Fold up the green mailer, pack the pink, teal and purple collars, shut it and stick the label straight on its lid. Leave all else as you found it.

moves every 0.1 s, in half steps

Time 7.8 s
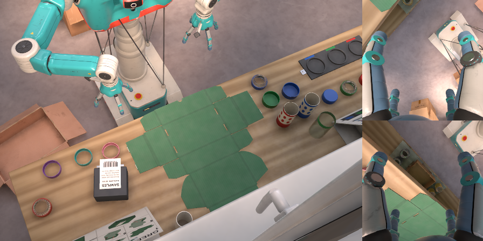C565 R449846434499600500588501548126t500427623i572500623m500572623r428500623e379802450 L532829497500600500412500452126t500573623i573500623m500427623r427500623e579785551

R499496502 L499498502
R499494502 L499494502
R499484502e500500500 L499484502e501496498
R499472502e502494501 L499470502e499488497
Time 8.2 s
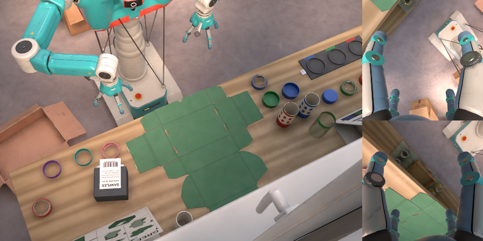C565 R449844434499600500588500548126t500427623i572500623m500572623r428500623e379802450 L532826497500600500412500452126t500573623i573500623m500427623r427500623e579785551

R499460502e502484501 L498460504e499478497
R498452504e504476502 L498454504e498470499
R499442502e504466502 L499442502e496462498
R499446502e503464503 L499446502e496462498
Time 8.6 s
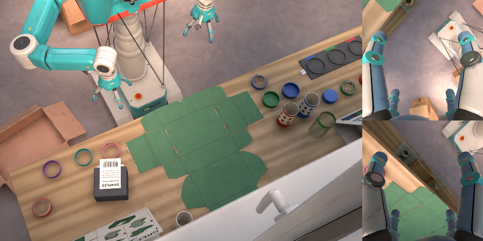C565 R449833434499600500588500548126t500427623i572500623m500572623r428500623e380796450 L532816497499600500412499452126t500573623i573500623m500427623r427500623e578779551

R499450502e503464503 L499450502e497462501
R499456502e501468503 L499456502e497464501
R499460502e501470503 L499460502e498468499
R499460502e501468503 L499460502e498466499
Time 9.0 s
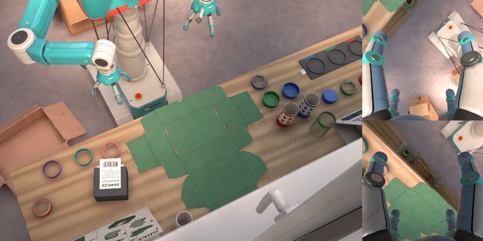C565 R449825434499600500588501548126t500427623i572500623m500572623r428500623e381789451 L532807497500600500412500452126t500573623i573500623m500427623r427500623e578771551

R499456502e501466503 L499456502e497462501
R499462502e502470501 L499462502e498466499
R499458502e502468501 L499458502e498466499
R500458500e502468501 L497458501e498464499
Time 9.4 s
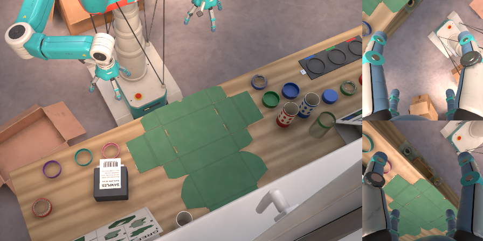C565 R449816434499600500588501548126t500427623i572500623m500572623r428500623e381782451 L532798497500600500412499452126t500573623i573500623m500427623r427500623e577763551

R499458502e502468501 L499458502e498466499
R499458502e502468501 L499458502e498466499
R499460502e502470501 L499460502e498468499
R499466502e502474501 L499466502e500470500
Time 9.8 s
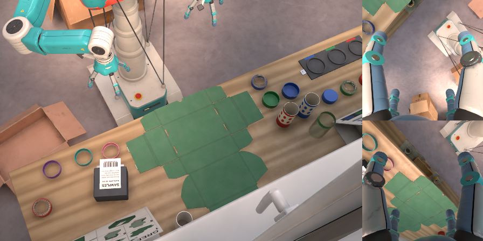C565 R449808434499600500588501548126t500427623i572500623m500572623r428500623e382775451 L532790497500600500412500452126t500573623i573500623m500427623r427500623e577756551

R499464502e502474501 L499464502e501470498
R499464502e502472501 L499462502e501468498
R499468502e501474503 L499468502e501470498
R497480501e502488501 L499482502e502484501
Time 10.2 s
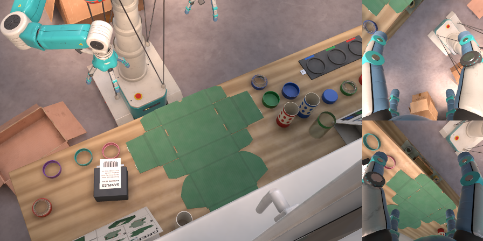C565 R449802434499600500588501548126t500427623i572500623m500572623r428500623e382769451 L532784497500600500412499452126t500573623i573500623m500427623r427500623e577749551

R499492502e502502501 Le500498500
hold
hold
hold
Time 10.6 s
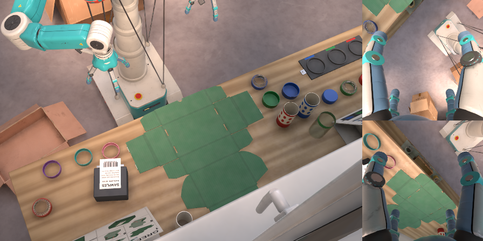C565 R449802434499600500588501548126t500427623i572500623m500572623r428500623e382769451 L532784497499600500412499452126t500573623i573500623m500427623r427500623e577749551

hold
B502500500
L499496502 B511500499
B524500497
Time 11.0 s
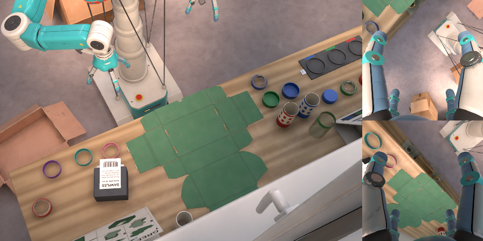C565 R450801432499600500588501548126t500427623i572500623m500572623r428500623e383769450 L533783495500600499412499452126t500573623i573500623m500427623r427500623e578749549

R503500495 B537500494
B548499491
B555499490
B560499492
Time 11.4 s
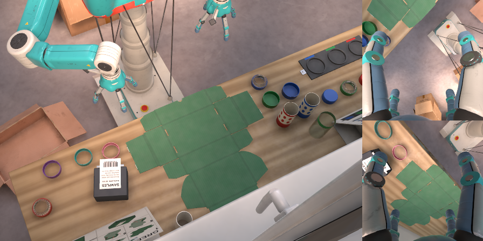C565 R457802412499600500589501546126t500427623i572500623m500572623r428500623e390769434 L542784473500600500411499454126t500573623i573500623m500427623r427500623e587749529

B560499494
B556498495
B548498497
B537498501
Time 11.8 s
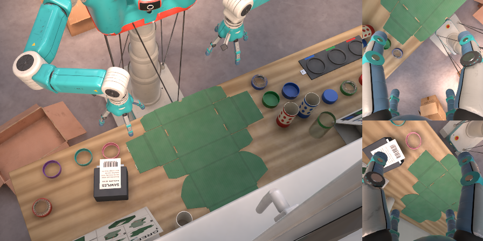C565 R464802392499600500590501543126t500427623i572500623m500572623r428500623e398769416 L550784451499600500410499457126t500573623i573500623m500427623r427500623e598749505

B523498504
hold
hold
hold
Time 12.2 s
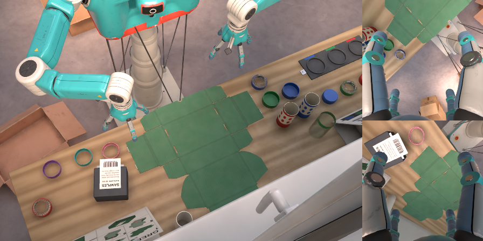C565 R466801390499600500590501544126t500427623i572500623m500572623r428500623e401769410 L552784449500600500410499456126t500573623i573500623m500427623r427500623e600749500

hold
hold
hold
hold
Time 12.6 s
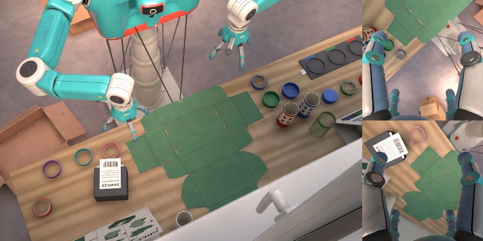C565 R467802389499600500590501544126t500427623i572500623m500572623r428500623e401769410 L553784448499600500410499456126t500573623i573500623m500427623r427500623e600749501

hold
hold
hold
B500500500
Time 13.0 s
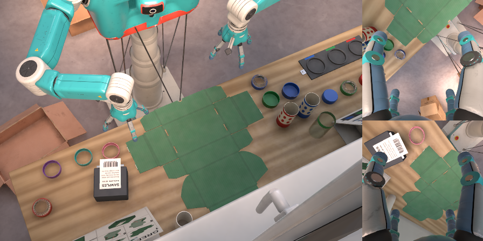C565 R467802389499600500590501544126t500427623i572500623m500572623r428500623e401769410 L553784448499600500410499456126t500573623i573500623m500427623r427500623e600749501

L494498504501500503500
L487500505501500507500
L479504503503500512500e500500500
L467506505504498520500e503500503
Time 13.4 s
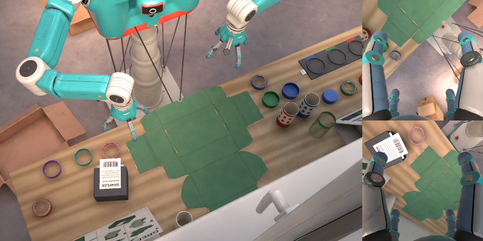C565 R467802389499600500590501544126t500427623i572500623m500572623r428500623e401769410 L549785449493600502411494455126t500573623i573500623m500427623r427500623e600749501

L457506507505498527500e503500503
L449506510507496532500e502504501
L441504508509492537500e504508502
L432500508510490544500e504510502
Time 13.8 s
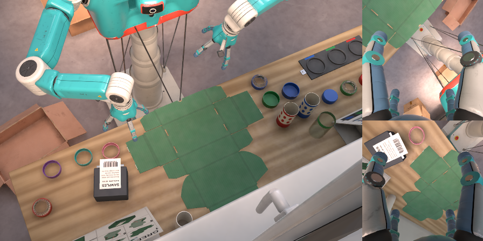C565 R467802389499600500590501544126t500427623i572500623m500572623r428500623e401769410 L537786450468594507417475451126t500573623i573500623m500427623r427500623e601750501

L426490508512486550500e505508504
L423482504517480554500e505508504
L423472495520474558500e504510502
L427462486523468561500e505514503
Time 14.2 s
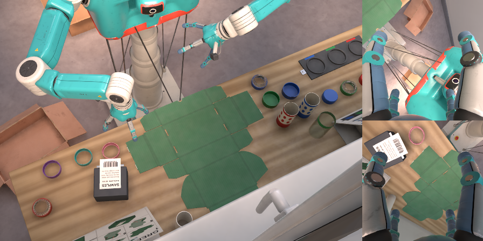C565 R467802389499600500590501544126t500427623i572500623m500572623r428500623e401769410 L520782450432573509441453434126t500573623i573500623m500427623r427500623e601751501

L435454474526462563500e506512505
L448450461530454564500e506514505
L464448444533446562500e507510508
L482452428539442560500e506514505
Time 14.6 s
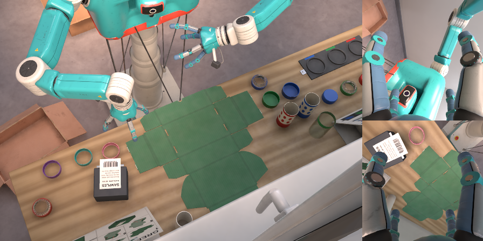C565 R467802389499600500590501544126t500427623i572500623m500572623r428500623e401769410 L509771440406534492491456411126t500573623i573500623m500427623r427500623e602753502

L503462413542436557500e506514505
L525480402547430555500e506516505
L550502395552426550500e507514508
L571528398557424544500e507516508
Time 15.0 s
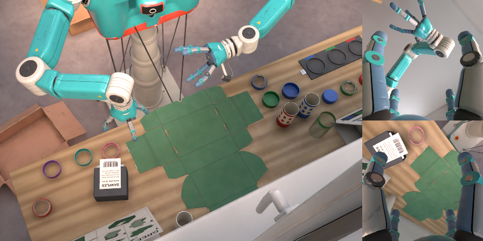C565 R467802389499600500590501544126t500427623i572500623m500572623r428500623e401769410 L517768417413509451549498413126t500573623i573500623m500427623r427500623e603756503

L587552406560422537500e507516508
L599574420562422533500
L604592442564424529500e506508507
L604600464563428525500e506508507
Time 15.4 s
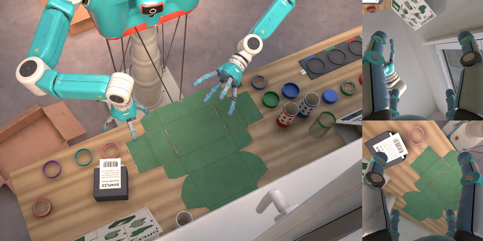C565 R467802389499600500590501544126t500427623i572500623m500572623r428500623e401769410 L539786400448524418581545462126t500573623i573500623m500427623r427500623e605759505

L599602486562432522500e506510507
L592600505561434520500e503508503
L585594521558436518500e503508503
L575590537555440514500e503508503
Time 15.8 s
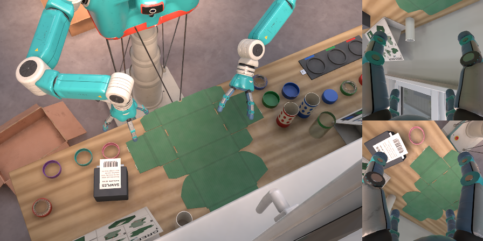C565 R467802389499600500590501544126t500427623i572500623m500572623r428500623e401769410 L559809402483556419576560525126t500573623i573500623m500427623r427500623e606761506

L566580548550446510500
L557574557547450508500
L549564562545454508500
L540554562541460506500
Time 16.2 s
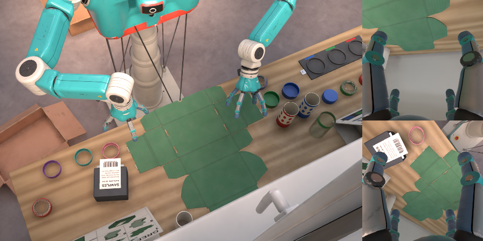C565 R467802389499600500590501544126t500427623i572500623m500572623r428500623e401769410 L572825415504581441555547569126t500573623i573500623m500427623r427500623e606762506

L534542560537466502500e500508500
L525534556532472502500
L519528550528476502500
L514518542522480499500
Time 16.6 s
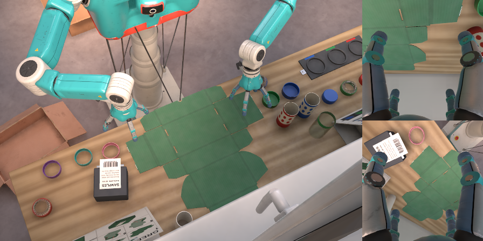C565 R467802389499600500590501544126t500427623i572500623m500572623r428500623e401769410 L578833427513592463539530587126t500573623i573500623m500427623r427500623e606763507

L509512533516486499500
L505506522509492500500
L503502512504496500500
hold
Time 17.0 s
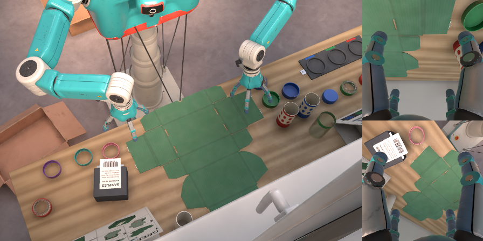C565 R467802389499600500590501544126t500427623i572500623m500572623r428500623e401769410 L579835431515594469534524591126t500573623i573500623m500427623r427500623e607763507

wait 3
L499496502
L499494502
hold
hold
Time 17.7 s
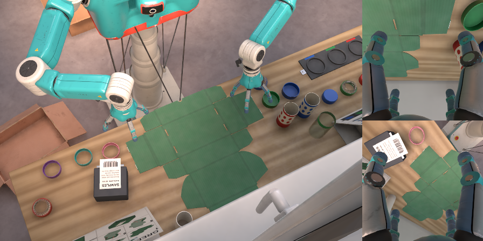C565 R467802389499600500590501544126t500427623i572500623m500572623r428500623e401769410 L579835431515594469534524591126t500573623i573500623m500427623r427500623e607762507

L499496502
hold
R502504501501508498500t500507500i493500500m500493500r507500500e500496500 L500500500t500492500i492500500m500508500r508500500
R506516496500522496500t500512500i488500500m500488500r512500500e493492501 L503508499t500488500i488500500m500512500r512500500
R510532492500540491500t500511500i489500500m500489500r511500500e493502501 L506518496t500489500i489500500m500511500r511500500
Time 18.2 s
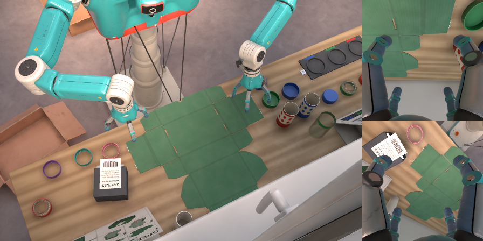C565 R468805389501600500594499534114t500436624i564500624m500564624r436500624e401768410 L579836430515594469534524591114t500564623i564500624m500436624r436500624e606763507

R517544488501556489500t500509499i490500499m500490499r510500499 L511530494t500491499i489500499m500511499r511500499
R520552485501566487500t500506500i490500500m500490500r510500500 L515536487500498500500t500494500i489500500m500511500r511500500
R520556485501570487500t500505500i489500500m500489500r511500500 L518548484t500495500i489500500m500511500r511500500
R519554487500568487500t500505500i488500500m500488500r512500500 L521552483t500495500i488500500m500512500r512500500
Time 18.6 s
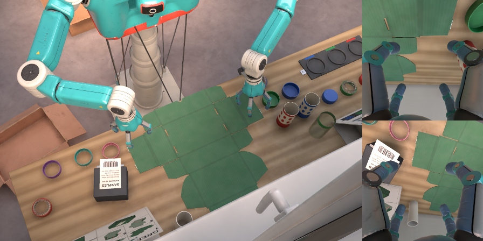C565 R472816385510600498599490487094t500444623i552500623m500552623r448500623e400774410 L583845427515594470533524591094t500556623i551500623m500449623r449500623e605768505

R521554488500568487500t500506500i489500500m500489500r511500500 L523556484t500494500i488500500m500512500r512500500
R521556488500570485500t500508500i489500500m500489500r511500500 L524558482t500492500i488500500m500512500r512500500
R522556486500570485500t500508500i488500500m500488500r512500500e505550509 L523558480t500491500i488500500m500512500r512500500
R520556485501568487500t500509500i488500500m500488500r512500500 L518558480t500491500i488500500m500512500r512500500
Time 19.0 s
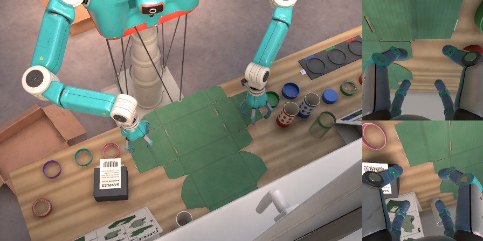C565 R477829382517598491578481440072t500453623i539500623m500539623r461500623e401784412 L588858423515594470533524591071t500546623i538500623m500462623r462500623e602777502

R519554487501568487500t500508500i488500500m500488500r512500500 L514554480t500492500i488500500m500512500r512500500
R521554488500568487500t500511500i487500500m500487500r513500500 L513550482t500488500i488500500m500512500r512500500
R521554488500568487500t500512500i487500500m500487500r513500500 L510544483t500488500i487500500m500513500r513500500
R521554488500570487500t500512500i487500500m500487500r513500500 L507536485t500488500i487500500m500513500r513500500
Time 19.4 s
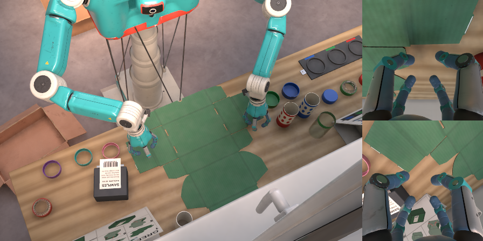C565 R482841378520596482537476410045t500466623i525500624m500525624r475500624e404793414 L590870418515594470533524591044t500533623i524500624m500476624r476500624e597785498

R521556488500570487500t500513500i487500500m500487500r513500500 L504526491t500487500i487500500m500513500r513500500
R522556486500568487500t500513499i493500499m500493499r507500499 L502520496t500488500i494500500m500506500r506500500
R523558484500568487500t500513500i493500499m500493499r507500499 L502518501t500487499i494500499m500506499r506500499
R524570480501562487500t500510500i498500499m500498499r502500499 L499516502t500493499i495500498m500505498r505500498
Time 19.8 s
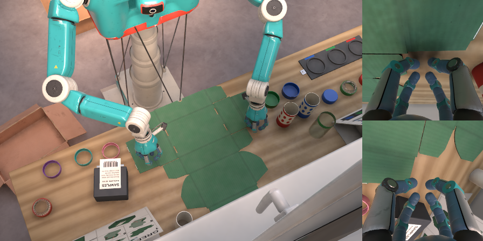C565 R487854374517595473486475404020t500481623i515500623m500515623r485500623e410803417 L591875417515594470533524591020t500518623i515500623m500485623r485500623e594789497

R523586473501550489500t500504498i489500496m500489496r511500496 L500514500t500492496i484500492m500516492r516500492
R520590472499532493500t500502500i498500500m500498500r502500500 L500510500t500496500i499500500m500501500r501500500
R515574476499514497500t500505498i494500497m500494497r506500497 L499504502t500497499i496500498m500504498r504500498
R509554484t500512495i487500492m500487492r513500492e533508509 Lt500492496i488500492m500513492r512500492
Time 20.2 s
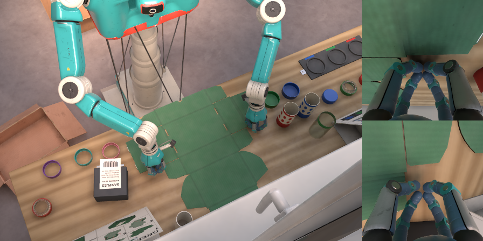C565 R491872369515594470466476409009t500487622i509500621m500509621r491500621e421810422 L591877417515594469533524591007t500512621i508500621m500491621r492500621e593791497

R503540493t500501500i502500501m500502501r498500501 Lt500486491i477500483m500523483r523500483
R498526499t500502499i495500498m500495498r505500498 Lt500489494i482500488m500519487r518500488
R498510504t500497503i506500504m500505503r494500504 Lt500496499i490500495m500511494r510500495
Rt500498502i499500500m500499500r501500500 Lt500507504i508500504m500493503r492500504
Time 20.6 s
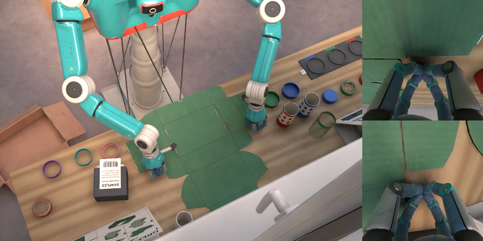C565 R492876368516594469466476409004t500492620i509500622m500510622r492500621e424811423 L591877418515594469533524591003t500509620i506500620m500493620r494500620e593791497

Rt500501500i495500497m500494497r504500498 Lt500506503i505500503m500497502r495500503
R497506501t500500501i496500497m500495497r503500498 Lt500503502i502500501m500499500r498500501
Rt500498501i499500499m500498499r501500500 Lt500498500i495500497m500507497r505500497
Rt500497502i501500501m500499500r499500501 Lt500496498i491500494m500510494r510500494
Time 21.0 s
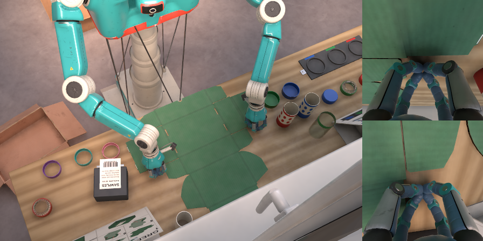C565 R492876368516594469466476409003t500493620i508500621m500508621r493500621e424811423 L591877418515594469533524591005t500510621i508500621m500492621r492500621e593791497

Ri501500501m500501500r498500501 L500504500i492500496m500508496r508500496
Rt500496502m500501500 L498508499t500504503i506500503m500495503r494500503
Ri501500500m500501500r497500501 L498510499
Lt500506505
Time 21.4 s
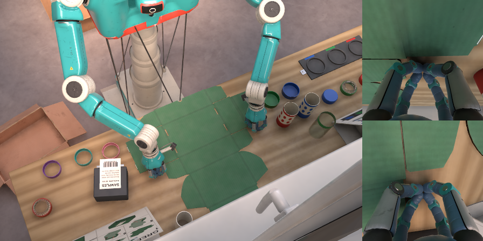C565 R492876368516594469466476409004t500492620i509500622m500510622r492500621e424811423 L591877417515594469533524591006t500508620i508500621m500490622r490500622e593791496

Rt500497502i500500499m500499500r499500501 Lt500507505
Rt500498502i498500499m500497499r501500500 Lt500508505i506500503m500499500
Rt500499501i496500498m500496498 Lt500509505i506500503
R494506508i497500499r502500499 L497512507t500510505i507500503
R485506522m500498499r501500500 L489512524t500511505i507500504e513494510
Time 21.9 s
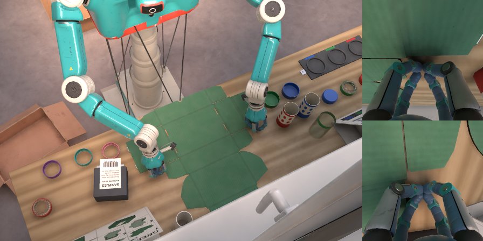C565 R491876369516594469466476409002t500493620i508500621m500509621r493500620e424811423 L591877418515594469533525591008t500508621i510500621m500488623r487500623e593791497

R479504536t500497502i499500500m500499500r499500501 L483512541t500511505i508500504
R475504546 L479510554t500513506i509500504
R478502543i500500501m500499500 L482506549t500516506i512500504m500498500r498500500
R481500535t500495502i502500500m500502500r496500501 L489498534t500516505i512500504
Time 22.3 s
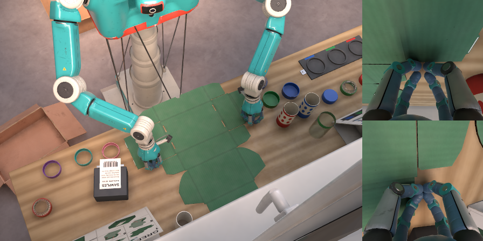C565 R487876377516594469466475409003t500492620i509500622m500509622r492500621e416814424 L587876426515594468534525591012t500512623i513500623m500487623r487500623e599788501

R486488525t500489503i509500501m500509501r489500502 L493482519t500521504i517500503m500493500r493500500
R493466510t500479503i519500501m500519501r479500502 L498460510t500529501i524500500m500485500r486500500
R502448510498502499500t500479502i520500502m500520502r480500502 L483442499504500502500t500514500i509500499m500494500r494500500
R505442533495500497500t500486500i515500501m500515501e479486493 L450440490510500507500t500505498i506500498m500489500r489500500
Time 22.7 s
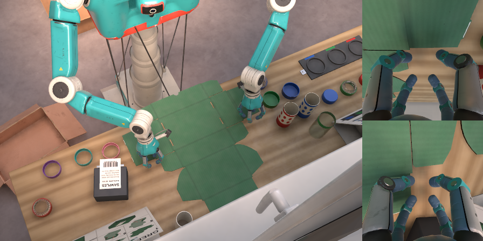C565 R487869380516594468466475409041t500472623i526500623m500526623r474500623e412813424 L585868427514595471533523592046t500536625i531500624m500477623r477500623e601784503

R506454564491500496500t500495500 L413450484519500511500t500503498i507500499m500485500r485500500
R511474595485500493500 L390458480525500514500t500502498
R516488618482500492500 L383464477526500516500e436492433
R519492626481500489500 L381468476526502516500r495500500e428494436
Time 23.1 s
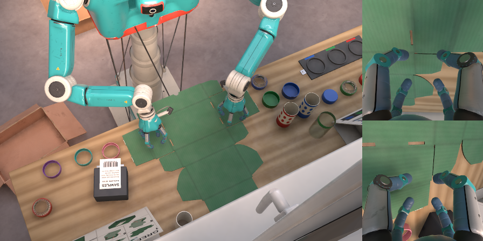C565 R490864401521588458465467413048t500469623i530500623m500531623r470500623e407817427 L561860423504599488532510594061t500538623i537500624m500464623r464500623e592780492

R518494623481500489500 L395492480522502515500
R518494623480500491500e514546542 L424542487516500509500
R520494624480500491500e526544543 L459574492508500506500
R522494625480500491500e533546548 L485576500
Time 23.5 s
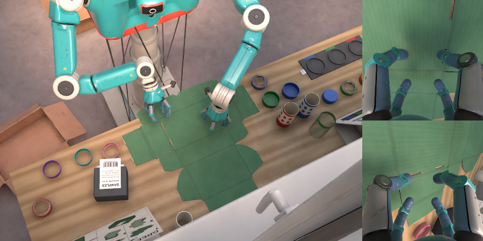C565 R494863427527579446462457418048t500469623i531500623m500531623r470500623e409827436 L547869420497600499532502595062t500538623i538500624m500463623r463500623e577787483

R518494623480500491500e539544553 L497558501500500500500
R518496623480500491500e544542558 L500542500
R516512613478500490500e540538560 L499530502
R513544585475500488500e527532556 L501516503
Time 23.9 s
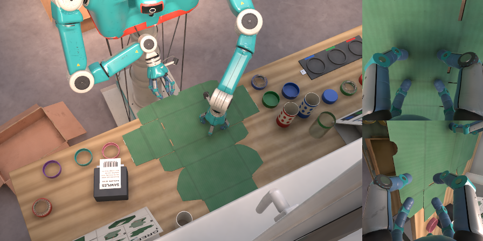C565 R497865451533568434458448426048t500469623i531500623m500531623r470500623e418836448 L547876420498600499532502595062t500538623i538500623m500463623r463500622e572793482

R511568553477500487500e511526547 L501516503
R508564521483500490500e502516529 Lr499500501
R503546503489500495500
R502522496
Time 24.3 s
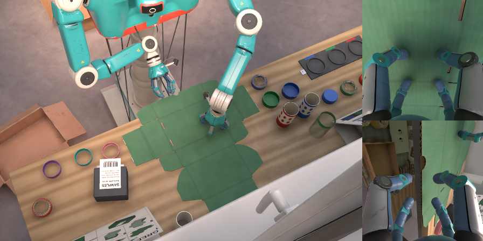C565 R499877455536557426454442433048t500469623i531500623m500531623r470500623e419840455 L547876420498600499532501595062t500538623i538500623m500463623r463500622e572793482

Lt500499501
R501498498 Lr498500502
Li499500500
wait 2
R503498497 Lt500499501
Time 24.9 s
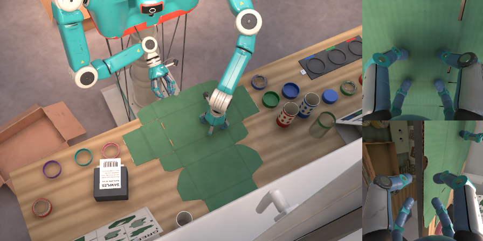C565 R499877455536557427455442432048t500469623i531500623m500531623r470500623e419840456 L547876420499600499532501595062t500538623i538500623m500463623r463500623e572793482

R503496497
Lr497500502
hold
hold
R507500485 L503522499
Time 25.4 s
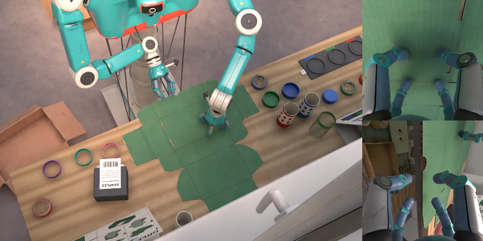C565 R499877455536557427455442432048t500469623i531500623m500531623r470500623e419840456 L547876420499600500532501595062t500538623i537500623m500463623r463500623e572792482

R513500471 L504526495
R514494465502500501500 Lr496500502
R515488467507500503500 Li501500500
R513476473515500507500e509488476 L503526497t500498500
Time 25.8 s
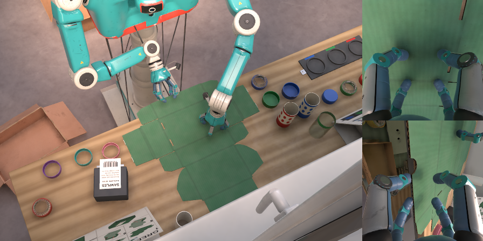C565 R501876450536559428455443431048t500469623i531500623m500531623r470500623e420838453 L547876420499600500531500595063t500539624i537500623m500463623r463500623e570793482

R511464476524500511500e511484472 Lr495500502
R514452469534502518500e518480471
R522442457543502522500e528474467 Lt500497500
R530446445551500523500t500502499e539470463 Lr495500501
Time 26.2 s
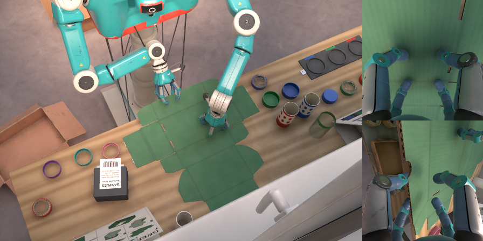C565 R503867444527578443461455420050t500468624i531500623m500531623r468500624e424834446 L547876419499600500531500595062t500538623i537500623m500463623r463500623e570793481

R534456436553500524500r501500499e548466463
R537470429547500522500t500503499r502500499e551464466 Lr495500502
R540484428538500518500e551464471 L503526503r495500502
R538500427522502510500t500503500r502500499e540468476
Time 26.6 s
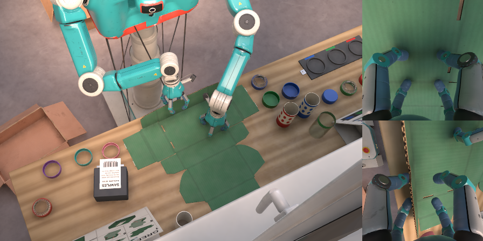C565 R510861432513595473467479408049t500468623i531500623m500531623r468500623e434827439 L547876419499600499531501595062t500537623i537500623m500463623r462500623e570793481

R534518430t500503500 Li502500501
R528536440t500503500r502500500
R523546451500500500500
R514546465
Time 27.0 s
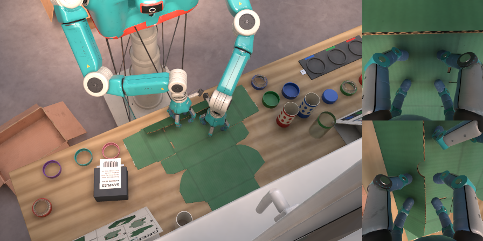C565 R516866421512597477467482407048t500470623i531500623m500531623r469500622e439823437 L547876419499600499531501595062t500537623i537500623m500463623r462500623e570793482

R509542476t500498500i504500500m500504500r497500501
R500522491t500492501i507500500m500507500r493500501 Lr496500502
R490498508t500491502r491500502 L501522503t500504501i507500501m500496500r492500502
R479478532t500489502r490500502 L501502503t500505501i508500501r491500502
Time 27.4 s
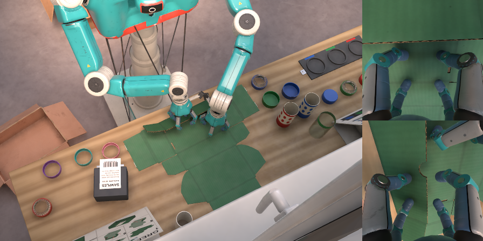C565 R516867420512597478467482407057t500466623i536500623m500536623r467500622e439824438 L547876419499600499532501595062t500537623i537500623m500462623r461500623e570793482

R471464553t500492501r491500502 L503476503500498504500t500506501i509500501m500496500r490500502
R471474559500502500500r497500500e481514509 L510442502499488511500i505500500
R473490558504502502500r501500500 L518418499501474518500t500501499i499500499r500500499
R475504550505500504500t500502500 L527434499504460526500r504500498
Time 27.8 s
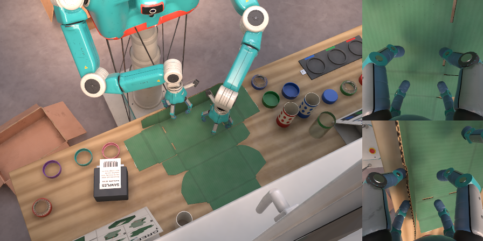C565 R510862431511597478467483407066t500458624i537500623m500538623r460500624e434827439 L549866419492600499523502597071t500542624i544500624m500459623r453500625e578788483

R479510541505500504500t500504500i496500500m500495500r505500500 L532462497506448534500r505500498
R488506525t500512500i488500500m500488500r512500500 L538480500507442536500r503500499
Rt500513500i488500500m500487500r513500500 L538482500507442536500i499500500e535508529
Rt500513500i488500500m500487500r513500500 L536480499506442536500
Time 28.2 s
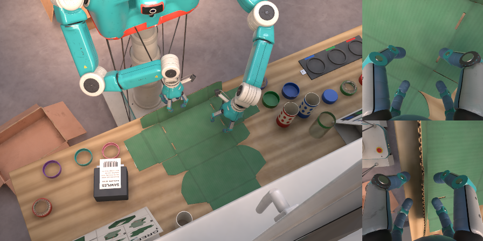C565 R508863437510598480467484407048t500468624i529500623m500529624r469500624e433829442 L556860418468595497482497598070t500542623i542500623m500459623r458500623e586789489

Rt500507499i494500499m500494499r507500499 L534480498506442534500
Rt500507499i494500499m500494499r507500499 L535482501508442535500
Rt500506500i495500500m500494500r506500500 L537482502506442536500
Rt500505500m500495500r505500500 L534482502506442536500
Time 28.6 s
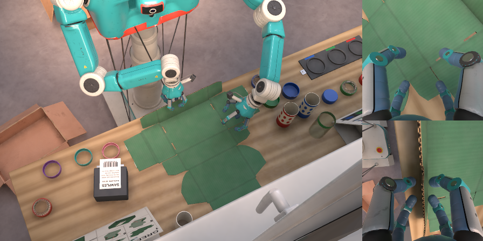C565 R508864437510598480467484407030t500478623i522500623m500521623r478500623e433829442 L563856418449584483444483581070t500542623i542500623m500459623r458500623e593792497

Rt500505500i496500500m500495500r505500500 L532482502506442536500
Rt500506500i495500500m500495500r506500500 L535482501507442536500
Ri495500500m500495500r506500500 L533482500506444536500e529512546
Rt500505500i495500500m500495500r506500500 L532482502506442536500
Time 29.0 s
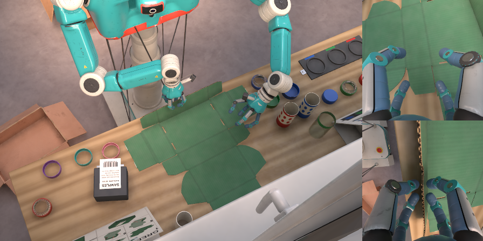C565 R508864437510598480467484407018t500484623i517500623m500516623r484500624e433829442 L570852417440571463423461550070t500542623i542500623m500459623r458500623e600796507

Rt500505500i495500500m500494500r506500500 L532482502507442536500
Rt500505500i495500500m500494500r506500500 L532482502506442534500
Rt500505500i495500500m500494500r506500500 L532482502506442534500
Rt500506500i494500500r506500500 L530482501506442536500
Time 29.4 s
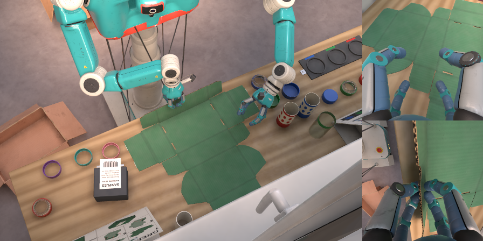C565 R508864437510598480467484407008t500489624i512500623m500511624r490500624e433829442 L578849416445558441422439513070t500542623i542500623m500459623r458500623e605798518

Rt500500499i494500500m500499499r503500499 L530482501506444536500
Ri496500500r501500499 L526484501504454528500
Rt500508495i490500494m500487493r512500493 L519488502505464522500
Rt500516492i483500488m500478488r521500487 L508492502503480512500
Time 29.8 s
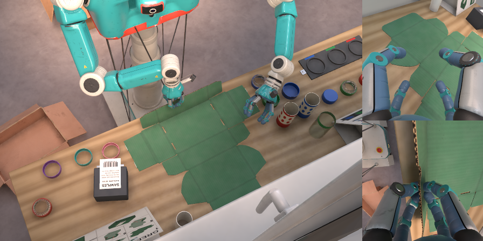C565 R508864437510598480467484407007t500490623i509500624m500510624r491500624e433829442 L584846416457550425438423484070t500542623i542500623m500459623r458500623e609797525

Rt500520489i477500482m500474483r527500481 L502494501500492504500
Rt500518489
Rr525500482
hold
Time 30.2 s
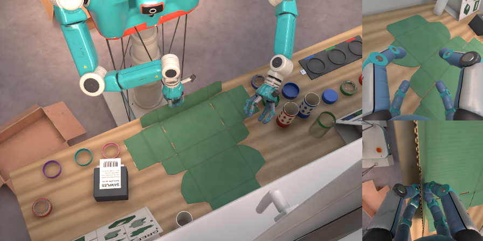C565 R508863437510597480467484407003t500492623i508500623m500509624r493500623e433829442 L584846416458550424440422482070t500542623i542500623m500459623r458500623e609797526

R497488505504500502500 L502502501
R497470512507500503500 L502508501
R499448517511502505500e518482484 L503516503
R498430523516502508500e526464468 L506524505
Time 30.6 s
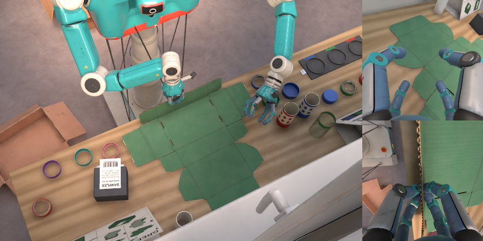C565 R507858439507598484467487406002t500492623i508500623m500508623r493500623e435827440 L585848416458550424440422482070t500542623i542500623m500459623r458500623e608798526

R497420525518502508500e529454461 L511534505
R496420527518502508500e526442453 L514540504
R496420529518502508500e525428446 L513546506500502500500
R495420526519502511500e524424447 L513546506
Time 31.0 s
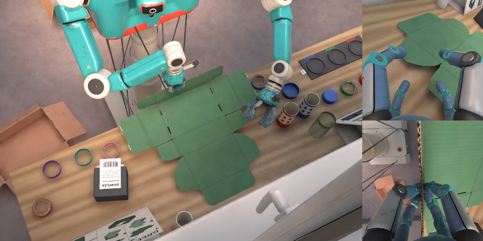C565 R506842445501600497466497406002t500492623i508500623m500508623r493500623e441815430 L587856416458550424440422483070t500542623i542500623m500459623r458500623e605805525

R496420527520502509500e525426456 L511542505
R496420527518502508500e522430466 L512534503
R497428525516502508500e520438476 L509526504
R497440521515502507500e515448481 L505520504
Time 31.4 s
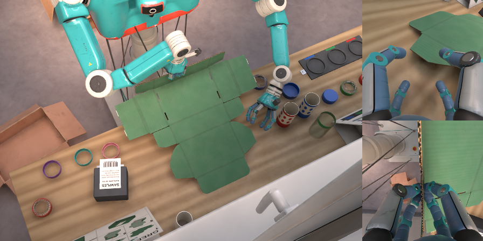C565 R505825450494599509465507407002t500492623i508500623m500508623r493500623e446800423 L590865417457550424440422483070t500542623i542500623m500459623r458500623e600811524

R498460514511502505500e509464486 L503512503
R497480507e503482493
hold
hold
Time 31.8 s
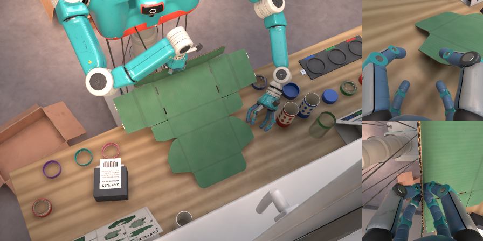C565 R505820452492599514463510407002t500492623i508500623m500508623r493500623e447795421 L590867417458550424440422483070t500542623i542500623m500459623r458500623e600812524

hold
hold
hold
R498498504
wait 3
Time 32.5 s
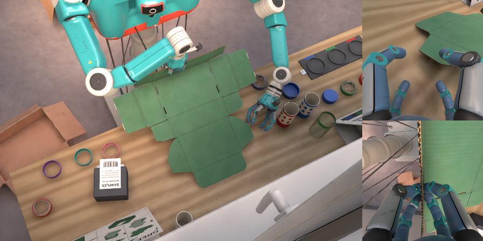C565 R505821452492599514463510407002t500492623i508500623m500508623r493500623e447795421 L590867417458550424440422483070t500542623i542500623m500459623r458500623e600812524

L484498492
L467500485499502497500
R499496502 L455498479
L454498476498502499500
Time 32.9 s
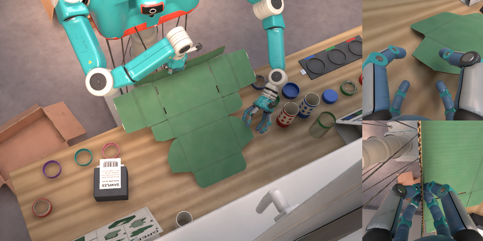C565 R505820453492599514464510407002t500492623i508500623m500508623r493500623e447795421 L585867415457550425439423484070t500542623i542500623m500459623r458500623e598812522

L454498475498502499500e488496473
R498502504 L459498474e488494473
R496522505495498497500e488494492 L464496477
R490546507487498494500e477484483 L467498480500502500500
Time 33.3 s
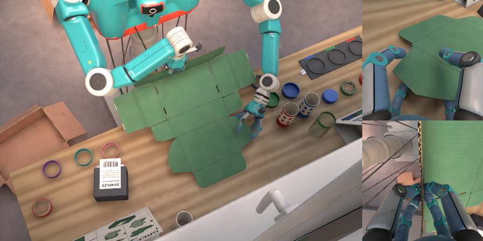C565 R505823453493599513464509407002t500492623i508500623m500508623r493500623e446795420 L576867409457549425438423485070t500542623i542500623m500459623r458500623e596812516

R486568507482498492500e471476478 L481498489
R483584508481498489500e472490485 L491496496499502497500
R481588509479498488500e475516497 L499496497496506489500
R480588510479500488500 L497496492491512481500
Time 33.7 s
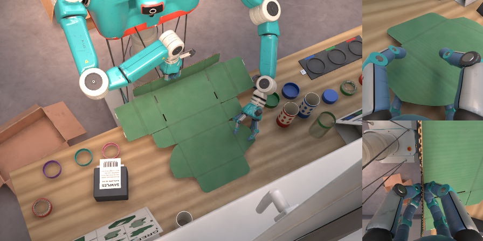C565 R501840454500600498466498406002t500492623i507500623m500508623r493500623e440793418 L573867407456550425435425487070t500542623i542500623m500459623r458500623e594812514

R481588509479498488500t500516490i477500483m499476483 L493496486485518471500
R481588509478498490500m499476483e479556521 L491496481480524462500
R485576509482498492500m499476483 L491496481478528457500
R487560509485498493500t500512493i482500488m499481488r519500488 L493494481478528457500r501500500
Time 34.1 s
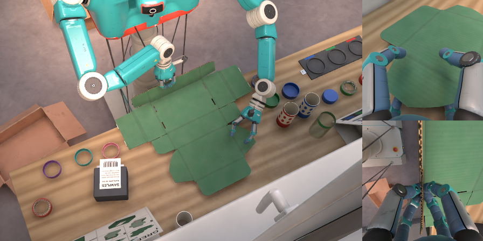C565 R498859455508598484466487407002t500492623i508500623m500508623r493500623e436804421 L572867403457551426418444509070t500542623i542500623m500459623r458500623e591813510

R492532507491500496500t500504498i494500497m500493497r507500497 L494496484483522466500
R495508506t500499500i501500500m500501500r499500500 L495496487487516476500
R497494505t500498500i502500500m500502500r498500500 L498496495493508486500
R498492504t500497499i503500499m500503499r497500499
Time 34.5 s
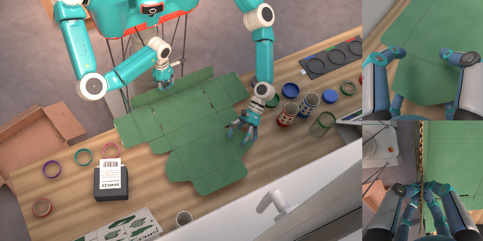C565 R497863456509597480466484407006t500490623i510500623m500510624r491500624e435807423 L571867400458552426411462525071t500542623i542500623m500458623r458500623e588813508

R498492504t500496499i504500499m500504499r496500499
Rt500487500i513500500m500513499r486500499
Rt500483500i520500500m500518499r479500498
Ri515500501m500515501r484500500
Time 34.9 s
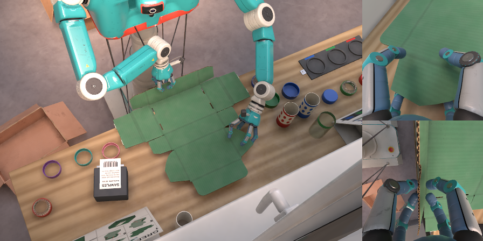C565 R497862456509597480466484407027t500479623i520500623m500519623r480500623e435807422 L571867400458552426411462524071t500542623i542500623m500458623r458500623e589813508

Rt500493500i508500500m500509500r492500500
Rr498500501
Rm500501500
R497484507
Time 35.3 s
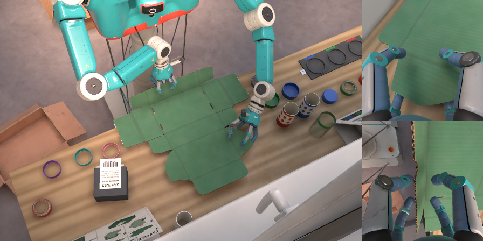C565 R497862456509598480466484407042t500472623i527500623m500528623r472500623e435806422 L571867400458552426411462524071t500542623i542500623m500458623r458500623e589813508

R493464515
R492444516
R495432511e514474489 Lm500500501
R511444476491500496500e512464484
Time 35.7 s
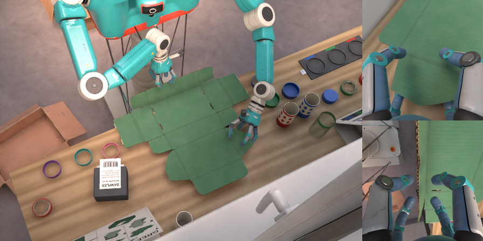C565 R496852459510597480466484407043t500472623i527500623m500528623r472500623e437803421 L571867400458552426411462524071t500542623i542500623m500458623r458500623e589813508

R533466434480500491500e504462482
R544504408473502487500e495476487 Lm500501500
R544536404469502486500e494494495
R537566420467500485500e495516506
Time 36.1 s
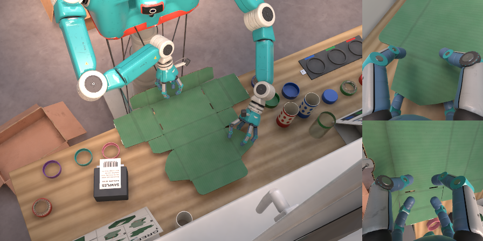C565 R504852441517591463463471412043t500472623i528500623m500528623r472500623e437798418 L571867400458552426411462524071t500542623i542500623m500458624r458500623e589813508

R527586442469500486500e499536517
R514582469475500488500e501542522
R504566491483500490500e495548524 Lm500501499
R500552500490500493500e487550527
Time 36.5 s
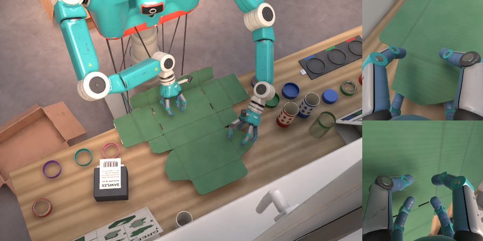C565 R508868432524581447460459418043t500472623i528500623m500528623r472500623e437806423 L571867400458552426411462524070t500542623i542500623m500458624r458500623e589813508

R497542501e489542524
R499524502498500499500
hold
hold
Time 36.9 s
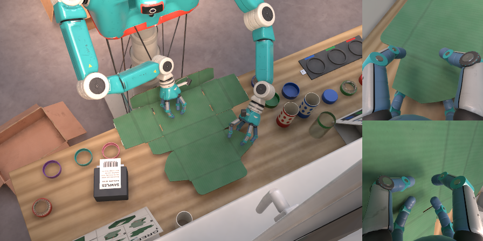C565 R509873432526580445459457419040t500475622i528500623m500528623r474500622e436811425 L571867400458552426411462524070t500542623i542500623m500459623r458500623e589813508

R494514499t500497502 Lm500499500
R491518500t500496502r497500501 L498498499
R489518499r496500502 L486500496503496508500
Rt500493503 L476504491504494515500
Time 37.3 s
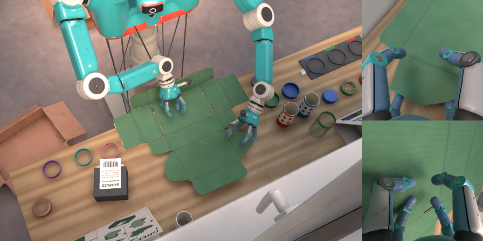C565 R508873432526579445459458419038t500476621i528500623m500528623r476500622e435811426 L569867400457551425412459523070t500542623i542500623m500458623r458500623e588813507

R492518498r494500502 L467502489504494515500
Rt500491503r493500503 L467496491502498510500
Rr492500503 L468476498494510493500
Rt500489504 L472454507485524475500
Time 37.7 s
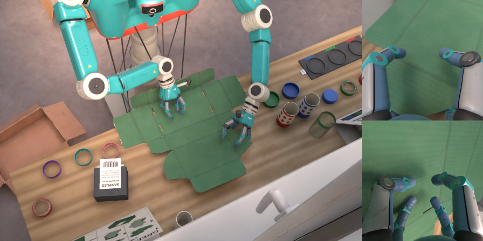C565 R508873432526579445459458419038t500477621i528500623m500528623r476500622e435812425 L563866400454550426412460527070t500542623i542500623m500458623r457500623e586814507

Rt500488504r491500504 L474442512477538463500
Rt500487504r490500504 L478440514476544460500r503500500
Rt500486504r489500504 L486440516477544459500r503500500e531464503
Rt500485504 L487438518476546456500r504500500e533460504
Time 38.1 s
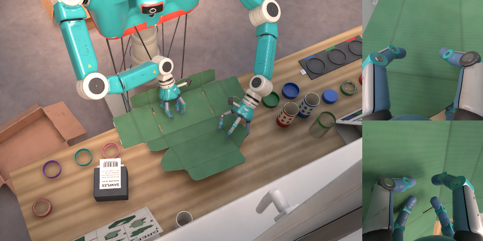C565 R508873432526579445459457419038t500477622i528500623m500528623r476500622e435811426 L560854403447551432419494558071t500542623i542500623m500458623r456500623e593809509

Rr488500504 L486440525475546458500m500501501r505500500e532462506
Rt500483504r487500504 L486442531477546459500e533464511
Rr486500504 L485444542475548458500
Rt500482504r485500504 L483450556475548460500r502500500
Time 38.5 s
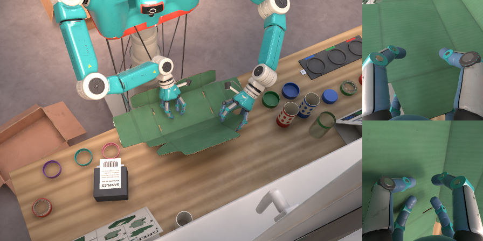C565 R508873432526579445459457420038t500477622i528500623m500528623r476500622e435811425 L557842411442557441447528580072t500542623i542500623m500457624r459500623e600801512

Rt500481504 L481454564475546464500m500503500r501500500
Rt500480504r484500504 L479462570476544467500
Rt500479504r483500504 L475468572478542470500
Rt500478504r482500504 L474474576479540473500m500503499r499500500
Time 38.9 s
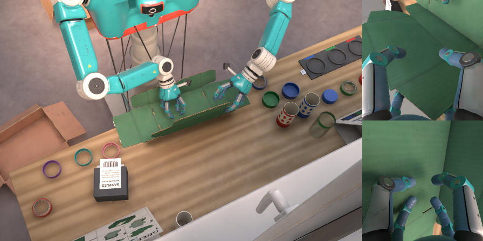C565 R508873432526579445459457420038t500476622i528500623m500528623r476500622e435811425 L552835426439561449483552584071t500542623i542500623m500458624r459500623e607796521

Rr481500504 L472484580477532474500e528478550
Rt500477504 L472496580474526475500e525482556
Rr480500504 L472504580473522477500e522486558
Rt500477504r479500504 L470510579473520477500e515494558
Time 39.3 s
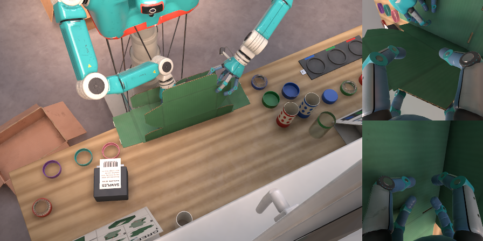C565 R508873432526579445459457420039t500476622i528500623m500528623r476500622e435811425 L547835444442563448509568573069t500542623i542500623m500459623r459500623e613792532

Rt500476504r478500504 L471518577473520477500
L473526573472518479500
Rr477500504 L475526563476516480500m500500501
Rt500476504r476500504 L481518546484512486500
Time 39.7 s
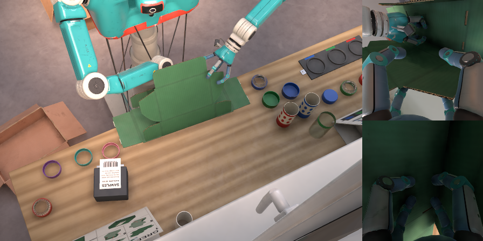C565 R508873432526579445459457420039t500475622i528500623m500528623r475500622e435811425 L541839458445561444528577557070t500542623i542500623m500459623r459500623e614794544

L498498508501506498500
Rr475500504 L513476471518498508500
L515454443530494512500m500500499
Rr474500503 L504436434534494511500
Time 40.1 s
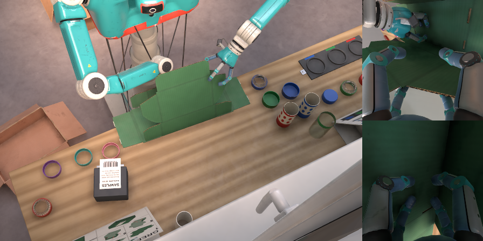C565 R508873432526579445459457420040t500475622i528500623m500528623r475500623e435811425 L543834451442566452523570568070t500542623i542500623m500459623r459500623e615790539

L487424437535494505500
Rr473500503 L470420440535496496500
Rt500476504 L462424443535496481500
Rr472500503 L459432441537496467500e447418366
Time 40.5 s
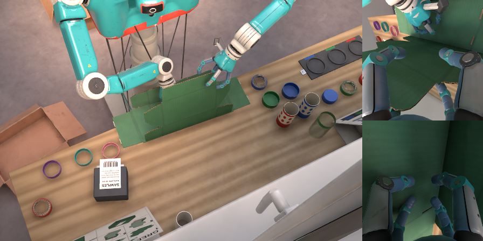C565 R508873432526579445459457420040t500474622i528500623m500528623r475500623e435811425 L537818439449581469525548584070t500542623i542500623m500459623r458500623e610780516

L459446446539494454500t500496500i493500499m500507499r507500499e428408365
Rr471500502e499510506 L459460450535496448500t500490499i485500498m500514498r515500498e405414372
L463480456529498452500t500482496i475500493m500525493r526500493
Rr471500502 L467494461524498458500t500483495i476500492m500524492r525500492
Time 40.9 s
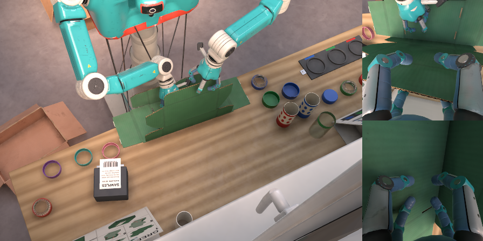C565 R508873431526579445459457420041t500474622i528500623m500528623r473500623e435811425 L530812430482598491534515593040t500529621i525500620m500475619r474500620e592763490

Rt500477503 L480500471515498472500t500484494i478500491m500523491r524500490
L491498481507500485500t500493497i489500496m500511496r512500495
Rr471500503 L502498486503500495500t500496499i495500499m500505499r506500498
Rt500478503 L503500488t500501501i501500502m500498502r499500502
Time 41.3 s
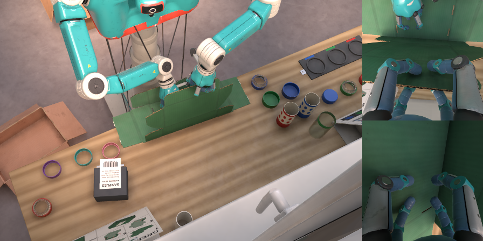C565 R508873431526579445459457420042t500473622i528500623m500528623r473500623e435811425 L528812426492600496535506594016t500518617i511500615m500490614r489500614e581759482

L502500492t500500501i500500501m500499501r500500501
Rr471500503 Lt500498500i497500499m500502499r503500499
Rt500479504 Lt500490496i487500493m500513494r513500493
Rt500495502i497500499m500496499r494500502 Lt500484494i483500491m500517492r517500491
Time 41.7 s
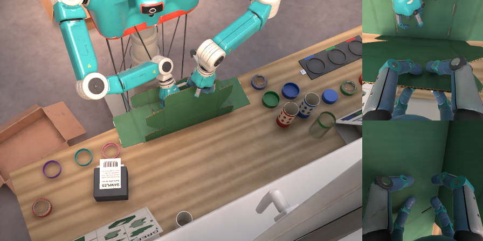C565 R508873431526579445459457420042t500473622i527500623m500528623r473500623e435811425 L528813425492600496535506594009t500513616i510500615m500491615r490500615e581759482

Rt500503500i492500498m500491498r506500499 Lr516500491
Rt500505499i491500498m500490497r509500498 Li483500490m500515491
Rm500493498 Lt500494497r516500489
Rt500498502i499500500m500499500r500500501
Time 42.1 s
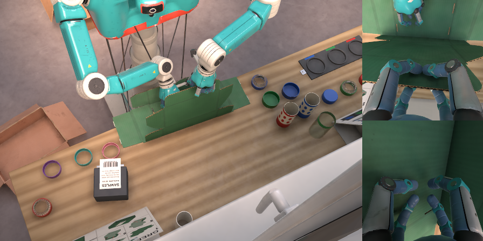C565 R508875432526580445459458419024t500482619i519500621m500519621r483500620e435812426 L528812425492600496535507593004t500509616i510500617m500492616r491500616e581759482

Rt500495503i503500501m500503501r495500502
Rt500493503i504500501m500505501r493500502
Ri504500501m500505501
Ri504500501r492500503
Rt500492504m500503501 L500502500
Rr491500503 L500504500
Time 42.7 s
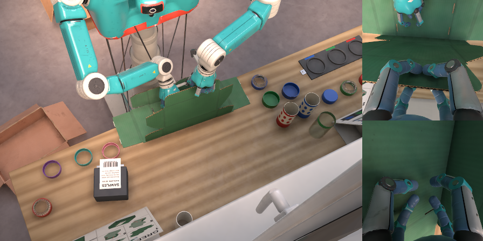C565 R508875432526580445459458419030t500482619i525500622m500525622r483500620e435812426 L528812425492600496535507593004t500509616i510500617m500492616r491500616e581759482

Ri502500501 L501506498
L501508498
Rm500501500
L501510498
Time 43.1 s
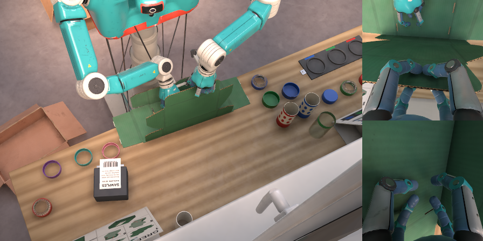C565 R508874432526580445459458419031t500481619i526500623m500526623r482500620e435812426 L529812425492600496535507593004t500509616i510500617m500492616r491500616e581759482

Rt500491504
hold
hold
R493484501506498501500t500499502i490500497m500489498r502500501
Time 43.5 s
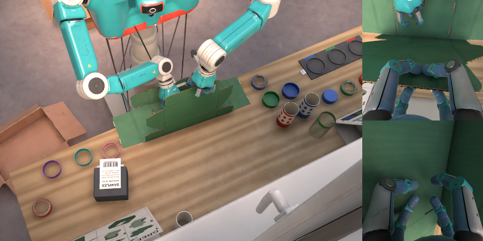C565 R508874432526580445459458419031t500481619i526500623m500526623r482500620e435812426 L529812424492600495535507593004t500509616i510500617m500492616r491500616e581759482

R487458500514494498500t500507498i477500490m500477491r513500495
R480436495529484489500t500519490i468500481m500468481r527500484e435452455
R467430491542470484500t500521488i471500481m500471480r528500481e398430444 L499508502
R462446487532464488500t500494505i510500508m500509507r492500507
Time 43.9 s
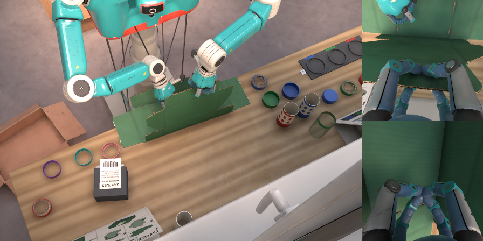C565 R504864432536587466468477408001t500492615i505500614m500506614r494500614e422803418 L529812424492600496535507593004t500509616i510500617m500492616r491500616e581759482

R477474492513476495500t500491508i510500510m500510509r491500509
Rt500493507m500508508r492500508
Rt500500502i502500503m500502503r498500503
R498498499t500502499i497500499m500498499r503500499
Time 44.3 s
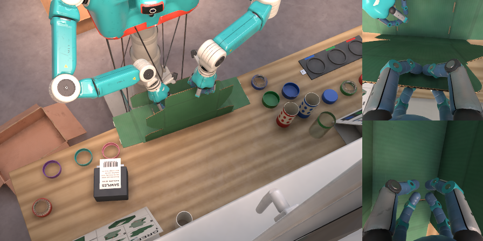C565 R501861431541588475477484404017t500484623i515500623m500515623r486500623e415798415 L529812424492600496535507593004t500509616i510500617m500492616r491500616e581759482

Rt500512494i482500490m500483491r518500490
R495496497500494500500t500502499i497500498m500497499r503500498
R475486488503476497500t500506497i491500495m500491496r509500495
R452478480506458496500t500502499i497500498m500496498r504500498
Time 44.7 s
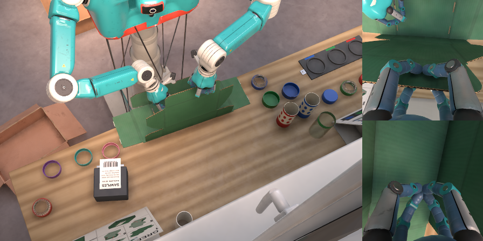C565 R499860430544588479484485402006t500490621i507500620m500509620r493500620e411796414 L529812424492600496535507593004t500509616i510500617m500492616r491500616e581759481

R434476472506442496500t500504499i495500498m500494497r506500498
R432482466504438495500t500499503i502500504m500501503r498500504e425404490
R445490466503456493500t500500503e447420495
R457498469506474492500t500501502i500500503m500499502r501500502e470440499
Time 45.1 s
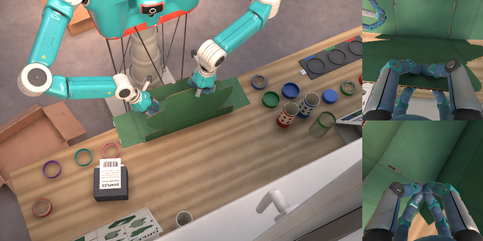C565 R486856424551586501522488403007t500490623i508500622m500510623r492500623e395778412 L529812424492600496535507593004t500509616i510500617m500492616r491500616e581759482

R464504473508480493500t500504501i497500501m500496501r504500501
R465504471508482493500t500505500i495500500m500495500r505500500
R464506468508482493500t500506499i495500499m500494499e485482504
R465512457509488491500t500505498i494500497m500494497r506500497e460522515
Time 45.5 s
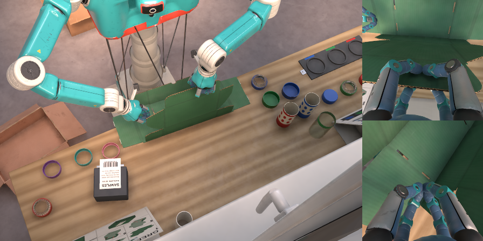C565 R478858418555583513534492406003t500492625i507500624m500509625r493500625e392770412 L529812424492600496535507593004t500509616i510500617m500492616r491500616e581759482

R468522450511492490500t500507496i492500495m500491495r509500495e452562524
R467526447514496489500i492500496e456576528
R474526442514496489500e476574524
R497534420510496492500t500506497m500492496
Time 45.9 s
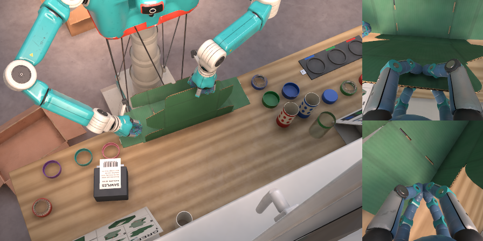C565 R472863407560576523537499407002t500493624i506500624m500508624r494500624e383784417 L529812424492600496535507593004t500509616i510500617m500492616r491500616e581759482

R530540406
R569538431501500498500
R583530472r508500496
R548516520494502499500
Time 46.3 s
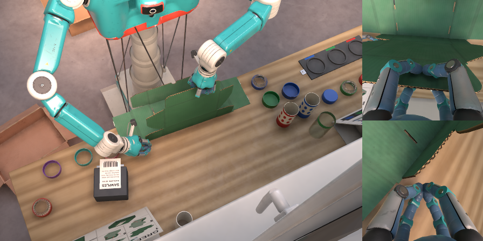C565 R484871393562574526539500408002t500492624i506500624m500508624r494500624e399796416 L529812424492600496535507593004t500509616i510500617m500492616r491500616e581759482

R503504552490504498500
R481498570489504499500t500505497
R485494575491502505500m500493496e473454492
R499492565491502509500
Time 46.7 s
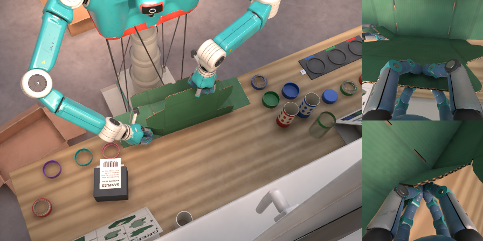C565 R483871406562576520537494407002t500492624i506500624m500508624r494500624e393791416 L529812424492600496535507593004t500509616i510500617m500492616r491500616e581759482

R507490552489502515500
R511490549488502516500r507500496e550432472
R517488545489502519500t500514492i481500488m500481488r520500487e551450480
R522488539485502522500t500522484i470500476m500469476r531500475e544484490
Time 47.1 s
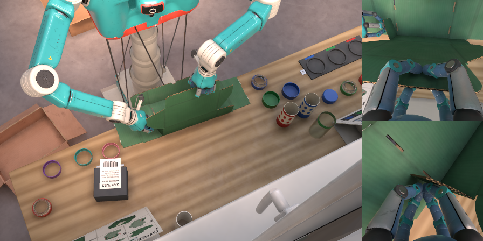C565 R485870416552584512536491407002t500493624i506500624m500508624r494500624e402778411 L529812424492600496535507593004t500509616i510500617m500492616r491500616e581759482

R528486530483504523500t500526479i466500468m500465468r535500467
R532484526481506522500t500526480
R546484524476506529500i466500469m500466469r535500468e570516497
R565482517471508535500t500525481m500466470e612510501
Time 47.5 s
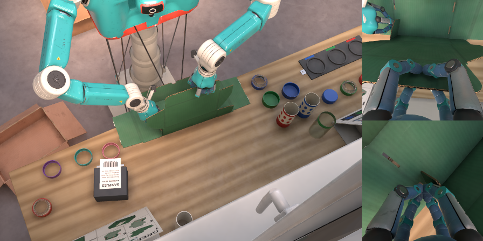C565 R491868421536593497536483408000t500494623i504500623m500506623r495500623e412780410 L529812424492600496535507593004t500509616i510500617m500492616r491500616e581759482

R572486507473508536500t500521484i471500475m500470475r530500474e631498507
R562492494477506527500t500515490i479500485m500478485r522500484
R539496492485502517500t500508495i488500492m500488492r513500492
R517496497t500503498i496500497m500495497r505500497
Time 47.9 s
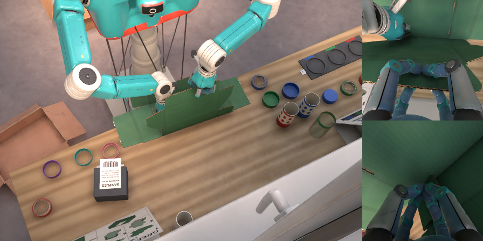C565 R504866421517597480536475410000t500493623i505500623m500507623r495500624e435779412 L529812424492600496535507593004t500509616i510500617m500492616r491500616e581759482

Rm500495497
hold
Rt500504497
R494482504
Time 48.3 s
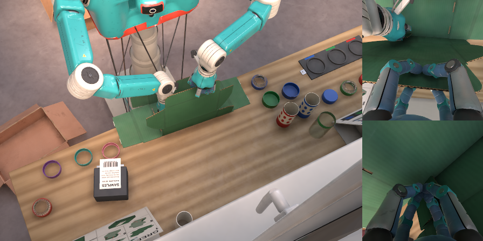C565 R504866421516597480537475410003t500492623i506500623m500508624r494500624e436779412 L529812424492600496535507593004t500509616i510500617m500492616r491500616e581759482

R487458509
R466440513509500491500m500494497r506500497
R441438517523496480500
R419454518537492468500
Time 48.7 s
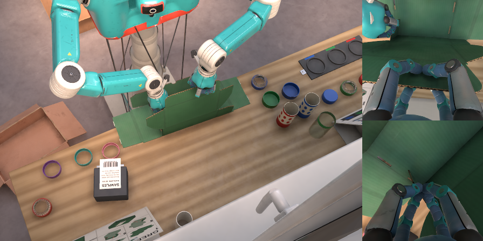C565 R495854424526596491536481409003t500492623i506500623m500508624r494500624e423773409 L529812424492600496535507593004t500509616i510500617m500492616r491500616e581759481

R411478516547492460500m500495497e332488506
R413492517547492460500
R421498519541492464500
R429500520537494468500r505500497e392520538
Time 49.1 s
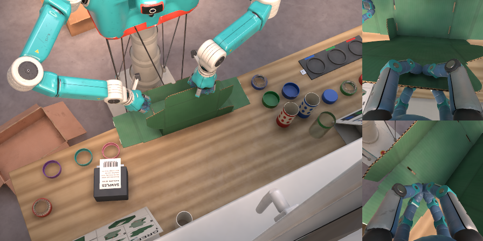C565 R478852429551583522539501408003t500492623i506500623m500508623r494500624e391771412 L529812424492600496535507593004t500509616i510500617m500492616r491500616e581759482

R422506537531496470500t500504498e387540554
R409514564527496475500e389538564
R410526582518496480500e406532565
R420538588512496484500e426532561
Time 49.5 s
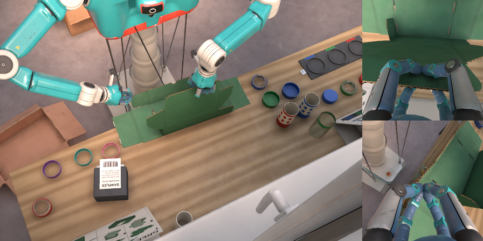C565 R460856443563568537542510410003t500492623i506500623m500508623r494500624e369778425 L529812424492600496535507593004t500509616i510500617m500492616r491500616e581759482

R452540566502498490500e464528536
R485538537495502496500e497520507
R506534520491502500500e518516489
R510534518490502502500i495500498e526512481
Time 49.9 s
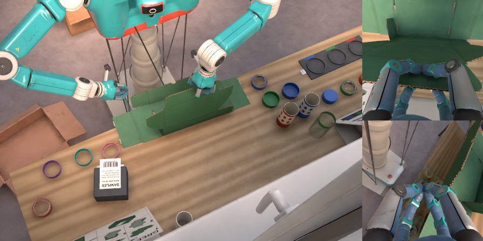C565 R457865451565568534541506409003t500492623i506500623m500508623r494500624e365783428 L529812424492600496535507593004t500509616i510500617m500492616r491500616e581759482

R510532518491502500500e529512480
R510532518491502500500e515528496
R522530499487504499500i495500497
R536526470486506498500 L499510502
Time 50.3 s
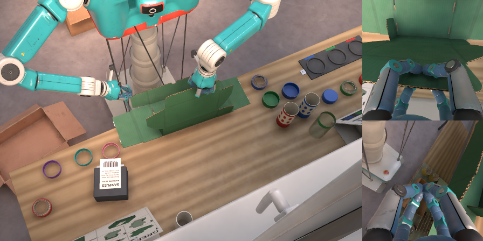C565 R461872452567570527539498408003t500492623i506500623m500508623r494500624e369789428 L529812424492600496535507593004t500509616i510500617m500492616r491500616e581759482

R540512446486508498500 L499508502
R537500433487506499500
R538488436482506501500
R546478442477508507500m500495497
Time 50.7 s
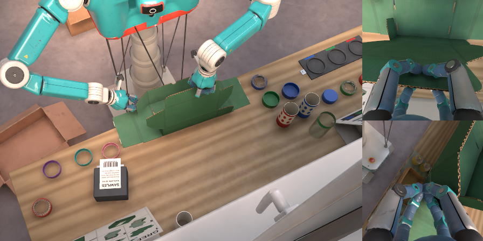C565 R469872439567572515535487407003t500492623i506500623m500508623r494500624e372795428 L529812424492600496535507593004t500509616i510500617m500492616r491500616e581759482

R556472455485506522500
R565468464499500539500
R570468482512494554500
R571472504519490564500
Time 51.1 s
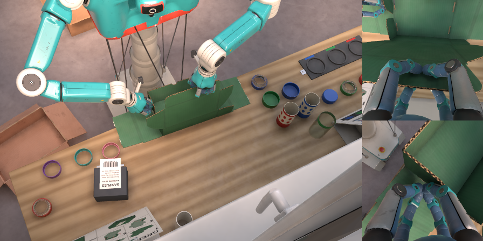C565 R483866433542589517538500408003t500492623i506500623m500508623r494500624e388796419 L529812424492600496535507593004t500509616i510500617m500492616r491500616e581759482

R566478528516490565500e668476450
R562484546510492560500e666482473
R547494555502494547500
R530500555499496535500
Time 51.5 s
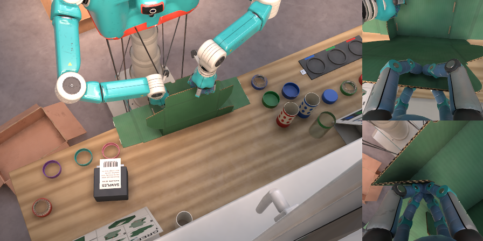C565 R493865442504597523539520410003t500492623i506500623m500508623r494500624e421793413 L529812424492600496535507593004t500509616i510500617m500492616r491500616e581759482

R514502537499498522500
R506500516
Rt500501500i499500501m500499500r499500500
Rr499500500
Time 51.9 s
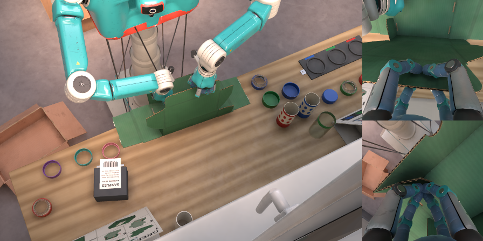C565 R494865445497597523538522410004t500491623i507500624m500509624r493500624e429793414 L529812424492600496535507593004t500509616i510500617m500492616r491500616e581759482

Ri499500500r501500500
R495482496t500502499m500497499
R492462488t500498499i504500499m500502499r496500499
R482442476498508495500t500488499i514500499m500512499r486500499
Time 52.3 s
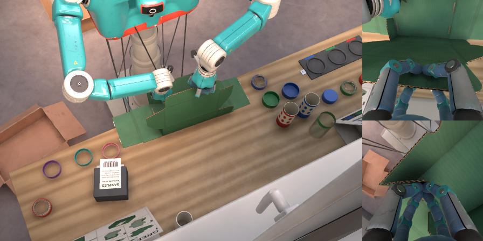C565 R493860443498597523538522410006t500490623i508500624m500510623r492500623e427791413 L529812424492600496535507593004t500509616i510500617m500492616r491500616e581759482

R465434471495520487500t500483499i521500500m500520500r478500500
R444450468490536478500t500474500i527500500m500526500r473500500
R430478474488548473500t500473500i528500500m500528500r472500500
R426494479488552468500t500472500i529500500m500528500r472500500
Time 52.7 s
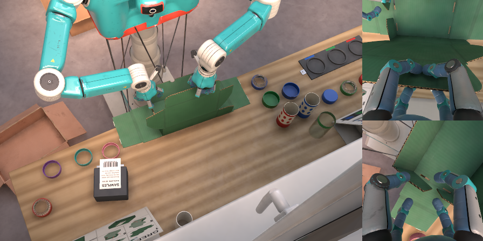C565 R481852437520597513513510401063t500461623i536500624m500537624r463500624e406785411 L529812424492600496535507593004t500509616i510500617m500492616r491500616e581759482

R423498480485554466500t500479500i523500500m500522500r478500500
R420504483482552467500
R412512486480550467500t500495500
R409526496474538470500t500499500i502500499
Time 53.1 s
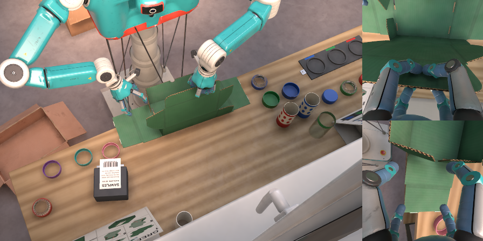C565 R464854433544589488477498403096t500445623i555500624m500554624r446500624e376787422 L529812424492600496535507593004t500509616i510500617m500492616r491500616e581759482

R411540507469526477500t500501500i500500499m500500499r500500499e398526587
R413552517465518481500e411532593
R415562522460512486500e422538598
R420570525458508492500
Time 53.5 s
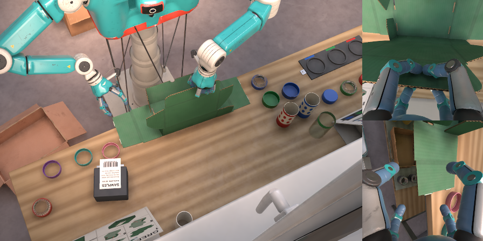C565 R446865436551576460464477410094t500446623i554500623m500554623r446500623e356794441 L529812424492600496535507593004t500509616i510500617m500492616r491500616e581759482

R426586523453512496500
R445598519451520502500e488598607
R472606509450530508500e529626599
R495600502456532510500
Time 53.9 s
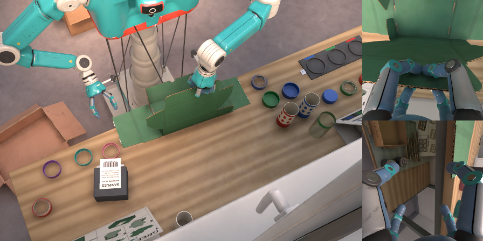C565 R436887438540558429451448430094t500446623i554500623m500554623r446500623e354813463 L529812424492600496535507593004t500509616i510500617m500492616r491500616e581759482

R505578498465528508500
R505550498477520507500
R504522500
hold
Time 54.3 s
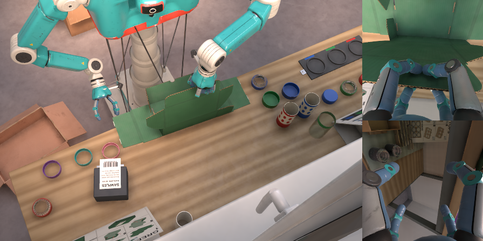C565 R437896438529548417446437444094t500446623i554500623m500554623r446500623e363828474 L529812424492600496535507593004t500509616i510500617m500492616r491500616e581759482

hold
R500498500500500500500
hold
hold
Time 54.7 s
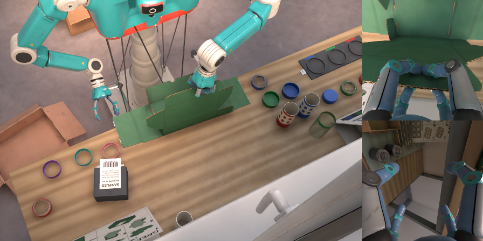C565 R437896438529548417446437444094t500446623i554500623m500554623r446500623e363828474 L529812424492600496535507593004t500509616i510500617m500492616r491500616e581759482

L501508498
hold
L502508496
hold
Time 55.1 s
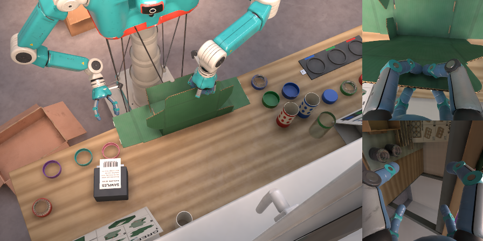C565 R437896438529548417446437444094t500446623i554500623m500554623r446500623e363828474 L529812423492600496535507593004t500509616i510500617m500492616r491500616e580759481

L502508496
hold
hold
hold
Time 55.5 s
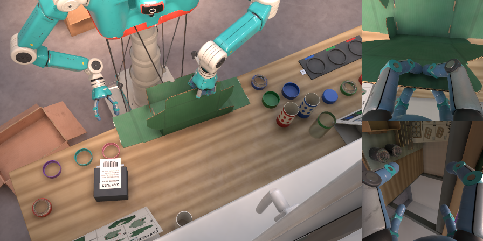C565 R437896438529548417446437444094t500446623i554500623m500554623r446500623e363828474 L529812423492600496535507593004t500509616i510500617m500492616r491500616e580759481

R508496484
R515492467
R516476465501498498500e503492470
R513460473502494496500
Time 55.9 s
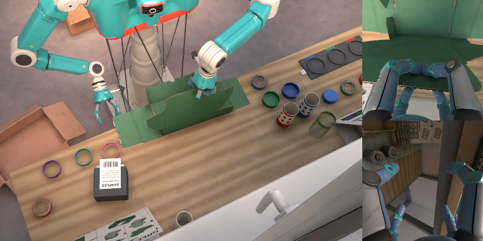C565 R440892432530548418446437443094t500446623i554500623m500554623r446500623e364827471 L529812423492600496535507593004t500509616i510500617m500492616r491500616e580759481

R504442482505486494500
R501428489506480492500t500496500i504500500m500504500r496500500
R502422490510472487500t500493500i507500500m500507500r493500500
R509422489516468485500t500497500i505500500m500503500r496500500e459412446
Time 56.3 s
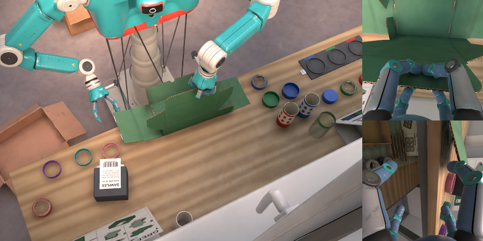C565 R441878430547551428453445431103t500442623i557500623m500558623r442500623e356816463 L529812423492600496535507593004t500509616i510500617m500492616r491500616e580759481

R521426497517472488500t500492500i512500499m500508500r492500500e474424446
R534430507517480492500t500498500i507500499m500502500r498500500e491448456
R543436516515486496500t500494500i513500499m500507500r493500500e503470464 L499510502
R549440518512490497500t500496500i511500498e513486466
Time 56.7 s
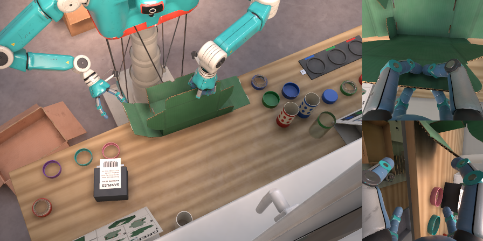C565 R449864432559556442461457419114t500436623i565500623m500563623r436500623e353803453 L529812423492600495535507593004t500509616i510500617m500492616r491500616e580759481

R553446520512492499500i511500498r496500500e524502467 L499508502
R554454521513494500500e531512466
R547468517511498501500
R537482515506498501500i503500499e522538506
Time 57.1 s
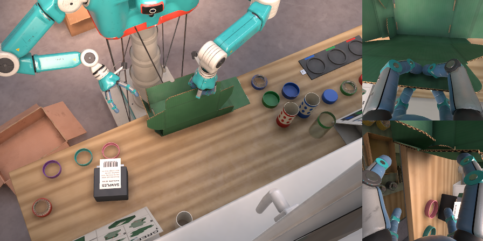C565 R459856436561560448464463414119t500433623i571500622m500566623r434500623e358805447 L529812423492600496535507593004t500509616i510500617m500492616r491500616e580759481

R530488516504498502500i501500500e502572572
R528488515504500502500i499500500e501608641
R524488511504502502500e522622691
R524490511503504503500i498500500e561614693
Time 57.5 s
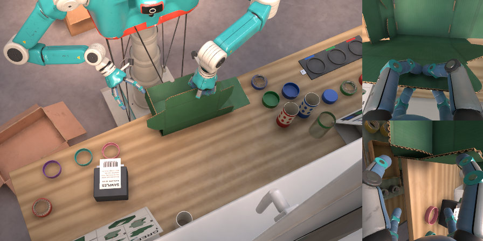C565 R465854439560563451464466413119t500434623i569500623m500566623r434500623e361825472 L529812423492600496535507593004t500509616i510500617m500492616r491500616e580759481

R533490515505504504500i499500500e590592654
R546490519504502506500i499500500e593564585
R554498522503504508500i499500500
R555508523503506508500i499500500 L500510500
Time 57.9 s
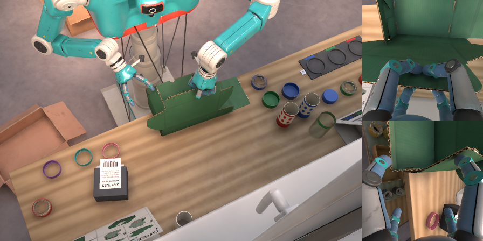C565 R475853444556567451463467413119t500434623i566500623m500566623r434500623e379840494 L529812423492600496535507593004t500509616i510500617m500492616r491500616e580759481

R548516520501506507500
R540522514498506508500
R534528502502506510500 L499508502
R534528489508506510500
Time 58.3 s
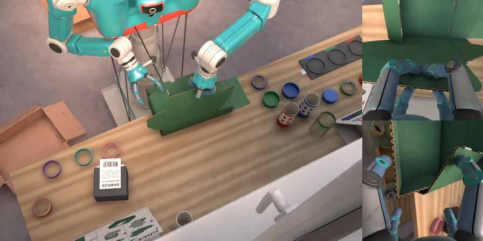C565 R483859446550570449461466414119t500434623i567500623m500566623r434500623e392845497 L529812423492600496535507593004t500509616i510500617m500492616r491500616e580759481

R531524477516506514500
R528518467523504517500
R524516463527504519500e570510444
R522518462527504519500t500502500i497500501e568506443
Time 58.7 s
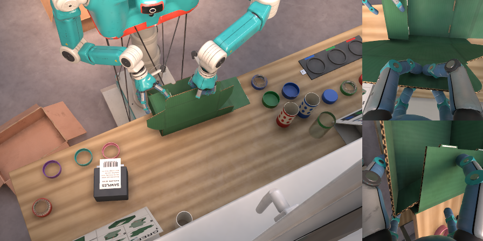C565 R488862440541581459462474411120t500432623i569500622m500566623r434500623e406847489 L529812423492600496535507593004t500509616i510500617m500492616r491500616e580759481

R515524472530506521500i496500501e566502453
R508526484531506523500i492500501m500495500r504500500
R502518496526506521500t500501501i484500501m500487500r512500500
R497506507519504515500i498500501r512500500
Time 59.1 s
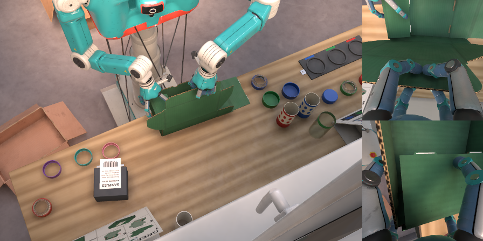C565 R490867437526594477461488409112t500433623i563500622m500558623r441500623e418847481 L529812423492600496535507593004t500509616i510500617m500492616r491500616e580760481

R494498513516502512500m500488500r512500500
R493494515515502511500m500488500r512500500
R494496513516500512500m500487500r512500500
R492498512516500512500m500488500r512500500
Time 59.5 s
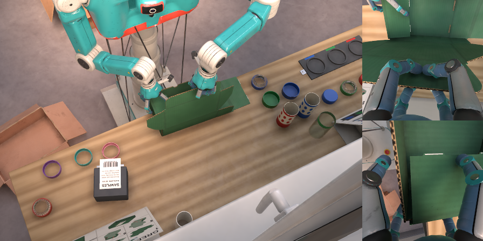C565 R488867440518598488461496408098t500433623i569500622m500544623r454500623e423847480 L529812423492600496535507593004t500509616i510500617m500492616r491500616e580760481

R491500511516500509500m500488500r512500500
R490504508512500508500m500488500r512500500
R490514507m500499500r512500500
R494524508498500499500t500508500i492500502m500497499r503500499
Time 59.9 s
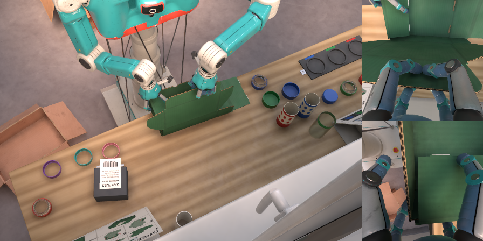C565 R486869442514599494461500408090t500433623i570500622m500537623r468500623e424847480 L529812423492600496535507593004t500509616i510500617m500492616r491500616e580760481

R497532507494500495500t500517501i478500504m500486496r512500496
R497532505492500494500t500513501i482500504m500489498r506500498
R498520504t500509500i486500502m500490499r506500499
Rt500504500i490500501m500492499r503500500
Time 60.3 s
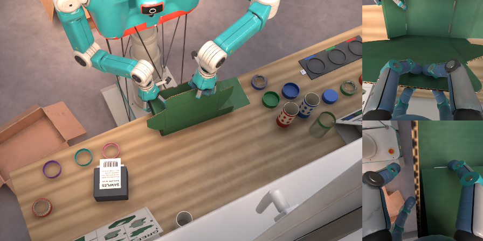C565 R486874443517598490461497408069t500449624i556500625m500531622r474500621e419847484 L529812423492600496535507593004t500509616i510500617m500492616r491500616e580760481

R504502502t500504499i491500500m500491498r503500499
Rt500504500i490500500m500490498r504500499
R503500503t500504499i489500500m500489497r504500498
Rt500503500i489500500m500488497r505500498
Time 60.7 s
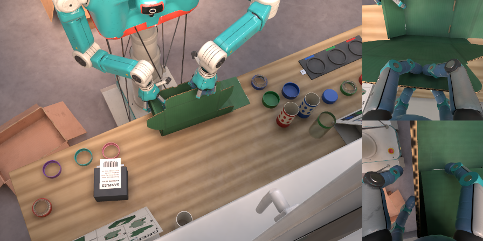C565 R486874443517598489461497408063t500453624i551500625m500530622r478500620e419847484 L529812423492600496535507593004t500509616i510500617m500492616r491500616e580760481

Rt500503500i489500500m500487496r505500498
Rt500503500i489500500m500485496r505500499
Rt500504500i489500500m500485495r506500498
Rt500504500i489500500m500484495r507500498
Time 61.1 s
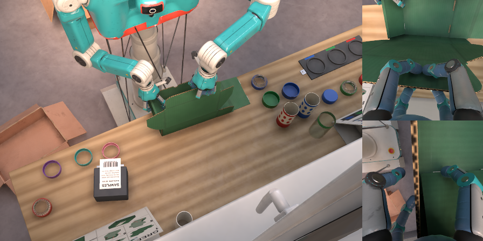C565 R486875443517598490461497408058t500457624i544500625m500529621r480500619e419847484 L529812423492600496535507593004t500509616i510500617m500492616r491500616e580760481

Rt500504500i489500499m500483494r508500497
Rt500504499i489500498m500482493r509500496
Rt500504499i490500499m500481493r510500496
Rt500504499i490500499m500480492r510500495
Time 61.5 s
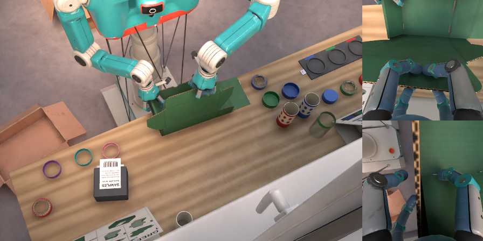C565 R485875443516598490461497408052t500462623i538500624m500527621r481500619e419848484 L529812423492600496535507593004t500509616i510500617m500492616r491500616e580760481

Ri490500499m500480492r511500495
Rt500503500i490500498m500479491r512500494
Rt500503499i490500498m500478490r513500493
Rt500503500i490500498m500477490r513500493
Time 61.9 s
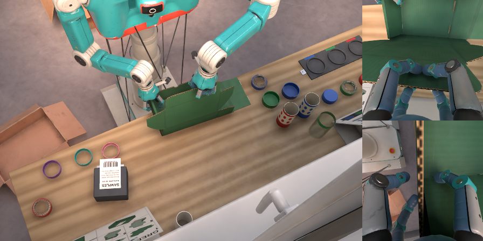C565 R485875443516598490461497408046t500466622i532500624m500525621r483500618e419848484 L529812423492600496535507593004t500509616i510500617m500492616r491500616e580760481

Rt500503499i491500498m500477489r513500492
Rt500503500i490500498m500478489r513500493
Rt500503499m500480489r512500493
Rt500499500i492500498m500482491r510500495
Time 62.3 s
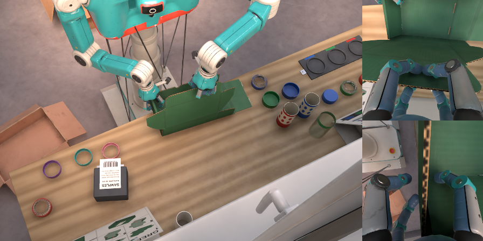C565 R485875443516598490461497408039t500469622i532500624m500522620r485500618e419848484 L529812423492600496536507593004t500509616i510500617m500492616r491500616e580760481

Rt500497501i495500499m500485493r508500496
Rt500491502i503500500m500490496r502500499
R511494501499502497500t500502499i489500497m500480489r512500493
R512494503499506497500t500507498i485500496m500477487r515500491
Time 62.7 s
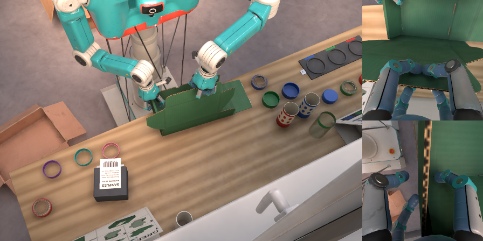C565 R486875443516598490460497409043t500465622i533500624m500521620r485500618e419848484 L529812423492600496536507593004t500509616i510500617m500492616r491500616e580760481

R506494501t500521493i470500485m500468483r524500487
R501494498502500496500t500521492m500462479r530500483 L497508501
R497494497t500515494r530500483
R495494496501498494500t500505498i473500487
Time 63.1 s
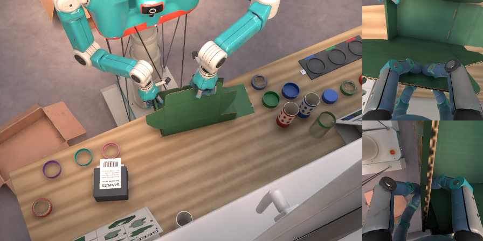C565 R485875443517598491459499409006t500487615i520500618m500506617r495500616e419848485 L530813423492600496536507593003t500509616i511500617m500493616r490500617e580760481

R494494495502498492500t500506499i478500489m500472482r527500483 Li482500488
R492494494502500492500i481500490m500471481r527500482 L497508501
R492496494502500492500i480500489m500471480r527500481
R493496497502500490500t500503498i479500487m500471476r527500478
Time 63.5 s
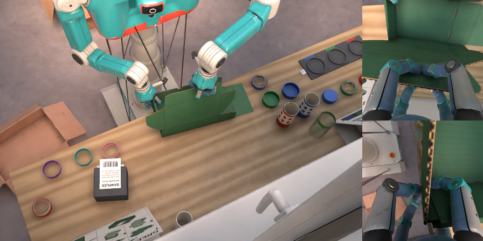C565 R484875442523597492460502408003t500489616i521500620m500506621r496500620e417848486 L529813423492600495536507593003t500509616i511500617m500492616r490500616e580760481

R492496498502500490500i478500486r527500477
R493498501503500493500
R497498503503500495500t500502499m500470475
R498496504502500492500
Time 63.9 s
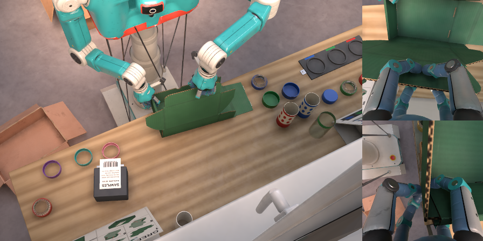C565 R483874442526596494461505408003t500489615i521500620m500506621r497500620e415848486 L529813423492600496535507593003t500509616i511500617m500492616r490500616e580760481

Rt500501499
Ri478501486m500470474
Ri478501486
Ri478501486
R499498502502502496500i478501486
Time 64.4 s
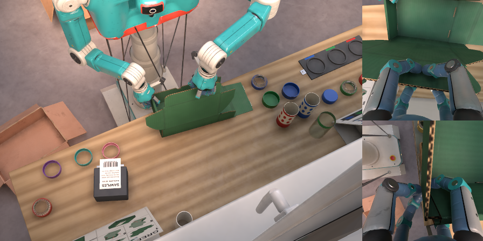C565 R483874442527596494462505408003t500489615i521500620m500506621r497500620e415848487 L529813423492600496535507593003t500509616i511500617m500492616r491500616e580760481

R502500505500504504500i478502486
R504504506499506513500t500500501i480502487m500471476r526500478
R503506508497504516500t500498502i481502489m500473479r524500481e513498491
R502506510496504518500t500495503i486502493m500477483r520500485
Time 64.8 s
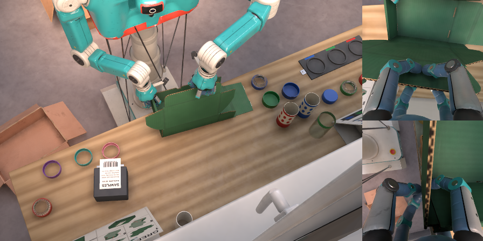C565 R483875443516598491459498409004t500488616i520500619m500506621r497500620e417848485 L529813423492600496535507593003t500509616i511500617m500492616r490500616e580760481

R500508509495504515500t500495502i492500496m500481487r516500489
R499508511497502512500t500495502i495500498m500483489r514500491
Rt500495503i497500500m500491494r506500496
Rt500495504i501500502m500506499r491500501
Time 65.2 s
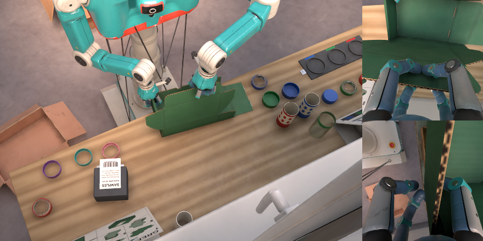C565 R483876444510599488458493409012t500482620i520500620m500507622r496500620e419847484 L529813423492600496535507593003t500509616i511500617m500492616r490500616e580760481

Rt500495504i503500504m500515501r481500503
Rm500515502r482500503
R500498500499500502500
R500498500500500500500t500495501i505500502m500509501r490500501
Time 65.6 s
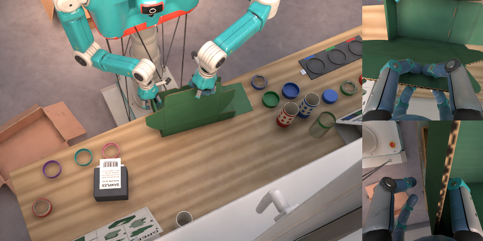C565 R483876444509599488458493409031t500478623i523500623m500521623r479500623e419847484 L529813423492600496535507593003t500509616i511500617m500492616r491500616e580760481

R501498498503500495500t500493500i509500501m500509500r491500500
R500496496505500489500i511500501
Ri508500500
Ri501500499
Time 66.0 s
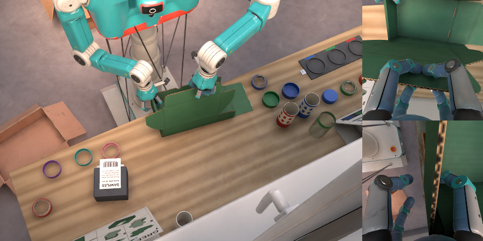C565 R483876443514599490458497409045t500471623i532500623m500529623r471500623e418848485 L529813423492600496535507593003t500509616i511500617m500492616r491500616e580760481

hold
hold
R503472499501500498500
R503448497503502499500i499500500
R507436494503502499500e511494452
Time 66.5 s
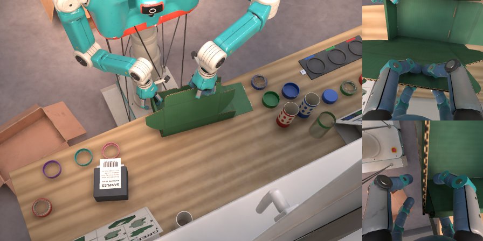C565 R484869443515599491457498410045t500471623i530500623m500529623r471500623e420847484 L529813423492600496535507593003t500509616i511500617m500492616r491500616e580760481

R511432494503502497500e472478370
R508434493503502499500e452454322
R516442483507502508500e484426314
R538446469512504517500e534408335 L502510501
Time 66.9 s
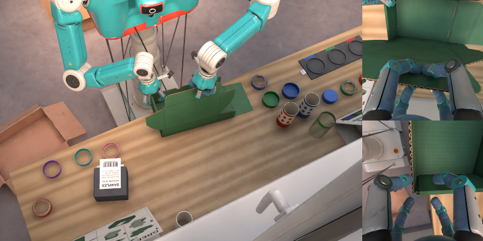C565 R487856440511599494456499410046t500471623i530500623m500530623r471500623e416838452 L529813423492600496535507593003t500509616i511500617m500492616r491500616e580760481

R546464462512504521500e554416382
R541492468511502518500e549440432 L502508501
R524514482507500510500e523464464
R510522492503500503500e501478478
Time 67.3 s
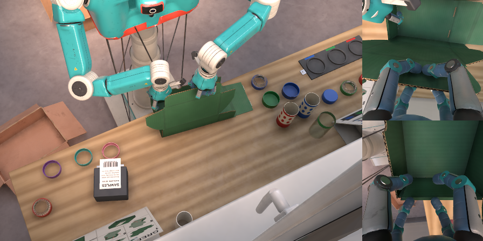C565 R494855435500600500455500411045t500471623i530500623m500529623r471500623e425824434 L529813423492600496535507593003t500509616i511500617m500492616r491500616e580760481

R501518498e492488488
hold
Rm500502501r498500501
Rm500503501r497500501
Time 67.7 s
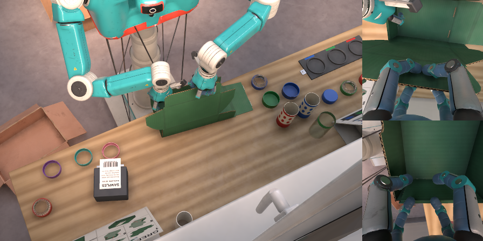C565 R494856435500600500455500411044t500471623i530500623m500528622r472500622e425822432 L529813423492600496535507593003t500509616i511500617m500492616r491500616e580760481

Rt500498500i502500500m500506501r494500501
R492492503499500497500t500497500i503500500m500508502r492500502e490496493
R488472508496500494500e481484480
R469474523490500484500m500508502r492500502e450482479
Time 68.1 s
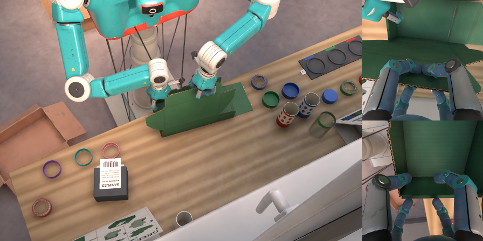C565 R493853436503600498455499411053t500468623i532500623m500534624r466500624e423821430 L529813423492600496535507593003t500509616i511500617m500492616r491500616e580760481

R450494545484498473500m500501500r498500500e415496494
R456524543487498476500m500498499r501500499e420514512
R479548521r503500499
R498564504
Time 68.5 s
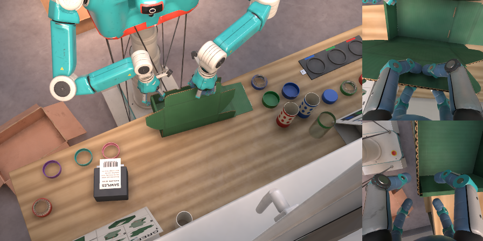C565 R486860442516598490455499411052t500468623i533500623m500533623r466500623e409822431 L529813423492600496535507593003t500509616i511500617m500492616r491500616e580760481

R501568498
R499562502
R499554502
R500534500
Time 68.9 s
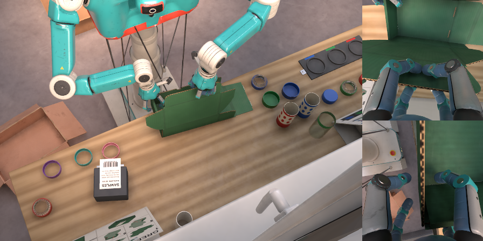C565 R486873442516598491455499411052t500468623i533500623m500533623r467500623e407826436 L529813423492600496535507593003t500509616i511500617m500492616r491500616e580760481

R499514502
hold
hold
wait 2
R503496499
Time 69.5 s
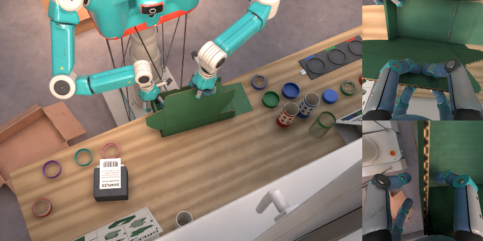C565 R486874442516598491455499410052t500468623i533500623m500533623r467500623e406827436 L529813423492600496535507593003t500509616i511500617m500492616r491500616e580760481

hold
hold
hold
R496498500t500505500i494500500m500494500r506500500
R491500500t500504500i495500500m500495500r505500500
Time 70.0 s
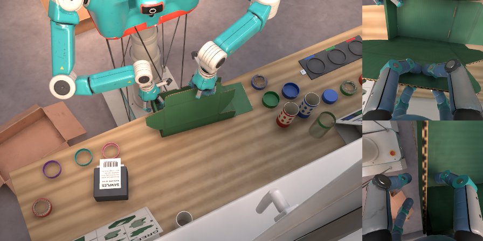C565 R485874442516598491455499410048t500470623i531500623m500531623r469500623e406827436 L529813423492600496535507593003t500509616i511500617m500492616r491500616e580760481

R493500501t500504500r505500500
Rt500504500i495500500m500495500r505500500
Rt500504500i495500500m500495500r505500500
Rt500504500r505500500
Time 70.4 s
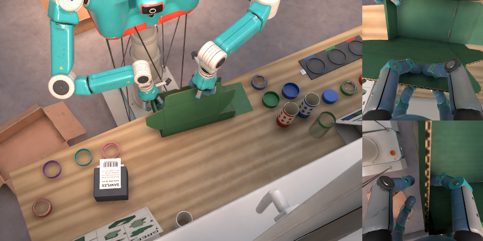C565 R485874442516598491455499410037t500475623i525500623m500525623r475500623e405827436 L529813423492600496535507593003t500509616i511500617m500492616r491500616e580760481

Rt500504500i495500500m500495500r505500500
Rt500504500i495500500m500495500r505500500
Rt500504500i495500500m500495500r505500500
Rt500504500i495500500m500495500r505500500
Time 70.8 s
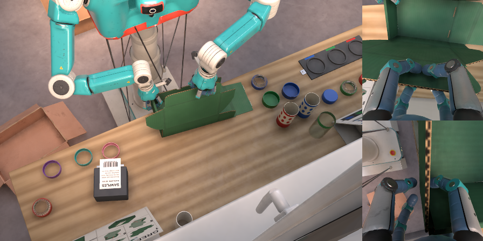C565 R485874442516598491455499410027t500479623i520500623m500520623r480500623e405827436 L529813423492600496535507593003t500509616i511500617m500492616r491500616e580760481

Rt500504500i495500500m500495500r505500500
Rt500504500i495500500m500495500r506500500
Rt500504500i495500500m500495500r506500500
Rt500504500i495500500m500499500r506500500
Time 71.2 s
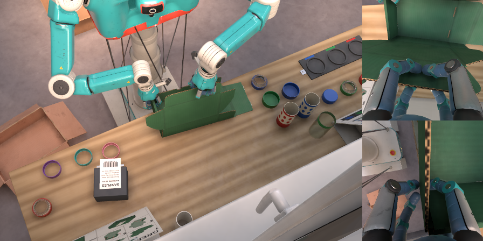C565 R485874442516598491455499411019t500484623i515500623m500517624r486500624e405827436 L529813423492600496535507593003t500509616i511500617m500492616r491500616e580760481

Rt500504501i495500500r506500500
Rt500504500i499500499r502500499
Rt500503498i494500497m500492497r507500496
Rt500511493i482500489m500480489r519500488
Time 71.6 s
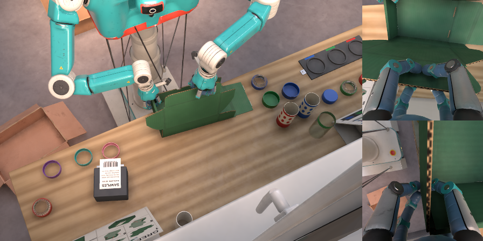C565 R485874442516598491455499410016t500487623i513500623m500516624r489500623e405827436 L529813423492600496535507593003t500509616i511500617m500492616r491500616e580760481

R500498500t500517488i472500481m500470480r528500480
Rt500518488i471500479m500469478r529500478
Rt500514491i471500478m500469478r526500480
Rt500512492
Ri470501477r525501480
Ri470501477r525501480
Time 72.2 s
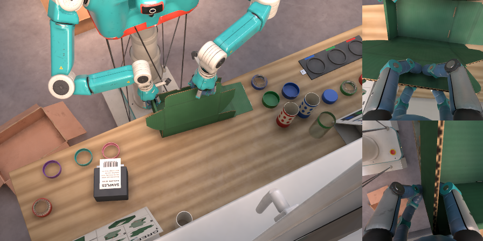C565 R484874443515598491455498411007t500493619i511500622m500514622r493500621e405827436 L529813423492600496535507593003t500509616i511500617m500492616r491500616e580760481

Ri470501477r525501480
Rt500511493i470501477m501470477r525501480
R503496499t500512492i469501475m501468475r527501478
R496496498500492500500t500513491i467502473m501467474r528502477 L503508503503492499500
R492496498500486500500i467502473m501466473r529502476e486486487 L507508503503484499500
R487498499501482498500i468502474m501467473r528502477 L511506505501480498500
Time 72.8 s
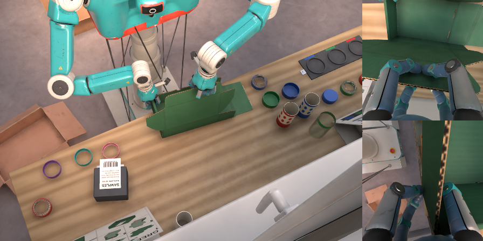C565 R484874442515598491459498409005t500494619i512500623m500513622r494500621e404826435 L529813423492600496531507595003t500509616i511500617m500493616r490500616e580760481

R486498502501482498500t500514489i467502473m501469475r528500476 L513506506500480500500
R489496504500488500500i467502473m501469476
Rt500511492i473502481m501475483r522500483
R496498505t500503498i490501495m500491495r508500495 L504508502503496499500
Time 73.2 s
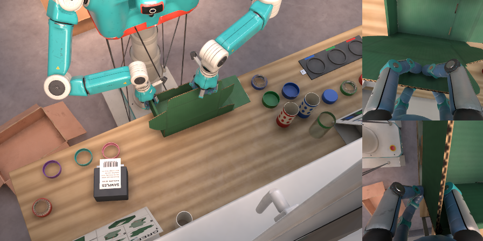C565 R482874442517598492467498406005t500495618i512500623m500513622r494500621e402824434 L530812423492600494524507597003t500508616i511500617m500493616r491500616e582759482

R495500506t500499500i501500500m500501500r499500500
R495500506t500498500i502500500m500502500r498500500 L503508503501496498500
Rt500497500i502500499m500504500r497500500
Rt500496500i502500499m500505500r496500500
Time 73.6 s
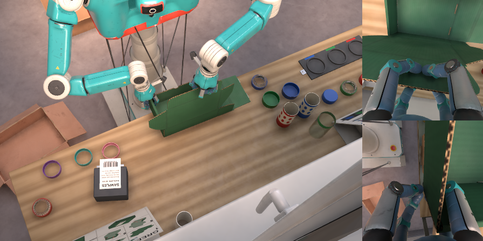C565 R482874442517598492468498405008t500492619i516500624m500514622r492500621e402824434 L530812423492600495524507597003t500508615i511500617m500493616r490500616e581759482

Rt500485503i511500499m500513501r484500501
Rt500482504i515500499m500513501r481500502
Rt500484503i516500499m500511501r483500502
Ri507500500
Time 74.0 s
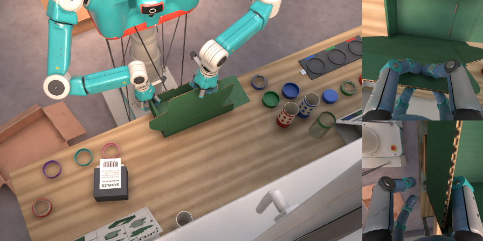C565 R481874443517598493468498405038t500475622i529500623m500527623r476500623e402824434 L530812423492600495523507597003t500508616i511500617m500492616r491500616e581759482

R500496500i501500500r495500500
R501480498501500498500t500498501i498500501
R500458496502500496500
R499432493503500495500t500499500
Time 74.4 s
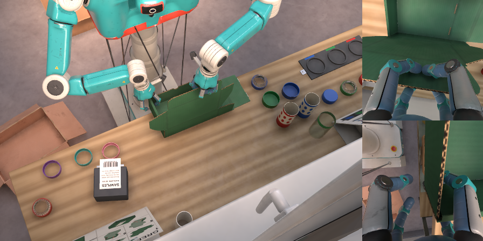C565 R481870442518598493468499405045t500471623i531500623m500529623r471500623e401823433 L530812423492600495523507597003t500508616i511500617m500492616r491500616e581759482

R500410491503498493500i499500500
R503400488503492493500i499500500e503460464
R508404488503484495500
R520432490498466499500
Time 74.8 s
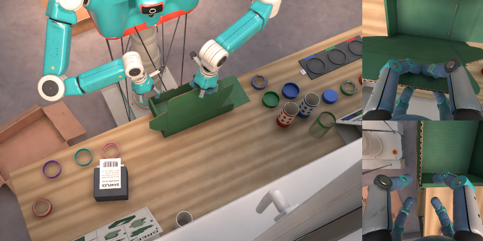C565 R482851440523597496473503404046t500470623i530500623m500529623r471500623e401815426 L530812423492600495523507597003t500508616i511500617m500492616r491500616e581759482

R532468493495446502500
R540492494491436505500 Lt500497499i486500491m500511493r512500493
R540502494491434505500 Lt500506504i498500500m500499501r500500501
R540502494491432505500 Lt500514507i510500505m500486506r488500506
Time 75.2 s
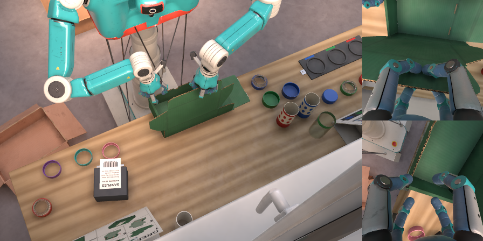C565 R489847439521598501517497401046t500470623i530500623m500529623r471500623e410809421 L531812423492600495523507597004t500509616i511500617m500492616r491500617e581759482

R542502495491432505500 Lt500516507i514500506m500482507r484500507
R542502495491434505500 L500488500i516500505m500482506r483500506
R540500494491434505500 L499458502i509500503m500491503r491500503
R539500496491432505500 L497428503i503500501m500497501r497500501
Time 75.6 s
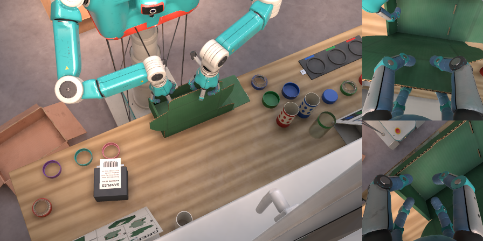C565 R498848437516599504562494422046t500470623i530500623m500529623r471500623e420803418 L531810423493600495522506597037t500525623i525500623m500475623r475500623e581758482

R539502496491432505500 L497408505
R540518490491436505500 L521422525500496504500
R542540480492442503500 L550454554500488513500e570480554
R538568471495458502500 L575482576500482520500e599504581
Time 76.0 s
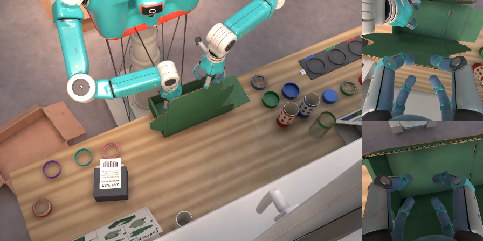C565 R507853434510599505591493459046t500470623i529500623m500529623r471500623e431800418 L535795429489599495518507598037t500525623i525500624m500475623r475500624e587751488

R529590465 L585498588499480522500t500498500i497500500m500502500r503500500e604518599
R513590471498496499500 L581524583501476527500t500489500i489500500m500510500r511500500
R505572485 L574550574501468536500t500495499i494500498m500506498r507500498
R502552496498500499500 L557578553500462542500t500498499i498500499m500502499r503500499
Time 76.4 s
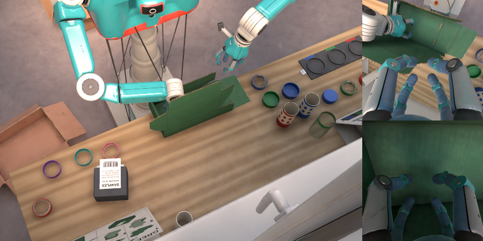C565 R511871428509599505594493467046t500470623i529500623m500529623r471500623e435806422 L552800445470595490497509600025t500518623i519500624m500480623r481500624e609759511

R499540502 L539600529499458546500t500495500i494500500m500505500r506500500
R497526501 L527616513500456548500t500496501i497500501m500503501r504500501
L522618504499456546500t500496500i496500500e515582568
Rt500502500i494500498m500494498r504500499 L523606480500466533500t500494500i494500500m500505500r506500500
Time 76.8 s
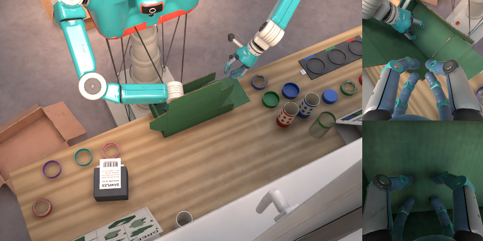C565 R511875428509600504594493467045t500471622i529500623m500529623r471500622e436808423 L558823449445580476464503593019t500515624i516500623m500483623r485500624e616776529

Rt500506499i489500497m500489497r509500498 L520588452500482520500i494500500m500505500r506500500
Rt500509498i485500495m500485495r514500496 L518556438498494508500t500495500m500505500r506500499
Ri490500496m500490496r510500497 L520528437t500494499i494500499m500505500r507500499
Rt500496503i509500503m500509503r493500503 L533510452t500494499i494500499m500505500r506500499
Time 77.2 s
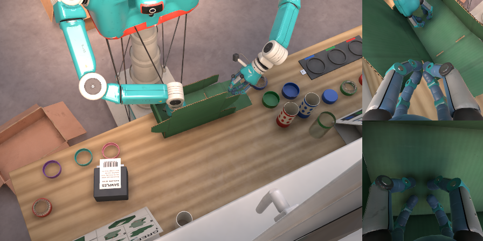C565 R511876428508600504594494467025t500478619i517500619m500517619r482500619e436808424 L563837438440574471456499590006t500509623i510500623m500490623r491500623e612787523

Rt500491504i512500504m500512504r489500504 L544508472t500495500i494500500m500505500r506500500
Rt500488506r488500504 L552516497t500495500i494500500m500505500
Rt500487505i505500501m500505501r488500504 L533514509t500496499i495500499m500506499r505500498
Rt500486505r488500503 Lt500493496i491500495m500508496r510500495
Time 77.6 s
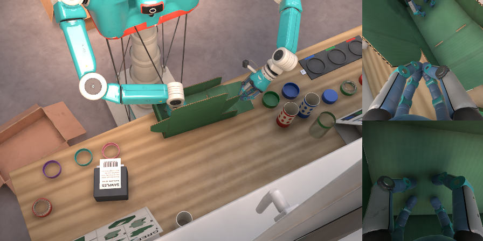C565 R512875428509600504594493467037t500478621i528500623m500528623r477500621e436808424 L572840435440574471456500590002t500507625i508500625m500492625r493500625e611789522

Rt500485505r488500503 Lt500493496i491500495m500508496
Rt500484505m500501500r487500503 Li491500495m500508495r510500495
Rt500483504r487500503 Lt500493497m500508496
R499498502500500500500t500482504r488500503
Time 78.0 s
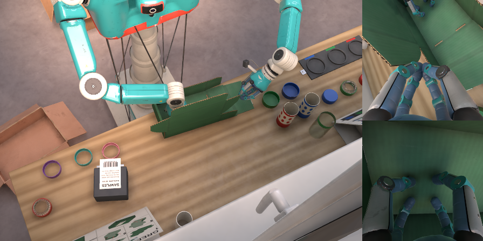C565 R512875428509600504594492467040t500476622i529500623m500529623r472500622e436808423 L572840435440575471456500590000t500507624i507500624m500493624r493500625e611789522

Rt500481504r489500503 Lr509500495
Lt500494496i492500496
Rr499500501
Rt500492501r501500500
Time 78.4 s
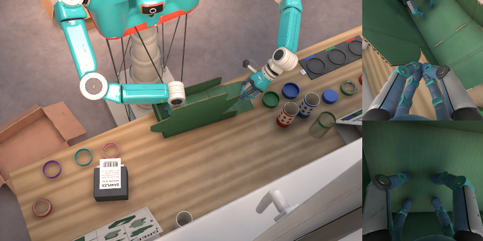C565 R513874428509600504594493467050t500465624i529500623m500529623r464500625e437807423 L572840435440575471456500590000t500507624i507500624m500493624r493500625e611789522

R492510503t500494501r503500500 L508502506r508500496
R487522505502502501500t500495501r504500500 L526514514t500494497m500507496
R484526506t500496501r505500500 L533538524499502502500
R484528506t500497501r506500499 L521574532i493500496
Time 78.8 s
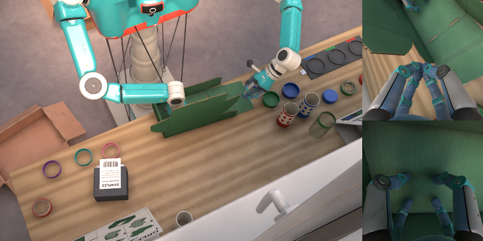C565 R512875428509600503594493467048t500467624i529500623m500529623r466500624e437807423 L577846439439574471457500590001t500507624i507500624m500493624r493500625e611790525

R487526505 L504588530
Rt500496502r506500500 L495574524
Rt500496502r505500500 L496546514499500497500t500495497r507500496
Rr505500500 L499520506
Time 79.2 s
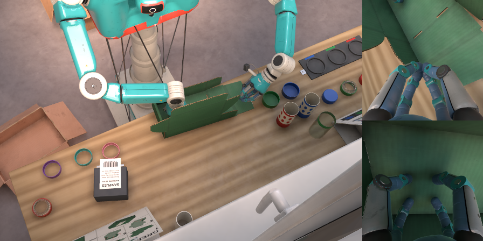C565 R511875428508600503594494467046t500470623i529500623m500529623r469500623e437808423 L576860444440574471457500590001t500507624i507500624m500493624r493500625e609798528

Rr505500500 L500504500
Lt500495497
Rr505500501
Rt500495503
Lr507500496
R492524503503500497500t500496502 L502498496i494500496m500506496
Rt500496502
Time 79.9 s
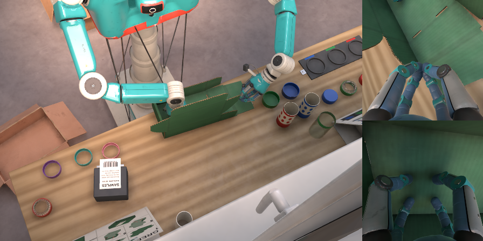C565 R511875428508600504594494467045t500470623i529500623m500529623r471500623e436808423 L576860444440574471457501590001t500507624i507500624m500493624r493500624e609799528

Rr504500500
hold
Lt500496497m500506497r506500497
Rt500496502 L500498500502498501500i494500497
Rr504500500 L494490517505490498500t500499498i497500498m500503498r503500498
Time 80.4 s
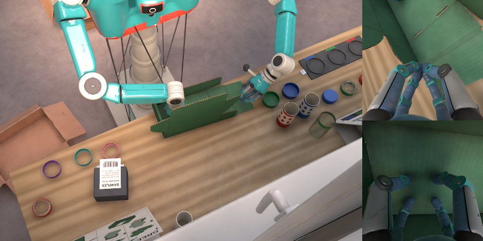C565 R511875428508600504594494467045t500471623i529500623m500529623r471500623e436808423 L576860444440575471455500590002t500507623i507500624m500493623r493500624e609799528

R495524502t500496502 L487480538509480495500t500504499i503500499m500498499r496500499e526464543
L477466564513468491500t500508500i507500500m500494500r491500500
L468452584518456490500i507500500m500494500
Rr503500500 L463446595520450490500r494500500
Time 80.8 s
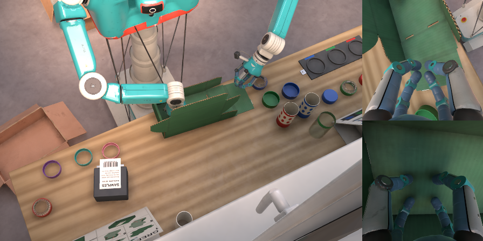C565 R511875428508600504594494467045t500471623i529500623m500529623r471500623e436808423 L571852459455582465433495574014t500514623i513500623m500488623r486500624e616787541

Rt500497501 L462448593519452491500t500501500i502500500r498500500e516440567
L462446564511466485500m500499500e507468543
L466440517497490472500t500499500r501500500e502490501
L475440464483514466500m500501500e498498457
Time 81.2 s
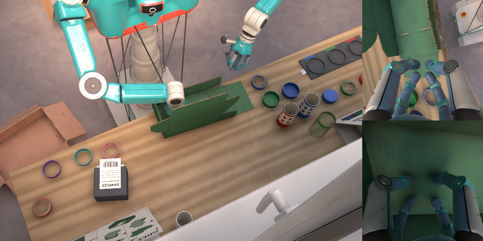C565 R511875428508600504594494467045t500471623i529500623m500529623r471500623e436808423 L565842469473588461420502560016t500515623i514500623m500486623r485500624e618778549

Rr502500500 L482450424476534467500t500499500i499500500
Rt500497502 L485458403473544468500t500496500i496500500m500504500r505500500
L480458394472546470500t500496500i495500500m500505500r505500500
L481466399477540474500t500495500i495500500m500505500r506500499
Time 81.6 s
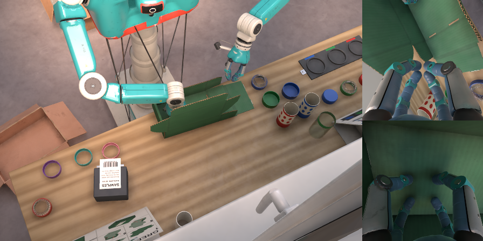C565 R511875428508600504594494467045t500471623i529500623m500529623r472500623e436808423 L561831448481584449448536578008t500511623i511500623m500490623r489500624e616779534

L488488415484528482500t500495500i495500500m500505500r506500499
Rr501500501 L501512435490516489500t500495500i494500500m500505500r506500500
L514530451t500495500i494500500m500506500r505500500
L524532458498502499500i495500499m500504499
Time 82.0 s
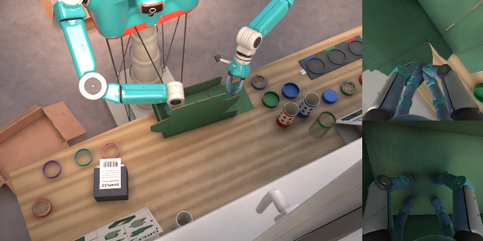C565 R511875428508600504594494467044t500471623i529500623m500529623r472500623e436808423 L561833436482582446459544580003t500508624i508500625m500492625r492500625e613782523

Rr500500501 L531520457t500494497i491500495m500509495r508500495e491504481
L532502477t500494497i491500495m500509495r509500495e501492498
L532484521t500494497e517478534
Rr499500501 L529478553i491500496r509500496
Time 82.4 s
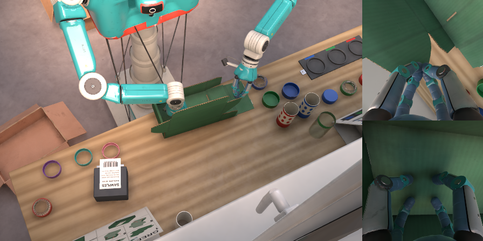C565 R511875428508600504594494467044t500471623i529500623m500529623r472500623e436808423 L568834434481582446460544580000t500507624i507500624m500493624r493500624e613781524

L522478558
Rr499500502 L512486541
Rt500496503 L506492516
Rr498500502 Lr508500496
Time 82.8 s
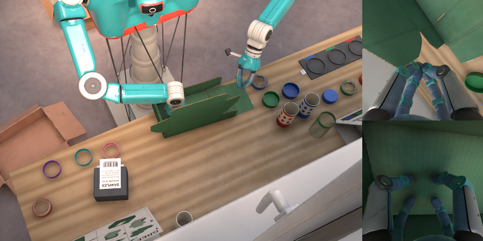C565 R511875428508600504594494467044t500471623i529500623m500529623r472500623e436808423 L570831442481582446460544580000t500507624i507500625m500493624r493500625e616777533

R495524502 L501500498
Li492500496m500508496
Rt500496502 Lt500495497
Rr497500501
L501500498
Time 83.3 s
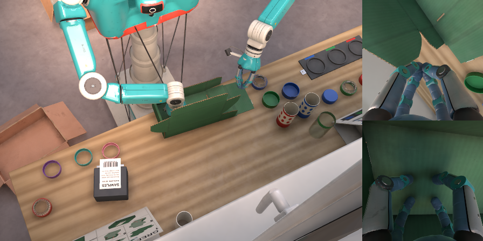C565 R511875428508600504594494467044t500471623i529500623m500529623r472500623e436808423 L570832442481582446460544580000t500507624i507500625m500493624r493500625e616777533

hold
Rr496500501
L501500498m500507496
Lr507500496
L502502496
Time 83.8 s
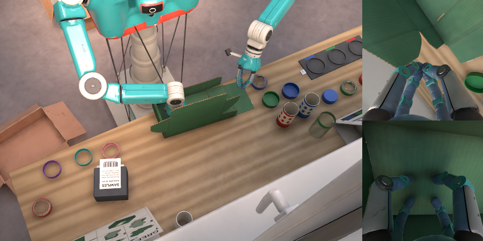C565 R511875428508600505594494467044t500472623i529500623m500529623r472500623e436808423 L571832442481582446460544580000t500507624i507500625m500493624r493500624e616777533

Rt500496502r495500502 L507520494
L513544491i493500495r507500496
L522574486
Rt500496501 L531596481t500496497
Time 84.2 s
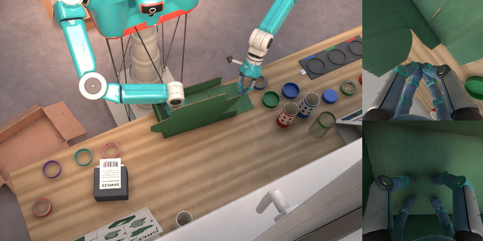C565 R511875428508600504594494467044t500472623i529500623m500529623r472500623e436808423 L573841440481582446460544580000t500507624i507500624m500493624r493500624e615782532

L533606476501500503500i493500496
Rr494500502 L536608470502502505500
Rt500496502 L536598464507506514500
L534582459509506519500
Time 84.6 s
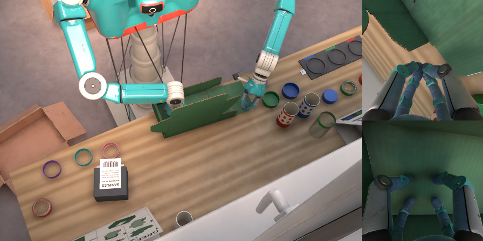C565 R511875428508600504594494467044t500471623i529500623m500529623r472500623e436808423 L581866433473582450459537583000t500507623i507500624m500493624r493500624e611793527

L524562467506504516500
R495522502r493500502 L511546485503504508500m500506496r506500496
R495516502 L506536496
R495508502t500495502 L502532501
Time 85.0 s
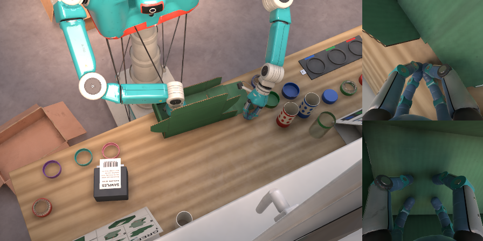C565 R511875428508600504594494467044t500471623i529500623m500529623r472500623e436808423 L583876430467582452459533585000t500507623i507500624m500493623r493500623e605801521

L499520502
Rt500495502r493500502 L499510502503500499500t500492496i487500493m500512493r512500494
Lt500483489i475500482m500525482r524500483
Lt500476481i465500468m500535469r534500470
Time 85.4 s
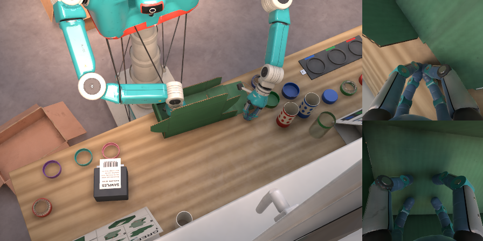C565 R511875428509600504594493467044t500472623i529500623m500529623r471500623e436808423 L583876430467582452459533585000t500505622i506500623m500494623r494500623e605802521

Rr493500502 Lt500476482r534500470
Li466500469
L496508505m500534470
L495508511t500476482e503498503
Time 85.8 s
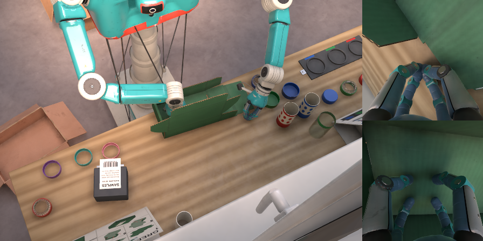C565 R511875428509600504594493467044t500472623i529500623m500529623r471500623e436808423 L583877430468582452459533585000t500505622i506500623m500495623r495500622e605802521

L491508520i465500469r534500470e508494512
L487508527502500501500
Rt500494501 L488508530
L488508530
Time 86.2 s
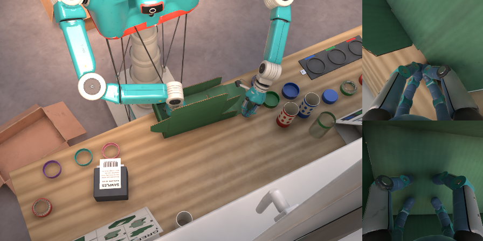C565 R511875428509600504594493467044t500472623i529500623m500529623r471500623e436808423 L581876434468581452458534584000t500505622i506500623m500495623r495500623e607801524

L488508530
L490508531
L488508530
L488508530
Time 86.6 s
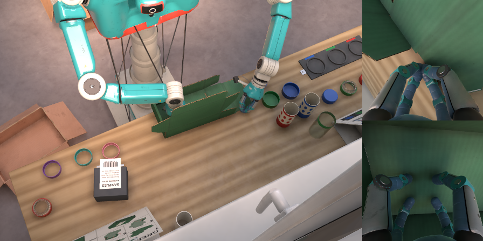C565 R511875428509600504594493467046t500469623i529500623m500529623r471500623e436808423 L580876439468581452458534584000t500505622i506500623m500495623r495500623e608800528

Rr492500503 L488508530
Rt500497502 L488508530
L488508530
Rt500499501r491500502
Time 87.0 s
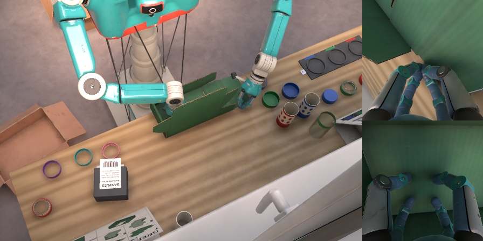C565 R511875429508600505594494467048t500468624i529500623m500529623r471500624e436808423 L578876443468581451458534584000t500505622i506500623m500495623r495500623e610799531

Rt500500501 L497506512
R496516498t500501500 L498492504
R498520499 L503478495504500502500
R496522498t500502500 L509466471510504511500
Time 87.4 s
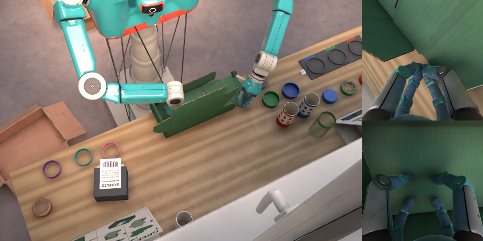C565 R511875429508600505594494467048t500468624i529500623m500529623r471500623e436808423 L578875443467582453458533585000t500505622i506500623m500495623r495500623e610798531

R496524498t500503501 L514466451516508523500
L511474448517510525500
Rt500504501 L508484458515510525500
L505490476509506515500
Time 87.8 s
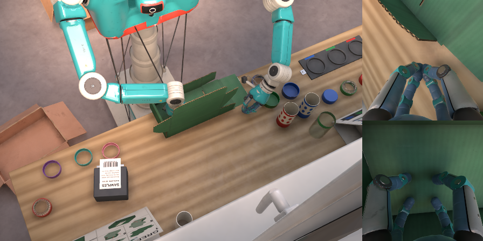C565 R511875429507600505594495467048t500468624i529500623m500529623r471500623e436808423 L580869434449579466460514591000t500505622i506500623m500495623r495500623e606800520

Rt500505500
Lt500481487i471500477m500529478r529500478
Rt500506500 L501500498t500487492i480500486m500520487r520500487
L499502497t500494496i490500494m500510494r510500494
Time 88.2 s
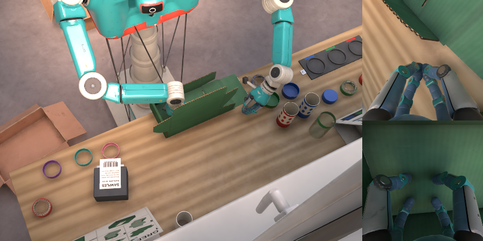C565 R511875429507600505594495467048t500468624i529500623m500529623r471500623e436808423 L580869433449579466461513591000t500505623i506500624m500494624r494500624e605800519

Rt500507500 L491508496t500497498i494500497m500506497r506500497
Rt500507499 L479514493t500497498i494500497r506500497
Rt500508499 L462514487503498503500r506500497
L451512486503494508500m500506496e487508485
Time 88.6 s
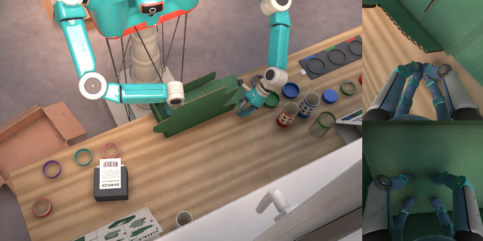C565 R511875429507600505594495467047t500469624i529500623m500529623r471500623e436808423 L574871432448578466459512591000t500507623i507500624m500493624r493500624e603802517

Rt500508499 L457508513503490512500e504504515
Rt500508499r492500502 L465502548505488513500
L462500559506490507500
L452496553505496498500
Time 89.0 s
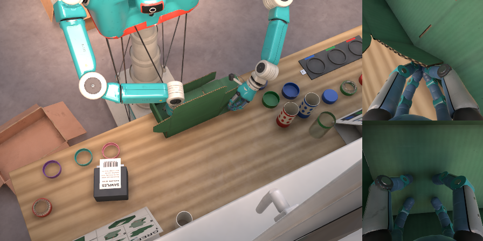C565 R511875429507600504594495467045t500471623i529500623m500529623r471500623e436808423 L565872441446576465452507588000t500507623i507500624m500493624r493500624e606801523

L440492539508498482500
L435488527511496466500
L428482509511494457500t500497498i494500497r506500497
L427478491512494450500
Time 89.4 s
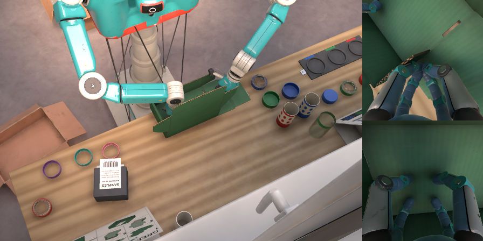C565 R511875429507600504594495467045t500471623i529500623m500529623r471500623e436808423 L551869446468590469452513587001t500507623i507500624m500493624r493500624e608792518

L435480468510492450500
L445484453509492451500
L459490446508494459500
L475494449505494469500
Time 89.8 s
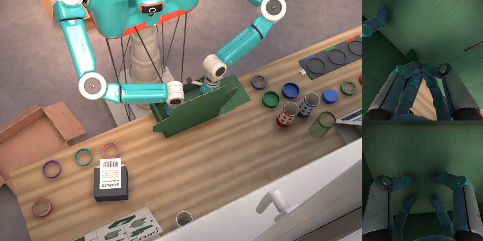C565 R511875429508600504594494467044t500471623i529500623m500529623r471500623e436808424 L541867437500597474454523586001t500507623i507500624m500493623r493500624e594790497

R498524499 L489496466503496484500
L496498485r505500497
Rt500505499 L502500496501500498500m500506497
hold
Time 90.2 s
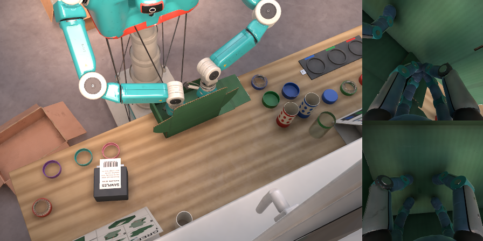C565 R511875429507600504594494467044t500472623i529500623m500529623r471500623e436808424 L540866434506597475454525585001t500507623i507500624m500493623r493500624e589790492

hold
Rr492500503 L502478505
L505456518500500504500t500497498i495500497
Rt500503500 L514440537499502517500
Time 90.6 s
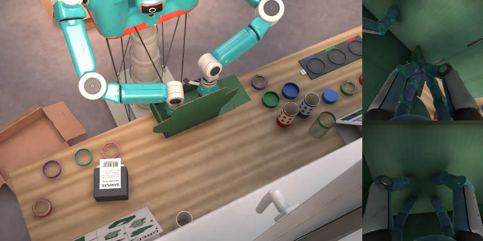C565 R511875429508600504594494467043t500473622i529500623m500529623r471500622e436808424 L541860437503597474454524585001t500507623i507500624m500493623r493500624e591788493

L524440557500504533500m500505497e580466574
L536460570502508549500e589478607
Rt500502501r492500504 L544484576500510562500e586494634
L547496579500508566500
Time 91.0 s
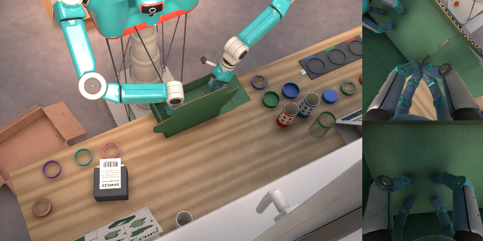C565 R511875429508600504594494467043t500473623i529500623m500529623r471500623e436808424 L548853452466591475453506588001t500507623i507500624m500493623r493500624e609783515

L545500584499508565500
Rt500501501 L533506595497506558500
L522518609498504547500
L505532613497504531500
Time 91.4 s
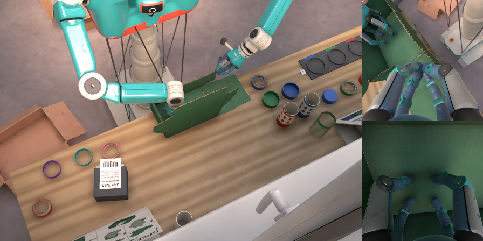C565 R511875429508600504594494467043t500473623i529500623m500529623r471500623e436808423 L553855474433571476457490590001t500507623i507500624m500493623r493500624e616786544

Rt500500501r491500503 L490546603495502520500
L469568572493498501500
Rt500499500 L454582532489494486500
L465562484487494485500
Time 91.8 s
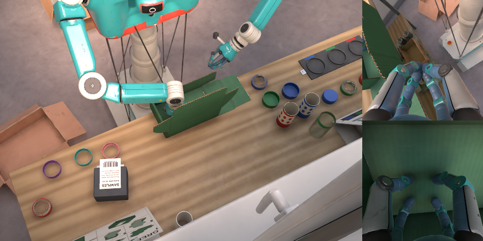C565 R511875429508600504594494467043t500472623i529500623m500529623r471500623e436808423 L546870487435569470455497589001t500507623i507500624m500493623r493500624e615793555

L492530450488494488500
Rt500498501 L515514434492494490500r505500497e495512458
L526506430492494490500e497506459
L523498427491494485500
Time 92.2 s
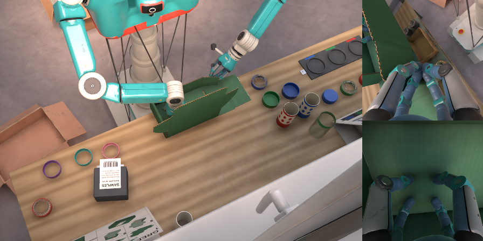C565 R511875429508600503594494467043t500472623i529500623m500529623r471500623e436808424 L549873473442572462451507587001t500507623i507500624m500493623r493500623e613797547

Rr491500504 L512492426495494478500t500497498m500505497
Rt500497502 L496484423514498475500
L482480428536504475500i495500497
L470478436551508475500
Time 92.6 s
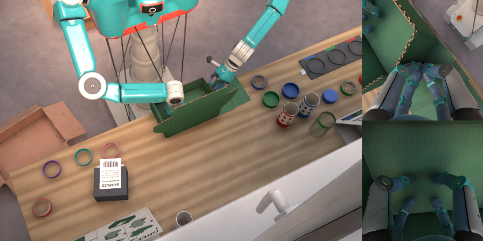C565 R511875428508600503594494467043t500472623i529500623m500529623r471500623e436808423 L547870458456586474453503588002t500507622i507500624m500493623r493500623e611796530

L457478449560510475500
Rt500496501 L442480464557510471500
L433484478549508470500e415478368
Rr490500503 L434490494537506473500
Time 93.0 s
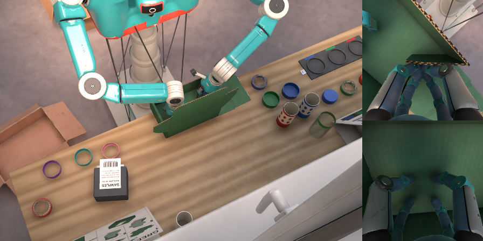C565 R511875428508600503594494466044t500472623i529500623m500529623r471500623e436808423 L536867452475596511457479588001t500507622i507500624m500493623r493500623e597792501

Rt500495502 L445494505525504479500
L468498507514502489500t500488493i482500488m500518488r518500488
Rr490500504 Lt500479486i470500476m500529476r529500476
L500500500t500476482i466500469m500534470r534500470
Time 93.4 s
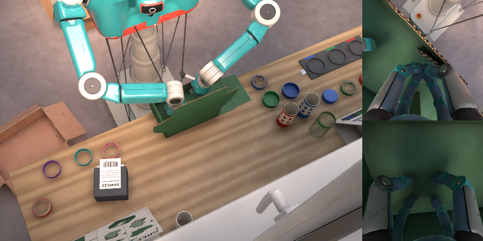C565 R511875428508600503594494466044t500472623i529500623m500529623r471500623e436808424 L530866454482597519456475586000t500505621i506500623m500495622r494500622e588791492

Rt500494502 Li466500470
Lt500477483
hold
Lt500480486i470500475m500529476r530500476
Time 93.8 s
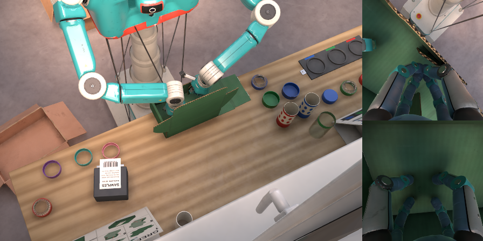C565 R511875428508600503594494466044t500472623i529500623m500529623r471500623e436808424 L530866454482597519456475586000t500505622i506500623m500495622r494500622e588791492

Rt500493502r489500504 L504486495t500486491i478500484m500522485r522500485
L511464494t500491494i485500491m500514491r515500491
L527444499496492500500t500500498i494500496m500506496r506500496
L545434508488482503500t500523503i520500503m500479503r479500503
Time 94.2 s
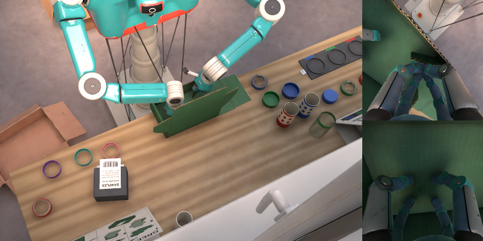C565 R511875428508600503594494466044t500472623i529500623m500529623r471500623e436808424 L534858454481597516453477585000t500507622i507500623m500493623r493500623e592787494

Rt500492502 L556448521478468505500t500543502i542500502m500457502r458500502
L559476538471454506500t500544501i545500501m500454501r454500501
L561492550467448509500i536500498m500464498r464500498
L562496553465446508500t500514498r481500497
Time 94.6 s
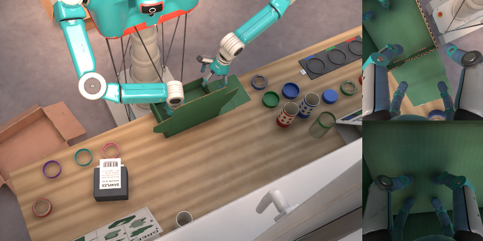C565 R511875428508600503594494466044t500472623i529500623m500529623r471500623e436808423 L546853462476596486427491568090t500552624i551500625m500449624r449500625e609783514

Rt500491503 L560502556464448507500m500492498r492500498
L559510563461450504500i503500499
L556524570461460499500
Rr488500503 L552540574460470491500i499500500r501500500
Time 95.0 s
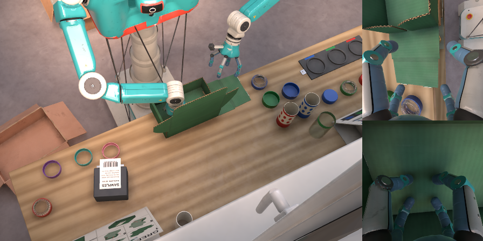C565 R511875428508600503594494466045t500471623i529500623m500529623r471500623e436808423 L559856475484587453409506541098t500555623i556500624m500444623r444500624e617785544

L546554576461482484500t500499500m500501500
L539562577465490480500e474540623
Rt500492502 L535572578468494474500e464546611
L529582566469490468500e448570599
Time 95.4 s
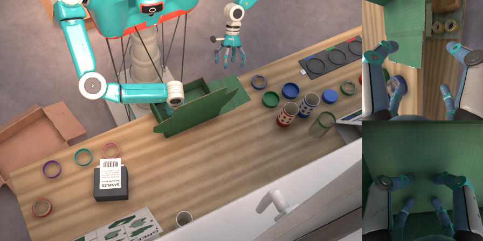C565 R511875428508600504594494467045t500471623i529500623m500529623r471500623e436808423 L567870491502573432409530528096t500554623i555500624m500445623r445500624e612794571

L522596552469482462500e427600583
L512604526473472459500e406626551
Rt500492502 L505604504477468459500e394632520
L501582494485472466500e409606498
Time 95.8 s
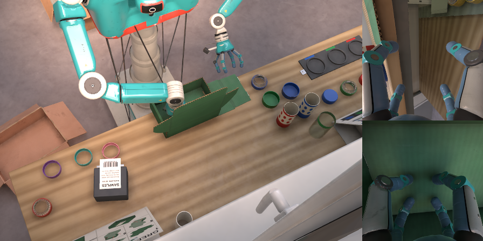C565 R511875428508600503594494467045t500471623i529500623m500529623r471500623e436808424 L570891496535554424418557503096t500554623i555500624m500445623r445500624e594818582

L499556493491480476500
Rr488500503 L501526494495490487500
hold
hold
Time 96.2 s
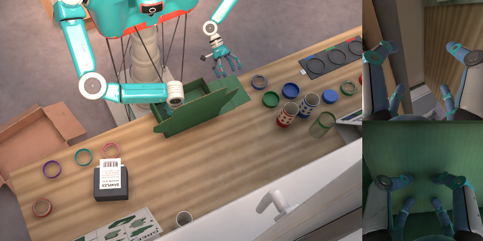C565 R511875428508600503594494467045t500471623i529500623m500529623r471500623e436808424 L571896496544548424423564496096t500554623i555500624m500445623r445500624e585827581

hold
Rt500493502 L508498482
L518492466501500503500
L521478464500504504500
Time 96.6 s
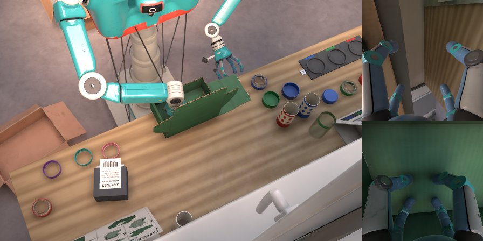C565 R511875428508600503594494467045t500471623i529500623m500529623r471500623e436808424 L573895492544549424422563496096t500554623i555500624m500445623r445500624e585827579

L518460471499508506500
L512442484498514508500e547454502
L509428491497520512500e557438506
L504422486499526517500i499500499e562424504
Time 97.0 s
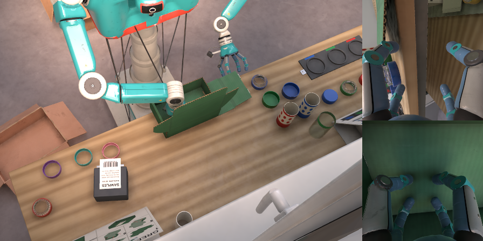C565 R511875428508600503594494467045t500471623i529500623m500529623r471500623e436808424 L575882489531550419418557505096t500554623i554500624m500445623r445500624e595818580

Rr487500503 L498424479499530522500e561420497
L488424473502526521500
L477430469504518515500i502500500
L467434467505514513500i503500500
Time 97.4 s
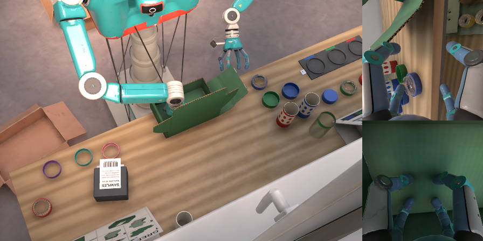C565 R511875428508600503594493467044t500471623i529500623m500529623r471500623e436808423 L570867484509554417414546520096t500554623i552500623m500445623r445500624e606803578

L461436465508510512500i504500500
L456444462508508510500i504500500e520486447
L449450459508506510500e516498441
L441460460509504509500i504500499e505518436
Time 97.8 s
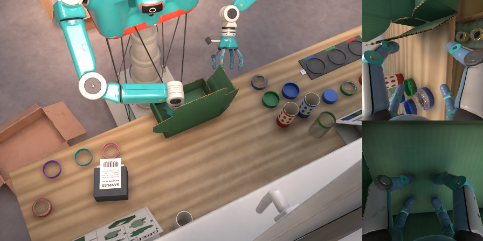C565 R511875428508600504594493467044t500471623i529500623m500529623r470500623e436808424 L560855476500559419412538528096t500554623i554500623m500445623r445500624e610800568

L437470460508502506500e496534432
Rr488500504 L435476459509500504500e487544423
Rt500493503 L433482458510498502500i502500500e477552417
L434492461511496501500e466558416
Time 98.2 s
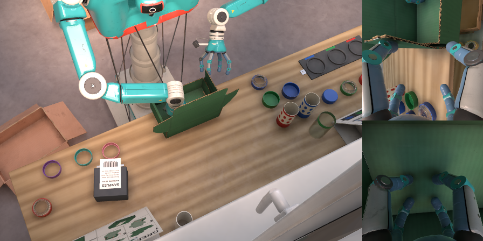C565 R511875428508600503594493467044t500471623i529500623m500529623r471500623e436808424 L546851468499564424411534530096t500554623i556500623m500445623r445500624e607809552

L442504464512494499500i501500500e457556421
L452516469512494499500i501500500e458546434
L464524473513494500500
L476530471520492500500
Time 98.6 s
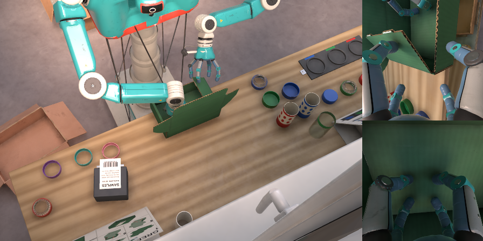C565 R511875428508600503594493467044t500472623i529500623m500529623r471500623e436808424 L537855463503571430409531528096t500554623i555500623m500445623r445500624e599819537

Rt500493502 L484532468525492503500
L489532466531492505500i500500501
L496534470535494505500i499500501
L501538478541494506500i498500501
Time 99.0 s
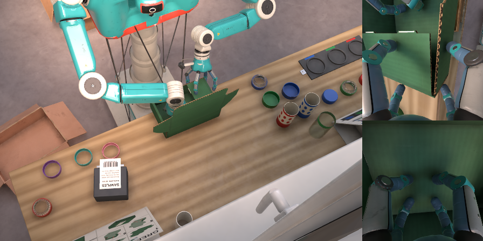C565 R511875428508600503594493467044t500472623i529500623m500529623r471500623e436808424 L534863457503586448407521530096t500554623i557500623m500445623r445500624e593821526

Rr488500503 L505538489543494507500t500496500i495500500m500505500r503500499e488490455
L504522500539494507500i494500500m500511500r511500499
L506508507533496509500t500501500i501500500m500512500r511500500
L505502513529498509500m500512500r512500500
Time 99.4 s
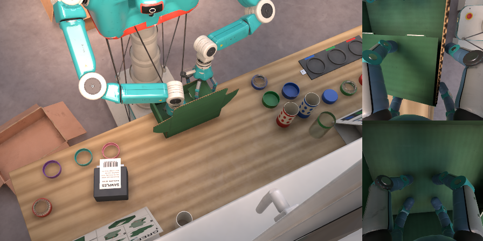C565 R511875428508600503594493467044t500472623i529500623m500529623r471500623e436808423 L535867458499596473405508531085t500553623i557500623m500455623r454500623e591819519

L504500515525498507500m500512500r512500500
L502502514522500506500m500512500r512500500
L503506512515500505500i498500501m500512500r512500500
L503514508t500496500i495500501m500502500r503500500
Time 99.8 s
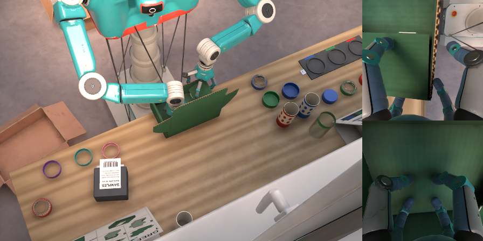C565 R511875428508600503594493467044t500472623i529500623m500529623r471500623e436808423 L535868461495599486405500531074t500555623i563500622m500468623r467500623e592818518

L501524507500500500500t500490500i486500502m500506498r506500498
L498534504495500497500
L499536502492500498500t500491499i485500501m500507498r506500498
L498524499494500499500t500494499i487500500m500506499r505500499
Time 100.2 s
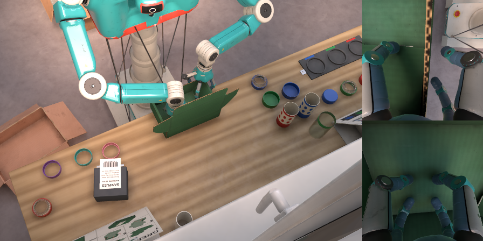C565 R511875428508600503594493467044t500472623i529500623m500529623r471500623e436808423 L535875462496598481405502531060t500544623i552500624m500471622r472500621e591821521

Lt500494500i489500500m500507499r505500500
Lt500493500i487500499m500511498r508500499
Lt500493499i487500499m500512497r508500498
Lt500494499i487500499m500512497r508500498
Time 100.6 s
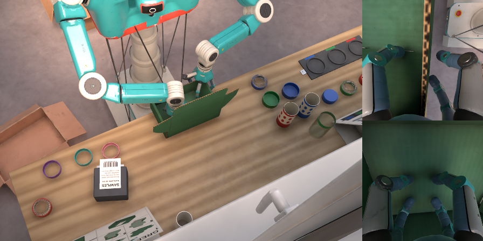C565 R511875428508600503594494467044t500471623i529500623m500529623r471500623e436808423 L536875462497598481405503531050t500536622i543500623m500473622r478500621e591821522

Lt500496499i489500499m500513496r507500497
Rt500493501 Lt500497499i489500499m500514496r508500497
Lt500497499i490500498m500515495r509500496
Lt500496499i490500498m500516494r509500496
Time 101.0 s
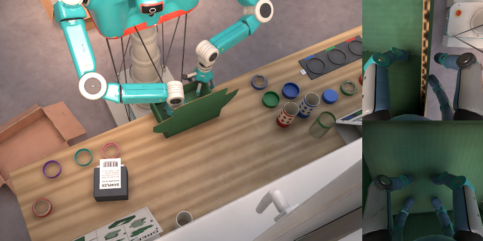C565 R511875428508600503594493467044t500471622i529500623m500529623r471500623e436808423 L536875463497598481405503530044t500532621i536500622m500474622r480500620e591821522

Li490500498m500517494r510500496
Lt500497499i491500498m500518493r511500495
Rt500493502 Lt500497499i491500498m500519492r512500495
Lt500497499i491500497r512500494
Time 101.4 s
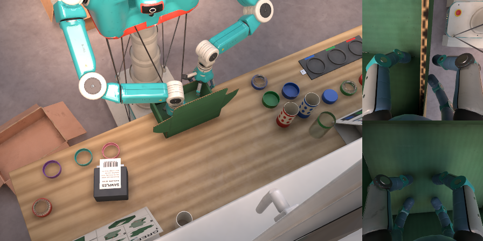C565 R511875428508600503594493467044t500471622i529500623m500529623r470500623e436808423 L536875463497598481405503530039t500528620i533500622m500476621r481500620e591821522

Rt500494503 Lt500497500i490500498m500520491r513500494
Lt500497499i488500497m500521490r514500493
L496496494499504502500t500499500i490500498m500520491r513500494
L500496491t500497499i486500496m500523488r516500491
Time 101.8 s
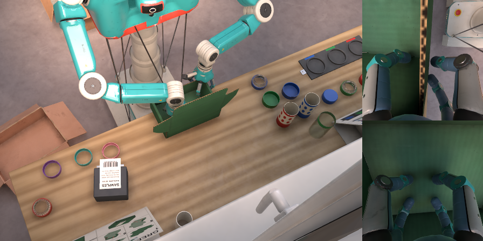C565 R511875428508600503594493467044t500472623i529500623m500529623r470500623e436808423 L536875463496598482405502531036t500525619i532500622m500476621r482500619e591821522

L502496490499504502500t500497499i485500495m500524488r517500491
L504496491t500496499i483500495m500525487r518500490
L507496494497502503500t500497499i482500494m500526486r519500489
L509496495496502505500t500497498i481500493m500525485r520500488
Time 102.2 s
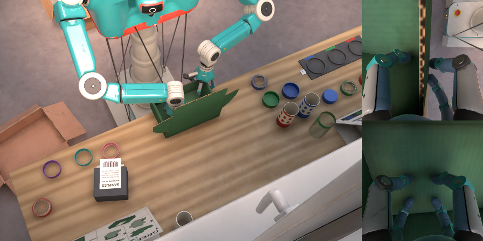C565 R511875428508600504594493467044t500472623i529500623m500529623r470500623e436808423 L537875463495598481406501533029t500522618i533500622m500480621r483500619e592821523

L511496496496502505500t500497498i479500492m500525485r520500488e515490511
L512496497497500505500t500497499i477500492m500524485r520500488
Rr489500504 L512494497497500507500t500497499i476500490m500520487
L510494498495500506500m500516490r516500490
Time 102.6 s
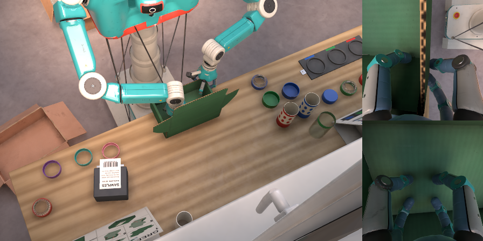C565 R511875428508600504594493467044t500472623i529500623m500529623r470500623e436808424 L539876464490597479406498534018t500521618i531500622m500491616r491500615e595819526

L507494499495500506500t500496498m500511494r512500493
Rt500493502 L504494500496500509500t500494497i480501491m501506497r507501496
L504494500497500507500i481502492m501505498r507501497
L502494501497500505500i481502492m501505498r507502496
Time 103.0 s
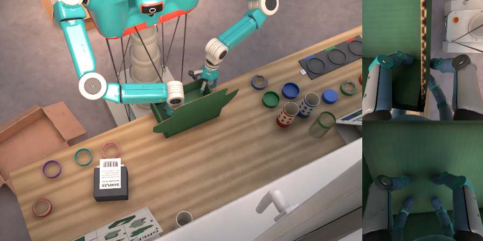C565 R511875428508600503594493467044t500471623i529500623m500529623r471500623e436808423 L539875464486596477407495535017t500522618i529500621m500492616r492500615e596819529

L502494501497498505500i481503492m501505498r507503496
Lt500494497i481503492m501505498r507503496
Li481504492m502504498r507504496
Li481505492m502504498r507504496
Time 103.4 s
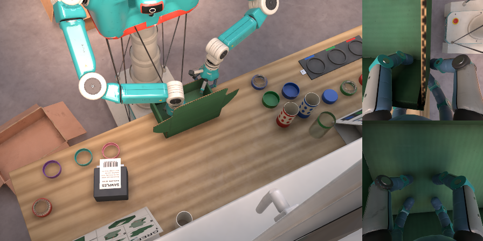C565 R511875428508600503594493467044t500471623i529500623m500529623r471500623e436808424 L539875464485596476407494535016t500521618i528500621m500492616r492500616e596819530

Li481505491m502504498r507505496
L503494499499498502500t500493497i481506491m502504498r506505496
L507494499500498500500i481506491m502503499r506505496
L511494501t500493496i481506491m502503499r506506496
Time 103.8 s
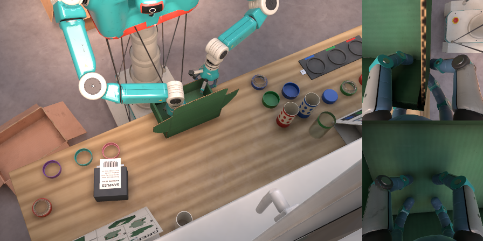C565 R511875428508600503594493467044t500472623i529500623m500529623r471500623e436808424 L539875464485596477407494536016t500521618i528500621m500492616r492500616e596819529

L514496502t500492496i481506491m503502499r506506496
L516496503i481505492m500512491r505505497
Li481505491r505505497
Rr488500503 Li481506491m500508493r504506497
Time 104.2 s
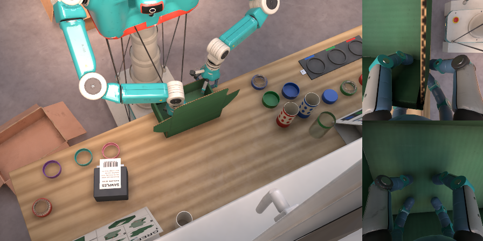C565 R512875428509600504594493467044t500471623i529500623m500529623r471500623e436808424 L540875464485596477407494536014t500520618i528500621m500493616r492500615e597818530

L505496503i481506491m500508494r504506498
L502496501i481506491r503506498
L497496501i481506491r503506499
Li481506491r503506499
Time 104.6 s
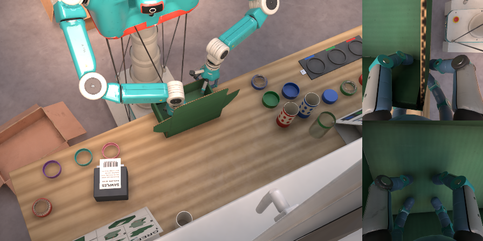C565 R512875428509600504594493467044t500471623i529500623m500529623r471500623e436808424 L540875464486596477407495535014t500520618i528500621m500492615r492500615e597818530

L497496501i481506491r503506499
Li481506491r502506499
Lt500493496i480506491m501508495r502506499
L498496499i480507491m501508495r502506500
L496498500501498498500i480507491m501508495r502506500
L491500500506498492500i480507491m501508495r502506500
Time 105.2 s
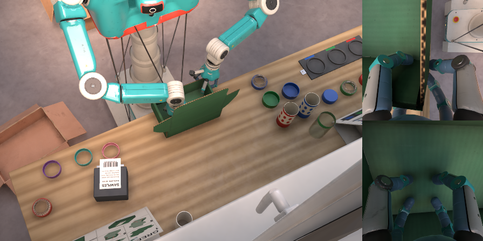C565 R512875428509600504594493467044t500471623i529500623m500529623r471500623e436808424 L540875464487596477406495535014t500520617i528500621m500492616r492500616e596819529

L487504500509496489500t500495497i484507492m501505496r498507501
Rr487500503 L488506501511496485500t500497498i487507494m501503497r496507502
L488508503509496484500t500507503i496500499m500501499r501500498
L490508502509498486500t500511505i502500502m500500501r501500499
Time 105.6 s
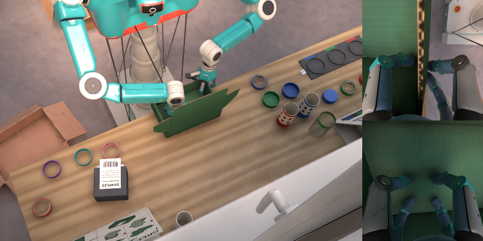C565 R512875428509600504594493467044t500471623i529500623m500529623r471500623e436808424 L539876464498599483405503532017t500519616i526500620m500489616r489500617e593820523

L494506504507498490500t500506503i501500501m500501500
L496502500t500495498r500500501
L496500498499500502500t500492496i500500499m500500499r498500501
L500498496496502509500t500493497
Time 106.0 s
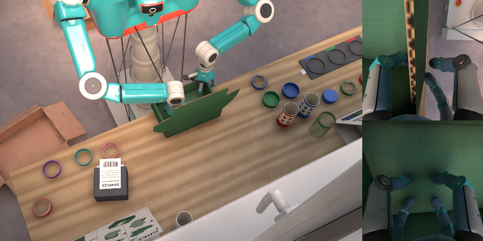C565 R512875428509600504594493467044t500471623i529500623m500529623r471500623e436808424 L538876465502599486405506532020t500521618i527500621m500488617r489500617e591820521

L502496496495502511500t500496498
hold
hold
Li499500500m500502499
Li497500500
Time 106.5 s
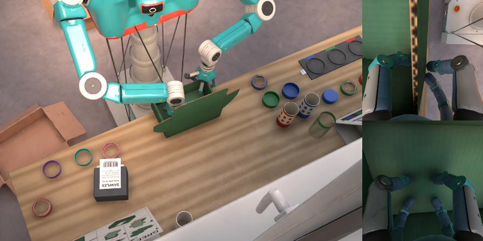C565 R512875428509600504594493467044t500471623i529500623m500529623r471500623e436808424 L539876465497599483405502532017t500517616i527500620m500487616r488500617e593820524

L500488496t500501500m500501499r499500500
L500468496e508484488
Rt500494502 L498442495i498500499
L496416494
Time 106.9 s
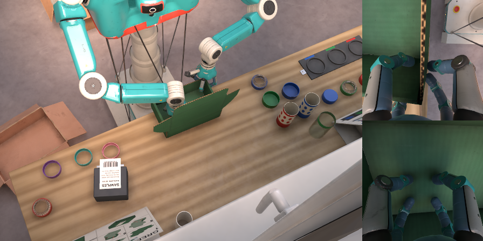C565 R512875428509600504594493467044t500471623i529500623m500529623r471500623e436808424 L539870464497599483405503532019t500518616i525500620m500487617r487500618e594817522

L501412483m500502498
Rr486500502 L514426460499502497500m500504498
L522462446m500504497r502500499
Rt500493502 L521514450499500497500m500502499r504500498
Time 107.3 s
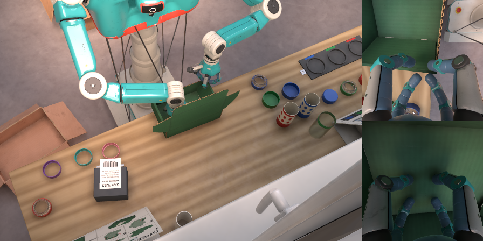C565 R512875428509600504594493467044t500472623i529500623m500529623r470500623e436808424 L541856458498598483406504533017t500519616i524500619m500488615r486500618e596811515

Rr487500503 L518556466t500505504i503500502m500489505r490500503
L513574482t500508506i504500503m500485507r485500506e489518504
L514596489t500514510m500487508r485500509
R503502495502500501500r489500503 L501504494502500501500t500509507i497500501m500496505r493500506
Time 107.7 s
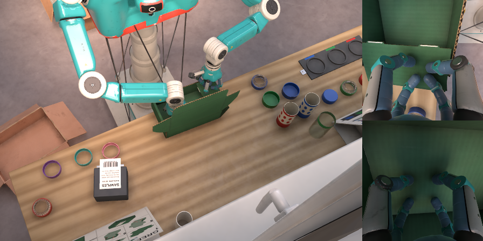C565 R511875428509600503594493467044t500472622i529500623m500529623r469500623e436808424 L542858454498598482406504534017t500516615i524500620m500485617r488500615e595811514

Lt500504505i489500497m500504501r500500503
Lt500498500i483500493m500510496r506500498
Rr493500502 Lt500495499i486500494
Rt500498501r494500502 Lt500496500i491500497r505500498
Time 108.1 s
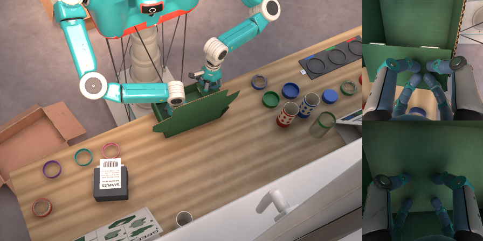C565 R512874428509600503594493468048t500468624i529500623m500529623r466500624e437807424 L542857453497598482406503534013t500516617i512500616m500490616r490500616e594812514

Rt500499500r495500501 Lt500512507i515500507m500483507r483500507
Rr496500501 Lt500516508
Rt500500499r497500501 Lt500519508
Rt500501500r498500501 L503512503t500519507i507500502m500489504r484500506
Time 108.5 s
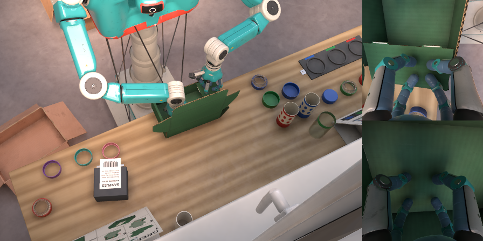C565 R512875428509600503594493468048t500467624i529500623m500529623r466500624e437807424 L542857453497598482406504534025t500518620i524500623m500480621r484500619e595811514

R496512498r499500501 L503496503t500529505i511500500m500481502r474500505
R497518501t500502500r499500501 L505476504t500540502i518500500m500471501r462500503
R497520501t500503500r499500501 L512450503497500505500t500545495i524500500m500471499r452500498
Rr500500501 L522426499495502515500t500520497i523500500m500478499r468500497
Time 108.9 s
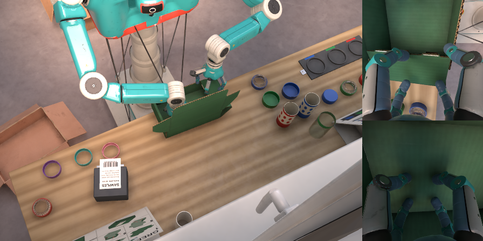C565 R512875428508600503594493467048t500468624i529500623m500529623r467500624e437807424 L543851453496598481406502533089t500557624i540500623m500455624r451500624e596809514

Rt500504500r501500501 L541442501491506533500t500501500m500489500r490500499
L555474505487508551500t500490502m500496500r504500501
Rt500505499r502500500 L562500509483508560500r507500502
Rr503500500 L560510508480508563500r505500501
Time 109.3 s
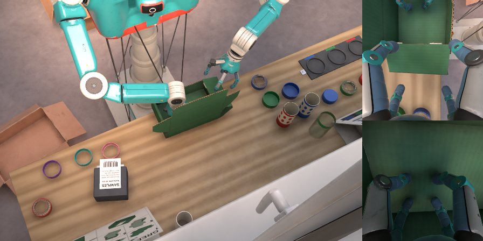C565 R512875428508600503594494468047t500469623i529500623m500529623r468500624e437807424 L553844454463589474412475539100t500557623i555500623m500444623r442500623e605808532

Rt500505499 L554524507478506562500
Rt500505500r503500501 L547540508475506559500
Rr504500501 L537544510477504549500
L524540509482502538500
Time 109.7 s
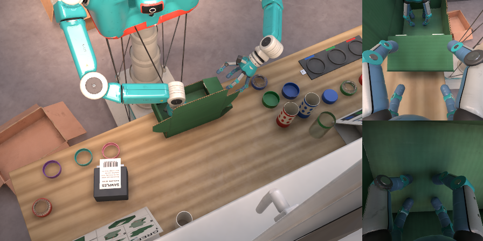C565 R512875427508600503594494468045t500471623i529500623m500529623r469500623e437807424 L562851456429561464430448549099t500556623i555500623m500445623r444500623e602817548

L512524503489502524500
Rr505500500
hold
L500498500
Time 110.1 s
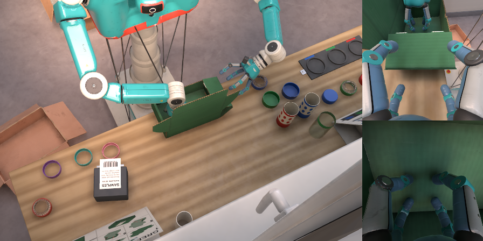C565 R512875427508600503594493468044t500472623i529500623m500529623r469500623e437807424 L563853457423551462436443552099t500556623i555500623m500445623r444500623e599820549

Rr505500500
Rt500502500r506500500
L495504497i498500500m500502500r502500500
L481520489499500502500t500495500i492500500m500508500r508500500
L466530482498502504500t500499500i498500500m500502500r502500500
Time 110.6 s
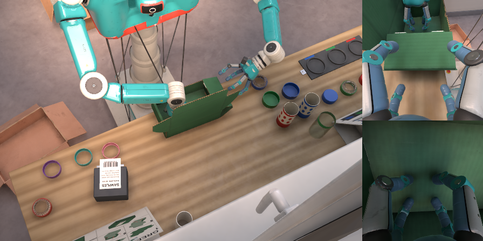C565 R512875427508600502594493468044t500472623i529500623m500529623r469500623e437807424 L562855456423551462437443552096t500555623i553500623m500447623r446500623e598821548

Rt500501500r506500500 L459524479i502500500m500499500r499500500
Rr506500500 L457512478503500495500i504500500r497500500
Rr506500500 L456498480509498480500
L455490479517498464500
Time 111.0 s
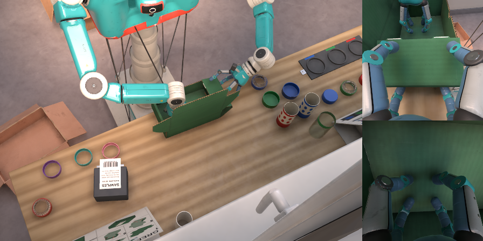C565 R512875427508600502594493467044t500472623i529500623m500529623r471500623e437807424 L552859452425556463434445551096t500555623i554500623m500446623r446500623e596823543

L453490478523498451500
Rt500500501 L451494477526498444500
L456502480528496440500
Rr504500500 L464510483528494440500
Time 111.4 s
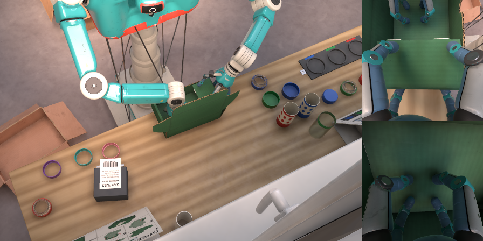C565 R512875427508600503594494467044t500472623i529500623m500529623r472500623e437807424 L543859448455586475415467542097t500555623i554500623m500445623r445500623e598815526

L479520488526496444500
Rt500499501r503500500 L492526494522496453500t500497500r501500500
L499526497512498468500t500491500i490500500m500510500r510500500
Rr502500500 L505524503506498483500t500480498i475500498m500526498r526500498
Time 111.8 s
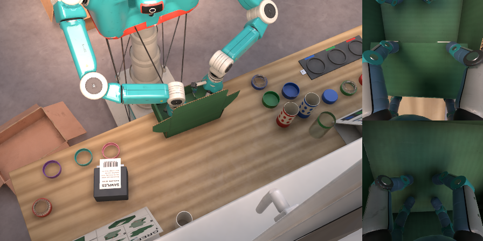C565 R512875427508600503594494467044t500472623i529500623m500529623r472500623e437807424 L541864446488599488407493537093t500552623i553500623m500446623r446500623e591812511

L509518504503500493500t500472495i461500492m500539492r539500492
Rt500498501 L509516504504500495500t500475494i465500490m500537490r537500490
L506516501t500476493i468500486m500534486r534500486
Rr501500500 L498514499500500500500t500506503i511500504m500494503r494500503
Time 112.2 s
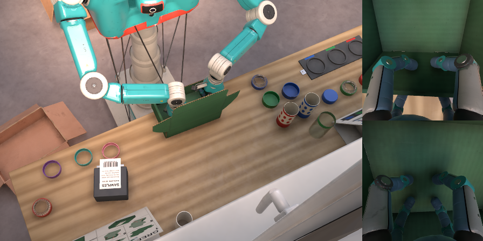C565 R512875427507600503594494468044t500472623i529500623m500529623r472500623e437807424 L544868448493599491407497536032t500522618i516500616m500477618r477500618e591813511

Rt500498502 L494516499500502500500i521500508m500487505r487500505
L494518499i525500509m500484506r485500506
Rr500500501 Lt500505502i519500504m500488503r488500503
Rt500497502 Lt500502501i505500501m500497501r497500501
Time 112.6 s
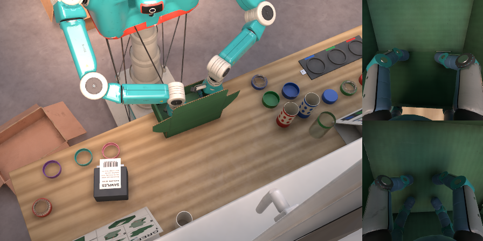C565 R512875427507600503594494468044t500472623i529500623m500529623r473500623e437807424 L543870447493599491407497537057t500533623i539500625m500463624r463500624e590814511

Rr499500501 Li496500499m500502499r502500499
R500498500500500500500 Li493500499m500504499r504500499
Rt500496502r498500501
Li497500499
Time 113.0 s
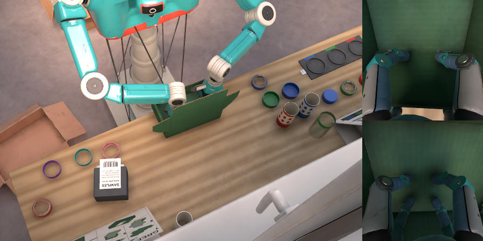C565 R512875427506600503595495468046t500470624i529500623m500529623r472500624e438807424 L544871447493599491407497537056t500535623i535500624m500465623r465500623e590814511

Rt500499500r499500500 Lt500499500
hold
R498504504t500499500 L502506501i498500500m500502500r502500500
R498510508500500496500 L503518503t500489497i484500495m500516495r516500495
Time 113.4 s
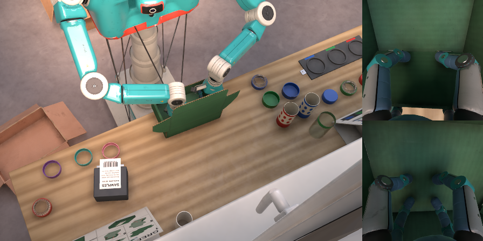C565 R512875427507600503595494468046t500470624i529500623m500529623r471500624e437807424 L544871447493599491407497536055t500534623i534500623m500466623r466500623e590814511

R498514510r500500499 L502520505t500479493i471500488m500529488r530500488
R498514508502502496500 L503512503t500475489i466500482m500534482r534500482
Rt500499501 L500502500500500500500t500488494i481500491m500520491r520500490
Rr499500500 L494498499t500501500i493500498m500508497r508500497
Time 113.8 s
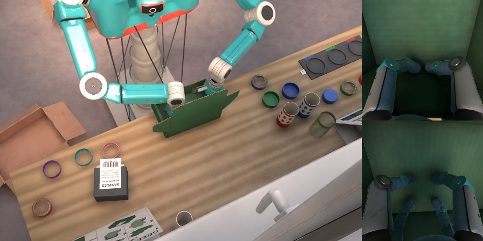C565 R512875427508600503594493468045t500471623i529500623m500529623r471500623e437807424 L546874448494599492407498536015t500513615i512500615m500485617r485500617e590815512

Lt500511505i506500504m500497502r497500502
Lt500511505i509500504m500494503r494500503
Lt500512505i518500507m500485506r485500506
Rt500498502r499500501 Lt500506503i512500505m500488505r488500505
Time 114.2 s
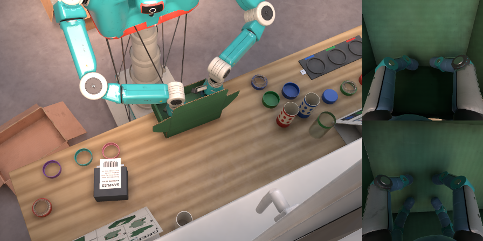C565 R512875427508600503594494468044t500471622i529500623m500529623r471500623e437808424 L545874448494599492407497536034t500525621i521500620m500479620r479500620e590815512

L500498500499500502500t500500502i501500503m500493503r494500503
L511498505498500504500i497500501
L515498507497500505500t500496501i495500500
L513500506497500505500t500496500i495500500
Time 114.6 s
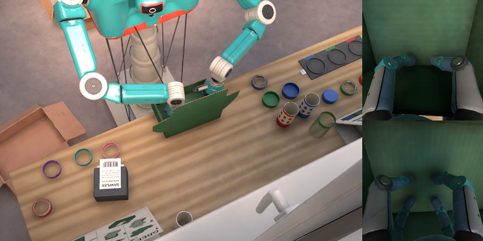C565 R512875427508600503594493468044t500471623i529500623m500529623r471500623e437807424 L546874449491599490407495536041t500525623i524500623m500472623r472500623e591815514

L507502503500500500500t500495500i495500500
Rt500497502 L502502501503500493500t500495500i495500500
L499502497507500485500t500495500i499500500
L499504497508498482500t500495500
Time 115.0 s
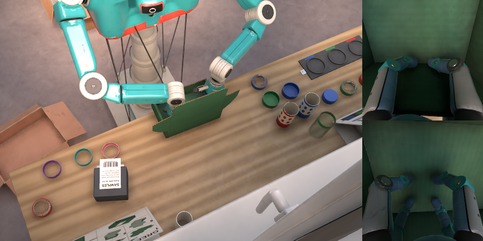C565 R512875427508600503594493468044t500471623i529500623m500529623r471500623e437807424 L546875449496600492407499536035t500520623i520500624m500472623r472500623e590815512

L500502500508498482500t500496498i492500497m500507498r508500498
Rr498500501 L500502500505500485500t500491495i483500492m500516494r517500494
L500502500502500490500t500490494i482500491m500517493r518500493
L502500501503500495500t500490494i484500491m500514494r514500493
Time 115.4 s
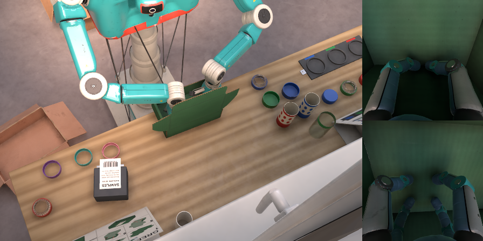C565 R512875428508600503594493468044t500472623i529500623m500529623r471500623e437808424 L546876449506600496407507536017t500513620i512500621m500483619r485500619e587815508

Rt500496502 Lt500492496i485500492m500510496r510500495
Lt500491495i482500489m500511495r513500493
L500498500t500488493i478500486m500515492r516500490
Li478500485m500515491r517500490
Rt500495502
Rr497500501 Lr517500489
Lm500516490
L502498501t500494497i487500493m500509495r510500495
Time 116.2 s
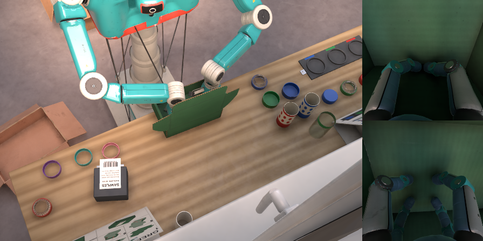C565 R512875428508600503594493468044t500472623i529500623m500529623r471500623e437808424 L546876449507600497407508536012t500511619i512500620m500486618r486500619e586815507

L504498502499500502500t500499500i499500500m500501500r501500500
L504496502498500504500t500501500i501500500m500499500r499500500
Rt500494502 L504496502497500505500t500502500i503500500m500497500r497500500
L504496502496500509500t500500499i500500499m500500499r500500499
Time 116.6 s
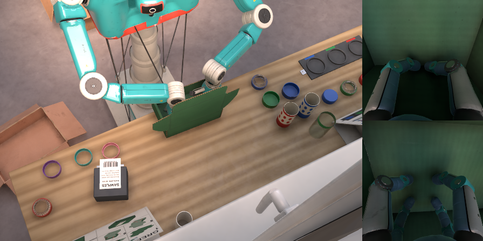C565 R512875428508600503594493468044t500472623i529500623m500529623r471500623e437808424 L546876449505600496407506536016t500514620i514500621m500484619r485500619e588815509

L504494502495500511500t500500499i501500499m500499500r499500500
L502494501497500507500t500511501i512500501m500490502r490500502
Rr496500501 L502496501498500504500t500515501i516500501m500489503r489500503
Lt500516502i516500502m500490504r489500503
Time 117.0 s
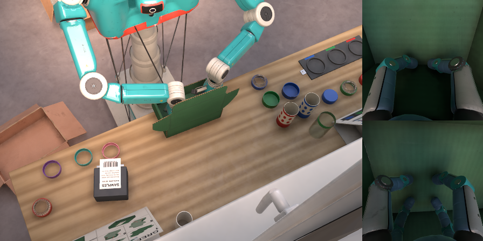C565 R512875428508600503594493468044t500471623i529500623m500529623r471500623e437808424 L546875449499600493407502536032t500523621i523500622m500478620r478500620e589815511

Lt500508502i508500501m500493503r493500502
Rt500493503 Lt500502502i502500501
Lt500499501r497500501
hold
L497498501
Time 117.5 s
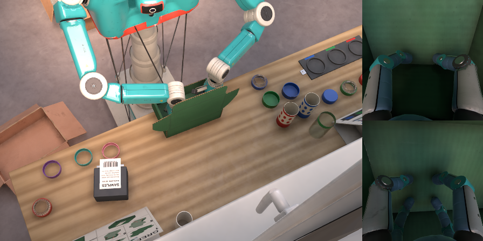C565 R512875428508600503594493468045t500471623i529500623m500529623r470500623e437807424 L546875449499600493407502536045t500530623i530500623m500471623r471500623e589815511

Rt500493502 Lm500499500
hold
L500498500
R497514505
Rr498500500 L500494500
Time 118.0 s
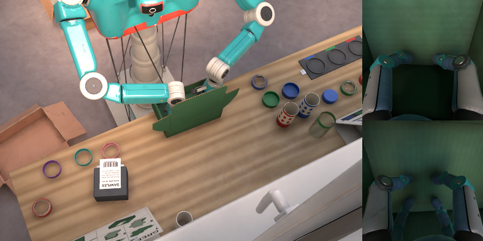C565 R512875428508600503594493468045t500471623i529500623m500529623r470500623e437808424 L546875449499600493407502536046t500530623i530500623m500471623r471500623e589815511

R497516505 L501474503498500504500
R497520505 L502450505495500506500
L503424508491500511500
L505406509489500515500t500496500i497500500m500503500r503500500
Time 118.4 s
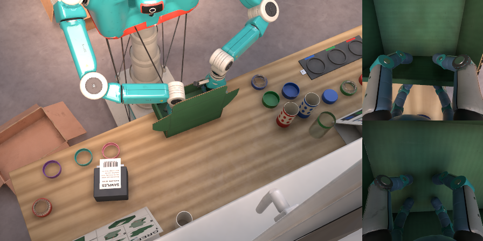C565 R512875428508600503594493468045t500471623i529500623m500529623r470500623e437808424 L546863450493599488407498536046t500530623i530500623m500471623r471500623e593813514

Rr499500501 L521404507486500525500t500488500i488500500m500511500r511500500
L541414508483502536500t500488500r511500500
L568438505483502552500t500487500i488500500m500511500r512500500
L588462501482504562500t500494500i494500500m500505500r505500500
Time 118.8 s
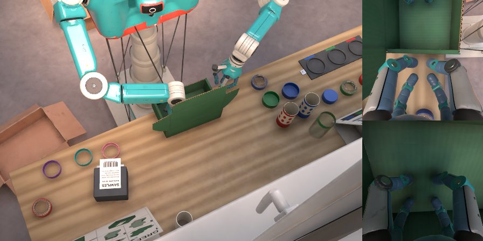C565 R512875428508600503594493468045t500471623i529500623m500529623r470500623e437808424 L556847452463590477412474539021t500516624i518500623m500481623r482500623e603808527

L605472487481504566500t500494500i494500500m500505500r505500500
Rr500500501 L606476472481502560500t500494500i494500500m500505500r505500500
Rt500494502 L592482439487500542500i494500500m500505500r505500500
L569490406494500523500t500494500i494500500m500505500r505500500
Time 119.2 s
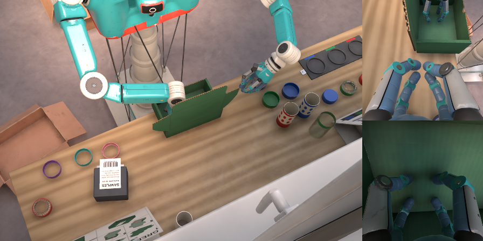C565 R512875428508600503594493468045t500471623i529500623m500529623r470500623e437808424 L576842442433567469427448544010t500509624i512500624m500486623r487500623e605809533

L524500390t500494500i494500500m500505500r506500500
L484510396499500502500t500494500i494500500m500505500r506500500
L461512442t500496499i493500499m500505499r506500499
L458508496m500506500r507500499
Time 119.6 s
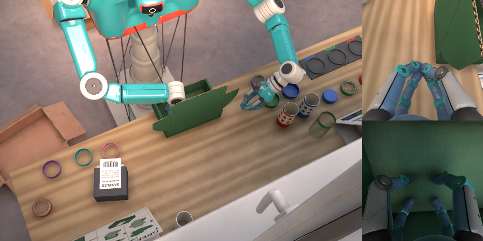C565 R512875428508600503594493467045t500471623i529500623m500529623r470500623e437808424 L573844426431565469429446545001t500506625i508500625m500491623r491500624e598807514

Rr500500501 L466502541m500505500
L473498564m500506500r506500499
Rr501500501 L467500566t500494497i491500495m500506496r508500496e523514570
L453504560499500497500t500493497i489500495m500506496r509500495e515514562
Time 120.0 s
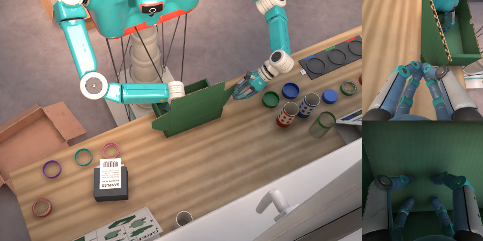C565 R512875428508600502594493467045t500471623i529500623m500529623r470500623e437808424 L566844438432566468428447544000t500506624i508500625m500493624r492500625e601811526

Rt500495503 L439504538492494483500
L428500518482488467500
L427492497475482453500i490500495r508500496
L432484480471480447500t500495497i491500495r507500496
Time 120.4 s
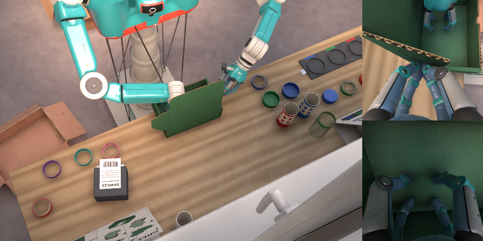C565 R512875428508600503594493467045t500471623i529500623m500529623r470500624e437808424 L552844441455576452413475542000t500505624i507500625m500493624r492500625e603812534

L441478460470480451500
Rt500495502 L449478443472482456500t500487492i481500488m500516490r518500489
Rr502500500 L466490431479484464500t500478484i468500475m500529478r530500476
L482502425486488474500t500473479i462500466m500534470r536500468
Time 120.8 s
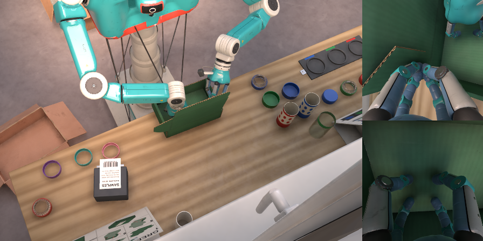C565 R512875428508600503594493468045t500471623i529500623m500529623r470500624e437808424 L544841429485574435405508531000t500504624i506500624m500495623r494500624e596816522

L494510431492494483500
L503512446496496489500i464500467m500532471
L504510467i464500467
Lt500479484i470500475m500526478r528500477
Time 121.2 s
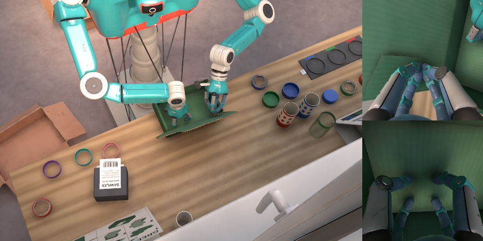C565 R512875428508600502594493468044t500472623i529500623m500529623r470500623e437808424 L544843420492573432405516529000t500504624i506500624m500495623r494500623e590816514

Lt500485490i478500485m500518487r520500486
Rt500494502 Lt500492495i488500493m500508495r510500494
Rr502500499 L501500498t500496497i494500497m500503498r505500497
L497492512t500499497i497500497m500501498r502500497
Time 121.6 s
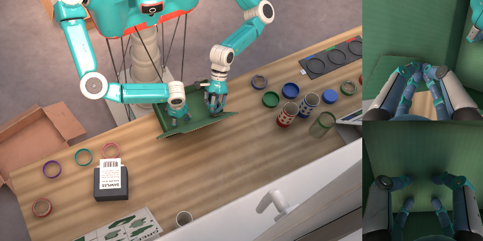C565 R512875428508600503594493468044t500472623i529500623m500529623r471500623e437808424 L544843420492573432405516529000t500506624i507500624m500493623r492500624e590817514

L493482530t500504498i504500499m500496499r497500499
L486466555t500508499i508500499m500493500r493500500
Rt500493502 L480456577503500499500t500506500i506500500m500495500r496500500
L475458583512500499500t500512501i514500501m500489501r489500501e516490509
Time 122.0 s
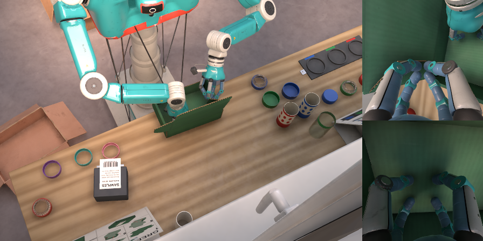C565 R512875428508600503594493468043t500472622i529500623m500529623r472500622e437808424 L540835433492574433405515529012t500513623i512500623m500488622r487500623e592817518

R497516505t500489502i504500500m500503500r497500501 L469464581526502496500t500517501i522500500m500483501r483500500
R497494507t500488503r496500501 L468478565544502496500t500516500i521500499m500483500r483500500
R492466512t500496503i496500500m500496500r501500501 L467494548555502495500i512500500m500487500r488500500
R485424519505502489500t500511500i488500500m500488500r511500500 L464516530560502495500i504500500m500494500e466468425
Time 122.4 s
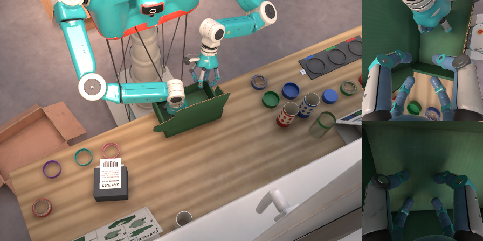C565 R511871429509599504594492467051t500465625i529500623m500529623r470500623e436807423 L533833446493591460406508534045t500529623i532500623m500471623r471500623e591813510

R474390528509504480500t500516499 L461536513560502495500t500501500i499500500r498500500e470452422
R449392510520514472500t500516499i488500500m500487500r512500500 L466562489553500496500i498500500e466458431
R425408481531524466500t500508498i494500498m500494498r506500498 L474584466543498498500e452484447
R408436447539532463500t500515493i480500490m500480490r519500490 L485596456527498499500t500499500m500501500r501500499
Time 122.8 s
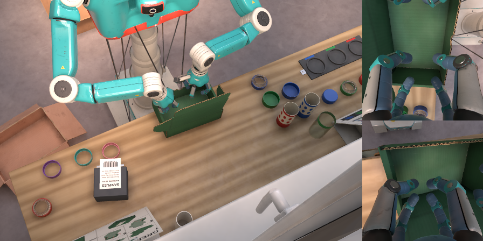C565 R500850429532593517586479453020t500483623i517500622m500516623r483500622e415803418 L527849443496600495406498535047t500530623i530500623m500470623r470500623e583806496

R401458424543536460500t500505500i495500500m500495500r505500500 L500598456513500500500i499500500r501500500
R401472415544538463500i499500502m500499502r500500502 L510596463504500500500
R402474415541538464500i504500504r496500504 L514592469
R418480429534532469500t500506497i491500496m500491496r508500496 L511574481
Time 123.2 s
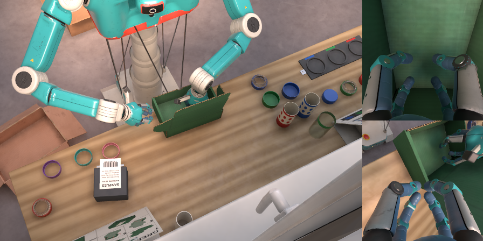C565 R480843412562573530563478426011t500487623i512500623m500512623r487500622e384804425 L529869435496600499406497535045t500529623i529500623m500471623r471500623e574811494

R440486448525524479500t500500499i500500501m500501501r500500501 L505554494
R471490473514512489500t500499500i502500501m500502501 L501538498
R489496491504504495500 L501534503
L499520502
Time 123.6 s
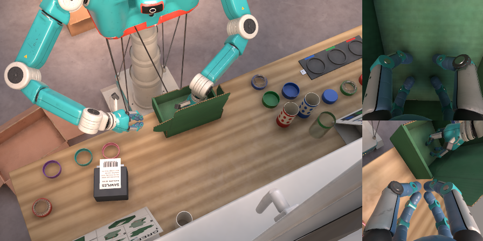C565 R474841407569565531555480419011t500488623i512500623m500512623r488500623e377805430 L529876434497600498406497535045t500529623i529500623m500471622r471500622e572814495

Lm500499501
Lr499500501
hold
Lr499500502
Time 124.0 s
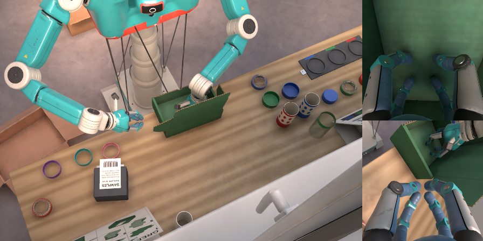C565 R474842407569565531555480419011t500488623i513500623m500513623r487500623e377805430 L529876434497600499406498535045t500529623i529500623m500471622r471500622e571814494

Lm500499502
R504498491t500504500i495500500m500495500r505500500 L501518503
R513500471 L500520500
R526502444t500504500i495500500m500495500r505500500 L501522498m500498502
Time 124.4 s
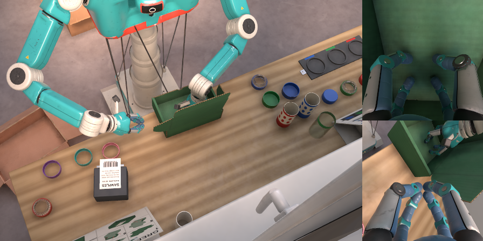C565 R476842405569565531555480419006t500490623i510500623m500510623r490500623e379805428 L529876434498600499406498535045t500529623i529500623m500471622r471500622e571814494

R538506416t500504501i495500500m500494500r506500500
R558510417t500504501i494500500m500494500r506500500 Lm500498503r498500503
R583514444t500505500
R580512484t500504498i493500497m500493497r507500497
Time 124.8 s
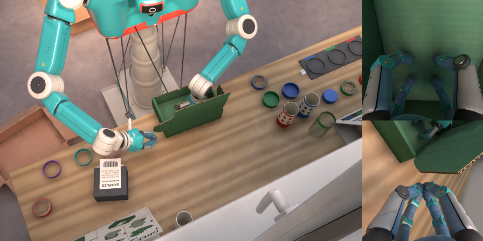C565 R490844389569565532556480419001t500493625i508500625m500508625r492500625e397806421 L529876434498600499406498535044t500529623i529500623m500472623r471500623e571813494

R540504523500504500500t500507497i490500495m500490495r510500495 Lm500497503
R497496549e459504512
R472490560500504500500t500507497m500490495r510500495
R477490564499504502500 Lr498500503
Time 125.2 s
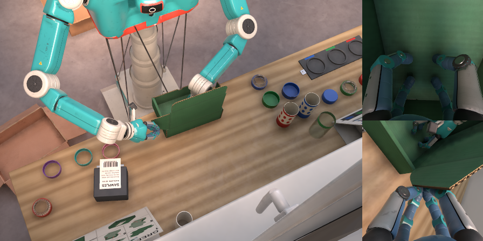C565 R489843400570565529553480418000t500494624i507500625m500507625r493500625e394807423 L529876434498600499406498534044t500529623i529500623m500472623r471500623e571813494

R493496567497504501500t500506497i491500496m500491496 Lm500496503
R514500566487506505500
R535496558467514509500t500505497i492500496r509500496
R551488548450518512500t500512493i484500490m500482489r517500490 Lm500495502
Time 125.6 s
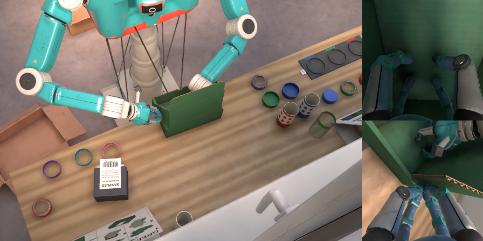C565 R493843413568572512548469418000t500493625i506500625m500507625r493500625e387806425 L529875434498600499406499534044t500529623i529500623m500472623r471500623e571813494

R560480532444520512500t500519487i473500480m500472480r528500480
R568478516446520512500t500525482i466500471m500465470r535500470
R572484498451520511500t500526481i465500469m500464468r536500468
R575492482458516509500t500526480i464500467m500464466r536500466 Lm500494502
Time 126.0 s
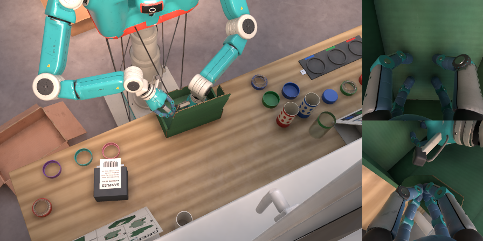C565 R506840415561575475541443429000t500495624i505500624m500505624r494500624e400809422 L529875434498600499406498535044t500529623i529500623m500472623r471500623e571813494

R571506466470512508500t500525481i465500469m500465468r536500468e587508494
R559514459480510506500t500521485i470500476m500470475r530500475e568502496
R541518459487506505500t500515490i478500484m500478484r523500484
R528514469492502503500t500508495i488500492m500487492r513500492 Lr498500502
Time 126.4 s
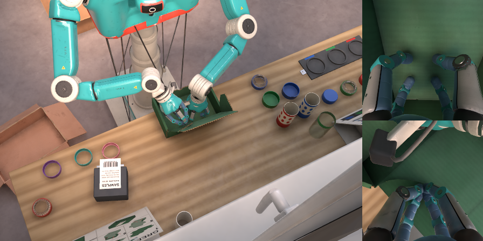C565 R517842407556573461540435435000t500495624i506500624m500505624r494500625e415810422 L529875434498600499406498535044t500529623i529500623m500472623r471500623e570813494

R515508481t500503497i494500496m500494496r507500496 Lm500493502
Rr507500496
Rr507500496
hold
R497496501r507500496 Lr497500502
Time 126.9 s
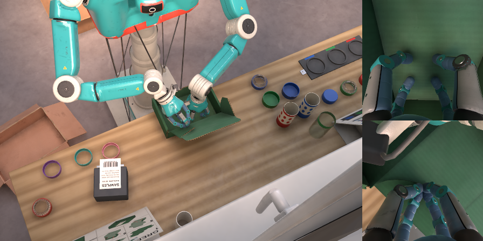C565 R518843406556573461540435436000t500493623i507500624m500507624r493500624e416810422 L529875434498600499406498535045t500529623i529500623m500471623r471500623e570813494

R487486514i493500497m500493496
R472472531 Lm500493502
R454454552i494500496r507500496
R441444565504504500500t500503498i495500497m500495497r506500497 Lm500492503r497500503
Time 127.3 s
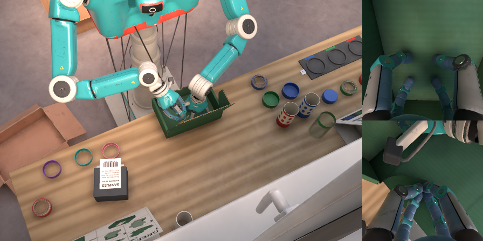C565 R512837413556573461540434436000t500493623i507500624m500507624r493500624e412810421 L529876434498600499406498535045t500529623i529500623m500471623r471500623e570813494

R433446564513512500500t500496499i503500498m500502498r498500498e468494498
R435454551525522498500t500487499i513500499m500513499r487500499e471498500 L503514503t500504500i504500500m500488502r492500503
R441472528539532496500t500484500i517500500m500517500r483500500e472506507 L503496503m500487502r491500503
R447488509548540496500m500515500r485500500 L497482497492500498500m500486502r490500502
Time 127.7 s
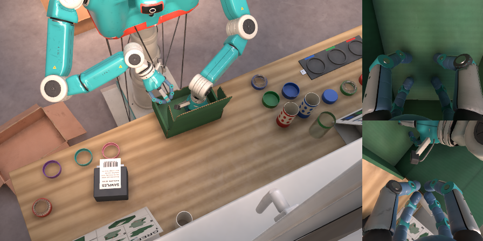C565 R498828424552578466528446420019t500483622i516500623m500515623r485500623e405810422 L529875434497600499406498535052t500532623i531500623m500466624r469500624e571813494

R451492502551544495500t500494500i508500500m500508500r492500500 L488476483474502486500m500490501r491500501
R453494502549544494500 L477476474459504479500m500503499r500500499
R451496502549542494500 L476486467459504479500m500507498r504500498
R449496501548540496500t500493500i507500500m500507500r493500500 L485494465470502484500m500508498
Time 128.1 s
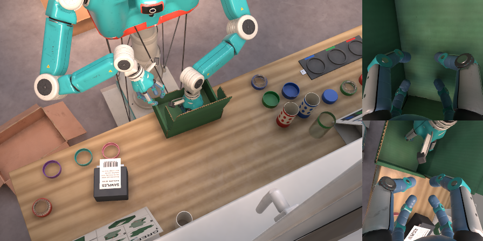C565 R488827425547586480497479402033t500477623i523500623m500523623r477500623e399814426 L526872428509597476408518535058t500533623i533500623m500462624r464500624e570813494

R440498501550542497500 L502496461484502491500m500505499
R425502505548538500500 L514496460
R410504509541526508500i502500500 L516496461498500499500
R406506512533516511500t500500501m500501500r499500500 L518498462
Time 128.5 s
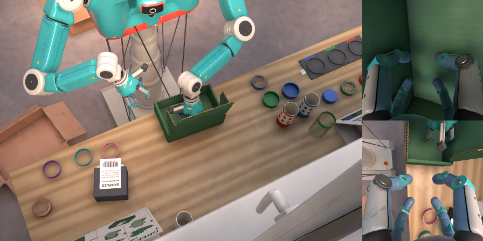C565 R472828426543590499471512405046t500470623i530500623m500529623r470500623e387816432 L528871419513594469409524534053t500533623i533500623m500467623r466500623e567812491

R424506511519506511500 L515498463
R450504508512500508500 L513496473
R476500504505500504500 L507498485
hold
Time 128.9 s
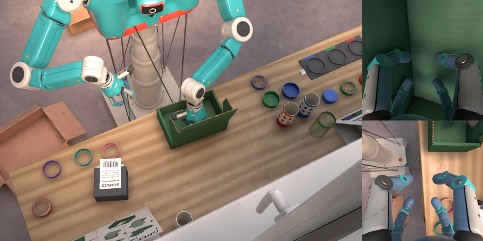C565 R461829428538592507467521408046t500470624i530500623m500530623r470500623e378814436 L530871413513594469409524534053t500533623i533500623m500467623r466500623e565810489

hold
hold
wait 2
R499500502 L501496503
hold
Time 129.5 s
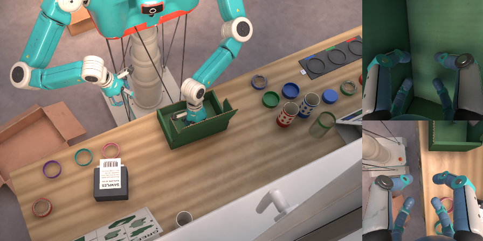C565 R460829428538592507467520408046t500471624i530500623m500530623r470500623e378814436 L530871413513594469409524534053t500533623i533500623m500467623r466500623e565810489

L499498502
hold
hold
R492496479490502507500t500506500i495500500m500495500r505500500 L492482518507500503500
R486496454483504514500 L485464537516500508500
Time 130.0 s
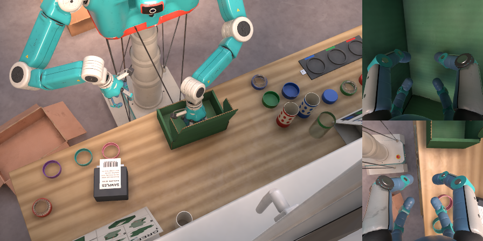C565 R459829424535594502466515407041t500473624i528500623m500528623r472500623e377813435 L529869416512595472409521535053t500533623i533500623m500467623r466500623e565810489

R480498425473506521500t500506499r505500500e497454468 L480444557524500511500e526484501
R474506404466508526500t500504500i495500500m500495500r505500500e490438465 L479428574527500513500
R470530403467508524500t500504499i496500499m500496499r505500499e490458480 L485416586518500508500
R473560415470506522500t500509496i488500495m500488495r512500495 L499412588t500496500i496500500m500504500r504500500
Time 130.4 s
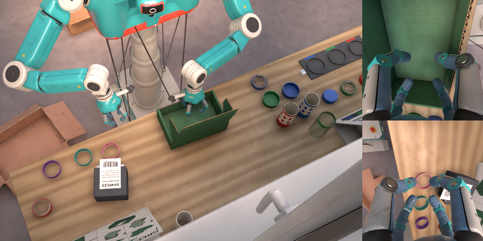C565 R454834404518596480461488409030t500479623i522500623m500522623r478500623e376803429 L526854432505599486408510538053t500533623i533500623m500467623r466500623e573807490

R480588442480504515500t500502499i497500499m500497499r503500499 L532420583501500507500t500497499i494500499m500505499r506500499
R491602467488502508500t500498501i501500501m500501501r499500501 L566432572500502515500t500488497i482500495m500517495r518500495
R496590485 L593448561497502521500t500498499i497500499m500503499r504500499
R497564492497500501500i503500502m500503502 L607456554494502522500t500491498i488500496m500512496r513500496
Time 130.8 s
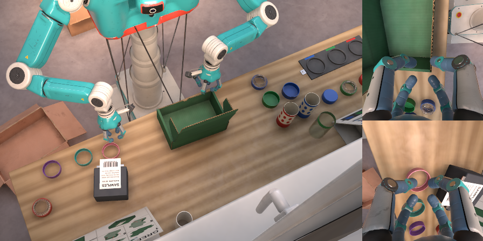C565 R452853397512595472460479411028t500479623i521500622m500521622r479500623e376809433 L541841446494598484408500539036t500525621i522500621m500477621r477500621e590806503

R497532497 L612460549494502523500t500504502i507500503m500493503r493500503
L612460547495504524500t500504502r493500502
L609460546495504524500i509500503
L601462544494502522500
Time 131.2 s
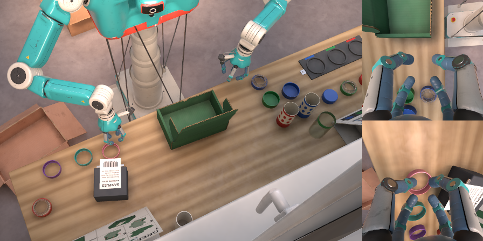C565 R451856396512595472460479411030t500479623i522500623m500522623r479500623e376811434 L564833456476595480410486541044t500529623i528500623m500472623r472500623e606803526

L581470535494502517500
L557478524497502512500
L530488512499500506500
L511494505
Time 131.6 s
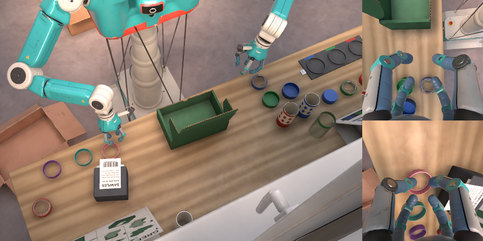C565 R451856396512595472460479411030t500479623i522500623m500522623r479500623e376811434 L574829460468592478412480542045t500529623i529500623m500471623r471500623e611799539

hold
hold
R503520499
R504544495
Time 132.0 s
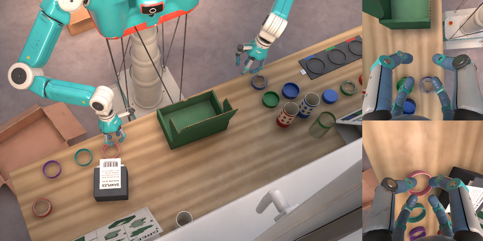C565 R452859396512595472460479411030t500479623i522500623m500522623r479500623e377811435 L575829460469592478411480542045t500529623i529500623m500471623r471500623e611799539

R505560494499500502500
R507562494
R505554494
R503542495t500504500i495500500m500495500r504500500 L499498502
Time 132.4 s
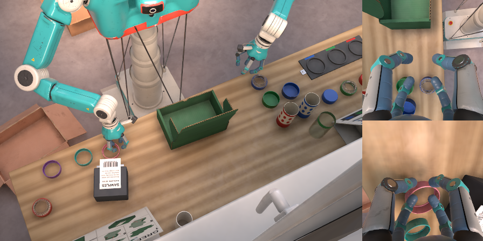C565 R453872394511595472460478411030t500479623i522500623m500522623r479500623e380817437 L575829460469592478411480542045t500529623i529500623m500471623r471500623e611799539

R501526498t500505500
R499514502t500505500i495500500m500495500r504500500
Rt500505500i494500500m500494500r505500500
Rt500504500i495500500m500495500r505500500
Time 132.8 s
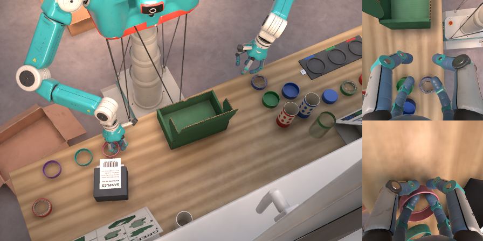C565 R453875394512595472461478411017t500485623i516500624m500516624r484500623e381818438 L575829460469592478411480542045t500529623i529500623m500471623r471500623e611799539

Rt500502499i496500498m500496498r503500499
Rt500507497i490500495m500490495r509500496
Rt500505500i495500500m500495500r505500500
Rt500503501i498500501m500498501r503500501
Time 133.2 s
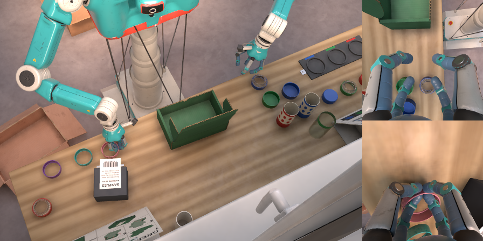C565 R453875394512595472460478411006t500490622i510500622m500510622r490500622e381818438 L575829460469592478411480542045t500529623i529500623m500471623r471500623e611799539

Rt500497501i505500502m500504502r501500502
Rr504500500
Rt500497500r505500500
Rr505500500
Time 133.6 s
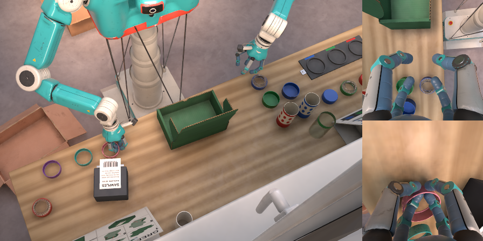C565 R453875394512595472460478411013t500487623i514500623m500513623r493500623e381818438 L575829460469592478411480542045t500529623i529500623m500471623r471500623e611799539

Rr505500500
Rt500505498i492500497m500492497r506500496
Rt500511495i485500492m500485492r513500491
Rt500514492i480500488m500480488r517500486
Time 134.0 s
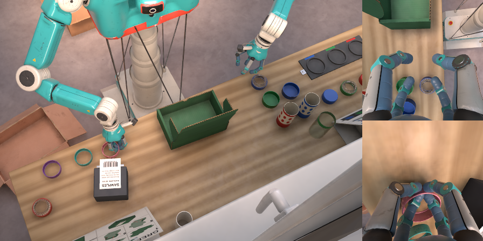C565 R453875394512595472460478411007t500489622i510500622m500509622r496500622e381818438 L575829460469592478411480542045t500529623i529500623m500471623r471500623e611799539

Rt500512493i484500491m500484490r516500488
Ri487500492r515500489
hold
hold
R498476504e493488492
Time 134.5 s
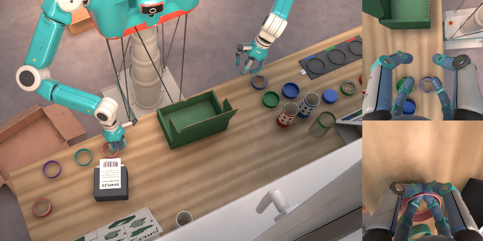C565 R453874394512595472460478411004t500491622i508500621m500508621r496500621e381818438 L575829460469592478411480542045t500529623i529500623m500471623r471500623e611799539

R498450510e487480490
R497424525e483474490
R498414547e479476493
R500426577
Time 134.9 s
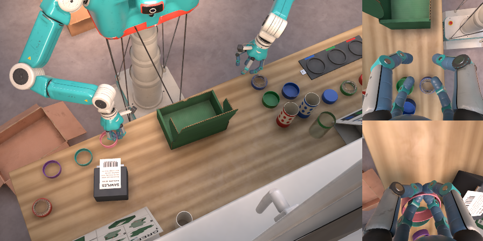C565 R453859402512595471460478411004t500491622i508500621m500508621r496500621e377813436 L575829460469592478411480542045t500529623i529500623m500471623r471500623e611799539

R504448601500500500500
R514460612
R529464608
R561472588
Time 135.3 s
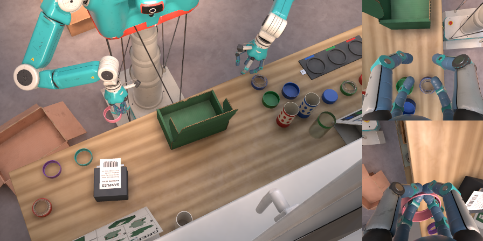C565 R457851424512595471461478411004t500491622i508500621m500508621r496500622e379817438 L574829460469592478411480542045t500529623i529500623m500471623r471500623e611799539

R590480563e609528469
R610486538e624490441
R620492518t499510494i488501493e626458428
R621496505t499510494e622450440
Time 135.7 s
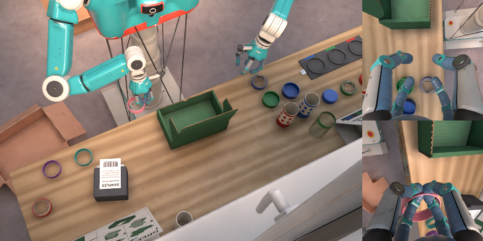C565 R481849431511595471461477411004t500491622i508500621m500508621r496500622e405817427 L575829460469592478411480542045t500529623i529500623m500471623r471500623e611799539

R619498500t499510494e616466468
R618496488t498510494i488501493
R615496474t498510494i488501493
R604496455t498510494i488501493
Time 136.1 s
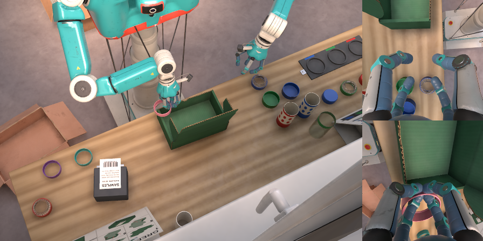C565 R506849427511595471460477411004t500491621i508500621m500508621r496500622e429811424 L575829460469592478411480542045t500529623i529500623m500471623r471500623e611799539

R591498445t498510494
R568496448t498510494i488501494
R547496460t498510494i488501494
R523496478t498510494i488501494
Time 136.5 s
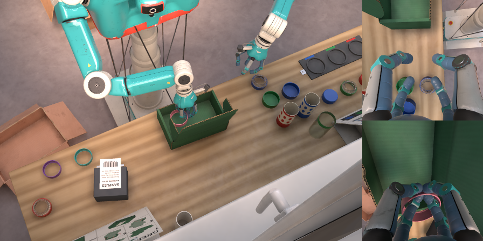C565 R520849417511595471460478411004t500491621i508500621m500508621r496500622e442806425 L575829460469592478411480542045t500529623i529500623m500471623r471500623e611799539

Rt498510494i488501493r516501489
Rt498510494i488501493r516501489
Rt498510494i489501493r516501489
R500502500t498510494i489501493r516501489
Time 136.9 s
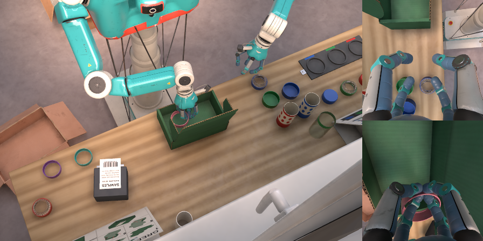C565 R520849416512595471460478411004t500491621i508500621m500508621r496500622e442806425 L575829460469592478411480542045t500529623i529500623m500471623r471500623e611799539

R502518496t498510494i489501493r516501489e498500499
R503540493t498510494i489501494
R507564485501500498500t498510494i489501494r516501489
R508584484t498510494i489501494r516501489
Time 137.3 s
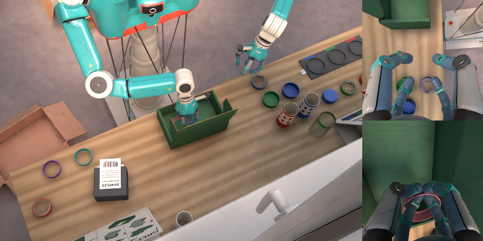C565 R521860414512595472460478411004t500491621i509500621m500508621r496500622e443808426 L575829460469592478411480542045t500529623i529500623m500471623r471500623e611799539

R506580487t498510494i489501494r516501490
R502564496t498510494i489501494r516501490
R500542500t498510494i489501494r516501489
R498528504t498510494i489501494r516501489
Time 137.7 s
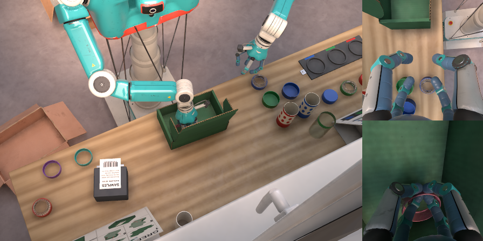C565 R522873413512595472460479411004t500491621i509500621m500508621r496500622e444813431 L575829460469592478411480542045t500529623i529500623m500471623r471500623e611799539

R499512502t498510494i489501494r516501489
Rt498510494i489501494r516501489
Rt498510494i489501494r516501489
Rt498510494i489501494r516501489
Rt498510494i489501494r516501489
Rt498510494i489501494r516501489
Rt499505497i494501497m500492496r508501495
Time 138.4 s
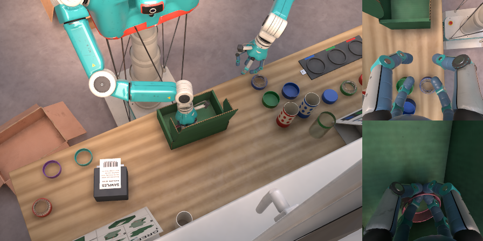C565 R522874413512595472460478411004t500491622i509500621m500508621r496500622e444814431 L575829460469592478411480542045t500529623i529500623m500471623r471500623e611799539

R498494499t500501500i499500500m500499500r501500500
R498492499499500502500t500498500i501500500m500501500r499500500
Rt500497500i503500500m500503500r497500500
Rt500497499i504500499m500503499r497500499
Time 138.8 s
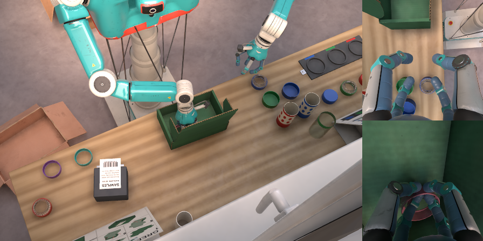C565 R522873413512595471460478411009t500487622i511500622m500510622r493500622e444814431 L575829460469592478411480542045t500529623i529500623m500471623r471500623e611799539

R499496502t500494500i507500500m500506500r490500500
Rt500493501i507500501m500507501r488500501
Rt500496501
Rt500498501m500504501
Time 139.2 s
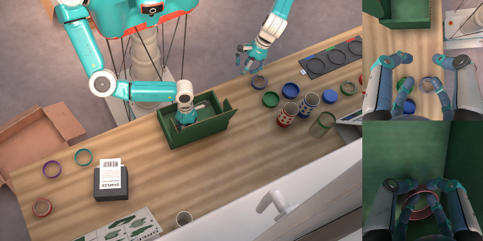C565 R522873413512595471460478411022t500481623i517500622m500517622r483500623e444814431 L575829460469592478411480542045t500529623i529500623m500471623r471500623e611799539

R499482502i502500501m500503501
R498458504e496484485
R494434522e490480480
R486418551e486484483
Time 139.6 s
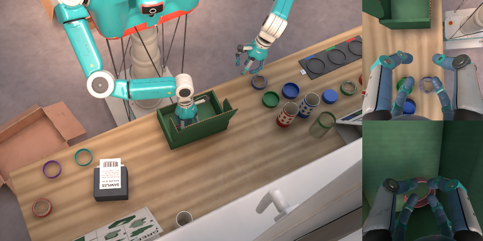C565 R521863416512595471460478411024t500481623i519500623m500519623r481500623e443811428 L575829460469592478412480542045t500529623i529500623m500471623r471500623e611799539

R477412578e485492489
R472414595e494496495
R451430572502500501500t500497500i503500500m500503500r497500500
R418452524505500503500
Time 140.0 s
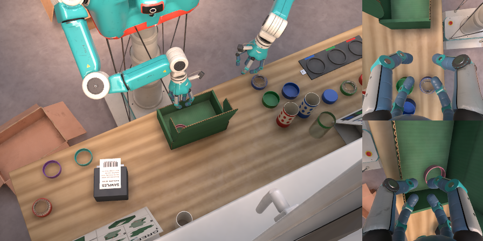C565 R512847431512595472461478411027t500480623i520500623m500520623r480500623e439810426 L575829460469592478412480542045t500529623i529500623m500471623r471500623e611799539

R393476479507500503500e402480459
R383492453509500504500e383470457
R384496440507500503500e375474471
R383498439507500503500e371480489
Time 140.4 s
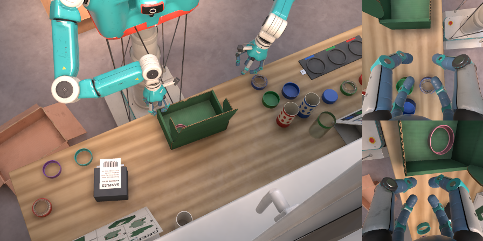C565 R488846421510597477461482409030t500478623i522500623m500522623r478500623e416806419 L575829460468592478412480542045t500529623i529500623m500471623r471500623e611799539

R381498438507500503500e373472499
R383498439507500503500
R383498438505500503500
R383498438505500503500
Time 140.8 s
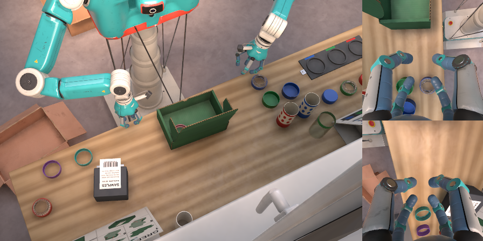C565 R463846408508598482462486409030t500478623i522500623m500522623r478500623e389799420 L575829460469592478412480542045t500529623i529500623m500471623r471500623e611799539

R383498439507500503500
R383498439507502503500
R383502438505502504500
R385508438505500504500
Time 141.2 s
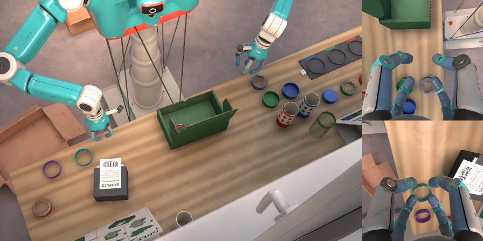C565 R438846395506599487461490408030t500478623i522500623m500522623r478500623e369789427 L575829460469592478412480542045t500529623i529500623m500471623r471500623e611799539

R386520441505500503500
R391534445504500502500
R407540453504500502500
R433536465
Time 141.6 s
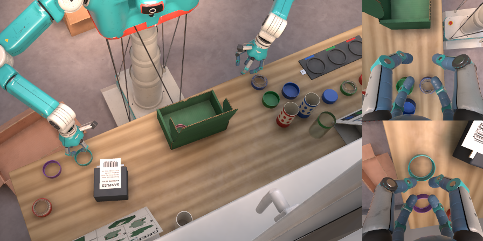C565 R416854384505599490461493408030t500478623i522500623m500522623r478500623e360784434 L574829460469592478411480542045t500529623i529500623m500471623r471500623e611799539

R459524479
R483510494499500502500
hold
hold
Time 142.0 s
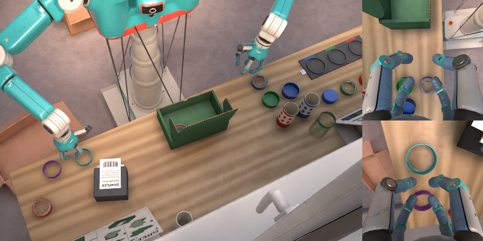C565 R413856382504599490462493408030t500478623i522500623m500522623r478500623e359785435 L575829460469592478411480542045t500529623i529500623m500471623r471500623e611799539

hold
hold
R502522501
R504548502
R505562503
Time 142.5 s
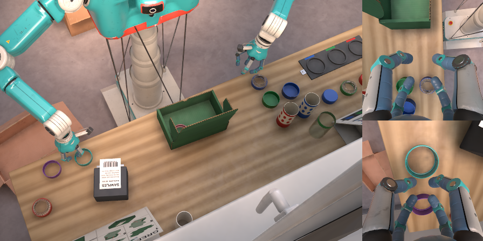C565 R414861382504599490461493408030t500478623i522500623m500522623r478500623e361788434 L575829460469592478411480542045t500529623i529500623m500471623r471500623e611799539

R506562501
R504554502
R500544500
R500524500
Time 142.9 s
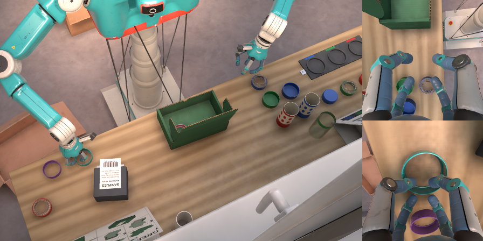C565 R414873382504599490462493408030t500478623i522500623m500522623r478500623e364795435 L575829460469592478411480542045t500529623i529500623m500471623r471500623e611799539

hold
hold
Rt500504500i496500500m500496500r504500500
Rt500505500m500495500r505500500
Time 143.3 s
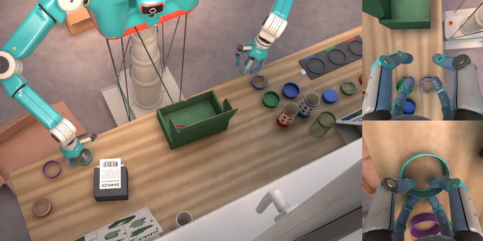C565 R414875382504599490462492408027t500480623i520500623m500520623r479500623e364796435 L575829460469592478411480542045t500529623i529500623m500471623r471500623e611799539

Rt500505500i495500500r505500500
Rt500505500i495500500m500495500r505500500
Rt500505500i495500500m500495500r505500500
Rt500505500i495500500m500495500r505500500
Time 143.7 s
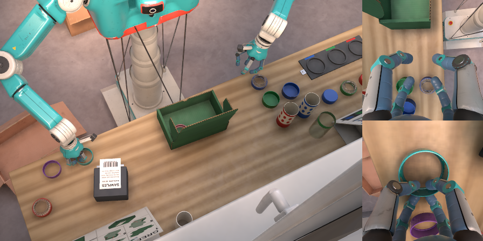C565 R414875382504599490462492408015t500486623i515500623m500515623r485500623e364796435 L575829460469592478411480542045t500529623i529500623m500471623r471500623e611799539

Rt500505500i495500500m500495500r506500500
Rt500505500i495500500m500495500r506500500
Rt500505500i495500500m500495500r506500500
Rt500505500i495500500m500494500r506500500
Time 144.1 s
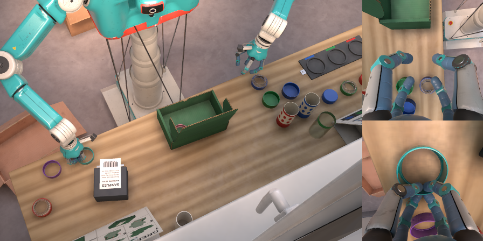C565 R414875382504599490461492408006t500491624i510500624m500510624r490500624e364796435 L575829460469592478411480542045t500529623i529500623m500471623r471500623e611799539

Rt500500499i494500500m500494500r501500500
Rt500504498i495500497m500494497r507500496
Rt500509494i488500492m500488492r514500491
Rt500514491i482500487m500482486r521500486
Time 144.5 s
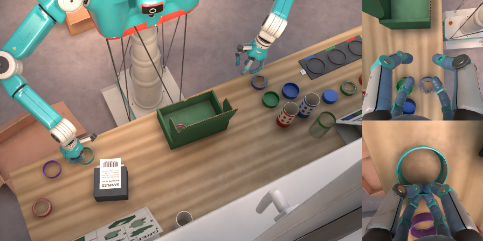C565 R414875382504599490461492408002t500492623i508500623m500508623r492500623e364796435 L575829460469592478411480542045t500529623i529500623m500471623r471500623e611799539

Rt500514491i481500487m500481486
Rt500513492i483500488m500482487
Rt500512493i483500489m500483489
hold
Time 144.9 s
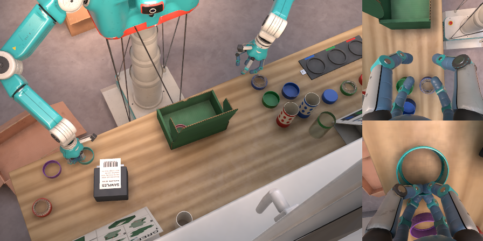C565 R414875382504599490461492408001t500493622i507500622m500507622r493500623e364796435 L575829460469592478411480542045t500529623i529500623m500471623r471500623e611799539

hold
R499472502
R499444506
R510418522500498500500
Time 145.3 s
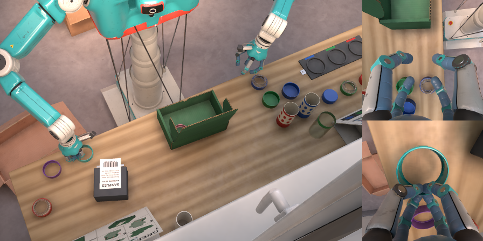C565 R415867383504599490462492408001t500493622i507500622m500507622r493500623e362793435 L575829460469592478411480542045t500529623i529500623m500471623r471500623e611799539

R527410547500496500500
R545424574500494500500
R561444592500494500500
R579460591503494499500
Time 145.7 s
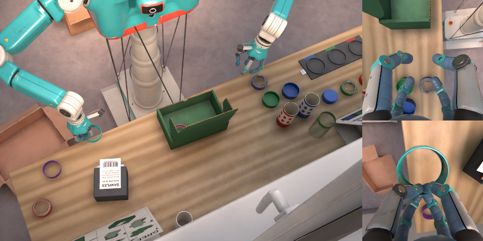C565 R425853399504599490466492406001t500493622i507500622m500507622r493500623e359786435 L574829460469592478411480542045t500529623i529500623m500471623r471500623e611799539

R594468583503492499500
R608478567500492500500
R617486552500492500500
R625492540503492499500e607552450
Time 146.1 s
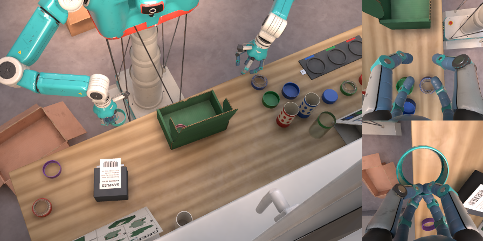C565 R449849412505599491471493404001t500493622i507500622m500507622r493500623e372795428 L574829460469592478411480542045t500529623i529500623m500471623r471500623e611799539

R626496532503492499500
R625496529500492500500
R627496530500492500500
R625496529500492500500
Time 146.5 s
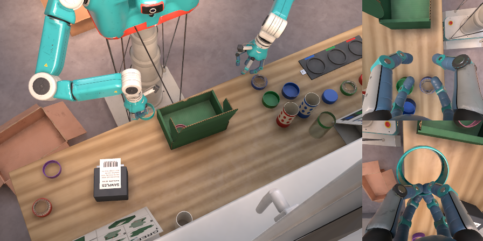C565 R476849418505600492477493403001t500493622i507500622m500507622r493500623e398804420 L575829460469592478411480542045t500529623i529500623m500471623r471500623e611799539

R627498530501492498500
R628498528499492497500
R626496527498492499500
R625496520500494500500
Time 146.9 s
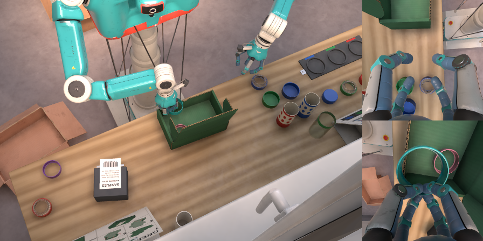C565 R504849424506599492482493402001t500493622i507500622m500507622r493500623e426806420 L575829460469592478411480542045t500529623i529500623m500471623r471500623e611799539

R627496512500494500500i483499489m499483489r519499487
R626498499499494497500i483499489m499483489r519499487e622468527
R619498486499494497500i483499489m499483489r519499488
R596496483i483499489m499483489r519499488
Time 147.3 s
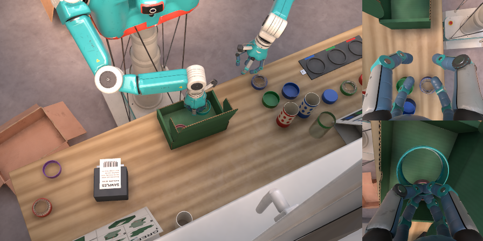C565 R530849422506600492486493401001t500493622i507500622m500507622r493500623e452800426 L575829460469592478411480542045t500529623i529500623m500471623r471500623e611799539

R566496486i483498489m499483489r519498488
R532496493498498499500i483498489m499483489r519498488
R510496498i483498489m499483489r519498488
R500498500i483498489m499483490r519498488
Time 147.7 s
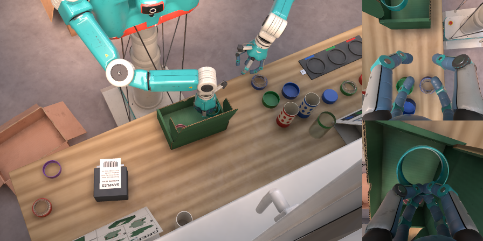C565 R537849421506599492487493401001t500493622i507500622m500507622r493500623e461796431 L575829460469592478411480542045t500529623i529500623m500471623r471500623e611799539

Ri483498489m499483490r519498488
R497502501i483498489m499483489r519498488
R498518495i483498489m499483489r519498488
R497538488i483498489m499483489r519498488
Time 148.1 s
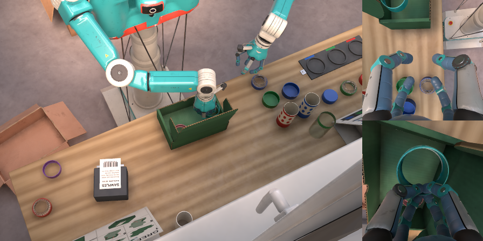C565 R536852420506599492487493401001t500493622i507500622m500507623r493500623e461797431 L575829460469592478411480542045t500529623i529500623m500471623r471500623e611799539

R497564483i483498489m499483489r519498488
R498582481i483498489m499483489r519498488
R498580486i483498489m499483489r519498488
R498564495i483498489m499483489r519498488
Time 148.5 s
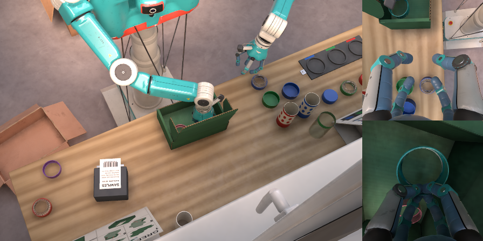C565 R536868416506599492487493401001t500493622i507500622m500507622r493500623e463802436 L575829460469592478411480542045t500529623i529500623m500471623r471500623e611799539

R498544499i483498489m499483489r519498488
R499528502i483498489m499483490r519498488
R499512502i483498489m499483490r519498488
R499502502i483498489m499483490r519498488
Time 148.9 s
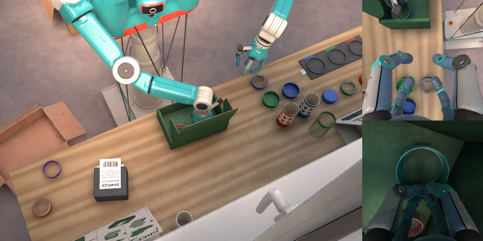C565 R536874416507599492487493401000t500493622i507500622m500507623r493500623e465804439 L575829460469592478411480542045t500529623i529500623m500471623r471500623e611799539

Ri483498489m499483489r519498488
Ri483498489m499483489r519498488
Ri483498489m499483489r519498488
Rt500508495i488498493m499487492r514498492
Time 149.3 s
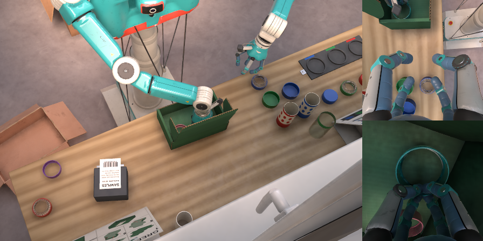C565 R536874416507599492487493401000t500494622i507500622m500507623r493500623e464804439 L575829460469592478411480542045t500529623i529500623m500471623r471500623e611799539

R499496502t500502499i496499498m500496498r504499498
R500494500500502500500t500499500i501500500m500501500r499500500
R500494500t500498500i502500500m500502500r498500500
Rt500497500i503500500m500503500r497500500
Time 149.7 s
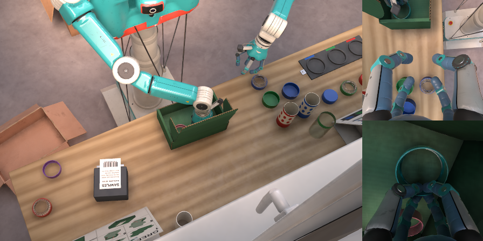C565 R536874416506599492486493401005t500491623i509500623m500510623r490500624e465804439 L575829460469592478411480542045t500529623i529500623m500471623r471500623e611799539

Rt500496499i504500499m500504499r496500499
R499496502t500489500i511500500m500510499r490500499
Rm500509500
Rt500494501i507500501m500507501r494500500
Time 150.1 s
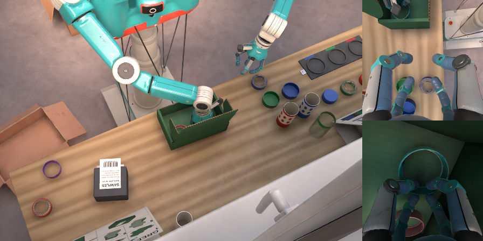C565 R536873416506599492486493401023t500481623i518500622m500518622r482500623e465804439 L575829460469592478411480542045t500529623i529500623m500471623r471500623e611799539

Rm500504501
hold
R499482502m500502500
R499458502
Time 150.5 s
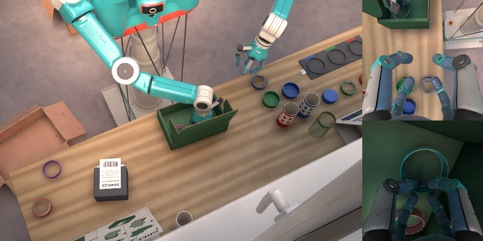C565 R536871416506599492486493401026t500481623i519500623m500520623r481500623e464804438 L575829460469592478411480542045t500529623i529500623m500471623r471500623e611799539

R492434516m500500501e474486466
R480418544m500499500e458490458
R466414570e452496460
R455418587t500499500i501500500m500500499r499500500
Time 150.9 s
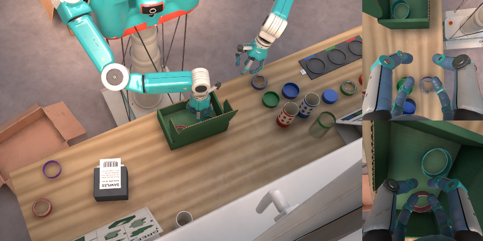C565 R531855427507599491486492401025t500481623i519500623m500520623r481500623e456802430 L575829460469592478411480542045t500529623i529500623m500471623r471500623e611799539

R438434573502502501500t500497500i502500500m500502500r497500500
R419448542
R402468499504506502500
R394486462505508503500
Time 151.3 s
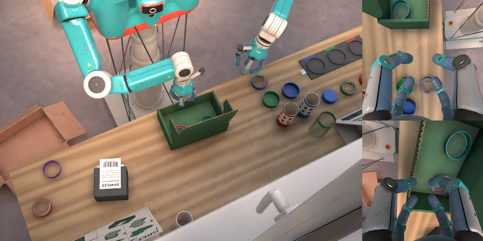C565 R513846432506599492484493402030t500478623i521500623m500521623r478500623e442804424 L575829460469592478412480542045t500529623i529500623m500471623r471500623e611799539

R390496443505508503500
R388498437503508503500e388496475
R389498436501508503500e388490481
R389498436502506501500e387486488
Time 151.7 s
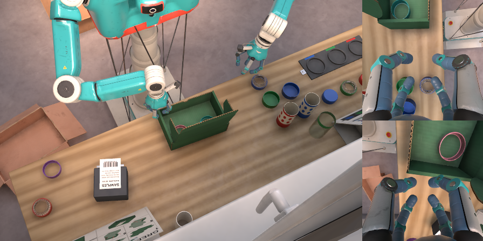C565 R489846419505600494478495403030t500478623i521500623m500522623r478500623e418804418 L575829460469592478412480542045t500529623i529500623m500471623r471500623e611799539

R388498437504506502500
R388498437503506503500
R387498435501506503500
R390498438502506501500
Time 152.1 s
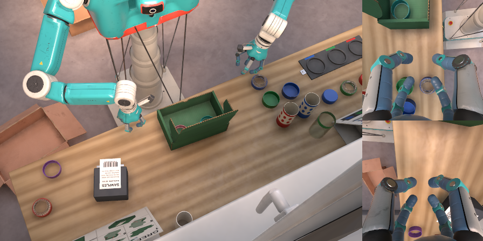C565 R465846405503600496474497404030t500478623i521500623m500522623r478500623e395800419 L575829460469592478412480542045t500529623i529500623m500471623r471500623e611799539

R388498437502506501500
R388500437501506503500
R389498436501508503500
R388498437504508502500
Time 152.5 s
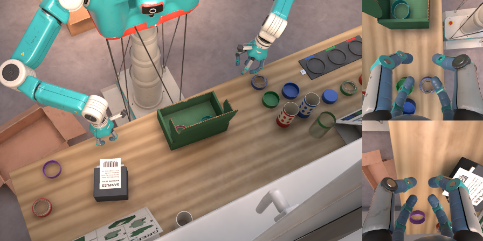C565 R441846391502600497469498405030t500478623i521500623m500522623r478500623e377793424 L575829460469592478411480542045t500529623i529500623m500471623r471500623e611799539

R386498437504506502500
R386500437501506503500
R388506437501506503500e462470520
R388514437501506503500
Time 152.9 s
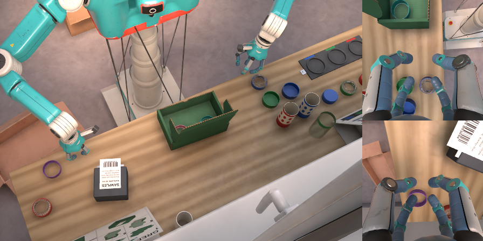C565 R417847377501600499465500406030t500478623i521500623m500522623r478500623e367787429 L575829460469592478411480542045t500529623i529500623m500471623r471500623e611799539

R392526439
R398538444502504501500
R413538454
R436530466499502502500
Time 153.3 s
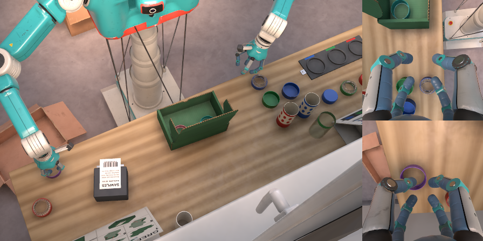C565 R397855366501600501462501407030t500478623i521500623m500522623r478500623e365787430 L574829460469592478411480542045t500529623i529500623m500471623r471500623e611799539

R463518481499502502500
hold
R498498499
hold
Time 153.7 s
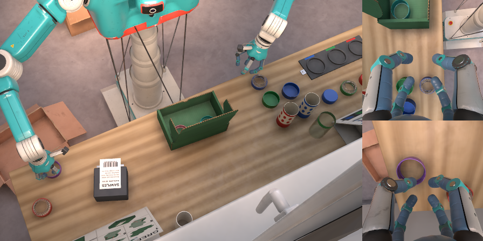C565 R394856364500600500462500408030t500478623i521500623m500522623r478500623e366788429 L575829460469592478411480542045t500529623i529500623m500471623r471500623e611799539

hold
R501514503
R503538503
R505558504
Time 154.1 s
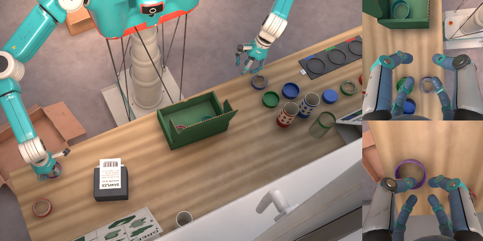C565 R395862364500600500462500408030t500478623i521500623m500522623r478500623e367790429 L575829460469592478411480542045t500529623i529500623m500471623r471500623e611799539

R505562504
R505558504
R503550503
R499532502
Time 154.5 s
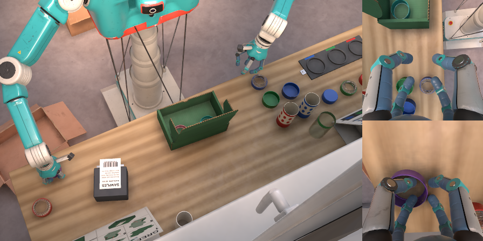C565 R395874365500600500462500408030t500478623i521500623m500522623r478500623e371797429 L575829460469592478411480542045t500529623i529500623m500471623r471500623e611799539

R497512501
R499500502
Rt500501500m500499500
Rt500505500i495500500m500495500r504500500
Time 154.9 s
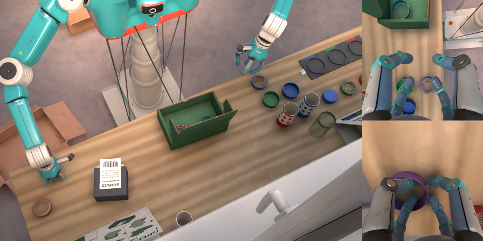C565 R395875365500600500462500408029t500478623i521500623m500521623r478500623e372798429 L575829460469592478411480542045t500529623i529500623m500471623r471500623e611799539

hold
Rt500505500m500495500r504500500
Rt500505500i495500500m500494500r504500500
Rt500505500i495500500m500494500r504500500
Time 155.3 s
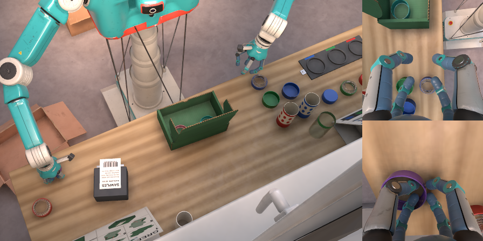C565 R395875365500600500462500408017t500485623i516500623m500515624r483500623e372798429 L575829460469592478411480542045t500529623i529500623m500471623r471500623e611799539

Rt500505500i495500500m500494500r504500500
Rt500505500i495500500m500494500r505500500
Rt500505500i495500500m500494499r505500500
Rt500505500i495500500m500494499r505500500
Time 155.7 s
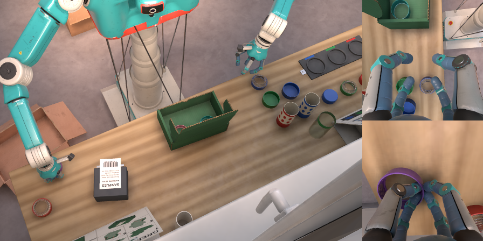C565 R395875365500600500462500408005t500491624i511500624m500509624r487500623e372798429 L575829460469592478411480542045t500529623i529500623m500471623r471500623e611799539

Rt500506500i494500500m500494500r505500500
Rt500506500i499500500m500499500r505500500
Rt500505499r506500500
Rt500503498r507500499
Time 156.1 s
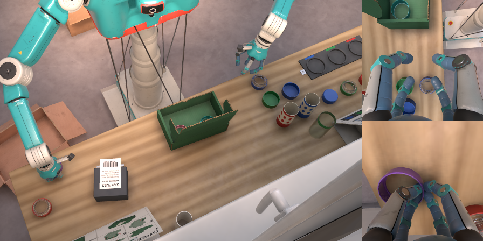C565 R395875365500600500462500408002t500494625i510500625m500509625r490500624e372798429 L575829460469592478411480542045t500529623i529500623m500471623r471500623e611799539

Rt500505498i495500498m500495498r504500498
Rt500510495i487500493m500486493r511500493
Rt500515491i480500488m500480488r517500488
Rt500517489i477500486m500477485r521500486
Ri479500486
Ri479500487
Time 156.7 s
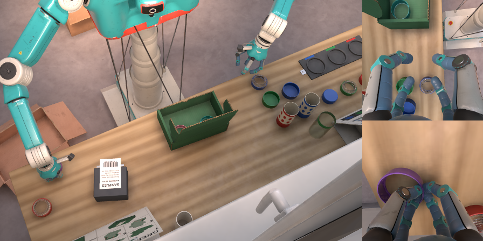C565 R395875365500600500462500408000t500495624i508500624m500507624r493500623e372798429 L575829460469592478411480542045t500529623i529500623m500471623r471500623e611799539

Rm500479486
hold
hold
R500472500
R504444502
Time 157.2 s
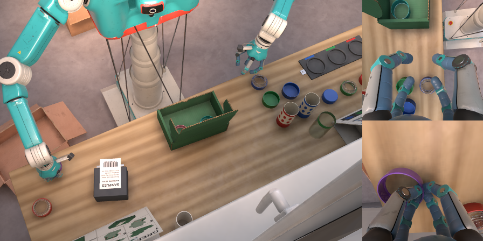C565 R395871365500600500462500408000t500495624i508500624m500507624r493500623e371797429 L575829460469592478411480542045t500529623i529500623m500471623r471500623e611799539

R514416513
R529402529e463446509
R551406552e464448512
R572422568e470456513
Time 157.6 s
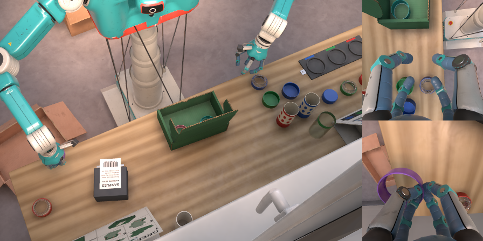C565 R404853373500600500462500408000t500495624i508500624m500507624r493500623e364787431 L574829460469592478411480542045t500529623i529500623m500471623r471500623e611799539

R584438576e488476503
R594444574e503490495
R602456569501500498500e518502484
R609470564e536518475
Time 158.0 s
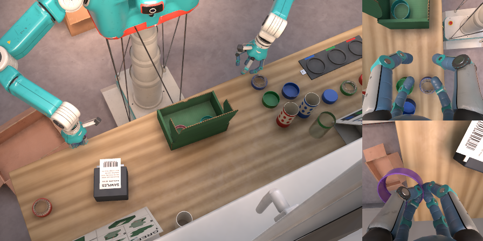C565 R424843388500600500462499408000t500495624i508500624m500507624r493500623e364784430 L575829460469592478411480542045t500529623i529500623m500471623r471500623e611799539

R615484557
R620492555
R621496553
R620498551
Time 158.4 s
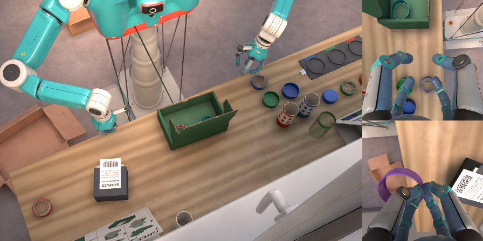C565 R449842400500600500462500408000t500495624i508500624m500507624r493500623e378792423 L575829460469592478411480542045t500529623i529500623m500471623r471500623e611799539

R620498551
R620496551
R621496553
R619498553
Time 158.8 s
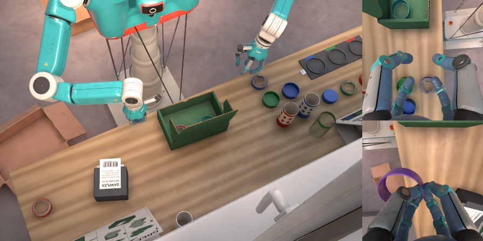C565 R475842410500600500462500408000t500495624i508500624m500507624r493500623e401799417 L575829460469592478411480542045t500529623i529500623m500471623r471500623e611799539

R619498553i480499488m499480487r519499487e614496486
R618500550e612482490
R620504546
R621510543
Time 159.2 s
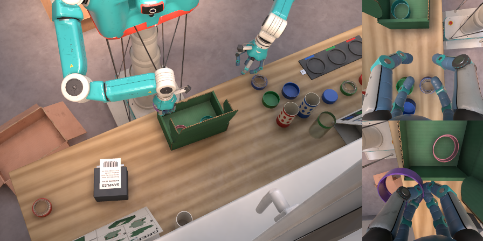C565 R501843420499600500462499408000t500495624i508500624m500507624r493500623e427798416 L575829460469592478411480542045t500529623i529500623m500471623r471500623e611799539

R617518534
R613526528
R589526521
R562520513
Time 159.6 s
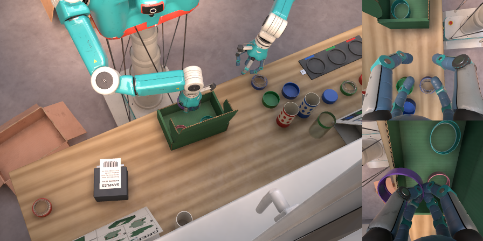C565 R523848425499600500462500408000t500495624i508500624m500507624r493500623e449798424 L575829460469592478411480542045t500529623i529500623m500471623r471500623e611799539

R531508505
R508500502
hold
hold
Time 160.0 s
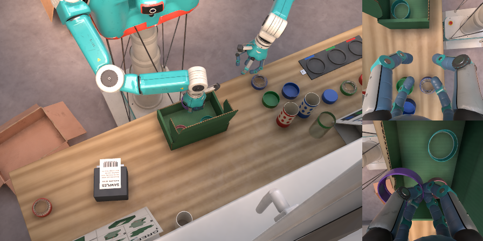C565 R525849426500600500462500408000t500495624i508500624m500507624r493500623e453798426 L575829460469592478411480542045t500529623i529500623m500471623r471500623e611799539

Rt500517489i480499487m499480487r519499487
R500500500
R502516496
R503538493i480499487m499480487r519499487
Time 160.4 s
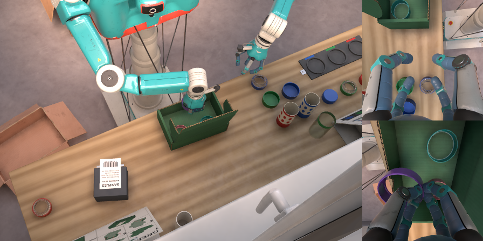C565 R526852425500600500462500408000t500495624i508500624m500507624r493500623e453799426 L575829460469592478411480542045t500529623i529500623m500471623r471500623e611799539

R504566486i480499487m499480487r519499487
R504582482i480499487m499480487r519499487
R503578488i480499487m499479487
R502562496i480499487m499480487e511516518
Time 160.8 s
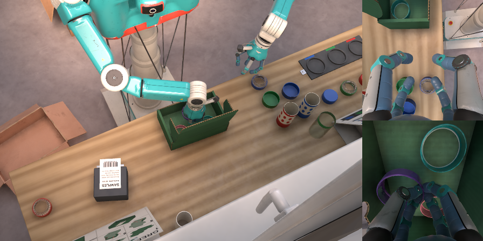C565 R527868422500600500462500408000t500495624i508500624m500507624r493500623e455804431 L575829460469592478411480542045t500529623i529500623m500471623r471500623e611799539

R499544502i480499487m499480487
R499528502i480499487m499480487
R499514502i480499487m499480487
Ri480499487m499480487
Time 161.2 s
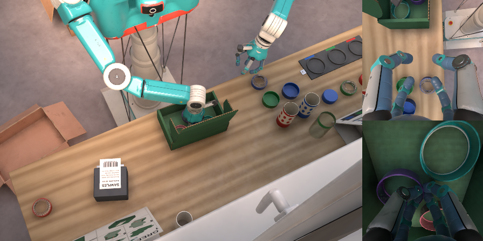C565 R527874422500600500462500408000t500495624i508500624m500507624r493500623e457806433 L575829460469592478411480542045t500529623i529500623m500471623r471500623e611799539

Ri480499487m499480487
Ri480499487m499480487
Rt500513492i485499491m499484491r515500491
R497496501500502500500t500505497i495500497m500494497r505500497
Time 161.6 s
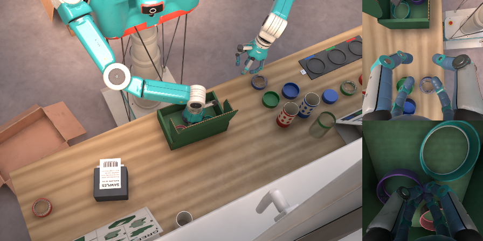C565 R527874422500600500461500408000t500495624i508500624m500508624r493500623e457806433 L575829460469592478411480542045t500529623i529500623m500471623r471500623e611799539

Rt500499500i501500500m500501500r499500500
Rt500498500i502500500m500502500r498500500
R499496502t500497500i503500500m500503500r497500500
Rt500496499i503500499m500504499r496500499
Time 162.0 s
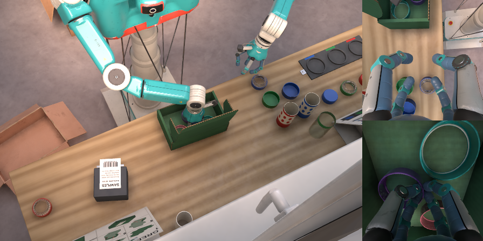C565 R526874422500600500461500408005t500492624i511500624m500511624r490500623e456806433 L575829460469592478411480542045t500529623i529500623m500471623r471500623e611799539

Rt500487499i511500499m500511499r488500500
Rt500487499m500511499r488500500
Rt500492500i506500500m500507500r492500501
Rt500498500i502500500r498500500
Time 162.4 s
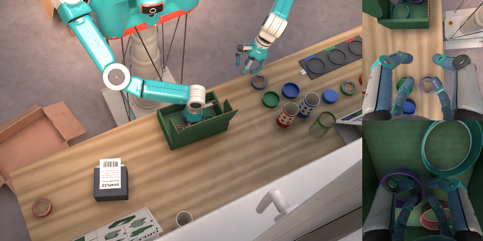C565 R526874422500600500461500408026t500480623i520500623m500520623r480500623e456806433 L575829460469592478411480542045t500529623i529500623m500471623r471500623e611799539

Rr501500500
R499494502m500499500 L496496500i499500500m500501500
R499474502 L479492493t500496499i494500498m500506498r505500499
R497450505 L457486483t500499500i499500500m500501500r502500500
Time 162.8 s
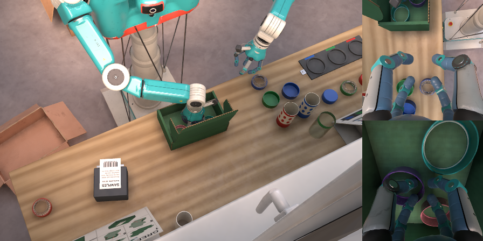C565 R526870422500600500461500408025t500480624i520500623m500519623r481500623e456805432 L572828459469592478411480542041t500527623i527500623m500473623r472500623e611799537

R493426521502500501500 L430476470t500497499i495500499m500505499r504500499
R484408539 L406470461t500501501i502500501m500498501r499500501
R476402557500500500500e472478470 L395466456
R464410563497496497500t500505500i496500500m500496500r504500500 L396462454499504497500
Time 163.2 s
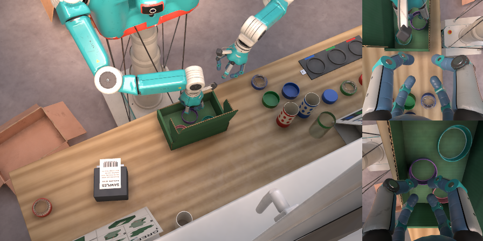C565 R522852431501600499461500408025t500481624i520500623m500519623r481500623e451801426 L552823450469593478412480542042t500528623i527500623m500473623r472500623e606800521

R441434537492480483500t500505498i494500498m500494498r505500498 L409458445497520492500i501500500m500499500
R417458504489462471500t500512494i483500492m500483492r516500492 L424454436497538488500
R404478478485454465500t500503499i497500499m500496499r503500499 L448456436494552484500
R406486470484450462500t500507497i490500495m500490495r510500495 L474458442493558481500
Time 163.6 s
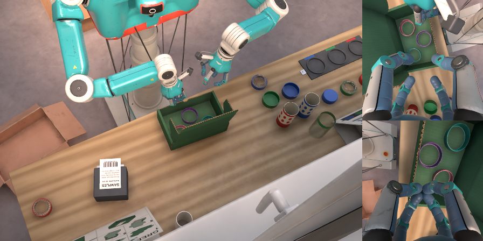C565 R506844431523597494487497401006t500489621i510500620m500509620r490500620e428802418 L538814437473595484427490567042t500528624i528500623m500473623r472500623e595793500

R408488466483448461500t500496503i506500504m500506504r494500504 L495462449492562479500
R408490466483450461500t500501500i497500500m500497500r502500500 L500464452492562479500
R414494467483450461500t500495503i506500504m500507504r494500504 L502466453492562479500
R426498468483450461500i504500502m500505502e354464534 L504466453491562481500
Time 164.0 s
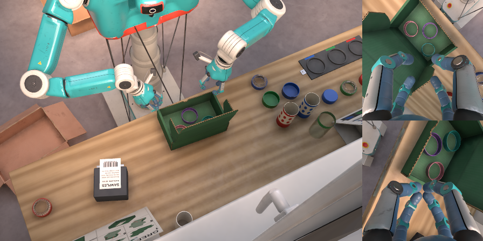C565 R488843424552585497522483404010t500488622i511500622m500511622r488500622e392800420 L539807426482598490464503593043t500528624i528500623m500472623r472500623e588781489

R450506470483450461500 L506466454492562479500
R472514474483450461500 L506468454492560479500
R491520476484454464500 L504470458493556481500
R503522479486460469500e491500505 L506474463494550484500
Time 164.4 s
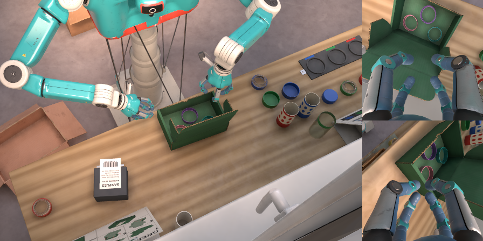C565 R483846419572569510546464419016t500485623i514500623m500515623r486500623e375795426 L540801417492599491507509599043t500528624i528500623m500472623r472500623e581770482

R510524483485464471500e505526509 L507476461494544484500
R513524482485464471500e511564525 L511478452493540486500
R510524483486462469500e521586536 L513480444493540486500
R509522486487464472500e530576531 L515488443496528489500
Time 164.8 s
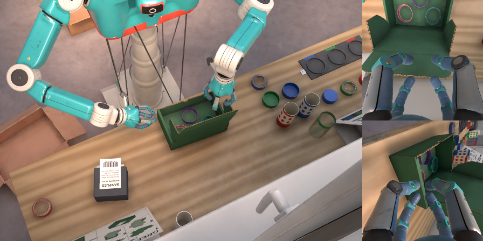C565 R486851415581553525555446437016t500485623i514500623m500515623r485500623e378806430 L543797406499599489537511592043t500528624i528500623m500472623r472500623e572763477

R509518489489468475500 L518496447497512497500
R508510493492478483500 L516500465
R503502497
hold
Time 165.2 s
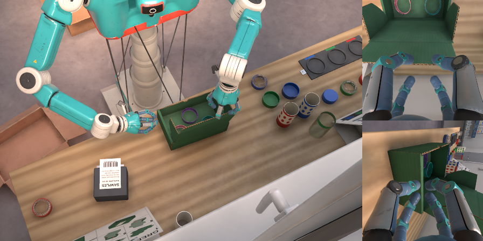C565 R487853413582547533557438446016t500485623i514500623m500515623r485500623e383814433 L545798399499599489539511591043t500528624i528500623m500472623r472500623e565760474

hold
hold
hold
R515508505
R532518508
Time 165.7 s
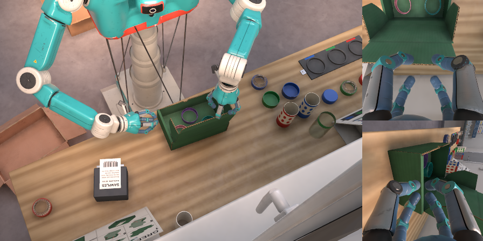C565 R488854414582547533557438446016t500485623i514500623m500515623r485500623e384814432 L545798400499599488539511591043t500528624i528500623m500472623r472500623e565760474

R534516507
R528508506 L500500500
R518506508 L500516500
R510510507 L499534502t500498500r501500500
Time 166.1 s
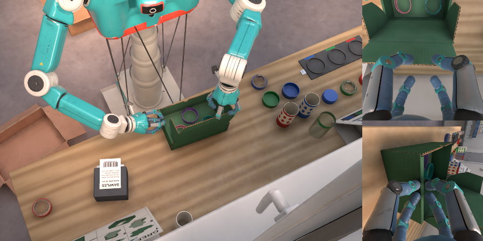C565 R495857415582547533557438446016t500485623i514500623m500515623r486500623e389817432 L545799399499599488539511591043t500528624i528500623m500472623r472500623e565761474

R505516504 L498542504t500495498i494500498m500506498r506500498
R501518503 L499540506t500496500i497500500m500503500r504500500
L497532507t500489500i489500500m500511500r511500500
R498512504 L499524506t500489501i490500501m500510501r510500501
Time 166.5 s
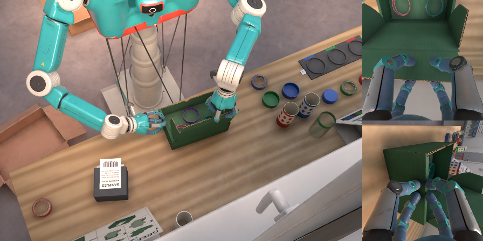C565 R495859415583546533556437446017t500485623i516500623m500516624r486500623e390818433 L545808400499599488539511591033t500522623i523500623m500477623r477500623e567766475

R498512504 L501514503t500498500i496500500m500504500r504500500
Ri498500500m500498499 Lt500493497i490500496m500510496r511500496
Lt500498500i496500500m500504500r504500500
Ri497500500 Lt500495498i495500498m500505498r506500498
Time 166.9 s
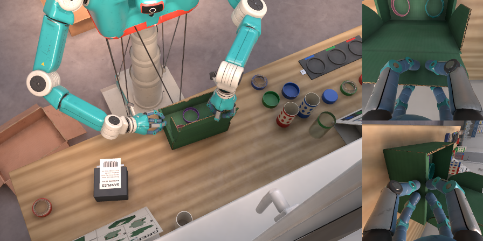C565 R495859415583546533556437446017t500485623i516500623m500516623r486500623e390818433 L545810401499599488539511591015t500514622i514500621m500486621r487500622e568768475

Rm500497499 Lt500493497i491500496m500509496r510500495
Ri496500499 Lt500486492i482500489m500518489r519500488
Rm500496499 Lt500486492i481500488m500519488r519500487
Lt500489494m500516490r517500489
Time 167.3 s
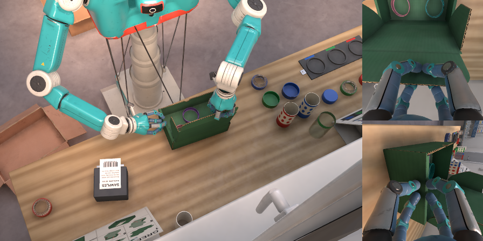C565 R495859415583546533556437446018t500485623i517500624m500516624r486500623e390818433 L545810401499599488539511591004t500508620i510500620m500491620r491500620e567768475

Ri495500499 L500496500i482500488
Rm500495499
Ri494500498
Rm500495498
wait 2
Ri493500498m500494498 L501494498
hold
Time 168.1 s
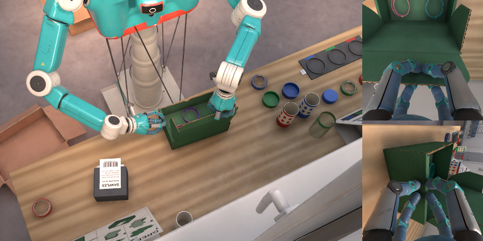C565 R495859415583545533556437446017t500485623i516500624m500516624r486500623e390818433 L545810401499599489539511591004t500508620i510500620m500491620r492500620e567768475

Ri493500497m500494497 L501494498
Ri492500497m500493497
hold
hold
Ri491500497 L503498508485500493500
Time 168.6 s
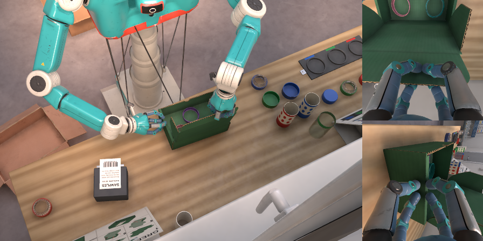C565 R495859415583545533556437446017t500485623i516500624m500516624r486500623e390818433 L545810400500599488539512591004t500508620i510500620m500491620r491500620e567768475

Ri491500496m500492497 L505500518471502487500e571520533
L503506523460502482500e576526540
Ri491500496 L498512523452500480500e569528541
Ri491500496 L494518523448500478500
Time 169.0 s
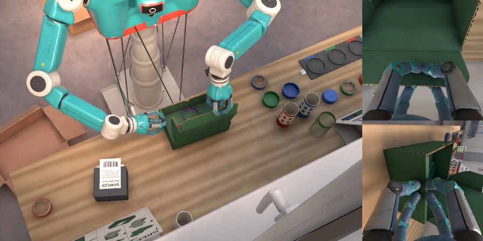C565 R495859415583545533556437446017t500485623i516500624m500515624r486500623e391818433 L545810404512590457543534584005t500508620i509500620m500490621r491500621e581772482

L494524523450500479500
Rm500492496 L494532523450500479500
Ri490500496 L494536522450500479500t500491495i483499489m501518488r518499488
L494536522450500479500
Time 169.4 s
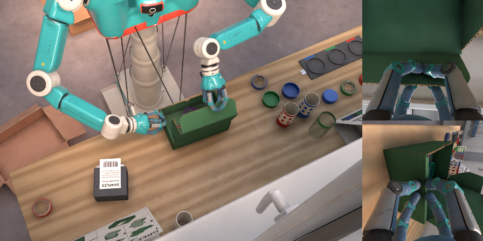C565 R496859415583545533556437446016t500485623i515500623m500515623r486500623e391818433 L543813408524564427550556566003t500507620i509500619m500491620r492500620e589779489

L495536520450500479500
L499536513450500479500i483499489m501516490r517499489
L501538507451500477500i483499489r516499489e492556516
L503538503450500479500i484499489r516499489e487556514
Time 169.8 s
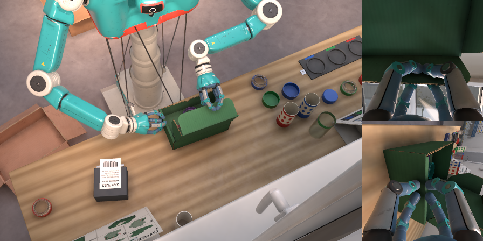C565 R496859415583545533556437446016t500485623i515500623m500515623r486500623e391818433 L542819410530529409560568542003t500507620i508500620m500491620r492500620e589790493

L503538503450498479500i484499489r516499489e482556511
L503534503456498482500i484498489r516498490
L501528503466500487500t500493496i486498491m501513492r513498492
L498520504494502499500t500496498i490498494m500509495r510498495
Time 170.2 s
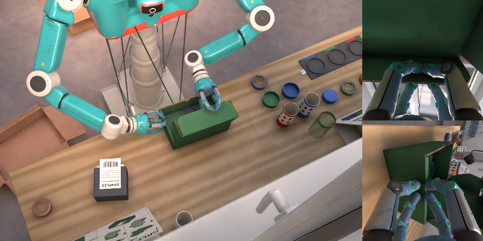C565 R496859415583545533556437446016t500485623i515500623m500515623r486500623e390818433 L542823410532499405567571522003t500508620i508500620m500491620r492500620e586800495

L495512506520504514500t500498499i494499497m500506497r506499497
L491506509535504520500t500499499i498500499m500502499r502500499
Ri490500495m500492497 L487506509540504523500t500499499i500500499m500499500r500500499e514476498
L485508509540506523500t500500499i501500499m500498500r499500500e512474497
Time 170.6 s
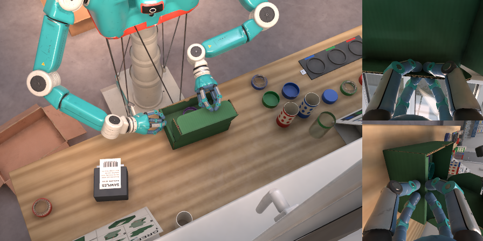C565 R496859415583545533556437446016t500485623i515500623m500515623r486500623e390819433 L541824412528525407557573537007t500510621i511500621m500490620r488500621e588797495

L483508508537506524500t500498499i499500499m500500499r502500500e511476496
L485506509535504525500t500500499i499500499m500500499r503500499
L485504509531500528500t500502499i501500499m500497500r503500498
L482504510531500528500t500515500i514500500m500484502r493500498
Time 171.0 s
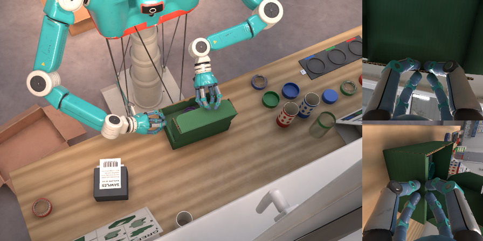C565 R496859415583545533556437446016t500485623i515500623m500515623r486500623e390819433 L538824414520549415545572552012t500513621i515500622m500488620r480500623e591793495

Ri489500495 L482506510530500529500t500509500i508500499m500492502r500500498
L483506508530500529500t500515501i516500500m500487503r493500499
L486504507529498529500t500506501i512500499
L483504508529492529500t500512501i519500498m500485501r489500499
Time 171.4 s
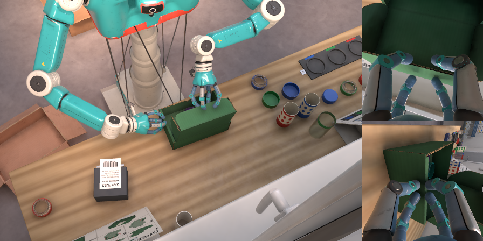C565 R496859415583545533556437446016t500485623i515500623m500515623r486500623e390819433 L535824416509567427531568566040t500527622i531500622m500474623r469500622e591791494

L485500504529486529500t500505501i513500499m500492500r494500500
Rm500493498 L487496500527484528500t500512501i512500501m500486500r486500500e487490485
L487494500527484528500t500506500i500500502m500494500r491500500e488494488
L486494502527484528500t500512500i505500501m500487500r483500499e487500490
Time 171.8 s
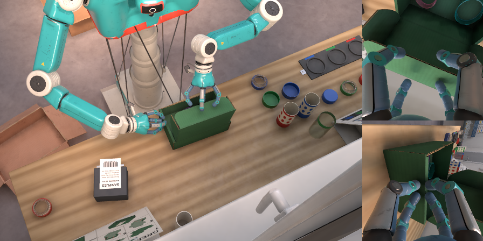C565 R496859415583545533556437446016t500485623i515500623m500514623r486500623e390818433 L531823417502581441510558580063t500538623i542500623m500462623r459500622e589789491

Rm500493497 L488496503527482528500t500505500i499500501m500495500r490500500e484502488
L489498499526480521500t500511500i508500500m500489500r483500499
L491500496524478515500t500504500i503500500m500496500r490500501
L489502495523478513500t500509500i509500500m500490500r484500500
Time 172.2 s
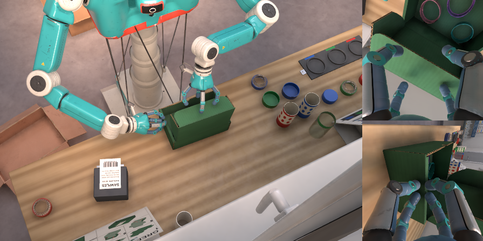C565 R496859415583545533556437446016t500485623i515500623m500514623r486500623e390818433 L529822417498589455491544589081t500547623i547500623m500454623r447500622e584788488

L491504496521478512500t500504500i504500500m500495500r490500500
L491502496521476512500t500509500i509500500m500491500r486500499
L490504498521476512500t500504500i504500500m500496500r492500500
L486512511519476507500t500507500i508500500m500492500r490500500
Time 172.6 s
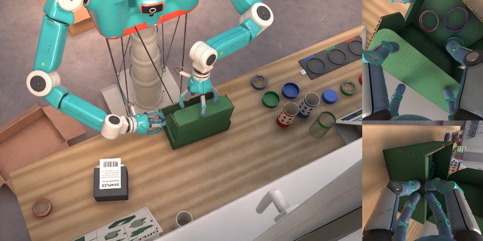C565 R496859415583545533556437446016t500485623i515500623m500514623r486500623e390818433 L527822417498595468473530591096t500555623i554500623m500446623r435500621e579788484

L482524525514478498500r495500500
Rm500494497 L480534533507484494500r498500500
L480542539501490494500r503500501
L483550543496496494500m500507502r506500502
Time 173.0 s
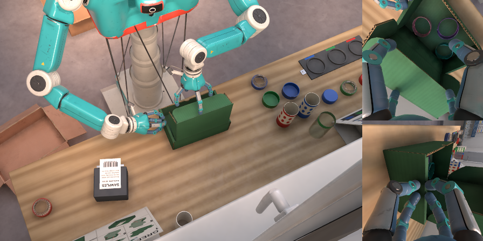C565 R495859415583545533556437446015t500485623i515500623m500514623r486500623e391818433 L523827424506595468465532588120t500559623i559500623m500426619r431500621e576790483

L485556542496498494500m500514503r508500502
L489560539496498494500m500523506r508500501
L490566535497498492500m500531509r506500501
L491572533499500493500m500538510r504500500
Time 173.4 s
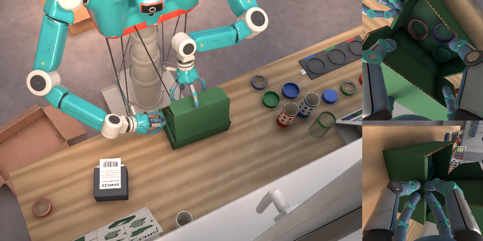C565 R496859415583545533556437446014t500485623i514500623m500513622r486500623e391818433 L519834431513589456467546582126t500559623i559500623m500416614r439500623e577796487

L493578530500500496500m500544510e499536517
Ri491500496m500496498 L495584524502500496500m500550510
Rm500497499 L499588517503498497500m500554509
Ri492500497m500498499 L501590516510500498500m500558507
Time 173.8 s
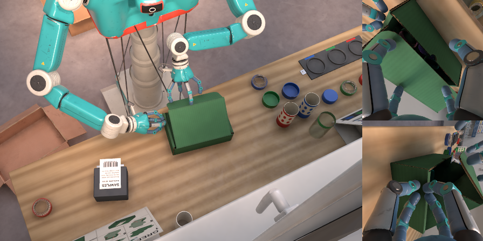C565 R495859415583546533556437446016t500485623i508500620m500515623r485500623e391819433 L518847437518583447469556577094t500559623i559500623m500452624r441500623e576804490

Ri500500501m500498499 L497564516508500502500m500537498
Ri507500503m500496499 L490542526510500502500m500516498
Ri508500503 L487530527514500504500m500502501
Ri506500502 L489526524517500506500m500483503
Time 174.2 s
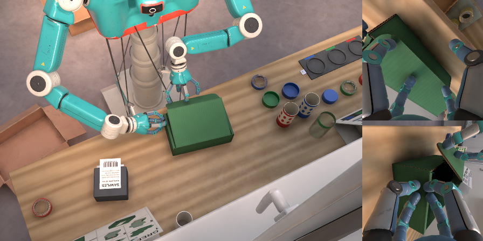C565 R495860415582546533556437447018t500485623i512500622m500517624r485500623e390819433 L516856442516586453468550580073t500559624i559500623m500473622r441500623e575809493

Rm500494498 L493526521520500509500m500471502
Rm500494498 L494528517522500510500m500468500
Rm500493498 L498528510523500508500m500471498
L500518504515500505500m500477496e498500499
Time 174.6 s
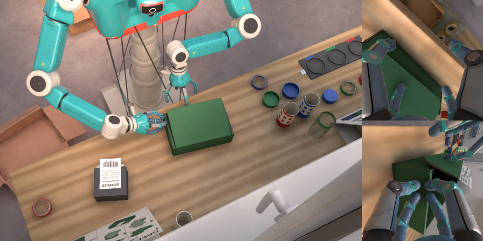C565 R495860415582546533556437447018t500485623i514500623m500517624r485500623e390819433 L514862445511594466465535587102t500559623i559500623m500444624r441500623e574812495

Ri501500500 Lm500482496
Rm500492497
hold
Lm500495499
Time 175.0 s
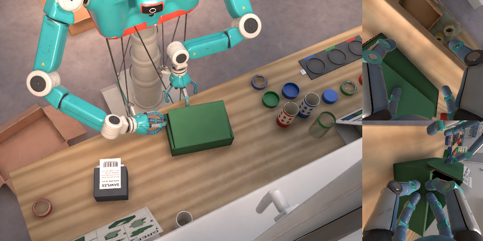C565 R495860415582546533556437447018t500485623i515500623m500517624r485500623e390819433 L514863446510594467465534587112t500559623i559500623m500434621r441500623e575812495

Rm500491496 Lm500497499
R503506503501510503500 Lm500498500
R506506505501520503500m500490496 Lm500499500
R508506506499522502500 Lm500500501
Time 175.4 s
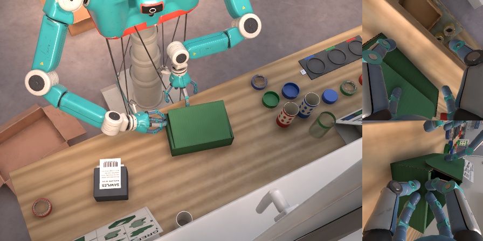C565 R496859415585546525551437442016t500485623i515500623m500514623r485500623e389819434 L514863446510594467465534587111t500559623i559500623m500435622r441500623e575812495

R511506505499516502500 Lm500501501
R509512504502510501500e501500498 Lm500502501
R505518504e504502500 Lm500503501
R498522504e505506504 Lm500503500
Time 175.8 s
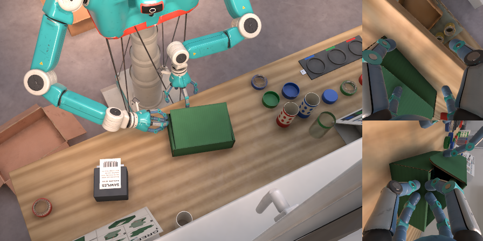C565 R498859416587545519547436439016t500485623i514500622m500515623r485500623e388818434 L514862446510594467465535587108t500559623i559500623m500438623r441500623e575812495

R498526504i501500501e508510506 Lm500503500
R501526503e506510505 Lm500502500
R501526503 Lm500501500
hold
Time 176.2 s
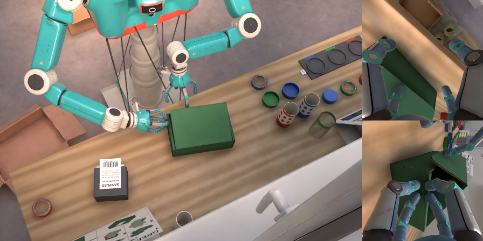C565 R498860416588544519546435439017t500485623i514500622m500516623r485500623e388819435 L514862446511594467465535587105t500559623i559500623m500441623r441500623e575812495

Ri501500502
Ri502500502m500490497
L503486508498504499500
Rm500489497 L504468520496508498500
L508440517494510499500m500500501
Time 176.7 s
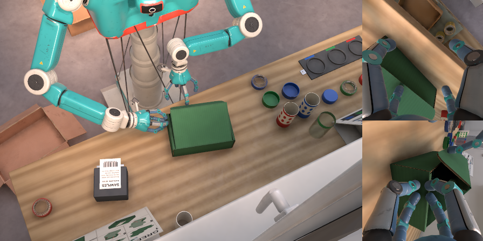C565 R498860416588544520546435439018t500485623i514500623m500516623r485500623e388819435 L515859448510593465468536587105t500559623i559500623m500441623r441500623e576811495

Ri503500502 L510414507492512498500
L513398500493512497500e524448480
Rm500488496 L513394495493512497500e522442477
L516396474492512498500
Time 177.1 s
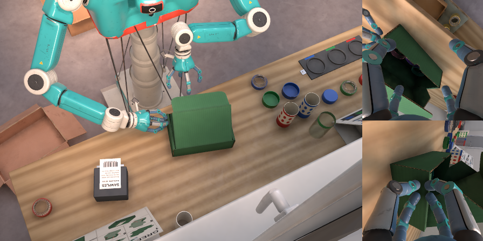C565 R498860416588544519546435439017t500485623i514500623m500516624r485500623e388819435 L517839449508590458476543587105t500559623i559500623m500441624r441500623e581801492

L521404450494510499500m500500499
Ri504500502 L526418424496508498500
Rm500487496 L527436407496506498500
Rm500487495 L525452412
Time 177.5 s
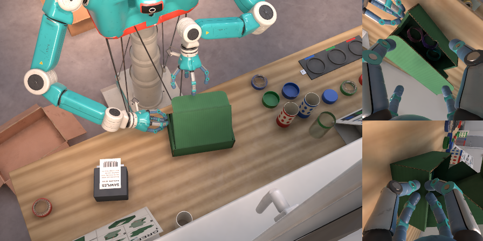C565 R498860416588544519546435439017t500485623i514500623m500516624r485500623e388819435 L521821434507589454483546587105t500559623i559500623m500441623r441500623e583789487

L518466433498504499500
Ri505500502 L512480459
R502526501503500508500m500486495
hold
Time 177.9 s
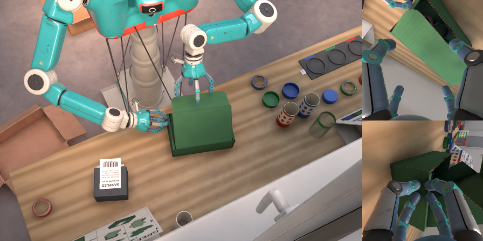C565 R498860416588544519546435439017t500485623i514500623m500516624r485500623e388819435 L524817425506588454484547587105t500559623i559500623m500441623r441500623e582785485

Rm500486494
hold
L502500496
Ri506500502m500485494 L501506498499500502500
L501518503496500500500
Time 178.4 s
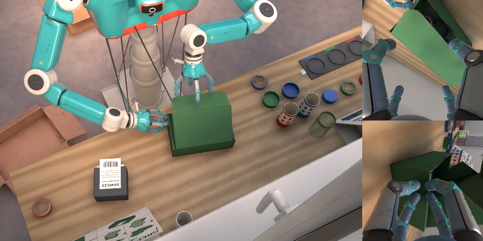C565 R498860416588544520546435439017t500485623i514500623m500516624r485500623e388819435 L524817425506588453484547587105t500559623i559500623m500441623r441500623e582786486

L503534508492500498500
L502546510490500498500
Rm500484493 L499554511489500499500e509532519
Ri506500502 L499554513486500498500e509530519
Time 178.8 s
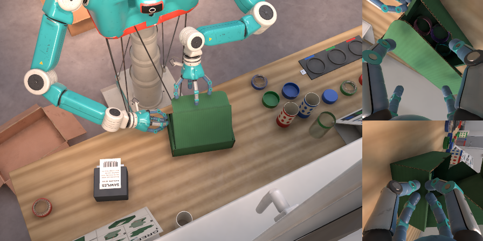C565 R498860416588544520546435439017t500485623i514500623m500516624r485500623e388819435 L523826428507584447485553583105t500559623i559500623m500441623r441500623e584792489

L500552513481500498500
L499552517478500496500
L499552517476500495500
Rm500484493 L498550514474500495500
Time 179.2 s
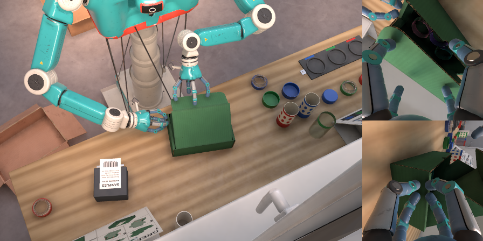C565 R498860416588544519546435439017t500485623i515500623m500516623r485500623e388819435 L523837431510574434486567573105t500559623i559500623m500441623r440500623e585800494

L499548511473500496500
Rm500483493 L500544504473500496500r501500501
L503538497479500497500r501500501e498526519
Rm500483492 L503530488490502498500
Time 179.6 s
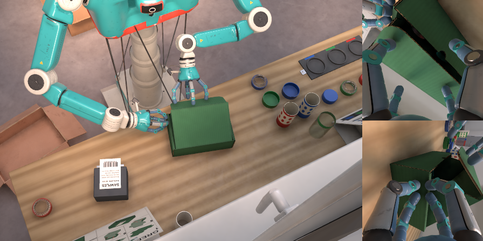C565 R498860416588544519546435439017t500485623i515500623m500516623r485500623e388819435 L522845433512562422488579561105t500559623i559500623m500441623r440500623e584808500

L506516478502502501500
L506502472516500503500
L507492470531500505500
Rm500482492 L507490470541500508500
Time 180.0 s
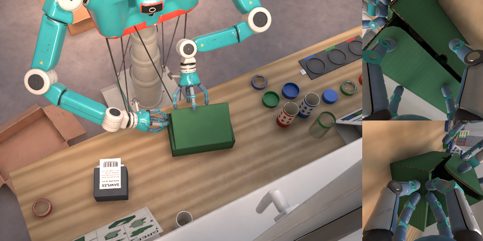C565 R498860416588544519546435439017t500485623i515500623m500516623r485500623e388819435 L523848429511568428488573567105t500559623i559500623m500441623r441500623e584806497

L506490477541500510500r501500500
L505494485535502510500
L503498488525502507500
Ri505500503
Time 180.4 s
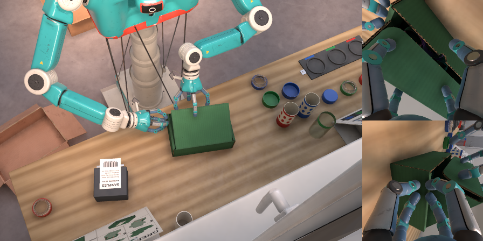C565 R498860416588544519546435439017t500485623i515500623m500516623r485500623e388819435 L524847426507585447484553583105t500559623i559500623m500441623r441500623e582800492

Ri504500503
Rm500482491 L502500496502502501500
Rm500481491 Le502492496
hold
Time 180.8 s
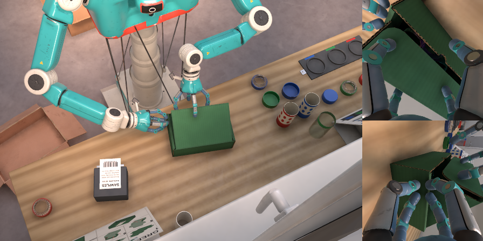C565 R498860416588544520546435439017t500485623i515500623m500516624r485500623e388819435 L524847426507586449484552584105t500559623i559500623m500441623r440500623e582800492

Ri504500502 Lr502500501
L503504495
Rm500481490 L504516495497502501500
L504528500496502500500
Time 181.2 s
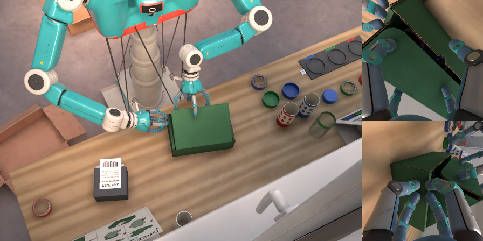C565 R498860416588544520546435439017t500485623i515500623m500516624r485500623e388819435 L524848426507585448484552584105t500559623i559500623m500441623r440500623e582800492

L503534508r503500500
Rm500480490 L500534513502502501500r502500500
L496528518506502501500
Ri503500502 L496526522512500503500
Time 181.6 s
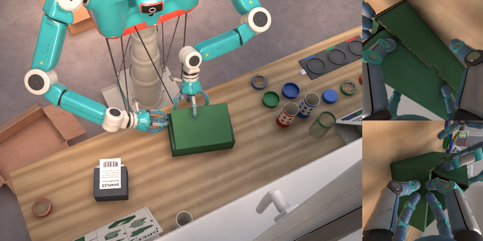C565 R498860416588544520546435439017t500485623i515500623m500516624r485500623e388819435 L524855429507585448485552584108t500559623i559500623m500438622r442500623e582804494

Rm500480489 L495526524518500504500m500503501r499500500
L497526521522500506500m500505502
L498530514524500505500m500507502
L499526506520500505500m500508502
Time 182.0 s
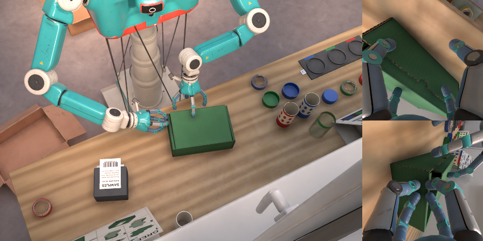C565 R498860416588544520546435439017t500485623i515500623m500516624r485500623e388819435 L523861434504592461483539590110t500559623i559500623m500436622r441500623e581806495

L501514503512500503500m500509502
Ri503500501m500479488 Lm500509502
Lm500508501
Lm500509501
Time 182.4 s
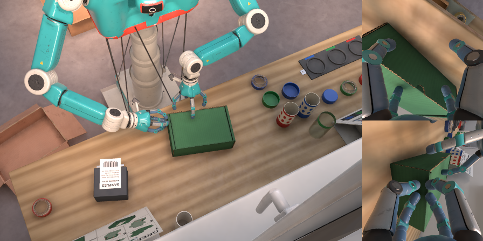C565 R498860416588544520546435439017t500485623i515500623m500516623r485500623e388819435 L522862435503594465483535592107t500559623i559500623m500439623r441500623e580806495

R497518503t500498500i505500501m500481489r498500500 L503494499t500494500i493500500m500509500r506500500
R492500503 L504472500t500489500i488500500m500513500r511500500
R479474502502502505500t500494500i510500501m500486490r494500500 L510444498502498501500i488500500m500512500r511500500e516468490
R455446501502506501500t500494500m500490491r494500500 L524418491503490503500t500493500i488500500m500512500r511500500
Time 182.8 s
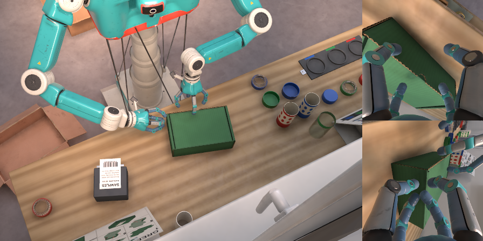C565 R495856416587546519547437438007t500482623i521500624m500502615r482500623e385817434 L524855434503594466481534592085t500549623i548500623m500452623r451500623e582803494

R432434491499518493500i503500500m500513505 L543414478506478507500t500496500i488500500m500512500r512500500
R409454473496536485500i499500499m500518509 L568438452510464516500t500496500i488500500m500512500r512500500
R396476454493550477500m500517508 L586462432514452522500t500494500i488500500m500512500r512500500
R391490445493554472500 L595472423514448522500t500493500i488500500m500512500r512500500
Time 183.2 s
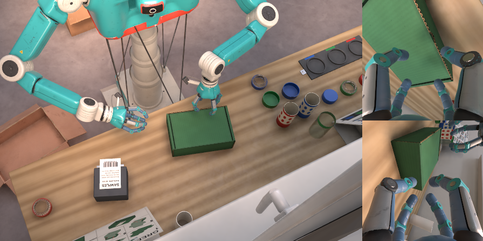C565 R476848408593535492520431431027t500478623i522500623m500518622r479500623e366812444 L540843423500597475452522585066t500543624i535500623m500465623r464500623e586796493

R391496445494554475500 L592472425512448521500t500489500i488500500m500512500r512500500
R387502444494554475500 L593472428512448521500t500488500i488500500m500512500r513500500
R387502444494554475500 L583474435511454518500t500487500i488500500m500512500r513500500
R385504443494554475500e521564622 L565480449509464515500t500487500i487500500m500513500r513500500
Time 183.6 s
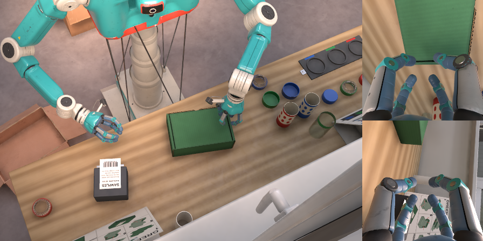C565 R453847395588517455480428434029t500478623i522500623m500521623r478500623e360823470 L558838408492598483423505564038t500529624i522500624m500478624r478500624e583791488

R398512444494548480500 L543486469505476509500t500487500i492500500m500508500r506500500
R424534445496536485500 L520494485t500487499i494500499m500506499r507500499
R456550451497524488500 L506498496500498500500t500497499i496500498m500504498r505500498
R494550466499512493500 L500498500500500500500t500494497i488500495m500512495r514500495
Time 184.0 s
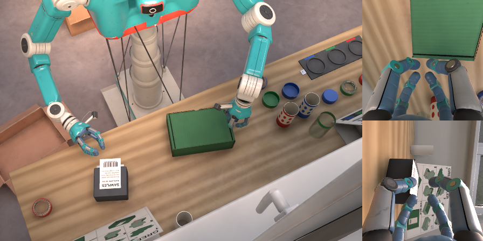C565 R439855383576506436458429443029t500478623i522500623m500521623r478500623e371835484 L562837406491598484419501558019t500518623i514500622m500486622r486500623e581788485

R511542481 Lt500496500i498500500m500502500r502500500
R510520492 Lt500494498i494500497m500506497r506500497
Lt500490495i488500493m500512493r512500492
Lt500500501i503500501m500497501r498500501
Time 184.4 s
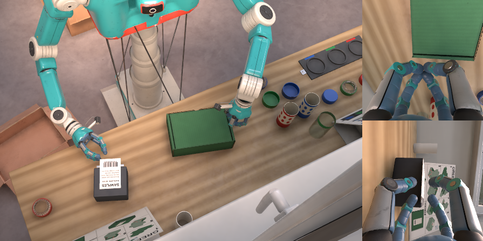C565 R441859381576506435457430443029t500478623i522500623m500521623r478500623e377839483 L562837406491598484418501558004t500510620i506500619m500493620r494500619e581788485

Lt500498500i497500499m500504499r504500499
Lt500502502i502500502m500499501r499500502
Lt500502501i503500502m500498501r497500501
L499500502t500502502i505500503m500496502r494500502
L498500504r495500502
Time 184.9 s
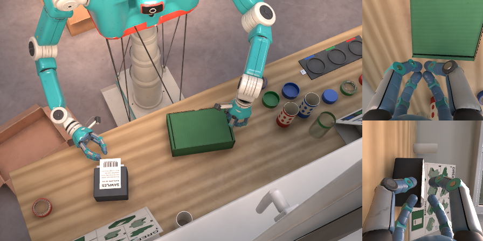C565 R441859381576506435457430443029t500478623i522500623m500521623r478500623e377839483 L562838406491598484418501558011t500513623i511500623m500489622r489500622e581788485

hold
hold
R511500494
R524502487
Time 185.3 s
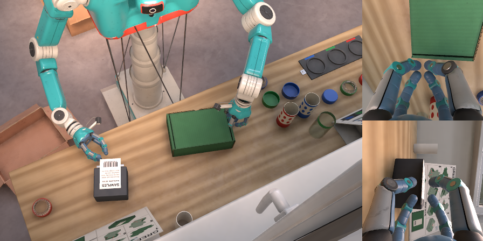C565 R442859380576506435457430443029t500478623i522500623m500521623r478500623e378839482 L562838406491598484418501558012t500513623i512500623m500488623r487500623e581788485

R528500482
R524500480
R522500481
R520498485
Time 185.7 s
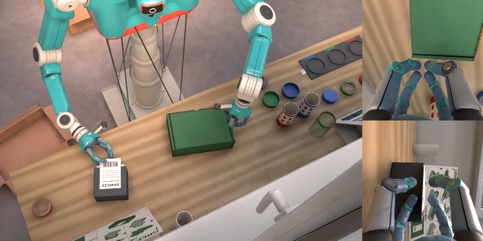C565 R447860376576506435457430443029t500478623i522500623m500521623r478500623e382840477 L562838406491598484418501558012t500513623i512500623m500488623r487500623e581788485

R512498492
hold
hold
Rt500505500i496500500m500497501r504500500
Rt500506500i495500500m500496500r505500500
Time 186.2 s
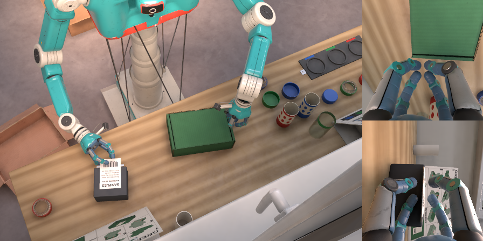C565 R448860375576506435457430443027t500480623i521500623m500520623r480500623e383840476 L562838406491598484418501558012t500513623i512500623m500488623r487500623e581788485

Ri495500500m500495500r505500500
Rt500506500i495500500m500494500r505500500
Rt500506500i495500500m500495500r505500500
Rt500506500i495500500m500495500r505500500
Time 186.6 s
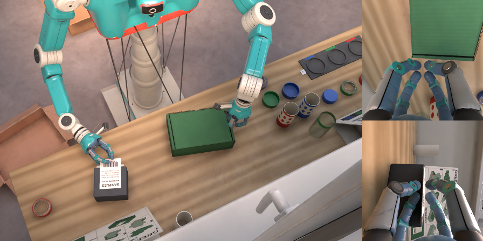C565 R448860375576506435457430443013t500488624i515500623m500514623r485500623e383840476 L562838406491598484418501558012t500513623i512500623m500488623r487500623e581788485

Rt500506500i495500500m500494500r506500500
Rt500506500i495500500m500495500r506500500
Rt500506500i494500500m500494500r506500500
Rt500505500i494500500m500494500r506500500
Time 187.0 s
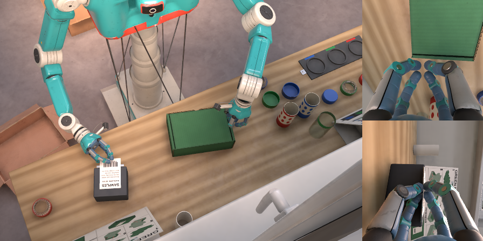C565 R448860375576506435457430443004t500493624i510500624m500510624r491500624e383840476 L562838406491598484418501558012t500513623i512500623m500488623r487500623e581788485

Ri499500499m500499499r507500499
Rt500505497i494500496m500493496r506500496
Rt500509494i488500493m500487492r512500492
R501498498t500512492i484500491m500483490r515500489
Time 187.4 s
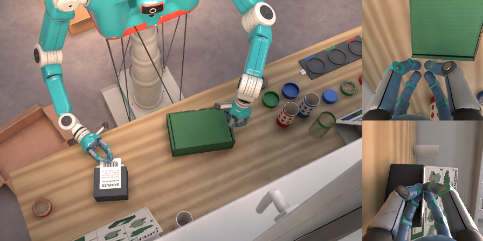C565 R449860375576506435457430443001t500494624i508500623m500508623r493500623e383840476 L562838406491598484418501558012t500513623i512500623m500488623r487500623e581788485

Rt500510494i488500494m500487493r512500493
Rr512500493
hold
Rt500510494i489500493r512500492
Rt500511493i487500492m500486491r514500491
R499496502t500513492i485500491m500484490r516500490
R499490502r516500490 L497496501
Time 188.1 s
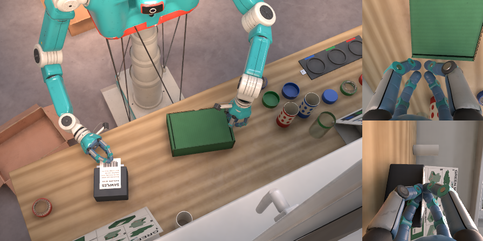C565 R449859375576506435457430443000t500494623i507500622m500507623r493500623e383840476 L562838406491598484418501558012t500513623i512500623m500488623r487500623e581788485

R499482502t500511494i488500493m500487493r514500492 L496494500
R497474503t500509495i490500495m500490495r511500494e478488494
R498468504e472484494 L497496501
R497454505m500490494e461478493
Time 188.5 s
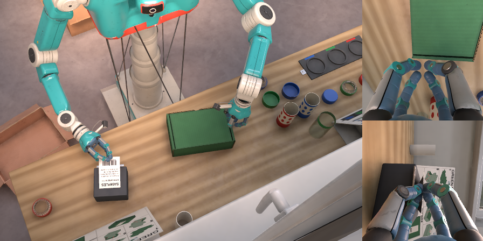C565 R448854375576506435457430443000t500494624i507500623m500507623r493500623e379838475 L561837406491598484418501558012t500513623i512500623m500488623r487500623e581788485

R501438507t500510494e449470486
R508430510e442460478 L499498502
R524434520e443450467
R551454532502498501500
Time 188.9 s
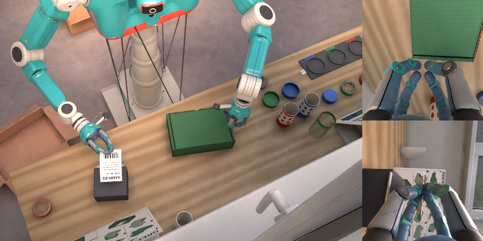C565 R452841379576507435458430443000t500494624i507500623m500507623r493500623e367829470 L561837406491598484418501558012t500513623i512500623m500488623r487500623e581788485

R578474545504496500500
R592488549504496500500
R594494550506496501500
R591496551506496501500
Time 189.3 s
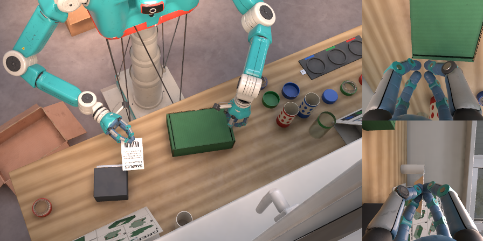C565 R471840389578510438459432439000t500494624i507500623m500507623r493500623e365821456 L561838406491598484418501558012t500513623i512500623m500488623r487500623e581788485

R593498552506496501500
R593498552506496501500
R593496552506496501500
R595496552506496501500e571524471
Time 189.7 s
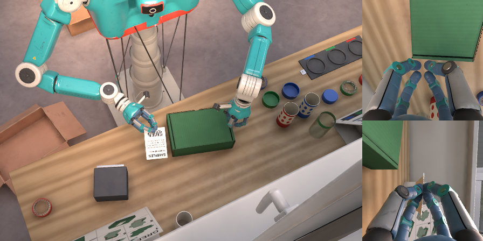C565 R491840400579513440461435435000t500494624i507500623m500507623r493500623e377822445 L561838406491598484418501558012t500513623i512500623m500488623r487500623e581788485

R593496552506496501500e575528480
R593498552506496501500e580528484
R593498552505496503500e584526490
R593500552505496503500
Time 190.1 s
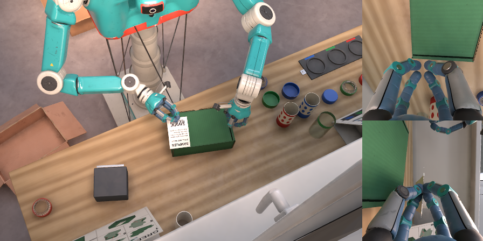C565 R512840411580516443463438431000t500494623i507500623m500507623r493500623e394829442 L561837406491598484418501558012t500513623i512500623m500488623r487500623e581788485

R587502549506496501500
R573504542t500511493i491500495m500491495r512500493
R554502531
R529500518
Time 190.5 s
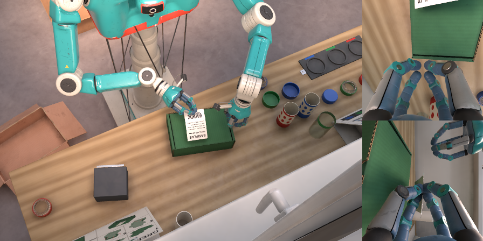C565 R526841419581518444464439429000t500494623i507500623m500507623r493500623e410832443 L561838406491598484418501558012t500513623i512500623m500488623r487500623e581788485

R507498508502500501500
hold
hold
hold
hold
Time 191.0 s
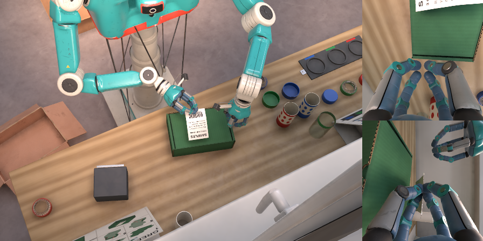C565 R526842419581518444465440429000t500494623i507500623m500507623r493500623e411833443 L561838406491598484418501558012t500513623i512500623m500488623r487500623e580788485

hold
hold
hold
R500508500
R500520500 L496498500
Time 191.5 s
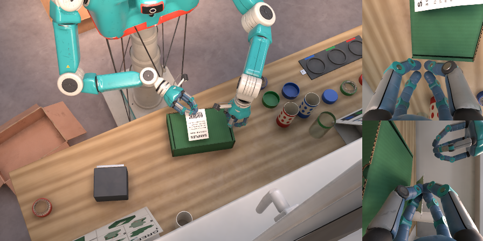C565 R526843419581518444465440429000t500494623i507500623m500507623r493500623e411833444 L561838406491598484418501558012t500513623i512500623m500488623r487500623e580788485

R500526500500498500500 L475502497
R499524502 L451506493
R498524504504500500500 L418514487e457504478
R497524507511500501500 L394522482e438504472
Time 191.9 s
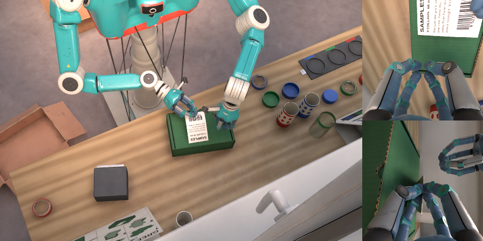C565 R526849419581520445465441427000t500494623i507500623m500507623r493500623e411834446 L548840403491598484419501558012t500513623i512500623m500488623r487500623e575789482

R497524507519500502500 L385530482e424508469
R497522507526500505500 L394538482
R498516508531500505500 L435550492
R500512509531500505500 L474558499
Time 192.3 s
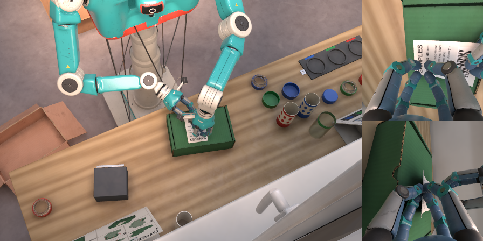C565 R526853421581532450467455417000t500494623i507500623m500507623r493500623e411833444 L530850400491598485418502558012t500513623i512500623m500488623r487500623e560791477

R499508506518500504500t500512493i491499495m500492496 L497548503
Rt500513492i490499494m500490495r513500492 L499536502
R498506504502500501500t500511493i487499492m500488493r515500490 L502528501
Rt500512493i486499492m500486492r517500489 L499526502
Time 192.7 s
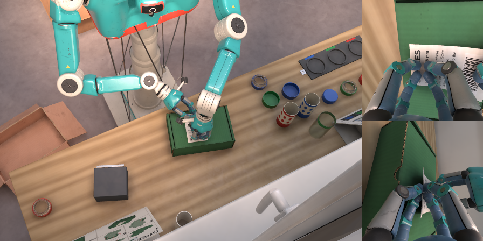C565 R526854421580536452468459415000t500494623i507500623m500507623r494500623e411831442 L530857400490598484419502558011t500512623i512500623m500488623r490500622e556794477

L501526503
Lr497500502
Rr517500488 Lt500502501m500499501r496500502
Lr495500503
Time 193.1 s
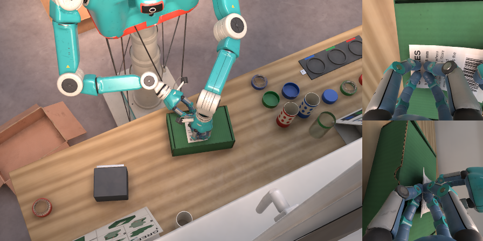C565 R526854421580536452468459415000t500494623i507500623m500507623r494500623e411831442 L530857400491598484419502558011t500512622i512500623m500488622r490500621e556794477

Rt500510494i490500494m500490494r513500491 Lt500502502
R499502502t500503498i496500498m500496498r505500497 Lm500499502r494500503
R499500502t500499500i501500500m500501500r499500500 Lt500503502r494500504
R499498506t500498500i502500500m500502500r498500500 Lr493500504
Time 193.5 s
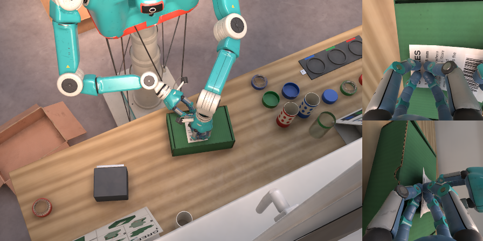C565 R526854421580537452468459415002t500493624i508500623m500509623r493500623e411831442 L530857400491598484419502558011t500512622i512500623m500488623r490500622e556794477

R499498513t500499500i500500499m500500499r499500500 Lm500498502
R498496519t500498500i501500500m500501500r498500500 Lt500503502r492500504
R496494527t500496500i504500500m500503500r496500500 Lr491500504
R494492537t500485499i513500500m500513499r486500499 Lt500504502
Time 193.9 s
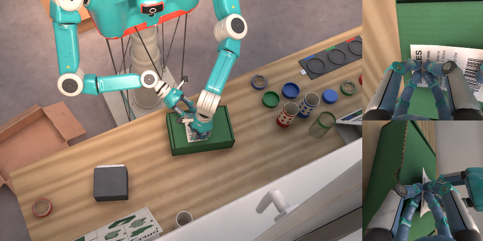C565 R525854422579537451467458415005t500492623i511500623m500511623r491500623e411832442 L529857400490598484419501558009t500512622i512500623m500489622r490500622e556794477

R492490545t500492499i504500500m500505499r493500499 Lr490500505
R495490544t500483499i510500500m500510500r484500499 Lt500504503m500495503
R499492546t500482500r483500500 Lt500504503r489500505
R498494534t500483500i505500500r483500500 Lm500495502
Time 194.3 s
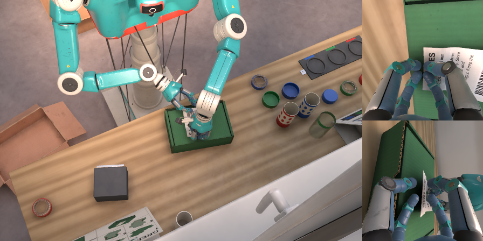C565 R524851429580536452468458415032t500475622i520500622m500521623r481500621e411833444 L529856400490598484419501558009t500511623i512500623m500489623r490500622e556794477

Rt500497502m500502501r486500501 Lt500505503m500494502r488500505
R497508503t500505501 Lr487500506
Rt500507501r489500502 Lt500506503m500494502
Rr490500503 Lr486500506
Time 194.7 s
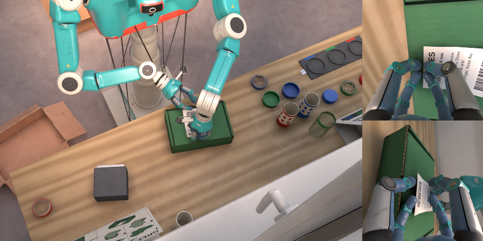C565 R524851431580536453468459415031t500477623i521500623m500522624r478500621e410834445 L529856400490598484419502558010t500511623i512500623m500488623r490500622e556794477

Lt500507503
Rr490500503 L505528503m500495502r485500506
Rr491500503 L505532503r484500506
R497506505
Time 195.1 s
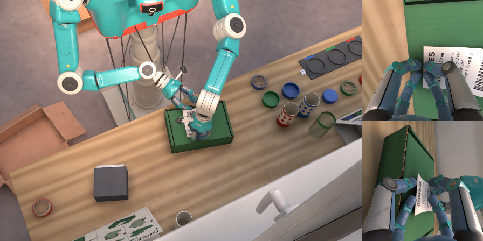C565 R524851431580536453468459415030t500478623i521500623m500522624r476500623e410834445 L529856400490598483419502558011t500511623i512500623m500488623r490500622e555794477

R496504509 Lt500508503r483500506
R496500514r493500502
R498500514r494500502 Lr482500507
R498500510r496500502 Lt500508504m500494502
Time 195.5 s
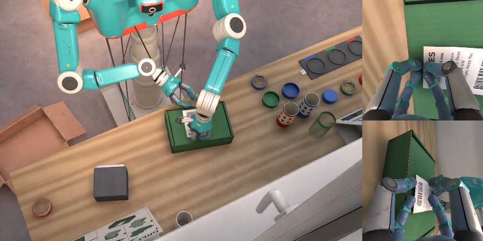C565 R523850434580537453468459414030t500478623i521500623m500522624r472500625e410834446 L529857400490598483419502558011t500511622i512500623m500488623r490500622e555794477

Rr498500501 Lt500509504r481500507
R502498496r505500499 Lr480500507
Rr507500498
Lt500510504m500495503r479500508
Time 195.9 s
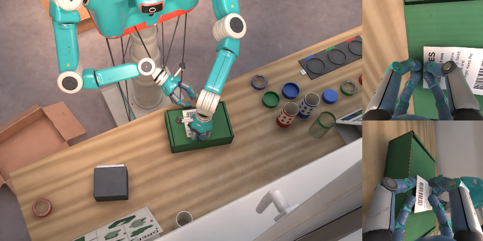C565 R523850434580536452468459415030t500478623i521500623m500522624r476500624e410835447 L529856400490598484419502558011t500511622i512500623m500487623r490500622e555794477

Rr504500499
R503500495 Lr478500508
R505502494
Lr477500508
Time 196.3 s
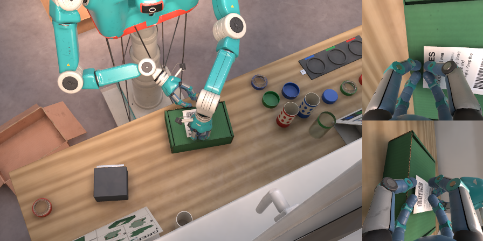C565 R524850434580536452468459415030t500478623i521500623m500522624r478500623e410835447 L529856400491598483419502558012t500512623i512500623m500487623r490500622e555794477

Lt500510505r476500508
hold
Lt500511505r475500508
R495498497 L507526503t500511504
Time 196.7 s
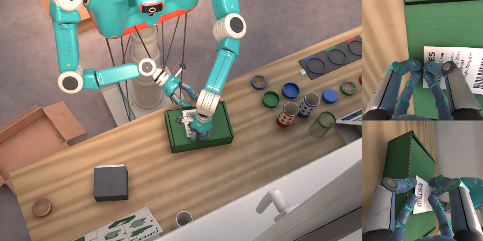C565 R524850434580536452468459415030t500478623i521500623m500522624r478500623e410835447 L529856400490598484419502558012t500512623i512500623m500487623r490500622e555794477

R477490503 L507504503r474500508
R452480504t500495500i506500501m500505500r495500500 L505478503t500516504i504500500m500491502r469500507
R419468498t500492500i508500501m500507500r493500500e419484498 L505466504t500512502m500495500
R395460485t500493500r493500500e395468494 L497466512t500498498i504500500m500499498r480500501
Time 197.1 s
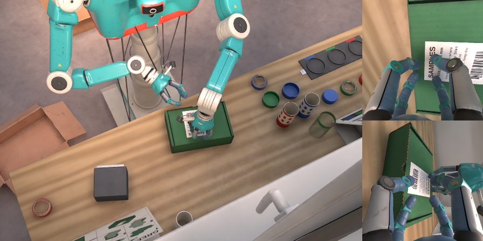C565 R511846434580537453468460414040t500473623i526500623m500526624r474500623e400833446 L530852401491598485418501558033t500527627i515500623m500480625r463500629e558793477

R384462469 L485472537508498502500t500496497i506500500m500498498r507500496
R383464453 L478482562516498503500t500495497m500499499r516500495e536510517
R389466449 L480494572518496504500t500502498i508500500m500494499r513500495e537516519
R395468451e392400486 L483502569516496503500t500502499i505500500m500497500r507500497
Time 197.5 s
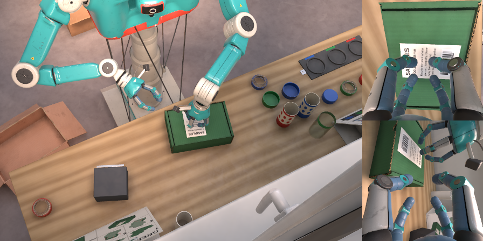C565 R486838424580537453468460414045t500471623i529500624m500529624r471500623e374819443 L526849413489599494417494556031t500523623i522500623m500478623r475500624e565795480

R416474463e422402484 L490512546510498502500t500505500i506500500m500494500r499500498
R442480473e449420486 L496518522
R471490487e477456492 L498524508t500503500i503500500
Re493486497 L499526502r499500500
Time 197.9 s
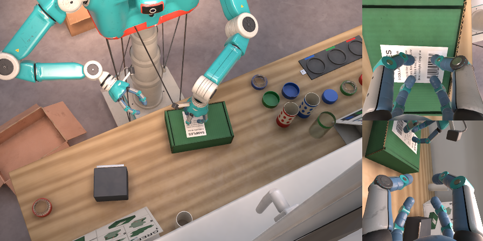C565 R476835419580537453468460414045t500471623i529500624m500529624r471500623e362802440 L525853418488599497417492555039t500526624i526500623m500474623r474500623e567799483

L499532502
L499534502
L499522502
L499516502502500501500
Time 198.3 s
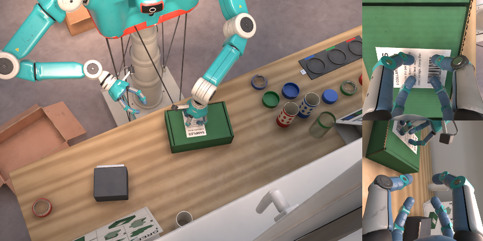C565 R476835419580537453468460414045t500471623i529500624m500529624r471500623e362802440 L525857418489599496417493555039t500527623i526500623m500475622r474500622e566800483

L499494502m500498502
L499470502t500502500i503500500m500495502r497500502
L501446503m500494502r497500501
L510436507t500502500m500497500
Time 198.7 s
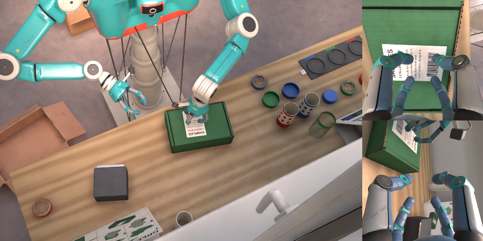C565 R476836419580537453468460414045t500471623i529500624m500529624r471500623e362802440 L525849418488599497417492555045t500529623i529500623m500470624r471500624e567798483

L544440520496500505500m500499500
L582446533490500507500m500501499
L607458545488502508500e606500566
L612468549488502508500e600498575
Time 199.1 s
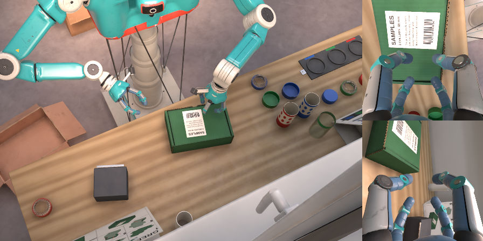C565 R476836419580537453468460414045t500471623i529500624m500529624r471500623e362802440 L543840425484598490418492556045t500529623i529500623m500471623r471500624e584797491

L613472550488502508500
L614472548490502508500
L614474548490500508500
L603474543488500508500
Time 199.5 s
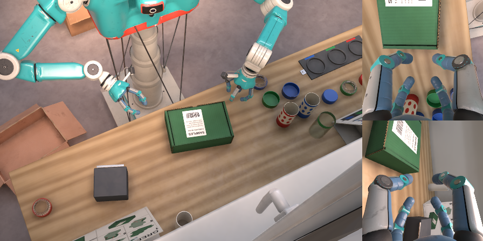C565 R476835419580537453468460414045t500471623i529500624m500529624r471500623e362802440 L568834435478596481418492557045t500529623i529500623m500471623r471500624e601796510

L583478536490500507500
L558484527494502504500
L529492513
hold
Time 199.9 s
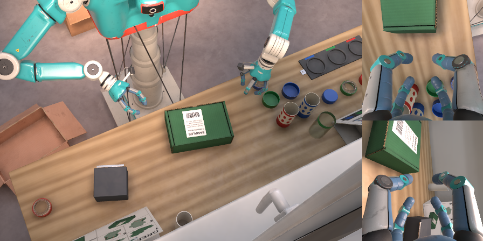C565 R476836419580537453468460414045t500471623i529500624m500529624r471500623e362802440 L578832439475594478419493558045t500529623i529500623m500471623r471500624e608795521

hold
hold
hold
R498496504
hold
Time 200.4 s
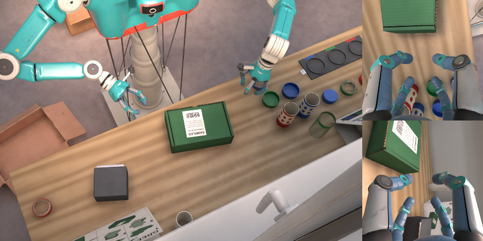C565 R476835419580537453468460414045t500471623i529500624m500529624r471500623e362802440 L578832439475594478419493558045t500529623i529500623m500471623r471500624e608795520

R497498503
hold
hold
hold
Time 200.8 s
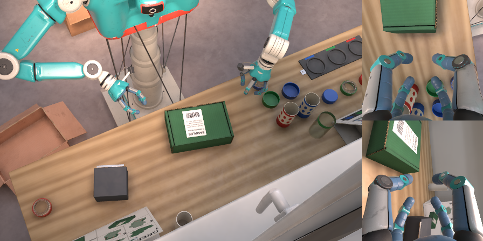C565 R475835419580537453468460414045t500471623i529500624m500529624r471500623e362802440 L578832439475594478419493558045t500529623i529500623m500471623r471500624e608795520

hold
hold
hold
hold
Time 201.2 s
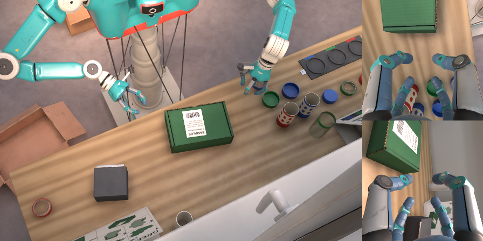C565 R475835419580537453468460414045t500471623i529500624m500529624r471500623e362802440 L578832439475594478419493558045t500529623i529500623m500471623r471500624e608795520

hold
hold
hold
hold
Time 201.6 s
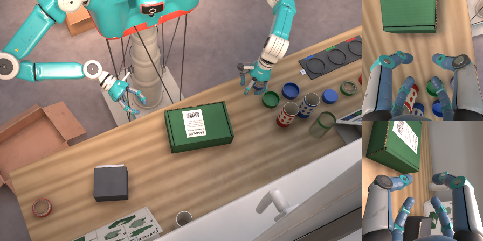C565 R475835419580537453468460414045t500471623i529500624m500529624r471500623e362802440 L578832439475594478419493558045t500529623i529500623m500471623r471500624e608795520

done
